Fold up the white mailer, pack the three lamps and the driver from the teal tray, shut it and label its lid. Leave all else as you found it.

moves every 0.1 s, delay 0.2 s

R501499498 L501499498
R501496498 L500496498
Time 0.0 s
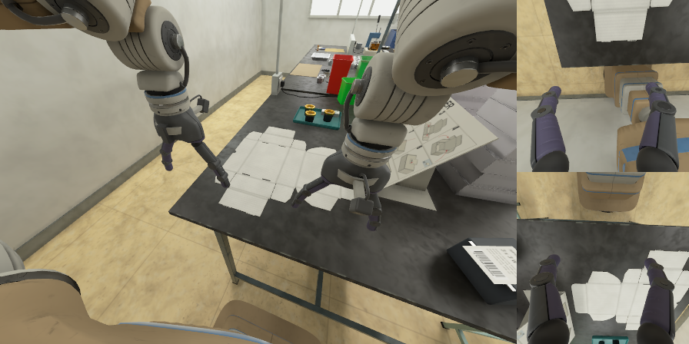C544 R537575295500600500406500535126t500426646i500574647e578500261 L465567315500600500594500465126t500575646i500426647e413494303

R500489498e499492500 L500489499e501491499
R500480498e498483499 L500480499e501482499
R500474498e497477498 L501473498e502476499
R501473499e497477498 L501472498e503476498
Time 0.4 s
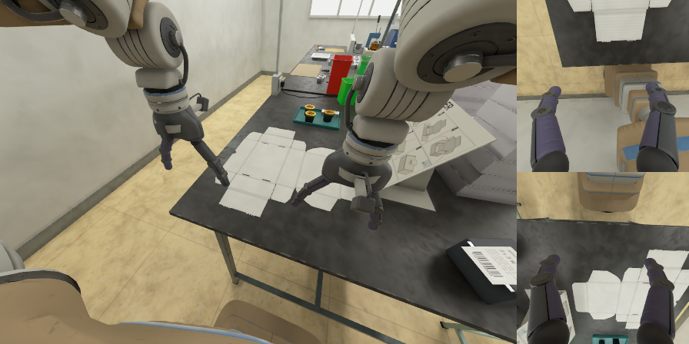C544 R537574295500600500406500535126t500426646i500574647e578500261 L465566316500600500594500465126t500575646i500426647e413494303

R501476499e497479499 L501475498e502478499
R500479499e498480499 L501478499e502480500
R500479499e499480500 L501479499e502480500
R501482499e500482501 L500483499e501481502
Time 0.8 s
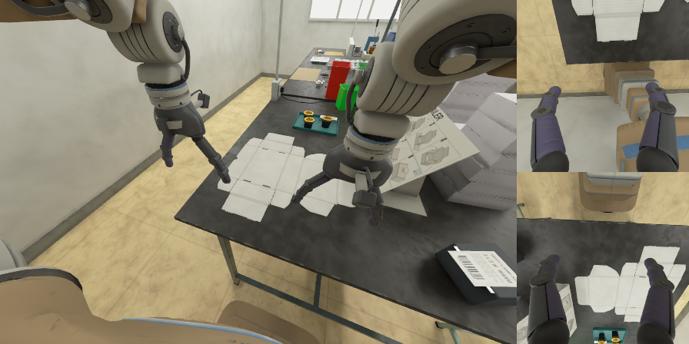C544 R538573297500600500406500535126t500426646i500574647e578500261 L466565317500600500594500465126t500575646i500426647e414493303

R501491498e501490502 L501491498e501489503
hold
hold
hold
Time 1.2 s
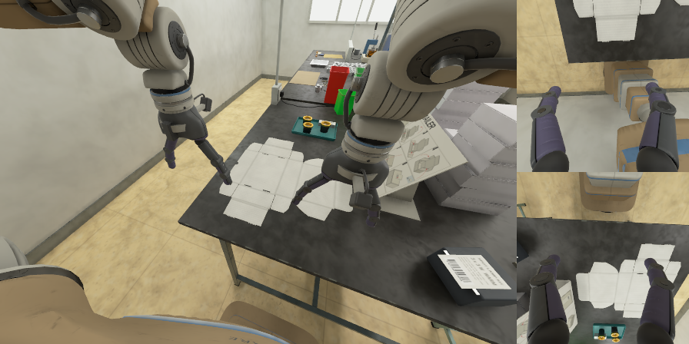C544 R538575297500600500406500535126t500426646i500574647e578501263 L466567317500600500594500465126t500575646i500426647e414494304

hold
hold
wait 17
R506500495t500503500i500497500e507497497 L503500497500484501500t500497500i500504500e504492495
R512501492501500501500t500512500i500488500e514494493 L506502496500468501500t500488500i500512500e508484489
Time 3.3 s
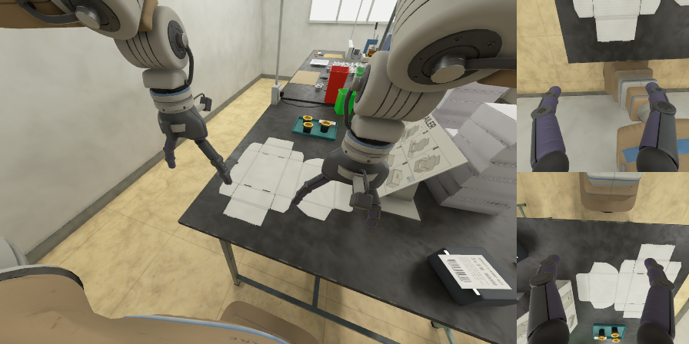C544 R538575297500600500406500535126t500426646i500574647e578501262 L466567317500600500594500465126t500575646i500426647e414494304

R515502490e517493491 L508502495500462501500t500488500i500512500e510482486
R515502490501500501500t500510499i500489499e516493491 L508502495499461501500t500490500i500511500e509489492
R513503490t500507500i500490500e514493490 L507503496499460500500t500493500i500511500e507498501
R513504491501500500500t500506500i500489500e513494490 L506505497499461500500t500495500i500511500
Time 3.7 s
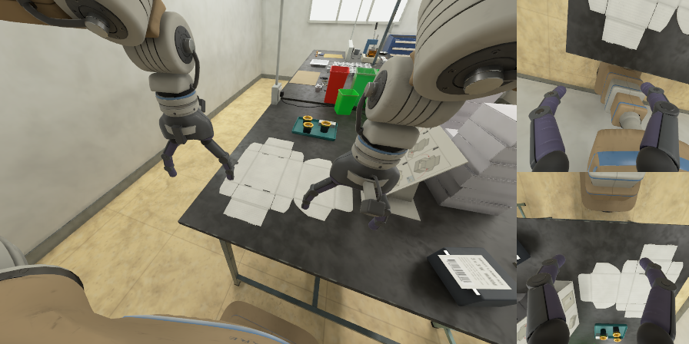C544 R542576295499600501406499535108t500437646i500562647e585498259 L468568316498600499600502508109t500563646i500438647e418488299

R514505491t500505500i500488500e514495490 L506508497499461500500t500495500i500511500
R514507490501500501500t500506500i500489499e514496491 L507509496499461500500t500494500i500511499
R514508490501500501500t500507500i500489494e515499492 L507510495499461500500t500493499i500511494
R514508490501500501500t500508500i500488489 L507511496499461500500t500492500i500512490
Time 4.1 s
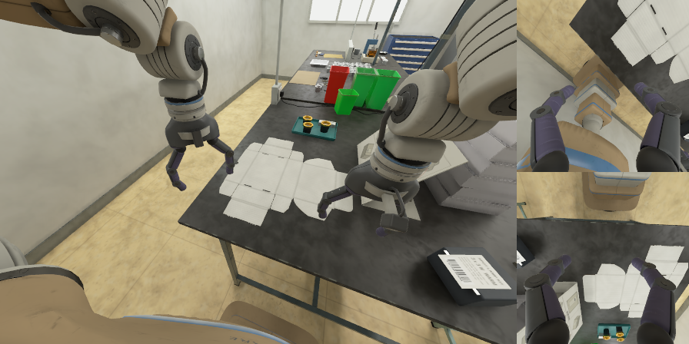C544 R548579291499600502406498535088t500445646i500549647e591495254 L471571315499600497580503561089t500556646i500450647e419490302

R514509491t500508499i500487485 L507513496499461500500t500492499i500513485
R513511491501500501500t500508496i500489489 L507514496499462500500t500492496i500511489
R513513491t500508493i500491494 L507516496499462499500t500492493i500509493
R513514490501500500500t500508490i500497498 L507518496500461499500t500492490i500503498e502511510
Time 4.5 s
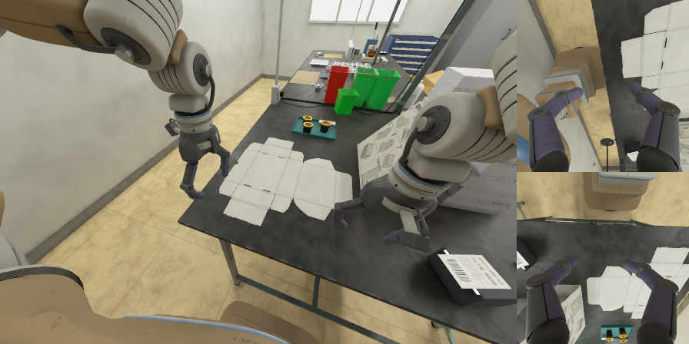C544 R553583288497600504406496535062t500454646i500533634e597497252 L474577314501600496534504594062t500546646i500467634e420495307

R514514490501500500500t500512488i500497500 L506519496500460499500t500488488i500503500e503511509
R514515491t500510491 L506520495499460499500t500490491i500502500e504513510
R514517491501500501500t500508495 L506522495499460499500t500492495e505515511
R513518491t500501503i500496499 L507524496500460499500t500499503i500504499
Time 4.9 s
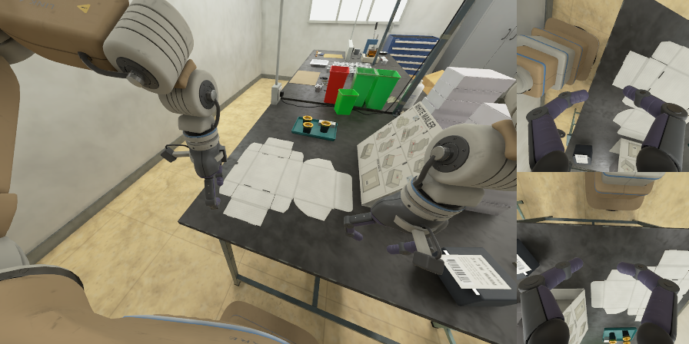C544 R559589284497600505406495535043t500467633i500527631e604501251 L477585313504600497479504598043t500533633i500473631e421500311

R513520490501500500500t500502503i500487495e516518500 L507526496500460499500t500498503i500512495
R513520490501500500500t500498499i500501500 L506526496500462498500t500502499i500499500
R513521490t500500496i500504501 L506527496500461498500t500500496
R512519491501500500500t500502497i500507502 L506524496500464499500t500498497i500494502
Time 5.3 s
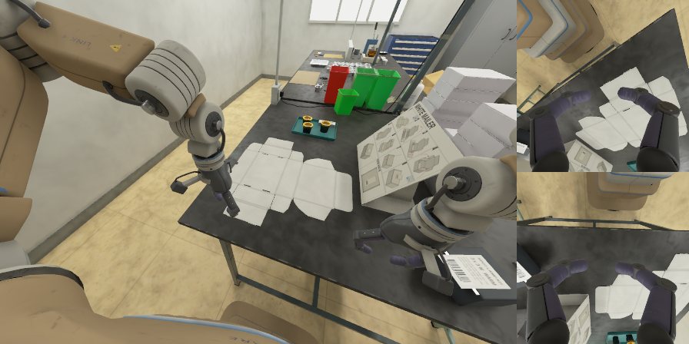C544 R565598281496600506406494535031t500471634i500520628e611508250 L480596312507600499429505570032t500529634i500480628e424507316

R507511494 L504514497501477499500i500497501
R503503497 L501505498501491499500
R500499499
hold
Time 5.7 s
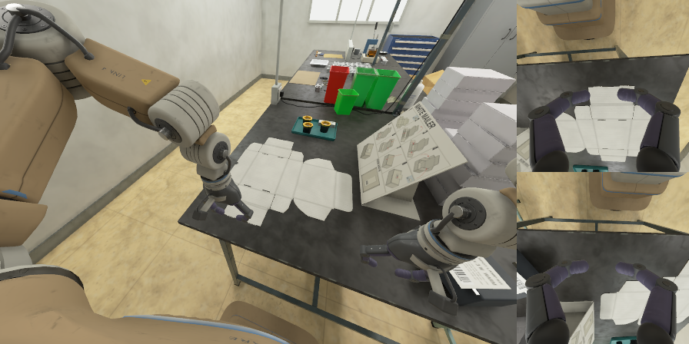C544 R569605278495600507406493535036t500473630i500526630e614512249 L482605311508600503407506535036t500527630i500474630e428512318

hold
hold
R499498499 L500498498
L499497498
hold
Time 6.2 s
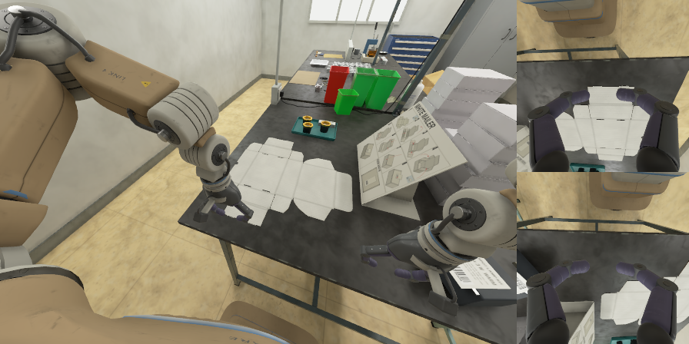C544 R569605278496600507406493535036t500473630i500526630e614512249 L482605311508600503407507535036t500527630i500474631e428512318

hold
R500498499
hold
B500501499
B498506495
B497513490
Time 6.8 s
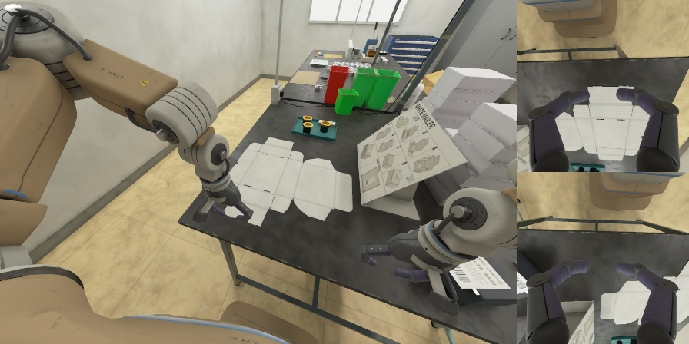C544 R569604278496600507406493535036t500473630i500526630e614512249 L481604311508600503407507535036t500527630i500474631e427512318

B495519485
B494526479
L499499499 B492532474
R499499499 B491539469
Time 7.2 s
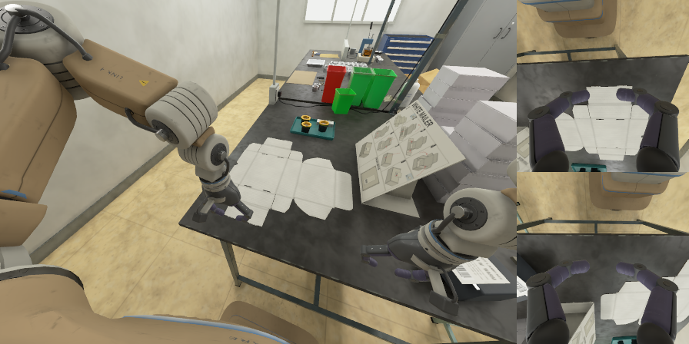C544 R568604278495600507406493535036t500473630i500526630e612511248 L481604311508600503407507535036t500527630i500474631e426512319

B490544466
B489550461
B488554457
B487558454
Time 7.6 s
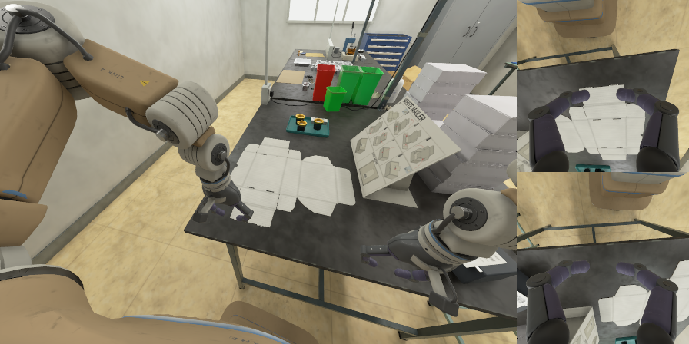C544 R568604278495600507406493535036t500473630i500526630e611512248 L481604311508600503407507535036t500527630i500474631e426512320

B486563450
B486564450
B486567447
B486567447
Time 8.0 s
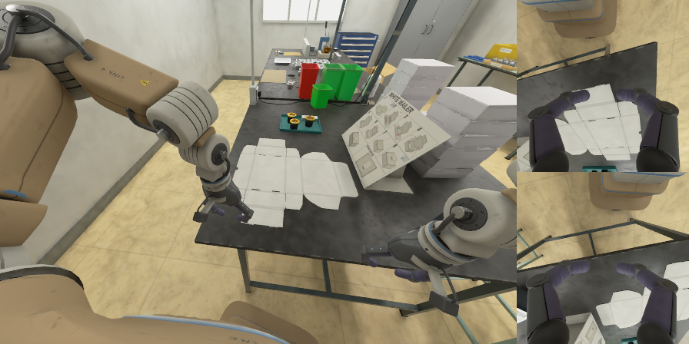C544 R569604278495600507406493535036t500473630i500526630e610512248 L481604311508600503407507535036t500527630i500474631e426512320

B485570445
B485569445
B486569446
B486565449
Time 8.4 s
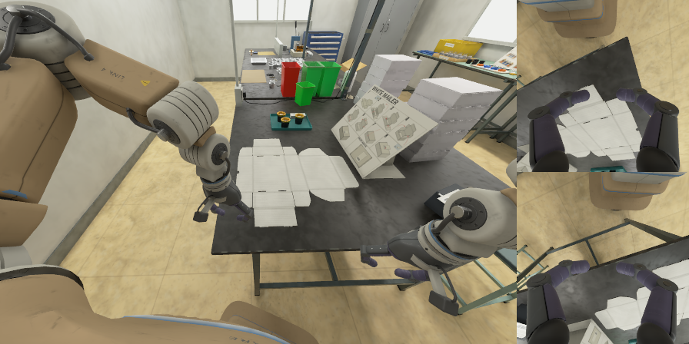C544 R569605278495600507406493535036t500473630i500526630e610512247 L481604311508600503407507535036t500527630i500474631e426512320

B487563450
B487562451
B487558454
B488552458
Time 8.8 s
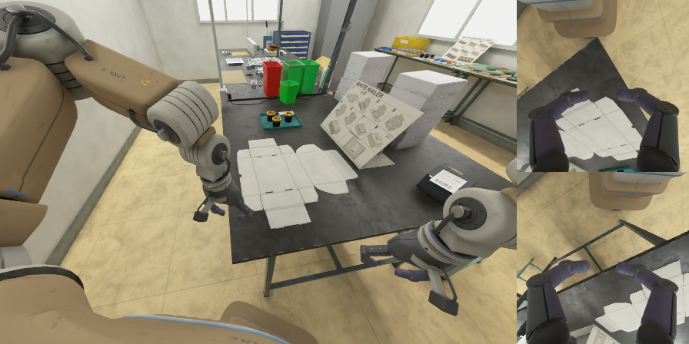C544 R569605279495600507406493535036t500473630i500526630e611512248 L482604311508600503407507535036t500527630i500474631e426512320

B489548462
B490543466
B492537471
B493532475
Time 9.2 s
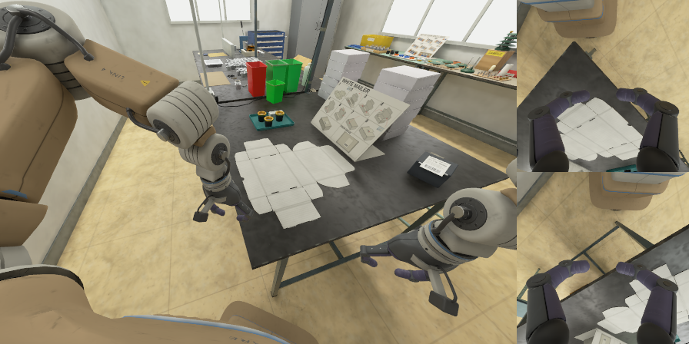C544 R569604278496600507406493535036t500473630i500526630e613512248 L482604311509600503407507535036t500527630i500474631e427512319

B494524481
B496517486
B497511491
B499505496
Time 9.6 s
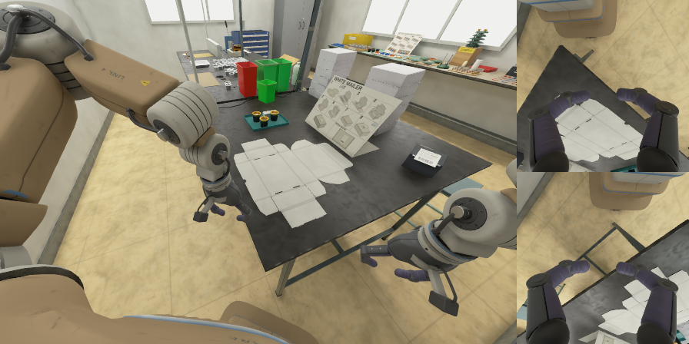C544 R569604278496600507406494535036t500473630i500526630e614512249 L482604311509600503407507535036t500527630i500474631e428512318

B501505497
B503510492
B505517486
B508524481
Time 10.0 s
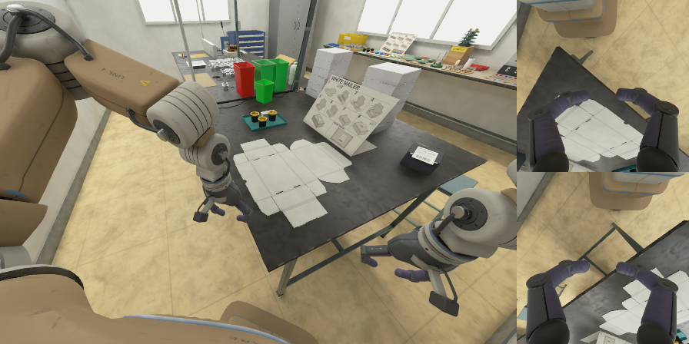C544 R569605279495600507406493535036t500473630i500526630e613512250 L481604311508600503407507535036t500527630i500474631e427512319

B510531476
B512538470
B514544465
B516549461
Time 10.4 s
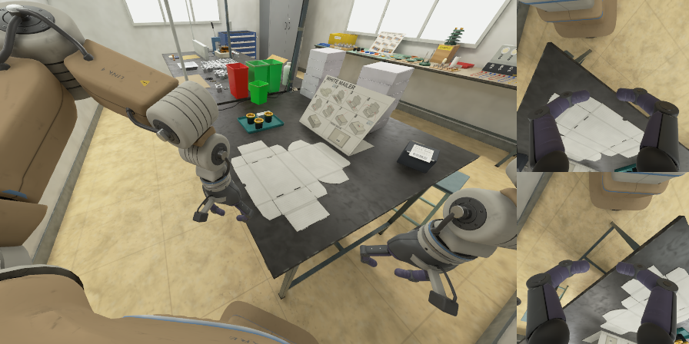C544 R568605279495600507406493535036t500473630i500526630e612512250 L481604311508600503407507535036t500527630i500474631e426512321

B518554457
B520560452
B521564449
B522566447
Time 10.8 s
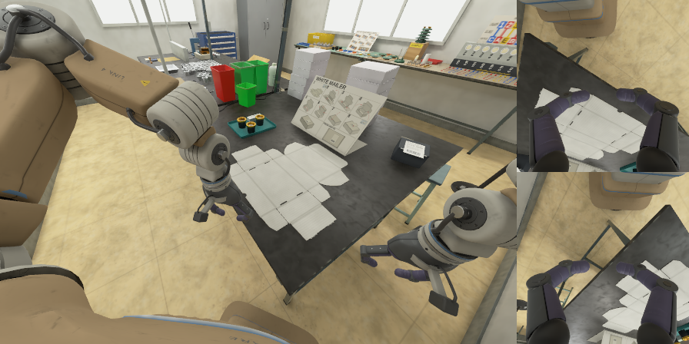C544 R569604279495600507406493535036t500473630i500526630e611512250 L482604311508600503407507535036t500527630i500474631e426512322

B523568446
B524570445
B524571444
B524571443
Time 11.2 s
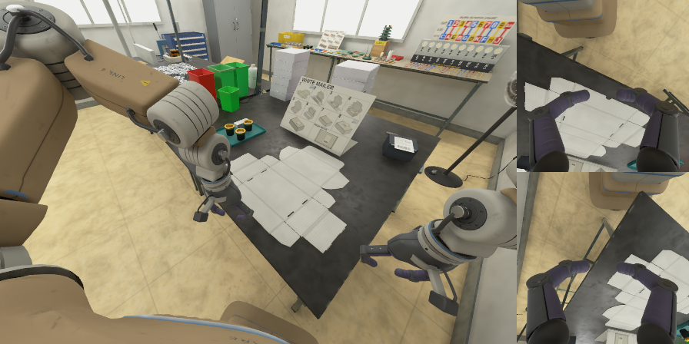C544 R569604279495600507406493535036t500473630i500526630e611512250 L482604311508600503407507535036t500527630i500474631e427512322

B524570444
B524569445
B522566448
B522565448
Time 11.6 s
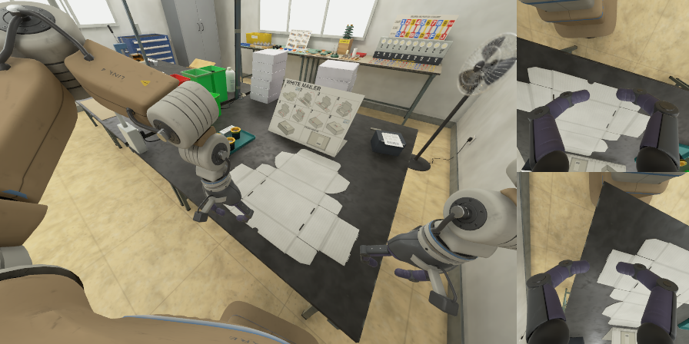C544 R569604278496600507406493535036t500473630i500526630e612512249 L482604311509600503407507535036t500527630i500474631e427512322

B521561451
B518555456
B517553459
B515545464
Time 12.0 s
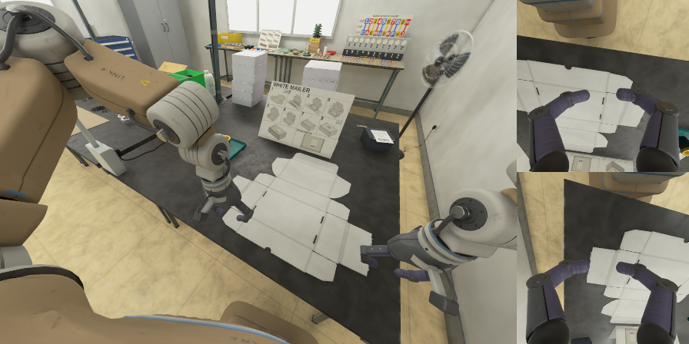C544 R569604278496600507406493535036t500473630i500526630e612512249 L482604311508600503407507535036t500527630i500474631e427512321

B513541468
B511535472
B508528478
B506521484
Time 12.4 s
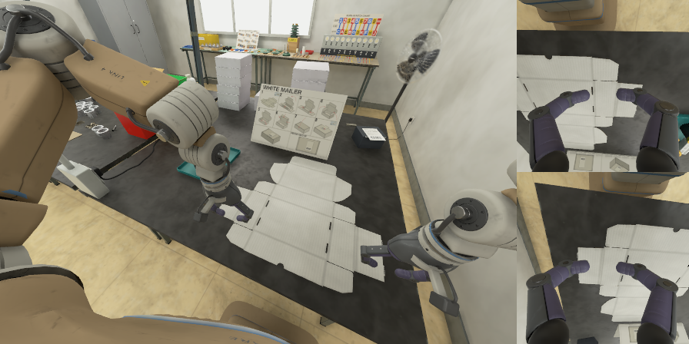C544 R569604278496600507406493535036t500473630i500526630e613512249 L482604311508600503407507535036t500527630i500474631e428512319

B504514489
hold
hold
hold
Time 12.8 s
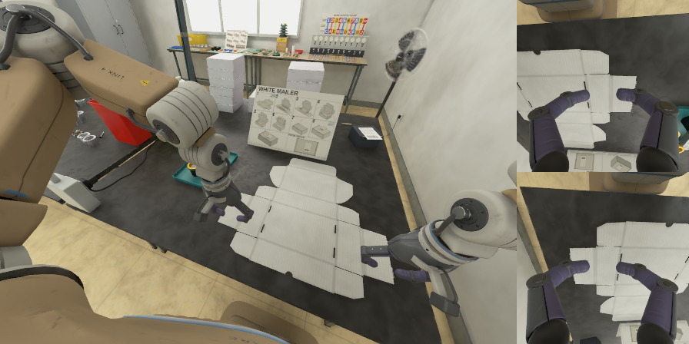C544 R569604278496600507406493535036t500473630i500526630e615512249 L482604311509600503407507535036t500527630i500474631e428512318

hold
hold
R499515499 L499515499
R499531499 L500531498
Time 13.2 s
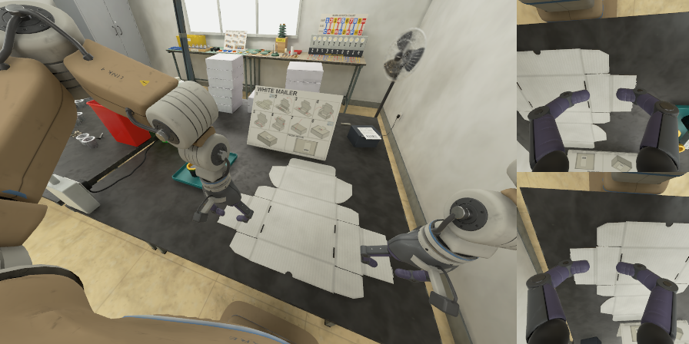C544 R569604278496600507406493535036t500473630i500526630e614512249 L482604311508600503407507535036t500527630i500474631e428512318

R500538500 L501538499
R500538500 L501538499
R499538499501499500500 L499538498
R499536499e498527509 L499536498e509527505
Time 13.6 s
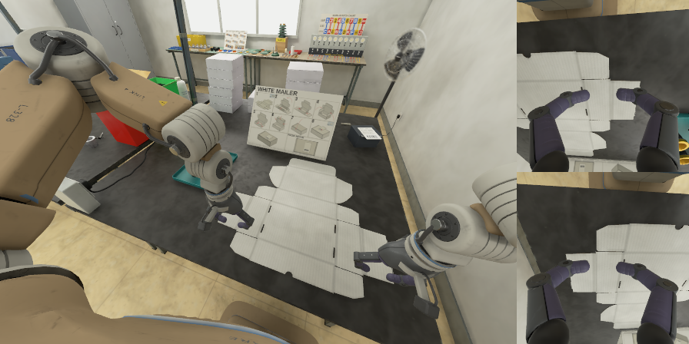C544 R569617278496600507406494535036t500473630i500526630e614523255 L482617311508600503407507535036t500527630i500474631e431523322

R499534499e497525508 L500535498500499500500
R499531499e498524506 L501532498
R498523499 L501523498
R497514499 L501514498
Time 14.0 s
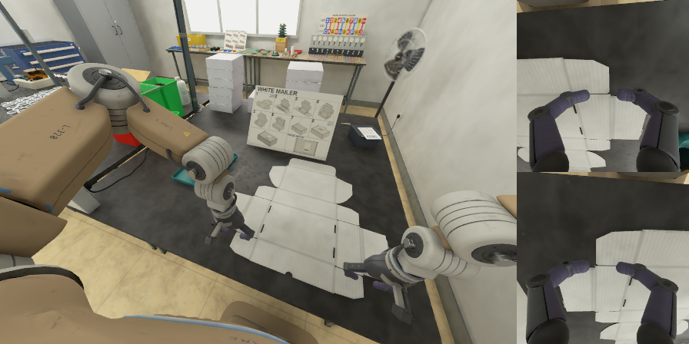C544 R568633279495600507406493534036t500473630i500526630e612534258 L482633310508600502406507535036t500527630i500474631e435534324

R497505500 L501505499
R499501499
hold
Ri500501502 Lt500500501
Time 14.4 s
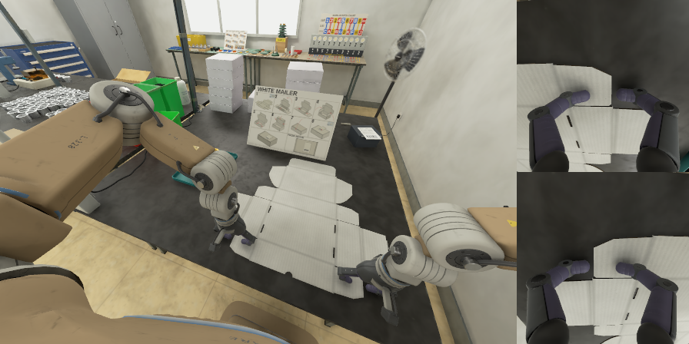C544 R568638279496600507406493534035t500474629i500525629e612537259 L483638310508600503406507535035t500527629i500475630e436537324

R499500499 L500501499i500499502
R497499500 L502500498t500500502
R495499501t500500501 L504500498
R493499502 L507500497
R492498502i500503502 L507499496i500497502
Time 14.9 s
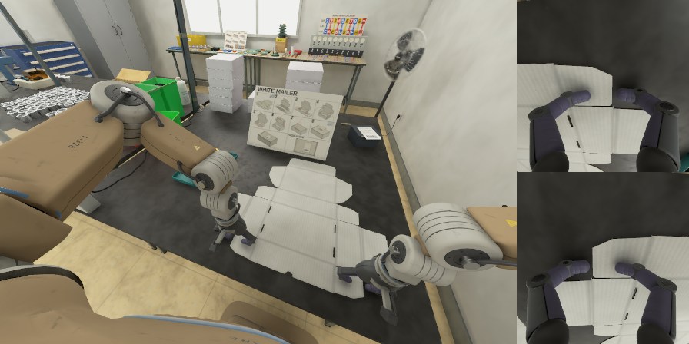C544 R567638279496600507406493534034t500473630i500524630e611537260 L483638310508600503406507535034t500527630i500476630e437537324

R494495501t500500501 L505496497
R496491500i500503502 L503492497i500497502
R496487500i500501500 L503488497
R495485501t500503499i500500499 L504485497i500501499
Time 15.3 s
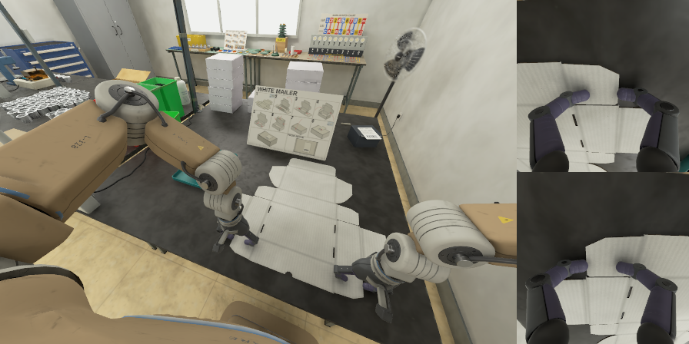C544 R565636280496600507406493534039t500471632i500527632e609536260 L485637309508600503406506534039t500529632i500473632e438536324

R492482502t500504498i500499499 L507482496t500497499
R489479503t500506497 L511479495t500495498
R485477504501500502500 L516476494499500498500t500493497
R480477506501499504500t500509497 L520477492498500495500t500491496
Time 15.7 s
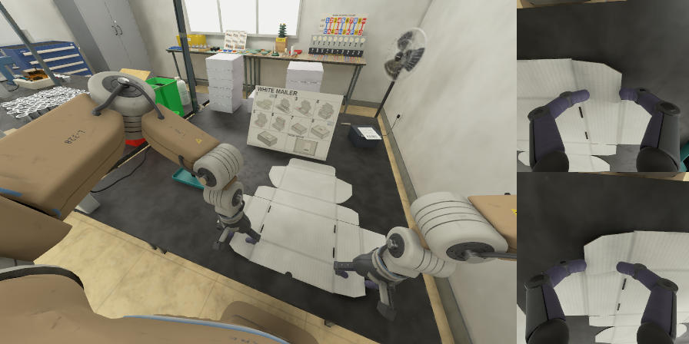C544 R563630281496600507406494534041t500468632i500526631e608531261 L487630308508600503406506534042t500532633i500474631e440531323

R474479507503496507500t500510497e498490500 L525479491497497492500t500489496
R470483508505493510500t500512497e501493498 L530483490495494489500t500487496
R467491508506490512500t500511499 L534490489494492487500t500487498
R467498507506488513500 L534498490493490486500t500492502e497512502
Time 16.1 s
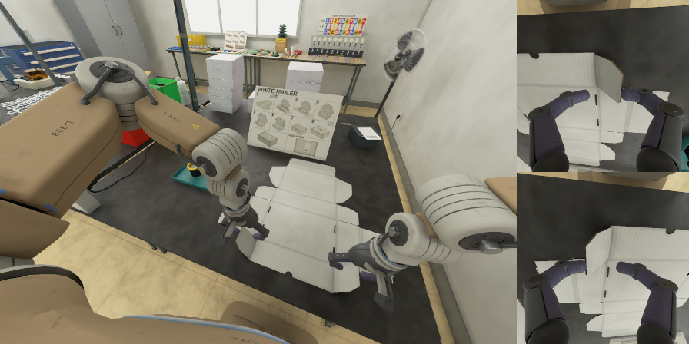C544 R555621284488599511405485529034t500475626i500526631e607526261 L496621306516599500406515530036t500527626i500474631e440527323

R468504506507488513500t500500504 L531503491492489486500t500499504
R471507506509488513500t500497503 L528506492491488486500t500501502
R475511504510487512500t500496503 L524510492490488486500t500503502
R478515503510488512500t500496502 L521514494490489487500t500504502
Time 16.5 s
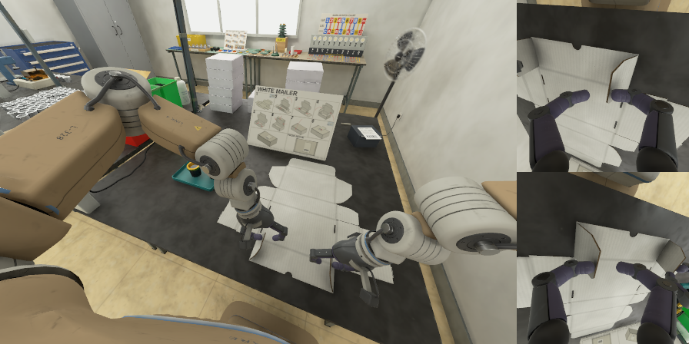C544 R541622287469594516406467510030t500480629i500526631e609532260 L509622302534594492407535513029t500520628i500474631e438533324

R481521503508491511500t500496502 L518521494492492489500t500504502
R484523503506495508500t500496501 L515524495494496491500t500504501
R490516502504497505500 L508516496497498494500t500504501
R497503500501499502500t500498500 L501503498500500498500t500503500
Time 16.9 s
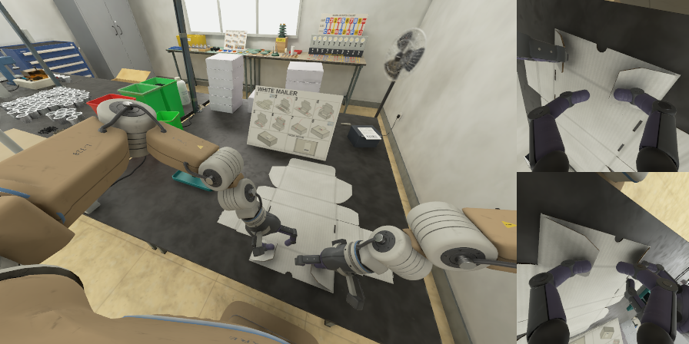C544 R532630289454586521411454493035t500475631i500526631e612546259 L518630299549586486413549497034t500524630i500474631e435547324

R505486497498502497500t500498500 L494487500503502503500
R512472496495505493500e495466505 L488473502505504507500t500503501e507467502
R516468495493508491500 L484469503508507509500
R519474495492511490500t500500499 L480474502509510511500
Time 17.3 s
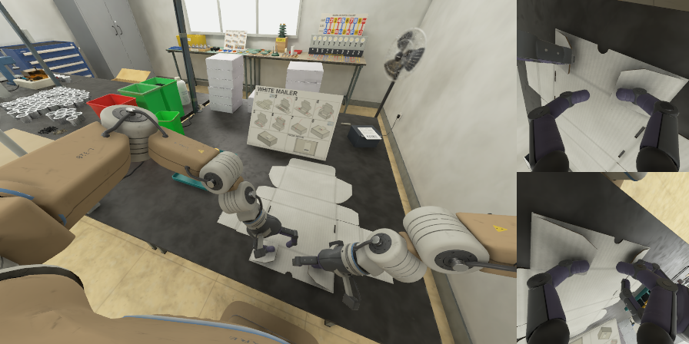C544 R534626289457588521410457496037t500472631i500526631e611540259 L516626300546588488412547500037t500527630i500474631e435542324

R524479494491512489500t500501500 L476479504509511512500t500499499
R528483493492512489500t500501500 L472483508508510512500
R533487500493511489500t500501500 L473487517508510512500
R537490509494510489500 L476491526508509512500
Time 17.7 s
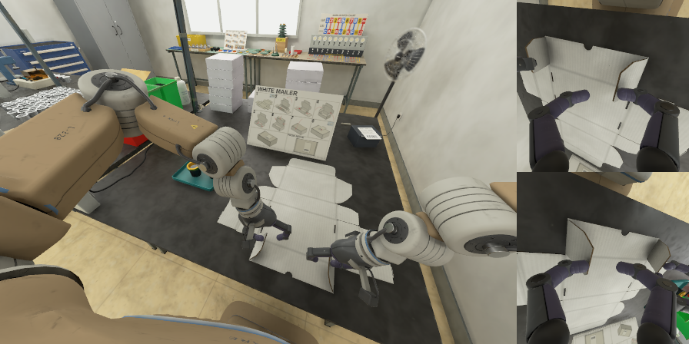C544 R544617286473595516406471515036t500473630i500526631e609528260 L506617303531595494407532518037t500527630i500474631e437529323

R539494520496509489500e497487499 L482495537508507511500
R538498528498507490500e494491502 L488498544508505509500
R537502533499506491500e492497505 L492502547507504507500
R535505535501505493500e492501506 L494505548507504506500
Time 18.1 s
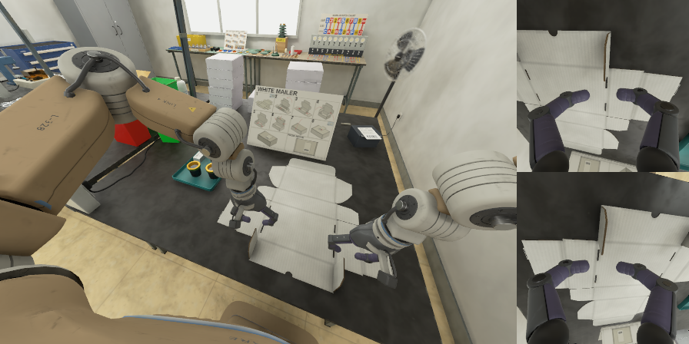C544 R561616294489599512405486529036t500473630i500526631e608522259 L498616318517599502406515530036t500527630i500474631e438523322

R533509537502503494500e492508508 L498509549506503504500
R530513539503502496500e491513510 L501513548505501502500
R527515539503501498500 L504515547504500500500
R526516540504500498500 L506516547504500499500
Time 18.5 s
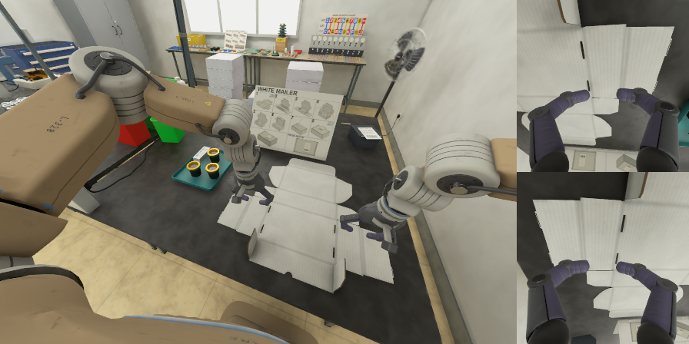C544 R575620310497599513406493533036t500473630i500526631e605525262 L497620339511599508407507535036t500527630i500474631e442525322

R525517539504500498500 L506517546504500499500
R523517537504500499500 L505516544504500499500
R514510523503500499500 L503509528504500499500
R505502508
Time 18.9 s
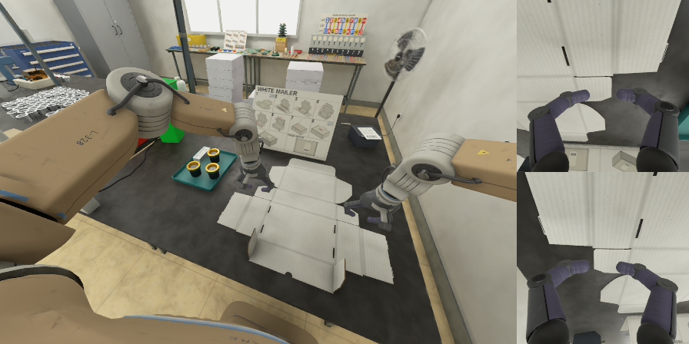C544 R586627327499599517406493533036t500473630i500526631e599533266 L500628358512599512407507535036t500527630i500474631e450533322

L500499499
hold
hold
hold
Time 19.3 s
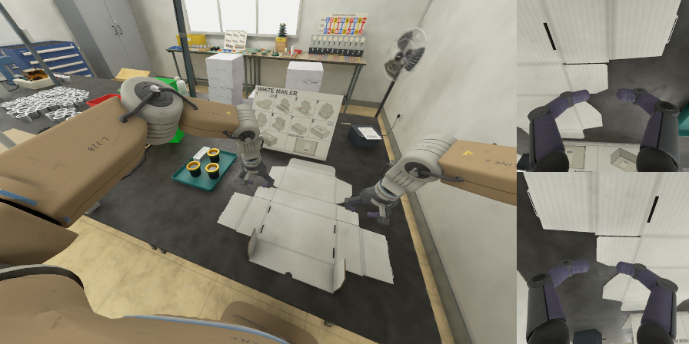C544 R587628329500598519406494533036t500473630i500526631e598534267 L500629361512598514407506536036t500527630i500474631e451535322

hold
R499499497
hold
hold
hold
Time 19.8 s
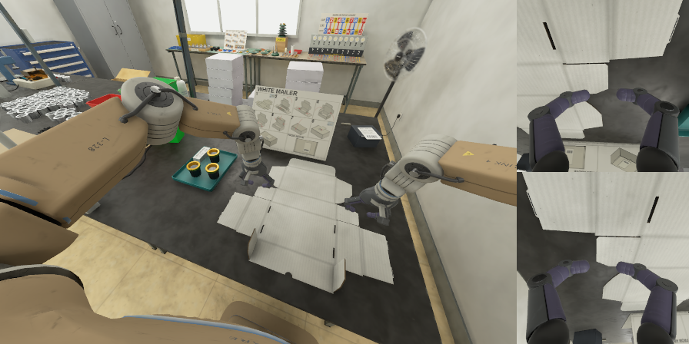C544 R587628329500598519406493533036t500473630i500526631e598534267 L500629361512598514407506536036t500527630i500474631e451535322

R498514499 L501513497
R497527499 L502526497
R496524499 L503523497
R496509500 L503510497
R496503500 L503503497
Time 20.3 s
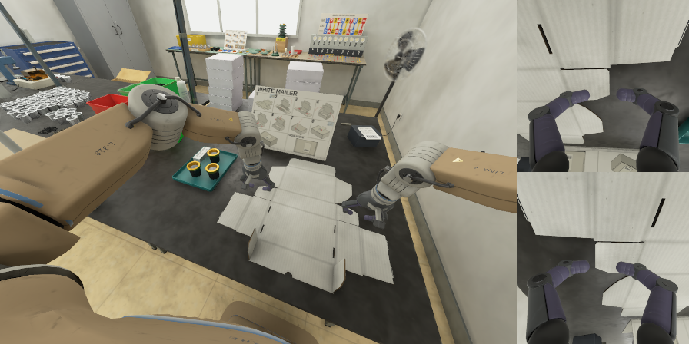C544 R587636329500598518406494533036t500473630i500526631e596540268 L501636361512598514407506536036t500527630i500474631e454540321

R495502500 L503502497
R494501500 L505501496
R493499500 L506499496
R495495500 L504496496i500498501
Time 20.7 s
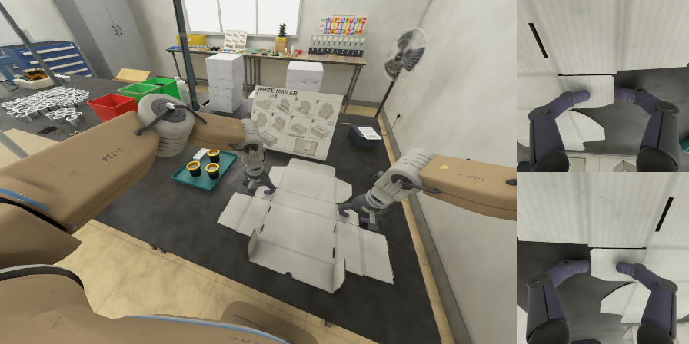C544 R585638330500598519406494533035t500473630i500525630e594542269 L503638360512598514407507535035t500527630i500475630e455542321

R496492500 L502492497
R496488500t500503499 L502488497t500498500
R495485500 L504485497t500497499
R492481501t500505498 L507481496t500496499
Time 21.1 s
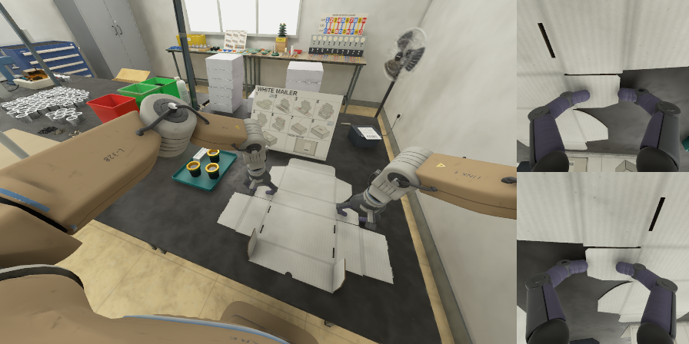C544 R584636330500598518406494533038t500471631i500526631e594540269 L504636359512598514407506535039t500529631i500474631e455540321

R488479501 L511479494499500499500t500494498
R483478503501499502500t500506498 L515478493499500497500
R479478505501498504500t500508497 L520477491499500495500t500491497
R474480506503495507500t500510497 L525479489499499492500t500490497
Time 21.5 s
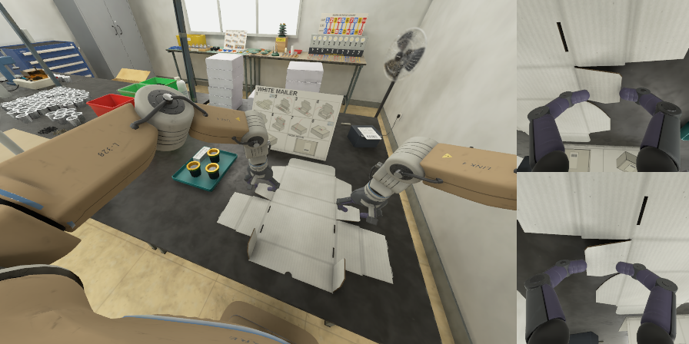C544 R581629331500598519406494533040t500469631i500526631e593535269 L506629359512598514407507535042t500532632i500474631e456536320

R470485507505492509500t500511498 L529484488498497489500t500488497
R467493506505489510500t500509499 L532492488497495486500t500489499
R466499506506487510500t500504502 L533498487495493484500t500495502
R466505505508486511500t500499504 L531503488494491483500t500501504
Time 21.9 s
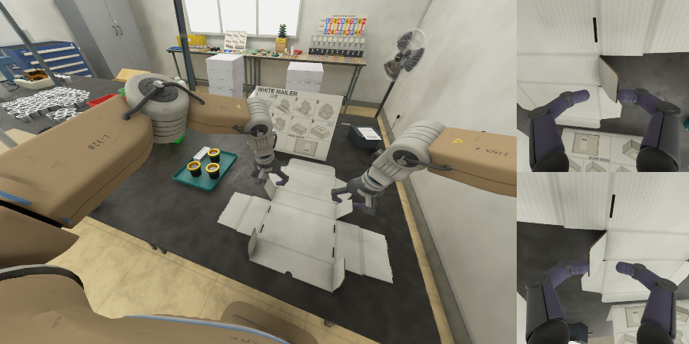C544 R572620335490597523404484525031t500478626i500526631e594532269 L516620356523596514407517532032t500522626i500474631e455533321

R470508505509486511500t500497504 L528508490493491483500t500504505
R474511504509486511500t500496503 L524511492492491484500t500504503
R478515503509487510500t500496502 L520514493491492485500t500505502
R481521503508490509500t500496501 L517520494492495488500
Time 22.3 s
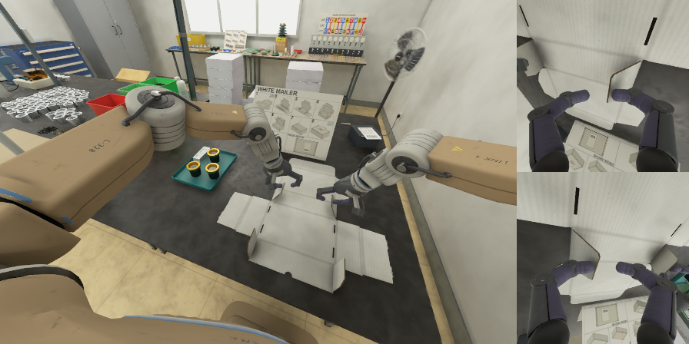C544 R558623338472591529405469504031t500478630i500526631e596538268 L529622351542590509410540518031t500521629i500474631e452542322

R485523503506494507500 L514522495495497491500t500504501
R491515501503497504500t500497500 L509515496497499494500
R498502499 L502502497500500498500t500502500
R505485497498503497500 L495488499503501503500t500502500
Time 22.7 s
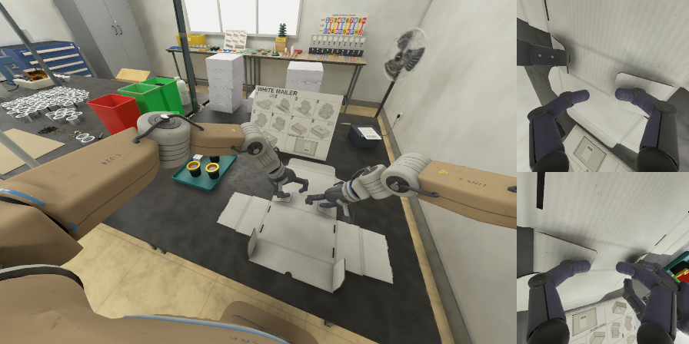C544 R550632340458584533409459488035t500474631i500526631e596547268 L537630350555583504417555506035t500526631i500474631e452551321

R513471495495506494500 L488474501505502508500
R517467494494509492500 L483468503508505511500
R519474494493512491500t500500499 L480475503509507512500t500499500e505469500
R524479493492513491500 L475480505508508513500
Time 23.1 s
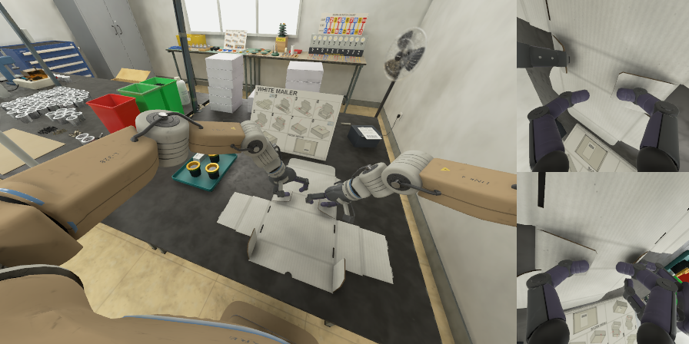C544 R554625339464588532407463494036t500473631i500526631e598539267 L533624350549587507413549511037t500528630i500474631e451543322

R529482490491513491500t500501500 L469483506506508515500
R532486483491513490500t500501500e497480499 L463487503504508516500
R532491475491512490500 L458492498502507516500
R533496468491511490500 L453497492501506515500
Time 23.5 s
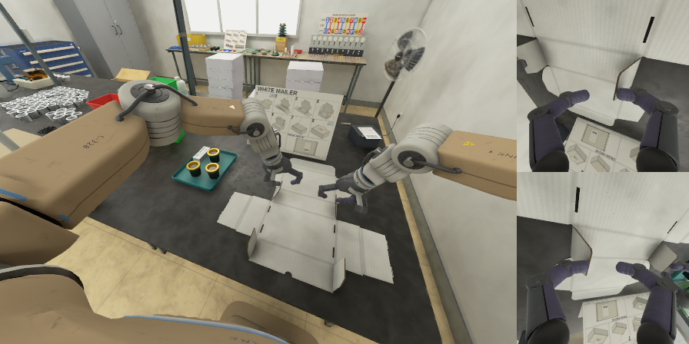C544 R565617335480594526404476515036t500473630i500526631e597531267 L522616353533594512408529526036t500527630i500474631e451532321

R532501463492509491500 L451502487500505514500
R531508458493506494500 L449509485499504511500e478495503
R530513458495504497500 L450513486498502507500e473498503
R530517458496502499500 L450517486497501504500
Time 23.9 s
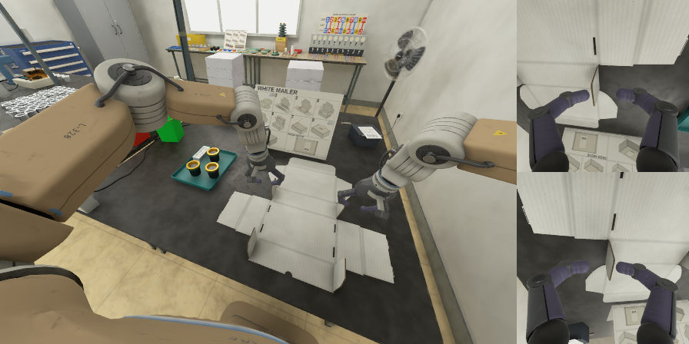C544 R578616322496598518405490531035t500473630i500526631e604526262 L503616350515598511407511534036t500527630i500474631e443527322

R529519458496501500500 L451519486497500502500
R529518459497500501500 L451519486497500502500
R526517462498500501500 L455517487497500501500
R517511474 L471511491
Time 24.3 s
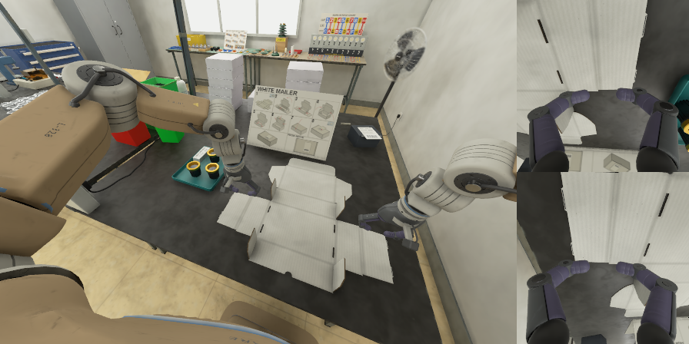C544 R591624305497599512406493534035t500473630i500526631e618530252 L482624345511599508407507535036t500527630i500474631e427530323

R506503490499500500500 L489503496
hold
hold
hold
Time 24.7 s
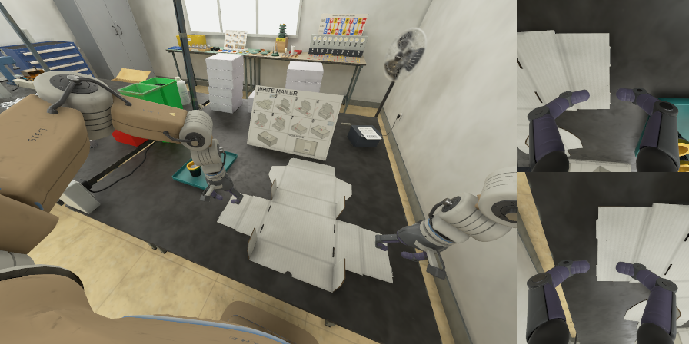C544 R597628297497599511406493534035t500473630i500526631e622532248 L472628342510599506407507535036t500527630i500474631e420532322

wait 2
R500498500
hold
R499498499
hold
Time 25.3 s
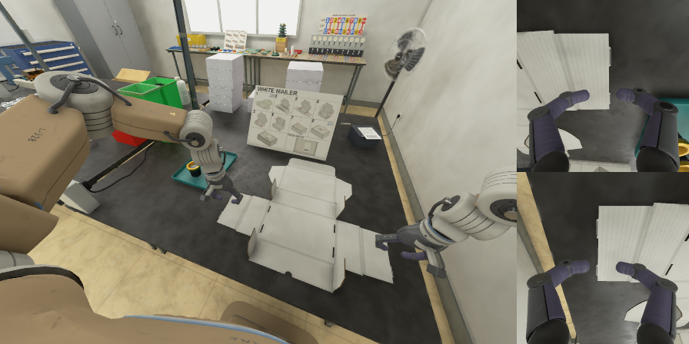C544 R597628297497599511406493534035t500473630i500526631e622532248 L472628342510599506406507535036t500527630i500474631e420532322

hold
R498513500500499501500 L501513500
R495526502500499502500 L502526500500500499500
R494524502 L503524499
R493513502 L504514497500500499500
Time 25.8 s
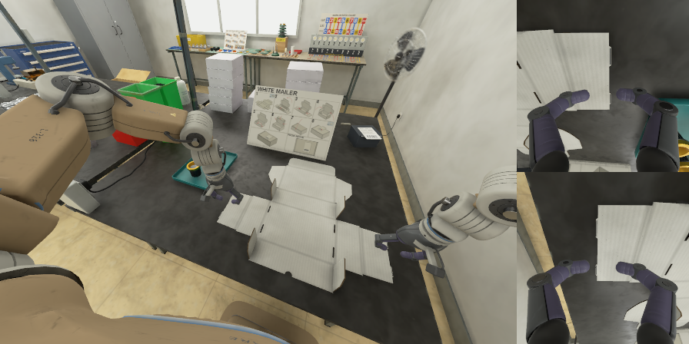C544 R596632297496599510406492533035t500473630i500526631e621535249 L472632343510599505406508535036t500527630i500474631e422536323

R494504500 L505504496
R495500500 L505500496
R495499501e495498505 L505500497
R495498501 L505499497
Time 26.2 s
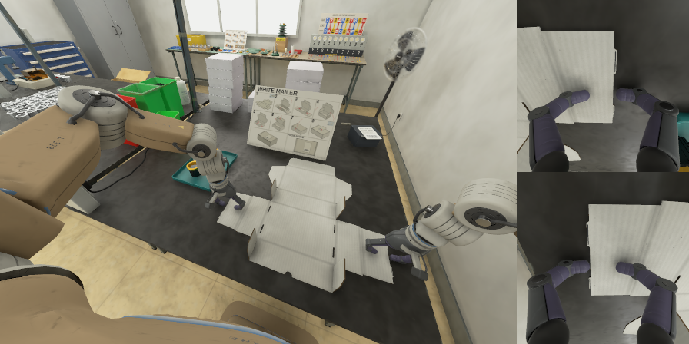C544 R594638298495599510406492533035t500473630i500526631e620538251 L474637342511599505407508535036t500526630i500474630e423538323

R496495501501500500500 L503497498
R497493500 L502494498
R498493500t500504499
L501496498t500497499
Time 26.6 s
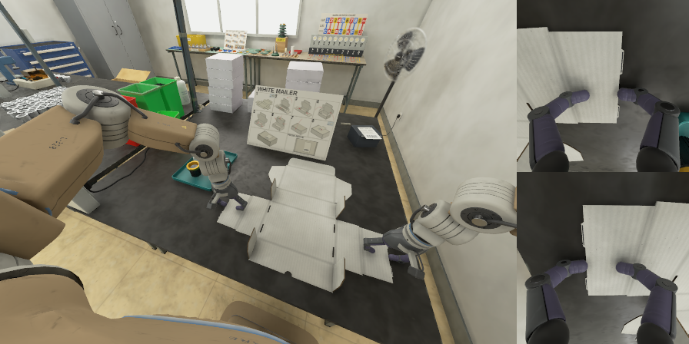C544 R593637299495599511406492533038t500470631i500526631e619537252 L475637341511599505407508535038t500529631i500474631e424538323

Rt500505499
Rt500506498 Lt500496498
L501497499t500495498
R498493500 L502492498
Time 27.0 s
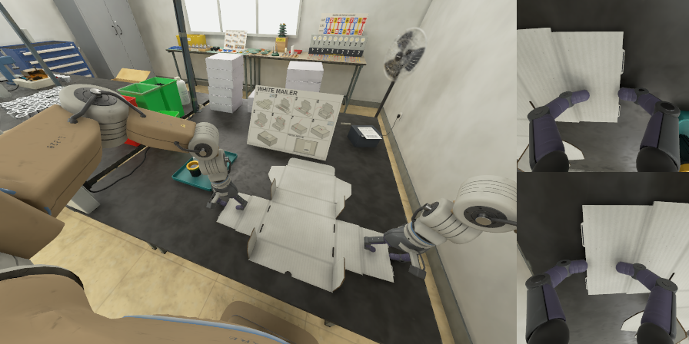C544 R593636298495599511406492533038t500471631i500526631e619536251 L475636341511599505407508535039t500529631i500474631e424537323

R497488500t500506497 L503487498t500494498
R495484500t500507497 L505483497t500494497e504488500
R493482501 L507481497
R489480503 L511480495t500493497
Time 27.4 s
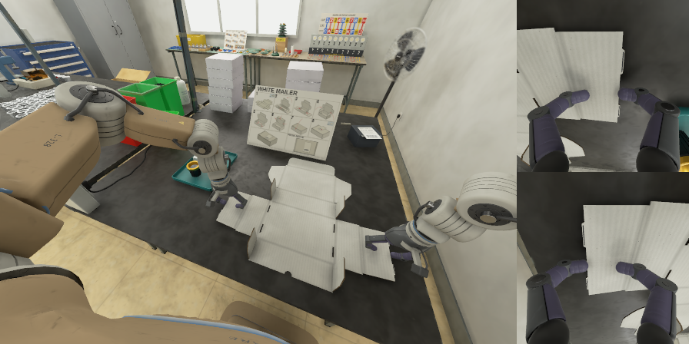C544 R592632299495599511406492533037t500472631i500526631e620534251 L476632341511599506406508534039t500529631i500474631e423535323

R485479504t500507497 L514479494t500492497
R482479506 L518479492
R482482505500500502500t500507498 L518481492499501498500t500491497
R497490499502499507500 L504489498497501493500
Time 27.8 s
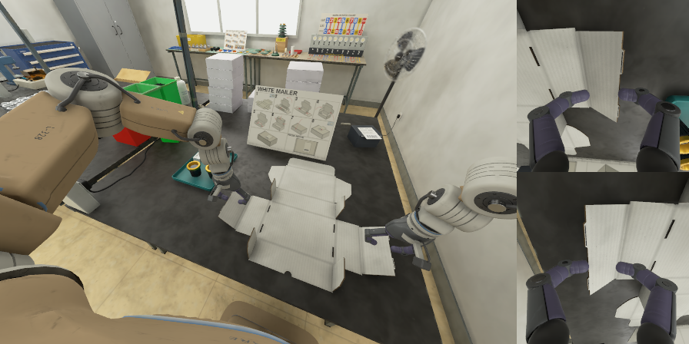C544 R588624300495599511406492533035t500474629i500526631e618529252 L480624340510599506406508534038t500529630i500474631e426530323

R517500492504499512500t500501501 L483500505496501488500t500497500
R523509490505499513500t500496502 L476509507496501486500t500504502
R520517491505499512500t500495502 L479517505496501488500t500505502
R516524493504499509500 L484523504497501491500
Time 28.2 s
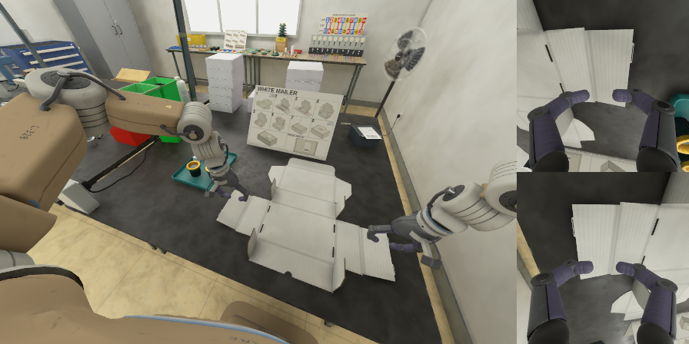C544 R591623299482597516408478531031t500477629i500526631e625532243 L477624341524597500409523535032t500522628i500474631e414532321

R511526495503500507500e507517490 L489525503497501493500t500502501
R495518501501500503500t500499500 L504519498499500497500
R479508507500500499500 L519509492501500501500e519506507
R471502509499500497500 L528502488e527498509
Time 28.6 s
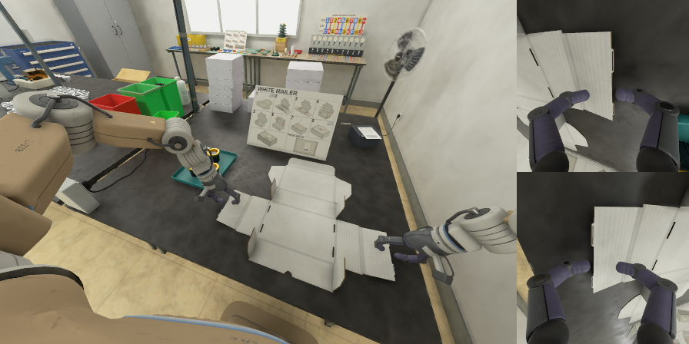C544 R594633298472594519410467530035t500474630i500526631e629538239 L474633342533594496412533535036t500526630i500474631e409540319

R467498510500500498500 L532497487501500502500e529498508
R471496509499501497500t500503500 L528495489501499503500e528499507
R471491509 L528491488501500502500t500496499e526496505
R472482509t500514498 L525485489t500491498e520495504
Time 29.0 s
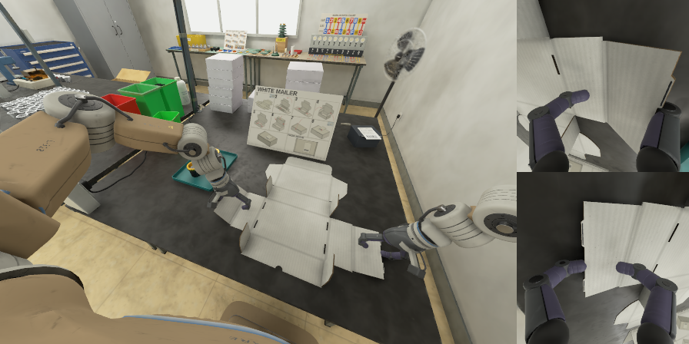C544 R585634301477596517409473532046t500462632i500526631e623539248 L484633338529596498410528535044t500534631i500474631e418539322

R477474508501499502500t500517497e493494509 L521475492500501498500t500487497e510490501
R476471508502498504500t500523495e495490504 L522471491499501495500t500482497e507488501
R477474507502499506500t500522495e496489503 L520473492498501495500t500483497
R477474507503499508500t500515496 L521472492498501493500t500485495
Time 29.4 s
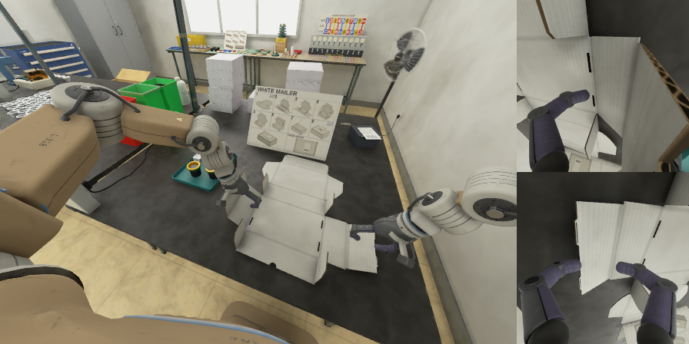C544 R577625305477596517409472531039t500470630i500526631e620535251 L492626335530595498411528535042t500533632i500474631e423535323

R476478506503499508500 L522475491497500492500t500486494
R476480506504498508500t500503500 L524479490496499491500t500491495
R474483507505495507500t500499501 L525482490496497491500t500495496
R474487506506491506500t500497502 L526486491494493493500t500498498
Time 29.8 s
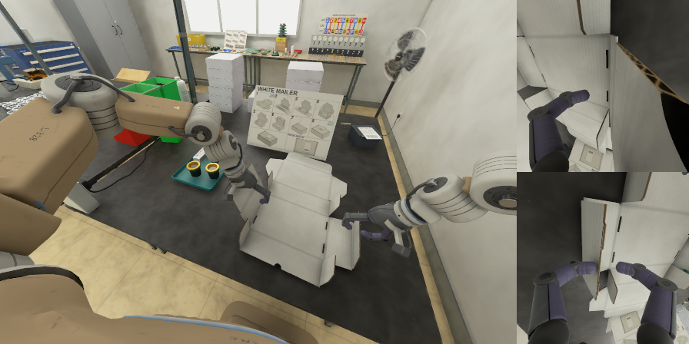C544 R567615308466592521412461528026t500483627i500526631e620532250 L501616332539592494414539534030t500520629i500474631e423532323

R477492504507489504500t500494502 L523490494492490494500t500501499
R494498500502496501500t500492502 L506497498497496498500t500506502
R513503496497506498500 L486504502504505503500t500507503
R524507493494510496500t500496501 L476508505507509506500t500506503
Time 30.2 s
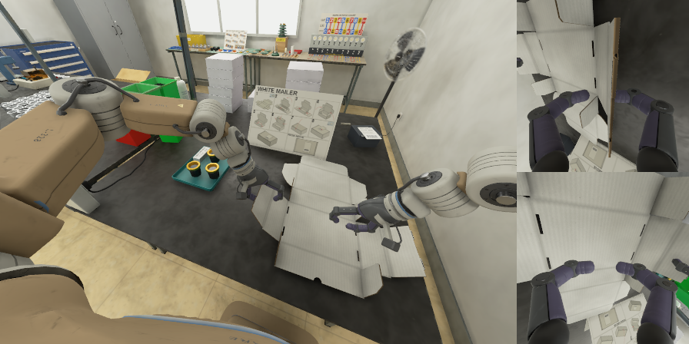C544 R559612310459588523412455516031t500478629i500526631e619532252 L509612330546588491415547523030t500520627i500474631e425534323

R526510491494508494500 L473510506506507507500
R526506491495505492500t500499500 L474506507505503508500e497491499
R525497490496502491500 L474498508504500509500
R522482491497501490500e497479499 L477483508504499510500
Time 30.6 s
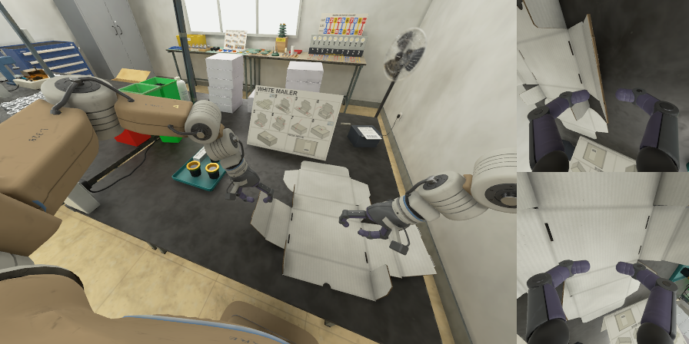C544 R570616307469593520411464529035t500474630i500526631e620532250 L498616333537593495414536535036t500526630i500474631e422532322

R519469492497501490500e492469500 L481469506504499511500
R512460495496501490500e487467503 L488460503503500510500
R505458497496501491500e484470505 L495458501503500509500
R500472498 L499472499
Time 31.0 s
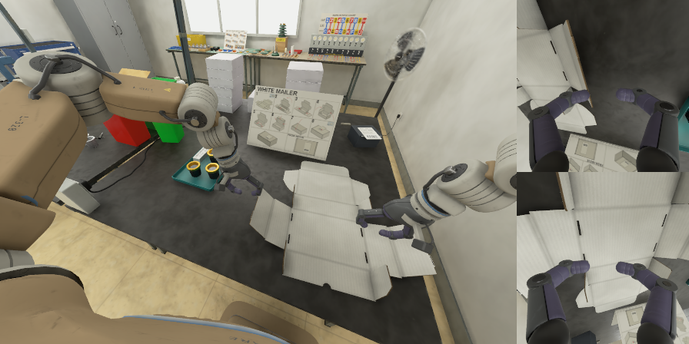C544 R578605304482597516408478532035t500474630i500526631e618521249 L490606336524597501409522535036t500526630i500474631e423521321

R499489499499500498500 L500488499
hold
hold
hold
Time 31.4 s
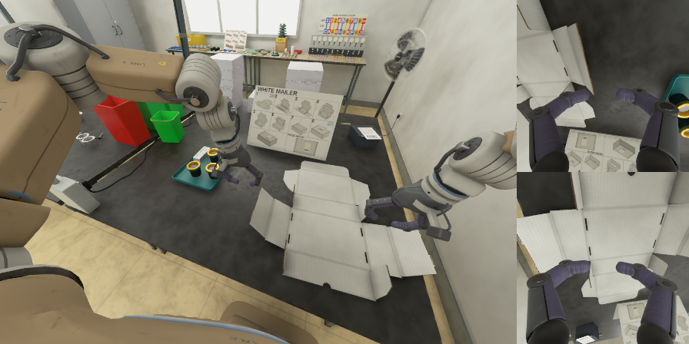C544 R578599304487598514407483533035t500474630i500526631e616516250 L490599336520598502408518536036t500526630i500474631e425516319

hold
B500496502
B501485507
B502469514
L504498497 B503455520
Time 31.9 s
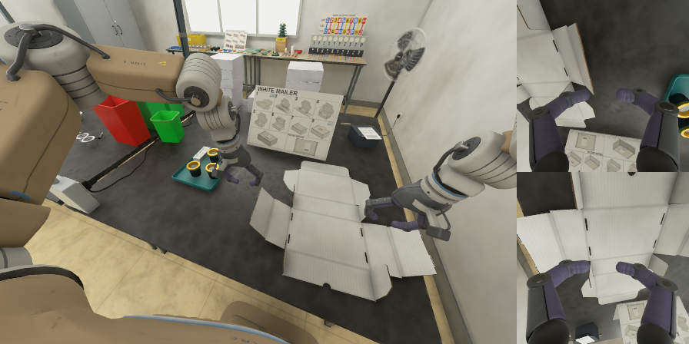C544 R579598304487598514407483533035t500474630i500526631e618516249 L490599336520598502408518536036t500526630i500474631e427516318

B503448524
B503448524
L497499500500499500500 B503452521
B502463516
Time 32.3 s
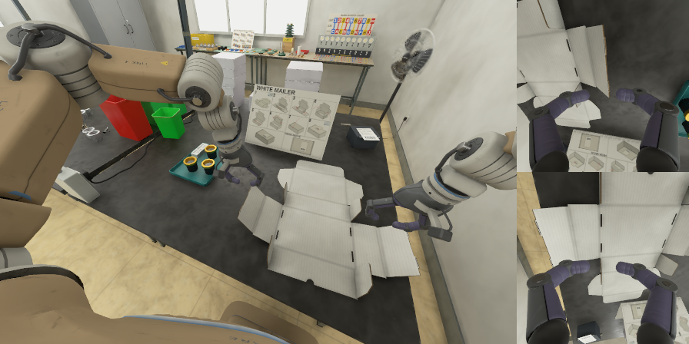C544 R579599304487598514407483533035t500474630i500526631e618516250 L490599336519598502408517536036t500526630i500474631e427516318

B501479510
hold
hold
hold
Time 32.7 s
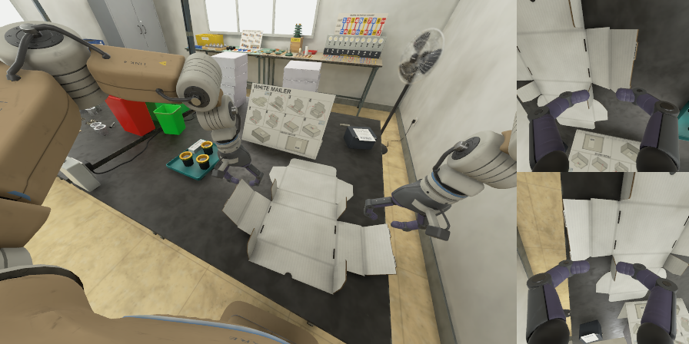C544 R577599304486598514407482533035t500474630i500526631e614516250 L489599336519598502408517535036t500526630i500474631e423516320

hold
R502499498
hold
hold
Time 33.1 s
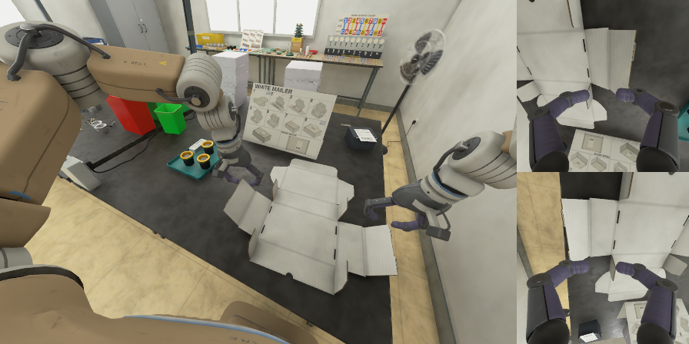C544 R578599304487598514407483533035t500474630i500526631e616516250 L490599336519598502408517535036t500526630i500474631e426516319

R500499499 L500499498500502500500t500501500
R504504497501500502500 L508498496502513500500t500508503i500488508
R508509495501500503500 L517497493504524500500t500514511i500476516
R510511493501500504500 L521497491504530501500t500528515i500472514
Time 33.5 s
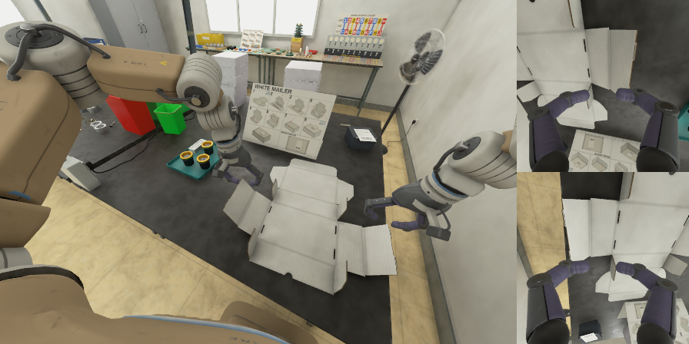C544 R579599304487598514407483532035t500474630i500526631e617517249 L490599336519598502409517538037t500527630i500473631e427516319

R510510494502500504500 L521497491504531501500t500525511
R510511494502500504500 L521497491504531500500t500517505i500488502
R510510494502499504500 L521496491504531500500
R509510494502499504500 L520497491504531500500t500504500e524491495
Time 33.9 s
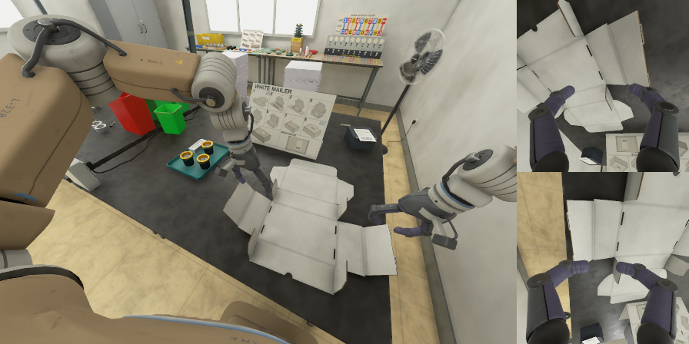C544 R582604302481597516408477532035t500474630i500526631e622521244 L499598333519598499434513574094t500555646i500445646e436514319

R509510495502500504500 L520497491505531500500e525492494
R509511495501500503500 L520497491505530500500
R509511494501500503500 L520497491504530500500
R509510494502500504500 L520497492504531500500
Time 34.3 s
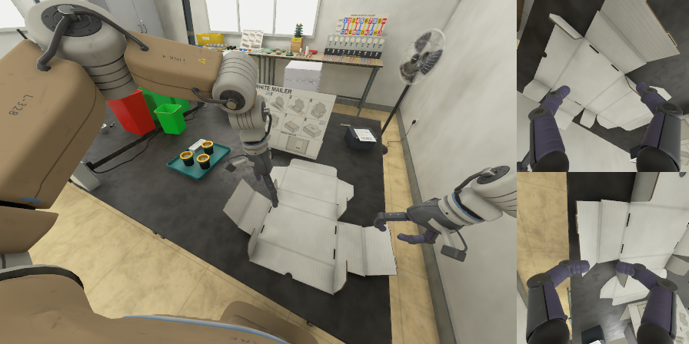C544 R587609300475595518410471531035t500474630i500526631e627526240 L508597329517598497473508596103t500561646i500440647e446511317

R509511495502500504500 L520498491504531500500
R507513496502500504500 L520507491504528500500
R503515497502500504500 L519519492503524500500
R497514499502500504500 L513532494502514500500
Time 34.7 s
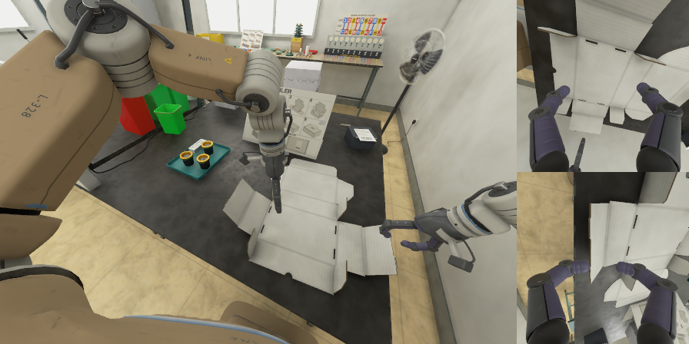C544 R591614298470593520411465530035t500474630i500526631e630531235 L517597326515599495518502598104t500561646i500440647e456510314

R493514501501500503500 L509540496501506499500
R490513502501500503500 L505543497
R489512503 L503541497
R488512503 L502539498e512525501
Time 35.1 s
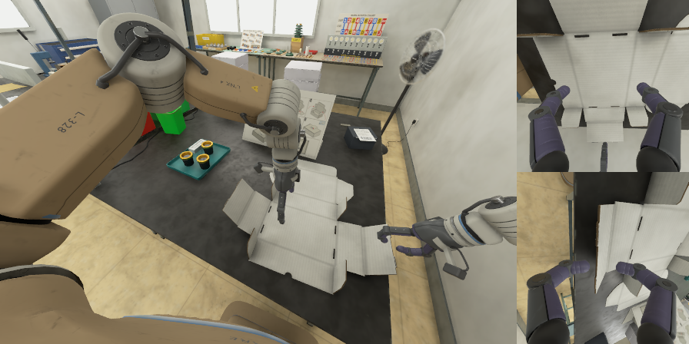C544 R589621298465591522413460529035t500474630i500526631e630536235 L523611324514599494536501593104t500561646i500440647e464520315

R487511504500500499500 L500535499e510522500
R487510504500500498500 L498529499e507521500
R488509503499500497500 L498523499e504520501
R489508503499500496500 L499517499
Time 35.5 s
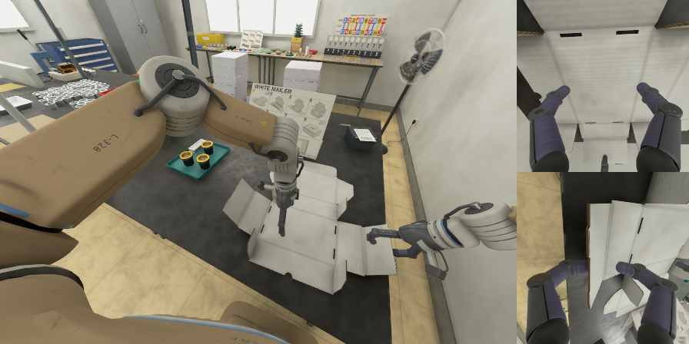C544 R585626300465591522413459529035t500474630i500526631e628539239 L524628323514599494535501593104t500561646i500440647e467529315

R491507502499501496500 L499513499
R494503501 L498508499501500500500
R497500500500500499500
Li500502501
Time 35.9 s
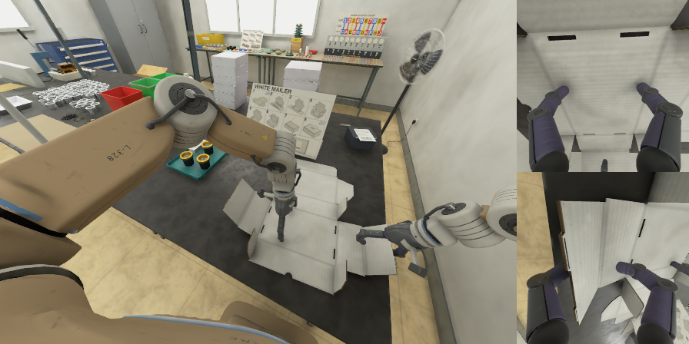C544 R581630302469593521412464530035t500474630i500526631e626540244 L524633324514599494535500594105t500560646i500439646e468533316

hold
R498498500499500499500
R493495502498500495500e490492514 Li500503502
R486490505497501492500e482485521
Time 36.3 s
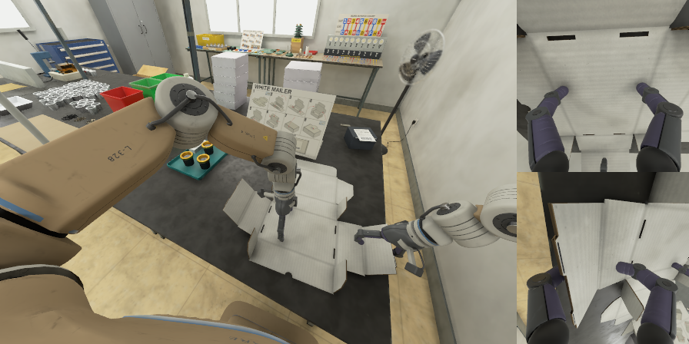C544 R581630302470593521411464530035t500474630i500526631e625540245 L524633324514599495535500594105t500560646i500438646e468533316

R483483505498501495500 Li500504502
R484477505500500500500
R484475505502499504500 Lt500502500
R483477505502499506500 Li500505502
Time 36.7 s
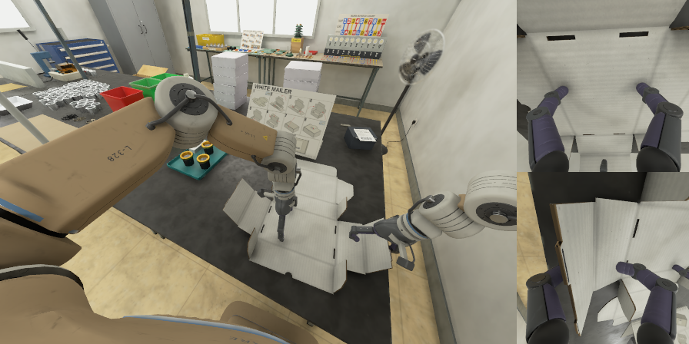C544 R576625303476595518410471532036t500472630i500526631e621534250 L524633324514599495535500594105t500560646i500438646e469533316

R480478507502499507500t500502500
R477481508503499507500 Li500505502
R475485508505496506500 Li500505502
R475489506506492505500t500502499
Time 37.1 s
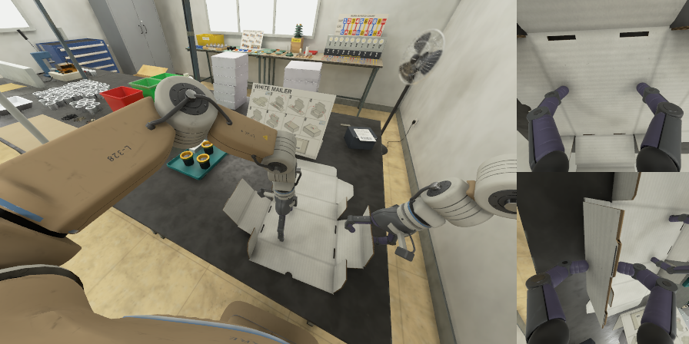C544 R569616306468592521412463529037t500472630i500526631e621532250 L524633324514599494535500594105t500560646i500439646e468533316

R475492505507488504500t500502499 Li500506502
R478494504507488503500
R493498501502497501500
R511502497496507499500
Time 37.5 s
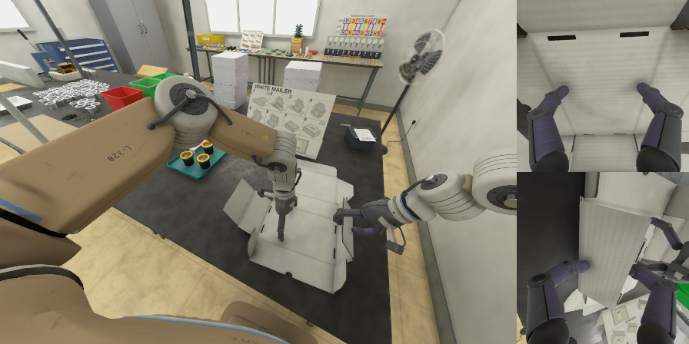C544 R559612309459588524412455515035t500474630i500526631e619533252 L524633324514599494535500594105t500561646i500439646e468533316

R522505494493511497500
R525507493493511496500e503496496 Li500507502
R525511492494508493500t500499501
R524510491496504491500
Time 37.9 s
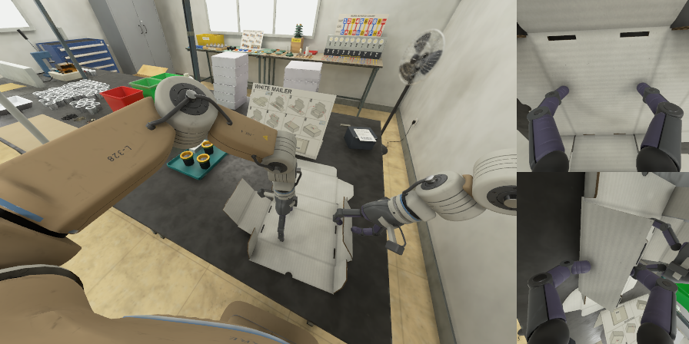C544 R564614308463590523413458524034t500475629i500526631e621532250 L524633324514599494535500594105t500561646i500439646e469533316

R522493492496501489500t500499501
R517472493496501488500
R504459494496501489500 Lt500501501i500507503
R493458494496501490500
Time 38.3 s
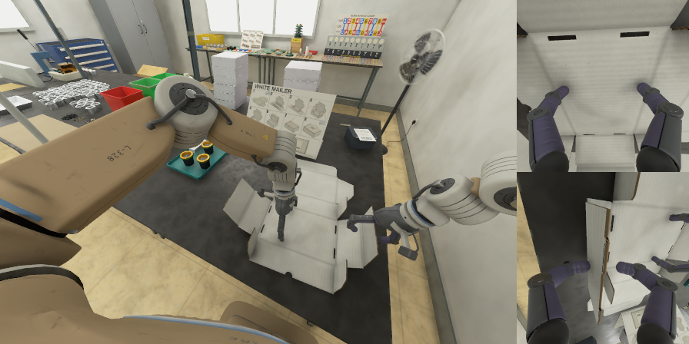C544 R574614304476595519410471531035t500474630i500526631e620527250 L524633324514599494535500594105t500561646i500439646e468533316

R492473496
R496489498498500497500 Li500508502
Lt500498500i500506501
Lt500492501i500512502
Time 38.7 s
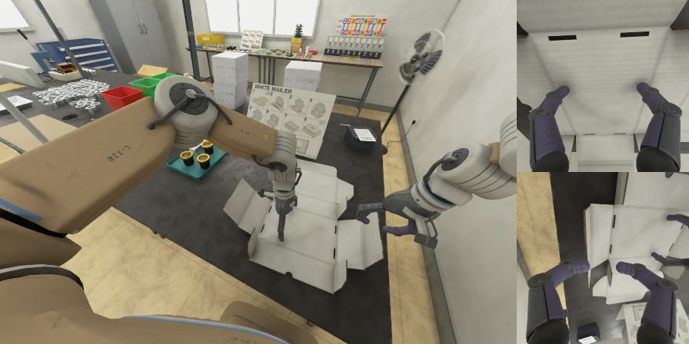C544 R574601302486598515407482533035t500474630i500526631e616518252 L524633324514599494535501594105t500561647i500439647e469533316

Lt500487501i500520502
Lt500488501i500519502
R491500490499500499500t500502499i500497499e498496501 Lt500490501i500516502
R479501471498500497500t500507497i500488495e495493502 Lt500492501i500514502
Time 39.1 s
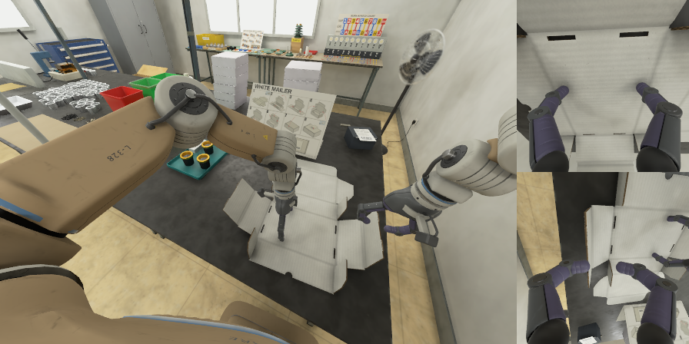C544 R574601302487598514407483533035t500474630i500526631e615518252 L524633324514599494535500594104t500559646i500439647e469533316

R470502458497500495500t500503499i500496498 Lt500494501i500512502
R467505455496500495500t500508497i500488495 Lt500496501i500510502
R468513464495501494500t500499501i500499501 Lt500497500i500508501
R470525477495501493500t500504499i500491498 Lt500498500i500507501
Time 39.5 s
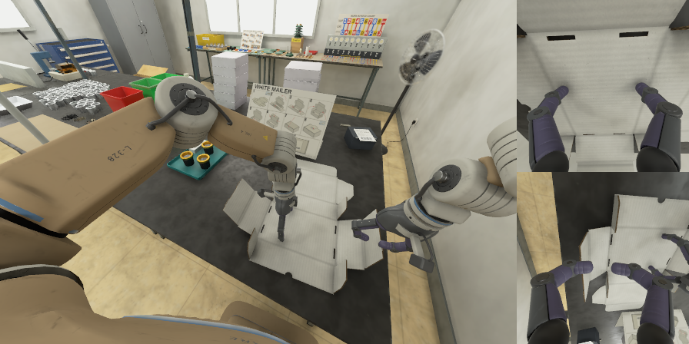C544 R564603288493599511407489534022t500479628i500518628e611516254 L524633324514599495535500594104t500559646i500438646e469533316

R475534488496500493500t500497502i500506504 Lt500498500i500505501
R484537494 Lt500499501
R494534497499500498500 Li500504502
R498527499t500499501e496517507
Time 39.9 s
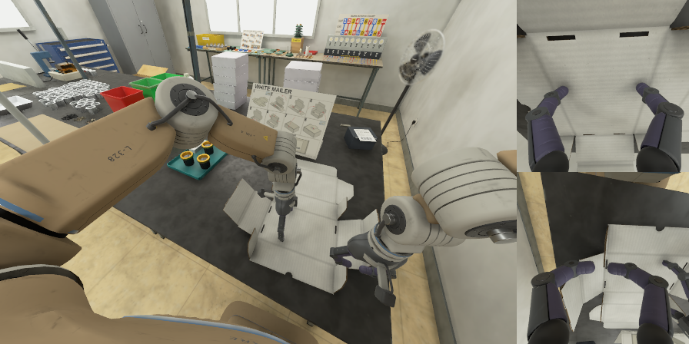C544 R555616281502600505406500535021t500479629i500518630e599523265 L525633324514599495535500594104t500559646i500438645e469533316

R499516500
R499506499 Li500504501
R500501499 Lt500501500
Li500503501
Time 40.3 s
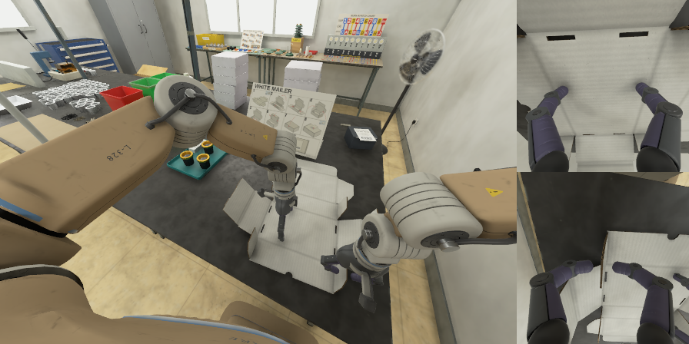C544 R554624281502600505406501535026t500478630i500521631e597527267 L524633324514599495535500594104t500559646i500438646e469532316

hold
hold
Rt500506500i500495500
hold
Rt500505500i500495500
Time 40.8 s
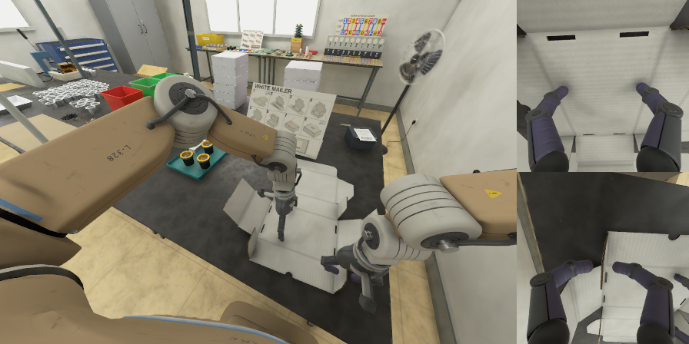C544 R554624281502600505406500535024t500479630i500520631e597528267 L524633324514599495535500594105t500559646i500438645e469533316

Rt500503500i500495500
Rt500502500i500495500
Rt500502500i500495500
Rt500503500i500495500
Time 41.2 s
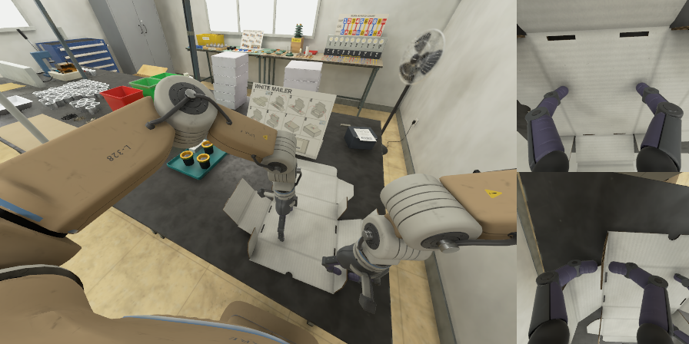C544 R554624281502600505406500535012t500485630i500514631e597528267 L524633324514599495535500594105t500559646i500438645e469533316

Rt500504500i500495500
Rt500504500i500495500
Rt500504500i500495500
Rt500504500i500496500
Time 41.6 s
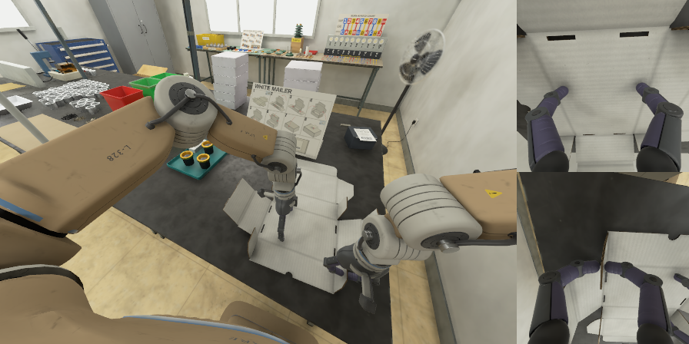C544 R554624281502600505406500535002t500489630i500508631e597528267 L524633324514599495535500594105t500559646i500438645e469533316

Rt500502498i500495497
Rt500508494i500486490
Rt500513489i500478482
R499499500t500515488i500476480
R495497504500496500500t500516489i500475480
R491496509500492499500t500515489
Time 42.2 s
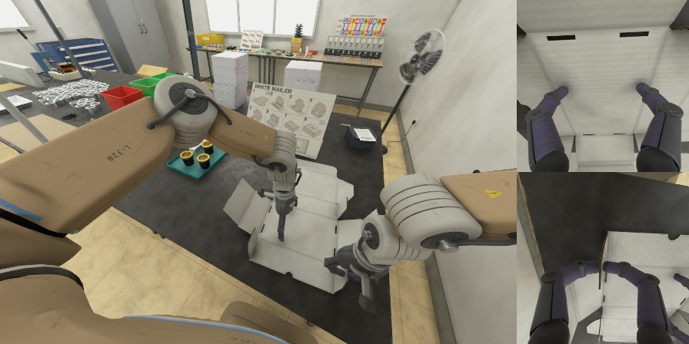C544 R554624281502600505406500535000t500491629i500507630e597528267 L524633324514599495535500594105t500559646i500438645e469533316

R490496513500489499500
R490496516500487499500
R492497519500487500500
R494498521501488500500
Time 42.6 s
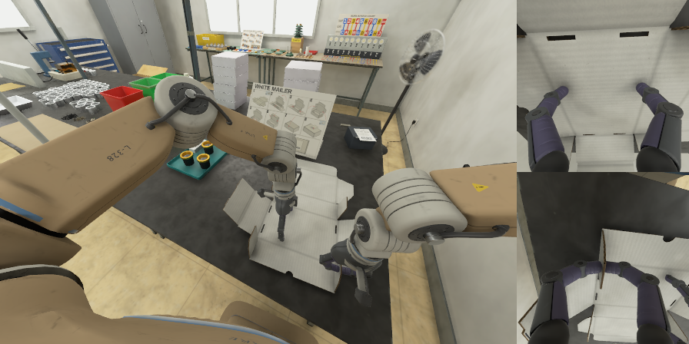C544 R551623285502600505403501524000t500492629i500507630e593527269 L524633324514599495535500594105t500560646i500438645e469533316

R497499522502491502500
R500501522503494504500
R503503523503496506500
R504505522503498507500
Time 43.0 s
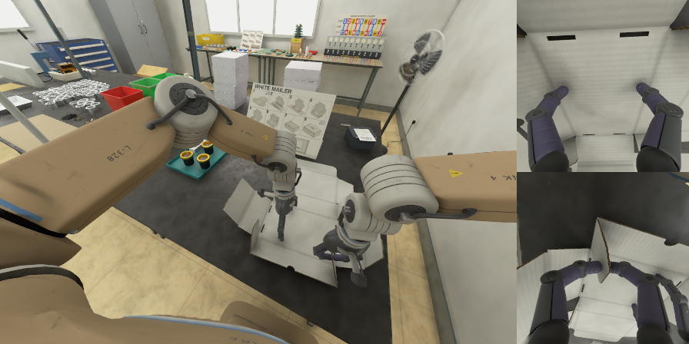C544 R550622293501600505401500510000t500491629i500507631e592527270 L524633324514599495535500594105t500560646i500438645e469533316

R505508521503499507500t500515491i500473478
R504510519504500507500
R503513517503500505500
R502513514502500503500t500514493i500473476
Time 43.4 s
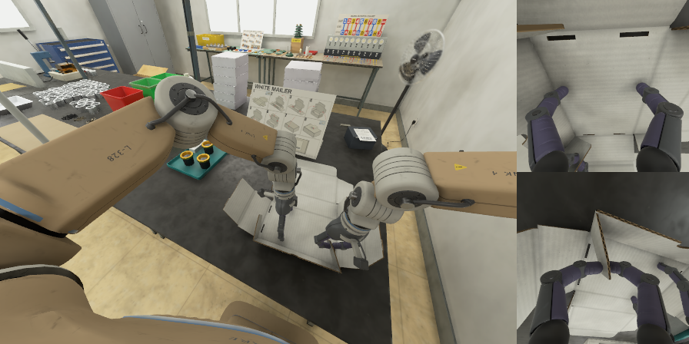C544 R552625301493599508401492507000t500492628i500508632e596531268 L524633324514599495535500594105t500560646i500438645e469533316

R498502502501501501500
R495489490500502498500e497490500
R497484482499507496500t500513493i500473474
R500486481498511496500
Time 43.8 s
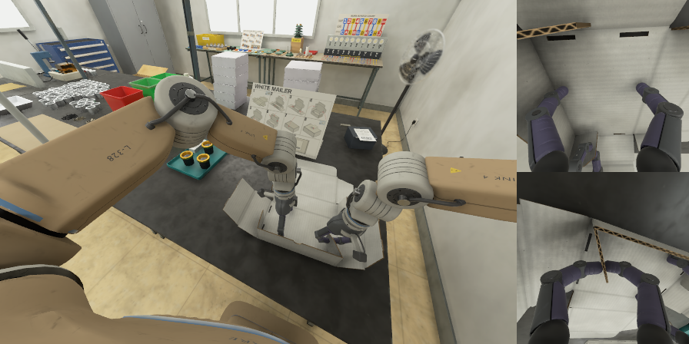C544 R553627304490599509401489507000t500492628i500508632e597531268 L524633324514599495535500594105t500559646i500438645e468532316

R501491487498508497500
R499496494499504499500t500515491i500475477
hold
hold
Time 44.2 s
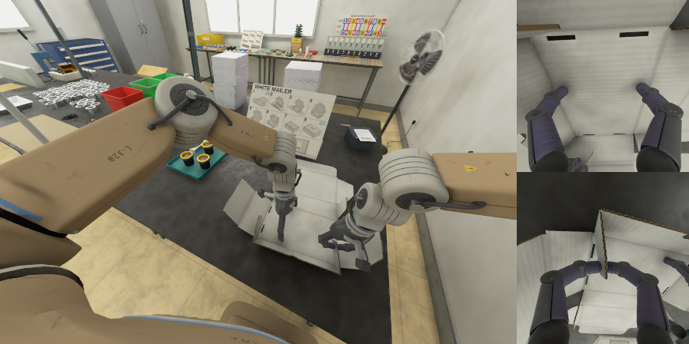C544 R554623298497600508402495517000t500491630i500506631e596528268 L524633324514599495535500594105t500559646i500438645e469533316

R497498499t500512493i500480484
R497496500t500504498i500492496
R498492501t500499500i500501500
R499486504t500497500i500503500
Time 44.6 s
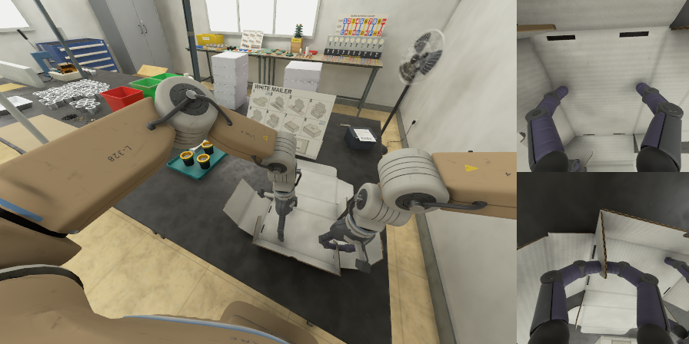C544 R554623297497600508402495518000t500491630i500506631e596528268 L524633324514599495535500594105t500559646i500438645e469533316

R503478512500501500500t500495499i500505499
R509476521500503499500t500486499i500516499
R514481533501506498500t500490500i500514500
R518490542502508497500t500495500i500510500
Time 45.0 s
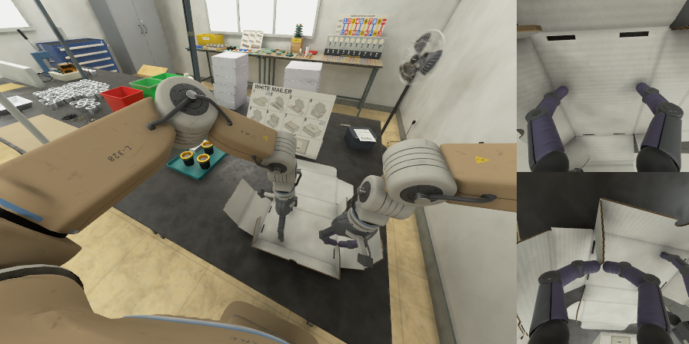C544 R555617301497600508402495519006t500486630i500509631e596524267 L524633324514599495535500594105t500559646i500438645e469533316

R520494546503509496500
R521496546503509496500
R524498544505507496500e476506509
R527502540506504497500e482508507
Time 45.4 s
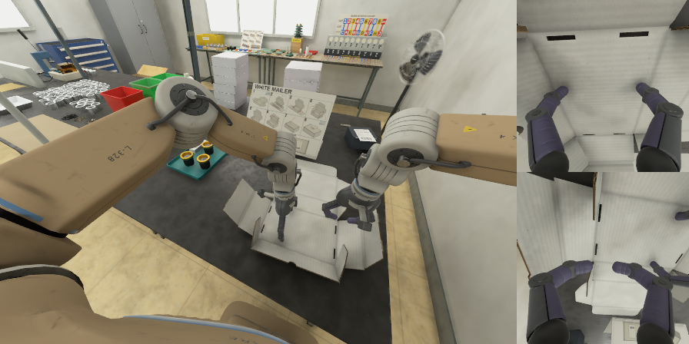C544 R563612319502599510405499530026t500478630i500521631e588524270 L524633324514599495535500594105t500559646i500438645e469533316

R524511531506502497500
R517520521505501498500
R509525510504500498500
R503525503
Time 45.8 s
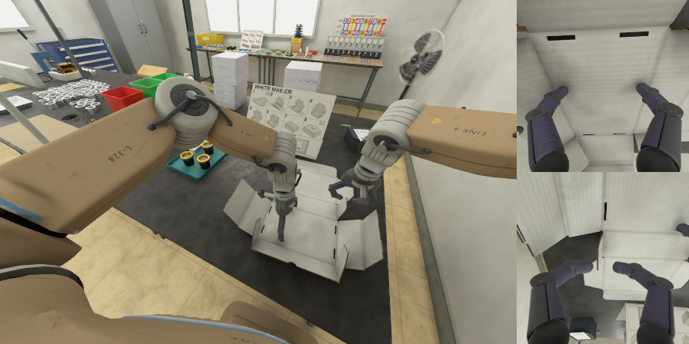C544 R573616334506599516406500535026t500478630i500521631e581530273 L524633324514599495535500594105t500559646i500438645e469533316

R500517499
hold
hold
R499499499
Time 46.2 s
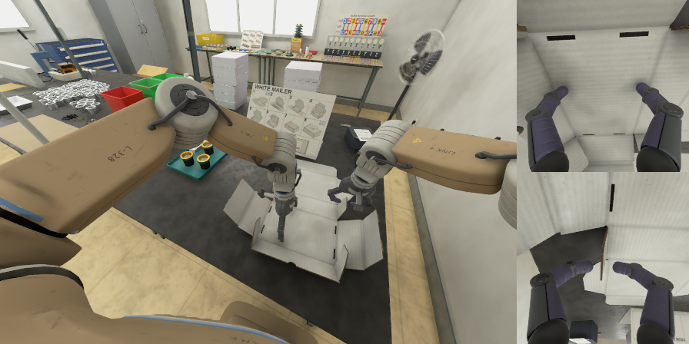C544 R575624336507598518406500535026t500478630i500521631e581535273 L524633324514599495535500594105t500559646i500438645e469533315

Rt500506500i500495500
hold
Ri500495500
Rt500503500i500495500
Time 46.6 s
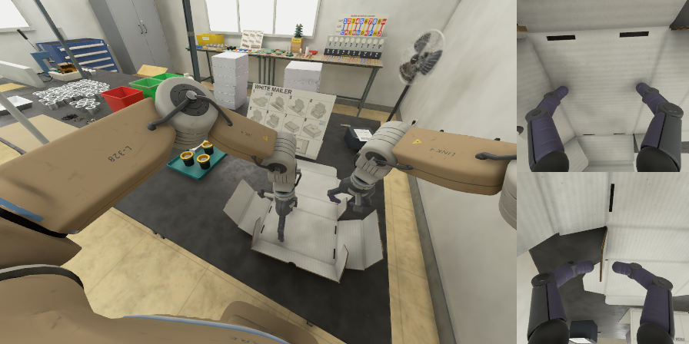C544 R575624336507598518406500535018t500483630i500518631e581535274 L524633324514599495535500594105t500559646i500438645e469533316

Ri500495500
Rt500502500i500495500
Rt500503500i500495500
Rt500504500i500495500
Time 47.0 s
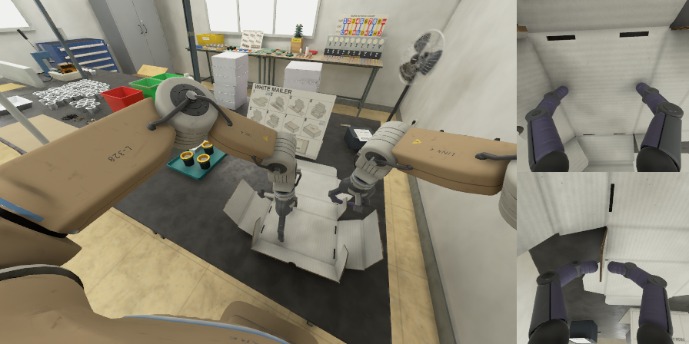C544 R575624336507598518406500535010t500486630i500513631e581535274 L524633324514599495535500594105t500559646i500438645e469533316

Rt500504500i500495500
Rt500504500i500495500
Rt500504500i500495500
Rt500502498i500496497
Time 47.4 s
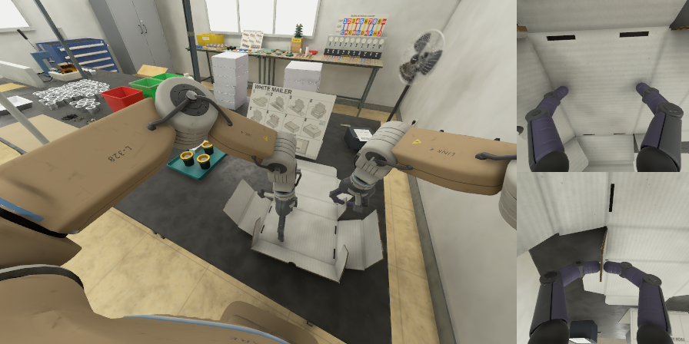C544 R575624336507598518406500535000t500490631i500507631e581535274 L524633324514599495535500594105t500559646i500438645e469533316

Rt500508494i500486490
Rt500513489i500479482
R499499499500501500500t500515488i500477480
R493497498500505501500t500515489i500476481
R486495496500509502500
R483495494499511502500
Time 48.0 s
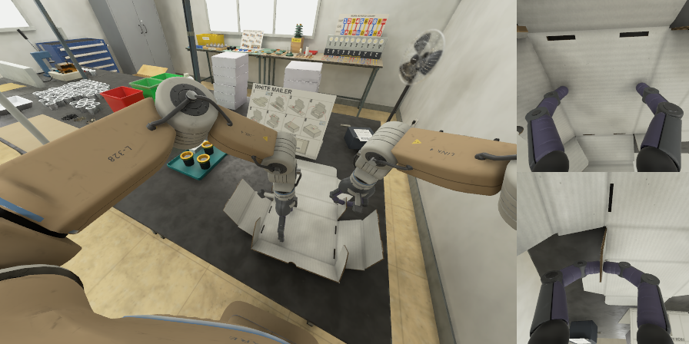C544 R574624336507598518407500536000t500492629i500506630e581535274 L524633324514599495535500594105t500559646i500438645e469533315

R481497492499512503500
R481498490498511503500
R481499487498509503500
R482501484501507504500
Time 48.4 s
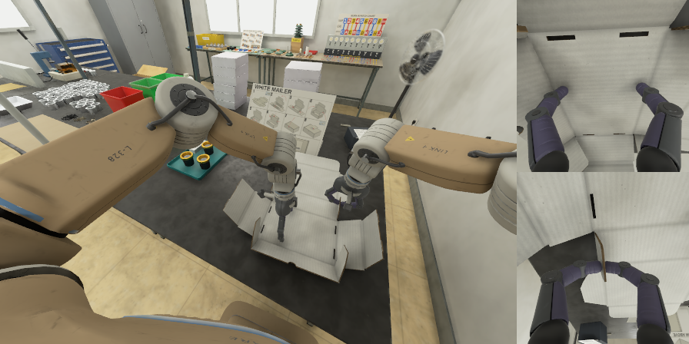C544 R568623334507598517414497551000t500491630i500507631e578535274 L524633324514599495535500594105t500559646i500438645e469533315

R485502482503505504500i500474479
R488503481505502504500
R489504480507500505500
R489506480508499505500
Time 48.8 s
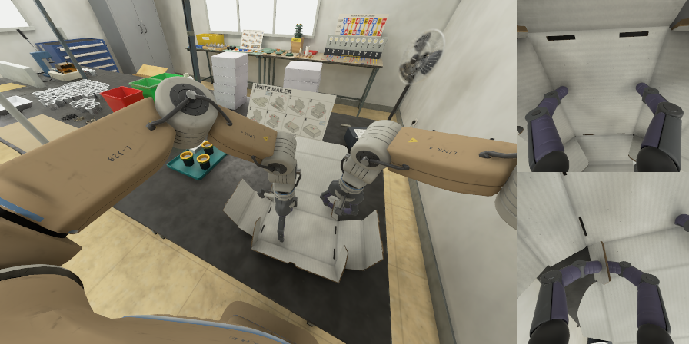C544 R563623329505598518419494558000t500491630i500507632e585534272 L524633324514599495535500594105t500559646i500438645e469533315

R489509482508498505500
R489511483507498504500e518507493
R490513484506498503500t500515491i500473477
R491514488
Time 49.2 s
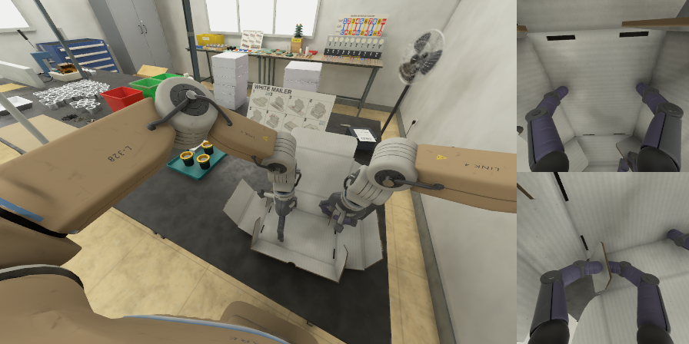C544 R560626322501595530419483556000t500491628i500508632e596536269 L524633324514599495535500594105t500559646i500438645e468533316

R493514491501498502500
R495512495t500513493i500473476
R497511497
R497508499
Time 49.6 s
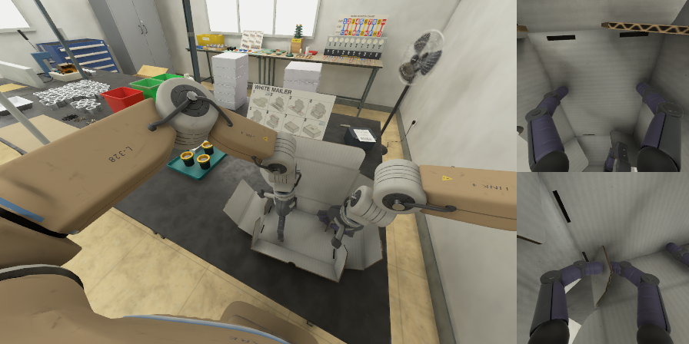C544 R558631318499594534418479554000t500492627i500508632e598539268 L524634324514599495535500594105t500560646i500438645e469533316

Rt500514493i500473478
hold
hold
L498489498t500501500i500501501
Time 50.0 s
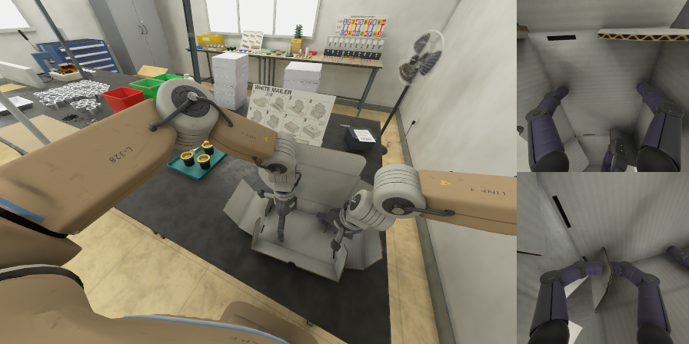C544 R558631319499594535419479554000t500492626i500509632e598540268 L524634324514599495535500594105t500560646i500439645e469534316

L498469498t500505501i500497502
L499454499t500509501i500492501
L498448499t500509500i500491500
L496445500
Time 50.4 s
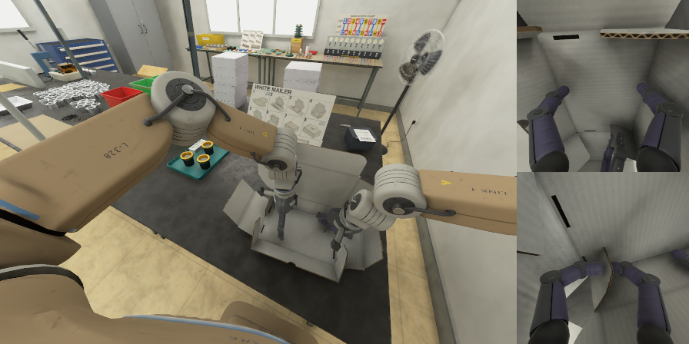C544 R558631318498594535419478554000t500493625i500509632e598540268 L524626323514599495535500594109t500563646i500437647e466526316

L491443501500499500500t500505499
L477452499503495501500t500506498
L461466496506490502500t500505498e466469497
L449485492508486504500t500501499
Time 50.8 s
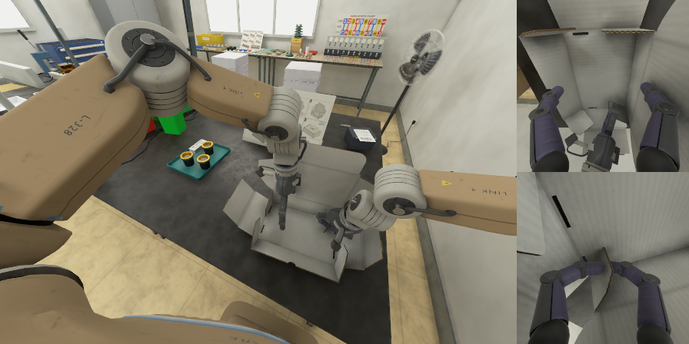C544 R558631318498594535419478554000t500493625i500509632e598540268 L521604324514599496534498594122t500569647i500430647e458512314

L441499491510484504500t500499500
L438505490511483504500
L440506490511483505500
L439507490511482505500e483491497
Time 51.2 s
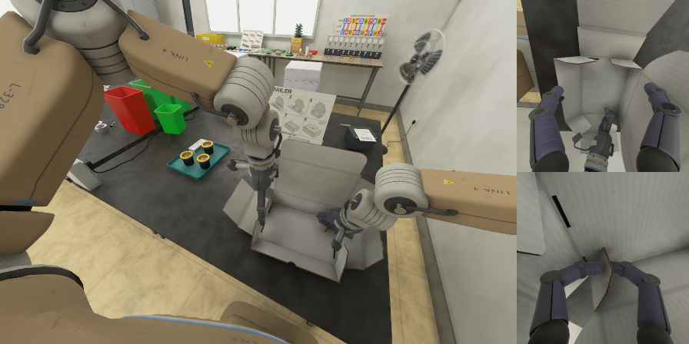C544 R558631318498594535419478554000t500493625i500509632e599539268 L500598321510599512515486598125t500571645i500430647e443504314

L443510491510483505500
L458522493504486504500
L475537496497489502500
L490546498492492500500
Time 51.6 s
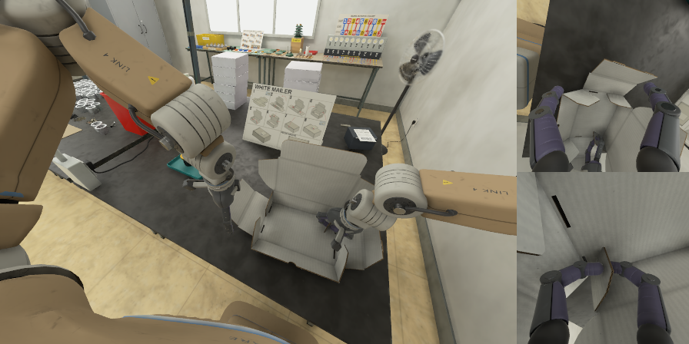C544 R558631318498594535419478554000t500492625i500509632e599540268 L476603318500596528492472596124t500571646i500430647e438504315

L498545499490494499500
L500528499493497499500
L500509499
hold
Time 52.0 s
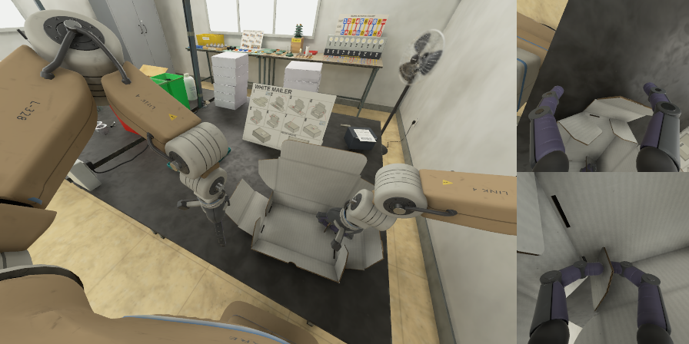C544 R558631318498594535419478554000t500493625i500509632e599539268 L472621317497599517481483597124t500571646i500430647e436518321

hold
hold
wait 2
Le497507502
Le493514504
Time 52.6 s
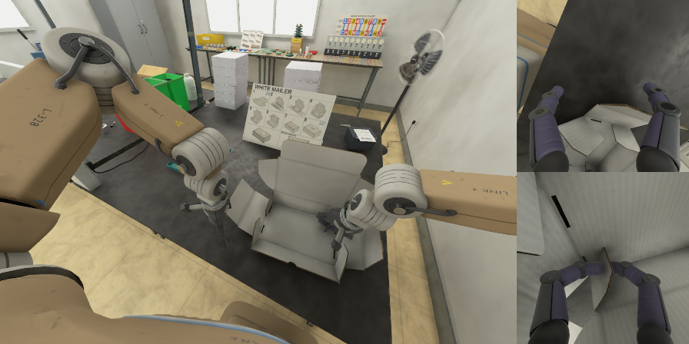C544 R558631318498594535419478554000t500492625i500509632e599539268 L472622317497599516481484597124t500571646i500430647e436519321

L505499497502500500500
L515497493506502501500
L524495489509503502500
L527494489510503502500e553494489
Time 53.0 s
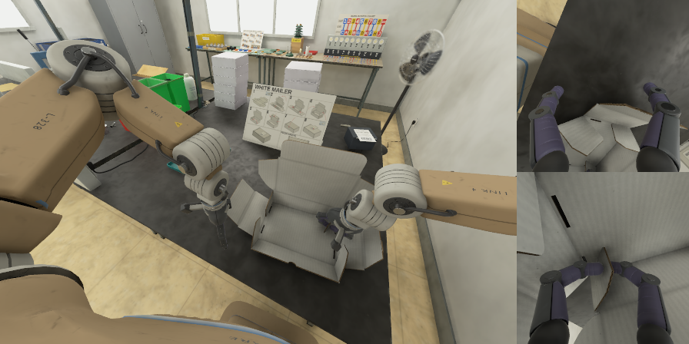C544 R558631318498594535419479554000t500492625i500509632e599540268 L474622317497598518482482597124t500571646i500430647e440522322

L525496489509503502500t500499501e549495487
L522498491e534501490
L520498493503496500500t500498501e526506492
L518498497503489501500
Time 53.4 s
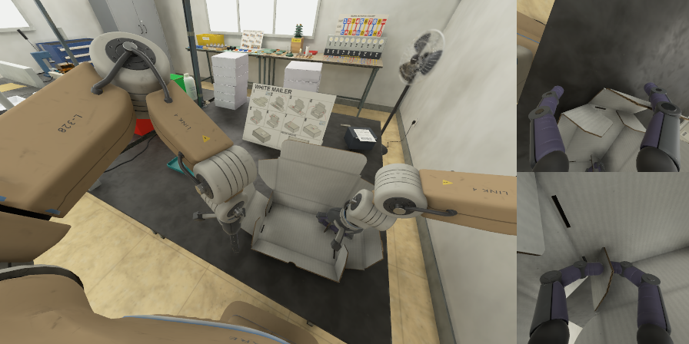C544 R558631318498594535419478554000t500493625i500509632e598539268 L484620313496595531487469594125t500572646i500430647e458520318

L518497498503486500500
L517496499503486497500
L517494499503487494500
L519493498502490492500i500501500
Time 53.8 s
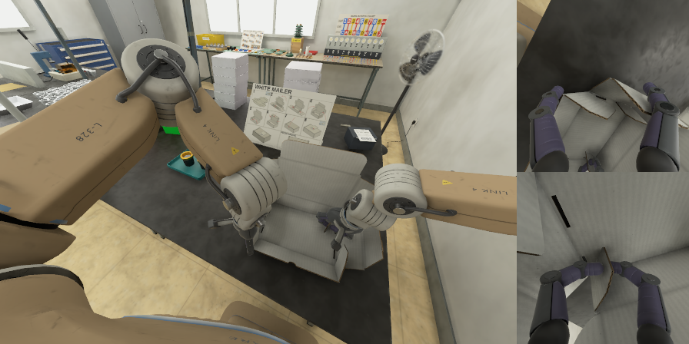C544 R558631318498594535419478554000t500493625i500509632e598540268 L492619312491594534472465589125t500570646i500429646e468521314

L520492497503492491500
L519493496503494491500i500502501
L520494496504494492500
L520494496505494493500
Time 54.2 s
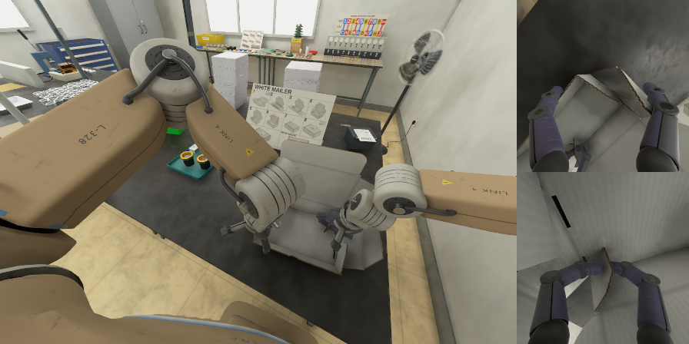C544 R558631318498594535419478554000t500493625i500509632e598540268 L500617311496593536456466583124t500570646i500429646e471521312

L520495495505494494500
L520496495505494494500
L521497496504494493500i500502501
L521498497504495492500t500499500
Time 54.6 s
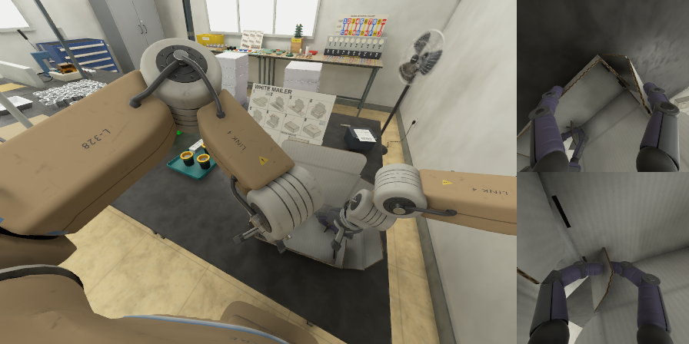C544 R558631318498594535419478554000t500493625i500509632e598540268 L509615309502591542446465576125t500571646i500429647e478521307

L521500498502496492500
L520501499500496492500i500503500
L517503501498496492500t500497501
L512506502496495493500e496501504
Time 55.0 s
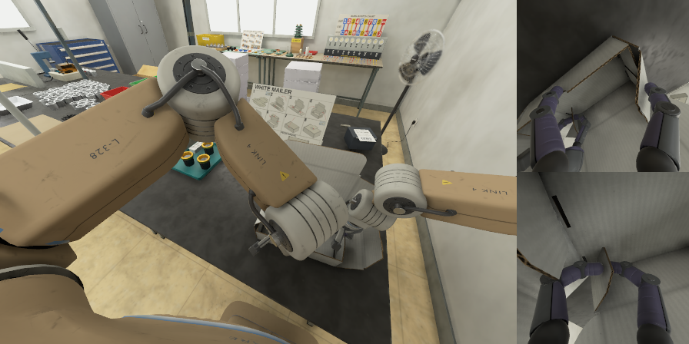C544 R558631319498594535419478554000t500493625i500509632e598540268 L518615308507589546437468571126t500573645i500429647e482523304

L506506502496496494500t500495502e495499504
Lt500494502e495499504
L501501502499499498500t500493502
hold
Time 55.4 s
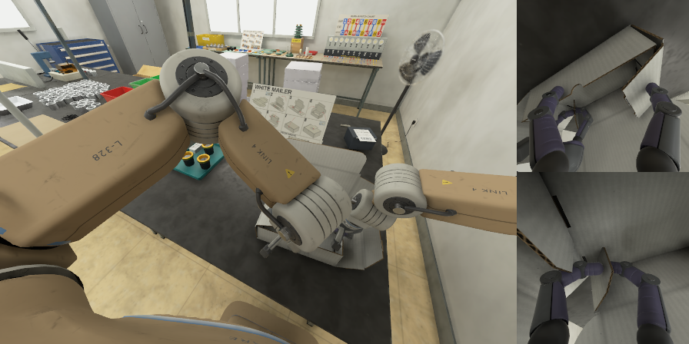C544 R558631319498594535419478554000t500493625i500509632e598540268 L522617308512590543431476569126t500574645i500431646e481522305

Lt500492503
L498502503i500500501
L493502505499498498500t500492503
L489504506497498497500
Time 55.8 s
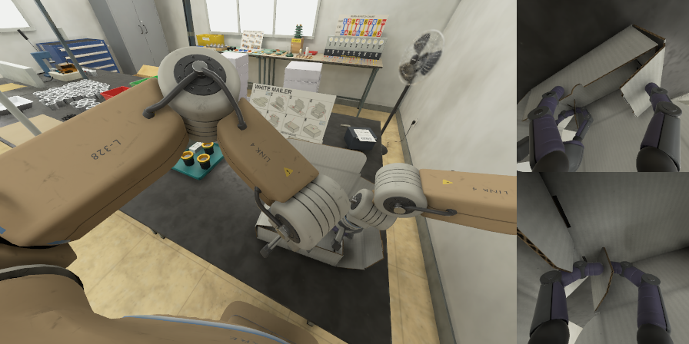C544 R558631319498594535419478554000t500493625i500509632e599539268 L522616308512590543431477569125t500573645i500431646e481522305

L488506506495499496500t500495501
L488507504493501497500i500506502
L490507500493506499500t500498501
L493506498494507500500t500498501i500508503
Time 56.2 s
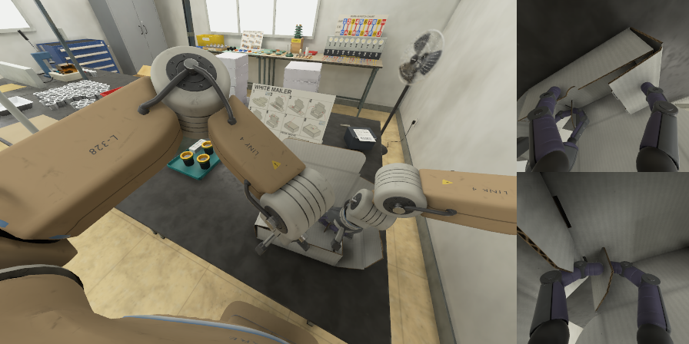C544 R558631319498594535419478554000t500493625i500509631e598540268 L519617310515591539430482569125t500567647i500426645e475523310

L496504499t500498501i500508503
L497504500497501499500i500506502
hold
Lt500497501
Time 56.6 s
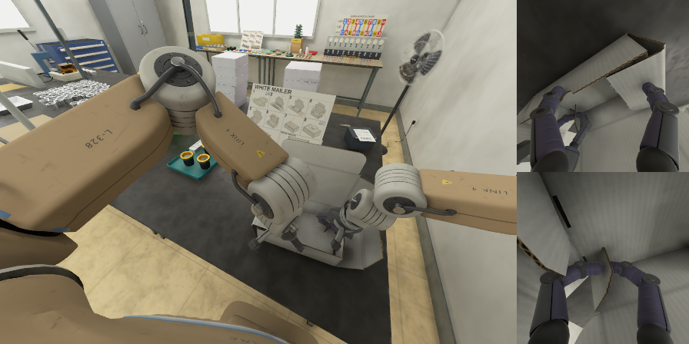C544 R558631319498594535419478554000t500493625i500509631e598540268 L518618309517593534435484575121t500570646i500431647e472523312

R497505498t500507498i500484491 Li500502500
R497504498t500501500i500499500 Lt500498501
R497502499t500498500i500501500 Li500501500
R497500499t500495501i500503500
R498488498t500489502i500512499 Li500501500
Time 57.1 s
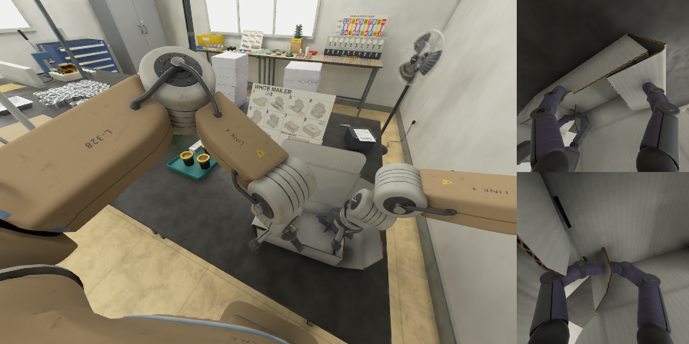C544 R558631318498594534419479554001t500492626i500510632e598540268 L518618309517593534435484575121t500570646i500432647e472523312

R498471497t500478503i500520499 Li500500499
R500459495498498499500t500483503i500516499 Lt500497501
R501453492495495499500t500489502i500509499e503465494
R504454489493492499500t500497501 Lt500496501i500499501
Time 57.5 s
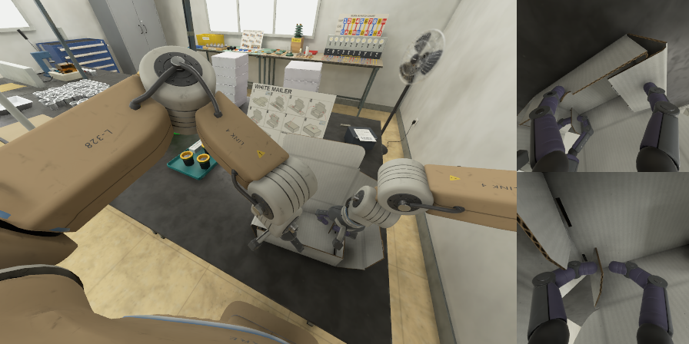C544 R557624317497594534418479553030t500476628i500523631e599533267 L518618309516593534435484575123t500571646i500432647e472523312

R507457487490488498500t500501501 Li500499501
R514464485488487497500
R523470482488488498500
R534478479491490499500 Lt500495501
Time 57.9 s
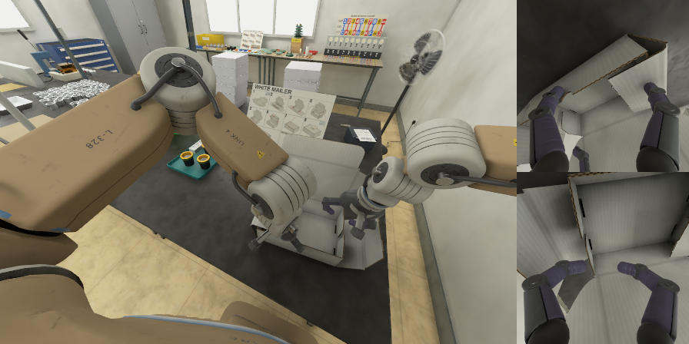C544 R560606313496597524411486543041t500470630i500528631e601520263 L518619309517593534435484575125t500572646i500430647e472523312

R544489479 L498503500
R550498479e532497472
R550501480499500499500
R544507482499500500500 Li500500499
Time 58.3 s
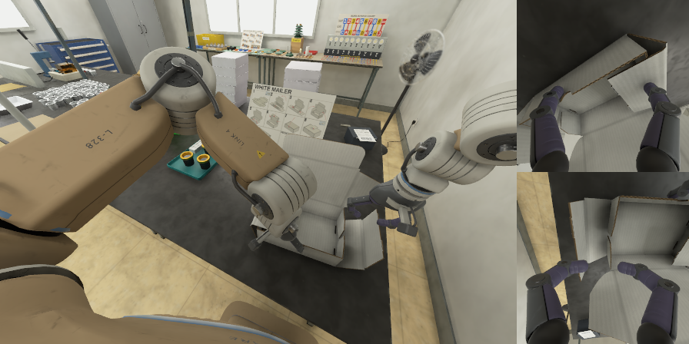C544 R576599304495599514407490534040t500471630i500528631e613517253 L518619309517593534435484575125t500571645i500430647e472523312

R535519486500500502500 Lt500494502
R522532491501500503500
R508540496502499504500
R499534499502499503500
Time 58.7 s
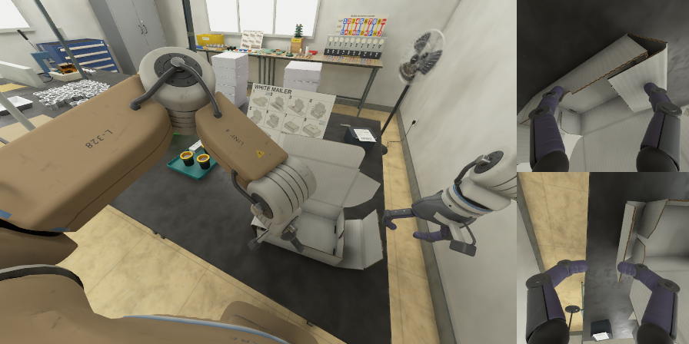C544 R593605298493599514407489534040t500471630i500528631e623522243 L517618309517593534435484575125t500571645i500430646e472523312

R497516500 Lt500494503
R498502500 Li500501501
Lt500493503
hold
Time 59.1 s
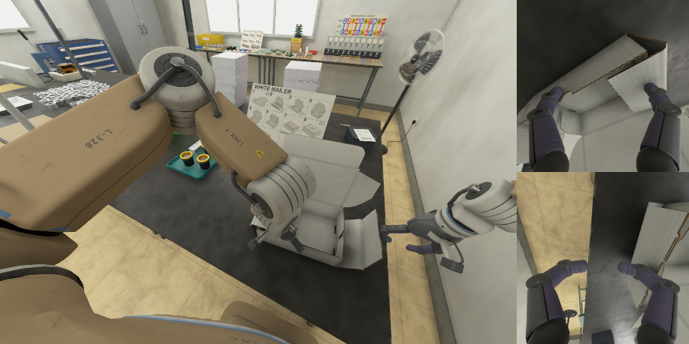C544 R593617297489598515407485533040t500471630i500528631e625528243 L517618309516593534435484574125t500571646i500430646e472523312

R492499502500500502500
R479500505501500505500
R470500508503499507500
R468501509504499509500
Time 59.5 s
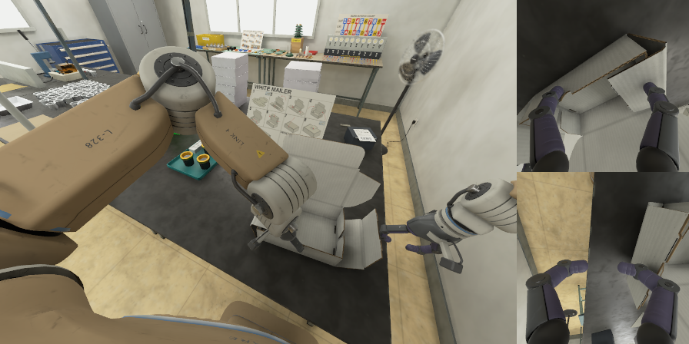C544 R592617298488598516407483533040t500471630i500528631e625529244 L517618309516593534435484574125t500571646i500430647e472523312

R470501509504499511500e500509502
R471501509505498513500e504511498
R473502509506498514500e506515496
R474504509506498515500
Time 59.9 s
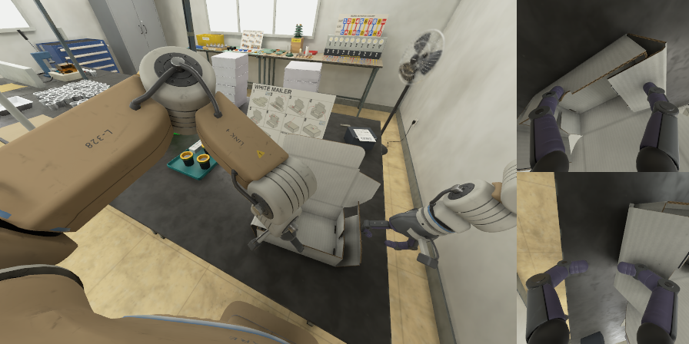C544 R579618302474594520410468531039t500471630i500528630e625533245 L517619309516593534435484574125t500571646i500430647e472523312

R475504509506498515500 Lt500493501
R477504508505499512500
R478503507503500507500
R477504505502500502500
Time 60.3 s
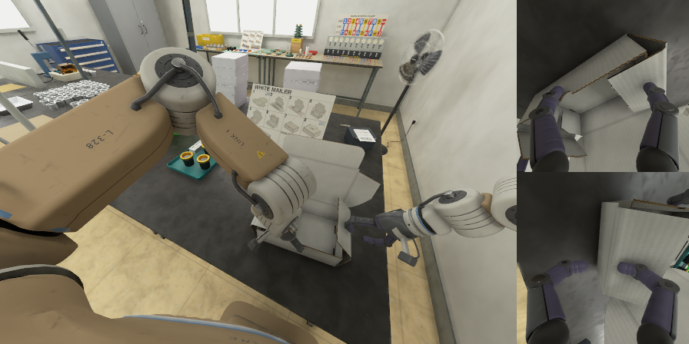C544 R568619306455585527418448525039t500471630i500528630e626541244 L517619309516593534435484574125t500571646i500430647e472523312

R479504503502500497500
R481505501502501492500i500502503 Li500502501
R485508500502502486500i500503503 Lt500492503
R491510500502503481500
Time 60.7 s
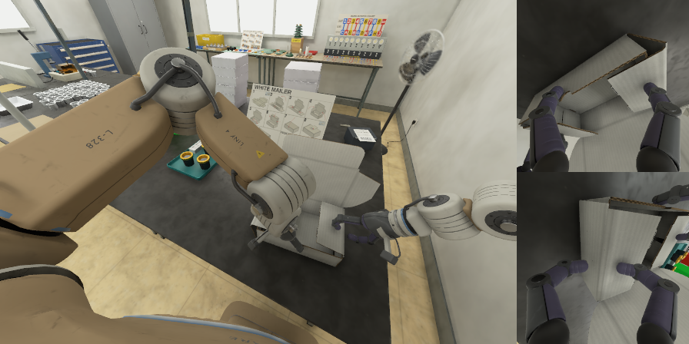C544 R559621309454584529419447523038t500471630i500527629e622543248 L517619309516593534435484575125t500571645i500430647e472523312

R495511500504504478500e469488530
R497513500506505477500e466491530
R498514500508506478500i500499501 Li500501500
R499515500511506479500t500502499
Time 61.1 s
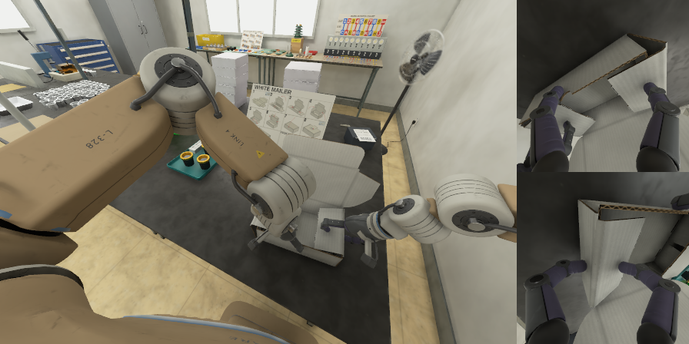C544 R557625309479591535408469526043t500470630i500530631e611539260 L517618309516593534435484575124t500571646i500430647e472523312

R500512500511504484500t500502499i500498500
Rt500505499i500496499
Rt500509497i500489495
Rt500513495i500481491
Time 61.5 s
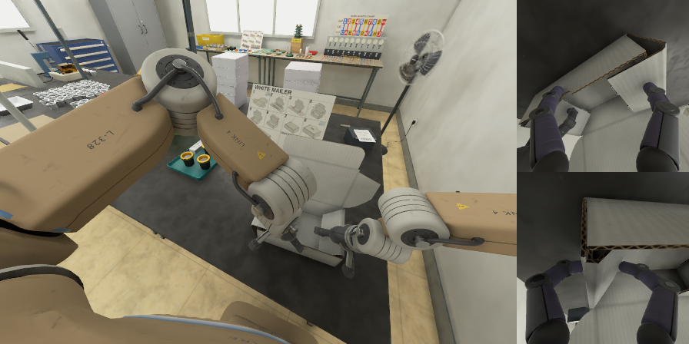C544 R558632309504588547405488529042t500471630i500530632e600542267 L518619309516593534435484575124t500571646i500430647e472523312

Rt500509497i500488495
Rt500509498i500496499
Rt500506499i500504502
R497499500502501498500t500510497i500499501
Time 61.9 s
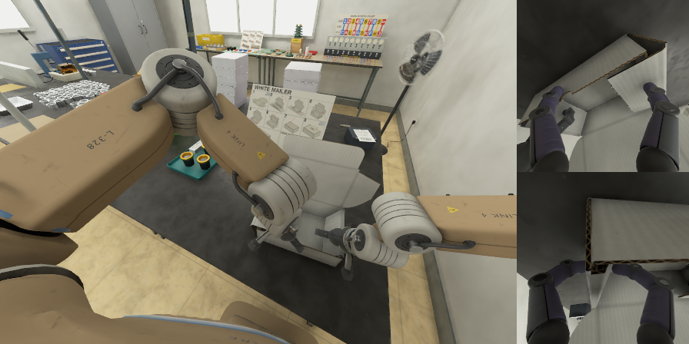C544 R559632309505588548405489530027t500475629i500519627e600542267 L517619309516593534435484574124t500571646i500430647e472523312

R499500499504502495500t500515493i500489496
R501500499505503493500t500517491i500482491
R501500498505504492500
R502499497505504491500t500518491i500482491e471499512 Lt500491502
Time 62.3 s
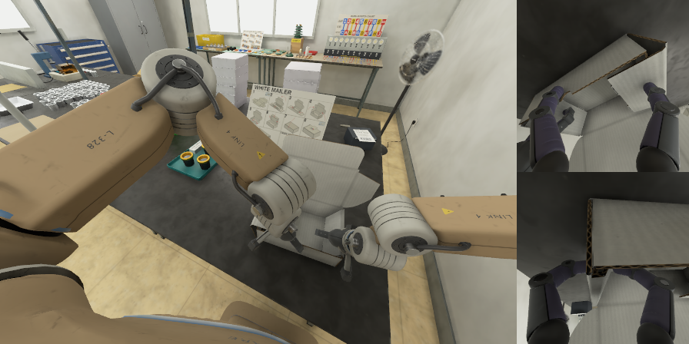C544 R559632309510586550405492531020t500480628i500518628e596542269 L517619309516593534435484575124t500571646i500430647e472524312

R504499497506504491500i500482492e468496512 Li500501500
R505499498505503492500e471497508
Rt500516490e483498504
Ri500481492 Lt500491503
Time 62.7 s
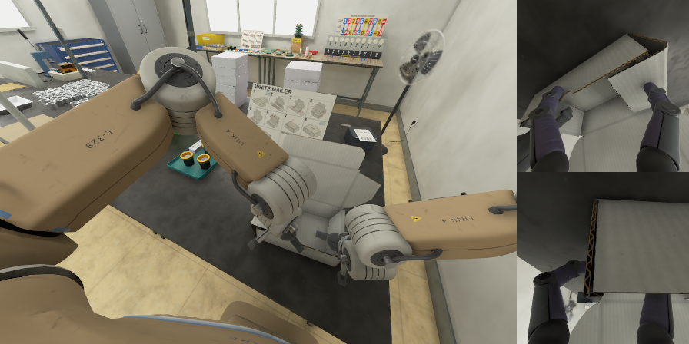C544 R561631308521580556407499536016t500484629i500517627e585541273 L518618309517593534436484575125t500571646i500430646e472523312

R502500499500501498500t500516489i500480492
hold
Rt500515491i500485495
Rt500515490i500484494
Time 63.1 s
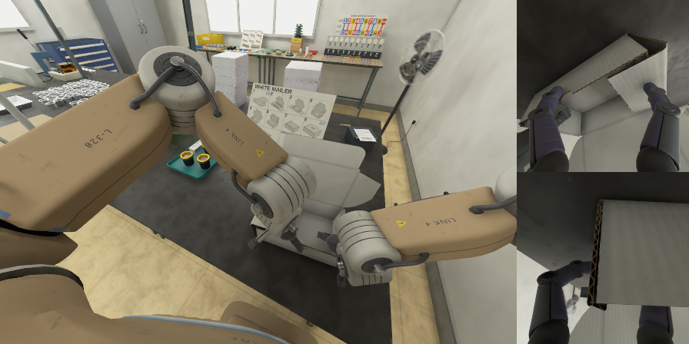C544 R562631308524579557407502537005t500489628i500511626e583540274 L517618309516593534435484575124t500571646i500430646e472523312

Rt500516489i500483493
hold
hold
R499504500t500515489i500485493
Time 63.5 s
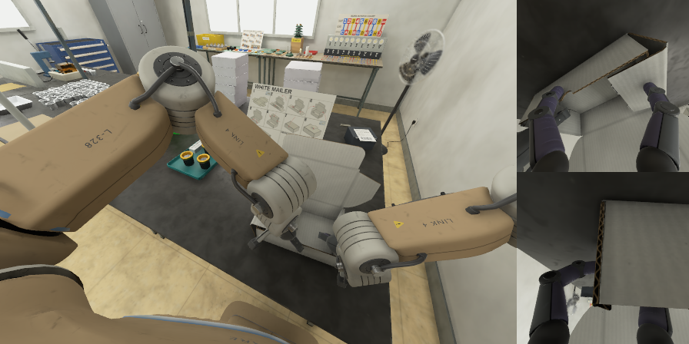C544 R562631308525579557407502537004t500490629i500511627e583540274 L518618309516593534436484575124t500571646i500430646e472523312

R499509500t500512491i500488496 Li500501501
R499513500t500511493i500491498
R499515500t500508496i500490495
R498513500502500500500t500506498
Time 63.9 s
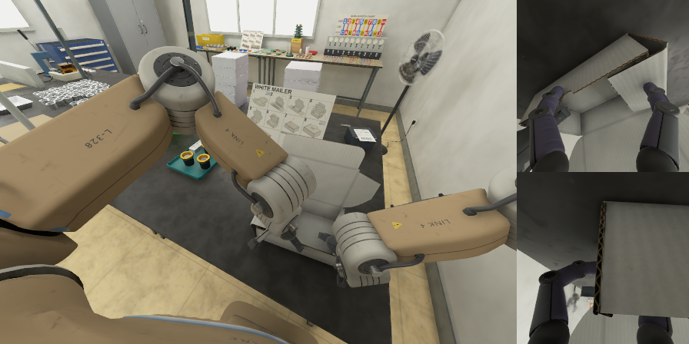C544 R562633308525578557407503537004t500491627i500512629e583542274 L518618310517593534436484575124t500571646i500430647e472523312

R498510500503500499500i500491495
R498510499t500506498i500492496
R498510499503500499500t500506498i500493496
Rt500505498i500494497
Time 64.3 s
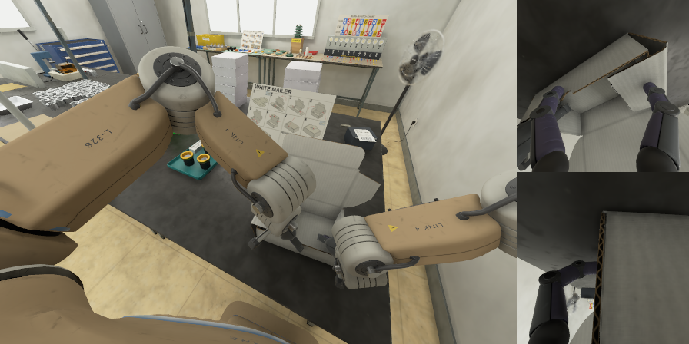C544 R562635309524578557407502537004t500490628i500511628e583544274 L518618310517593534436484575124t500571646i500430647e472523312

Lt500492502
L499502499t500489501i500505499
R499506500503501498500 L498496498t500486500i500511499
R499503500502501499500 L497488496t500487500i500511500
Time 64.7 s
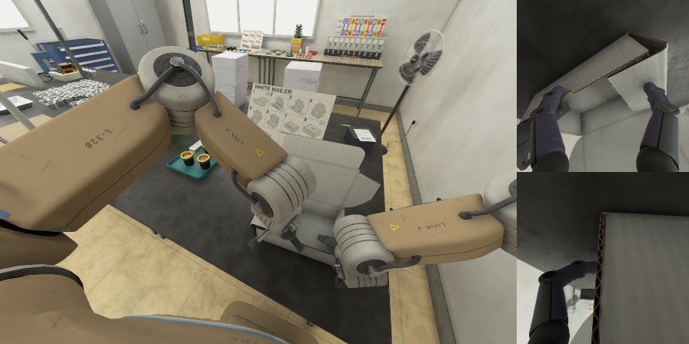C544 R562635308524579557407502536004t500490628i500511628e584544274 L518618310517593534436484575123t500570646i500431647e472523312

R499501500502500499500i500495498 L496482495t500491500i500513500
R499498500502500499500t500505498 L496480496t500494500i500513500
R499497500 L494479498t500495500i500512500
R498497500501500499500 L492477501t500495500i500513497
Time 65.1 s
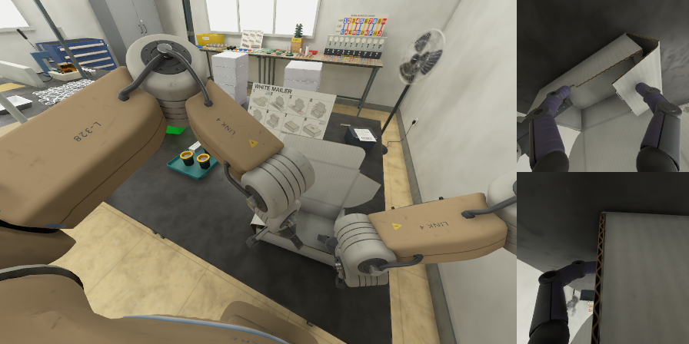C544 R562635308524579556407502537004t500490628i500511629e584543273 L517612308518593532435486575095t500557646i500446646e469518312

Rt500505498 L490477503t500505500i500513492e485481500
Rt500503499i500497498 L489477505t500507500i500514486e483476498
Ri500498499 L489477507t500507500i500512487e481475497
Rt500502499 L487478508499499500500t500491500i500505499e477480499
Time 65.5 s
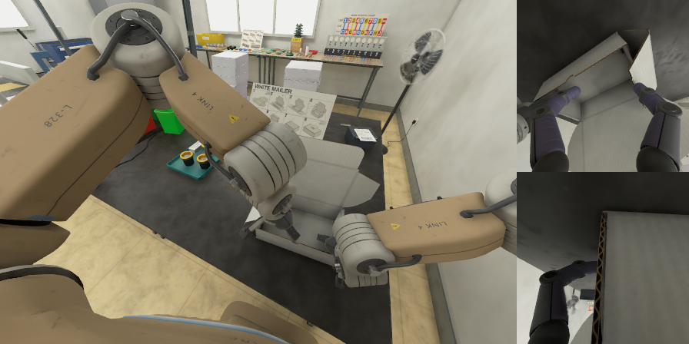C544 R562635308524579556407502537005t500490629i500512629e583543273 L513603309518593532435487575079t500559646i500463639e463510311

L484483511497496500500t500474499i500515497
L482487515496494500500t500485499i500503498
L480493518494492500500t500489492i500499496
L478498520493490500500t500493487i500496498
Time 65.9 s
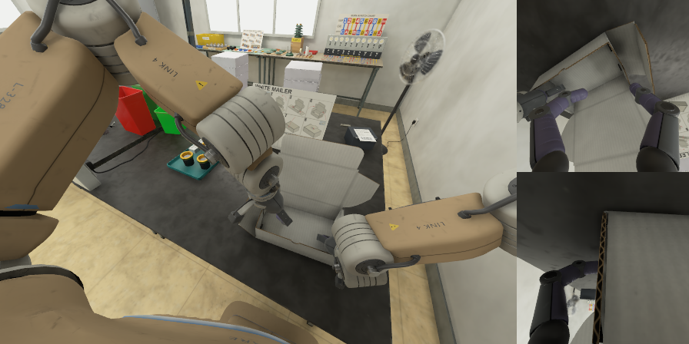C544 R562635308524579556407502537005t500490629i500513629e583543273 L507596314517594530432489572049t500541646i500476633e452504312

L478501521493489499500t500489486
L478502520493489499500t500490492i500503499
L478502520493490499500t500490501i500513495
L479502520494490500500t500507506i500499500
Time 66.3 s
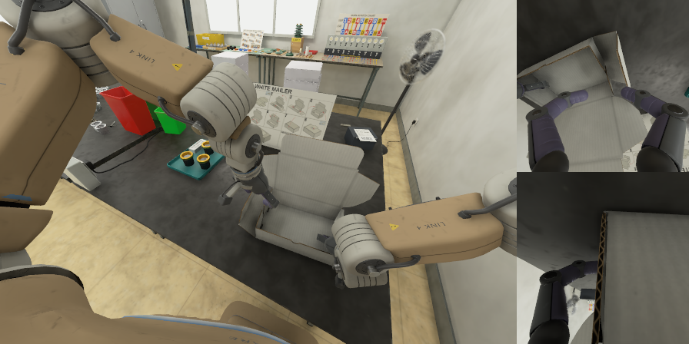C544 R562635308524579556407502537005t500490629i500513629e583543273 L498596323514597522422498562042t500531631i500472631e440507316

L479502520494489500500t500504500i500497501
L479502520493489499500t500502495e480506502
L479502520493490499500t500496494i500497501
L480504519494490499500
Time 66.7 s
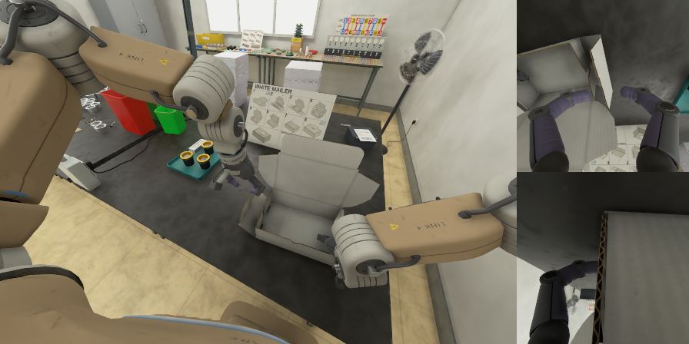C544 R562635308524579556407502537005t500490629i500513629e583543273 L489598332512598514413504549042t500532633i500473630e429510317

L482511516494491498500t500501500i500503499
L486518512495493497500t500499500i500499500
L492524507497497497500i500499500
L497528502498499497500
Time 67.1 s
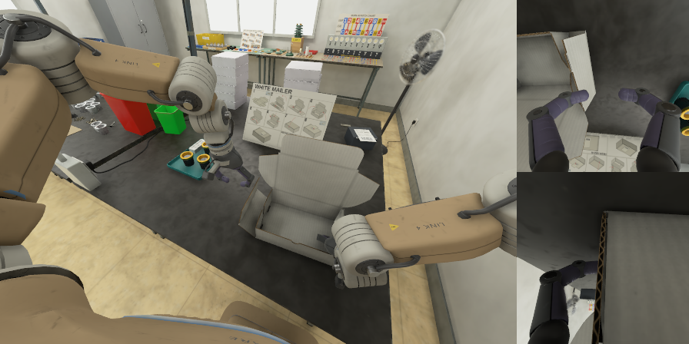C544 R562635308524579556407502537005t500490629i500513629e583543273 L481603339514599506408511537040t500530630i500474630e422516319

L500529499499500496500
L500526499499500496500
L500516499
hold
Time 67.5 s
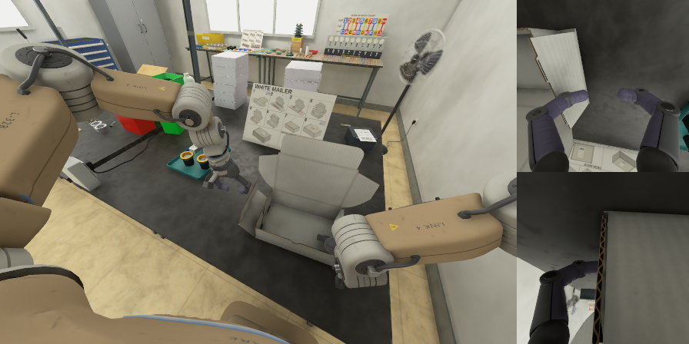C544 R562635308524579556407502537005t500490629i500513629e583543273 L481615340519598503408517536040t500529630i500472630e420524321

hold
L500498498
hold
hold
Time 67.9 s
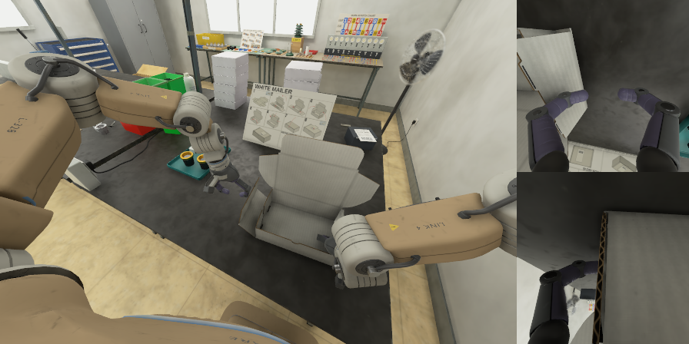C544 R562635308524579556407502537005t500490629i500513629e583543273 L480616340520598503408517536040t500529630i500472630e420525321

R501499498
R502499498 L501498498
hold
hold
hold
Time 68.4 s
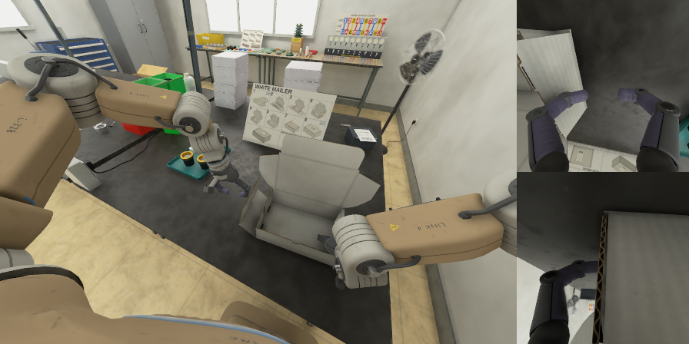C544 R562635308524579556407502537005t500490629i500513629e584543273 L481616340520598503408517536040t500529630i500472630e420525321

L512501494498501494500
L523503489496503488500
L527503487495503485500
L527501488495502485500
L526502489494501485500
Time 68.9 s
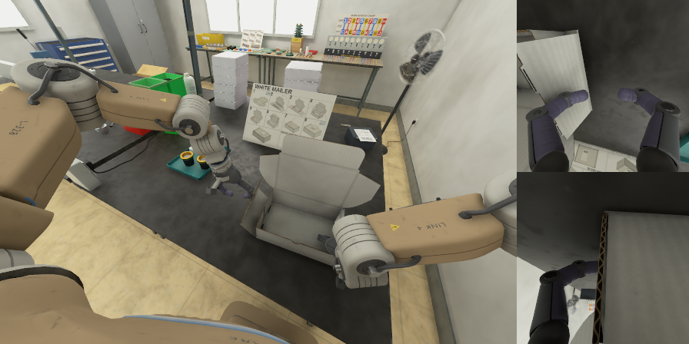C544 R562635308524579556407502537005t500490629i500513629e584543273 L487617337530595499412528538040t500529630i500472630e417530321

L525503490494502485500
L523504490495502486500
L522504490497501489500
L520504489
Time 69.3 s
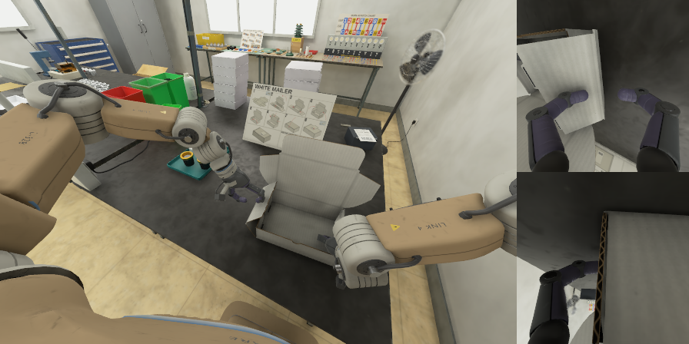C544 R562635308524579556407502537005t500490629i500513629e584543273 L498619333549586490421549536040t500529630i500472630e415537321

L520504488502500499500i500499501
L517504488506499503500
L514505489508498506500i500499502
L509508492512497510500
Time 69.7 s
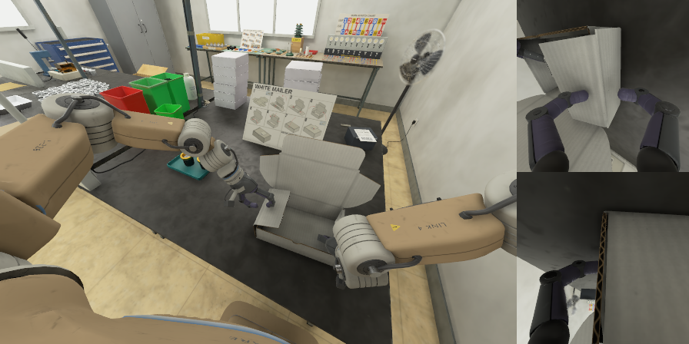C544 R562635308524579556407502537005t500490629i500513629e584543273 L507621329555583490424554536040t500529630i500472630e419540322

Re500500500 L504511495516496514500e538489504
L502512498519495515500
L501512499520495513500
L500514499521495510500i500501500
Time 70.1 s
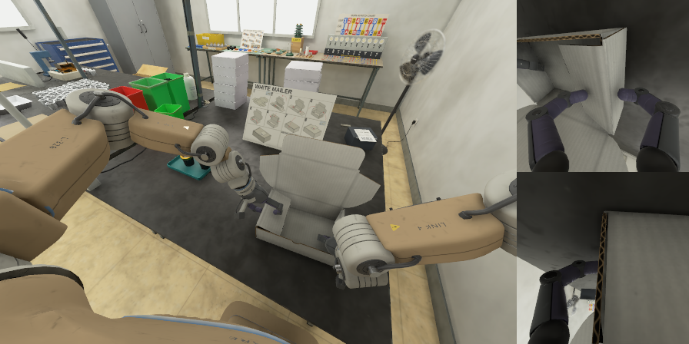C544 R562634308524579556407502537005t500490629i500513629e583543273 L509625327541591508416535541041t500529630i500471631e433537324

L499514499521495507500
L499509500515496503500
Li500502499
L499500499i500503499
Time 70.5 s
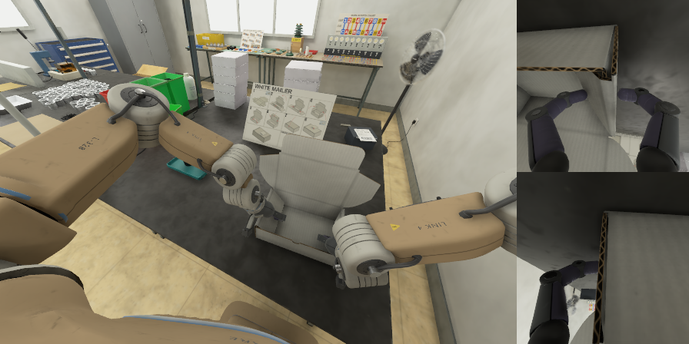C544 R562634308524579556407502537006t500490629i500513629e583543273 L509630328529588536410513542042t500529630i500470632e448539323

Rt500502500i500496498
L499499499501500501500t500495500i500502499
L497500500504499502500i500501499
L495500500507497502500
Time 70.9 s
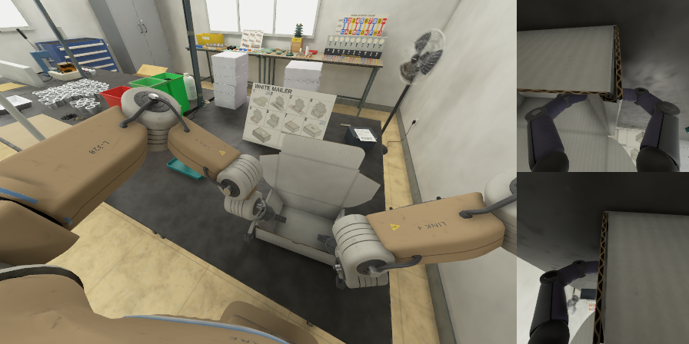C544 R562634308524579556407502537005t500490630i500513629e583543273 L509631328529587539409511541042t500529630i500470631e450539322

L495500500509496502500t500498500i500501500
L494500501510496503500t500498500i500501500
L494500501510496503500i500501500e527502491
L495500501509496503500t500502499i500503499e529499489
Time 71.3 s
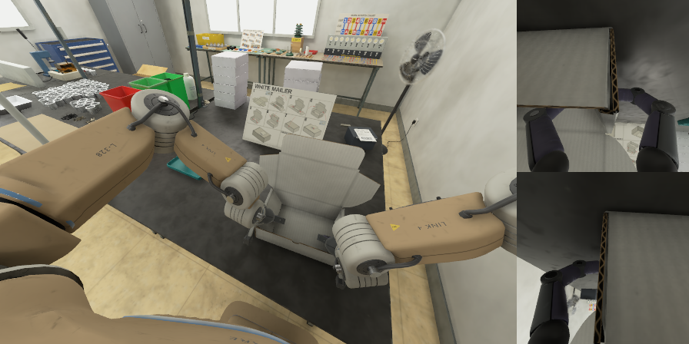C544 R562634308524579556407502537005t500491630i500513630e583543273 L507631329525584549408505538038t500524630i500469631e457540321

L497499501506498502500t500497497i500513495
L499499500503499501500t500490494i500522490
Rt500502498i500494497 Lt500486493i500527487
Rt500503498i500493496 Lt500490496i500521490
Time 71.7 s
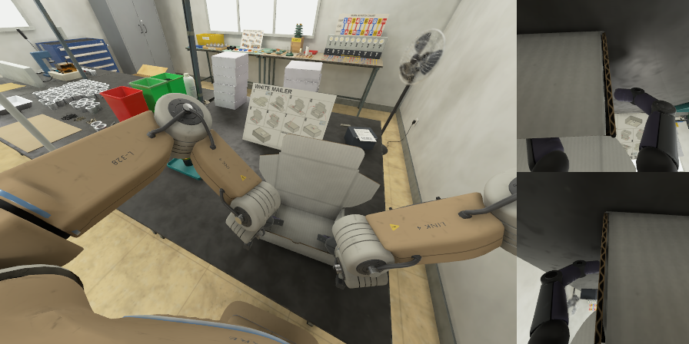C544 R562635308524579556407502537005t500491630i500513630e583543273 L505631330520579558406498535033t500522628i500472630e465540318

Ri500491495 Lt500490497i500521490
Ri500490495
Rt500503498i500489494 L498499499t500489496i500522489
Rt500504498 Lt500488495i500523488
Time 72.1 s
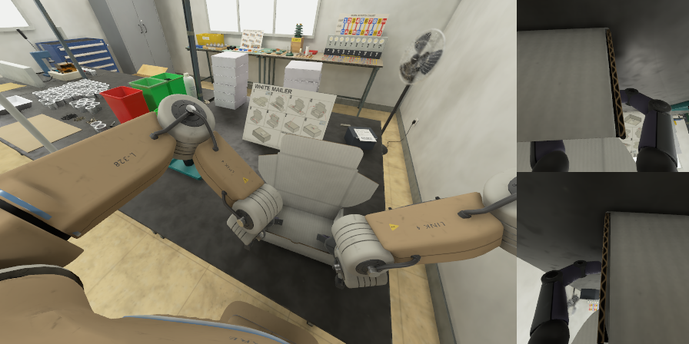C544 R562635308524579557407502537005t500492629i500514630e583543273 L506631330520578559406498534020t500515626i500478628e466540317

Lt500488495i500523488
Lt500488495i500522488
Rt500503498i500491495 Lt500489495i500520489
Rt500501499i500494497 Lt500488495i500517491
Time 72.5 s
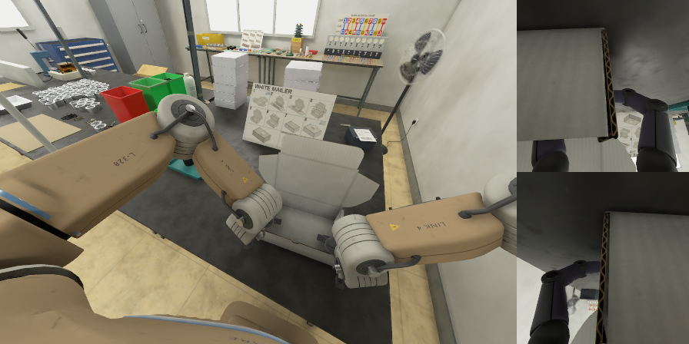C544 R562635308524579556407502537004t500492629i500513629e583543273 L505631330520579559406498534005t500509625i500488626e465540317

Ri500495498 L500502499t500491496i500514493
Rt500501500 L500507499t500493497i500512495
L500511499t500494498i500510496
L500514499t500495498i500508497
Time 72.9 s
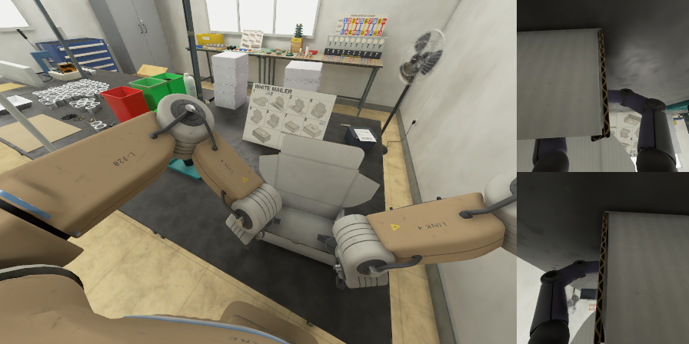C544 R562635308524579557407502537005t500491629i500513630e583543273 L505631330520578559406498534005t500509626i500487627e465541318

L500513499501500500500t500496499i500507498
Rt500502499i500494497 L500511499502500499500i500506499
Ri500495497 L500511498503500499500t500497499i500506498
Lt500497499i500505498
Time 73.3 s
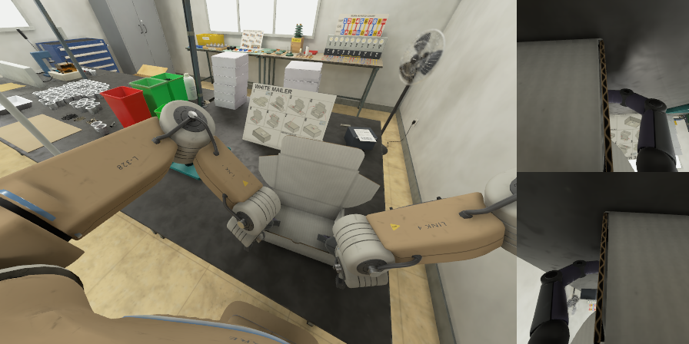C544 R562635308524579557407502537005t500491630i500513630e583543273 L505635330520578559406498535005t500509627i500487627e465543318

Rt500501499 Li500505498
Lt500497499
Rt500502499i500494497
R499498499t500505498i500491495 L499506500t500495498i500506497
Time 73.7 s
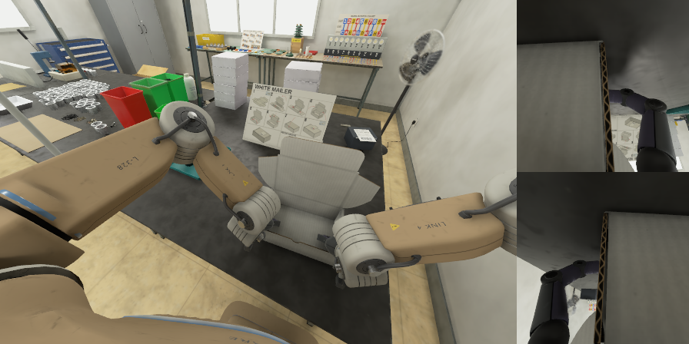C544 R562635308524579556407502537005t500491630i500513630e583543273 L506635330520579558406498535005t500510627i500488627e465543318

R497498500501501500500t500506496i500488493 L499500500502500499500i500507497
R497494501t500505497i500490494 L501492499501499499500t500493497i500509496
R500485500500500500500i500492495e498482501 L503484498502498499500t500493497i500510496e510487496
R502483499500499500500i500491495e499477500 L504482496t500492497e513484493
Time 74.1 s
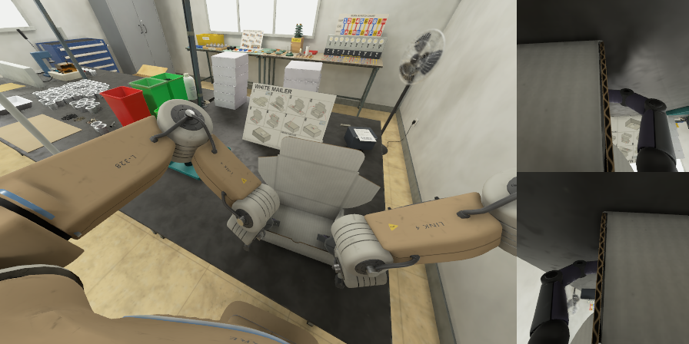C544 R562634308525579557407502537004t500491630i500512629e582543273 L505634330519580557406498534005t500509628i500488628e464542318

R501490498t500507496i500490494e500486501 L503489496t500492496
Ri500489493
Rt500508495i500488492 Li500510494
hold
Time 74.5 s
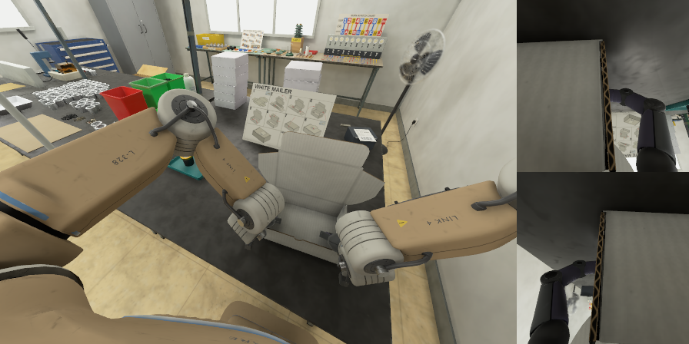C544 R563630308524579557407502536004t500491630i500512629e582537273 L506630329519579558406498533005t500509629i500488629e467538317

Ri500488493 B500503497
B502511489
B504523477
B505536465
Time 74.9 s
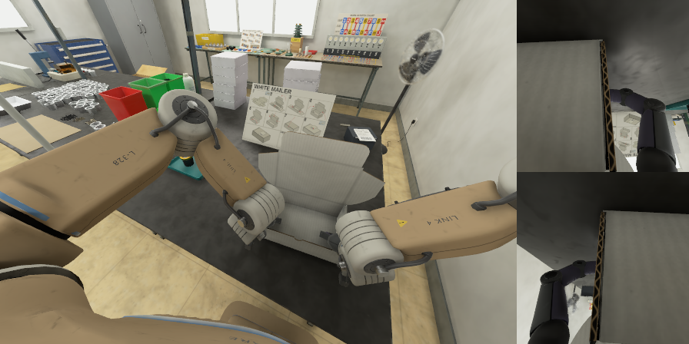C544 R562630308524579557407502537004t500491629i500512629e581537274 L506630329519579559406498533004t500509629i500488629e466538317

B507547454
B509556445
B511561440
B511564437
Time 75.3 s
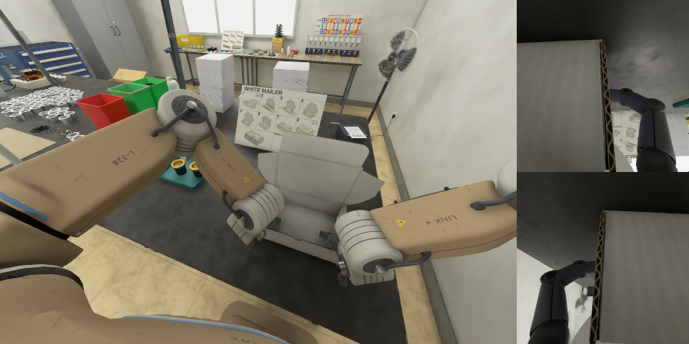C544 R562630309524579557407502536004t500491629i500512629e582537274 L506630329519579559406498533004t500509629i500488629e467538317

B511565436
B511562439
B510557444
B508549452
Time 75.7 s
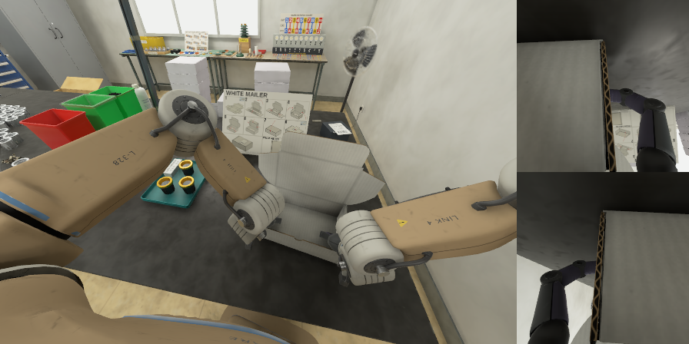C544 R563630308524579557407502537004t500491629i500512629e582537273 L506630329519579559406498533004t500509629i500488629e468538317

B506539462
B504527474
B502513488
hold
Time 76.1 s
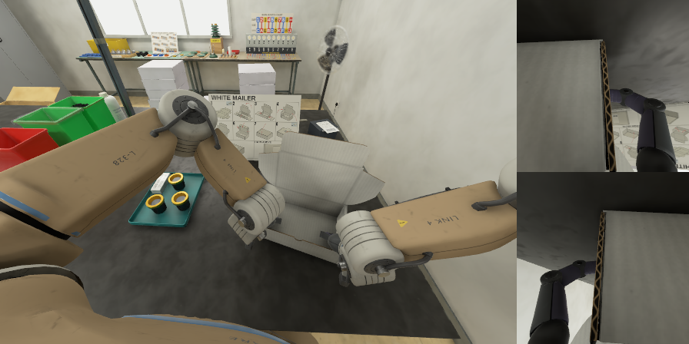C544 R563630308524579557407503537004t500491629i500512629e583537273 L507630329519579558406498533004t500509629i500488629e469538316

hold
hold
hold
R500504499 L501504499
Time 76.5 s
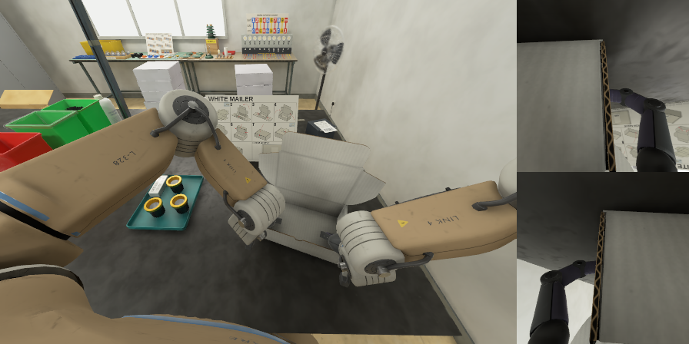C544 R563630308524579557407502537004t500491629i500512629e582537273 L506630329519579559406498533004t500509629i500488629e467538316

R501509498 L503509499
R502511497t500507496i500490494 L504511498
R501510497t500504498i500494497 L503511498500501500500t500495497i500506497
R500506498t500505497i500493496 L502506499t500494496i500508496
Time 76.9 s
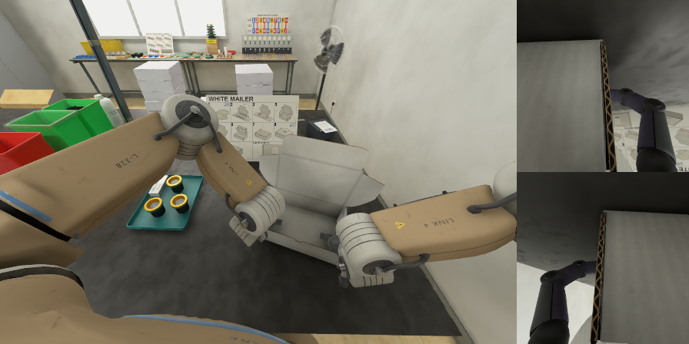C544 R564634308524579557407502537004t500491629i500512629e582539273 L507634329519579558406498533004t500509629i500488629e468541316

Rt500506497i500492495 Lt500493496i500509496
Rt500507496i500490494 Lt500492496i500510495
Rt500508496i500489494
Rt500506497i500491495 Lt500494497i500507496
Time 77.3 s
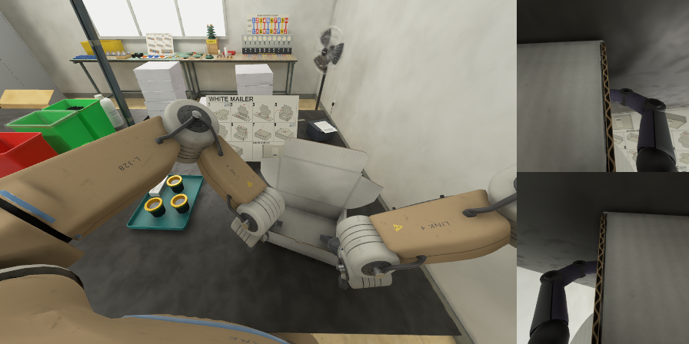C544 R564635308524579557407502537004t500491629i500512629e583541273 L508635329519579558406498534004t500509629i500488628e468542317

R499497498498500501500t500502499i500497499 L501498498499500500500t500498499i500503499
R499493498497500502500t500499500i500501500 L501494498497500501500t500501500i500499500
R499490498497500502500t500497500i500503500 L500490498496500501500t500503500i500497500
R498487498496500502500t500495500i500505500 L499487497495500501500t500505500i500495500
R498481496492500503500t500487501i500512500 L498481496492500502500t500513501i500488501
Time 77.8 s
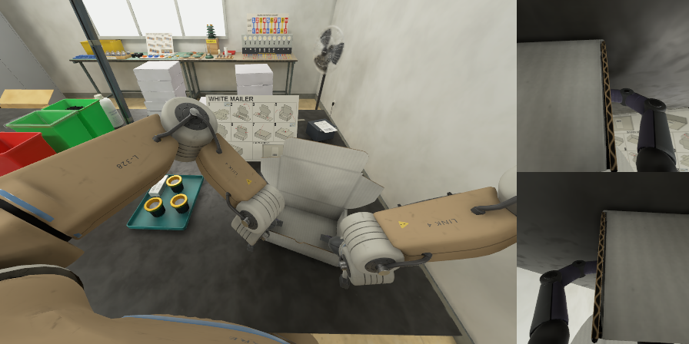C544 R564634307523581554407501537007t500489630i500512630e585538272 L507634329519581555406498534007t500511629i500488629e466540317

R499475494489500504500i500510501 L497474494489500503500i500490501
R499466492486500506500t500492501i500506501e520467488 L496466493486501505500t500507501i500494501
R500461489483500507500t500498499e523464484 L494461491483501506500t500502500
R506460483482499508500e526469480 L485460491482501506500
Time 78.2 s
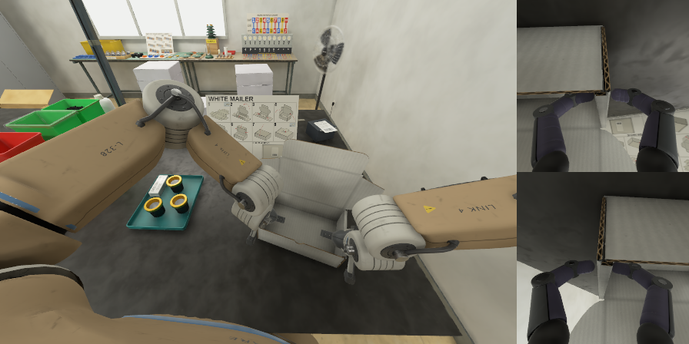C544 R563626306518588544407501536029t500477631i500523630e592528269 L507625327516588544406499535029t500523630i500477630e459530319

R514463477483499507500e531474476 L475463492483500506500
R523469472486500506500e534480473 L464469494485500505500e459476501
R530477468489501504500e535486471 L457477496488500504500e457476497
R534480466490500504500 L452480497490500504500e455479495
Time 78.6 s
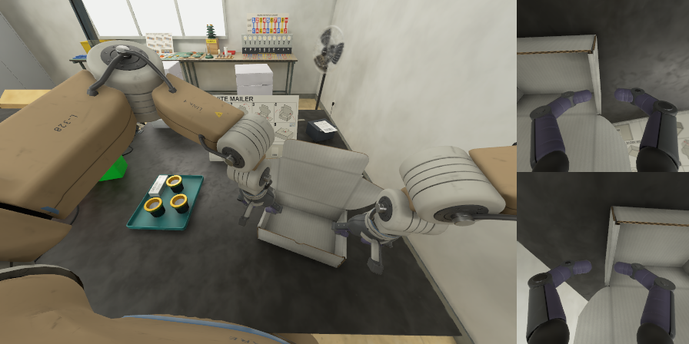C544 R567610298508597522406500535030t500476630i500523631e604516260 L499610323509597522407500536031t500524630i500477630e445518320

R532482467490500503500 L454482496491500504500
R520488479 L471488497494500503500
R508495491
R502499498498500500500
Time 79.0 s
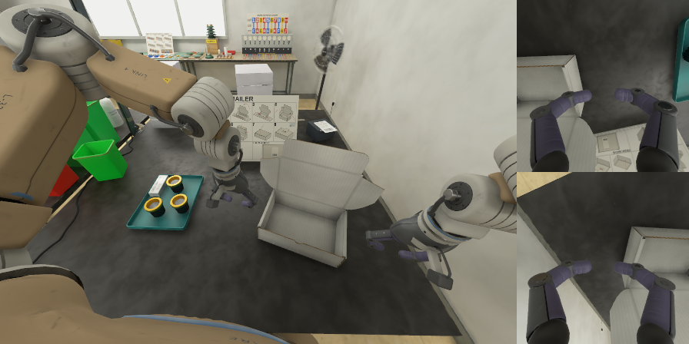C544 R579603285503599510406500535030t500476630i500523631e616512247 L481603322504599510407501536031t500524630i500477630e428512318

hold
hold
L499499498
hold
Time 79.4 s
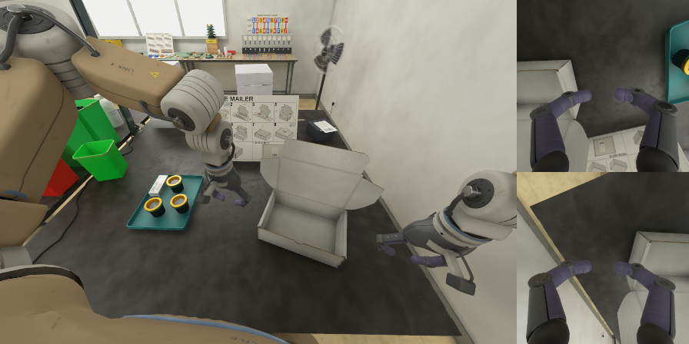C544 R580602284503600508406500535030t500476630i500523631e616512247 L480603322503600508407500536031t500524630i500477630e428512318

R499499499 L499499499
hold
R499499499
R499499499
hold
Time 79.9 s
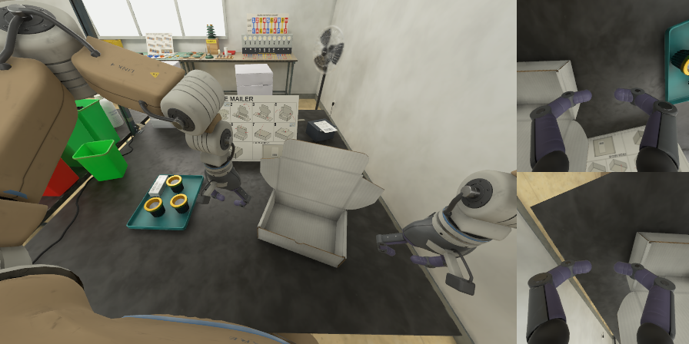C544 R580602284503600508406500535030t500476630i500523631e616512247 L479603322503600508407500536031t500524630i500477630e428512318

hold
Lt500502502i500498503
Lt500511510i500488511
Lt500525516i500469517
Lt500542514i500462514
Lt500535506i500467506
Lt500524500i500477500
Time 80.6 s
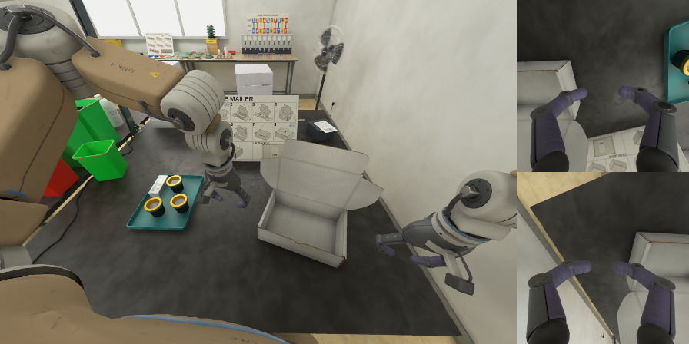C544 R580602284503600508406500535030t500476630i500523631e616512247 L479603322503600508407500536069t500542644i500456645e428512318

Lt500511498
Lt500505499
hold
Rt500498502i500502502
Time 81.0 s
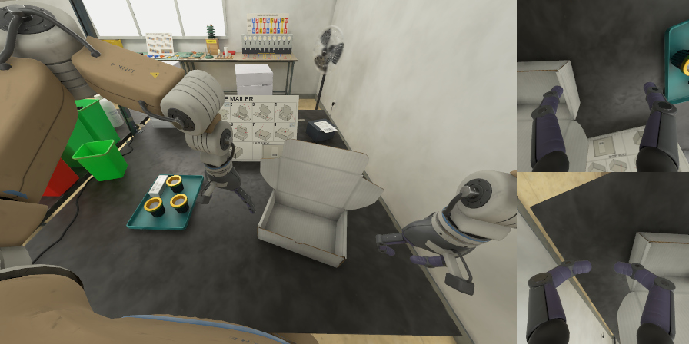C544 R580602284503600508406500535030t500476630i500523631e616512247 L479603322503600508407500536126t500574646i500426647e428512318

Rt500490510i500512511
Rt500475517i500531517
Rt500458514i500539514
Rt500464507i500534506
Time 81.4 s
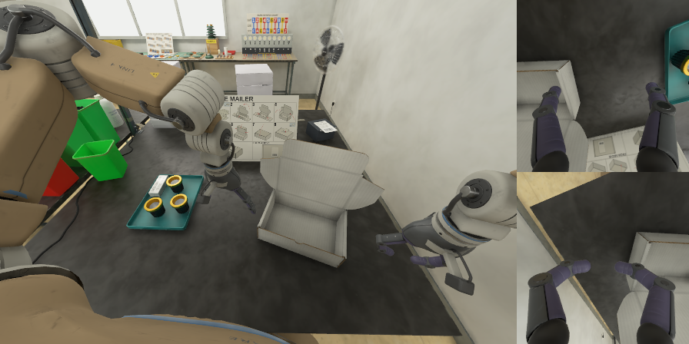C544 R580602284503600508406500535044t500470636i500530638e616512247 L479603322503600508407500536126t500575646i500426647e428512318

Rt500476499i500523499
Rt500489498
Ri500505499
hold
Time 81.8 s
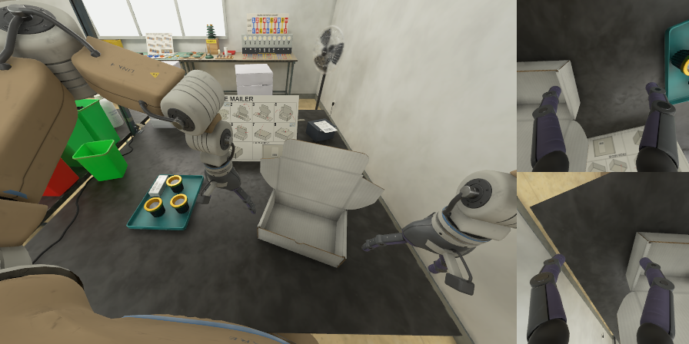C544 R580602284503600508406500535125t500429647i500571647e616512247 L479603322503600508407500536126t500575646i500426647e428512318

hold
L476501504503511498500t500488500i500512500
L453504508505522496500
L440506509506528495500t500489499i500510499
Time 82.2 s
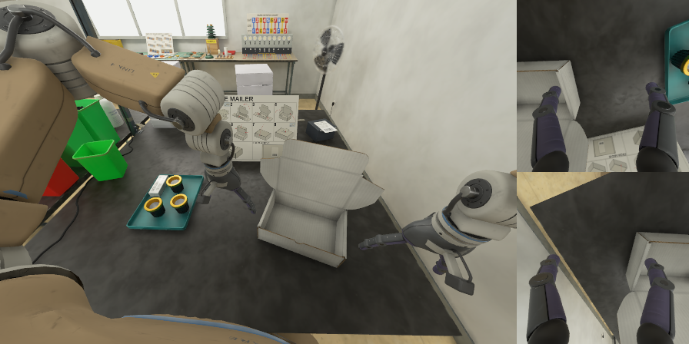C544 R580602284503600508406500535126t500425646i500574647e616512247 L479603322503600509407500537126t500574646i500426647e423512318

L441506509507528495500t500493499i500509499
L442506509507528495500t500494500i500510500e425528462
L443506509506527495500t500494500i500511500
L443506510505528495500t500494500i500511500
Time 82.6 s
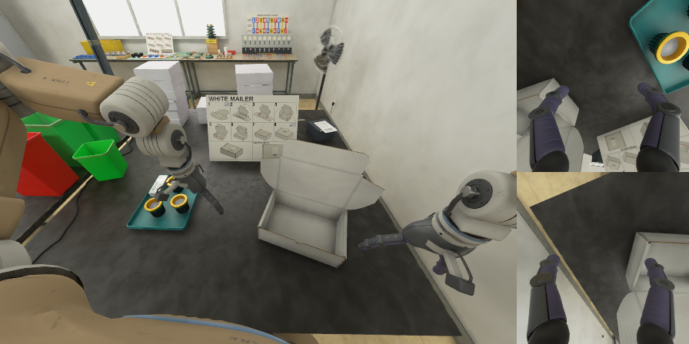C544 R580602284503600508406500535126t500425646i500574647e616512247 L455605327516598514429501570101t500559646i500442647e390522306

L444507510504528494500t500493500i500504500
L442507510504528493500t500493500i500504500
L443506510504528493500t500492500i500504500
L442506510503528493500t500498500i500512499
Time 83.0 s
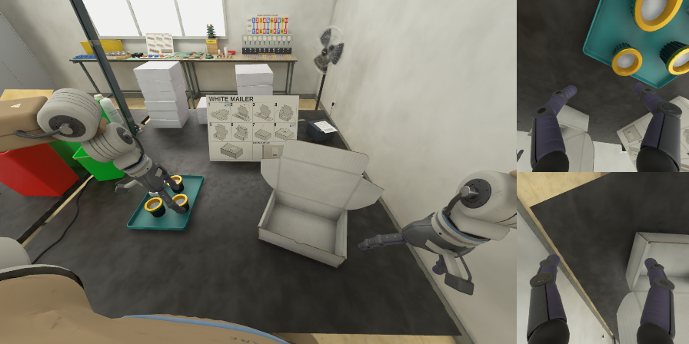C544 R580603284503600508406500535126t500425646i500574647e617513248 L432609332530595511462502592083t500552646i500452647e371538286

L446505510502526494500i500502500
L466502507502517497500t500499500
L488499503
Lt500497500
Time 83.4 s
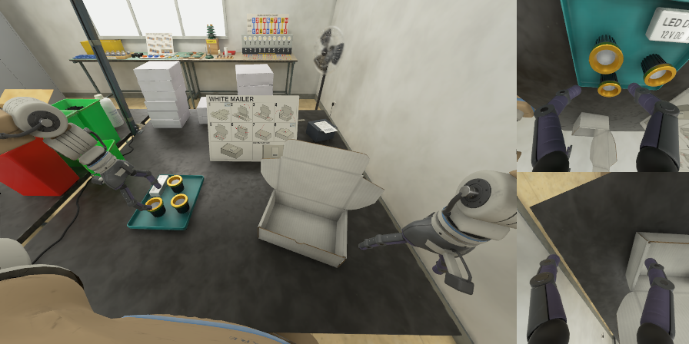C544 R580603284503600508406500535126t500425646i500574647e617513248 L409612336543590500498501600073t500548646i500458647e370540284

hold
L501498499500500500500
hold
L501506499
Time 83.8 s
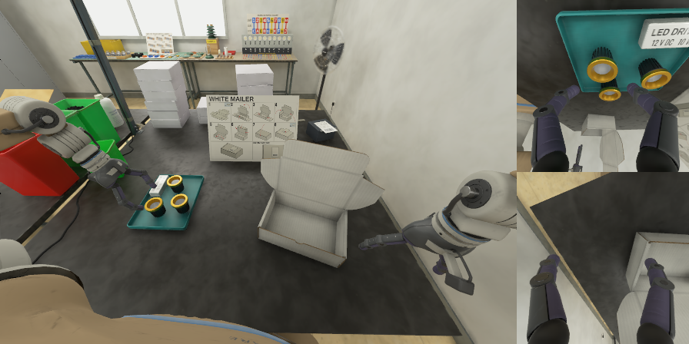C544 R580603284503600508406500535126t500425646i500574647e617513248 L408612336542591500501500600073t500545646i500455647e370540284

L502518498
L502526498
L501524498
L501520499
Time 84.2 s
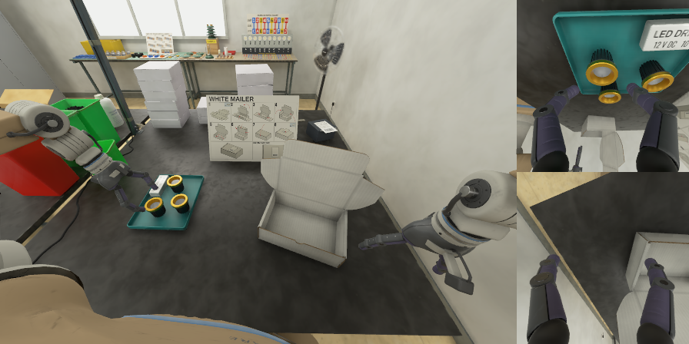C544 R580603284503600508406500535126t500425646i500574647e617513248 L409617336543590499501501600073t500545646i500455647e370540285

L500517498
L500513498
hold
hold
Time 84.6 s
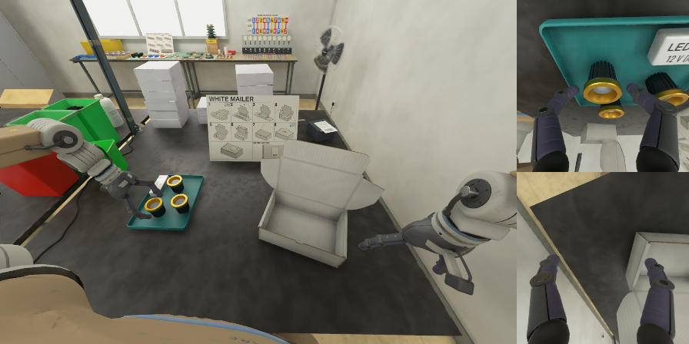C544 R580603284503600508406500535126t500425646i500574647e617513247 L409626336543590499502501600073t500545646i500455647e371541286

L501498499
hold
hold
L500498499
Lt500494500i500506500
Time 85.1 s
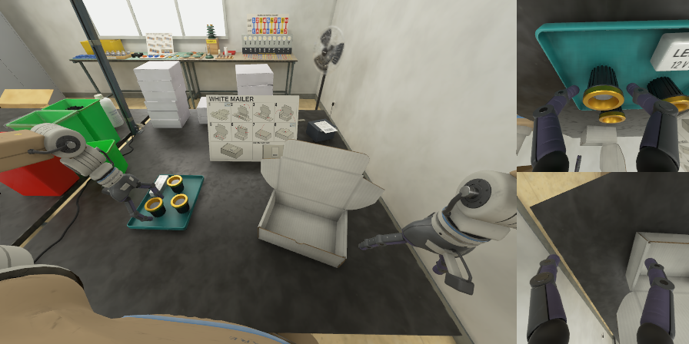C544 R580603284503600508406500535126t500425646i500574647e617513247 L409627336543590499501500600073t500545646i500455647e371541286

Lt500488500i500512500
Lt500488500
Lt500488500i500512500
Lt500497499i500504499
Lt500493499i500511498
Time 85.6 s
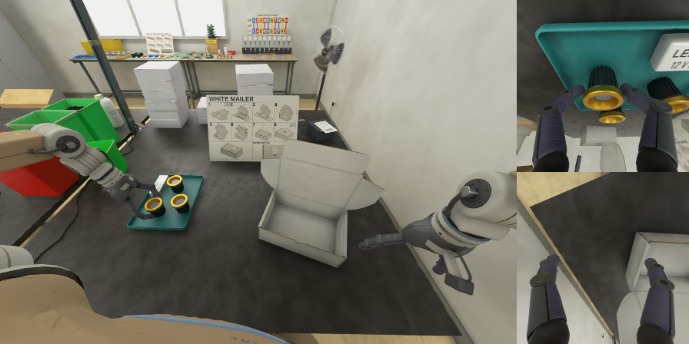C544 R580603284503600508406500535126t500425646i500574647e617513248 L409627336543590499501500600049t500532646i500467647e371541286

Lt500489497i500517495
Lt500486497i500520495
L501495499
L501480499t500486497i500520495
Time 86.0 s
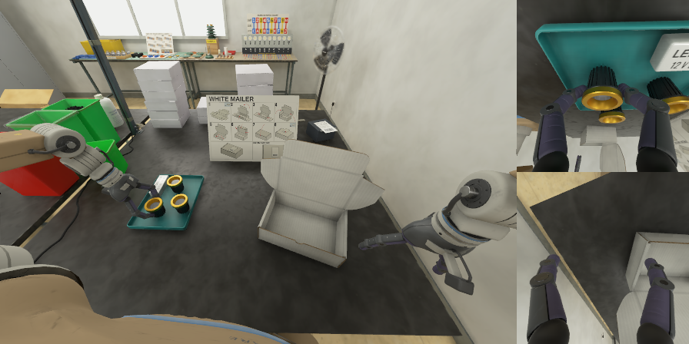C544 R580603284503600508406500535126t500425646i500574647e617513247 L409627336543590499501500600044t500530646i500469646e371541286

L501463499
L502454498
L506454497500501500500
L522464493500504500500
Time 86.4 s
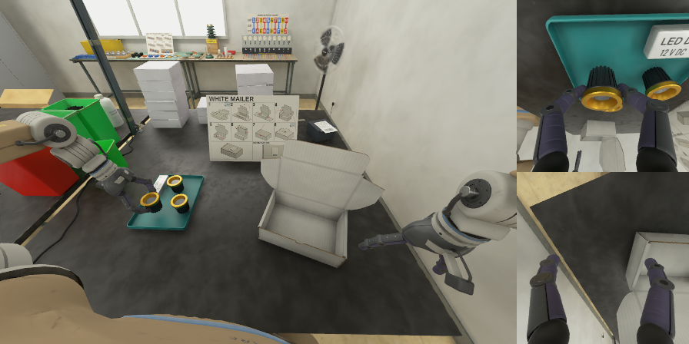C544 R580603284503600508406500535126t500425646i500574647e617513247 L409615336542591500501499600043t500529646i500469646e370540284

L541475489499506500500
L554486487499508500500
L560492486500509500500
L562494485500509499500
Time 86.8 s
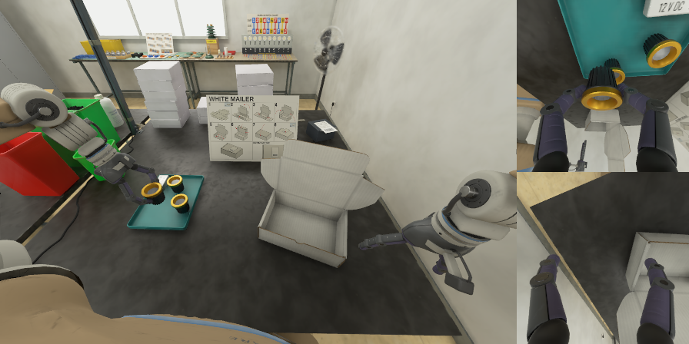C544 R580603284503600508406500535126t500425646i500574647e617513248 L423604333542591497508500600043t500529646i500469646e371538286

L562494486500509499500
L562493487500509499500
L563492488500509499500
L562493488500509499500
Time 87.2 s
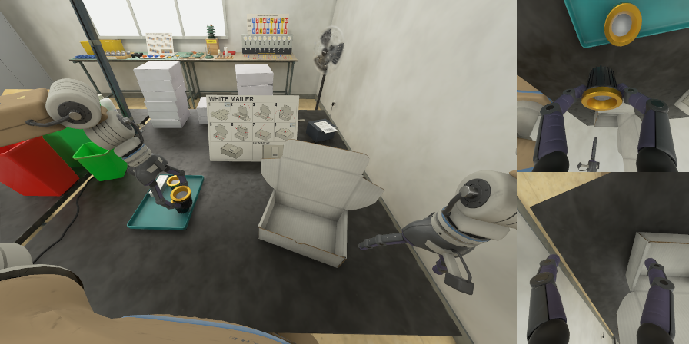C544 R580603284503600508406500535126t500425646i500574647e616512248 L449602327540591492521499598043t500529646i500469646e379532298

L564493488500509499500
L562492489500509499500e548488532
L562493489500509499500e552489529
L562494490500509499500e556491525
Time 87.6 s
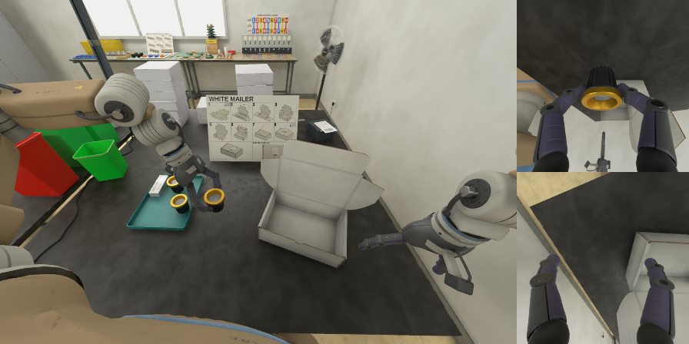C544 R580603284503600508406500535126t500425646i500574647e616512247 L475600323539591487534499594043t500529646i500469646e397527312

L564495490500509499500e560492521
L562496490500508499500
L562497489500508499500
L563500489500509499500
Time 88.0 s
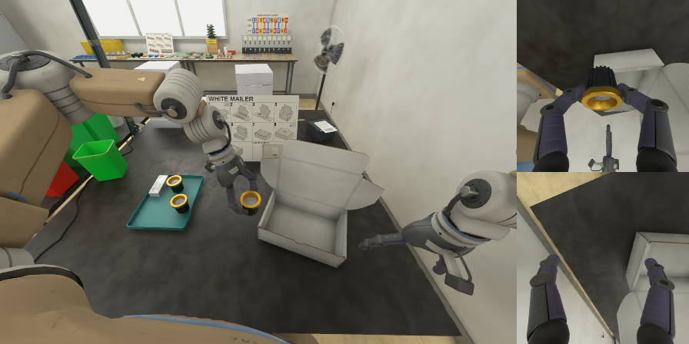C544 R580602284503600508406500535126t500425646i500574647e616512247 L500599319537591481546500589043t500529646i500469646e421523321

L563503489500509499500
L562505489501509499500
L561508489501509499500
L561511489501509499500
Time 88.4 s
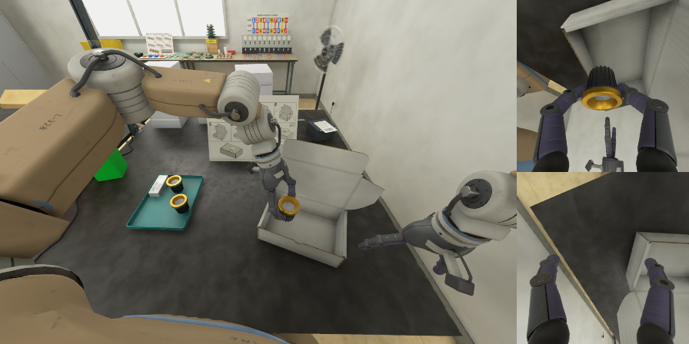C544 R580602284503600508406500535126t500425646i500574647e616512247 L526600314534591476557501582043t500529646i500469646e448524321

L555513490501508499500
L534508493
L513502497501501499500
hold
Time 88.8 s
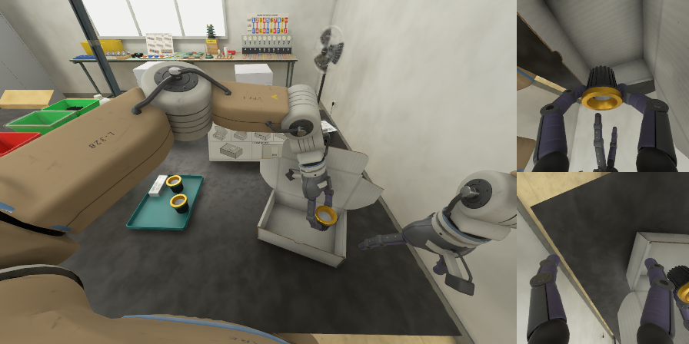C544 R580603284503600508406500535126t500425646i500574647e615512247 L548605310531591472566501575043t500529646i500469646e472528312

hold
hold
hold
L498499500
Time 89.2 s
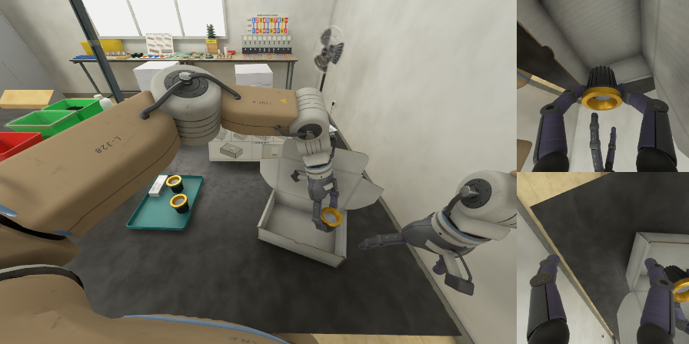C544 R580602284503600508406500535126t500425646i500574647e616512247 L548605310532591472566500575043t500529646i500469646e473528312

L496499500
L496499500
hold
hold
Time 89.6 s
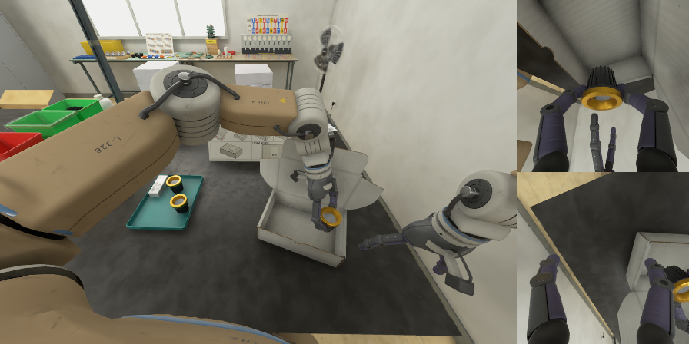C544 R580602284503600508406500535126t500425646i500574647e616512247 L548605310532591472566500575043t500529646i500469646e472528312

hold
L498511499
L498524499
L498532499
L499531500
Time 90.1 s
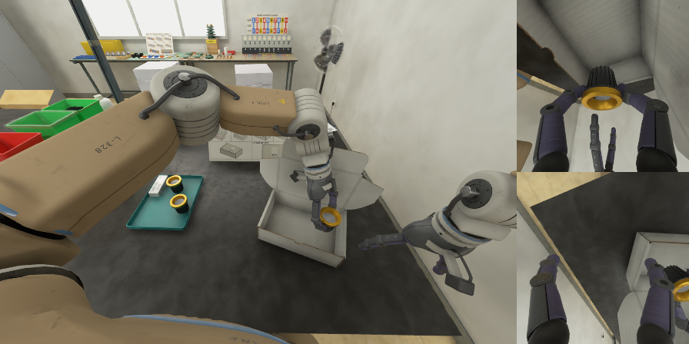C544 R580602284503600508406500535126t500425646i500574647e616512247 L548609310532591472566500575043t500529646i500469646e473531312

L498529499
L498526499
L498520499
L499513499
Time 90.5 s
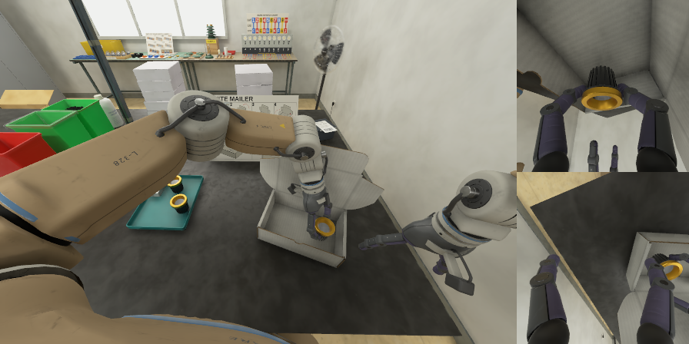C544 R580602284503600508406500535126t500425646i500574647e615512247 L548622310532591472566500575043t500529646i500469646e475540312

L498506499
hold
hold
hold
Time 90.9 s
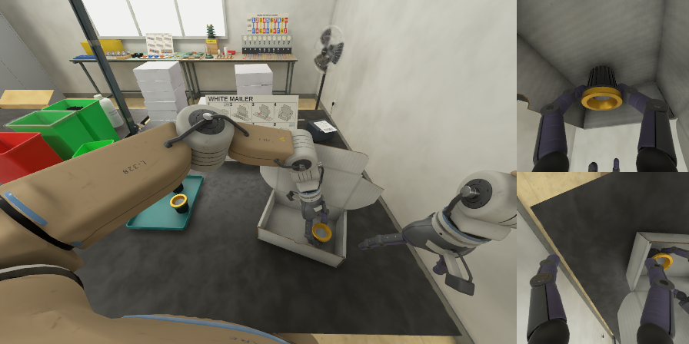C544 R580602284503600508406500535126t500425646i500574647e615512247 L548627310532591472566500575043t500529646i500469646e475542312

hold
hold
hold
L498497499
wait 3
Lt500493498i500511498
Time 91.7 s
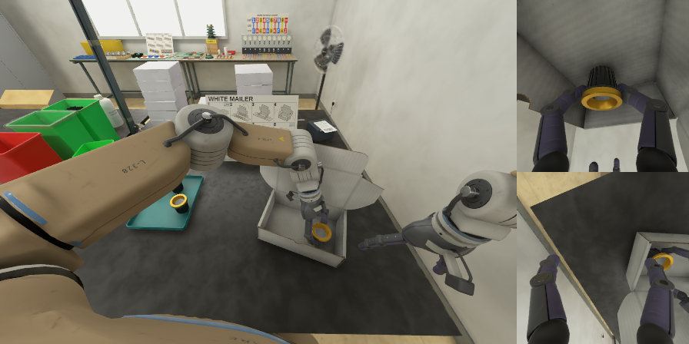C544 R580602284503600508406500535126t500425646i500574647e616512247 L548627310532591472566500575043t500529646i500469646e475542312

Lt500499500i500501500
Lt500502500i500498500
Lt500504500i500496500
Lt500512500i500490500
Lt500514500i500490500
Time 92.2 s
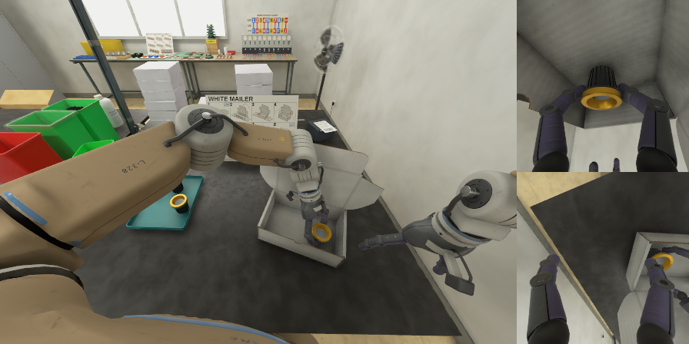C544 R580602284503600508406500535126t500425646i500574647e615512247 L548627310532591472566500575048t500531646i500466647e475542312

Lt500509500i500494500
Lt500502500
L498488499
L498468499
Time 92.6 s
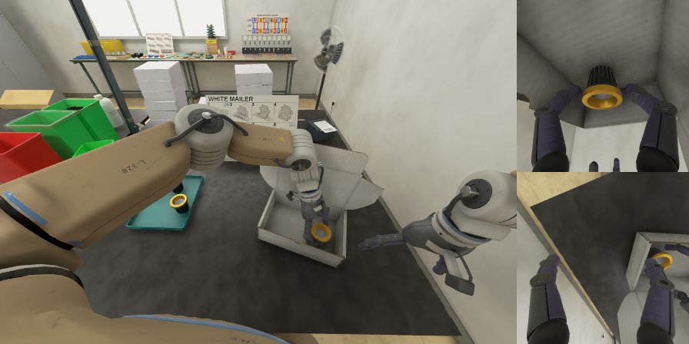C544 R580602284503600508406500535126t500425646i500574647e616512247 L548627310532591472566500575069t500543646i500458647e475542312

L488459503501499501500
L471465509503497504500e477468511
L454478515505494507500e468472513
L444490518505493509500e465481513
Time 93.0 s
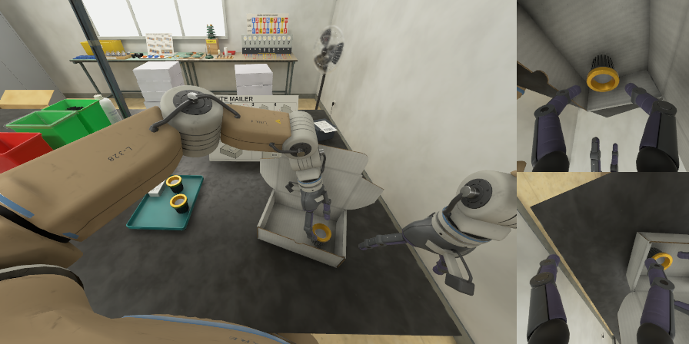C544 R580602284503600508406500535126t500425646i500574647e615512247 L542614312531592476564499577068t500542646i500458647e468531315

L439496520506492509500
L437498521506492510500
L438499520505492511500
L439498520505492511500
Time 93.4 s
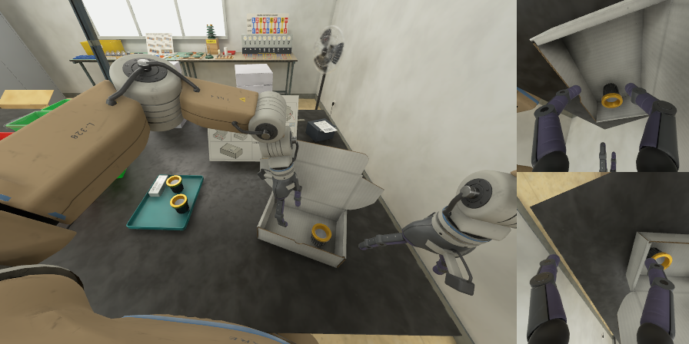C544 R580603284503600508406500535126t500425646i500574647e616512247 L518611321521597487555499584068t500542646i500458647e452525320

L438498520506492511500
L439498520505492511500
L439497521504492512500
L438498521504492512500e478490497
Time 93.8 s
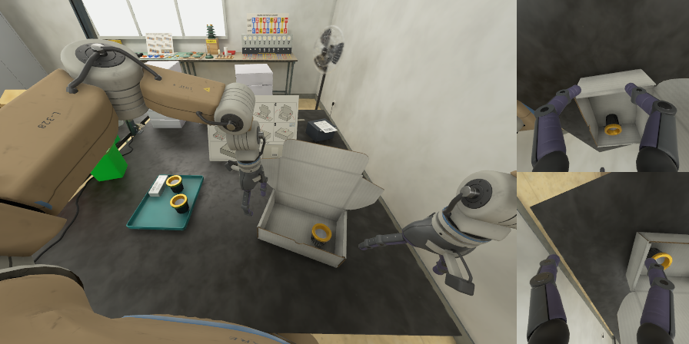C544 R580602284503600508406500535126t500425646i500574647e616512247 L493611330508600497545499590068t500542646i500458647e438521321

L438498521505492512500e479492497
L439498521505492512500e481495497
L440499520504492512500
L439500521503492512500
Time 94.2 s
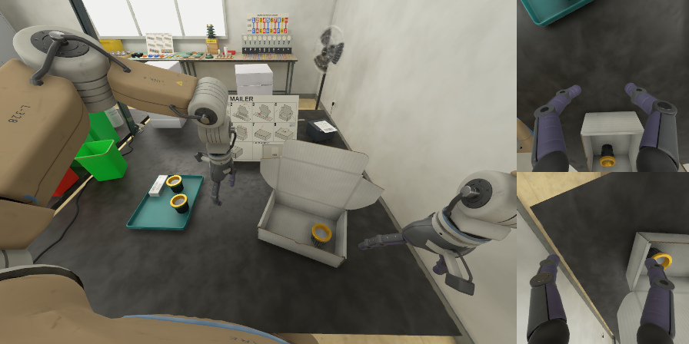C544 R580602284503600508406500535126t500425646i500574647e616512247 L467610340492600503534500594068t500542646i500458647e427518320

L440501522503492512500
L441501521503492512500
L440502522503492513500
L441503521503492512500
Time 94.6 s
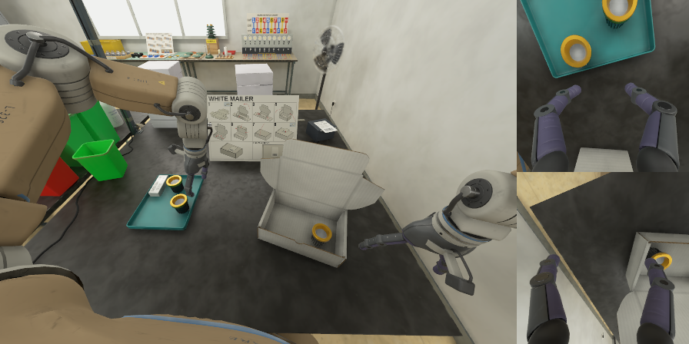C544 R580602284503600508406500535126t500425646i500574647e616512247 L441611350476597505522501597068t500542646i500458647e420518319

L441505521503492512500e501508503
L440506522502492513500
L441507522502493513500
L442508522502493512500
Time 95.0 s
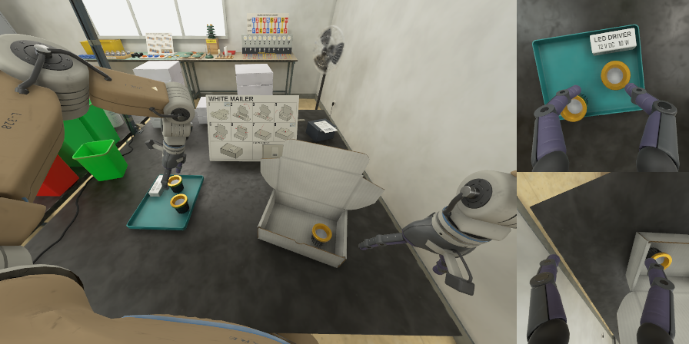C544 R580602284503600508406500535126t500425646i500574647e616512247 L416613359459591503510501599068t500542646i500458647e418522320

L454507518502494510500
L478502509
hold
hold
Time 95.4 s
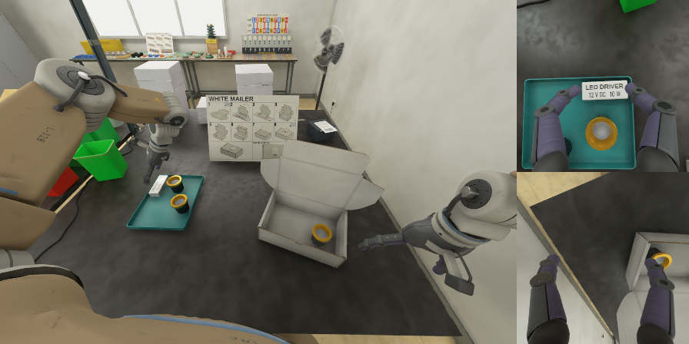C544 R580603284503600508406500535126t500425646i500574647e616512247 L398616366448585500502501600068t500542646i500458647e421529322

hold
hold
hold
L502499498
L503499498
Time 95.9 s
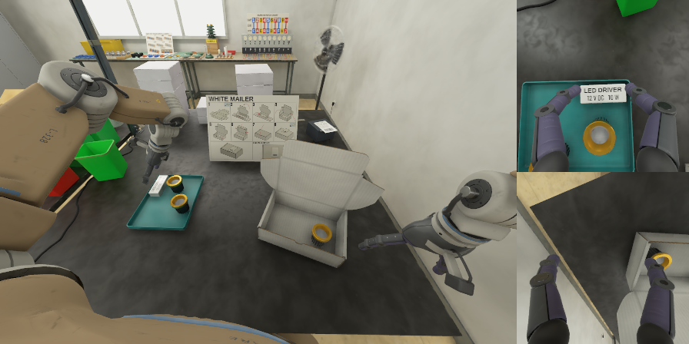C544 R580603284503600508406500535126t500425646i500574647e616512247 L398616367447585501502500600068t500542646i500458647e421529322

hold
hold
hold
L500501498t500510500i500491500
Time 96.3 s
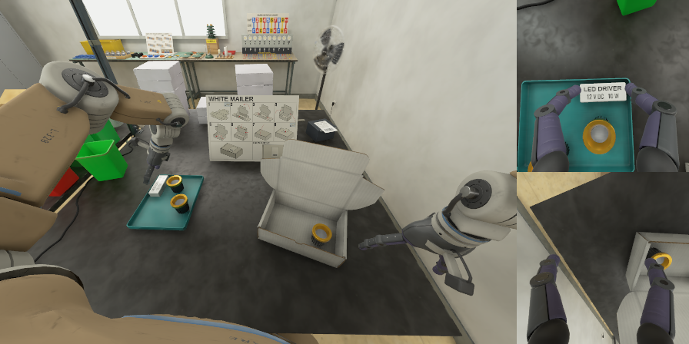C544 R580603284503600508406500535126t500425646i500574647e616512247 L398616367447585501502500600068t500542646i500458647e421529322

L500504498t500522500i500479500
L501505498i500479500
L501505498
L501504498
L500504499
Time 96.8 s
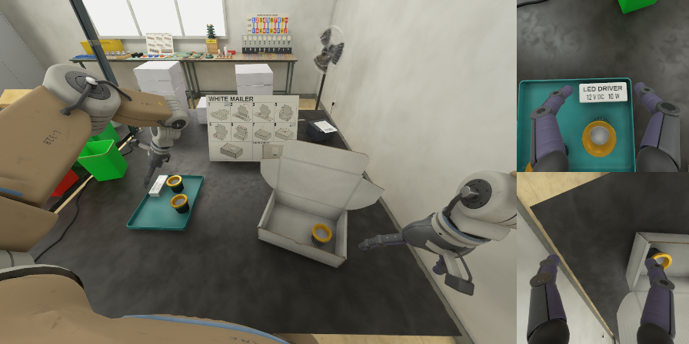C544 R580603284503600508406500535126t500425646i500574647e616512247 L398619366447585501502500600107t500562646i500439647e422531322

L500504499
L500505498e503512501
L501505497
L500505497500499500500
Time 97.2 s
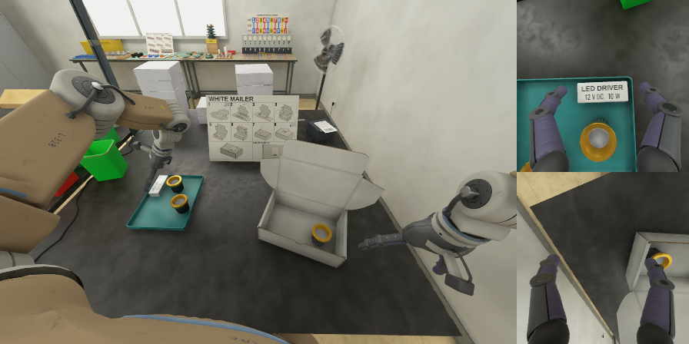C544 R580603284503600508406500535126t500425646i500574647e616512247 L398621367447585501502500600111t500564646i500436647e422533322

L501504498
L501504499
L501505499
L500506498
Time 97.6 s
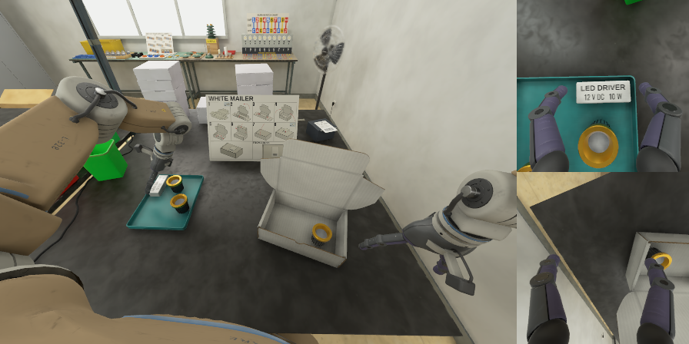C544 R580602284503600508406500535126t500425646i500574647e616512247 L399624366447585500501500600112t500564646i500436647e423536323

L500508497
L500510496
L500507492
L500502489e492503499
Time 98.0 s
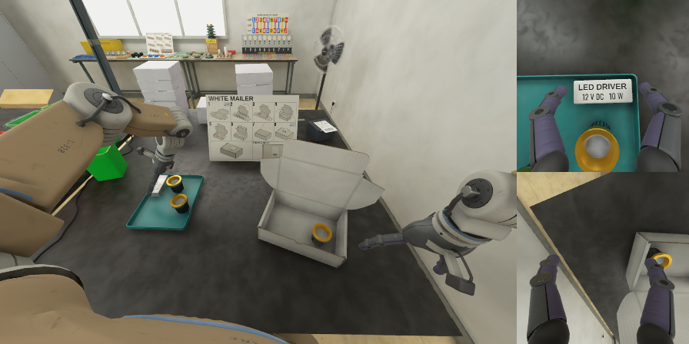C544 R580602284503600508406500535126t500425646i500574647e616512247 L399627366447585500501500600112t500564646i500436647e423538323

L500499487e489501498
L500499487
L501499491
hold
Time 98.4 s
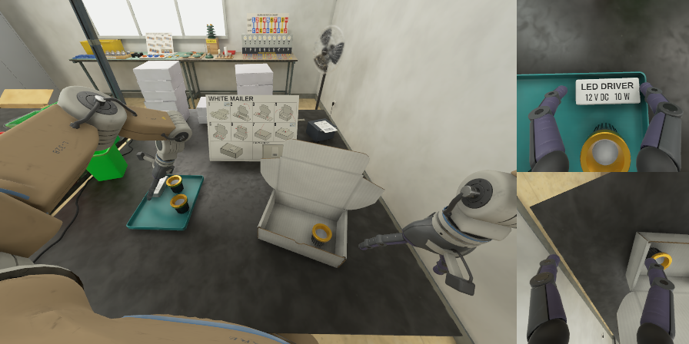C544 R580602284503600508406500535126t500425646i500574647e616512247 L399629363447585501502500600114t500567646i500436647e418538322

Lt500496501
Lt500495501
Lt500494501
L501497497t500493501
L501496496
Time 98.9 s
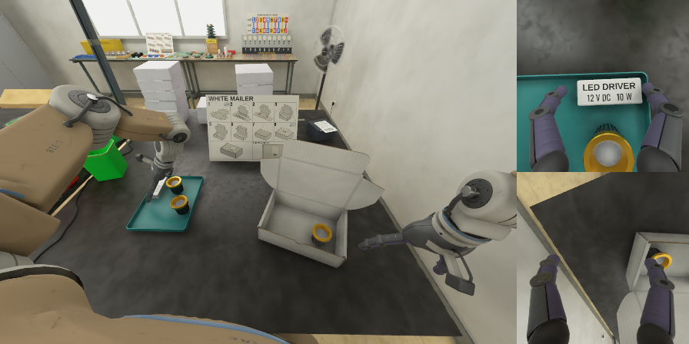C544 R580602284503600508406500535126t500425646i500574647e616512247 L399629361447585501501500600115t500568645i500436647e418538322

L501496493t500493501
L502497490
L502498491t500496501
Lt500497501
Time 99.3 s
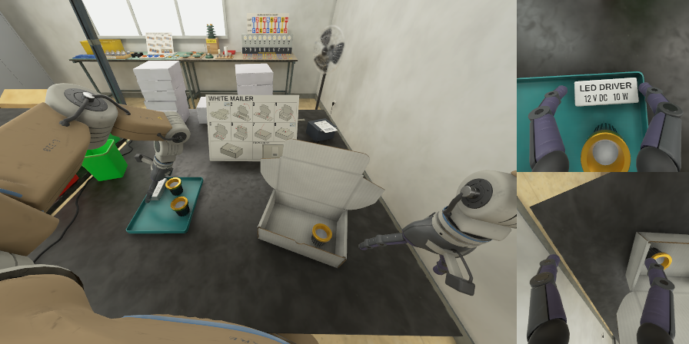C544 R580602284503600508406500535126t500425646i500574647e616512247 L399629359447585501501500600110t500563646i500436647e416537321

hold
Lt500498501
hold
L501496499
L502495500
L502496496t500499500
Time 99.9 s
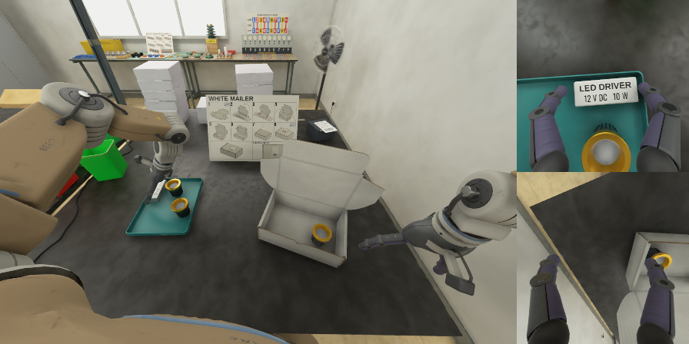C544 R580602284503600508406500535126t500425646i500574647e616512247 L399629359447585501501500600110t500563647i500436647e416537321

L501497492t500502499
L500498490t500503499
L501498490
L501499493
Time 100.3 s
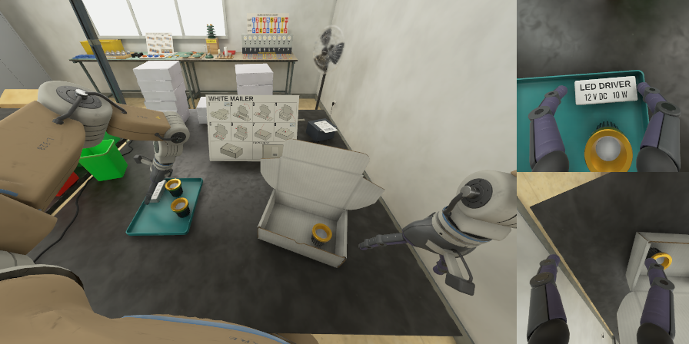C544 R580602284503600508406500535126t500425646i500574647e616512247 L400628357447585501502500600110t500563646i500436647e414536321

hold
hold
hold
L500498498
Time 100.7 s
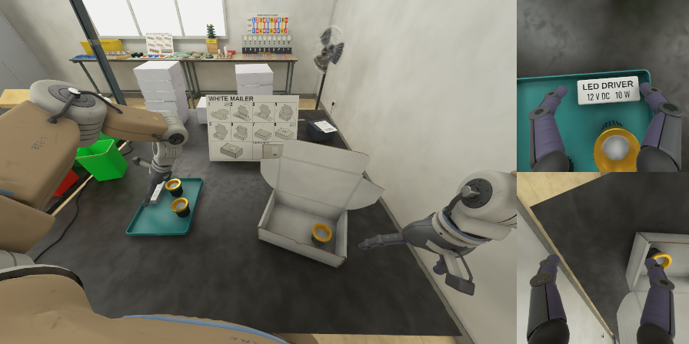C544 R580602284503600508406500535126t500425646i500574647e616512247 L400628355447585501501500600112t500565646i500436647e414535321

hold
L500498495
L500499493
L500502496500499500500
L500505499500498500500
L500507501500497500500
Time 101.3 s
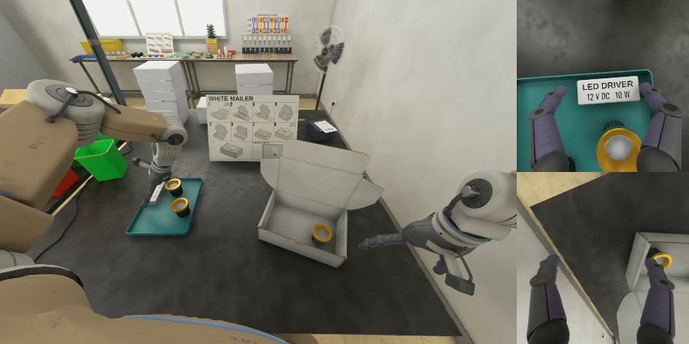C544 R580602284503600508406500535126t500425646i500574647e616512247 L400628354447585501501500600112t500565646i500436647e413536320

L501506502
L501503501500499500500
L500500499
hold
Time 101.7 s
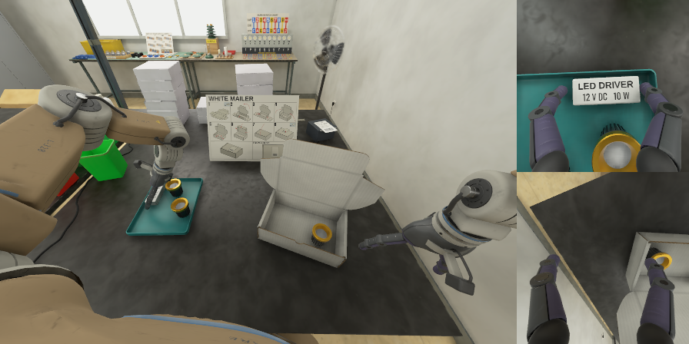C544 R580602284503600508406500535126t500425646i500574647e616512247 L400632355447585499498500600112t500565646i500436647e415538321

hold
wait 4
L500497498t500487500i500511499
hold
L500498499i500510500
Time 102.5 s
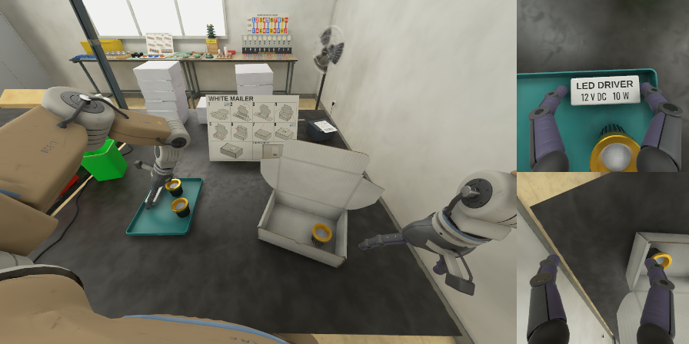C544 R580602284503600508406500535126t500425646i500574647e616512247 L400632355447585499498500600107t500562646i500438647e415538321

Lt500500501i500504502
Lt500495501i500513502
Lt500489501i500522501
L500488498t500488501i500520501
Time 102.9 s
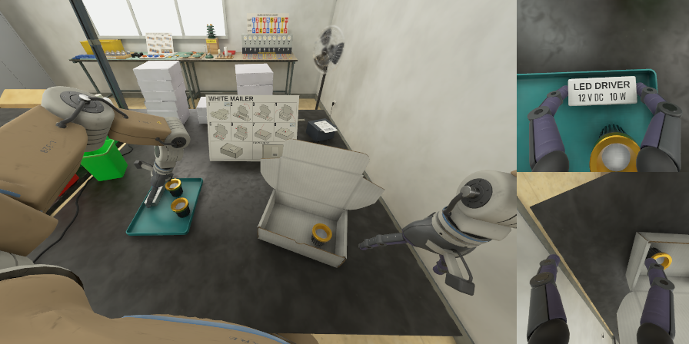C544 R580602284503600508406500535126t500425646i500574647e616512247 L400631355447585499498500600097t500557646i500444647e415538321

L500470498t500484500i500522500
L501456498e496471496
L503451498e500466495
L513451496499505497500e502461493
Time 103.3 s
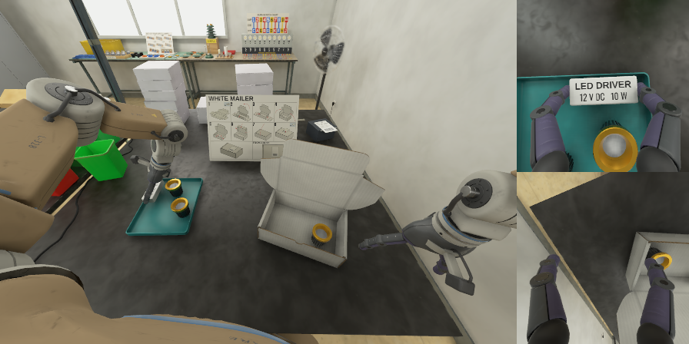C544 R580602284503600508406500535126t500425646i500574647e616512247 L400622355448585499498500600094t500556646i500445647e413531320

L529457492497512492500e499462490
L543463488496518489500e501463488
L552470485496522488500e503468488
L559475483497524488500e505474490
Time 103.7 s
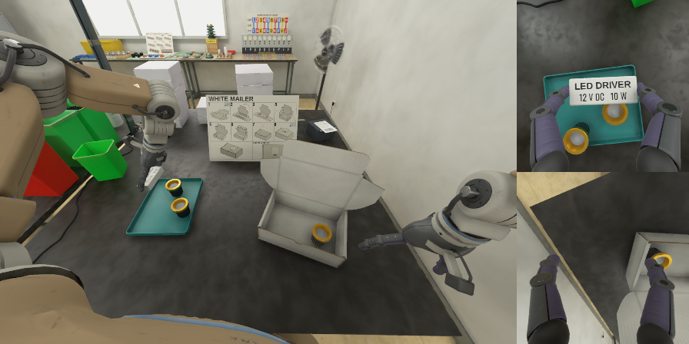C544 R580602284503600508406500535126t500425646i500574647e616512247 L410604353456590504514502599094t500556646i500445647e411515315

L561479483499524490500
L563481483501524491500
L563483483502524493500
L563485483503524494500
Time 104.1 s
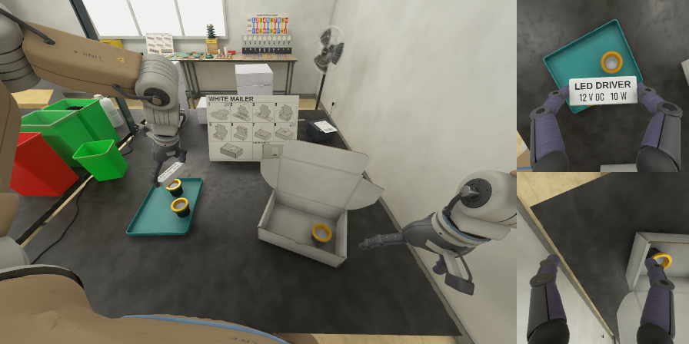C544 R580602284503600508406500535126t500425646i500574647e616512247 L435595347473595516547499588094t500556646i500445647e413506312

L565487483504524496500e532486500
L563489483504524498500e538486499
L564490482505524499500e543489498
L564492483506524500500e546492497
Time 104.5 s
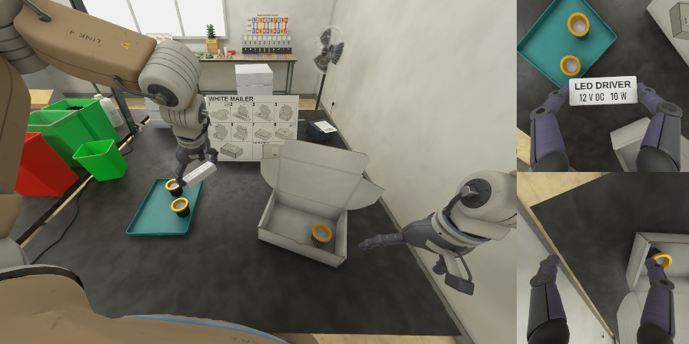C544 R580602284503600508406500535126t500425646i500574647e616512247 L462590340485595529574491567094t500556646i500445647e426499311

L565494484506524501500e550494495
L563497485506524502500e550498493
L564500485506525502500e551502491
L562503487506524503500e549506489
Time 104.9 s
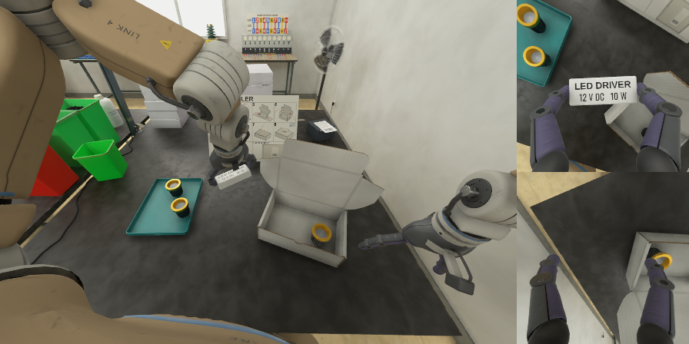C544 R580602284503600508406500535126t500425646i500574647e616512248 L489588334495591540593489536094t500556646i500445647e446496308

L562507489506525503500e549510487
L560515492506525503500e545518490
L558524495506526504500e542527494
L548534501506525503500e533535501
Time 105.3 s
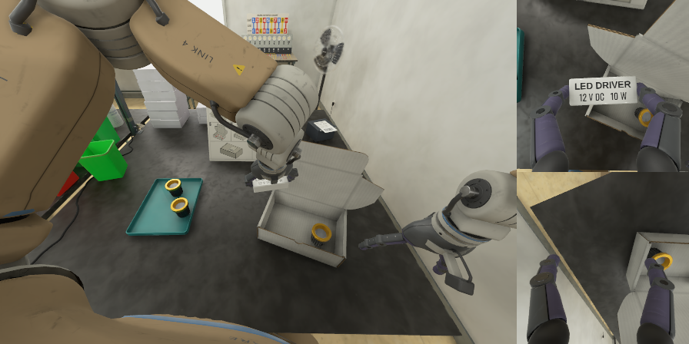C544 R580602284503600508406500535126t500425646i500574647e616512248 L515592330506588547600493500094t500556646i500445647e467500303

L538545508506526503500e521547512
L523539509504520502500e509541514
L508521505502510500500
hold
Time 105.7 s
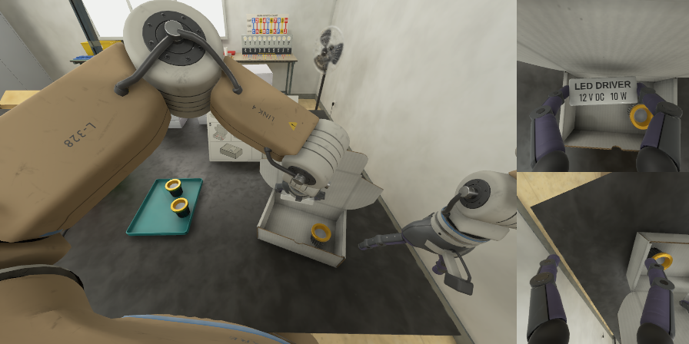C544 R580603284503600508406500535126t500425646i500574647e615512248 L533608332517585549594500467094t500556646i500445647e477517305

L498499500501501499500
L498499500
hold
L498506500e500510504
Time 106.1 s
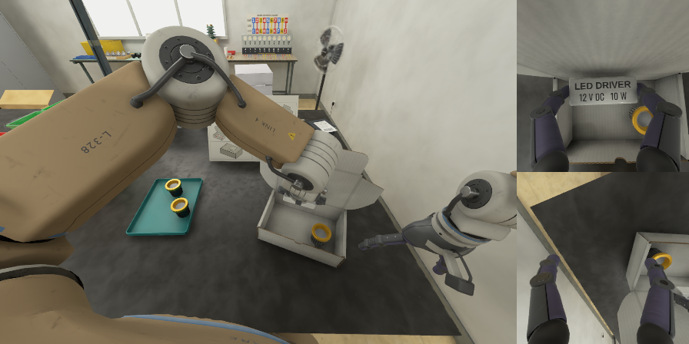C544 R580603284503600508406500535126t500425646i500574647e616512248 L533610332519585549593500464094t500556646i500445647e477518306

L498518499e501522507
L498528499e502528507
L499532499e503533506
L499531499e503533505
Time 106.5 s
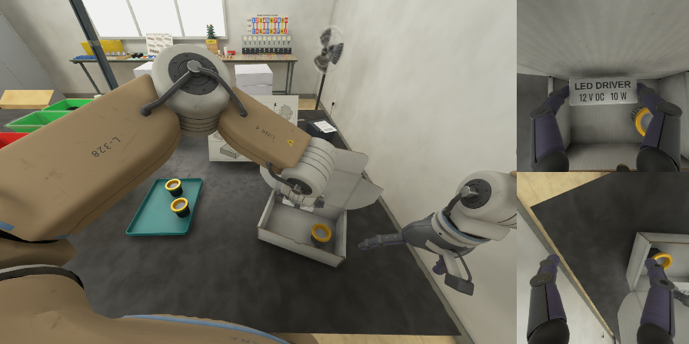C544 R580603284503600508406500535126t500425646i500574647e616512248 L533617332519585549593500464094t500556646i500445647e478525308

Re500502501 L498529499e501531504
L498523499e499525503
L498515499e499519501
L498509499e499515500
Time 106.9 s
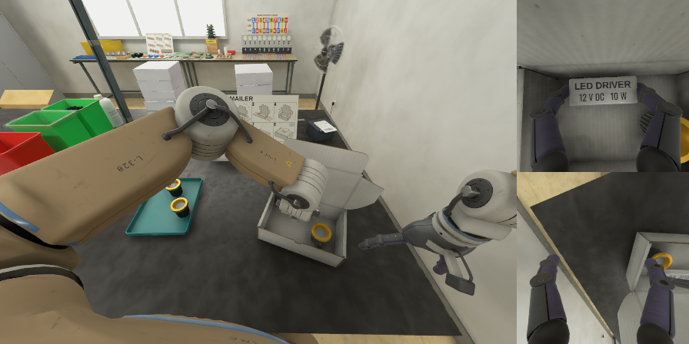C544 R580602284503600508406500535126t500425646i500574647e616512247 L533629332519585549593500464094t500556646i500445647e478537309

L499503499
hold
hold
hold
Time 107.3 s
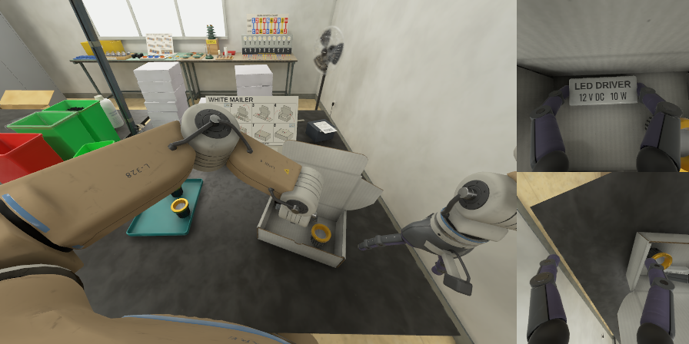C544 R580603284503600508406500535126t500425646i500574647e616513248 L533633332519585549593500464094t500556646i500445647e478541310

L498499499500500500500t500492501i500511501
Lt500501500i500501500
Lt500502500i500498500
Lt500504500i500496500
Lt500506500i500494500
hold
Lt500502500i500497500
hold
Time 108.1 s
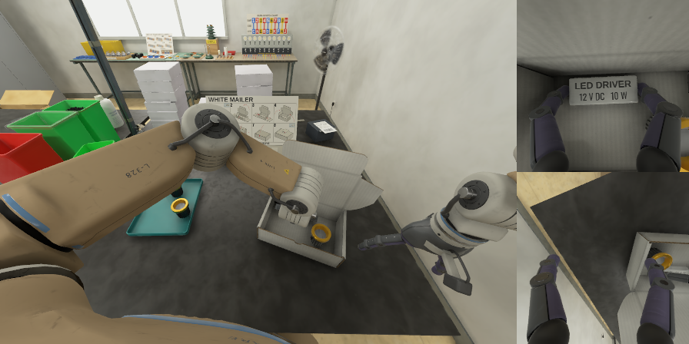C544 R580603284503600508406500535126t500425646i500574647e616513248 L533633332519585549593500464106t500562646i500440647e478541310

L499488499
L499469499
L499455500
L498449499499499500500
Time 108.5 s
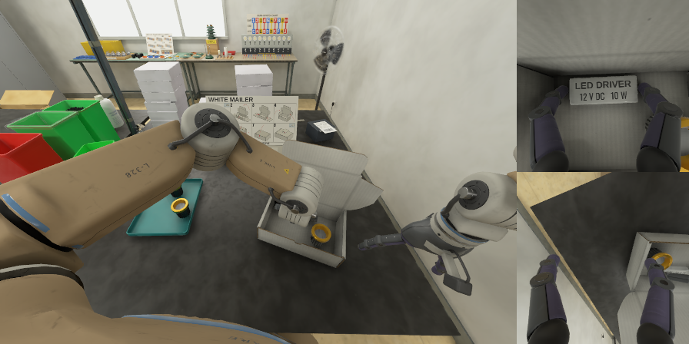C544 R580603284503600508406500535126t500425646i500574647e616513248 L533630332519585549593500464109t500563646i500438647e477537310

L486456499497494501500
L466470499493487502500e483469503
L450482500489480502500e476468505
L440491501487477502500e469473508
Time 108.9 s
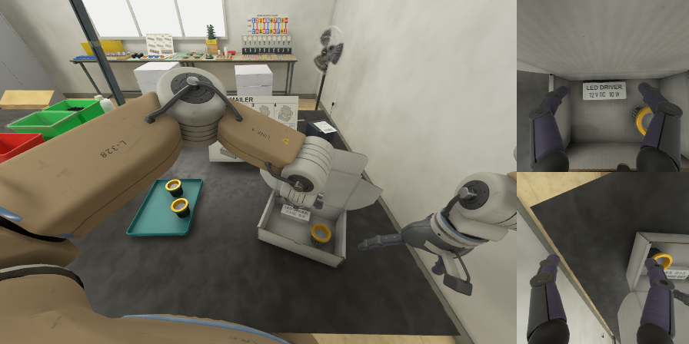C544 R580603284503600508406500535126t500425646i500574647e616513248 L529611332517586548595499469109t500563646i500438647e472524312

L437496501485475501500e462480511
L435500502484475500500e453491515
L436501503484475499500
L436502503484475498500
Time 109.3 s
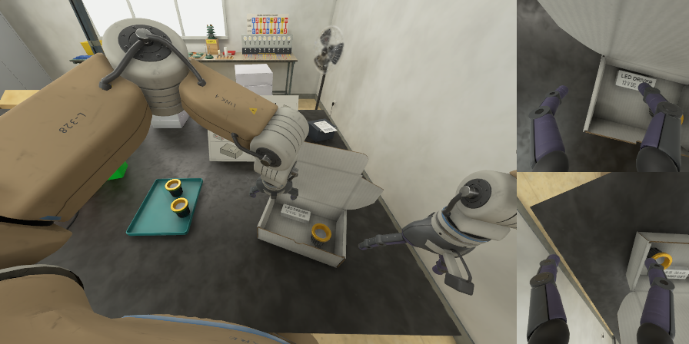C544 R580603284503600508406500535126t500425646i500574647e616513248 L505608332502594534600497501109t500563646i500438647e456514316

L436503503485475497500
L436503503485476496500
L437503503486476495500
L436503503486476494500
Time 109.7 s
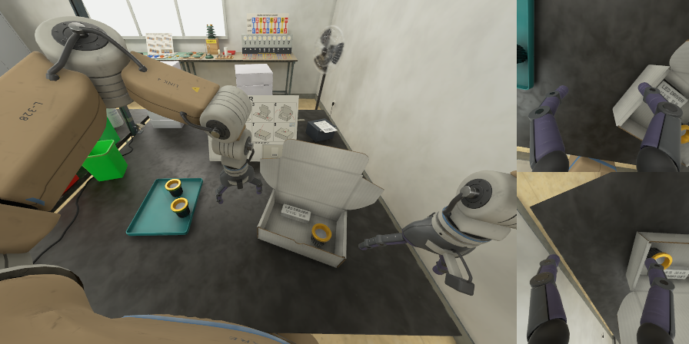C544 R580603284503600508406500535126t500425646i500574647e616513247 L479609333498599513593497536109t500563646i500438647e429517320

L437503503487476493500e437512483
L438502503488476492500
L438501503490476491500
L436500503491476490500
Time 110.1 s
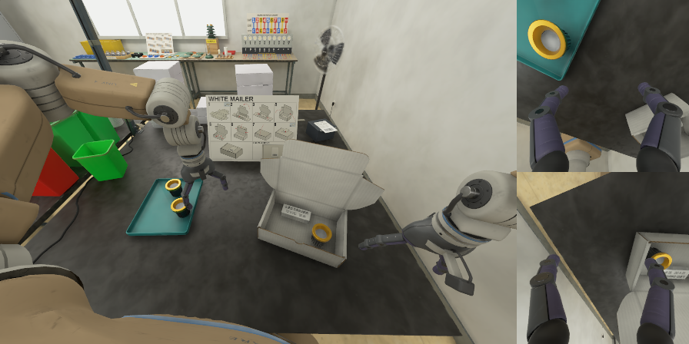C544 R580602284503600508406500535126t500425646i500574647e616513247 L453611335507600494575499567109t500563646i500438647e400523313

L450500501493481492500
L477499499
L495498499499498500500
hold
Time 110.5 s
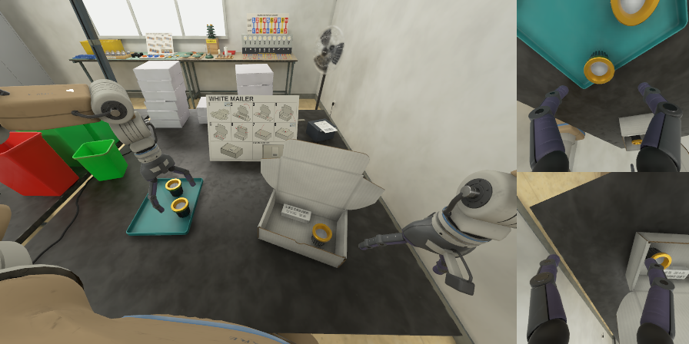C544 R580602284503600508406500535126t500425646i500574647e617513247 L431611336523596487551499586109t500563646i500438647e385529302

L501498499500500501500
L500501498t500486500i500510500
L501505498
L502508499i500510500
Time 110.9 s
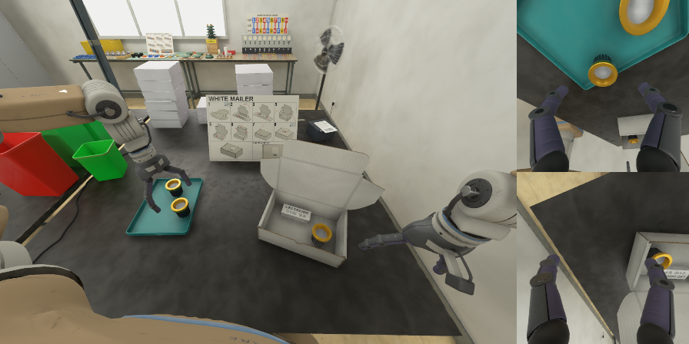C544 R580602284503600508406500535126t500425646i500574647e616513247 L431611336523597487551500586108t500563646i500438647e384529303

L502508499i500510500
L502509498t500498500i500504500
L502509498t500497500i500504500
L501510498t500501500i500500499
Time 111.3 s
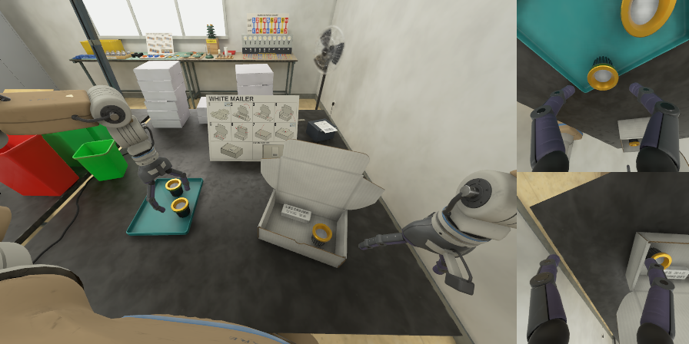C544 R580602284503600508406500535126t500425646i500574647e616513247 L431615336522597486551500586081t500549646i500451647e385530304

L501513499t500501500i500508499
L501517499t500498500i500503500
L501520499i500505500
L500516498t500490499i500512499
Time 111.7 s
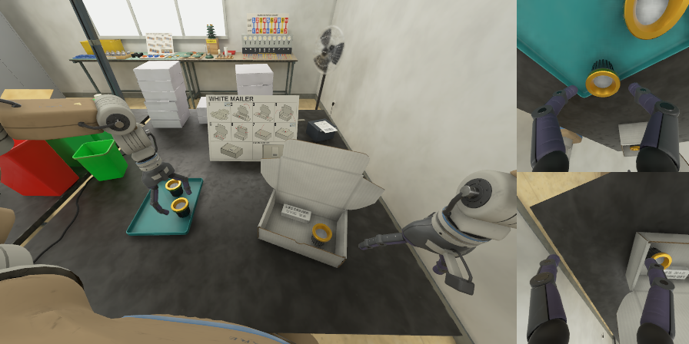C544 R580602284503600508406500535126t500425646i500574647e616513247 L432621336522597486551500586077t500549646i500455646e386533305

L500507498t500500499i500502500
Lt500501500i500496500
hold
hold
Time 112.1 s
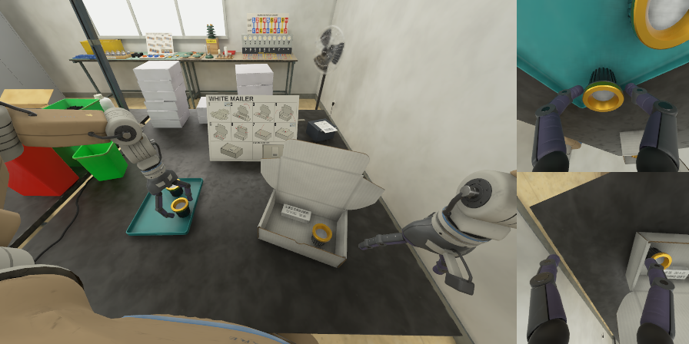C544 R580602284503600508406500535126t500425646i500574647e616513247 L432627336522597486551500586065t500543646i500462646e386535305

Lt500488500i500512500
Li500512500
Lt500488500i500512500
Lt500499500i500502500
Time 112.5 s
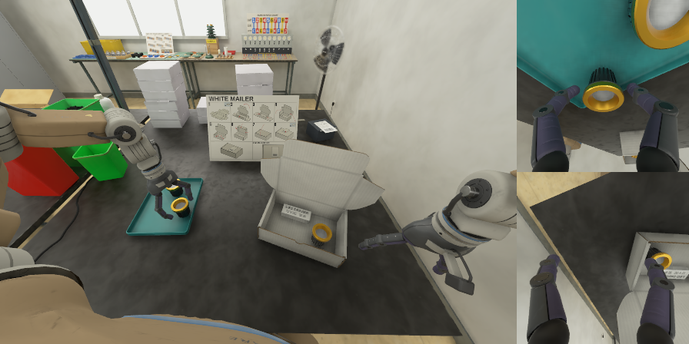C544 R580602284503600508406500535126t500425646i500574647e616513247 L432627336522597487551500586062t500540646i500461647e386535305

Lt500494499i500509499
Lt500489497i500516496
Lt500485497i500521495
hold
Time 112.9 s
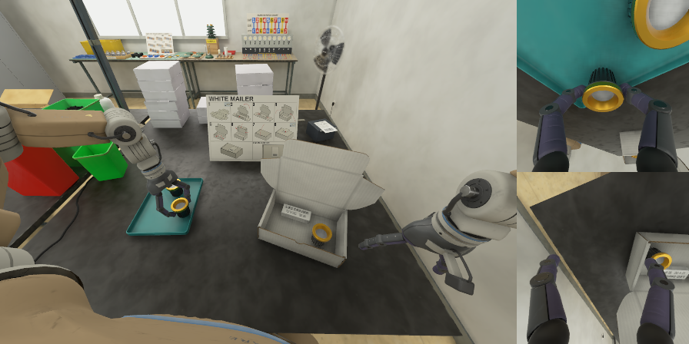C544 R580602284503600508406500535126t500425646i500574647e616513247 L432627336522597487551500586046t500532646i500469646e386535305

L501488499t500487497i500521494
L501470499
L501457498
L502453498
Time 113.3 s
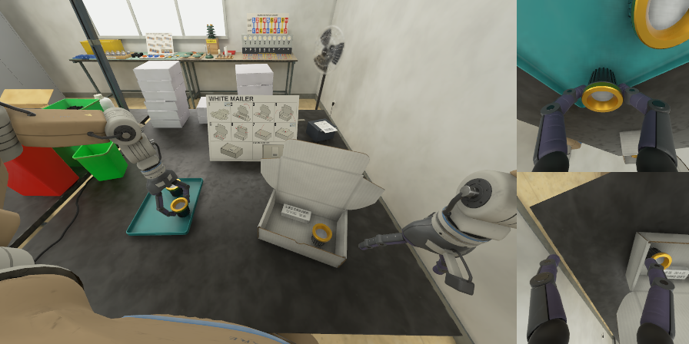C544 R580602284503600508406500535126t500425646i500574647e616513247 L432624336522597487551500586043t500530645i500470646e385533304

L514457497499497500500
L533467494499492500500
L550478490499489501500
L558485488499487501500
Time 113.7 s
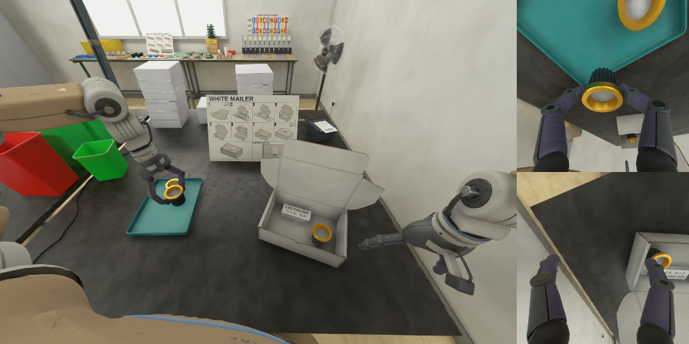C544 R580602284503600508406500535126t500425646i500574647e617513247 L435606335523597488548500588043t500530645i500470646e386527304

L561489488500485500500
L562489488500485499500e535489520
L564489487500485499500e541488521
L562489488500485499500e546488519
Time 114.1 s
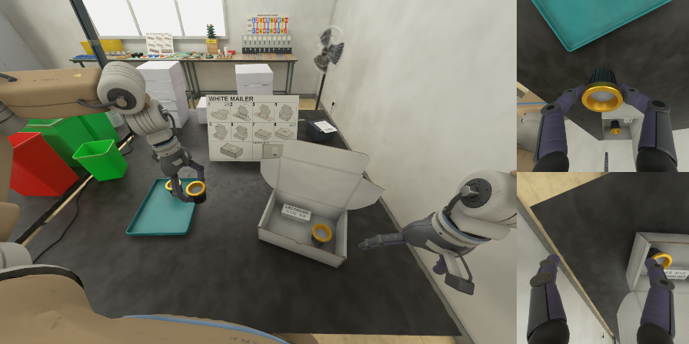C544 R580602284503600508406500535126t500425646i500574647e616513247 L459601331524597493530500596043t500530645i500470646e398523312

L562491487500485499500
L562493487500485499500
L562495486500484499500
L561498486500485499500
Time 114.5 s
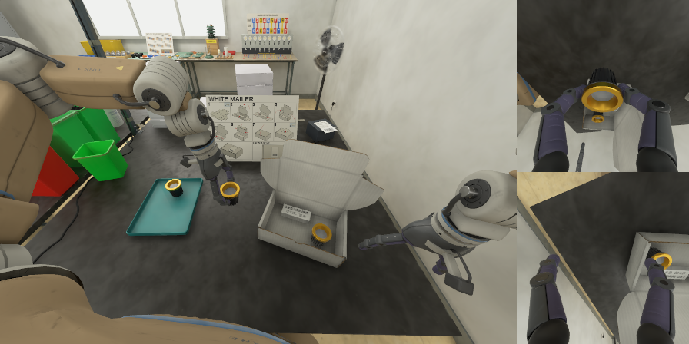C544 R580603284503600508406500535126t500425646i500574647e616513247 L486598326525597498508500600043t500530645i500470646e419519319

L562502485500485499500
L561507485500485499500
L558512485501485499500e563506491
L558518484501485499500
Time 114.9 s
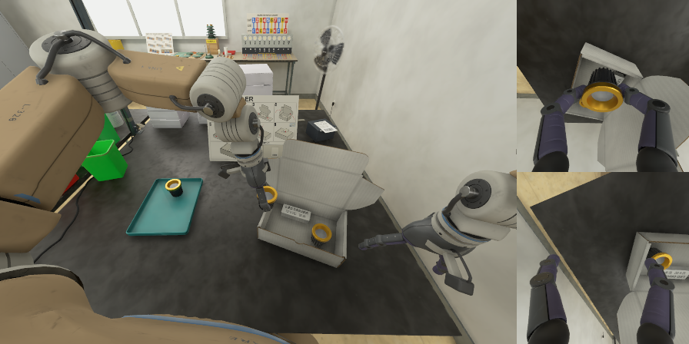C544 R580603284503600508406500535126t500425646i500574647e616513247 L512598321525597503486501599043t500530645i500470646e445519320

L544516487501488499500
L520507494
L503500499501498499500
hold
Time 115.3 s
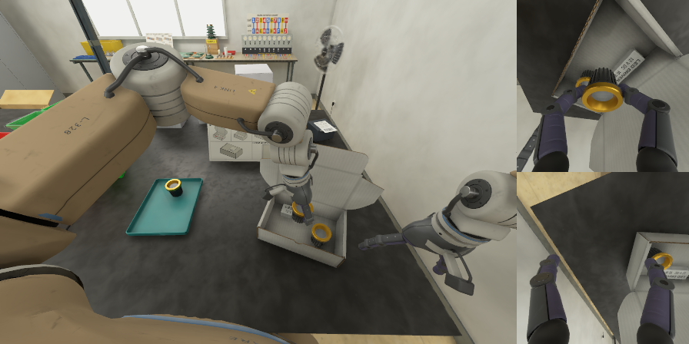C544 R580603284503600508406500535126t500425646i500574647e615513248 L532605315524597508469500595043t500530645i500470646e464523315

hold
L499512501
L499525501
L499532500
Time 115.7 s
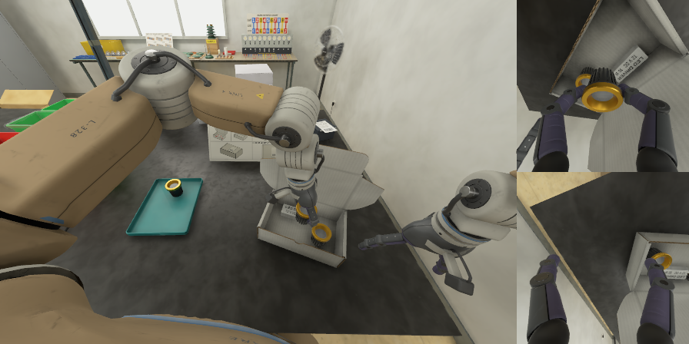C544 R580603284503600508406500535126t500425646i500574647e616513247 L533605315525597509468500595043t500530645i500470646e464524316

L498532500
L498530499
L498527499
L498519499
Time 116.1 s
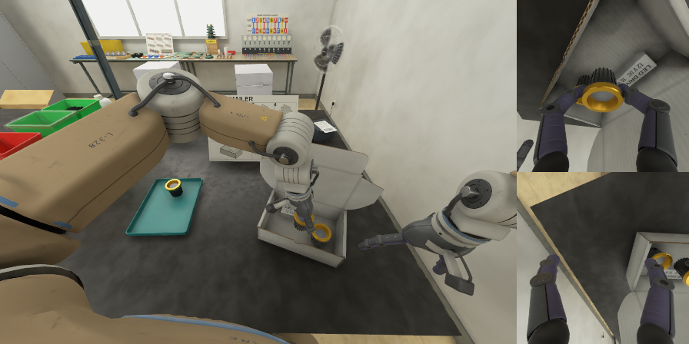C544 R580603284503600508406500535126t500425646i500574647e616513247 L533619316524597508468500595043t500530645i500470646e466533317

L499512499
L499506499
hold
hold
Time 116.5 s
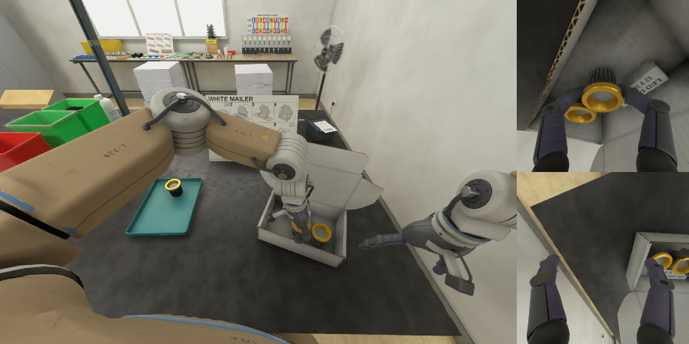C544 R580603284503600508406500535126t500425646i500574647e616513247 L533627316524597508468500595043t500530645i500470646e466538317

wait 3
L498499500
L497499500
hold
L498499499
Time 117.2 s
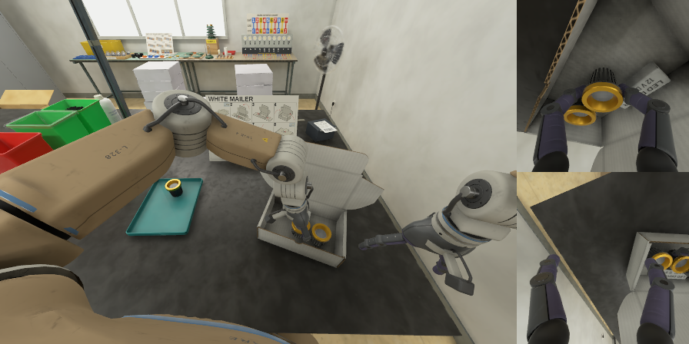C544 R580603284503600508406500535126t500425646i500574647e616513247 L533627316525597509468500595043t500530645i500470646e466538317

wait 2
Lt500494499i500511498
Lt500499500i500501500
Lt500502500i500498500
Lt500504500i500496500
Lt500510500i500490500
Lt500511500i500490500
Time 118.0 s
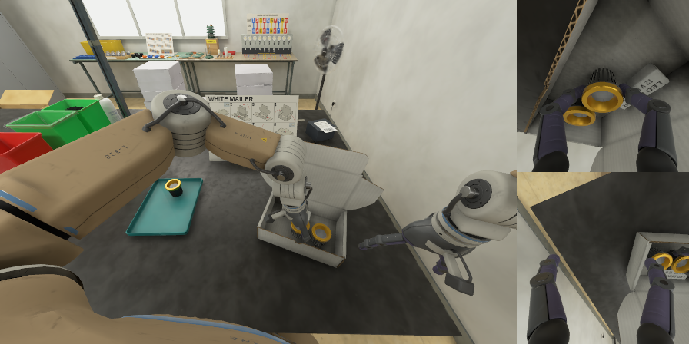C544 R580603284503600508406500535126t500425646i500574647e616513247 L532627316525597508468500595048t500533646i500468647e466538317

Lt500507500i500493500
hold
hold
hold
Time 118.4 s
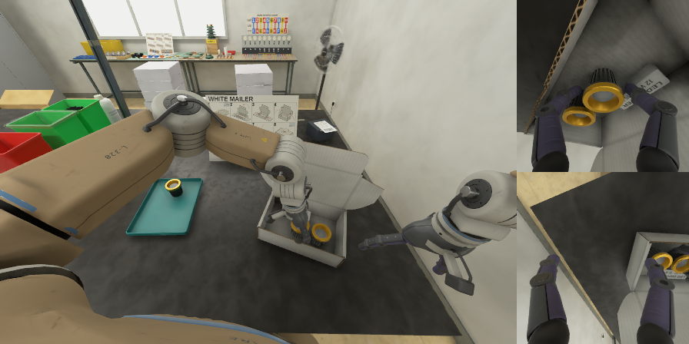C544 R580603284503600508406500535126t500425646i500574647e616513247 L532627316525597509468500595067t500542646i500459647e466538317

L499488499
L499469499e497479500
L491460502e489471502
L477463507
L460475514
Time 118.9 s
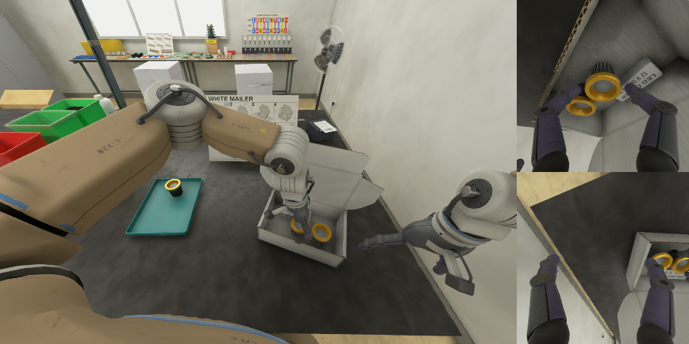C544 R580602284503600508406500535126t500425646i500574647e616512247 L531617316525596509468500595067t500542646i500459647e464531317

L449488518499501500500
L443496520
L441499521499502501500
L441500520
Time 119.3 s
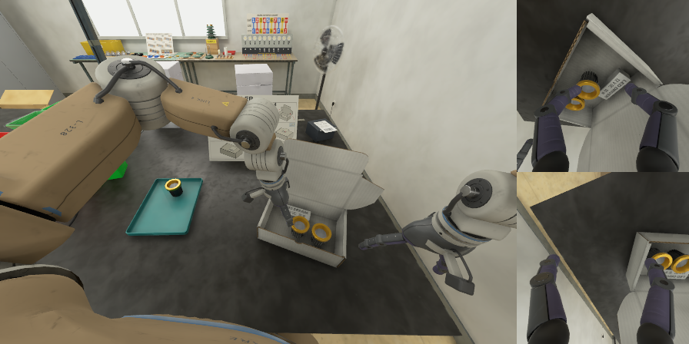C544 R580602284503600508406500535126t500425646i500574647e616512247 L512611323525596508468500595067t500542646i500459647e444526322

L442499519500501500500e444500497
L442499520500501500500e446499492
L444499520
L443500520500501501500
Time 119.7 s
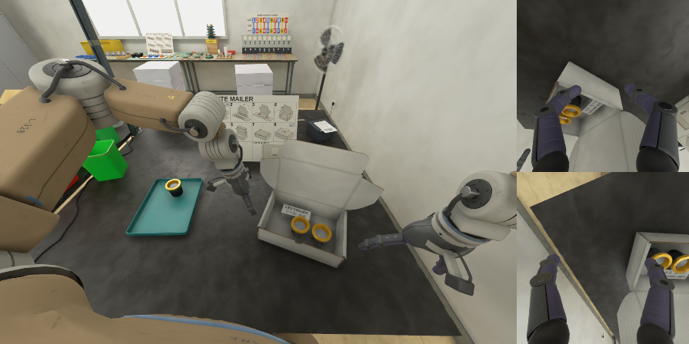C544 R580603284503600508406500535126t500425646i500574647e616513247 L488611332526596508471500596067t500542646i500459647e419527321

L442498520500501501500
L443499520500501501500
L444499520500501500500
L443499520e470503481
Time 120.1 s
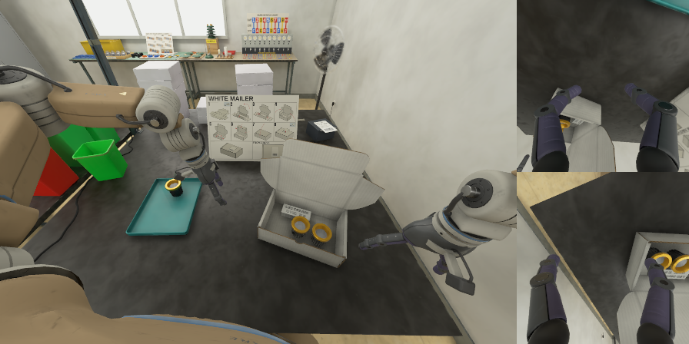C544 R580602284503600508406500535126t500425646i500574647e616512247 L464611341525596507472500596067t500542646i500459647e399529314

L442498520500501501500e476501483
L444498519e482501486
L443499520501501501500
L444499520501502501500
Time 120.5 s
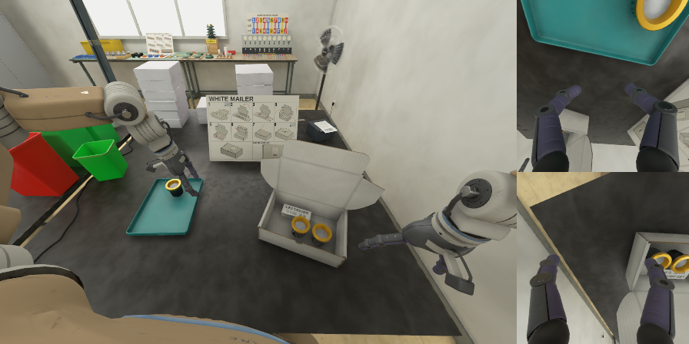C544 R580602284503600508406500535126t500425646i500574647e616513247 L440611350526596506473501596067t500542646i500459647e387530306

L444498520
L455498516
L478498507
L496498501
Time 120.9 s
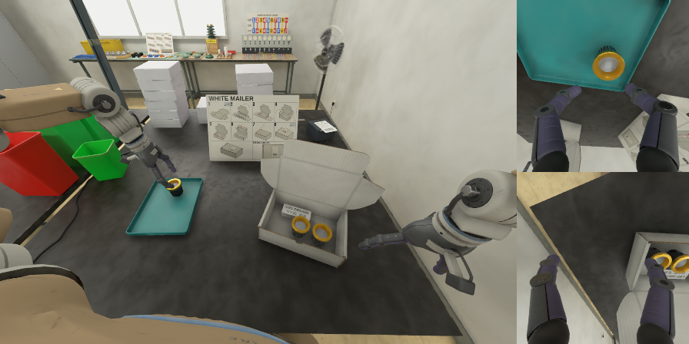C544 R580602284503600508406500535126t500425646i500574647e617512247 L418611358526596506475501597067t500542646i500459647e385531303

hold
hold
hold
hold
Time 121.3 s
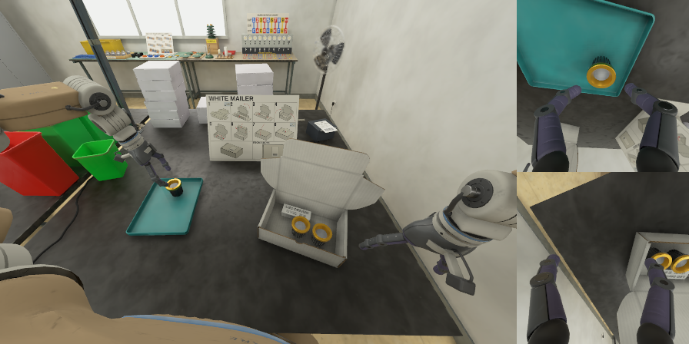C544 R580602284503600508406500535126t500425646i500574647e617512247 L416611359525597506475500597067t500542646i500459647e385531303

L502498499
L503498499
hold
hold
hold
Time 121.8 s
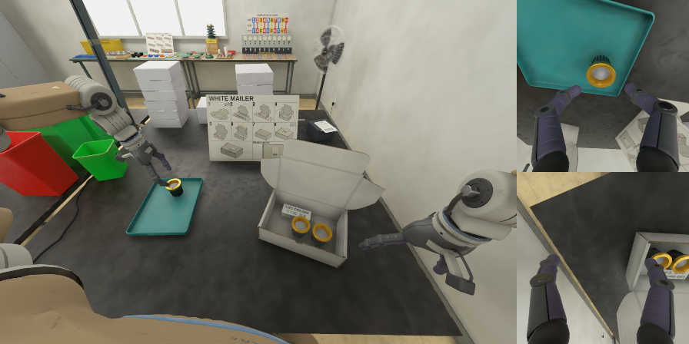C544 R580602284503600508406500535126t500425646i500574647e616512247 L417611359525597506475500597067t500542646i500459647e385531303

L503511498t500503500i500497500
L504524498
L504528498
L502522499
L501519498
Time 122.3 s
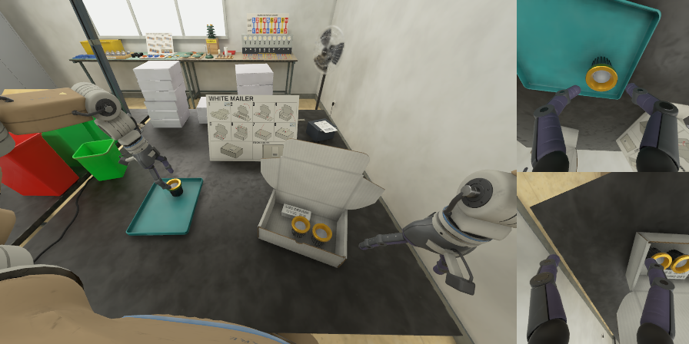C544 R580602284503600508406500535126t500425646i500574647e616512247 L418618359525597506475500597071t500544646i500457647e386534305

L500516498
L500508499
hold
L501498499
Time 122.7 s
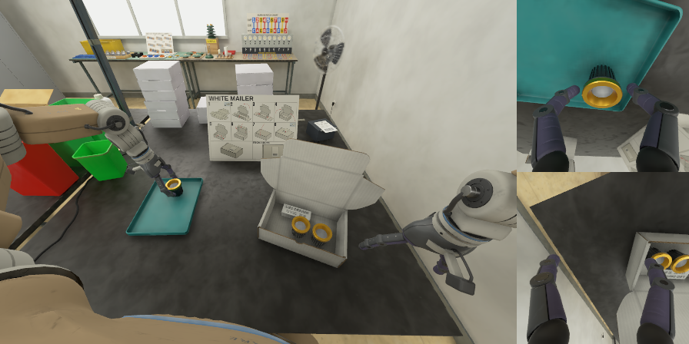C544 R580602284503600508406500535126t500425646i500574647e617512247 L418626359525597506475501597072t500545646i500456647e386537305

hold
Lt500494500i500506500
Lt500488500i500512500
Lt500488500i500512500
Lt500488500i500512500
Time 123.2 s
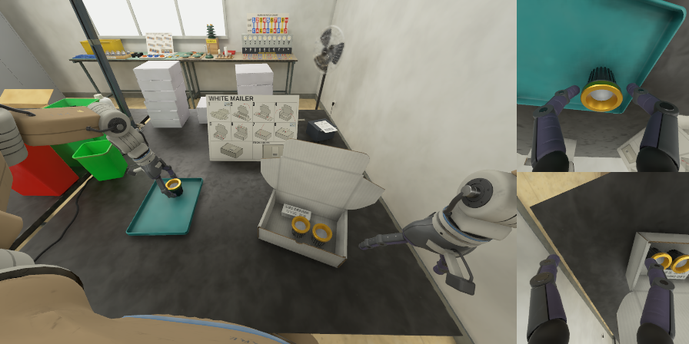C544 R580602284503600508406500535126t500425646i500574647e617512247 L418627359525597506475500597067t500542646i500458647e386537305

Lt500498500i500504499
Lt500494499i500510498
Lt500489497i500517495
Lt500487497i500519495
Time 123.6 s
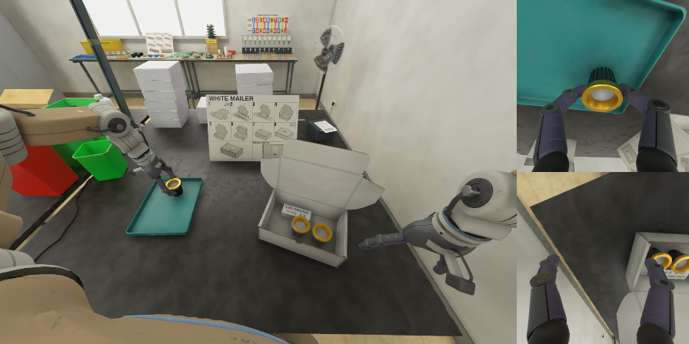C544 R580602284503600508406500535126t500425646i500574647e616512247 L418627359525597506475500597047t500532646i500468647e386537305

L501495498t500486497i500520495
L501479498t500487497
L501461499e500484498
L502451498i500521495e499479497
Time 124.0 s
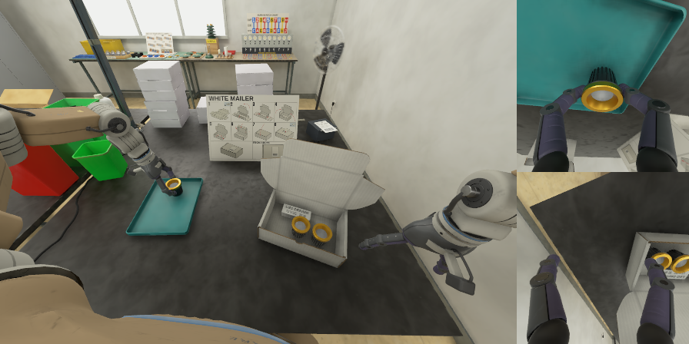C544 R580602284503600508406500535126t500425646i500574647e617512247 L418626359525597506475500597044t500530645i500469646e386536305

L506452496500502500500e504480500
L524463489499507500500e507483503
L543475482499512500500
L555484478499515501500
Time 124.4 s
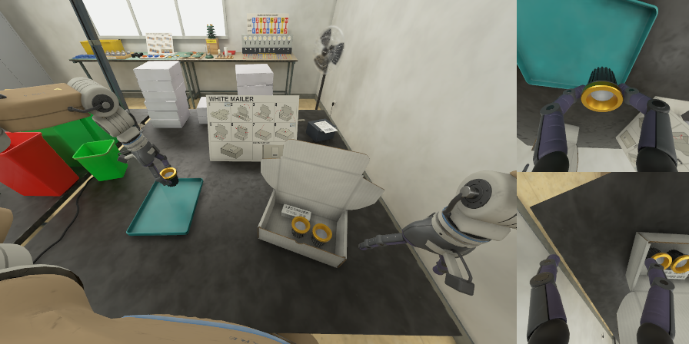C544 R580602284503600508406500535126t500425646i500574647e617513247 L420607358525596507477499597043t500530645i500470646e385528303

L560488476499516501500
L562490476499517500500
L561489476499517499500
L561489476499517499500
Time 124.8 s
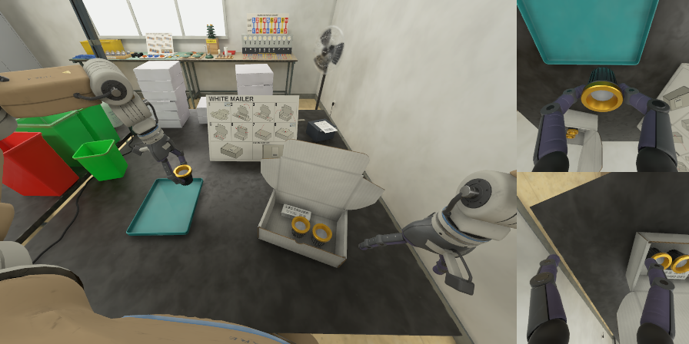C544 R580602284503600508406500535126t500425646i500574647e616513247 L443602350524597500498500600043t500530645i500470646e393524309

L563489476500517499500e540487518
L562491477500517499500
L561493477500517499500
L561496477499517499500
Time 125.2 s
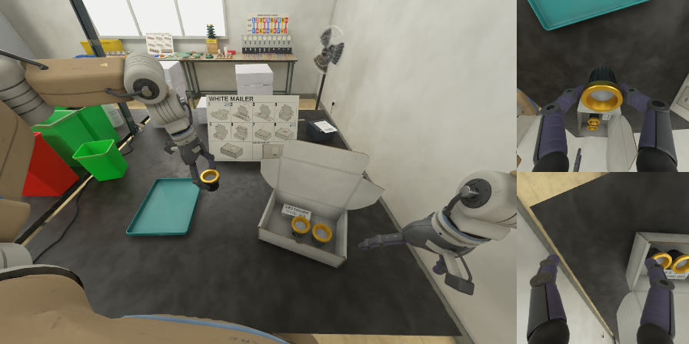C544 R580602284503600508406500535126t500425646i500574647e616512247 L468598340524597494523500597043t500530645i500470646e409519316

L560500478499516499500
L561505478500516499500
L560510478501516499500
L559514479501517499500e561505498
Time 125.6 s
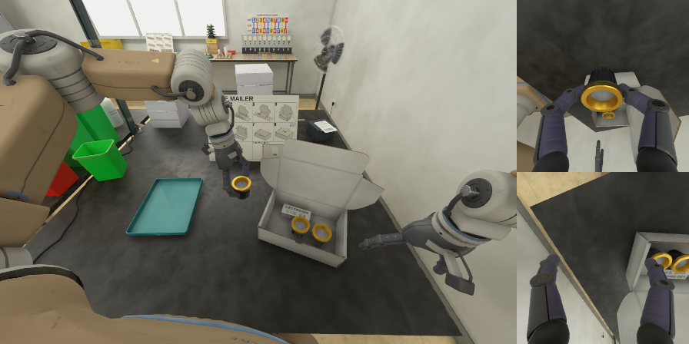C544 R580602284503600508406500535126t500425646i500574647e616512247 L494598331522597487546501589043t500530645i500470646e431519321

L553517480501515499500
L533512487501509499500
hold
hold
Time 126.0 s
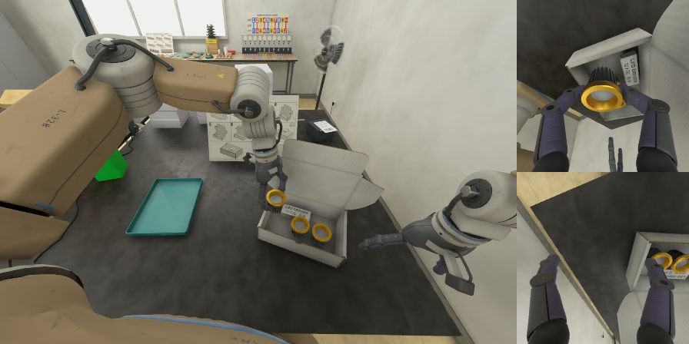C544 R580602284503600508406500535126t500425646i500574647e616512247 L517605322519597483565501576043t500530645i500470646e453521319

L497498500500500499500
hold
hold
hold
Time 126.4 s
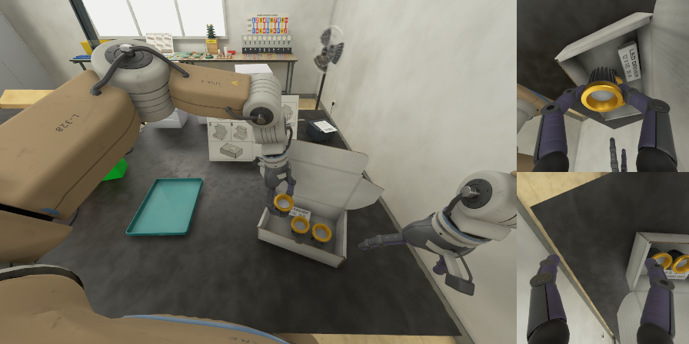C544 R580602284503600508406500535126t500425646i500574647e616512247 L518605322519597483566500575043t500530645i500470646e453521319

hold
L498499499
L496499499
hold
hold
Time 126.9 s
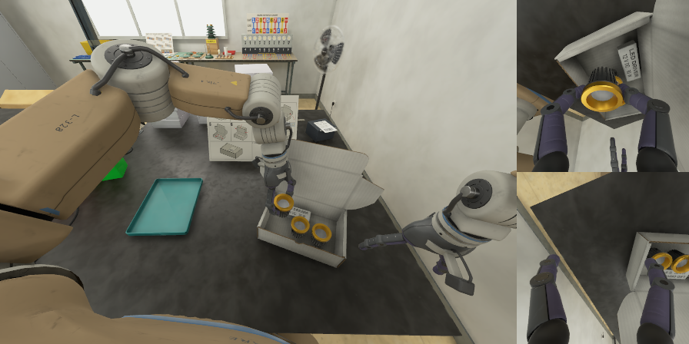C544 R580602284503600508406500535126t500425646i500574647e616513247 L518605322519597483566500575043t500530645i500470646e452521319

hold
L500512499
L500525499
L499533499
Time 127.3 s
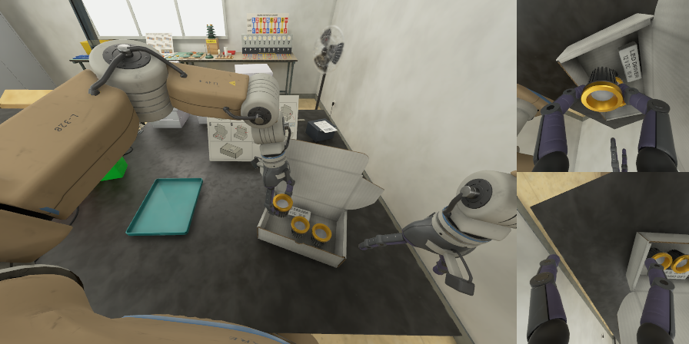C544 R580602284503600508406500535126t500425646i500574647e616512247 L518605322520597483566500575043t500530645i500470646e453523320

L499532500
L499529499
L498526499
L499519499
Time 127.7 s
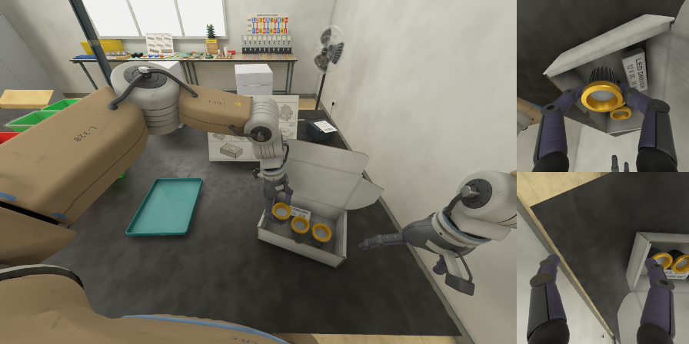C544 R580602284503600508406500535126t500425646i500574647e616512247 L518619322519597482566501575043t500530645i500470646e455532321

L499513499
L499506499
hold
hold
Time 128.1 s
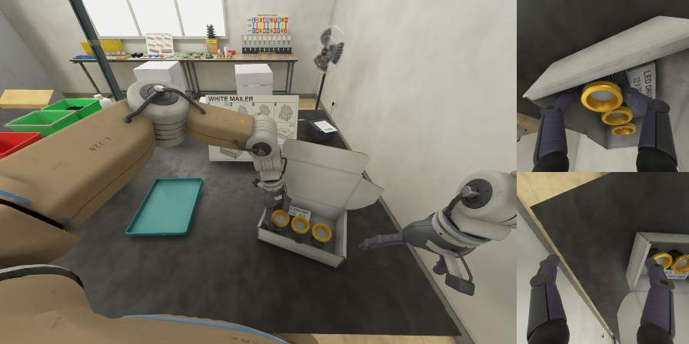C544 R580602284503600508406500535126t500425646i500574647e616512247 L518627322519597483566500575043t500530645i500470646e455536321

R487477500503507506500t500512500i500488500 Lt500494499i500511498
R475456501505514511500 Lt500499500i500501500
R468448505506517514500t500511500i500489500e501479483 Lt500502500i500498500
R465450510507517514500t500507499i500490499 Lt500504500i500496500
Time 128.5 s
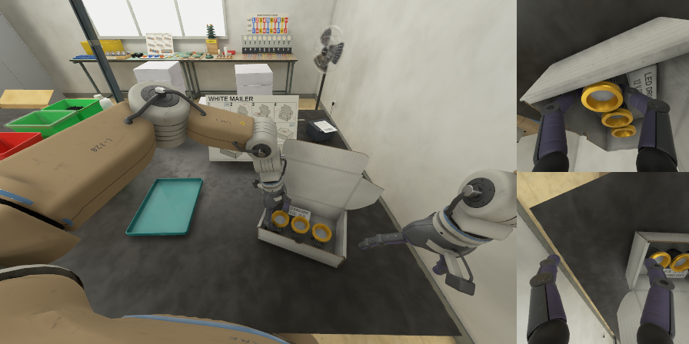C544 R576597284498599511409494541119t500432647i500567647e617509244 L518627322519597483566500575044t500530646i500469647e455536321

R465454519508516514500t500506500i500489500 Lt500511500i500490500
R467458527509516514500t500506500i500489500 Lt500511500i500490500
R475466538510516513500t500506500i500495500 Lt500507500i500493500
R483472547511517512500t500507500i500496500
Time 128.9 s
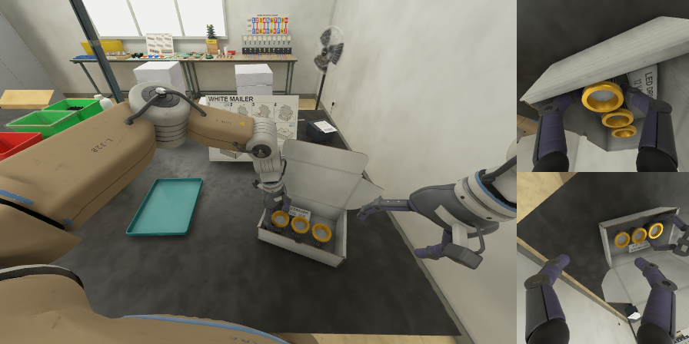C544 R563577291483596523424472559095t500442646i500554647e615503241 L518628322519597483566500575058t500538646i500463647e455536321

R495480553511517511500t500501500i500499500
R506485555512517510500t500504501i500486500e498508509 L499495499
R515491555512517508500t500501500i500498500e500511509 L499478499
R519494551511515506500t500504500e500512510 L499459499500498500500
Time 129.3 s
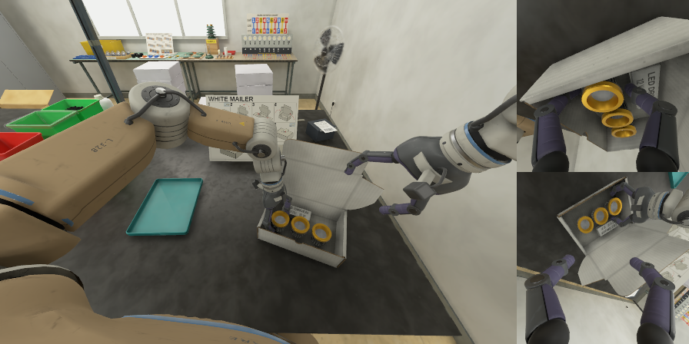C544 R557567311476588541447452570085t500447646i500549647e613504245 L518627322520597483566500575067t500542646i500458647e455536321

R514497532507510504500t500502499 L496450497498491502500
R506499510 L492453495496482504500
R501499500502501500500 L489458493495474505500
Ri500501500 L487464493493469505500
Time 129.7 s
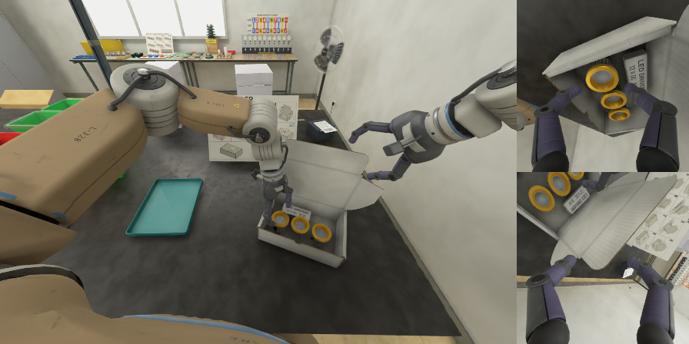C544 R563565329477581555464441572079t500451646i500547647e612507247 L517612321520597483559502581067t500542646i500458647e451525320

L487468493492467505500
L487467494491467505500e486486498
L488468494491468504500e485481496
L489467495491467503500e482480495
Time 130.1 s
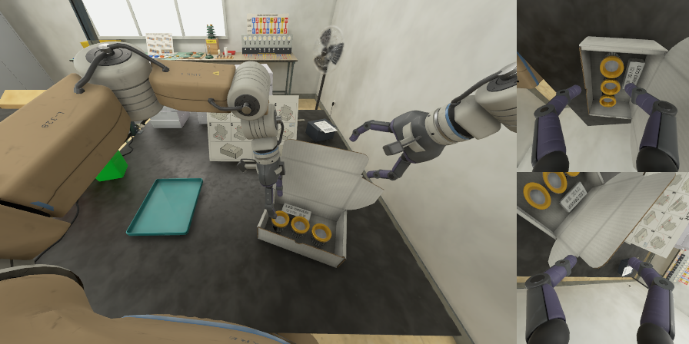C544 R564565329478580556464440571079t500451646i500548647e613507247 L512597319521596484517513598067t500542646i500458647e444519320

L490466495491467501500e480481494
L491467496491468500500e480486495
L492466499491467500500
L495467503491468499500
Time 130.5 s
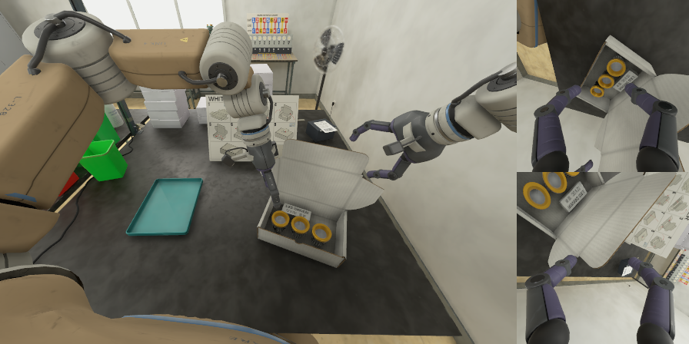C544 R564564329478580556464440571079t500451646i500548647e613507247 L508583317526595483470525592067t500542646i500458647e434511318

L499470507491468497500e484491495
R500499499 L504473512492467496500e487490494
L508479517493467495500
L512485522494467494500
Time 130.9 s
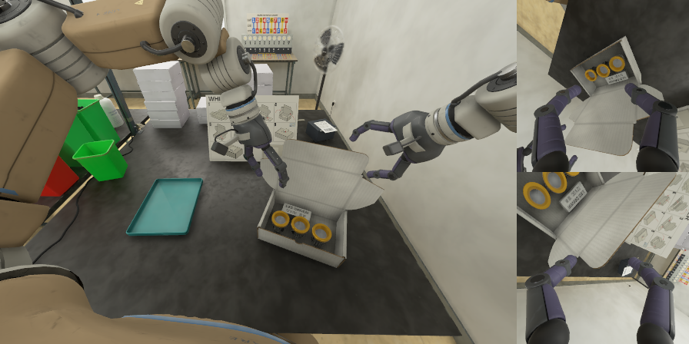C544 R564565329478580556464440571079t500451646i500548647e613508247 L507570320536592486433536565067t500542646i500458647e427508316

L514492526495467493500
L515496526495468493500
L515498527496467492500
L514500527498467491500
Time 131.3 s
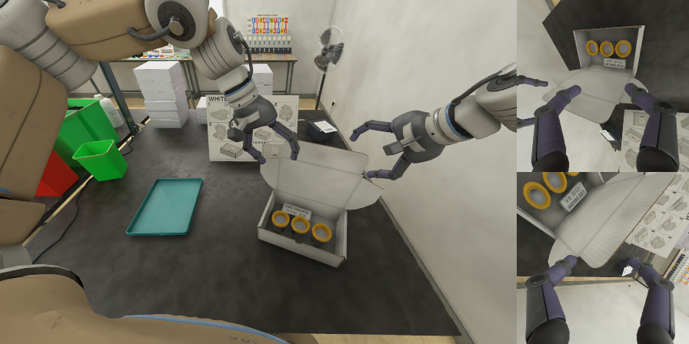C544 R564565329478580556464440571079t500451646i500548647e613507247 L513565330548588499415547523067t500542646i500458647e427510317

L513500528499467491500
L511499526500470491500
L507499516500480494500
hold
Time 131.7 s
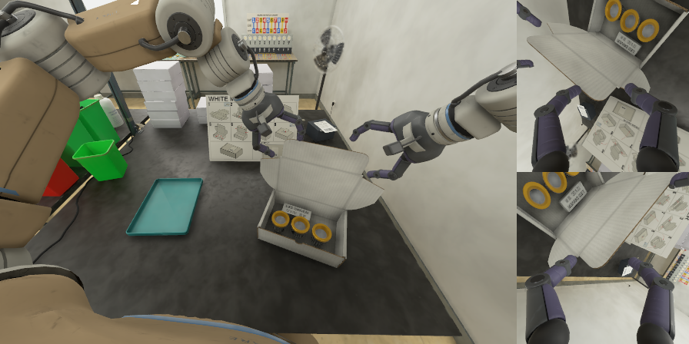C544 R564565329478580556464440571079t500451646i500548647e613507247 L519565343554582520420557480067t500542646i500458647e429514319

L500499499
hold
hold
hold
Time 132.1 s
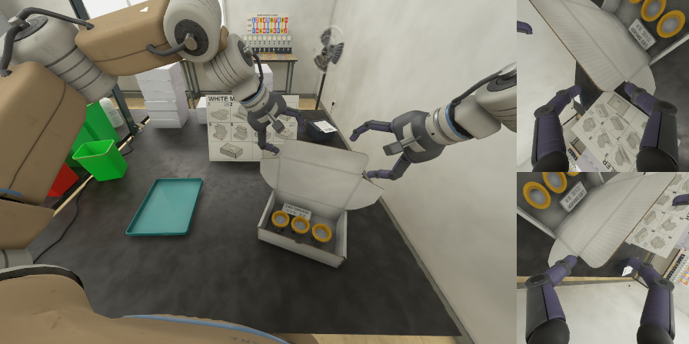C544 R564565329478580556464440571079t500451646i500548647e613507247 L520565346554580526425560471067t500542646i500458647e429514319

L500499498
L501499498
hold
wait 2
R499512499501499500500 L499511499501501499500t500507500i500494500e498506502
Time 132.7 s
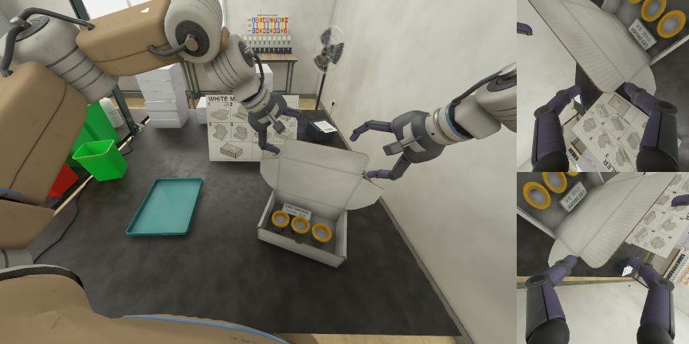C544 R564565329478580556464440571079t500451646i500548647e613507247 L521565346554580526425560471067t500542646i500458647e430514319

R499524499502497500500 L500524498502502499500e495515505
R500526499504494499500 L500526498504505498500e492520506
R500519498507491499500 L500519498506509496500e487519504
R499510497510484499500 L499510497509516494500
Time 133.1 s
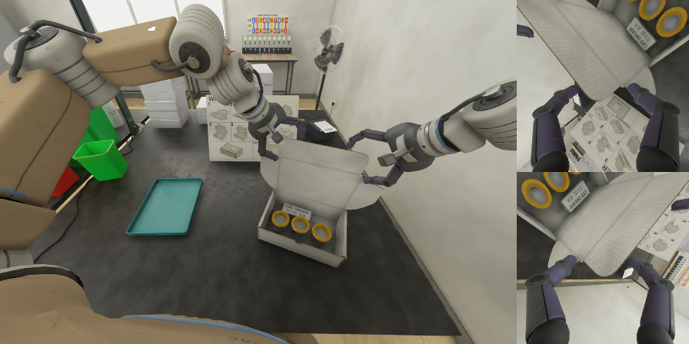C544 R564573329476579557460438568079t500451646i500548647e616512248 L521573346556578526425562476078t500548646i500453647e428519320

R498502497513478498500 L499502497511522493500
R497500495513475497500 L499500495511526494500
R497502493512473497500 L498502494511527495500
R497504492508473495500e507508494 L497504492510527498500
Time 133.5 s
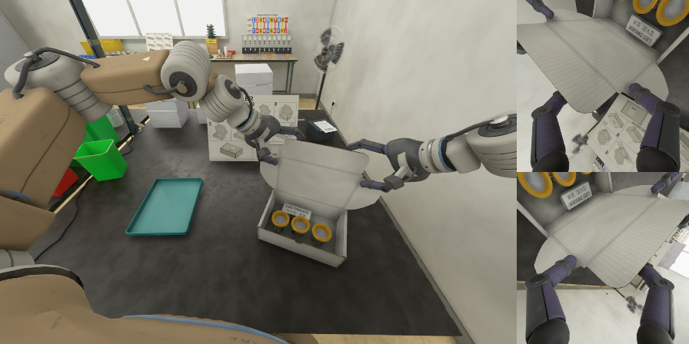C544 R563575328461570560442431543080t500451646i500548647e623520242 L521575344569570518428569507080t500549646i500452647e418526321

R496506492506473491500e499500502 L498506492510527502500
R494509493503475486500e490492511 L500509492511524508500t500499501
R493512495500479481500e481485519 L502511492513521513500
R491513496498485476500t500499501i500499500e470476525 L504512492515515519500
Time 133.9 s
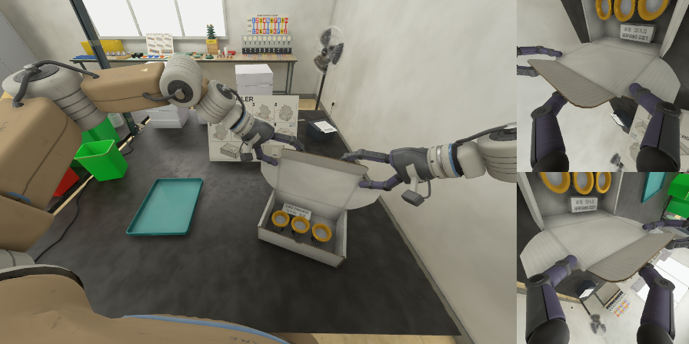C544 R561578325449570549424437512080t500452646i500549647e624521242 L520578341571571502435564542080t500548646i500452647e418527321

R491511497497492472500i500498500 L506511493516508523500
R494502497497500471500 L504503494517500524500t500502500
R497493497497505471500 L501494495517496524500
R500488497498505471500i500498500 L498489497518496523500e552464480
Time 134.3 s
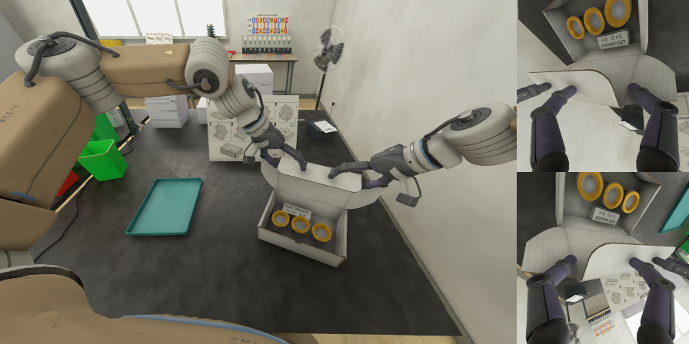C544 R559582324472587540405468502080t500451647i500549646e610509251 L521582339548587511428532561080t500547647i500451646e434516320

R503489497499500474500 L497490499517500519500t500502500e544472480
R509493500501489483500t500500499 L493493506513511512500t500500499e516486490
R515498503502479495500 L490498512506521503500t500495500i500509501e485501503
R518503503502478504500 L487504515499522497500t500490500i500515500
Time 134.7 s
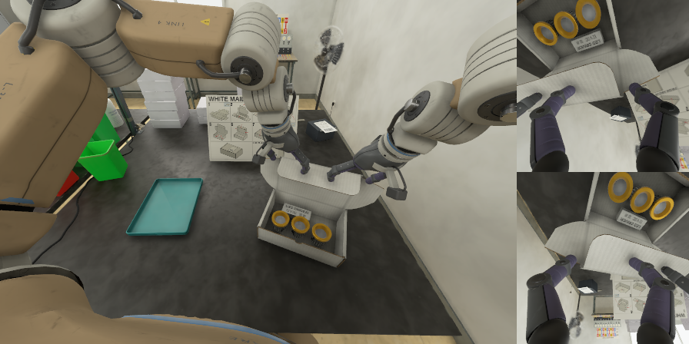C544 R561579324500592539400501500080t500451646i500548646e594499256 L520579340527592529426500568083t500549646i500449646e448505314

R519507500501482510500 L485508514494518493500t500487500i500522499
R517511497498490516500 L484512512488509489500t500504500i500499500
R516514496496497521500i500500501 L483516509484502487500
R510514494496506522500i500501500 L486517503483494487500t500511500i500492500
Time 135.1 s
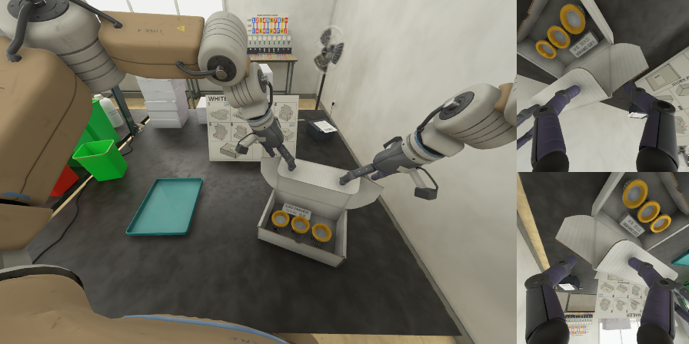C544 R568582324479590538404488474079t500451646i500547646e609506250 L515581345542590514446512583064t500539646i500459646e433511318

R504511493497513518500 L492513498485487490500t500504500i500497500
R494506492496521510500 L499507490490479495500
R486501493495526503500t500503500i500495500e494497505 L505502485494474501500i500502501
R479498495495525499500t500507500i500490500e482488514 L512498483497475504500t500499500i500503501
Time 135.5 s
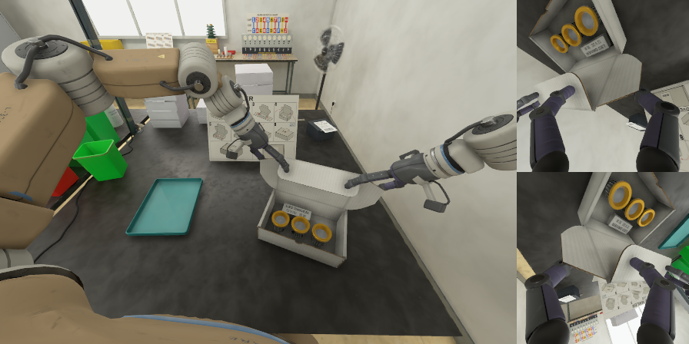C544 R569587322463585538407464492082t500451646i500550646e619516245 L512587344553585504437536569085t500550646i500448646e423521320

R477496499496520497500 L517496484498479504500i500504501
R476493504497515498500t500508500i500491500 L520493487498485503500i500504500
R478492505498509499500t500506501i500498501 L519491489499491502500t500496500i500504500
R481493500499502498500t500505500i500502501 L513492488501498502500t500494500
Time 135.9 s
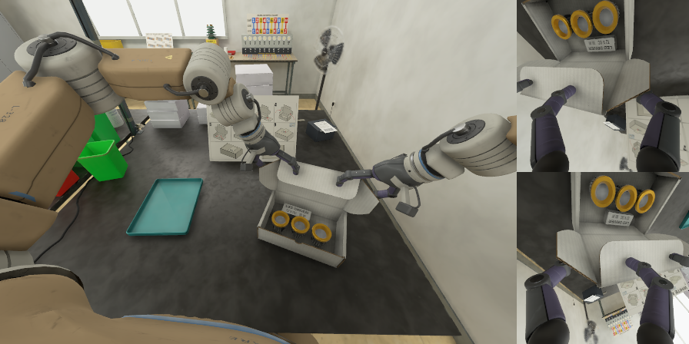C544 R562586321476588542409465521073t500451646i500541646e612511251 L518586339546588515418535546085t500553646i500451647e432518321

R484495493500496496500i500504501 L506495484502503502500t500492500i500501500
R487500486501494495500t500504500i500504500 L500500481503506503500t500491500e505495498
R489505482501494495500i500504500 L496505479503506503500t500490500e504495498
R490508480501494495500 L495508478504505503500t500490500
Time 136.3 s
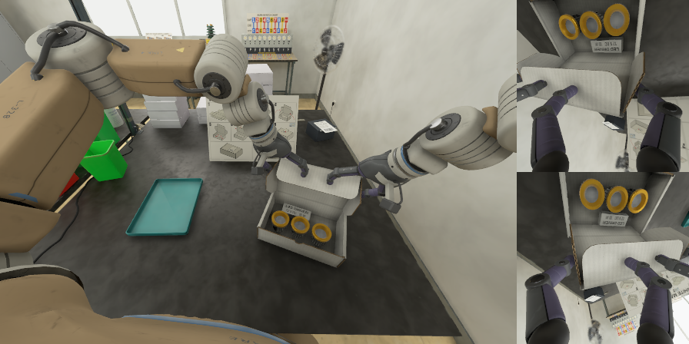C544 R556585319479589541407469520075t500450646i500543646e608509253 L520585333543589516418531548084t500553646i500453647e436515320

R490509480501495495500t500504500 L494510478504505503500t500490500
R491512481501496495500t500502500i500503500 L494512478504505503500i500501500
R491514481502496494500 L494515479505504503500
R491516481503496494500i500503500 L495516479506503504500t500493499
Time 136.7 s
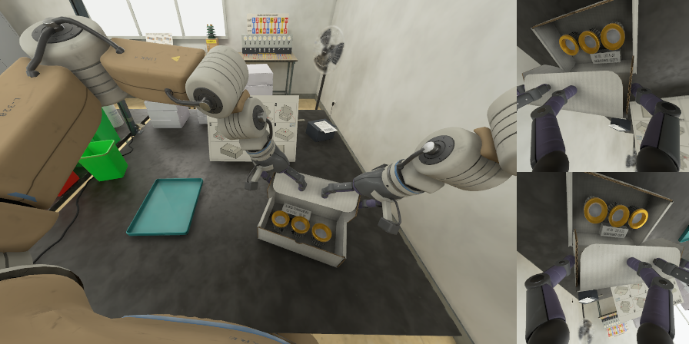C544 R553589312483589541404476513079t500450646i500546646e607508254 L517590325541589519421525556080t500549646i500452646e436515320

R491517482503496494500 L495518481506502504500t500493500
R492518483503497493500t500504500i500501500e483501512 L496519482506502503500t500494500
R493519485503497493500e480501513 L496520483507502503500i500502501
R493519487503498493500t500505501 L497520485507502504500t500496500
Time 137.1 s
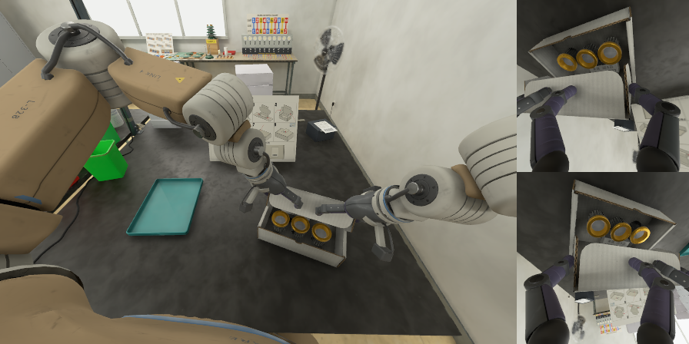C544 R550597304489589544402484507082t500449646i500548646e602509258 L515597318538589525423516561079t500546646i500451646e442516320

R494519489503498494500 L497520488506501504500
R494519491503498494500t500506501 L498520490505501503500
R495518492502499494500 L499519492505500503500t500497501
R495518494502499494500t500506500 L499519493506500503500i500503501
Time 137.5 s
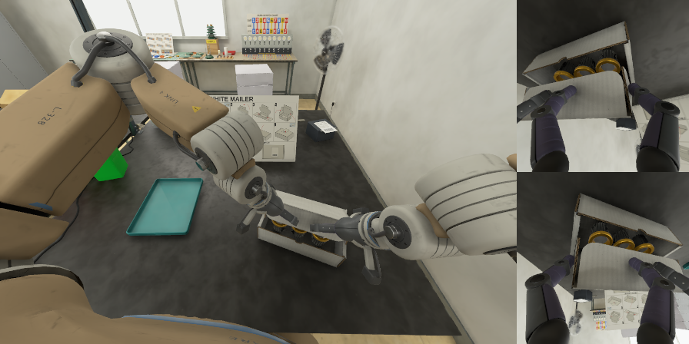C544 R548605300496588547400493504081t500450646i500548646e594511263 L513605314535588532424507564079t500546646i500451647e451519319

R496516495502499495500 L499517495505500502500t500498500
R497516496502500495500 L500517495504500502500t500498500i500504500e520508495
R497514497501500496500 L500515497504499503500e521504493
R497508498501500497500t500505500 L501508498e515501494
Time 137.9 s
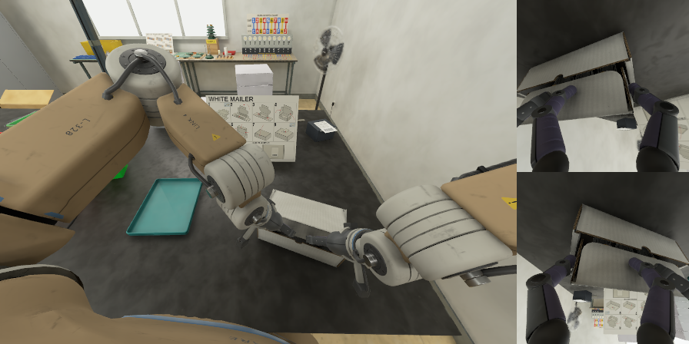C544 R547613298502587549400500504080t500451646i500548646e585516269 L513613311532587537424500565080t500547646i500451647e460523318

L501502499e505500498
Lt500497500
hold
R499498498
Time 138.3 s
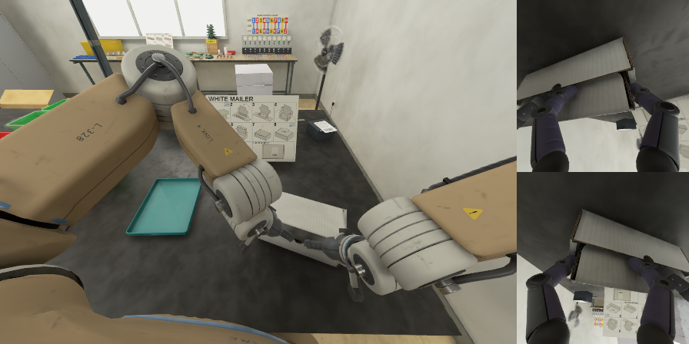C544 R547616298504587549400503504080t500451646i500548646e581518270 L513616311530587539424497565080t500548646i500452647e464523316

R500497491
R500493484
R501477483t500505499i500499500 Lt500498500
R504461491499500500500t500502499 Li500504500
R509459502494502502500t500497500
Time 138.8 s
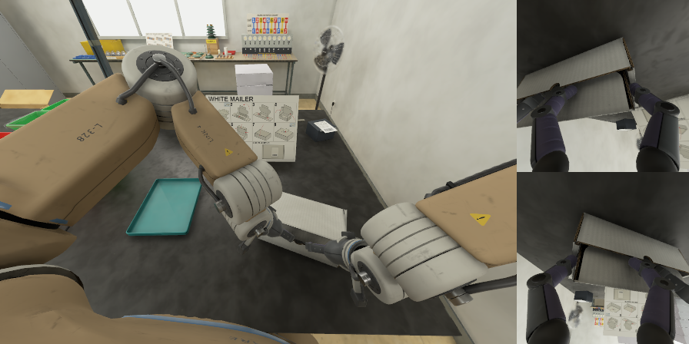C544 R547614293504587549400502504076t500455646i500548646e581514269 L513616311530587539424497565080t500548646i500452647e464523316

R513466511488505505500t500495500e543480474
R515483518482507508500e541498481
R515499520480508510500t500498500e531513492
R510516512487505507500e518520502
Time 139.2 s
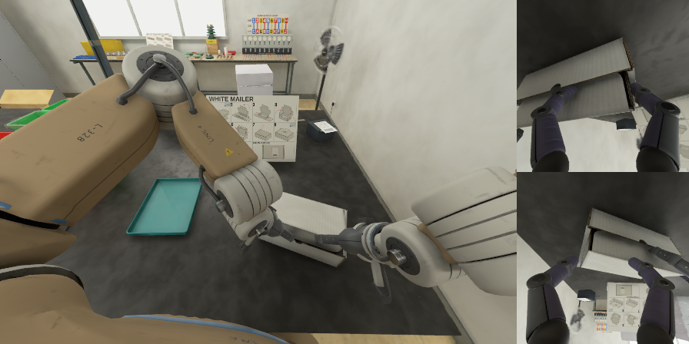C544 R551599296502592539400498509078t500453646i500548646e595505260 L513616311530587539424497565080t500549646i500452646e464523316

R503525503495502503500e505521508 L499499499
R499529498e500521510 L496498496
R498527497 L493497493t500497500
R499522497i500500501 L488493490e502486495
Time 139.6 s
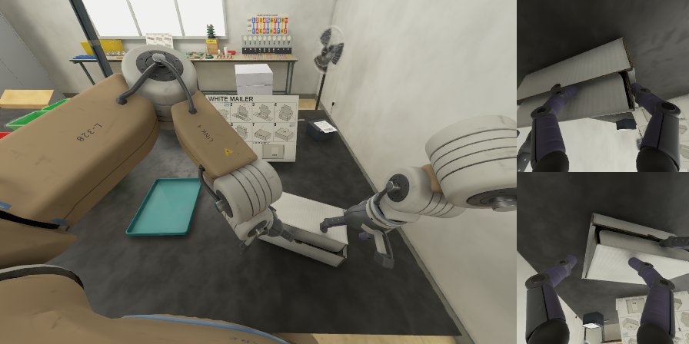C544 R554606299496597523402492515079t500451646i500548646e599513261 L512615311530587539424498565080t500549646i500452646e464523316

R500516498i500500501 L483488487e503477491
R499512498 L480480487t500501500i500501500e498472491
R499510498 L480476488t500502500i500498500
R499506499 L487483493i500497500
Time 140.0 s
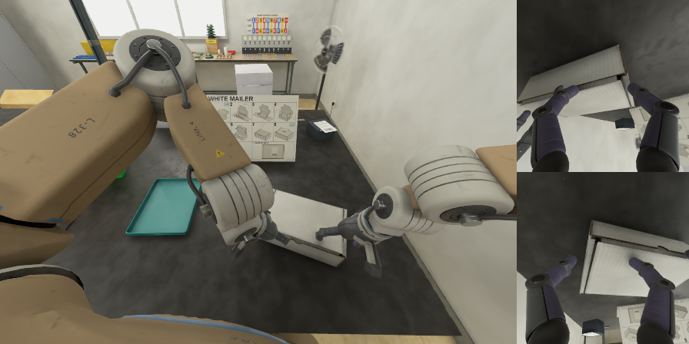C544 R554615299495597524402492516080t500451646i500549647e599519264 L507612307531587539424498564075t500546646i500455647e465514312

L495493497
hold
hold
hold
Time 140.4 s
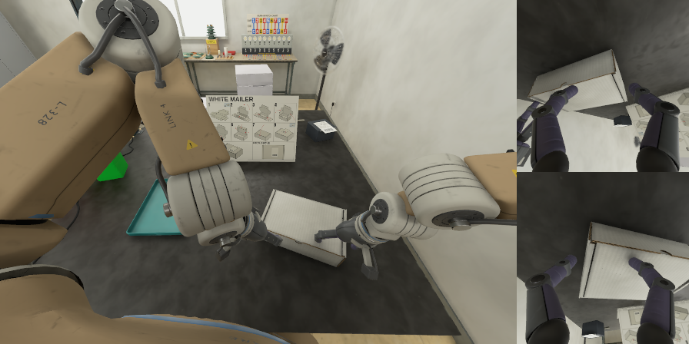C544 R554617299495597524402491515080t500451646i500548646e599520264 L503607305530587539424498564079t500548646i500453647e464510311

R499485499t500506500i500493500 L501492513t500494500i500506500
R500468499t500512500i500487500 L502486526t500488500i500512500
R499456500i500488500 L501484533i500512500
R499458499t500511500i500488500 L501485531t500489500i500512500
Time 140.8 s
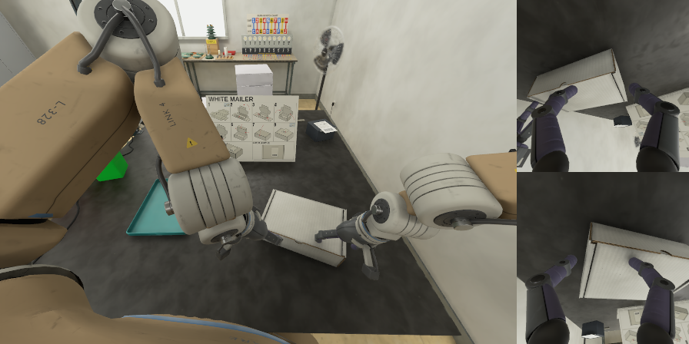C544 R554613299495597524402491515074t500454646i500545647e599516263 L503605309530587540423497564074t500545646i500455647e456510314

R499473498t500511500i500488500 L502489519t500489500i500512500
Rt500511500i500488500 Lt500488500i500512500
Rt500512500i500488500 Lt500496499i500506499
Rt500512500i500488500 L500499499t500487496i500519494
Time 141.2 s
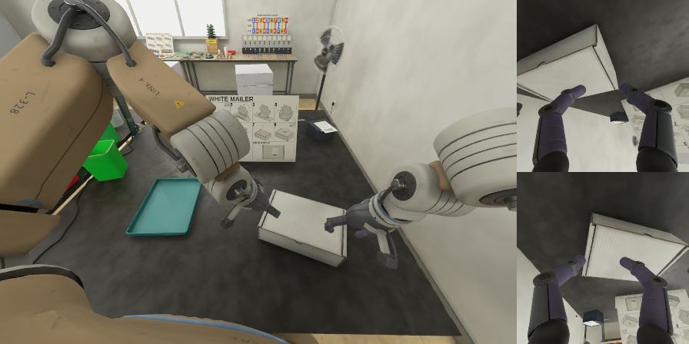C544 R554600298496597524402492515044t500469646i500530647e600509259 L504601319530587539424497564044t500530646i500470647e447510316

Rt500502499i500496499 L499499499t500496499i500506499
Rt500511496i500483494 Lt500487497i500518495
Rt500503499i500495499 Lt500499501i500502501
Rt500513496i500482494 Lt500505502i500493503
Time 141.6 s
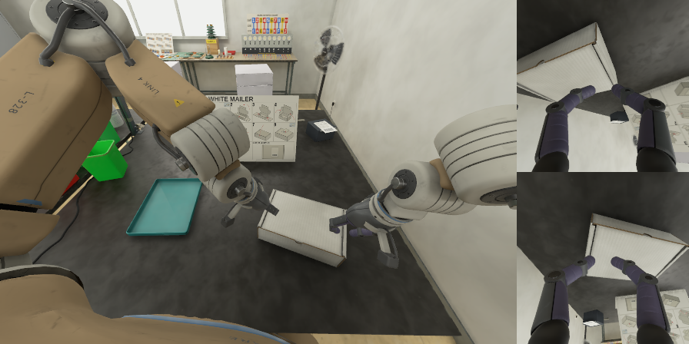C544 R554600298496597524402492515023t500479645i500519646e600509259 L504601319530587539424497564021t500520644i500483644e447510316

Rt500496502i500505503
Rt500501501i500497500 B500500499
Rt500496503i500508504 B501498491
Rt500505499i500493498 B503494478
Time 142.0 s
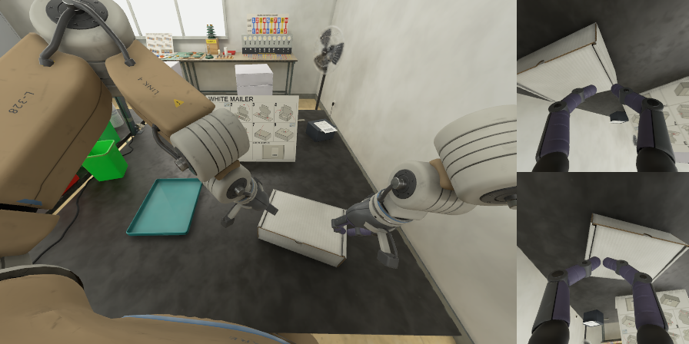C544 R554600298496597524402492515006t500486644i500509644e600509259 L504601319530587539423497564027t500523646i500479646e447510316

Rt500499501i500505502 B504490463
B505486449
Ri500506502 B506482439
B507480431
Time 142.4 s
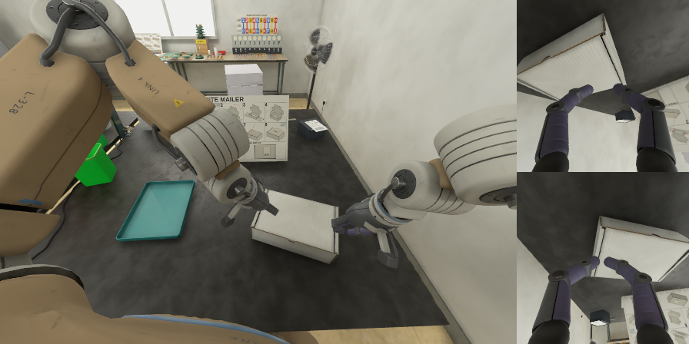C544 R554600298496597524402492515007t500487645i500510645e602509256 L504601319530587539424498564030t500524646i500477647e451510317

B508479426
B507479427
B507480433
B506482440
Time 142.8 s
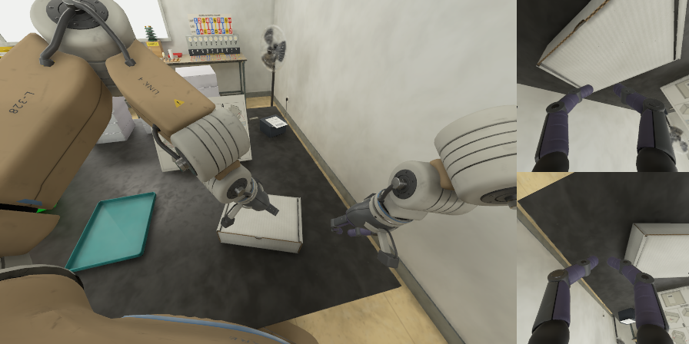C544 R554600298496597524402492515013t500485646i500514646e601509256 L504601319530587539424497564030t500524646i500477647e451510317

B505486451
B504490466
B502495482
B502498490
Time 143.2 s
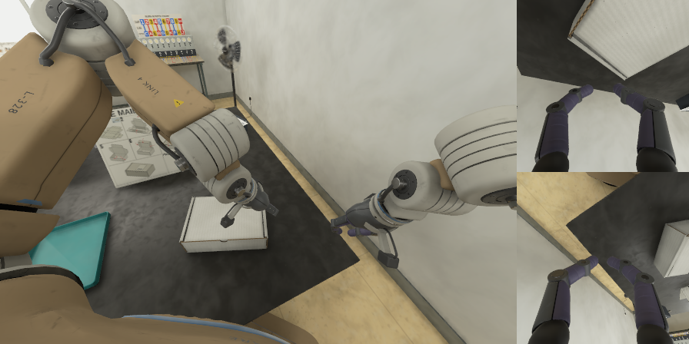C544 R554600298496597524402492515013t500485646i500514646e600509258 L504600319530587540423497564030t500524646i500477647e448510317

B505498484
B509497470
B514496455
B518494443
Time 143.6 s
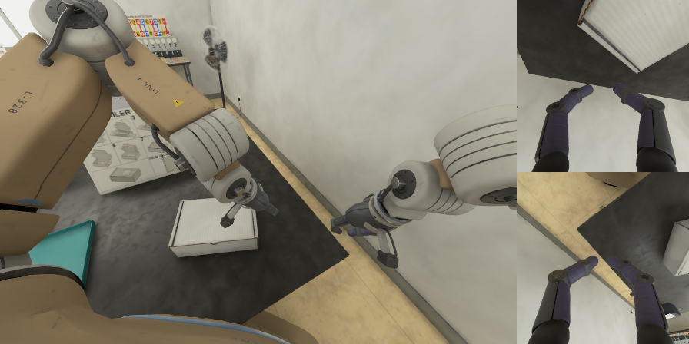C544 R554600299496597524401492515013t500485646i500515646e601509258 L504600319530587540424497564030t500524646i500477647e450510318

B520493433
B521492429
B522492427
B522493430
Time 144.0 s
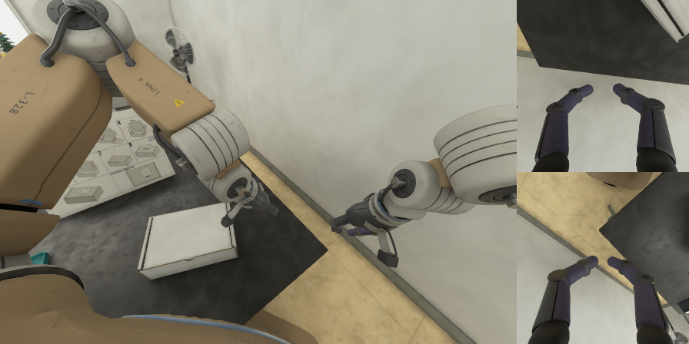C544 R554601298496597524402492516013t500485646i500515646e601509257 L504601319530587539423497564030t500524646i500477647e451510318

B520493437
B516494449
B511496463
B507498477
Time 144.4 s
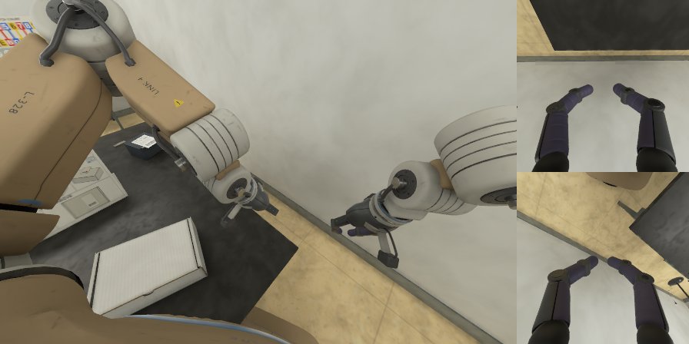C544 R554600298496597524402492515013t500485646i500515646e600509257 L504601319530587539423497564030t500524646i500477647e449510317

hold
hold
hold
hold
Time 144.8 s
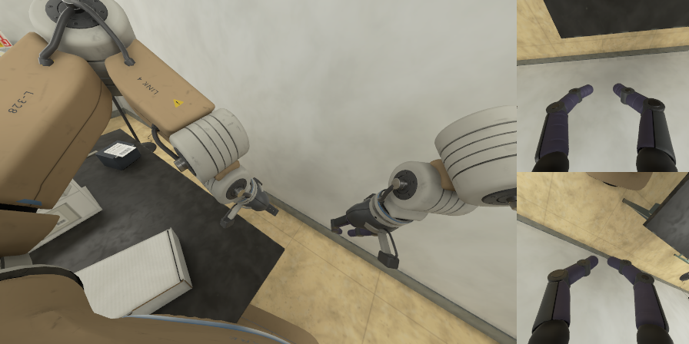C544 R554600298496597524402492515013t500485646i500515646e599509259 L504600319530587540424497564030t500524646i500477647e447509316

hold
L477501510503499503500
L453503522507497507500
L443503527509496508500
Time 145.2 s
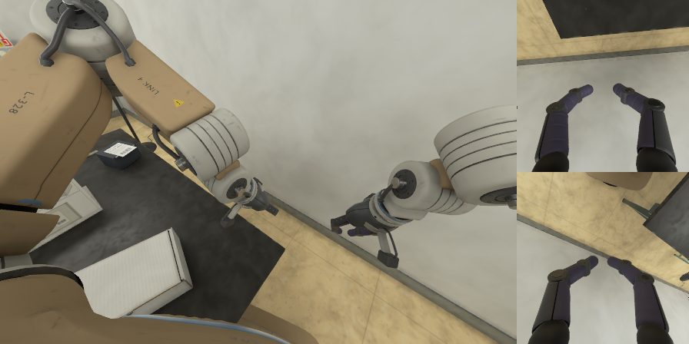C544 R554600298496597524402492515013t500485646i500515646e599509259 L503601319530587540423497564030t500524646i500477647e445510317

L442504527509496508500e467504503
L443504526508497509500e465506502
L444504527508497509500e462510501
L444503527509496509500e461512500
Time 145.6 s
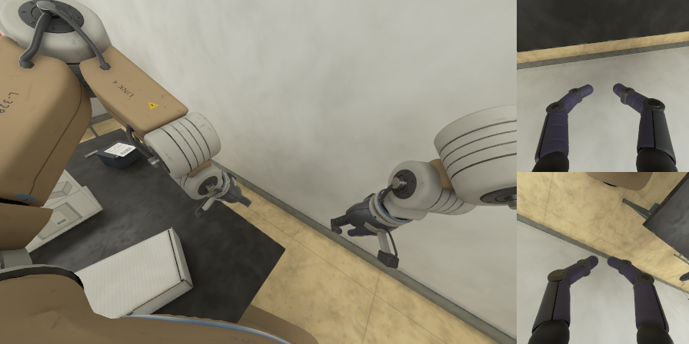C544 R554600298496597524402492515013t500485646i500515646e600509259 L480603331518584551422481559030t500524646i500477647e430511318

L444504526509496509500e460514497
L443504527508496510500e456516494
L444503527508496510500e453518490
L445503527508496509500e453519485
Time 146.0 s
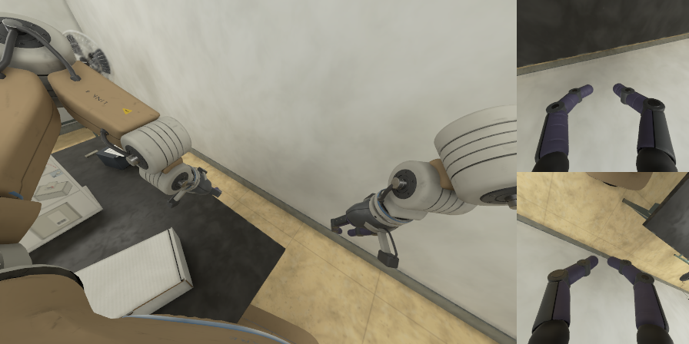C544 R554600298496597524402492515013t500485646i500515646e600509259 L455605344505579561423464552030t500524646i500477647e412517316

L445504527508496509500e452523480
L444504528508496510500e450534475
L445504527508497510500e450540468
L444504527507496510500e457536464
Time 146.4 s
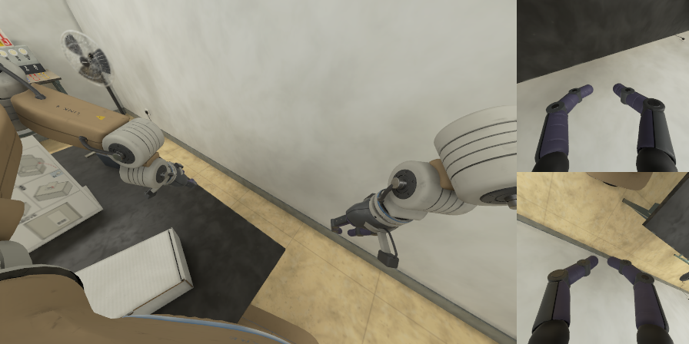C544 R554600298496597524402492515013t500485646i500515646e600509259 L432607356492572569426449544030t500524646i500477647e391528308

L443503527508496510500e464527463
L443502527508497510500e472519464
L444502528508497510500e479516471
L444501528507497510500e487512479
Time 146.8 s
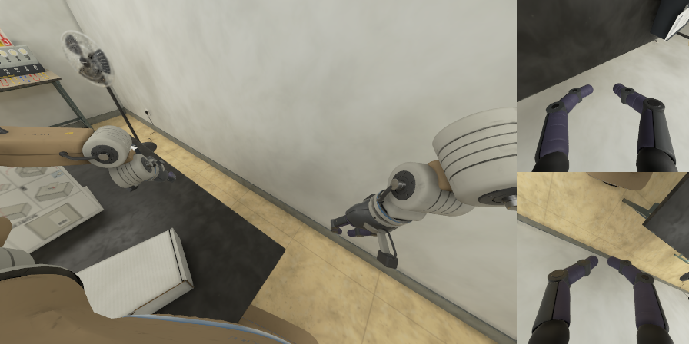C544 R555601299496597524402492515013t500485646i500515646e600509259 L408610368478563574432435535030t500524646i500477647e375540293

L444501528507497510500
L445501528507497510500
L446501529507498511500
L445502529507498511500
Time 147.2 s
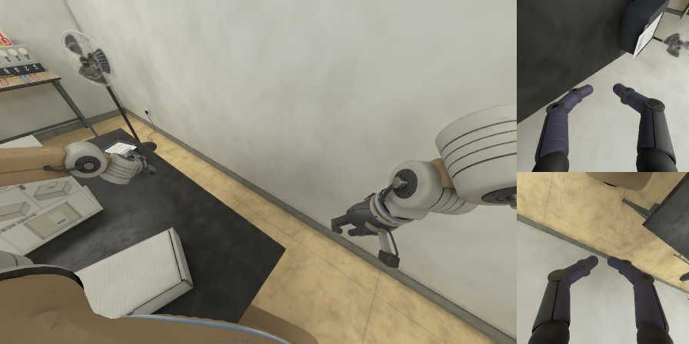C544 R555600299496597524402492515013t500485646i500515646e601509259 L383611380465553577441424526030t500524646i500477647e372543288

L451501527507498510500
L470499517505499506500
hold
hold
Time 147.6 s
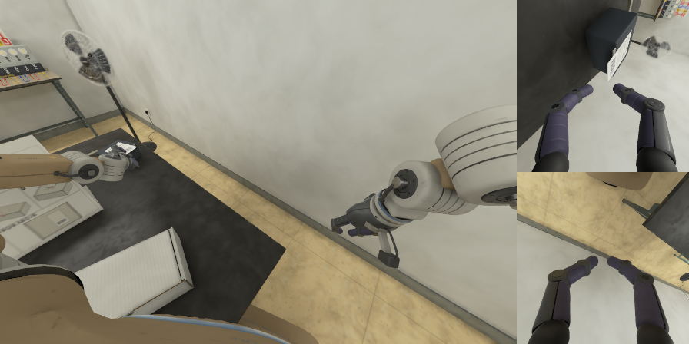C544 R555600298496597524402492515013t500485646i500515646e601509259 L361613391455541579452414517030t500524646i500477647e376546293

hold
hold
L501498500
L500501505
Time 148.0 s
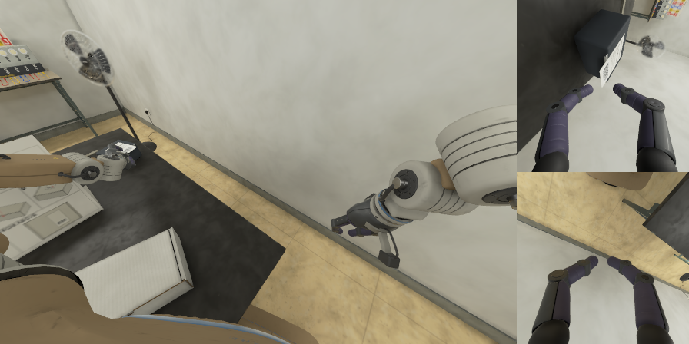C544 R555600298496597524402492515013t500485646i500515646e601509259 L360613392455540580453413516030t500524646i500477647e376546293

L498505515
L497509522
L496509523
L494507518
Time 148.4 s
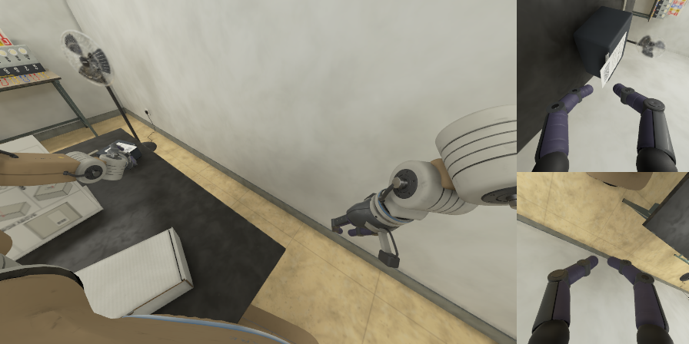C544 R555600299496597524402492515013t500485646i500515646e601509259 L359615397455539580453413516030t500524646i500477647e380548299

L492502511
L490499505
L489498503
L492497502
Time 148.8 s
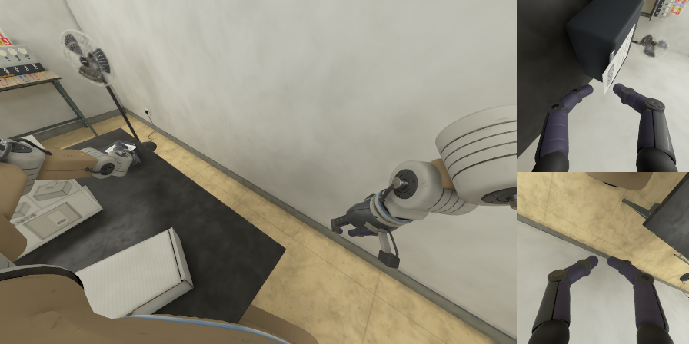C544 R555600298496597524402492515013t500485646i500515646e600509258 L356618404455540580452414516030t500524646i500477647e386552303

L497497500
hold
hold
hold
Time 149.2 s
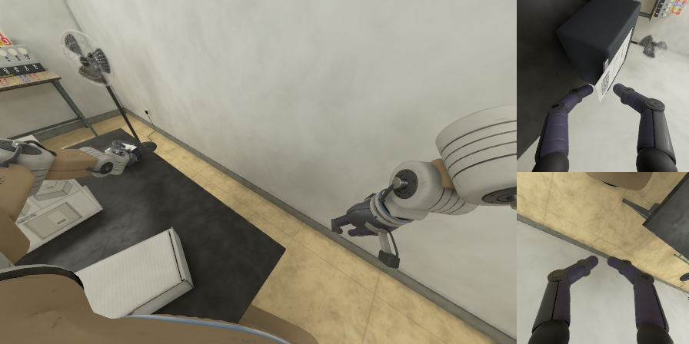C544 R555600298496597524402492515013t500485646i500515646e601509259 L353618405455540580452414516030t500524646i500477647e386553304

hold
L502497499
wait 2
L501497498
hold
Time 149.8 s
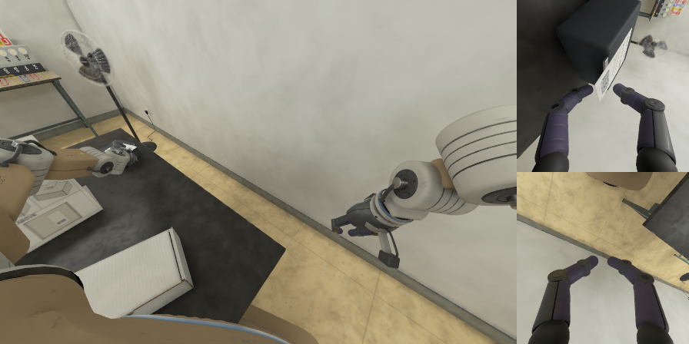C544 R555600298496597524402492515013t500485646i500515646e601509259 L353618405455540580452414516030t500524646i500477647e386553304

Lt500497500i500504500
Lt500495500i500506500
hold
Lt500495500i500506500
Lt500495500i500506500
Lt500495500i500506500
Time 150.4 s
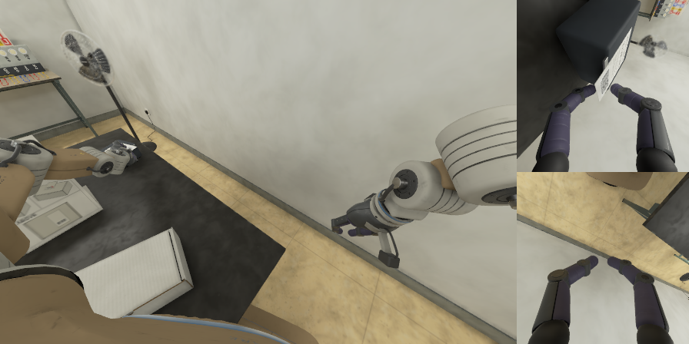C544 R555600298496597524402492515013t500485646i500515646e601509259 L353618405455540580452414516019t500519646i500483647e386553304

Lt500495500i500506500
Lt500495500i500506500
Lt500495500i500506500
Lt500495500i500506499
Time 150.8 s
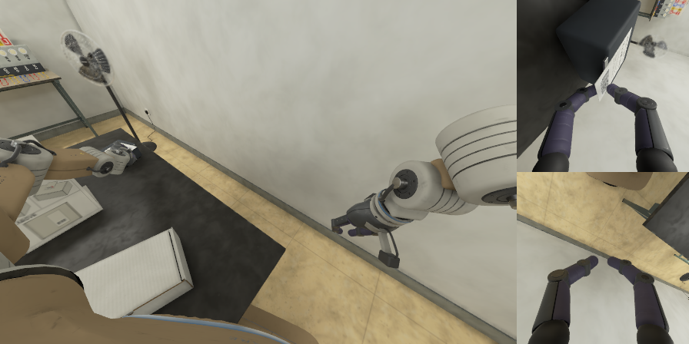C544 R555600298496597524402492515013t500485646i500515646e601509259 L353618405455540580452414516006t500512646i500490647e386553304

Lt500495500
L503493498t500497499i500505498
L505487497t500488494i500519490
L510482495t500480488i500531480
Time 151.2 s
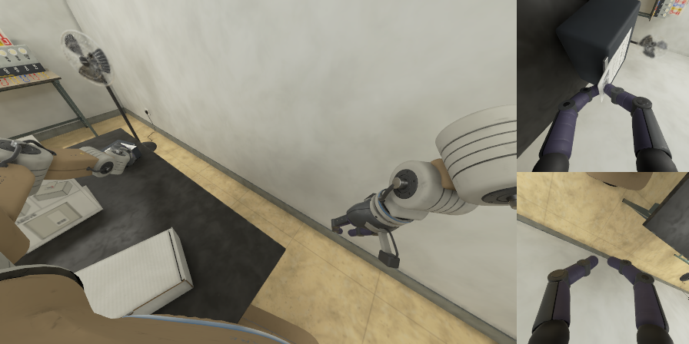C544 R555600298496597524402492515013t500485646i500515646e601509259 L353617405455540580452413516000t500509647i500493647e386552303

L516478493t500475484i500537473
L518474492t500478487i500532478
L522473492t500477485i500535475
L530478487500504500500t500476485i500536474
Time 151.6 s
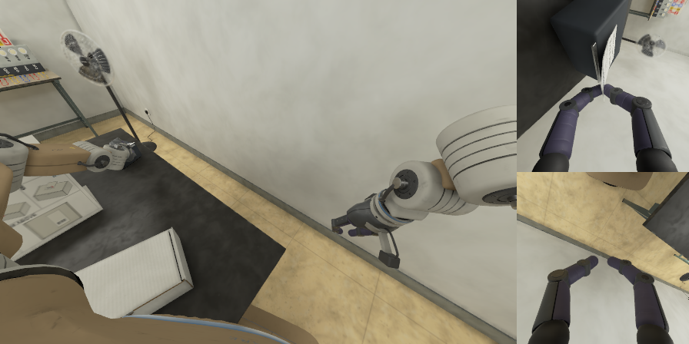C544 R555600298496597524402492515013t500485646i500515646e601509259 L359609403455540580452414516000t500506645i500496646e381547299

R500499500 L540484481500508500500
R501498517502495499500 L545490477500511500500
R501497538505490497500 L547494475501513500500
R501497552507486496500 L549497474500515500500
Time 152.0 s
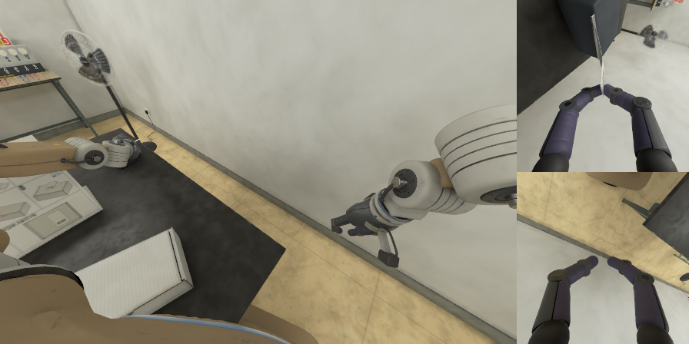C544 R555600301496597525401492513013t500485646i500515646e600509259 L374602396463540584454414521000t500506645i500496646e375544292

R500497555507485496500 L549498474500515500500
R501497554508486497500e481507512 L549497474500515500500
R501497552508486498500e481507511 L549497474501514500500
R502496537507490498500 L550497474501514500500
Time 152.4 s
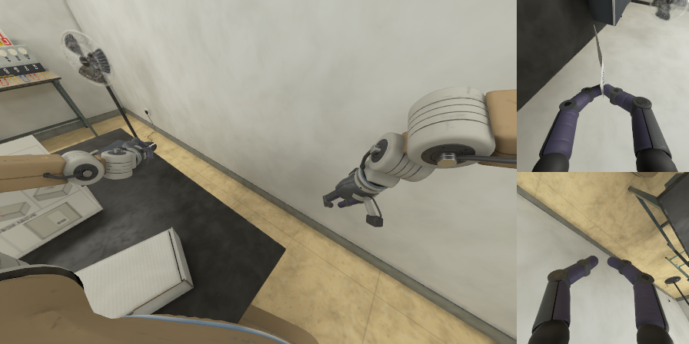C544 R555600324495595532400498493013t500485646i500515646e593512264 L395602386481540590460413530000t500506645i500496646e371544285

R501497516 L550497474500515500500
L549497474500515500500
L550497473500515500500
L548497475500514500500
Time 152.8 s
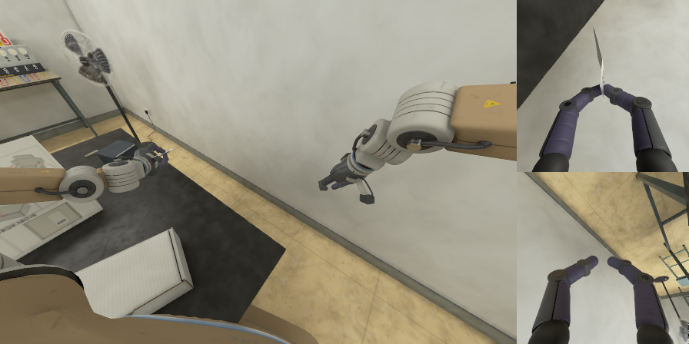C544 R555599334494593537401500484013t500485646i500515646e589514266 L416601375499540592467413537000t500506645i500496646e370545284

L548497476500514499500
L549497475501514499500
L549497475501514500500
L549497475501514500500
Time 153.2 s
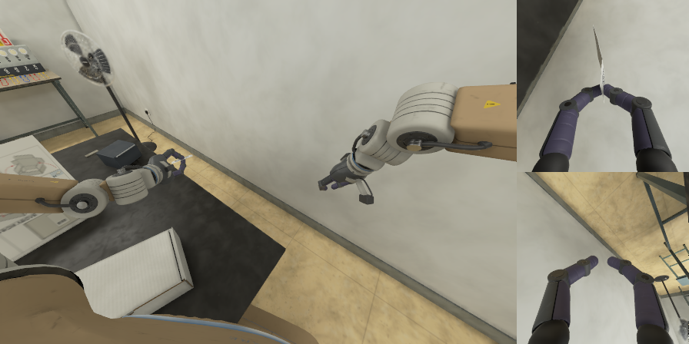C544 R555599334494593537401500484013t500485646i500515646e589514266 L437600365518540590474414543000t500506645i500496646e373547288

L550497475500515500500t500480488i500531479
L549497475500514500500t500481489i500530480
L550497474500514500500t500485492i500524485
L549497474501514500500t500491495i500517491
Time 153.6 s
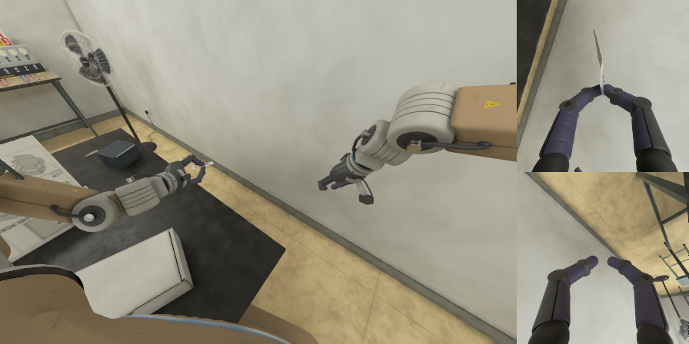C544 R555599334494593537401500484013t500485646i500515646e589514266 L457599355535540585484414548000t500506645i500496646e378551296

L549497474501515500500
L549497474500514500500t500490495
L550496474500514499500e527509521
L550497474500514499500e529506521
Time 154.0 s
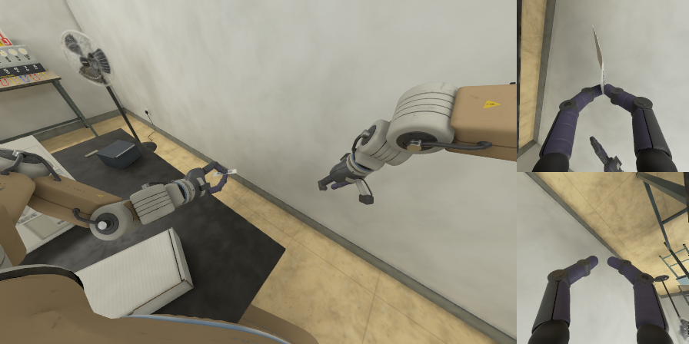C544 R555599334494593537401500484013t500485646i500515646e589514266 L478598345552540576494413550000t500508645i500496646e387558304

L549497474500514500500e530502521
L550497473500514500500e532498521
L549497473500515500500t500487493i500520488e534493521
L549497474500514500500t500484491i500524485
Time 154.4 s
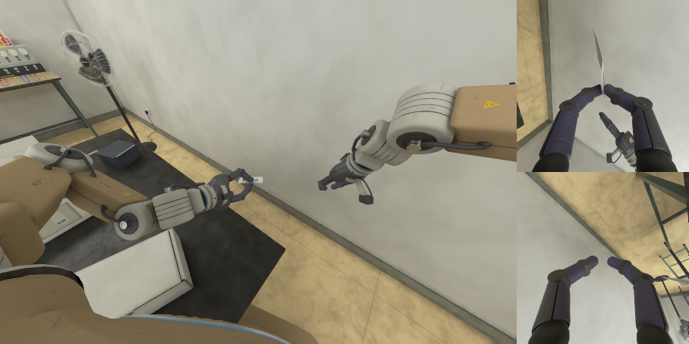C544 R555599334494593537401500484013t500485646i500515646e589514266 L499597335566539564503413550000t500508645i500496646e400560312

L548497474500514500500t500481490i500528482
L548497474500515500500t500479488i500531479
L547498474500514500500t500477486i500534476e541477515
L533499481499510500500t500476485i500535474
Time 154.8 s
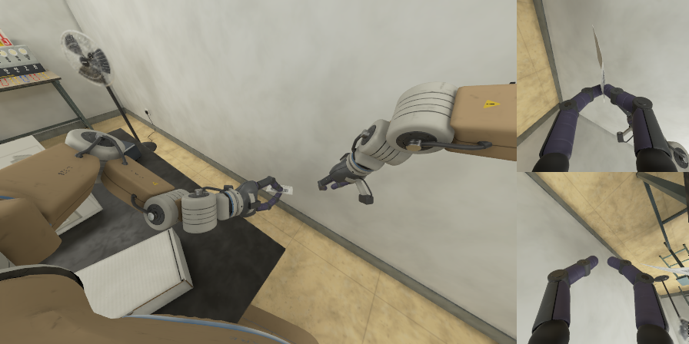C544 R555599334494593537401500484013t500485646i500515646e589514266 L520597324578539549513413548000t500507645i500496645e416556320

L513499491
Lt500477486i500534475
Lt500483491i500527483
Lt500489495i500519490
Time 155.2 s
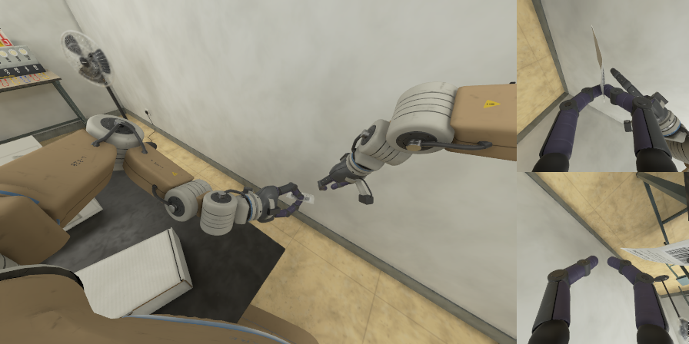C544 R555599334494593537401500484013t500485646i500515646e589514266 L529596320582539542517414547000t500507644i500496645e424551322

Lt500490495i500516491
R501499498
R502499498 L500500498
hold
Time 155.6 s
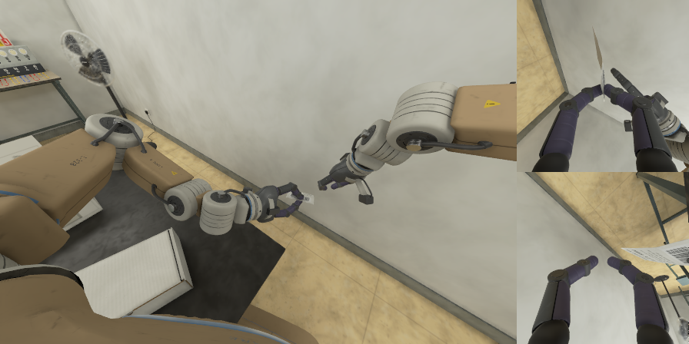C544 R555599334494593537401500484013t500485646i500515646e589514266 L528596320582539542517414547000t500507645i500496646e424551322

R501499499
hold
hold
B500500501
B498501507
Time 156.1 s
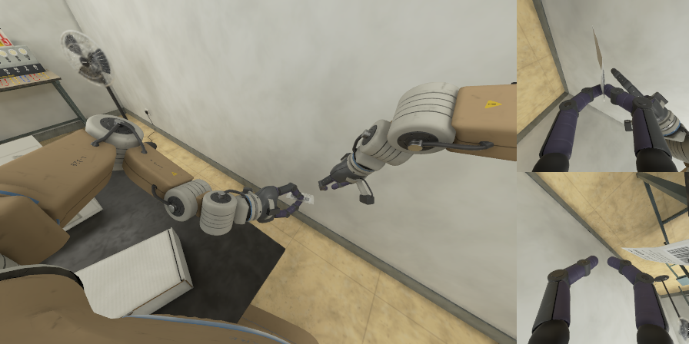C544 R555599334494593537401500484013t500485646i500515646e589514266 L528597319582539542517414547000t500507645i500496646e424551322

B495502517
L499499498501500500500 B492503528
B490504539
B487504549
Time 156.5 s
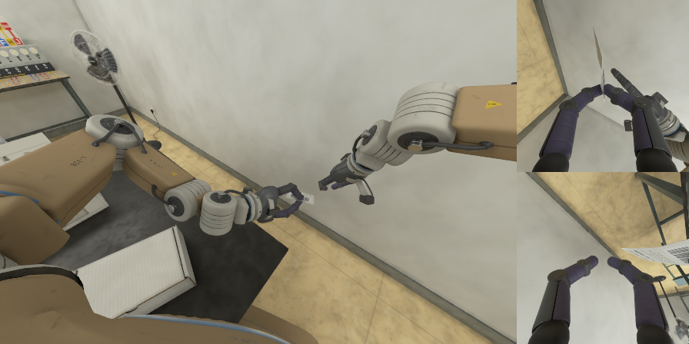C544 R555599334494593537401500484013t500485646i500515646e589514266 L528597319582539542518413547000t500507645i500496646e423552322

B484505557
B482506565
R500499498 L499499498 B480507571
B479507575
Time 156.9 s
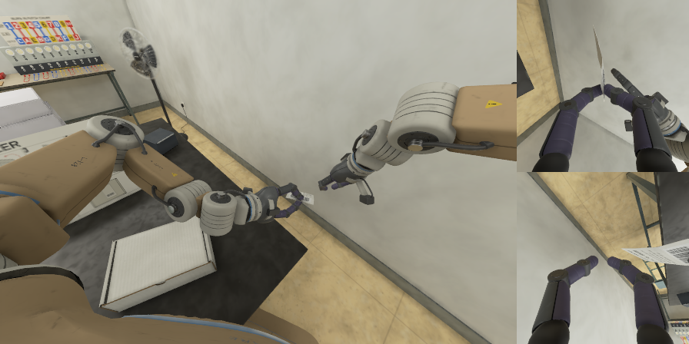C544 R555599334494593537401500484013t500485646i500515646e589514266 L528597319582539542518413547000t500507645i500496646e423552322

B478507580
B477507584
B477507583
B477507582
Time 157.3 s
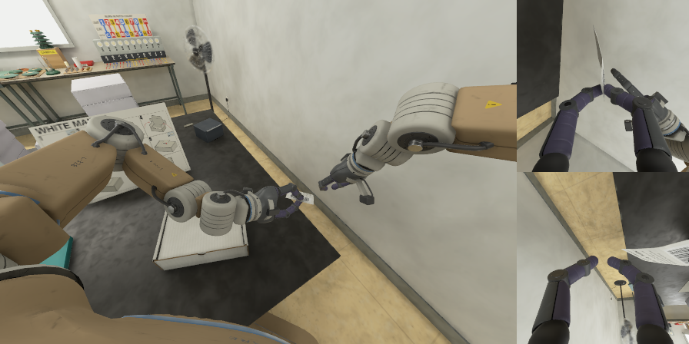C544 R555599334494593537401500484013t500485646i500515646e589514266 L528597319582539542517413547000t500507645i500496646e424552322

B478507579
B479507574
B480507570
B482506564
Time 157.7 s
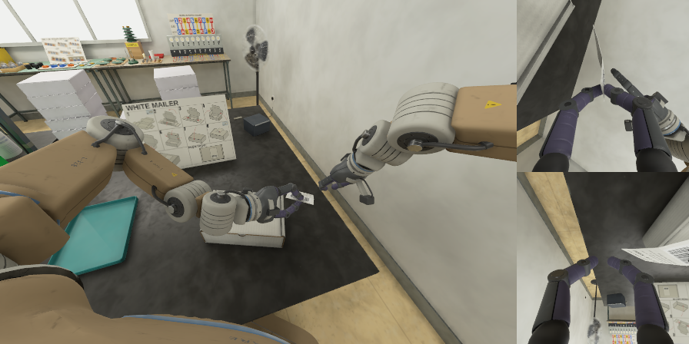C544 R555599334494593537401500484013t500485646i500515646e589514266 L528597319582539542517413547000t500507645i500496646e424552322

B485505555
B487505548
B490504536
B493502526
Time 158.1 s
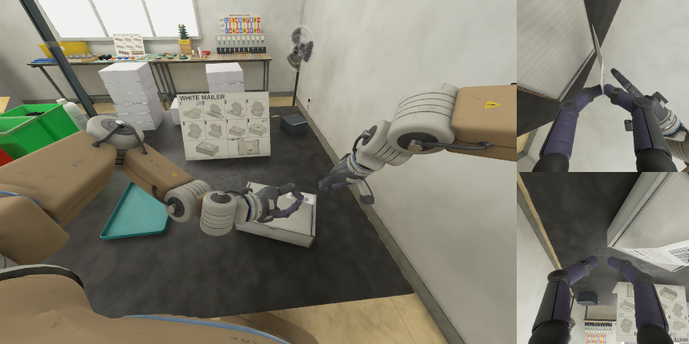C544 R555599334494593537401500484013t500485646i500515646e589514266 L529597320582539542517413547000t500507645i500496646e424552322

B496501515
hold
hold
hold
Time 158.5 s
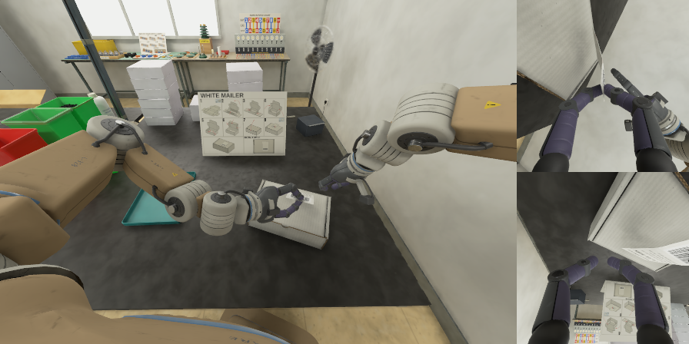C544 R555599334494593537401500484013t500485646i500515646e589514266 L529597320582539542517413547000t500507645i500496646e424552322

hold
R491501501 L498509501
R482505504500499500500 L498519504500499500500
R477507505 L498521504
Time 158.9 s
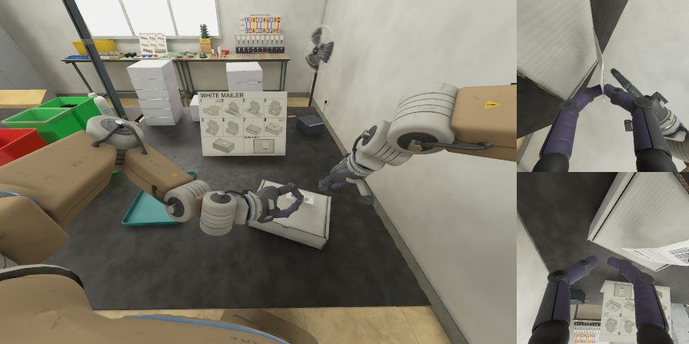C544 R554600334494593537401500484013t500485646i500515646e588514267 L528598320582539542517413547000t500507645i500496646e423553322

R479506504500499500500 L498517502499499500500
R481507503 L499513499498499501500
R483508502 L500510498497500501500
R484509501501500500500 L500508497496500501500
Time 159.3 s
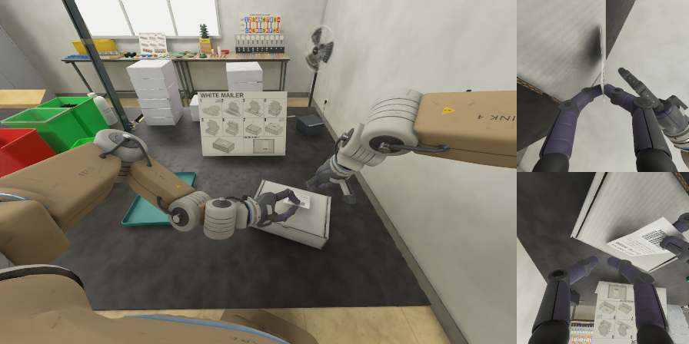C544 R545603337494593536402500482013t500485646i500515646e580518270 L528606321581541543517414549000t500507645i500496646e423559320

R484511501 L499507497495500502500
R485512500 L500507496493500503500
R487512500 L500506497493500503500
R491512500 L500505497494500503500t500487493i500521488e504486504
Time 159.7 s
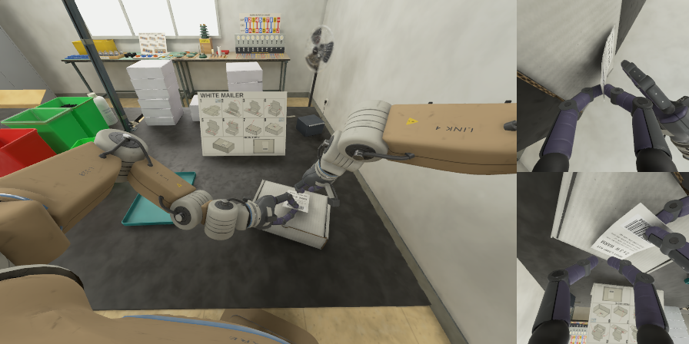C544 R538608338494593537402500482013t500485646i500515646e574522272 L527610321580546540519419555000t500507645i500496646e423558321

R493513499 L500503498495500502500t500488494i500519489e504488503
R497513498 L500501498t500489495i500517491
R499512498
R500507498
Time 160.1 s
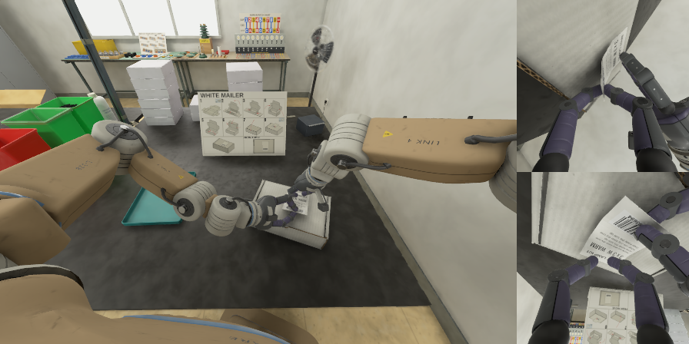C544 R535614338494593537402500482013t500485646i500515646e571526273 L527612320579550536521423560000t500507645i500496646e424554322

hold
Rt500499501
hold
hold
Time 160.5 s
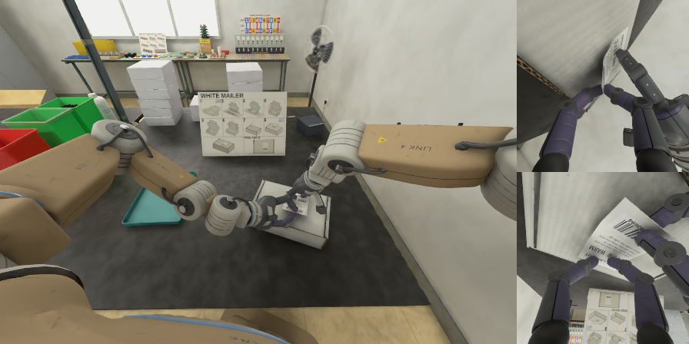C544 R535615338494593537402501483012t500485645i500514646e571527274 L527612320578550536521423560000t500508645i500496646e425554322

Rt500498501
Ri500501500 L500499499
Ri500502501 L499499499
hold
Rt500498502
hold
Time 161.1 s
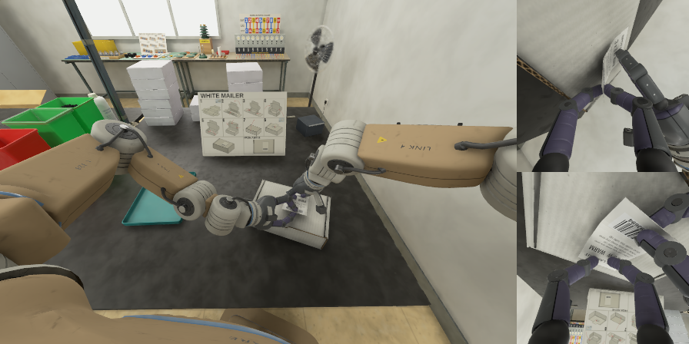C544 R535615338494593537402501483012t500485645i500514646e571527274 L527612321579550536521423560000t500508645i500496646e424554322

Rt500497502 Lt500486493i500521488
Lt500493497i500511495
Lt500501500i500501500
Ri500502501 Lt500502500i500498500
Rt500496502 Lt500504500i500496500
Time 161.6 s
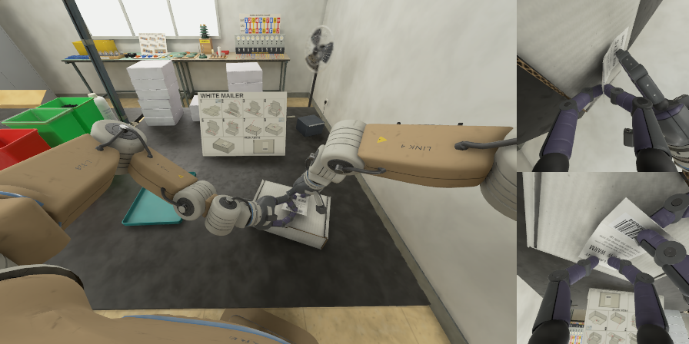C544 R535615338494593537402501483012t500486646i500515647e571527274 L527612321578550536521423560000t500508645i500496646e424554322

Lt500507500i500490500
Li500489500
Lt500503500i500489500
Rt500495502 Li500492500
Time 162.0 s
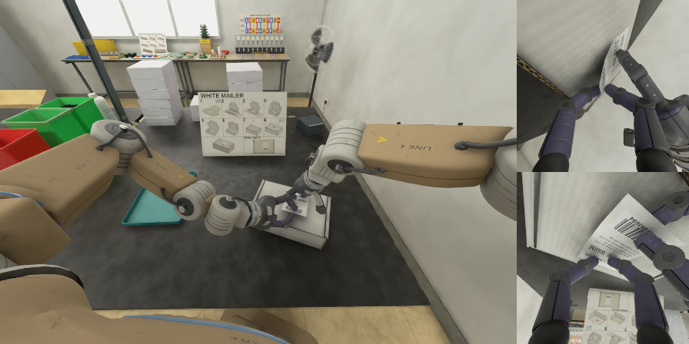C544 R535615338494593537402501483012t500485646i500515647e571527274 L527612321578550536521423560007t500514645i500490646e424554322

L500498496
L500498495
L499499494t500500501
L499499493i500498501
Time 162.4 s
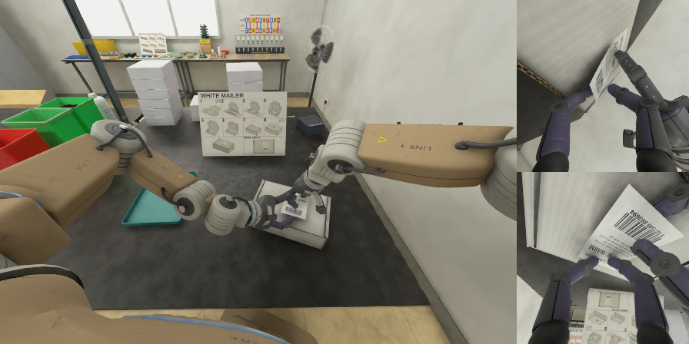C544 R535615338494593537402501483013t500485646i500515647e571527274 L527612321578550537521423560016t500515645i500483646e424554322

L499499492
Rt500495501 L498498491i500499501
Rt500494501i500502500 L498498492i500499500
L498499492i500500499
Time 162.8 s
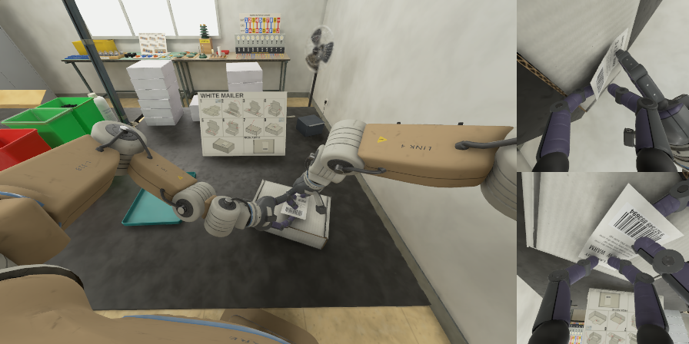C544 R535615338494593537402501483013t500485646i500515647e571527274 L527612320578550537521423560016t500515646i500483647e424555322

L499499492
Rt500496501i500501500 L499499492i500500499
Rt500502500i500494498 L499499492i500500499
Rt500507498i500487496 L498499492
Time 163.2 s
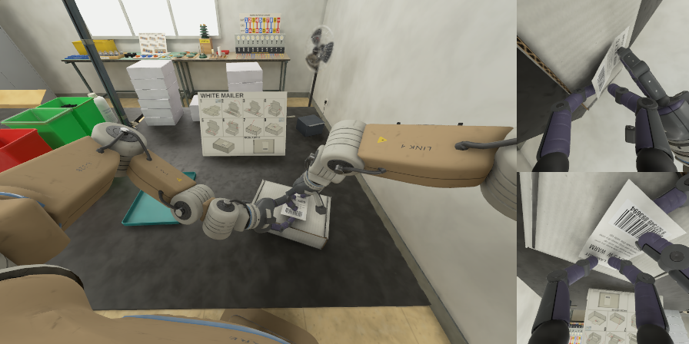C544 R534615338494593537402500482014t500485645i500515646e571527274 L526612318578550537521423560015t500515646i500484647e424556321

Rt500512496i500480492 L498498492
Rt500511496i500483493 L499498493
R500501498t500493504i500510504
Rt500491504 Li500499500
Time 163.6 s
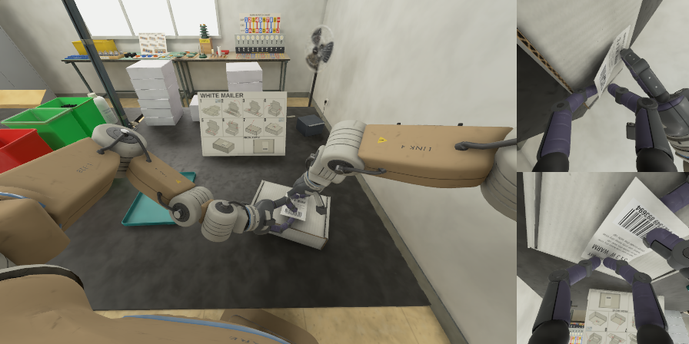C544 R535616338494593537402500483000t500492643i500504642e571527274 L525612317578550537521423560014t500515646i500485646e423556321

hold
Rt500491503i500507502
Rt500491503i500507502 L500499498
Rt500490504 L500499498
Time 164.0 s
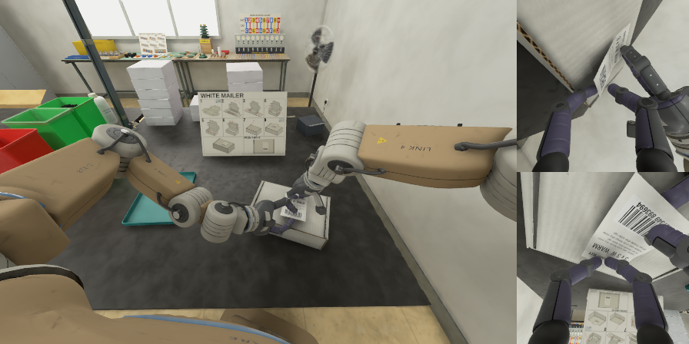C544 R535615338494593537402500482004t500490644i500511645e571527274 L526612316579550536521423560014t500515646i500485646e424556321

Rt500490504i500507503 L500500497
Rt500490504 L500500497i500500501
Rt500489504i500506503 L500499497
Ri500506502 L500499498
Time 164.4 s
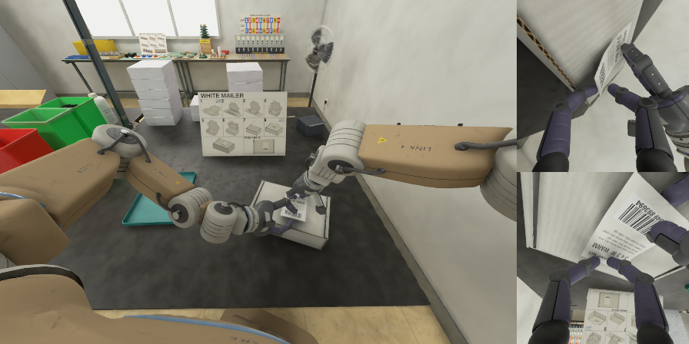C544 R535615338493593537402500482010t500487645i500514646e572527274 L525612316578550536521423560014t500515646i500485646e424557321

Rt500489503
hold
hold
R500504494 L485497501
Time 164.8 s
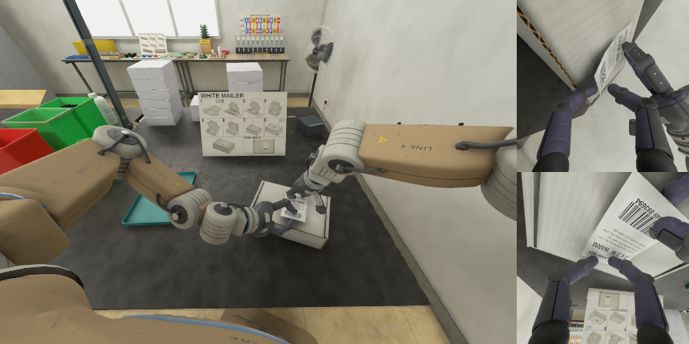C544 R535615338494593537402500482015t500484646i500516647e571527274 L525612316578550536521423560014t500515646i500485647e423557321

R498504489i500503501 L469495504
R496504483t500494503 L463493505e454495488
R494504479t500496502 L467494505e457495486
R494505477t500499501i500499500 L470494506e461492485
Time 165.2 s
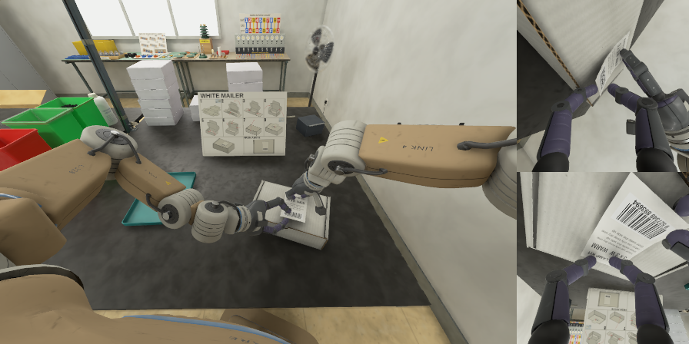C544 R534615336494592538402501482021t500479647i500518647e572526273 L517611317578550536521423560014t500515646i500485647e411556318

R493505476t500502500i500497499 L471495507
R492505475t500504499e501497499 L473494507
R492505475t500506499i500499500 L476494507
R492506475t500507499 L480494506e476493484
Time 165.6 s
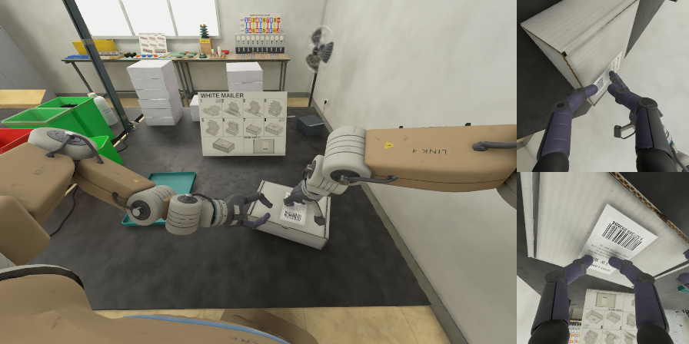C544 R531615329494592539402501483021t500477648i500515646e574524273 L504609320578550536521423560014t500515646i500485647e396552312

R492505476t500506499 L482494505e477495483
R492504477t500505499i500501500 L483494505
R493504478t500504499i500501500 L484494505
R496504485t500503499 L490496503
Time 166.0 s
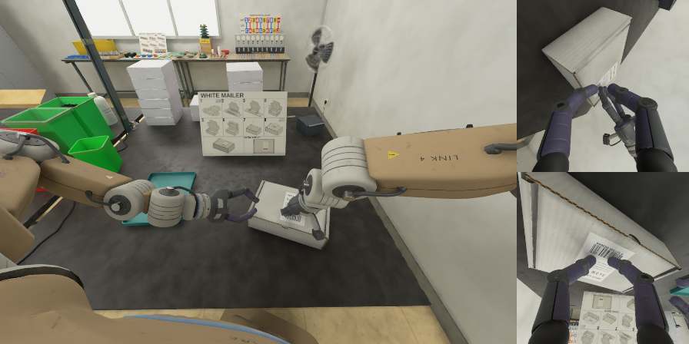C544 R528615320494592538402501483015t500483647i500514647e573522273 L495607323578550536521423560014t500515646i500485647e386550305

hold
hold
hold
R503488496t500494501i500506500 L495496503t500505500i500495500
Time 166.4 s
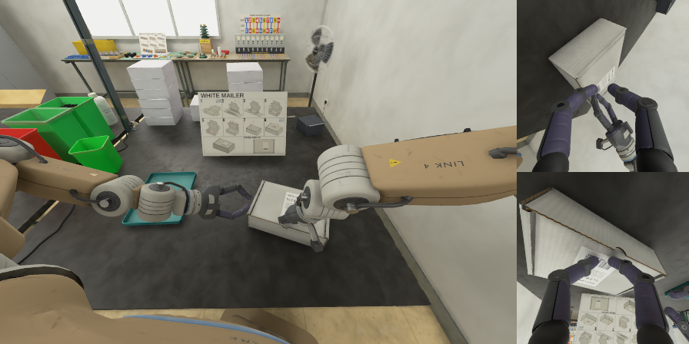C544 R527616316494592538402501483012t500486645i500515647e574522273 L492606325578550536521423560014t500515646i500485647e384548302

R510475495t500479501i500520500 L489493507t500517500i500483500
R527471494i500518500 L486492510t500517500
R543476492t500487500i500512500 L485492510i500487499
R552482491e546485481 L486492510
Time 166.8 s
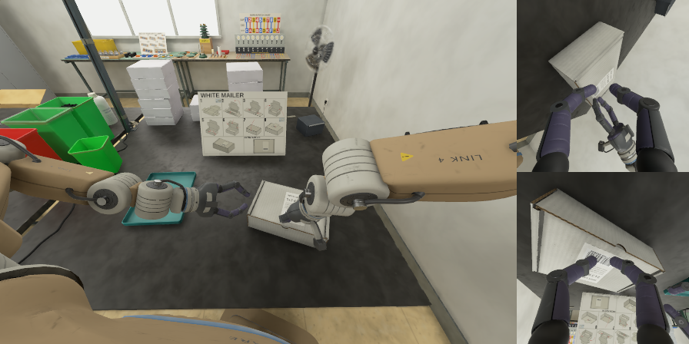C544 R529610315494593537402500482035t500474647i500526647e580517270 L489605327578550536521423560033t500526647i500476647e380546299

R553484491 L486493511
R553484490 L485494511i500499500
R550485490 L486494510
R532490493 L492495506
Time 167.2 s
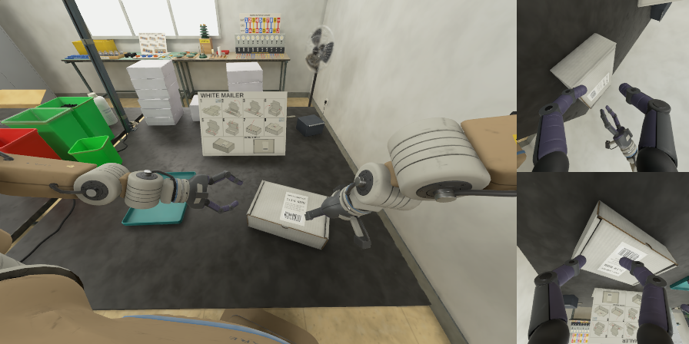C544 R550602311493593537402500482050t500466646i500533647e599512261 L482602332578550536521423560050t500533646i500467646e375544293

R513496497
hold
hold
hold
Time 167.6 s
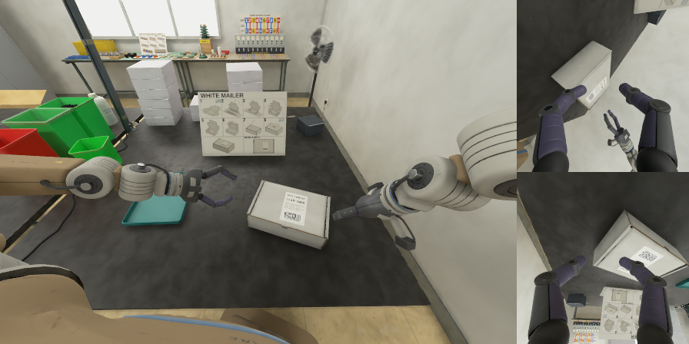C544 R561599310493593537402500482050t500466646i500533647e606511256 L479601335578550536521423560050t500533646i500467646e374544292

hold
R500498499 L501498498
R499498499 L501498498
hold
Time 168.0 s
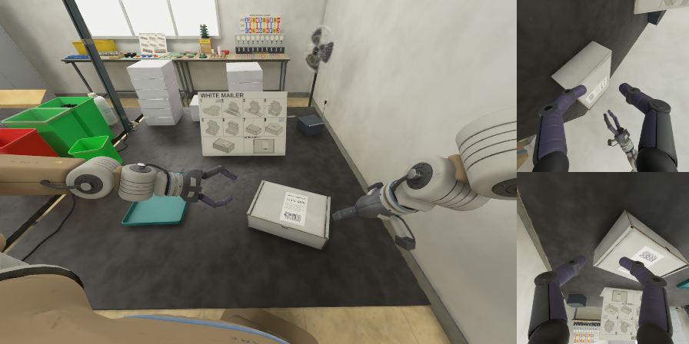C544 R561599310493593537402500482050t500466646i500533647e606511256 L479601334578550536521423560050t500533646i500467646e374544292

L501499498
hold
hold
hold
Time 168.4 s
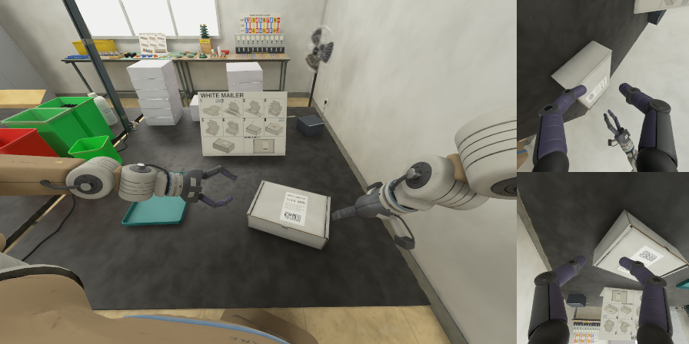C544 R561599310494593537402500482050t500466646i500533647e606511256 L479601334578550536521423560050t500533646i500467646e374544292

hold
hold
hold
hold
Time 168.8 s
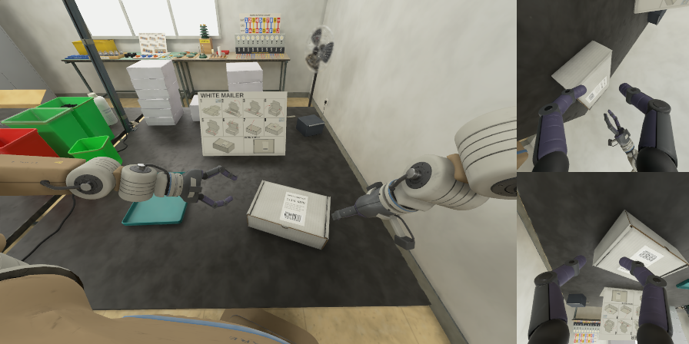C544 R561599310493593537402500482050t500466646i500533647e606511256 L479601334578550536521423560050t500533646i500467646e374544292

hold
hold
hold
hold
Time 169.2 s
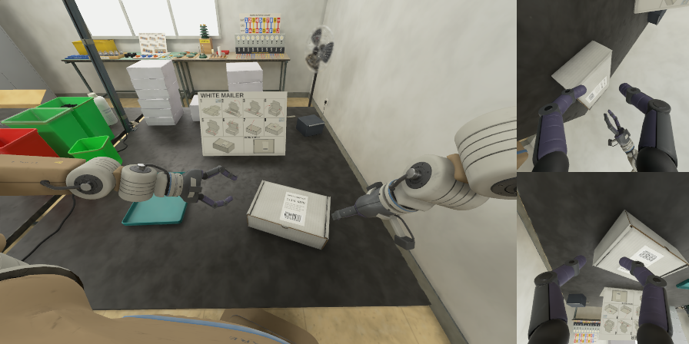C544 R561599310493593537402500482050t500466646i500533647e606511256 L479601334578550536521423560050t500533646i500467646e374544292

done
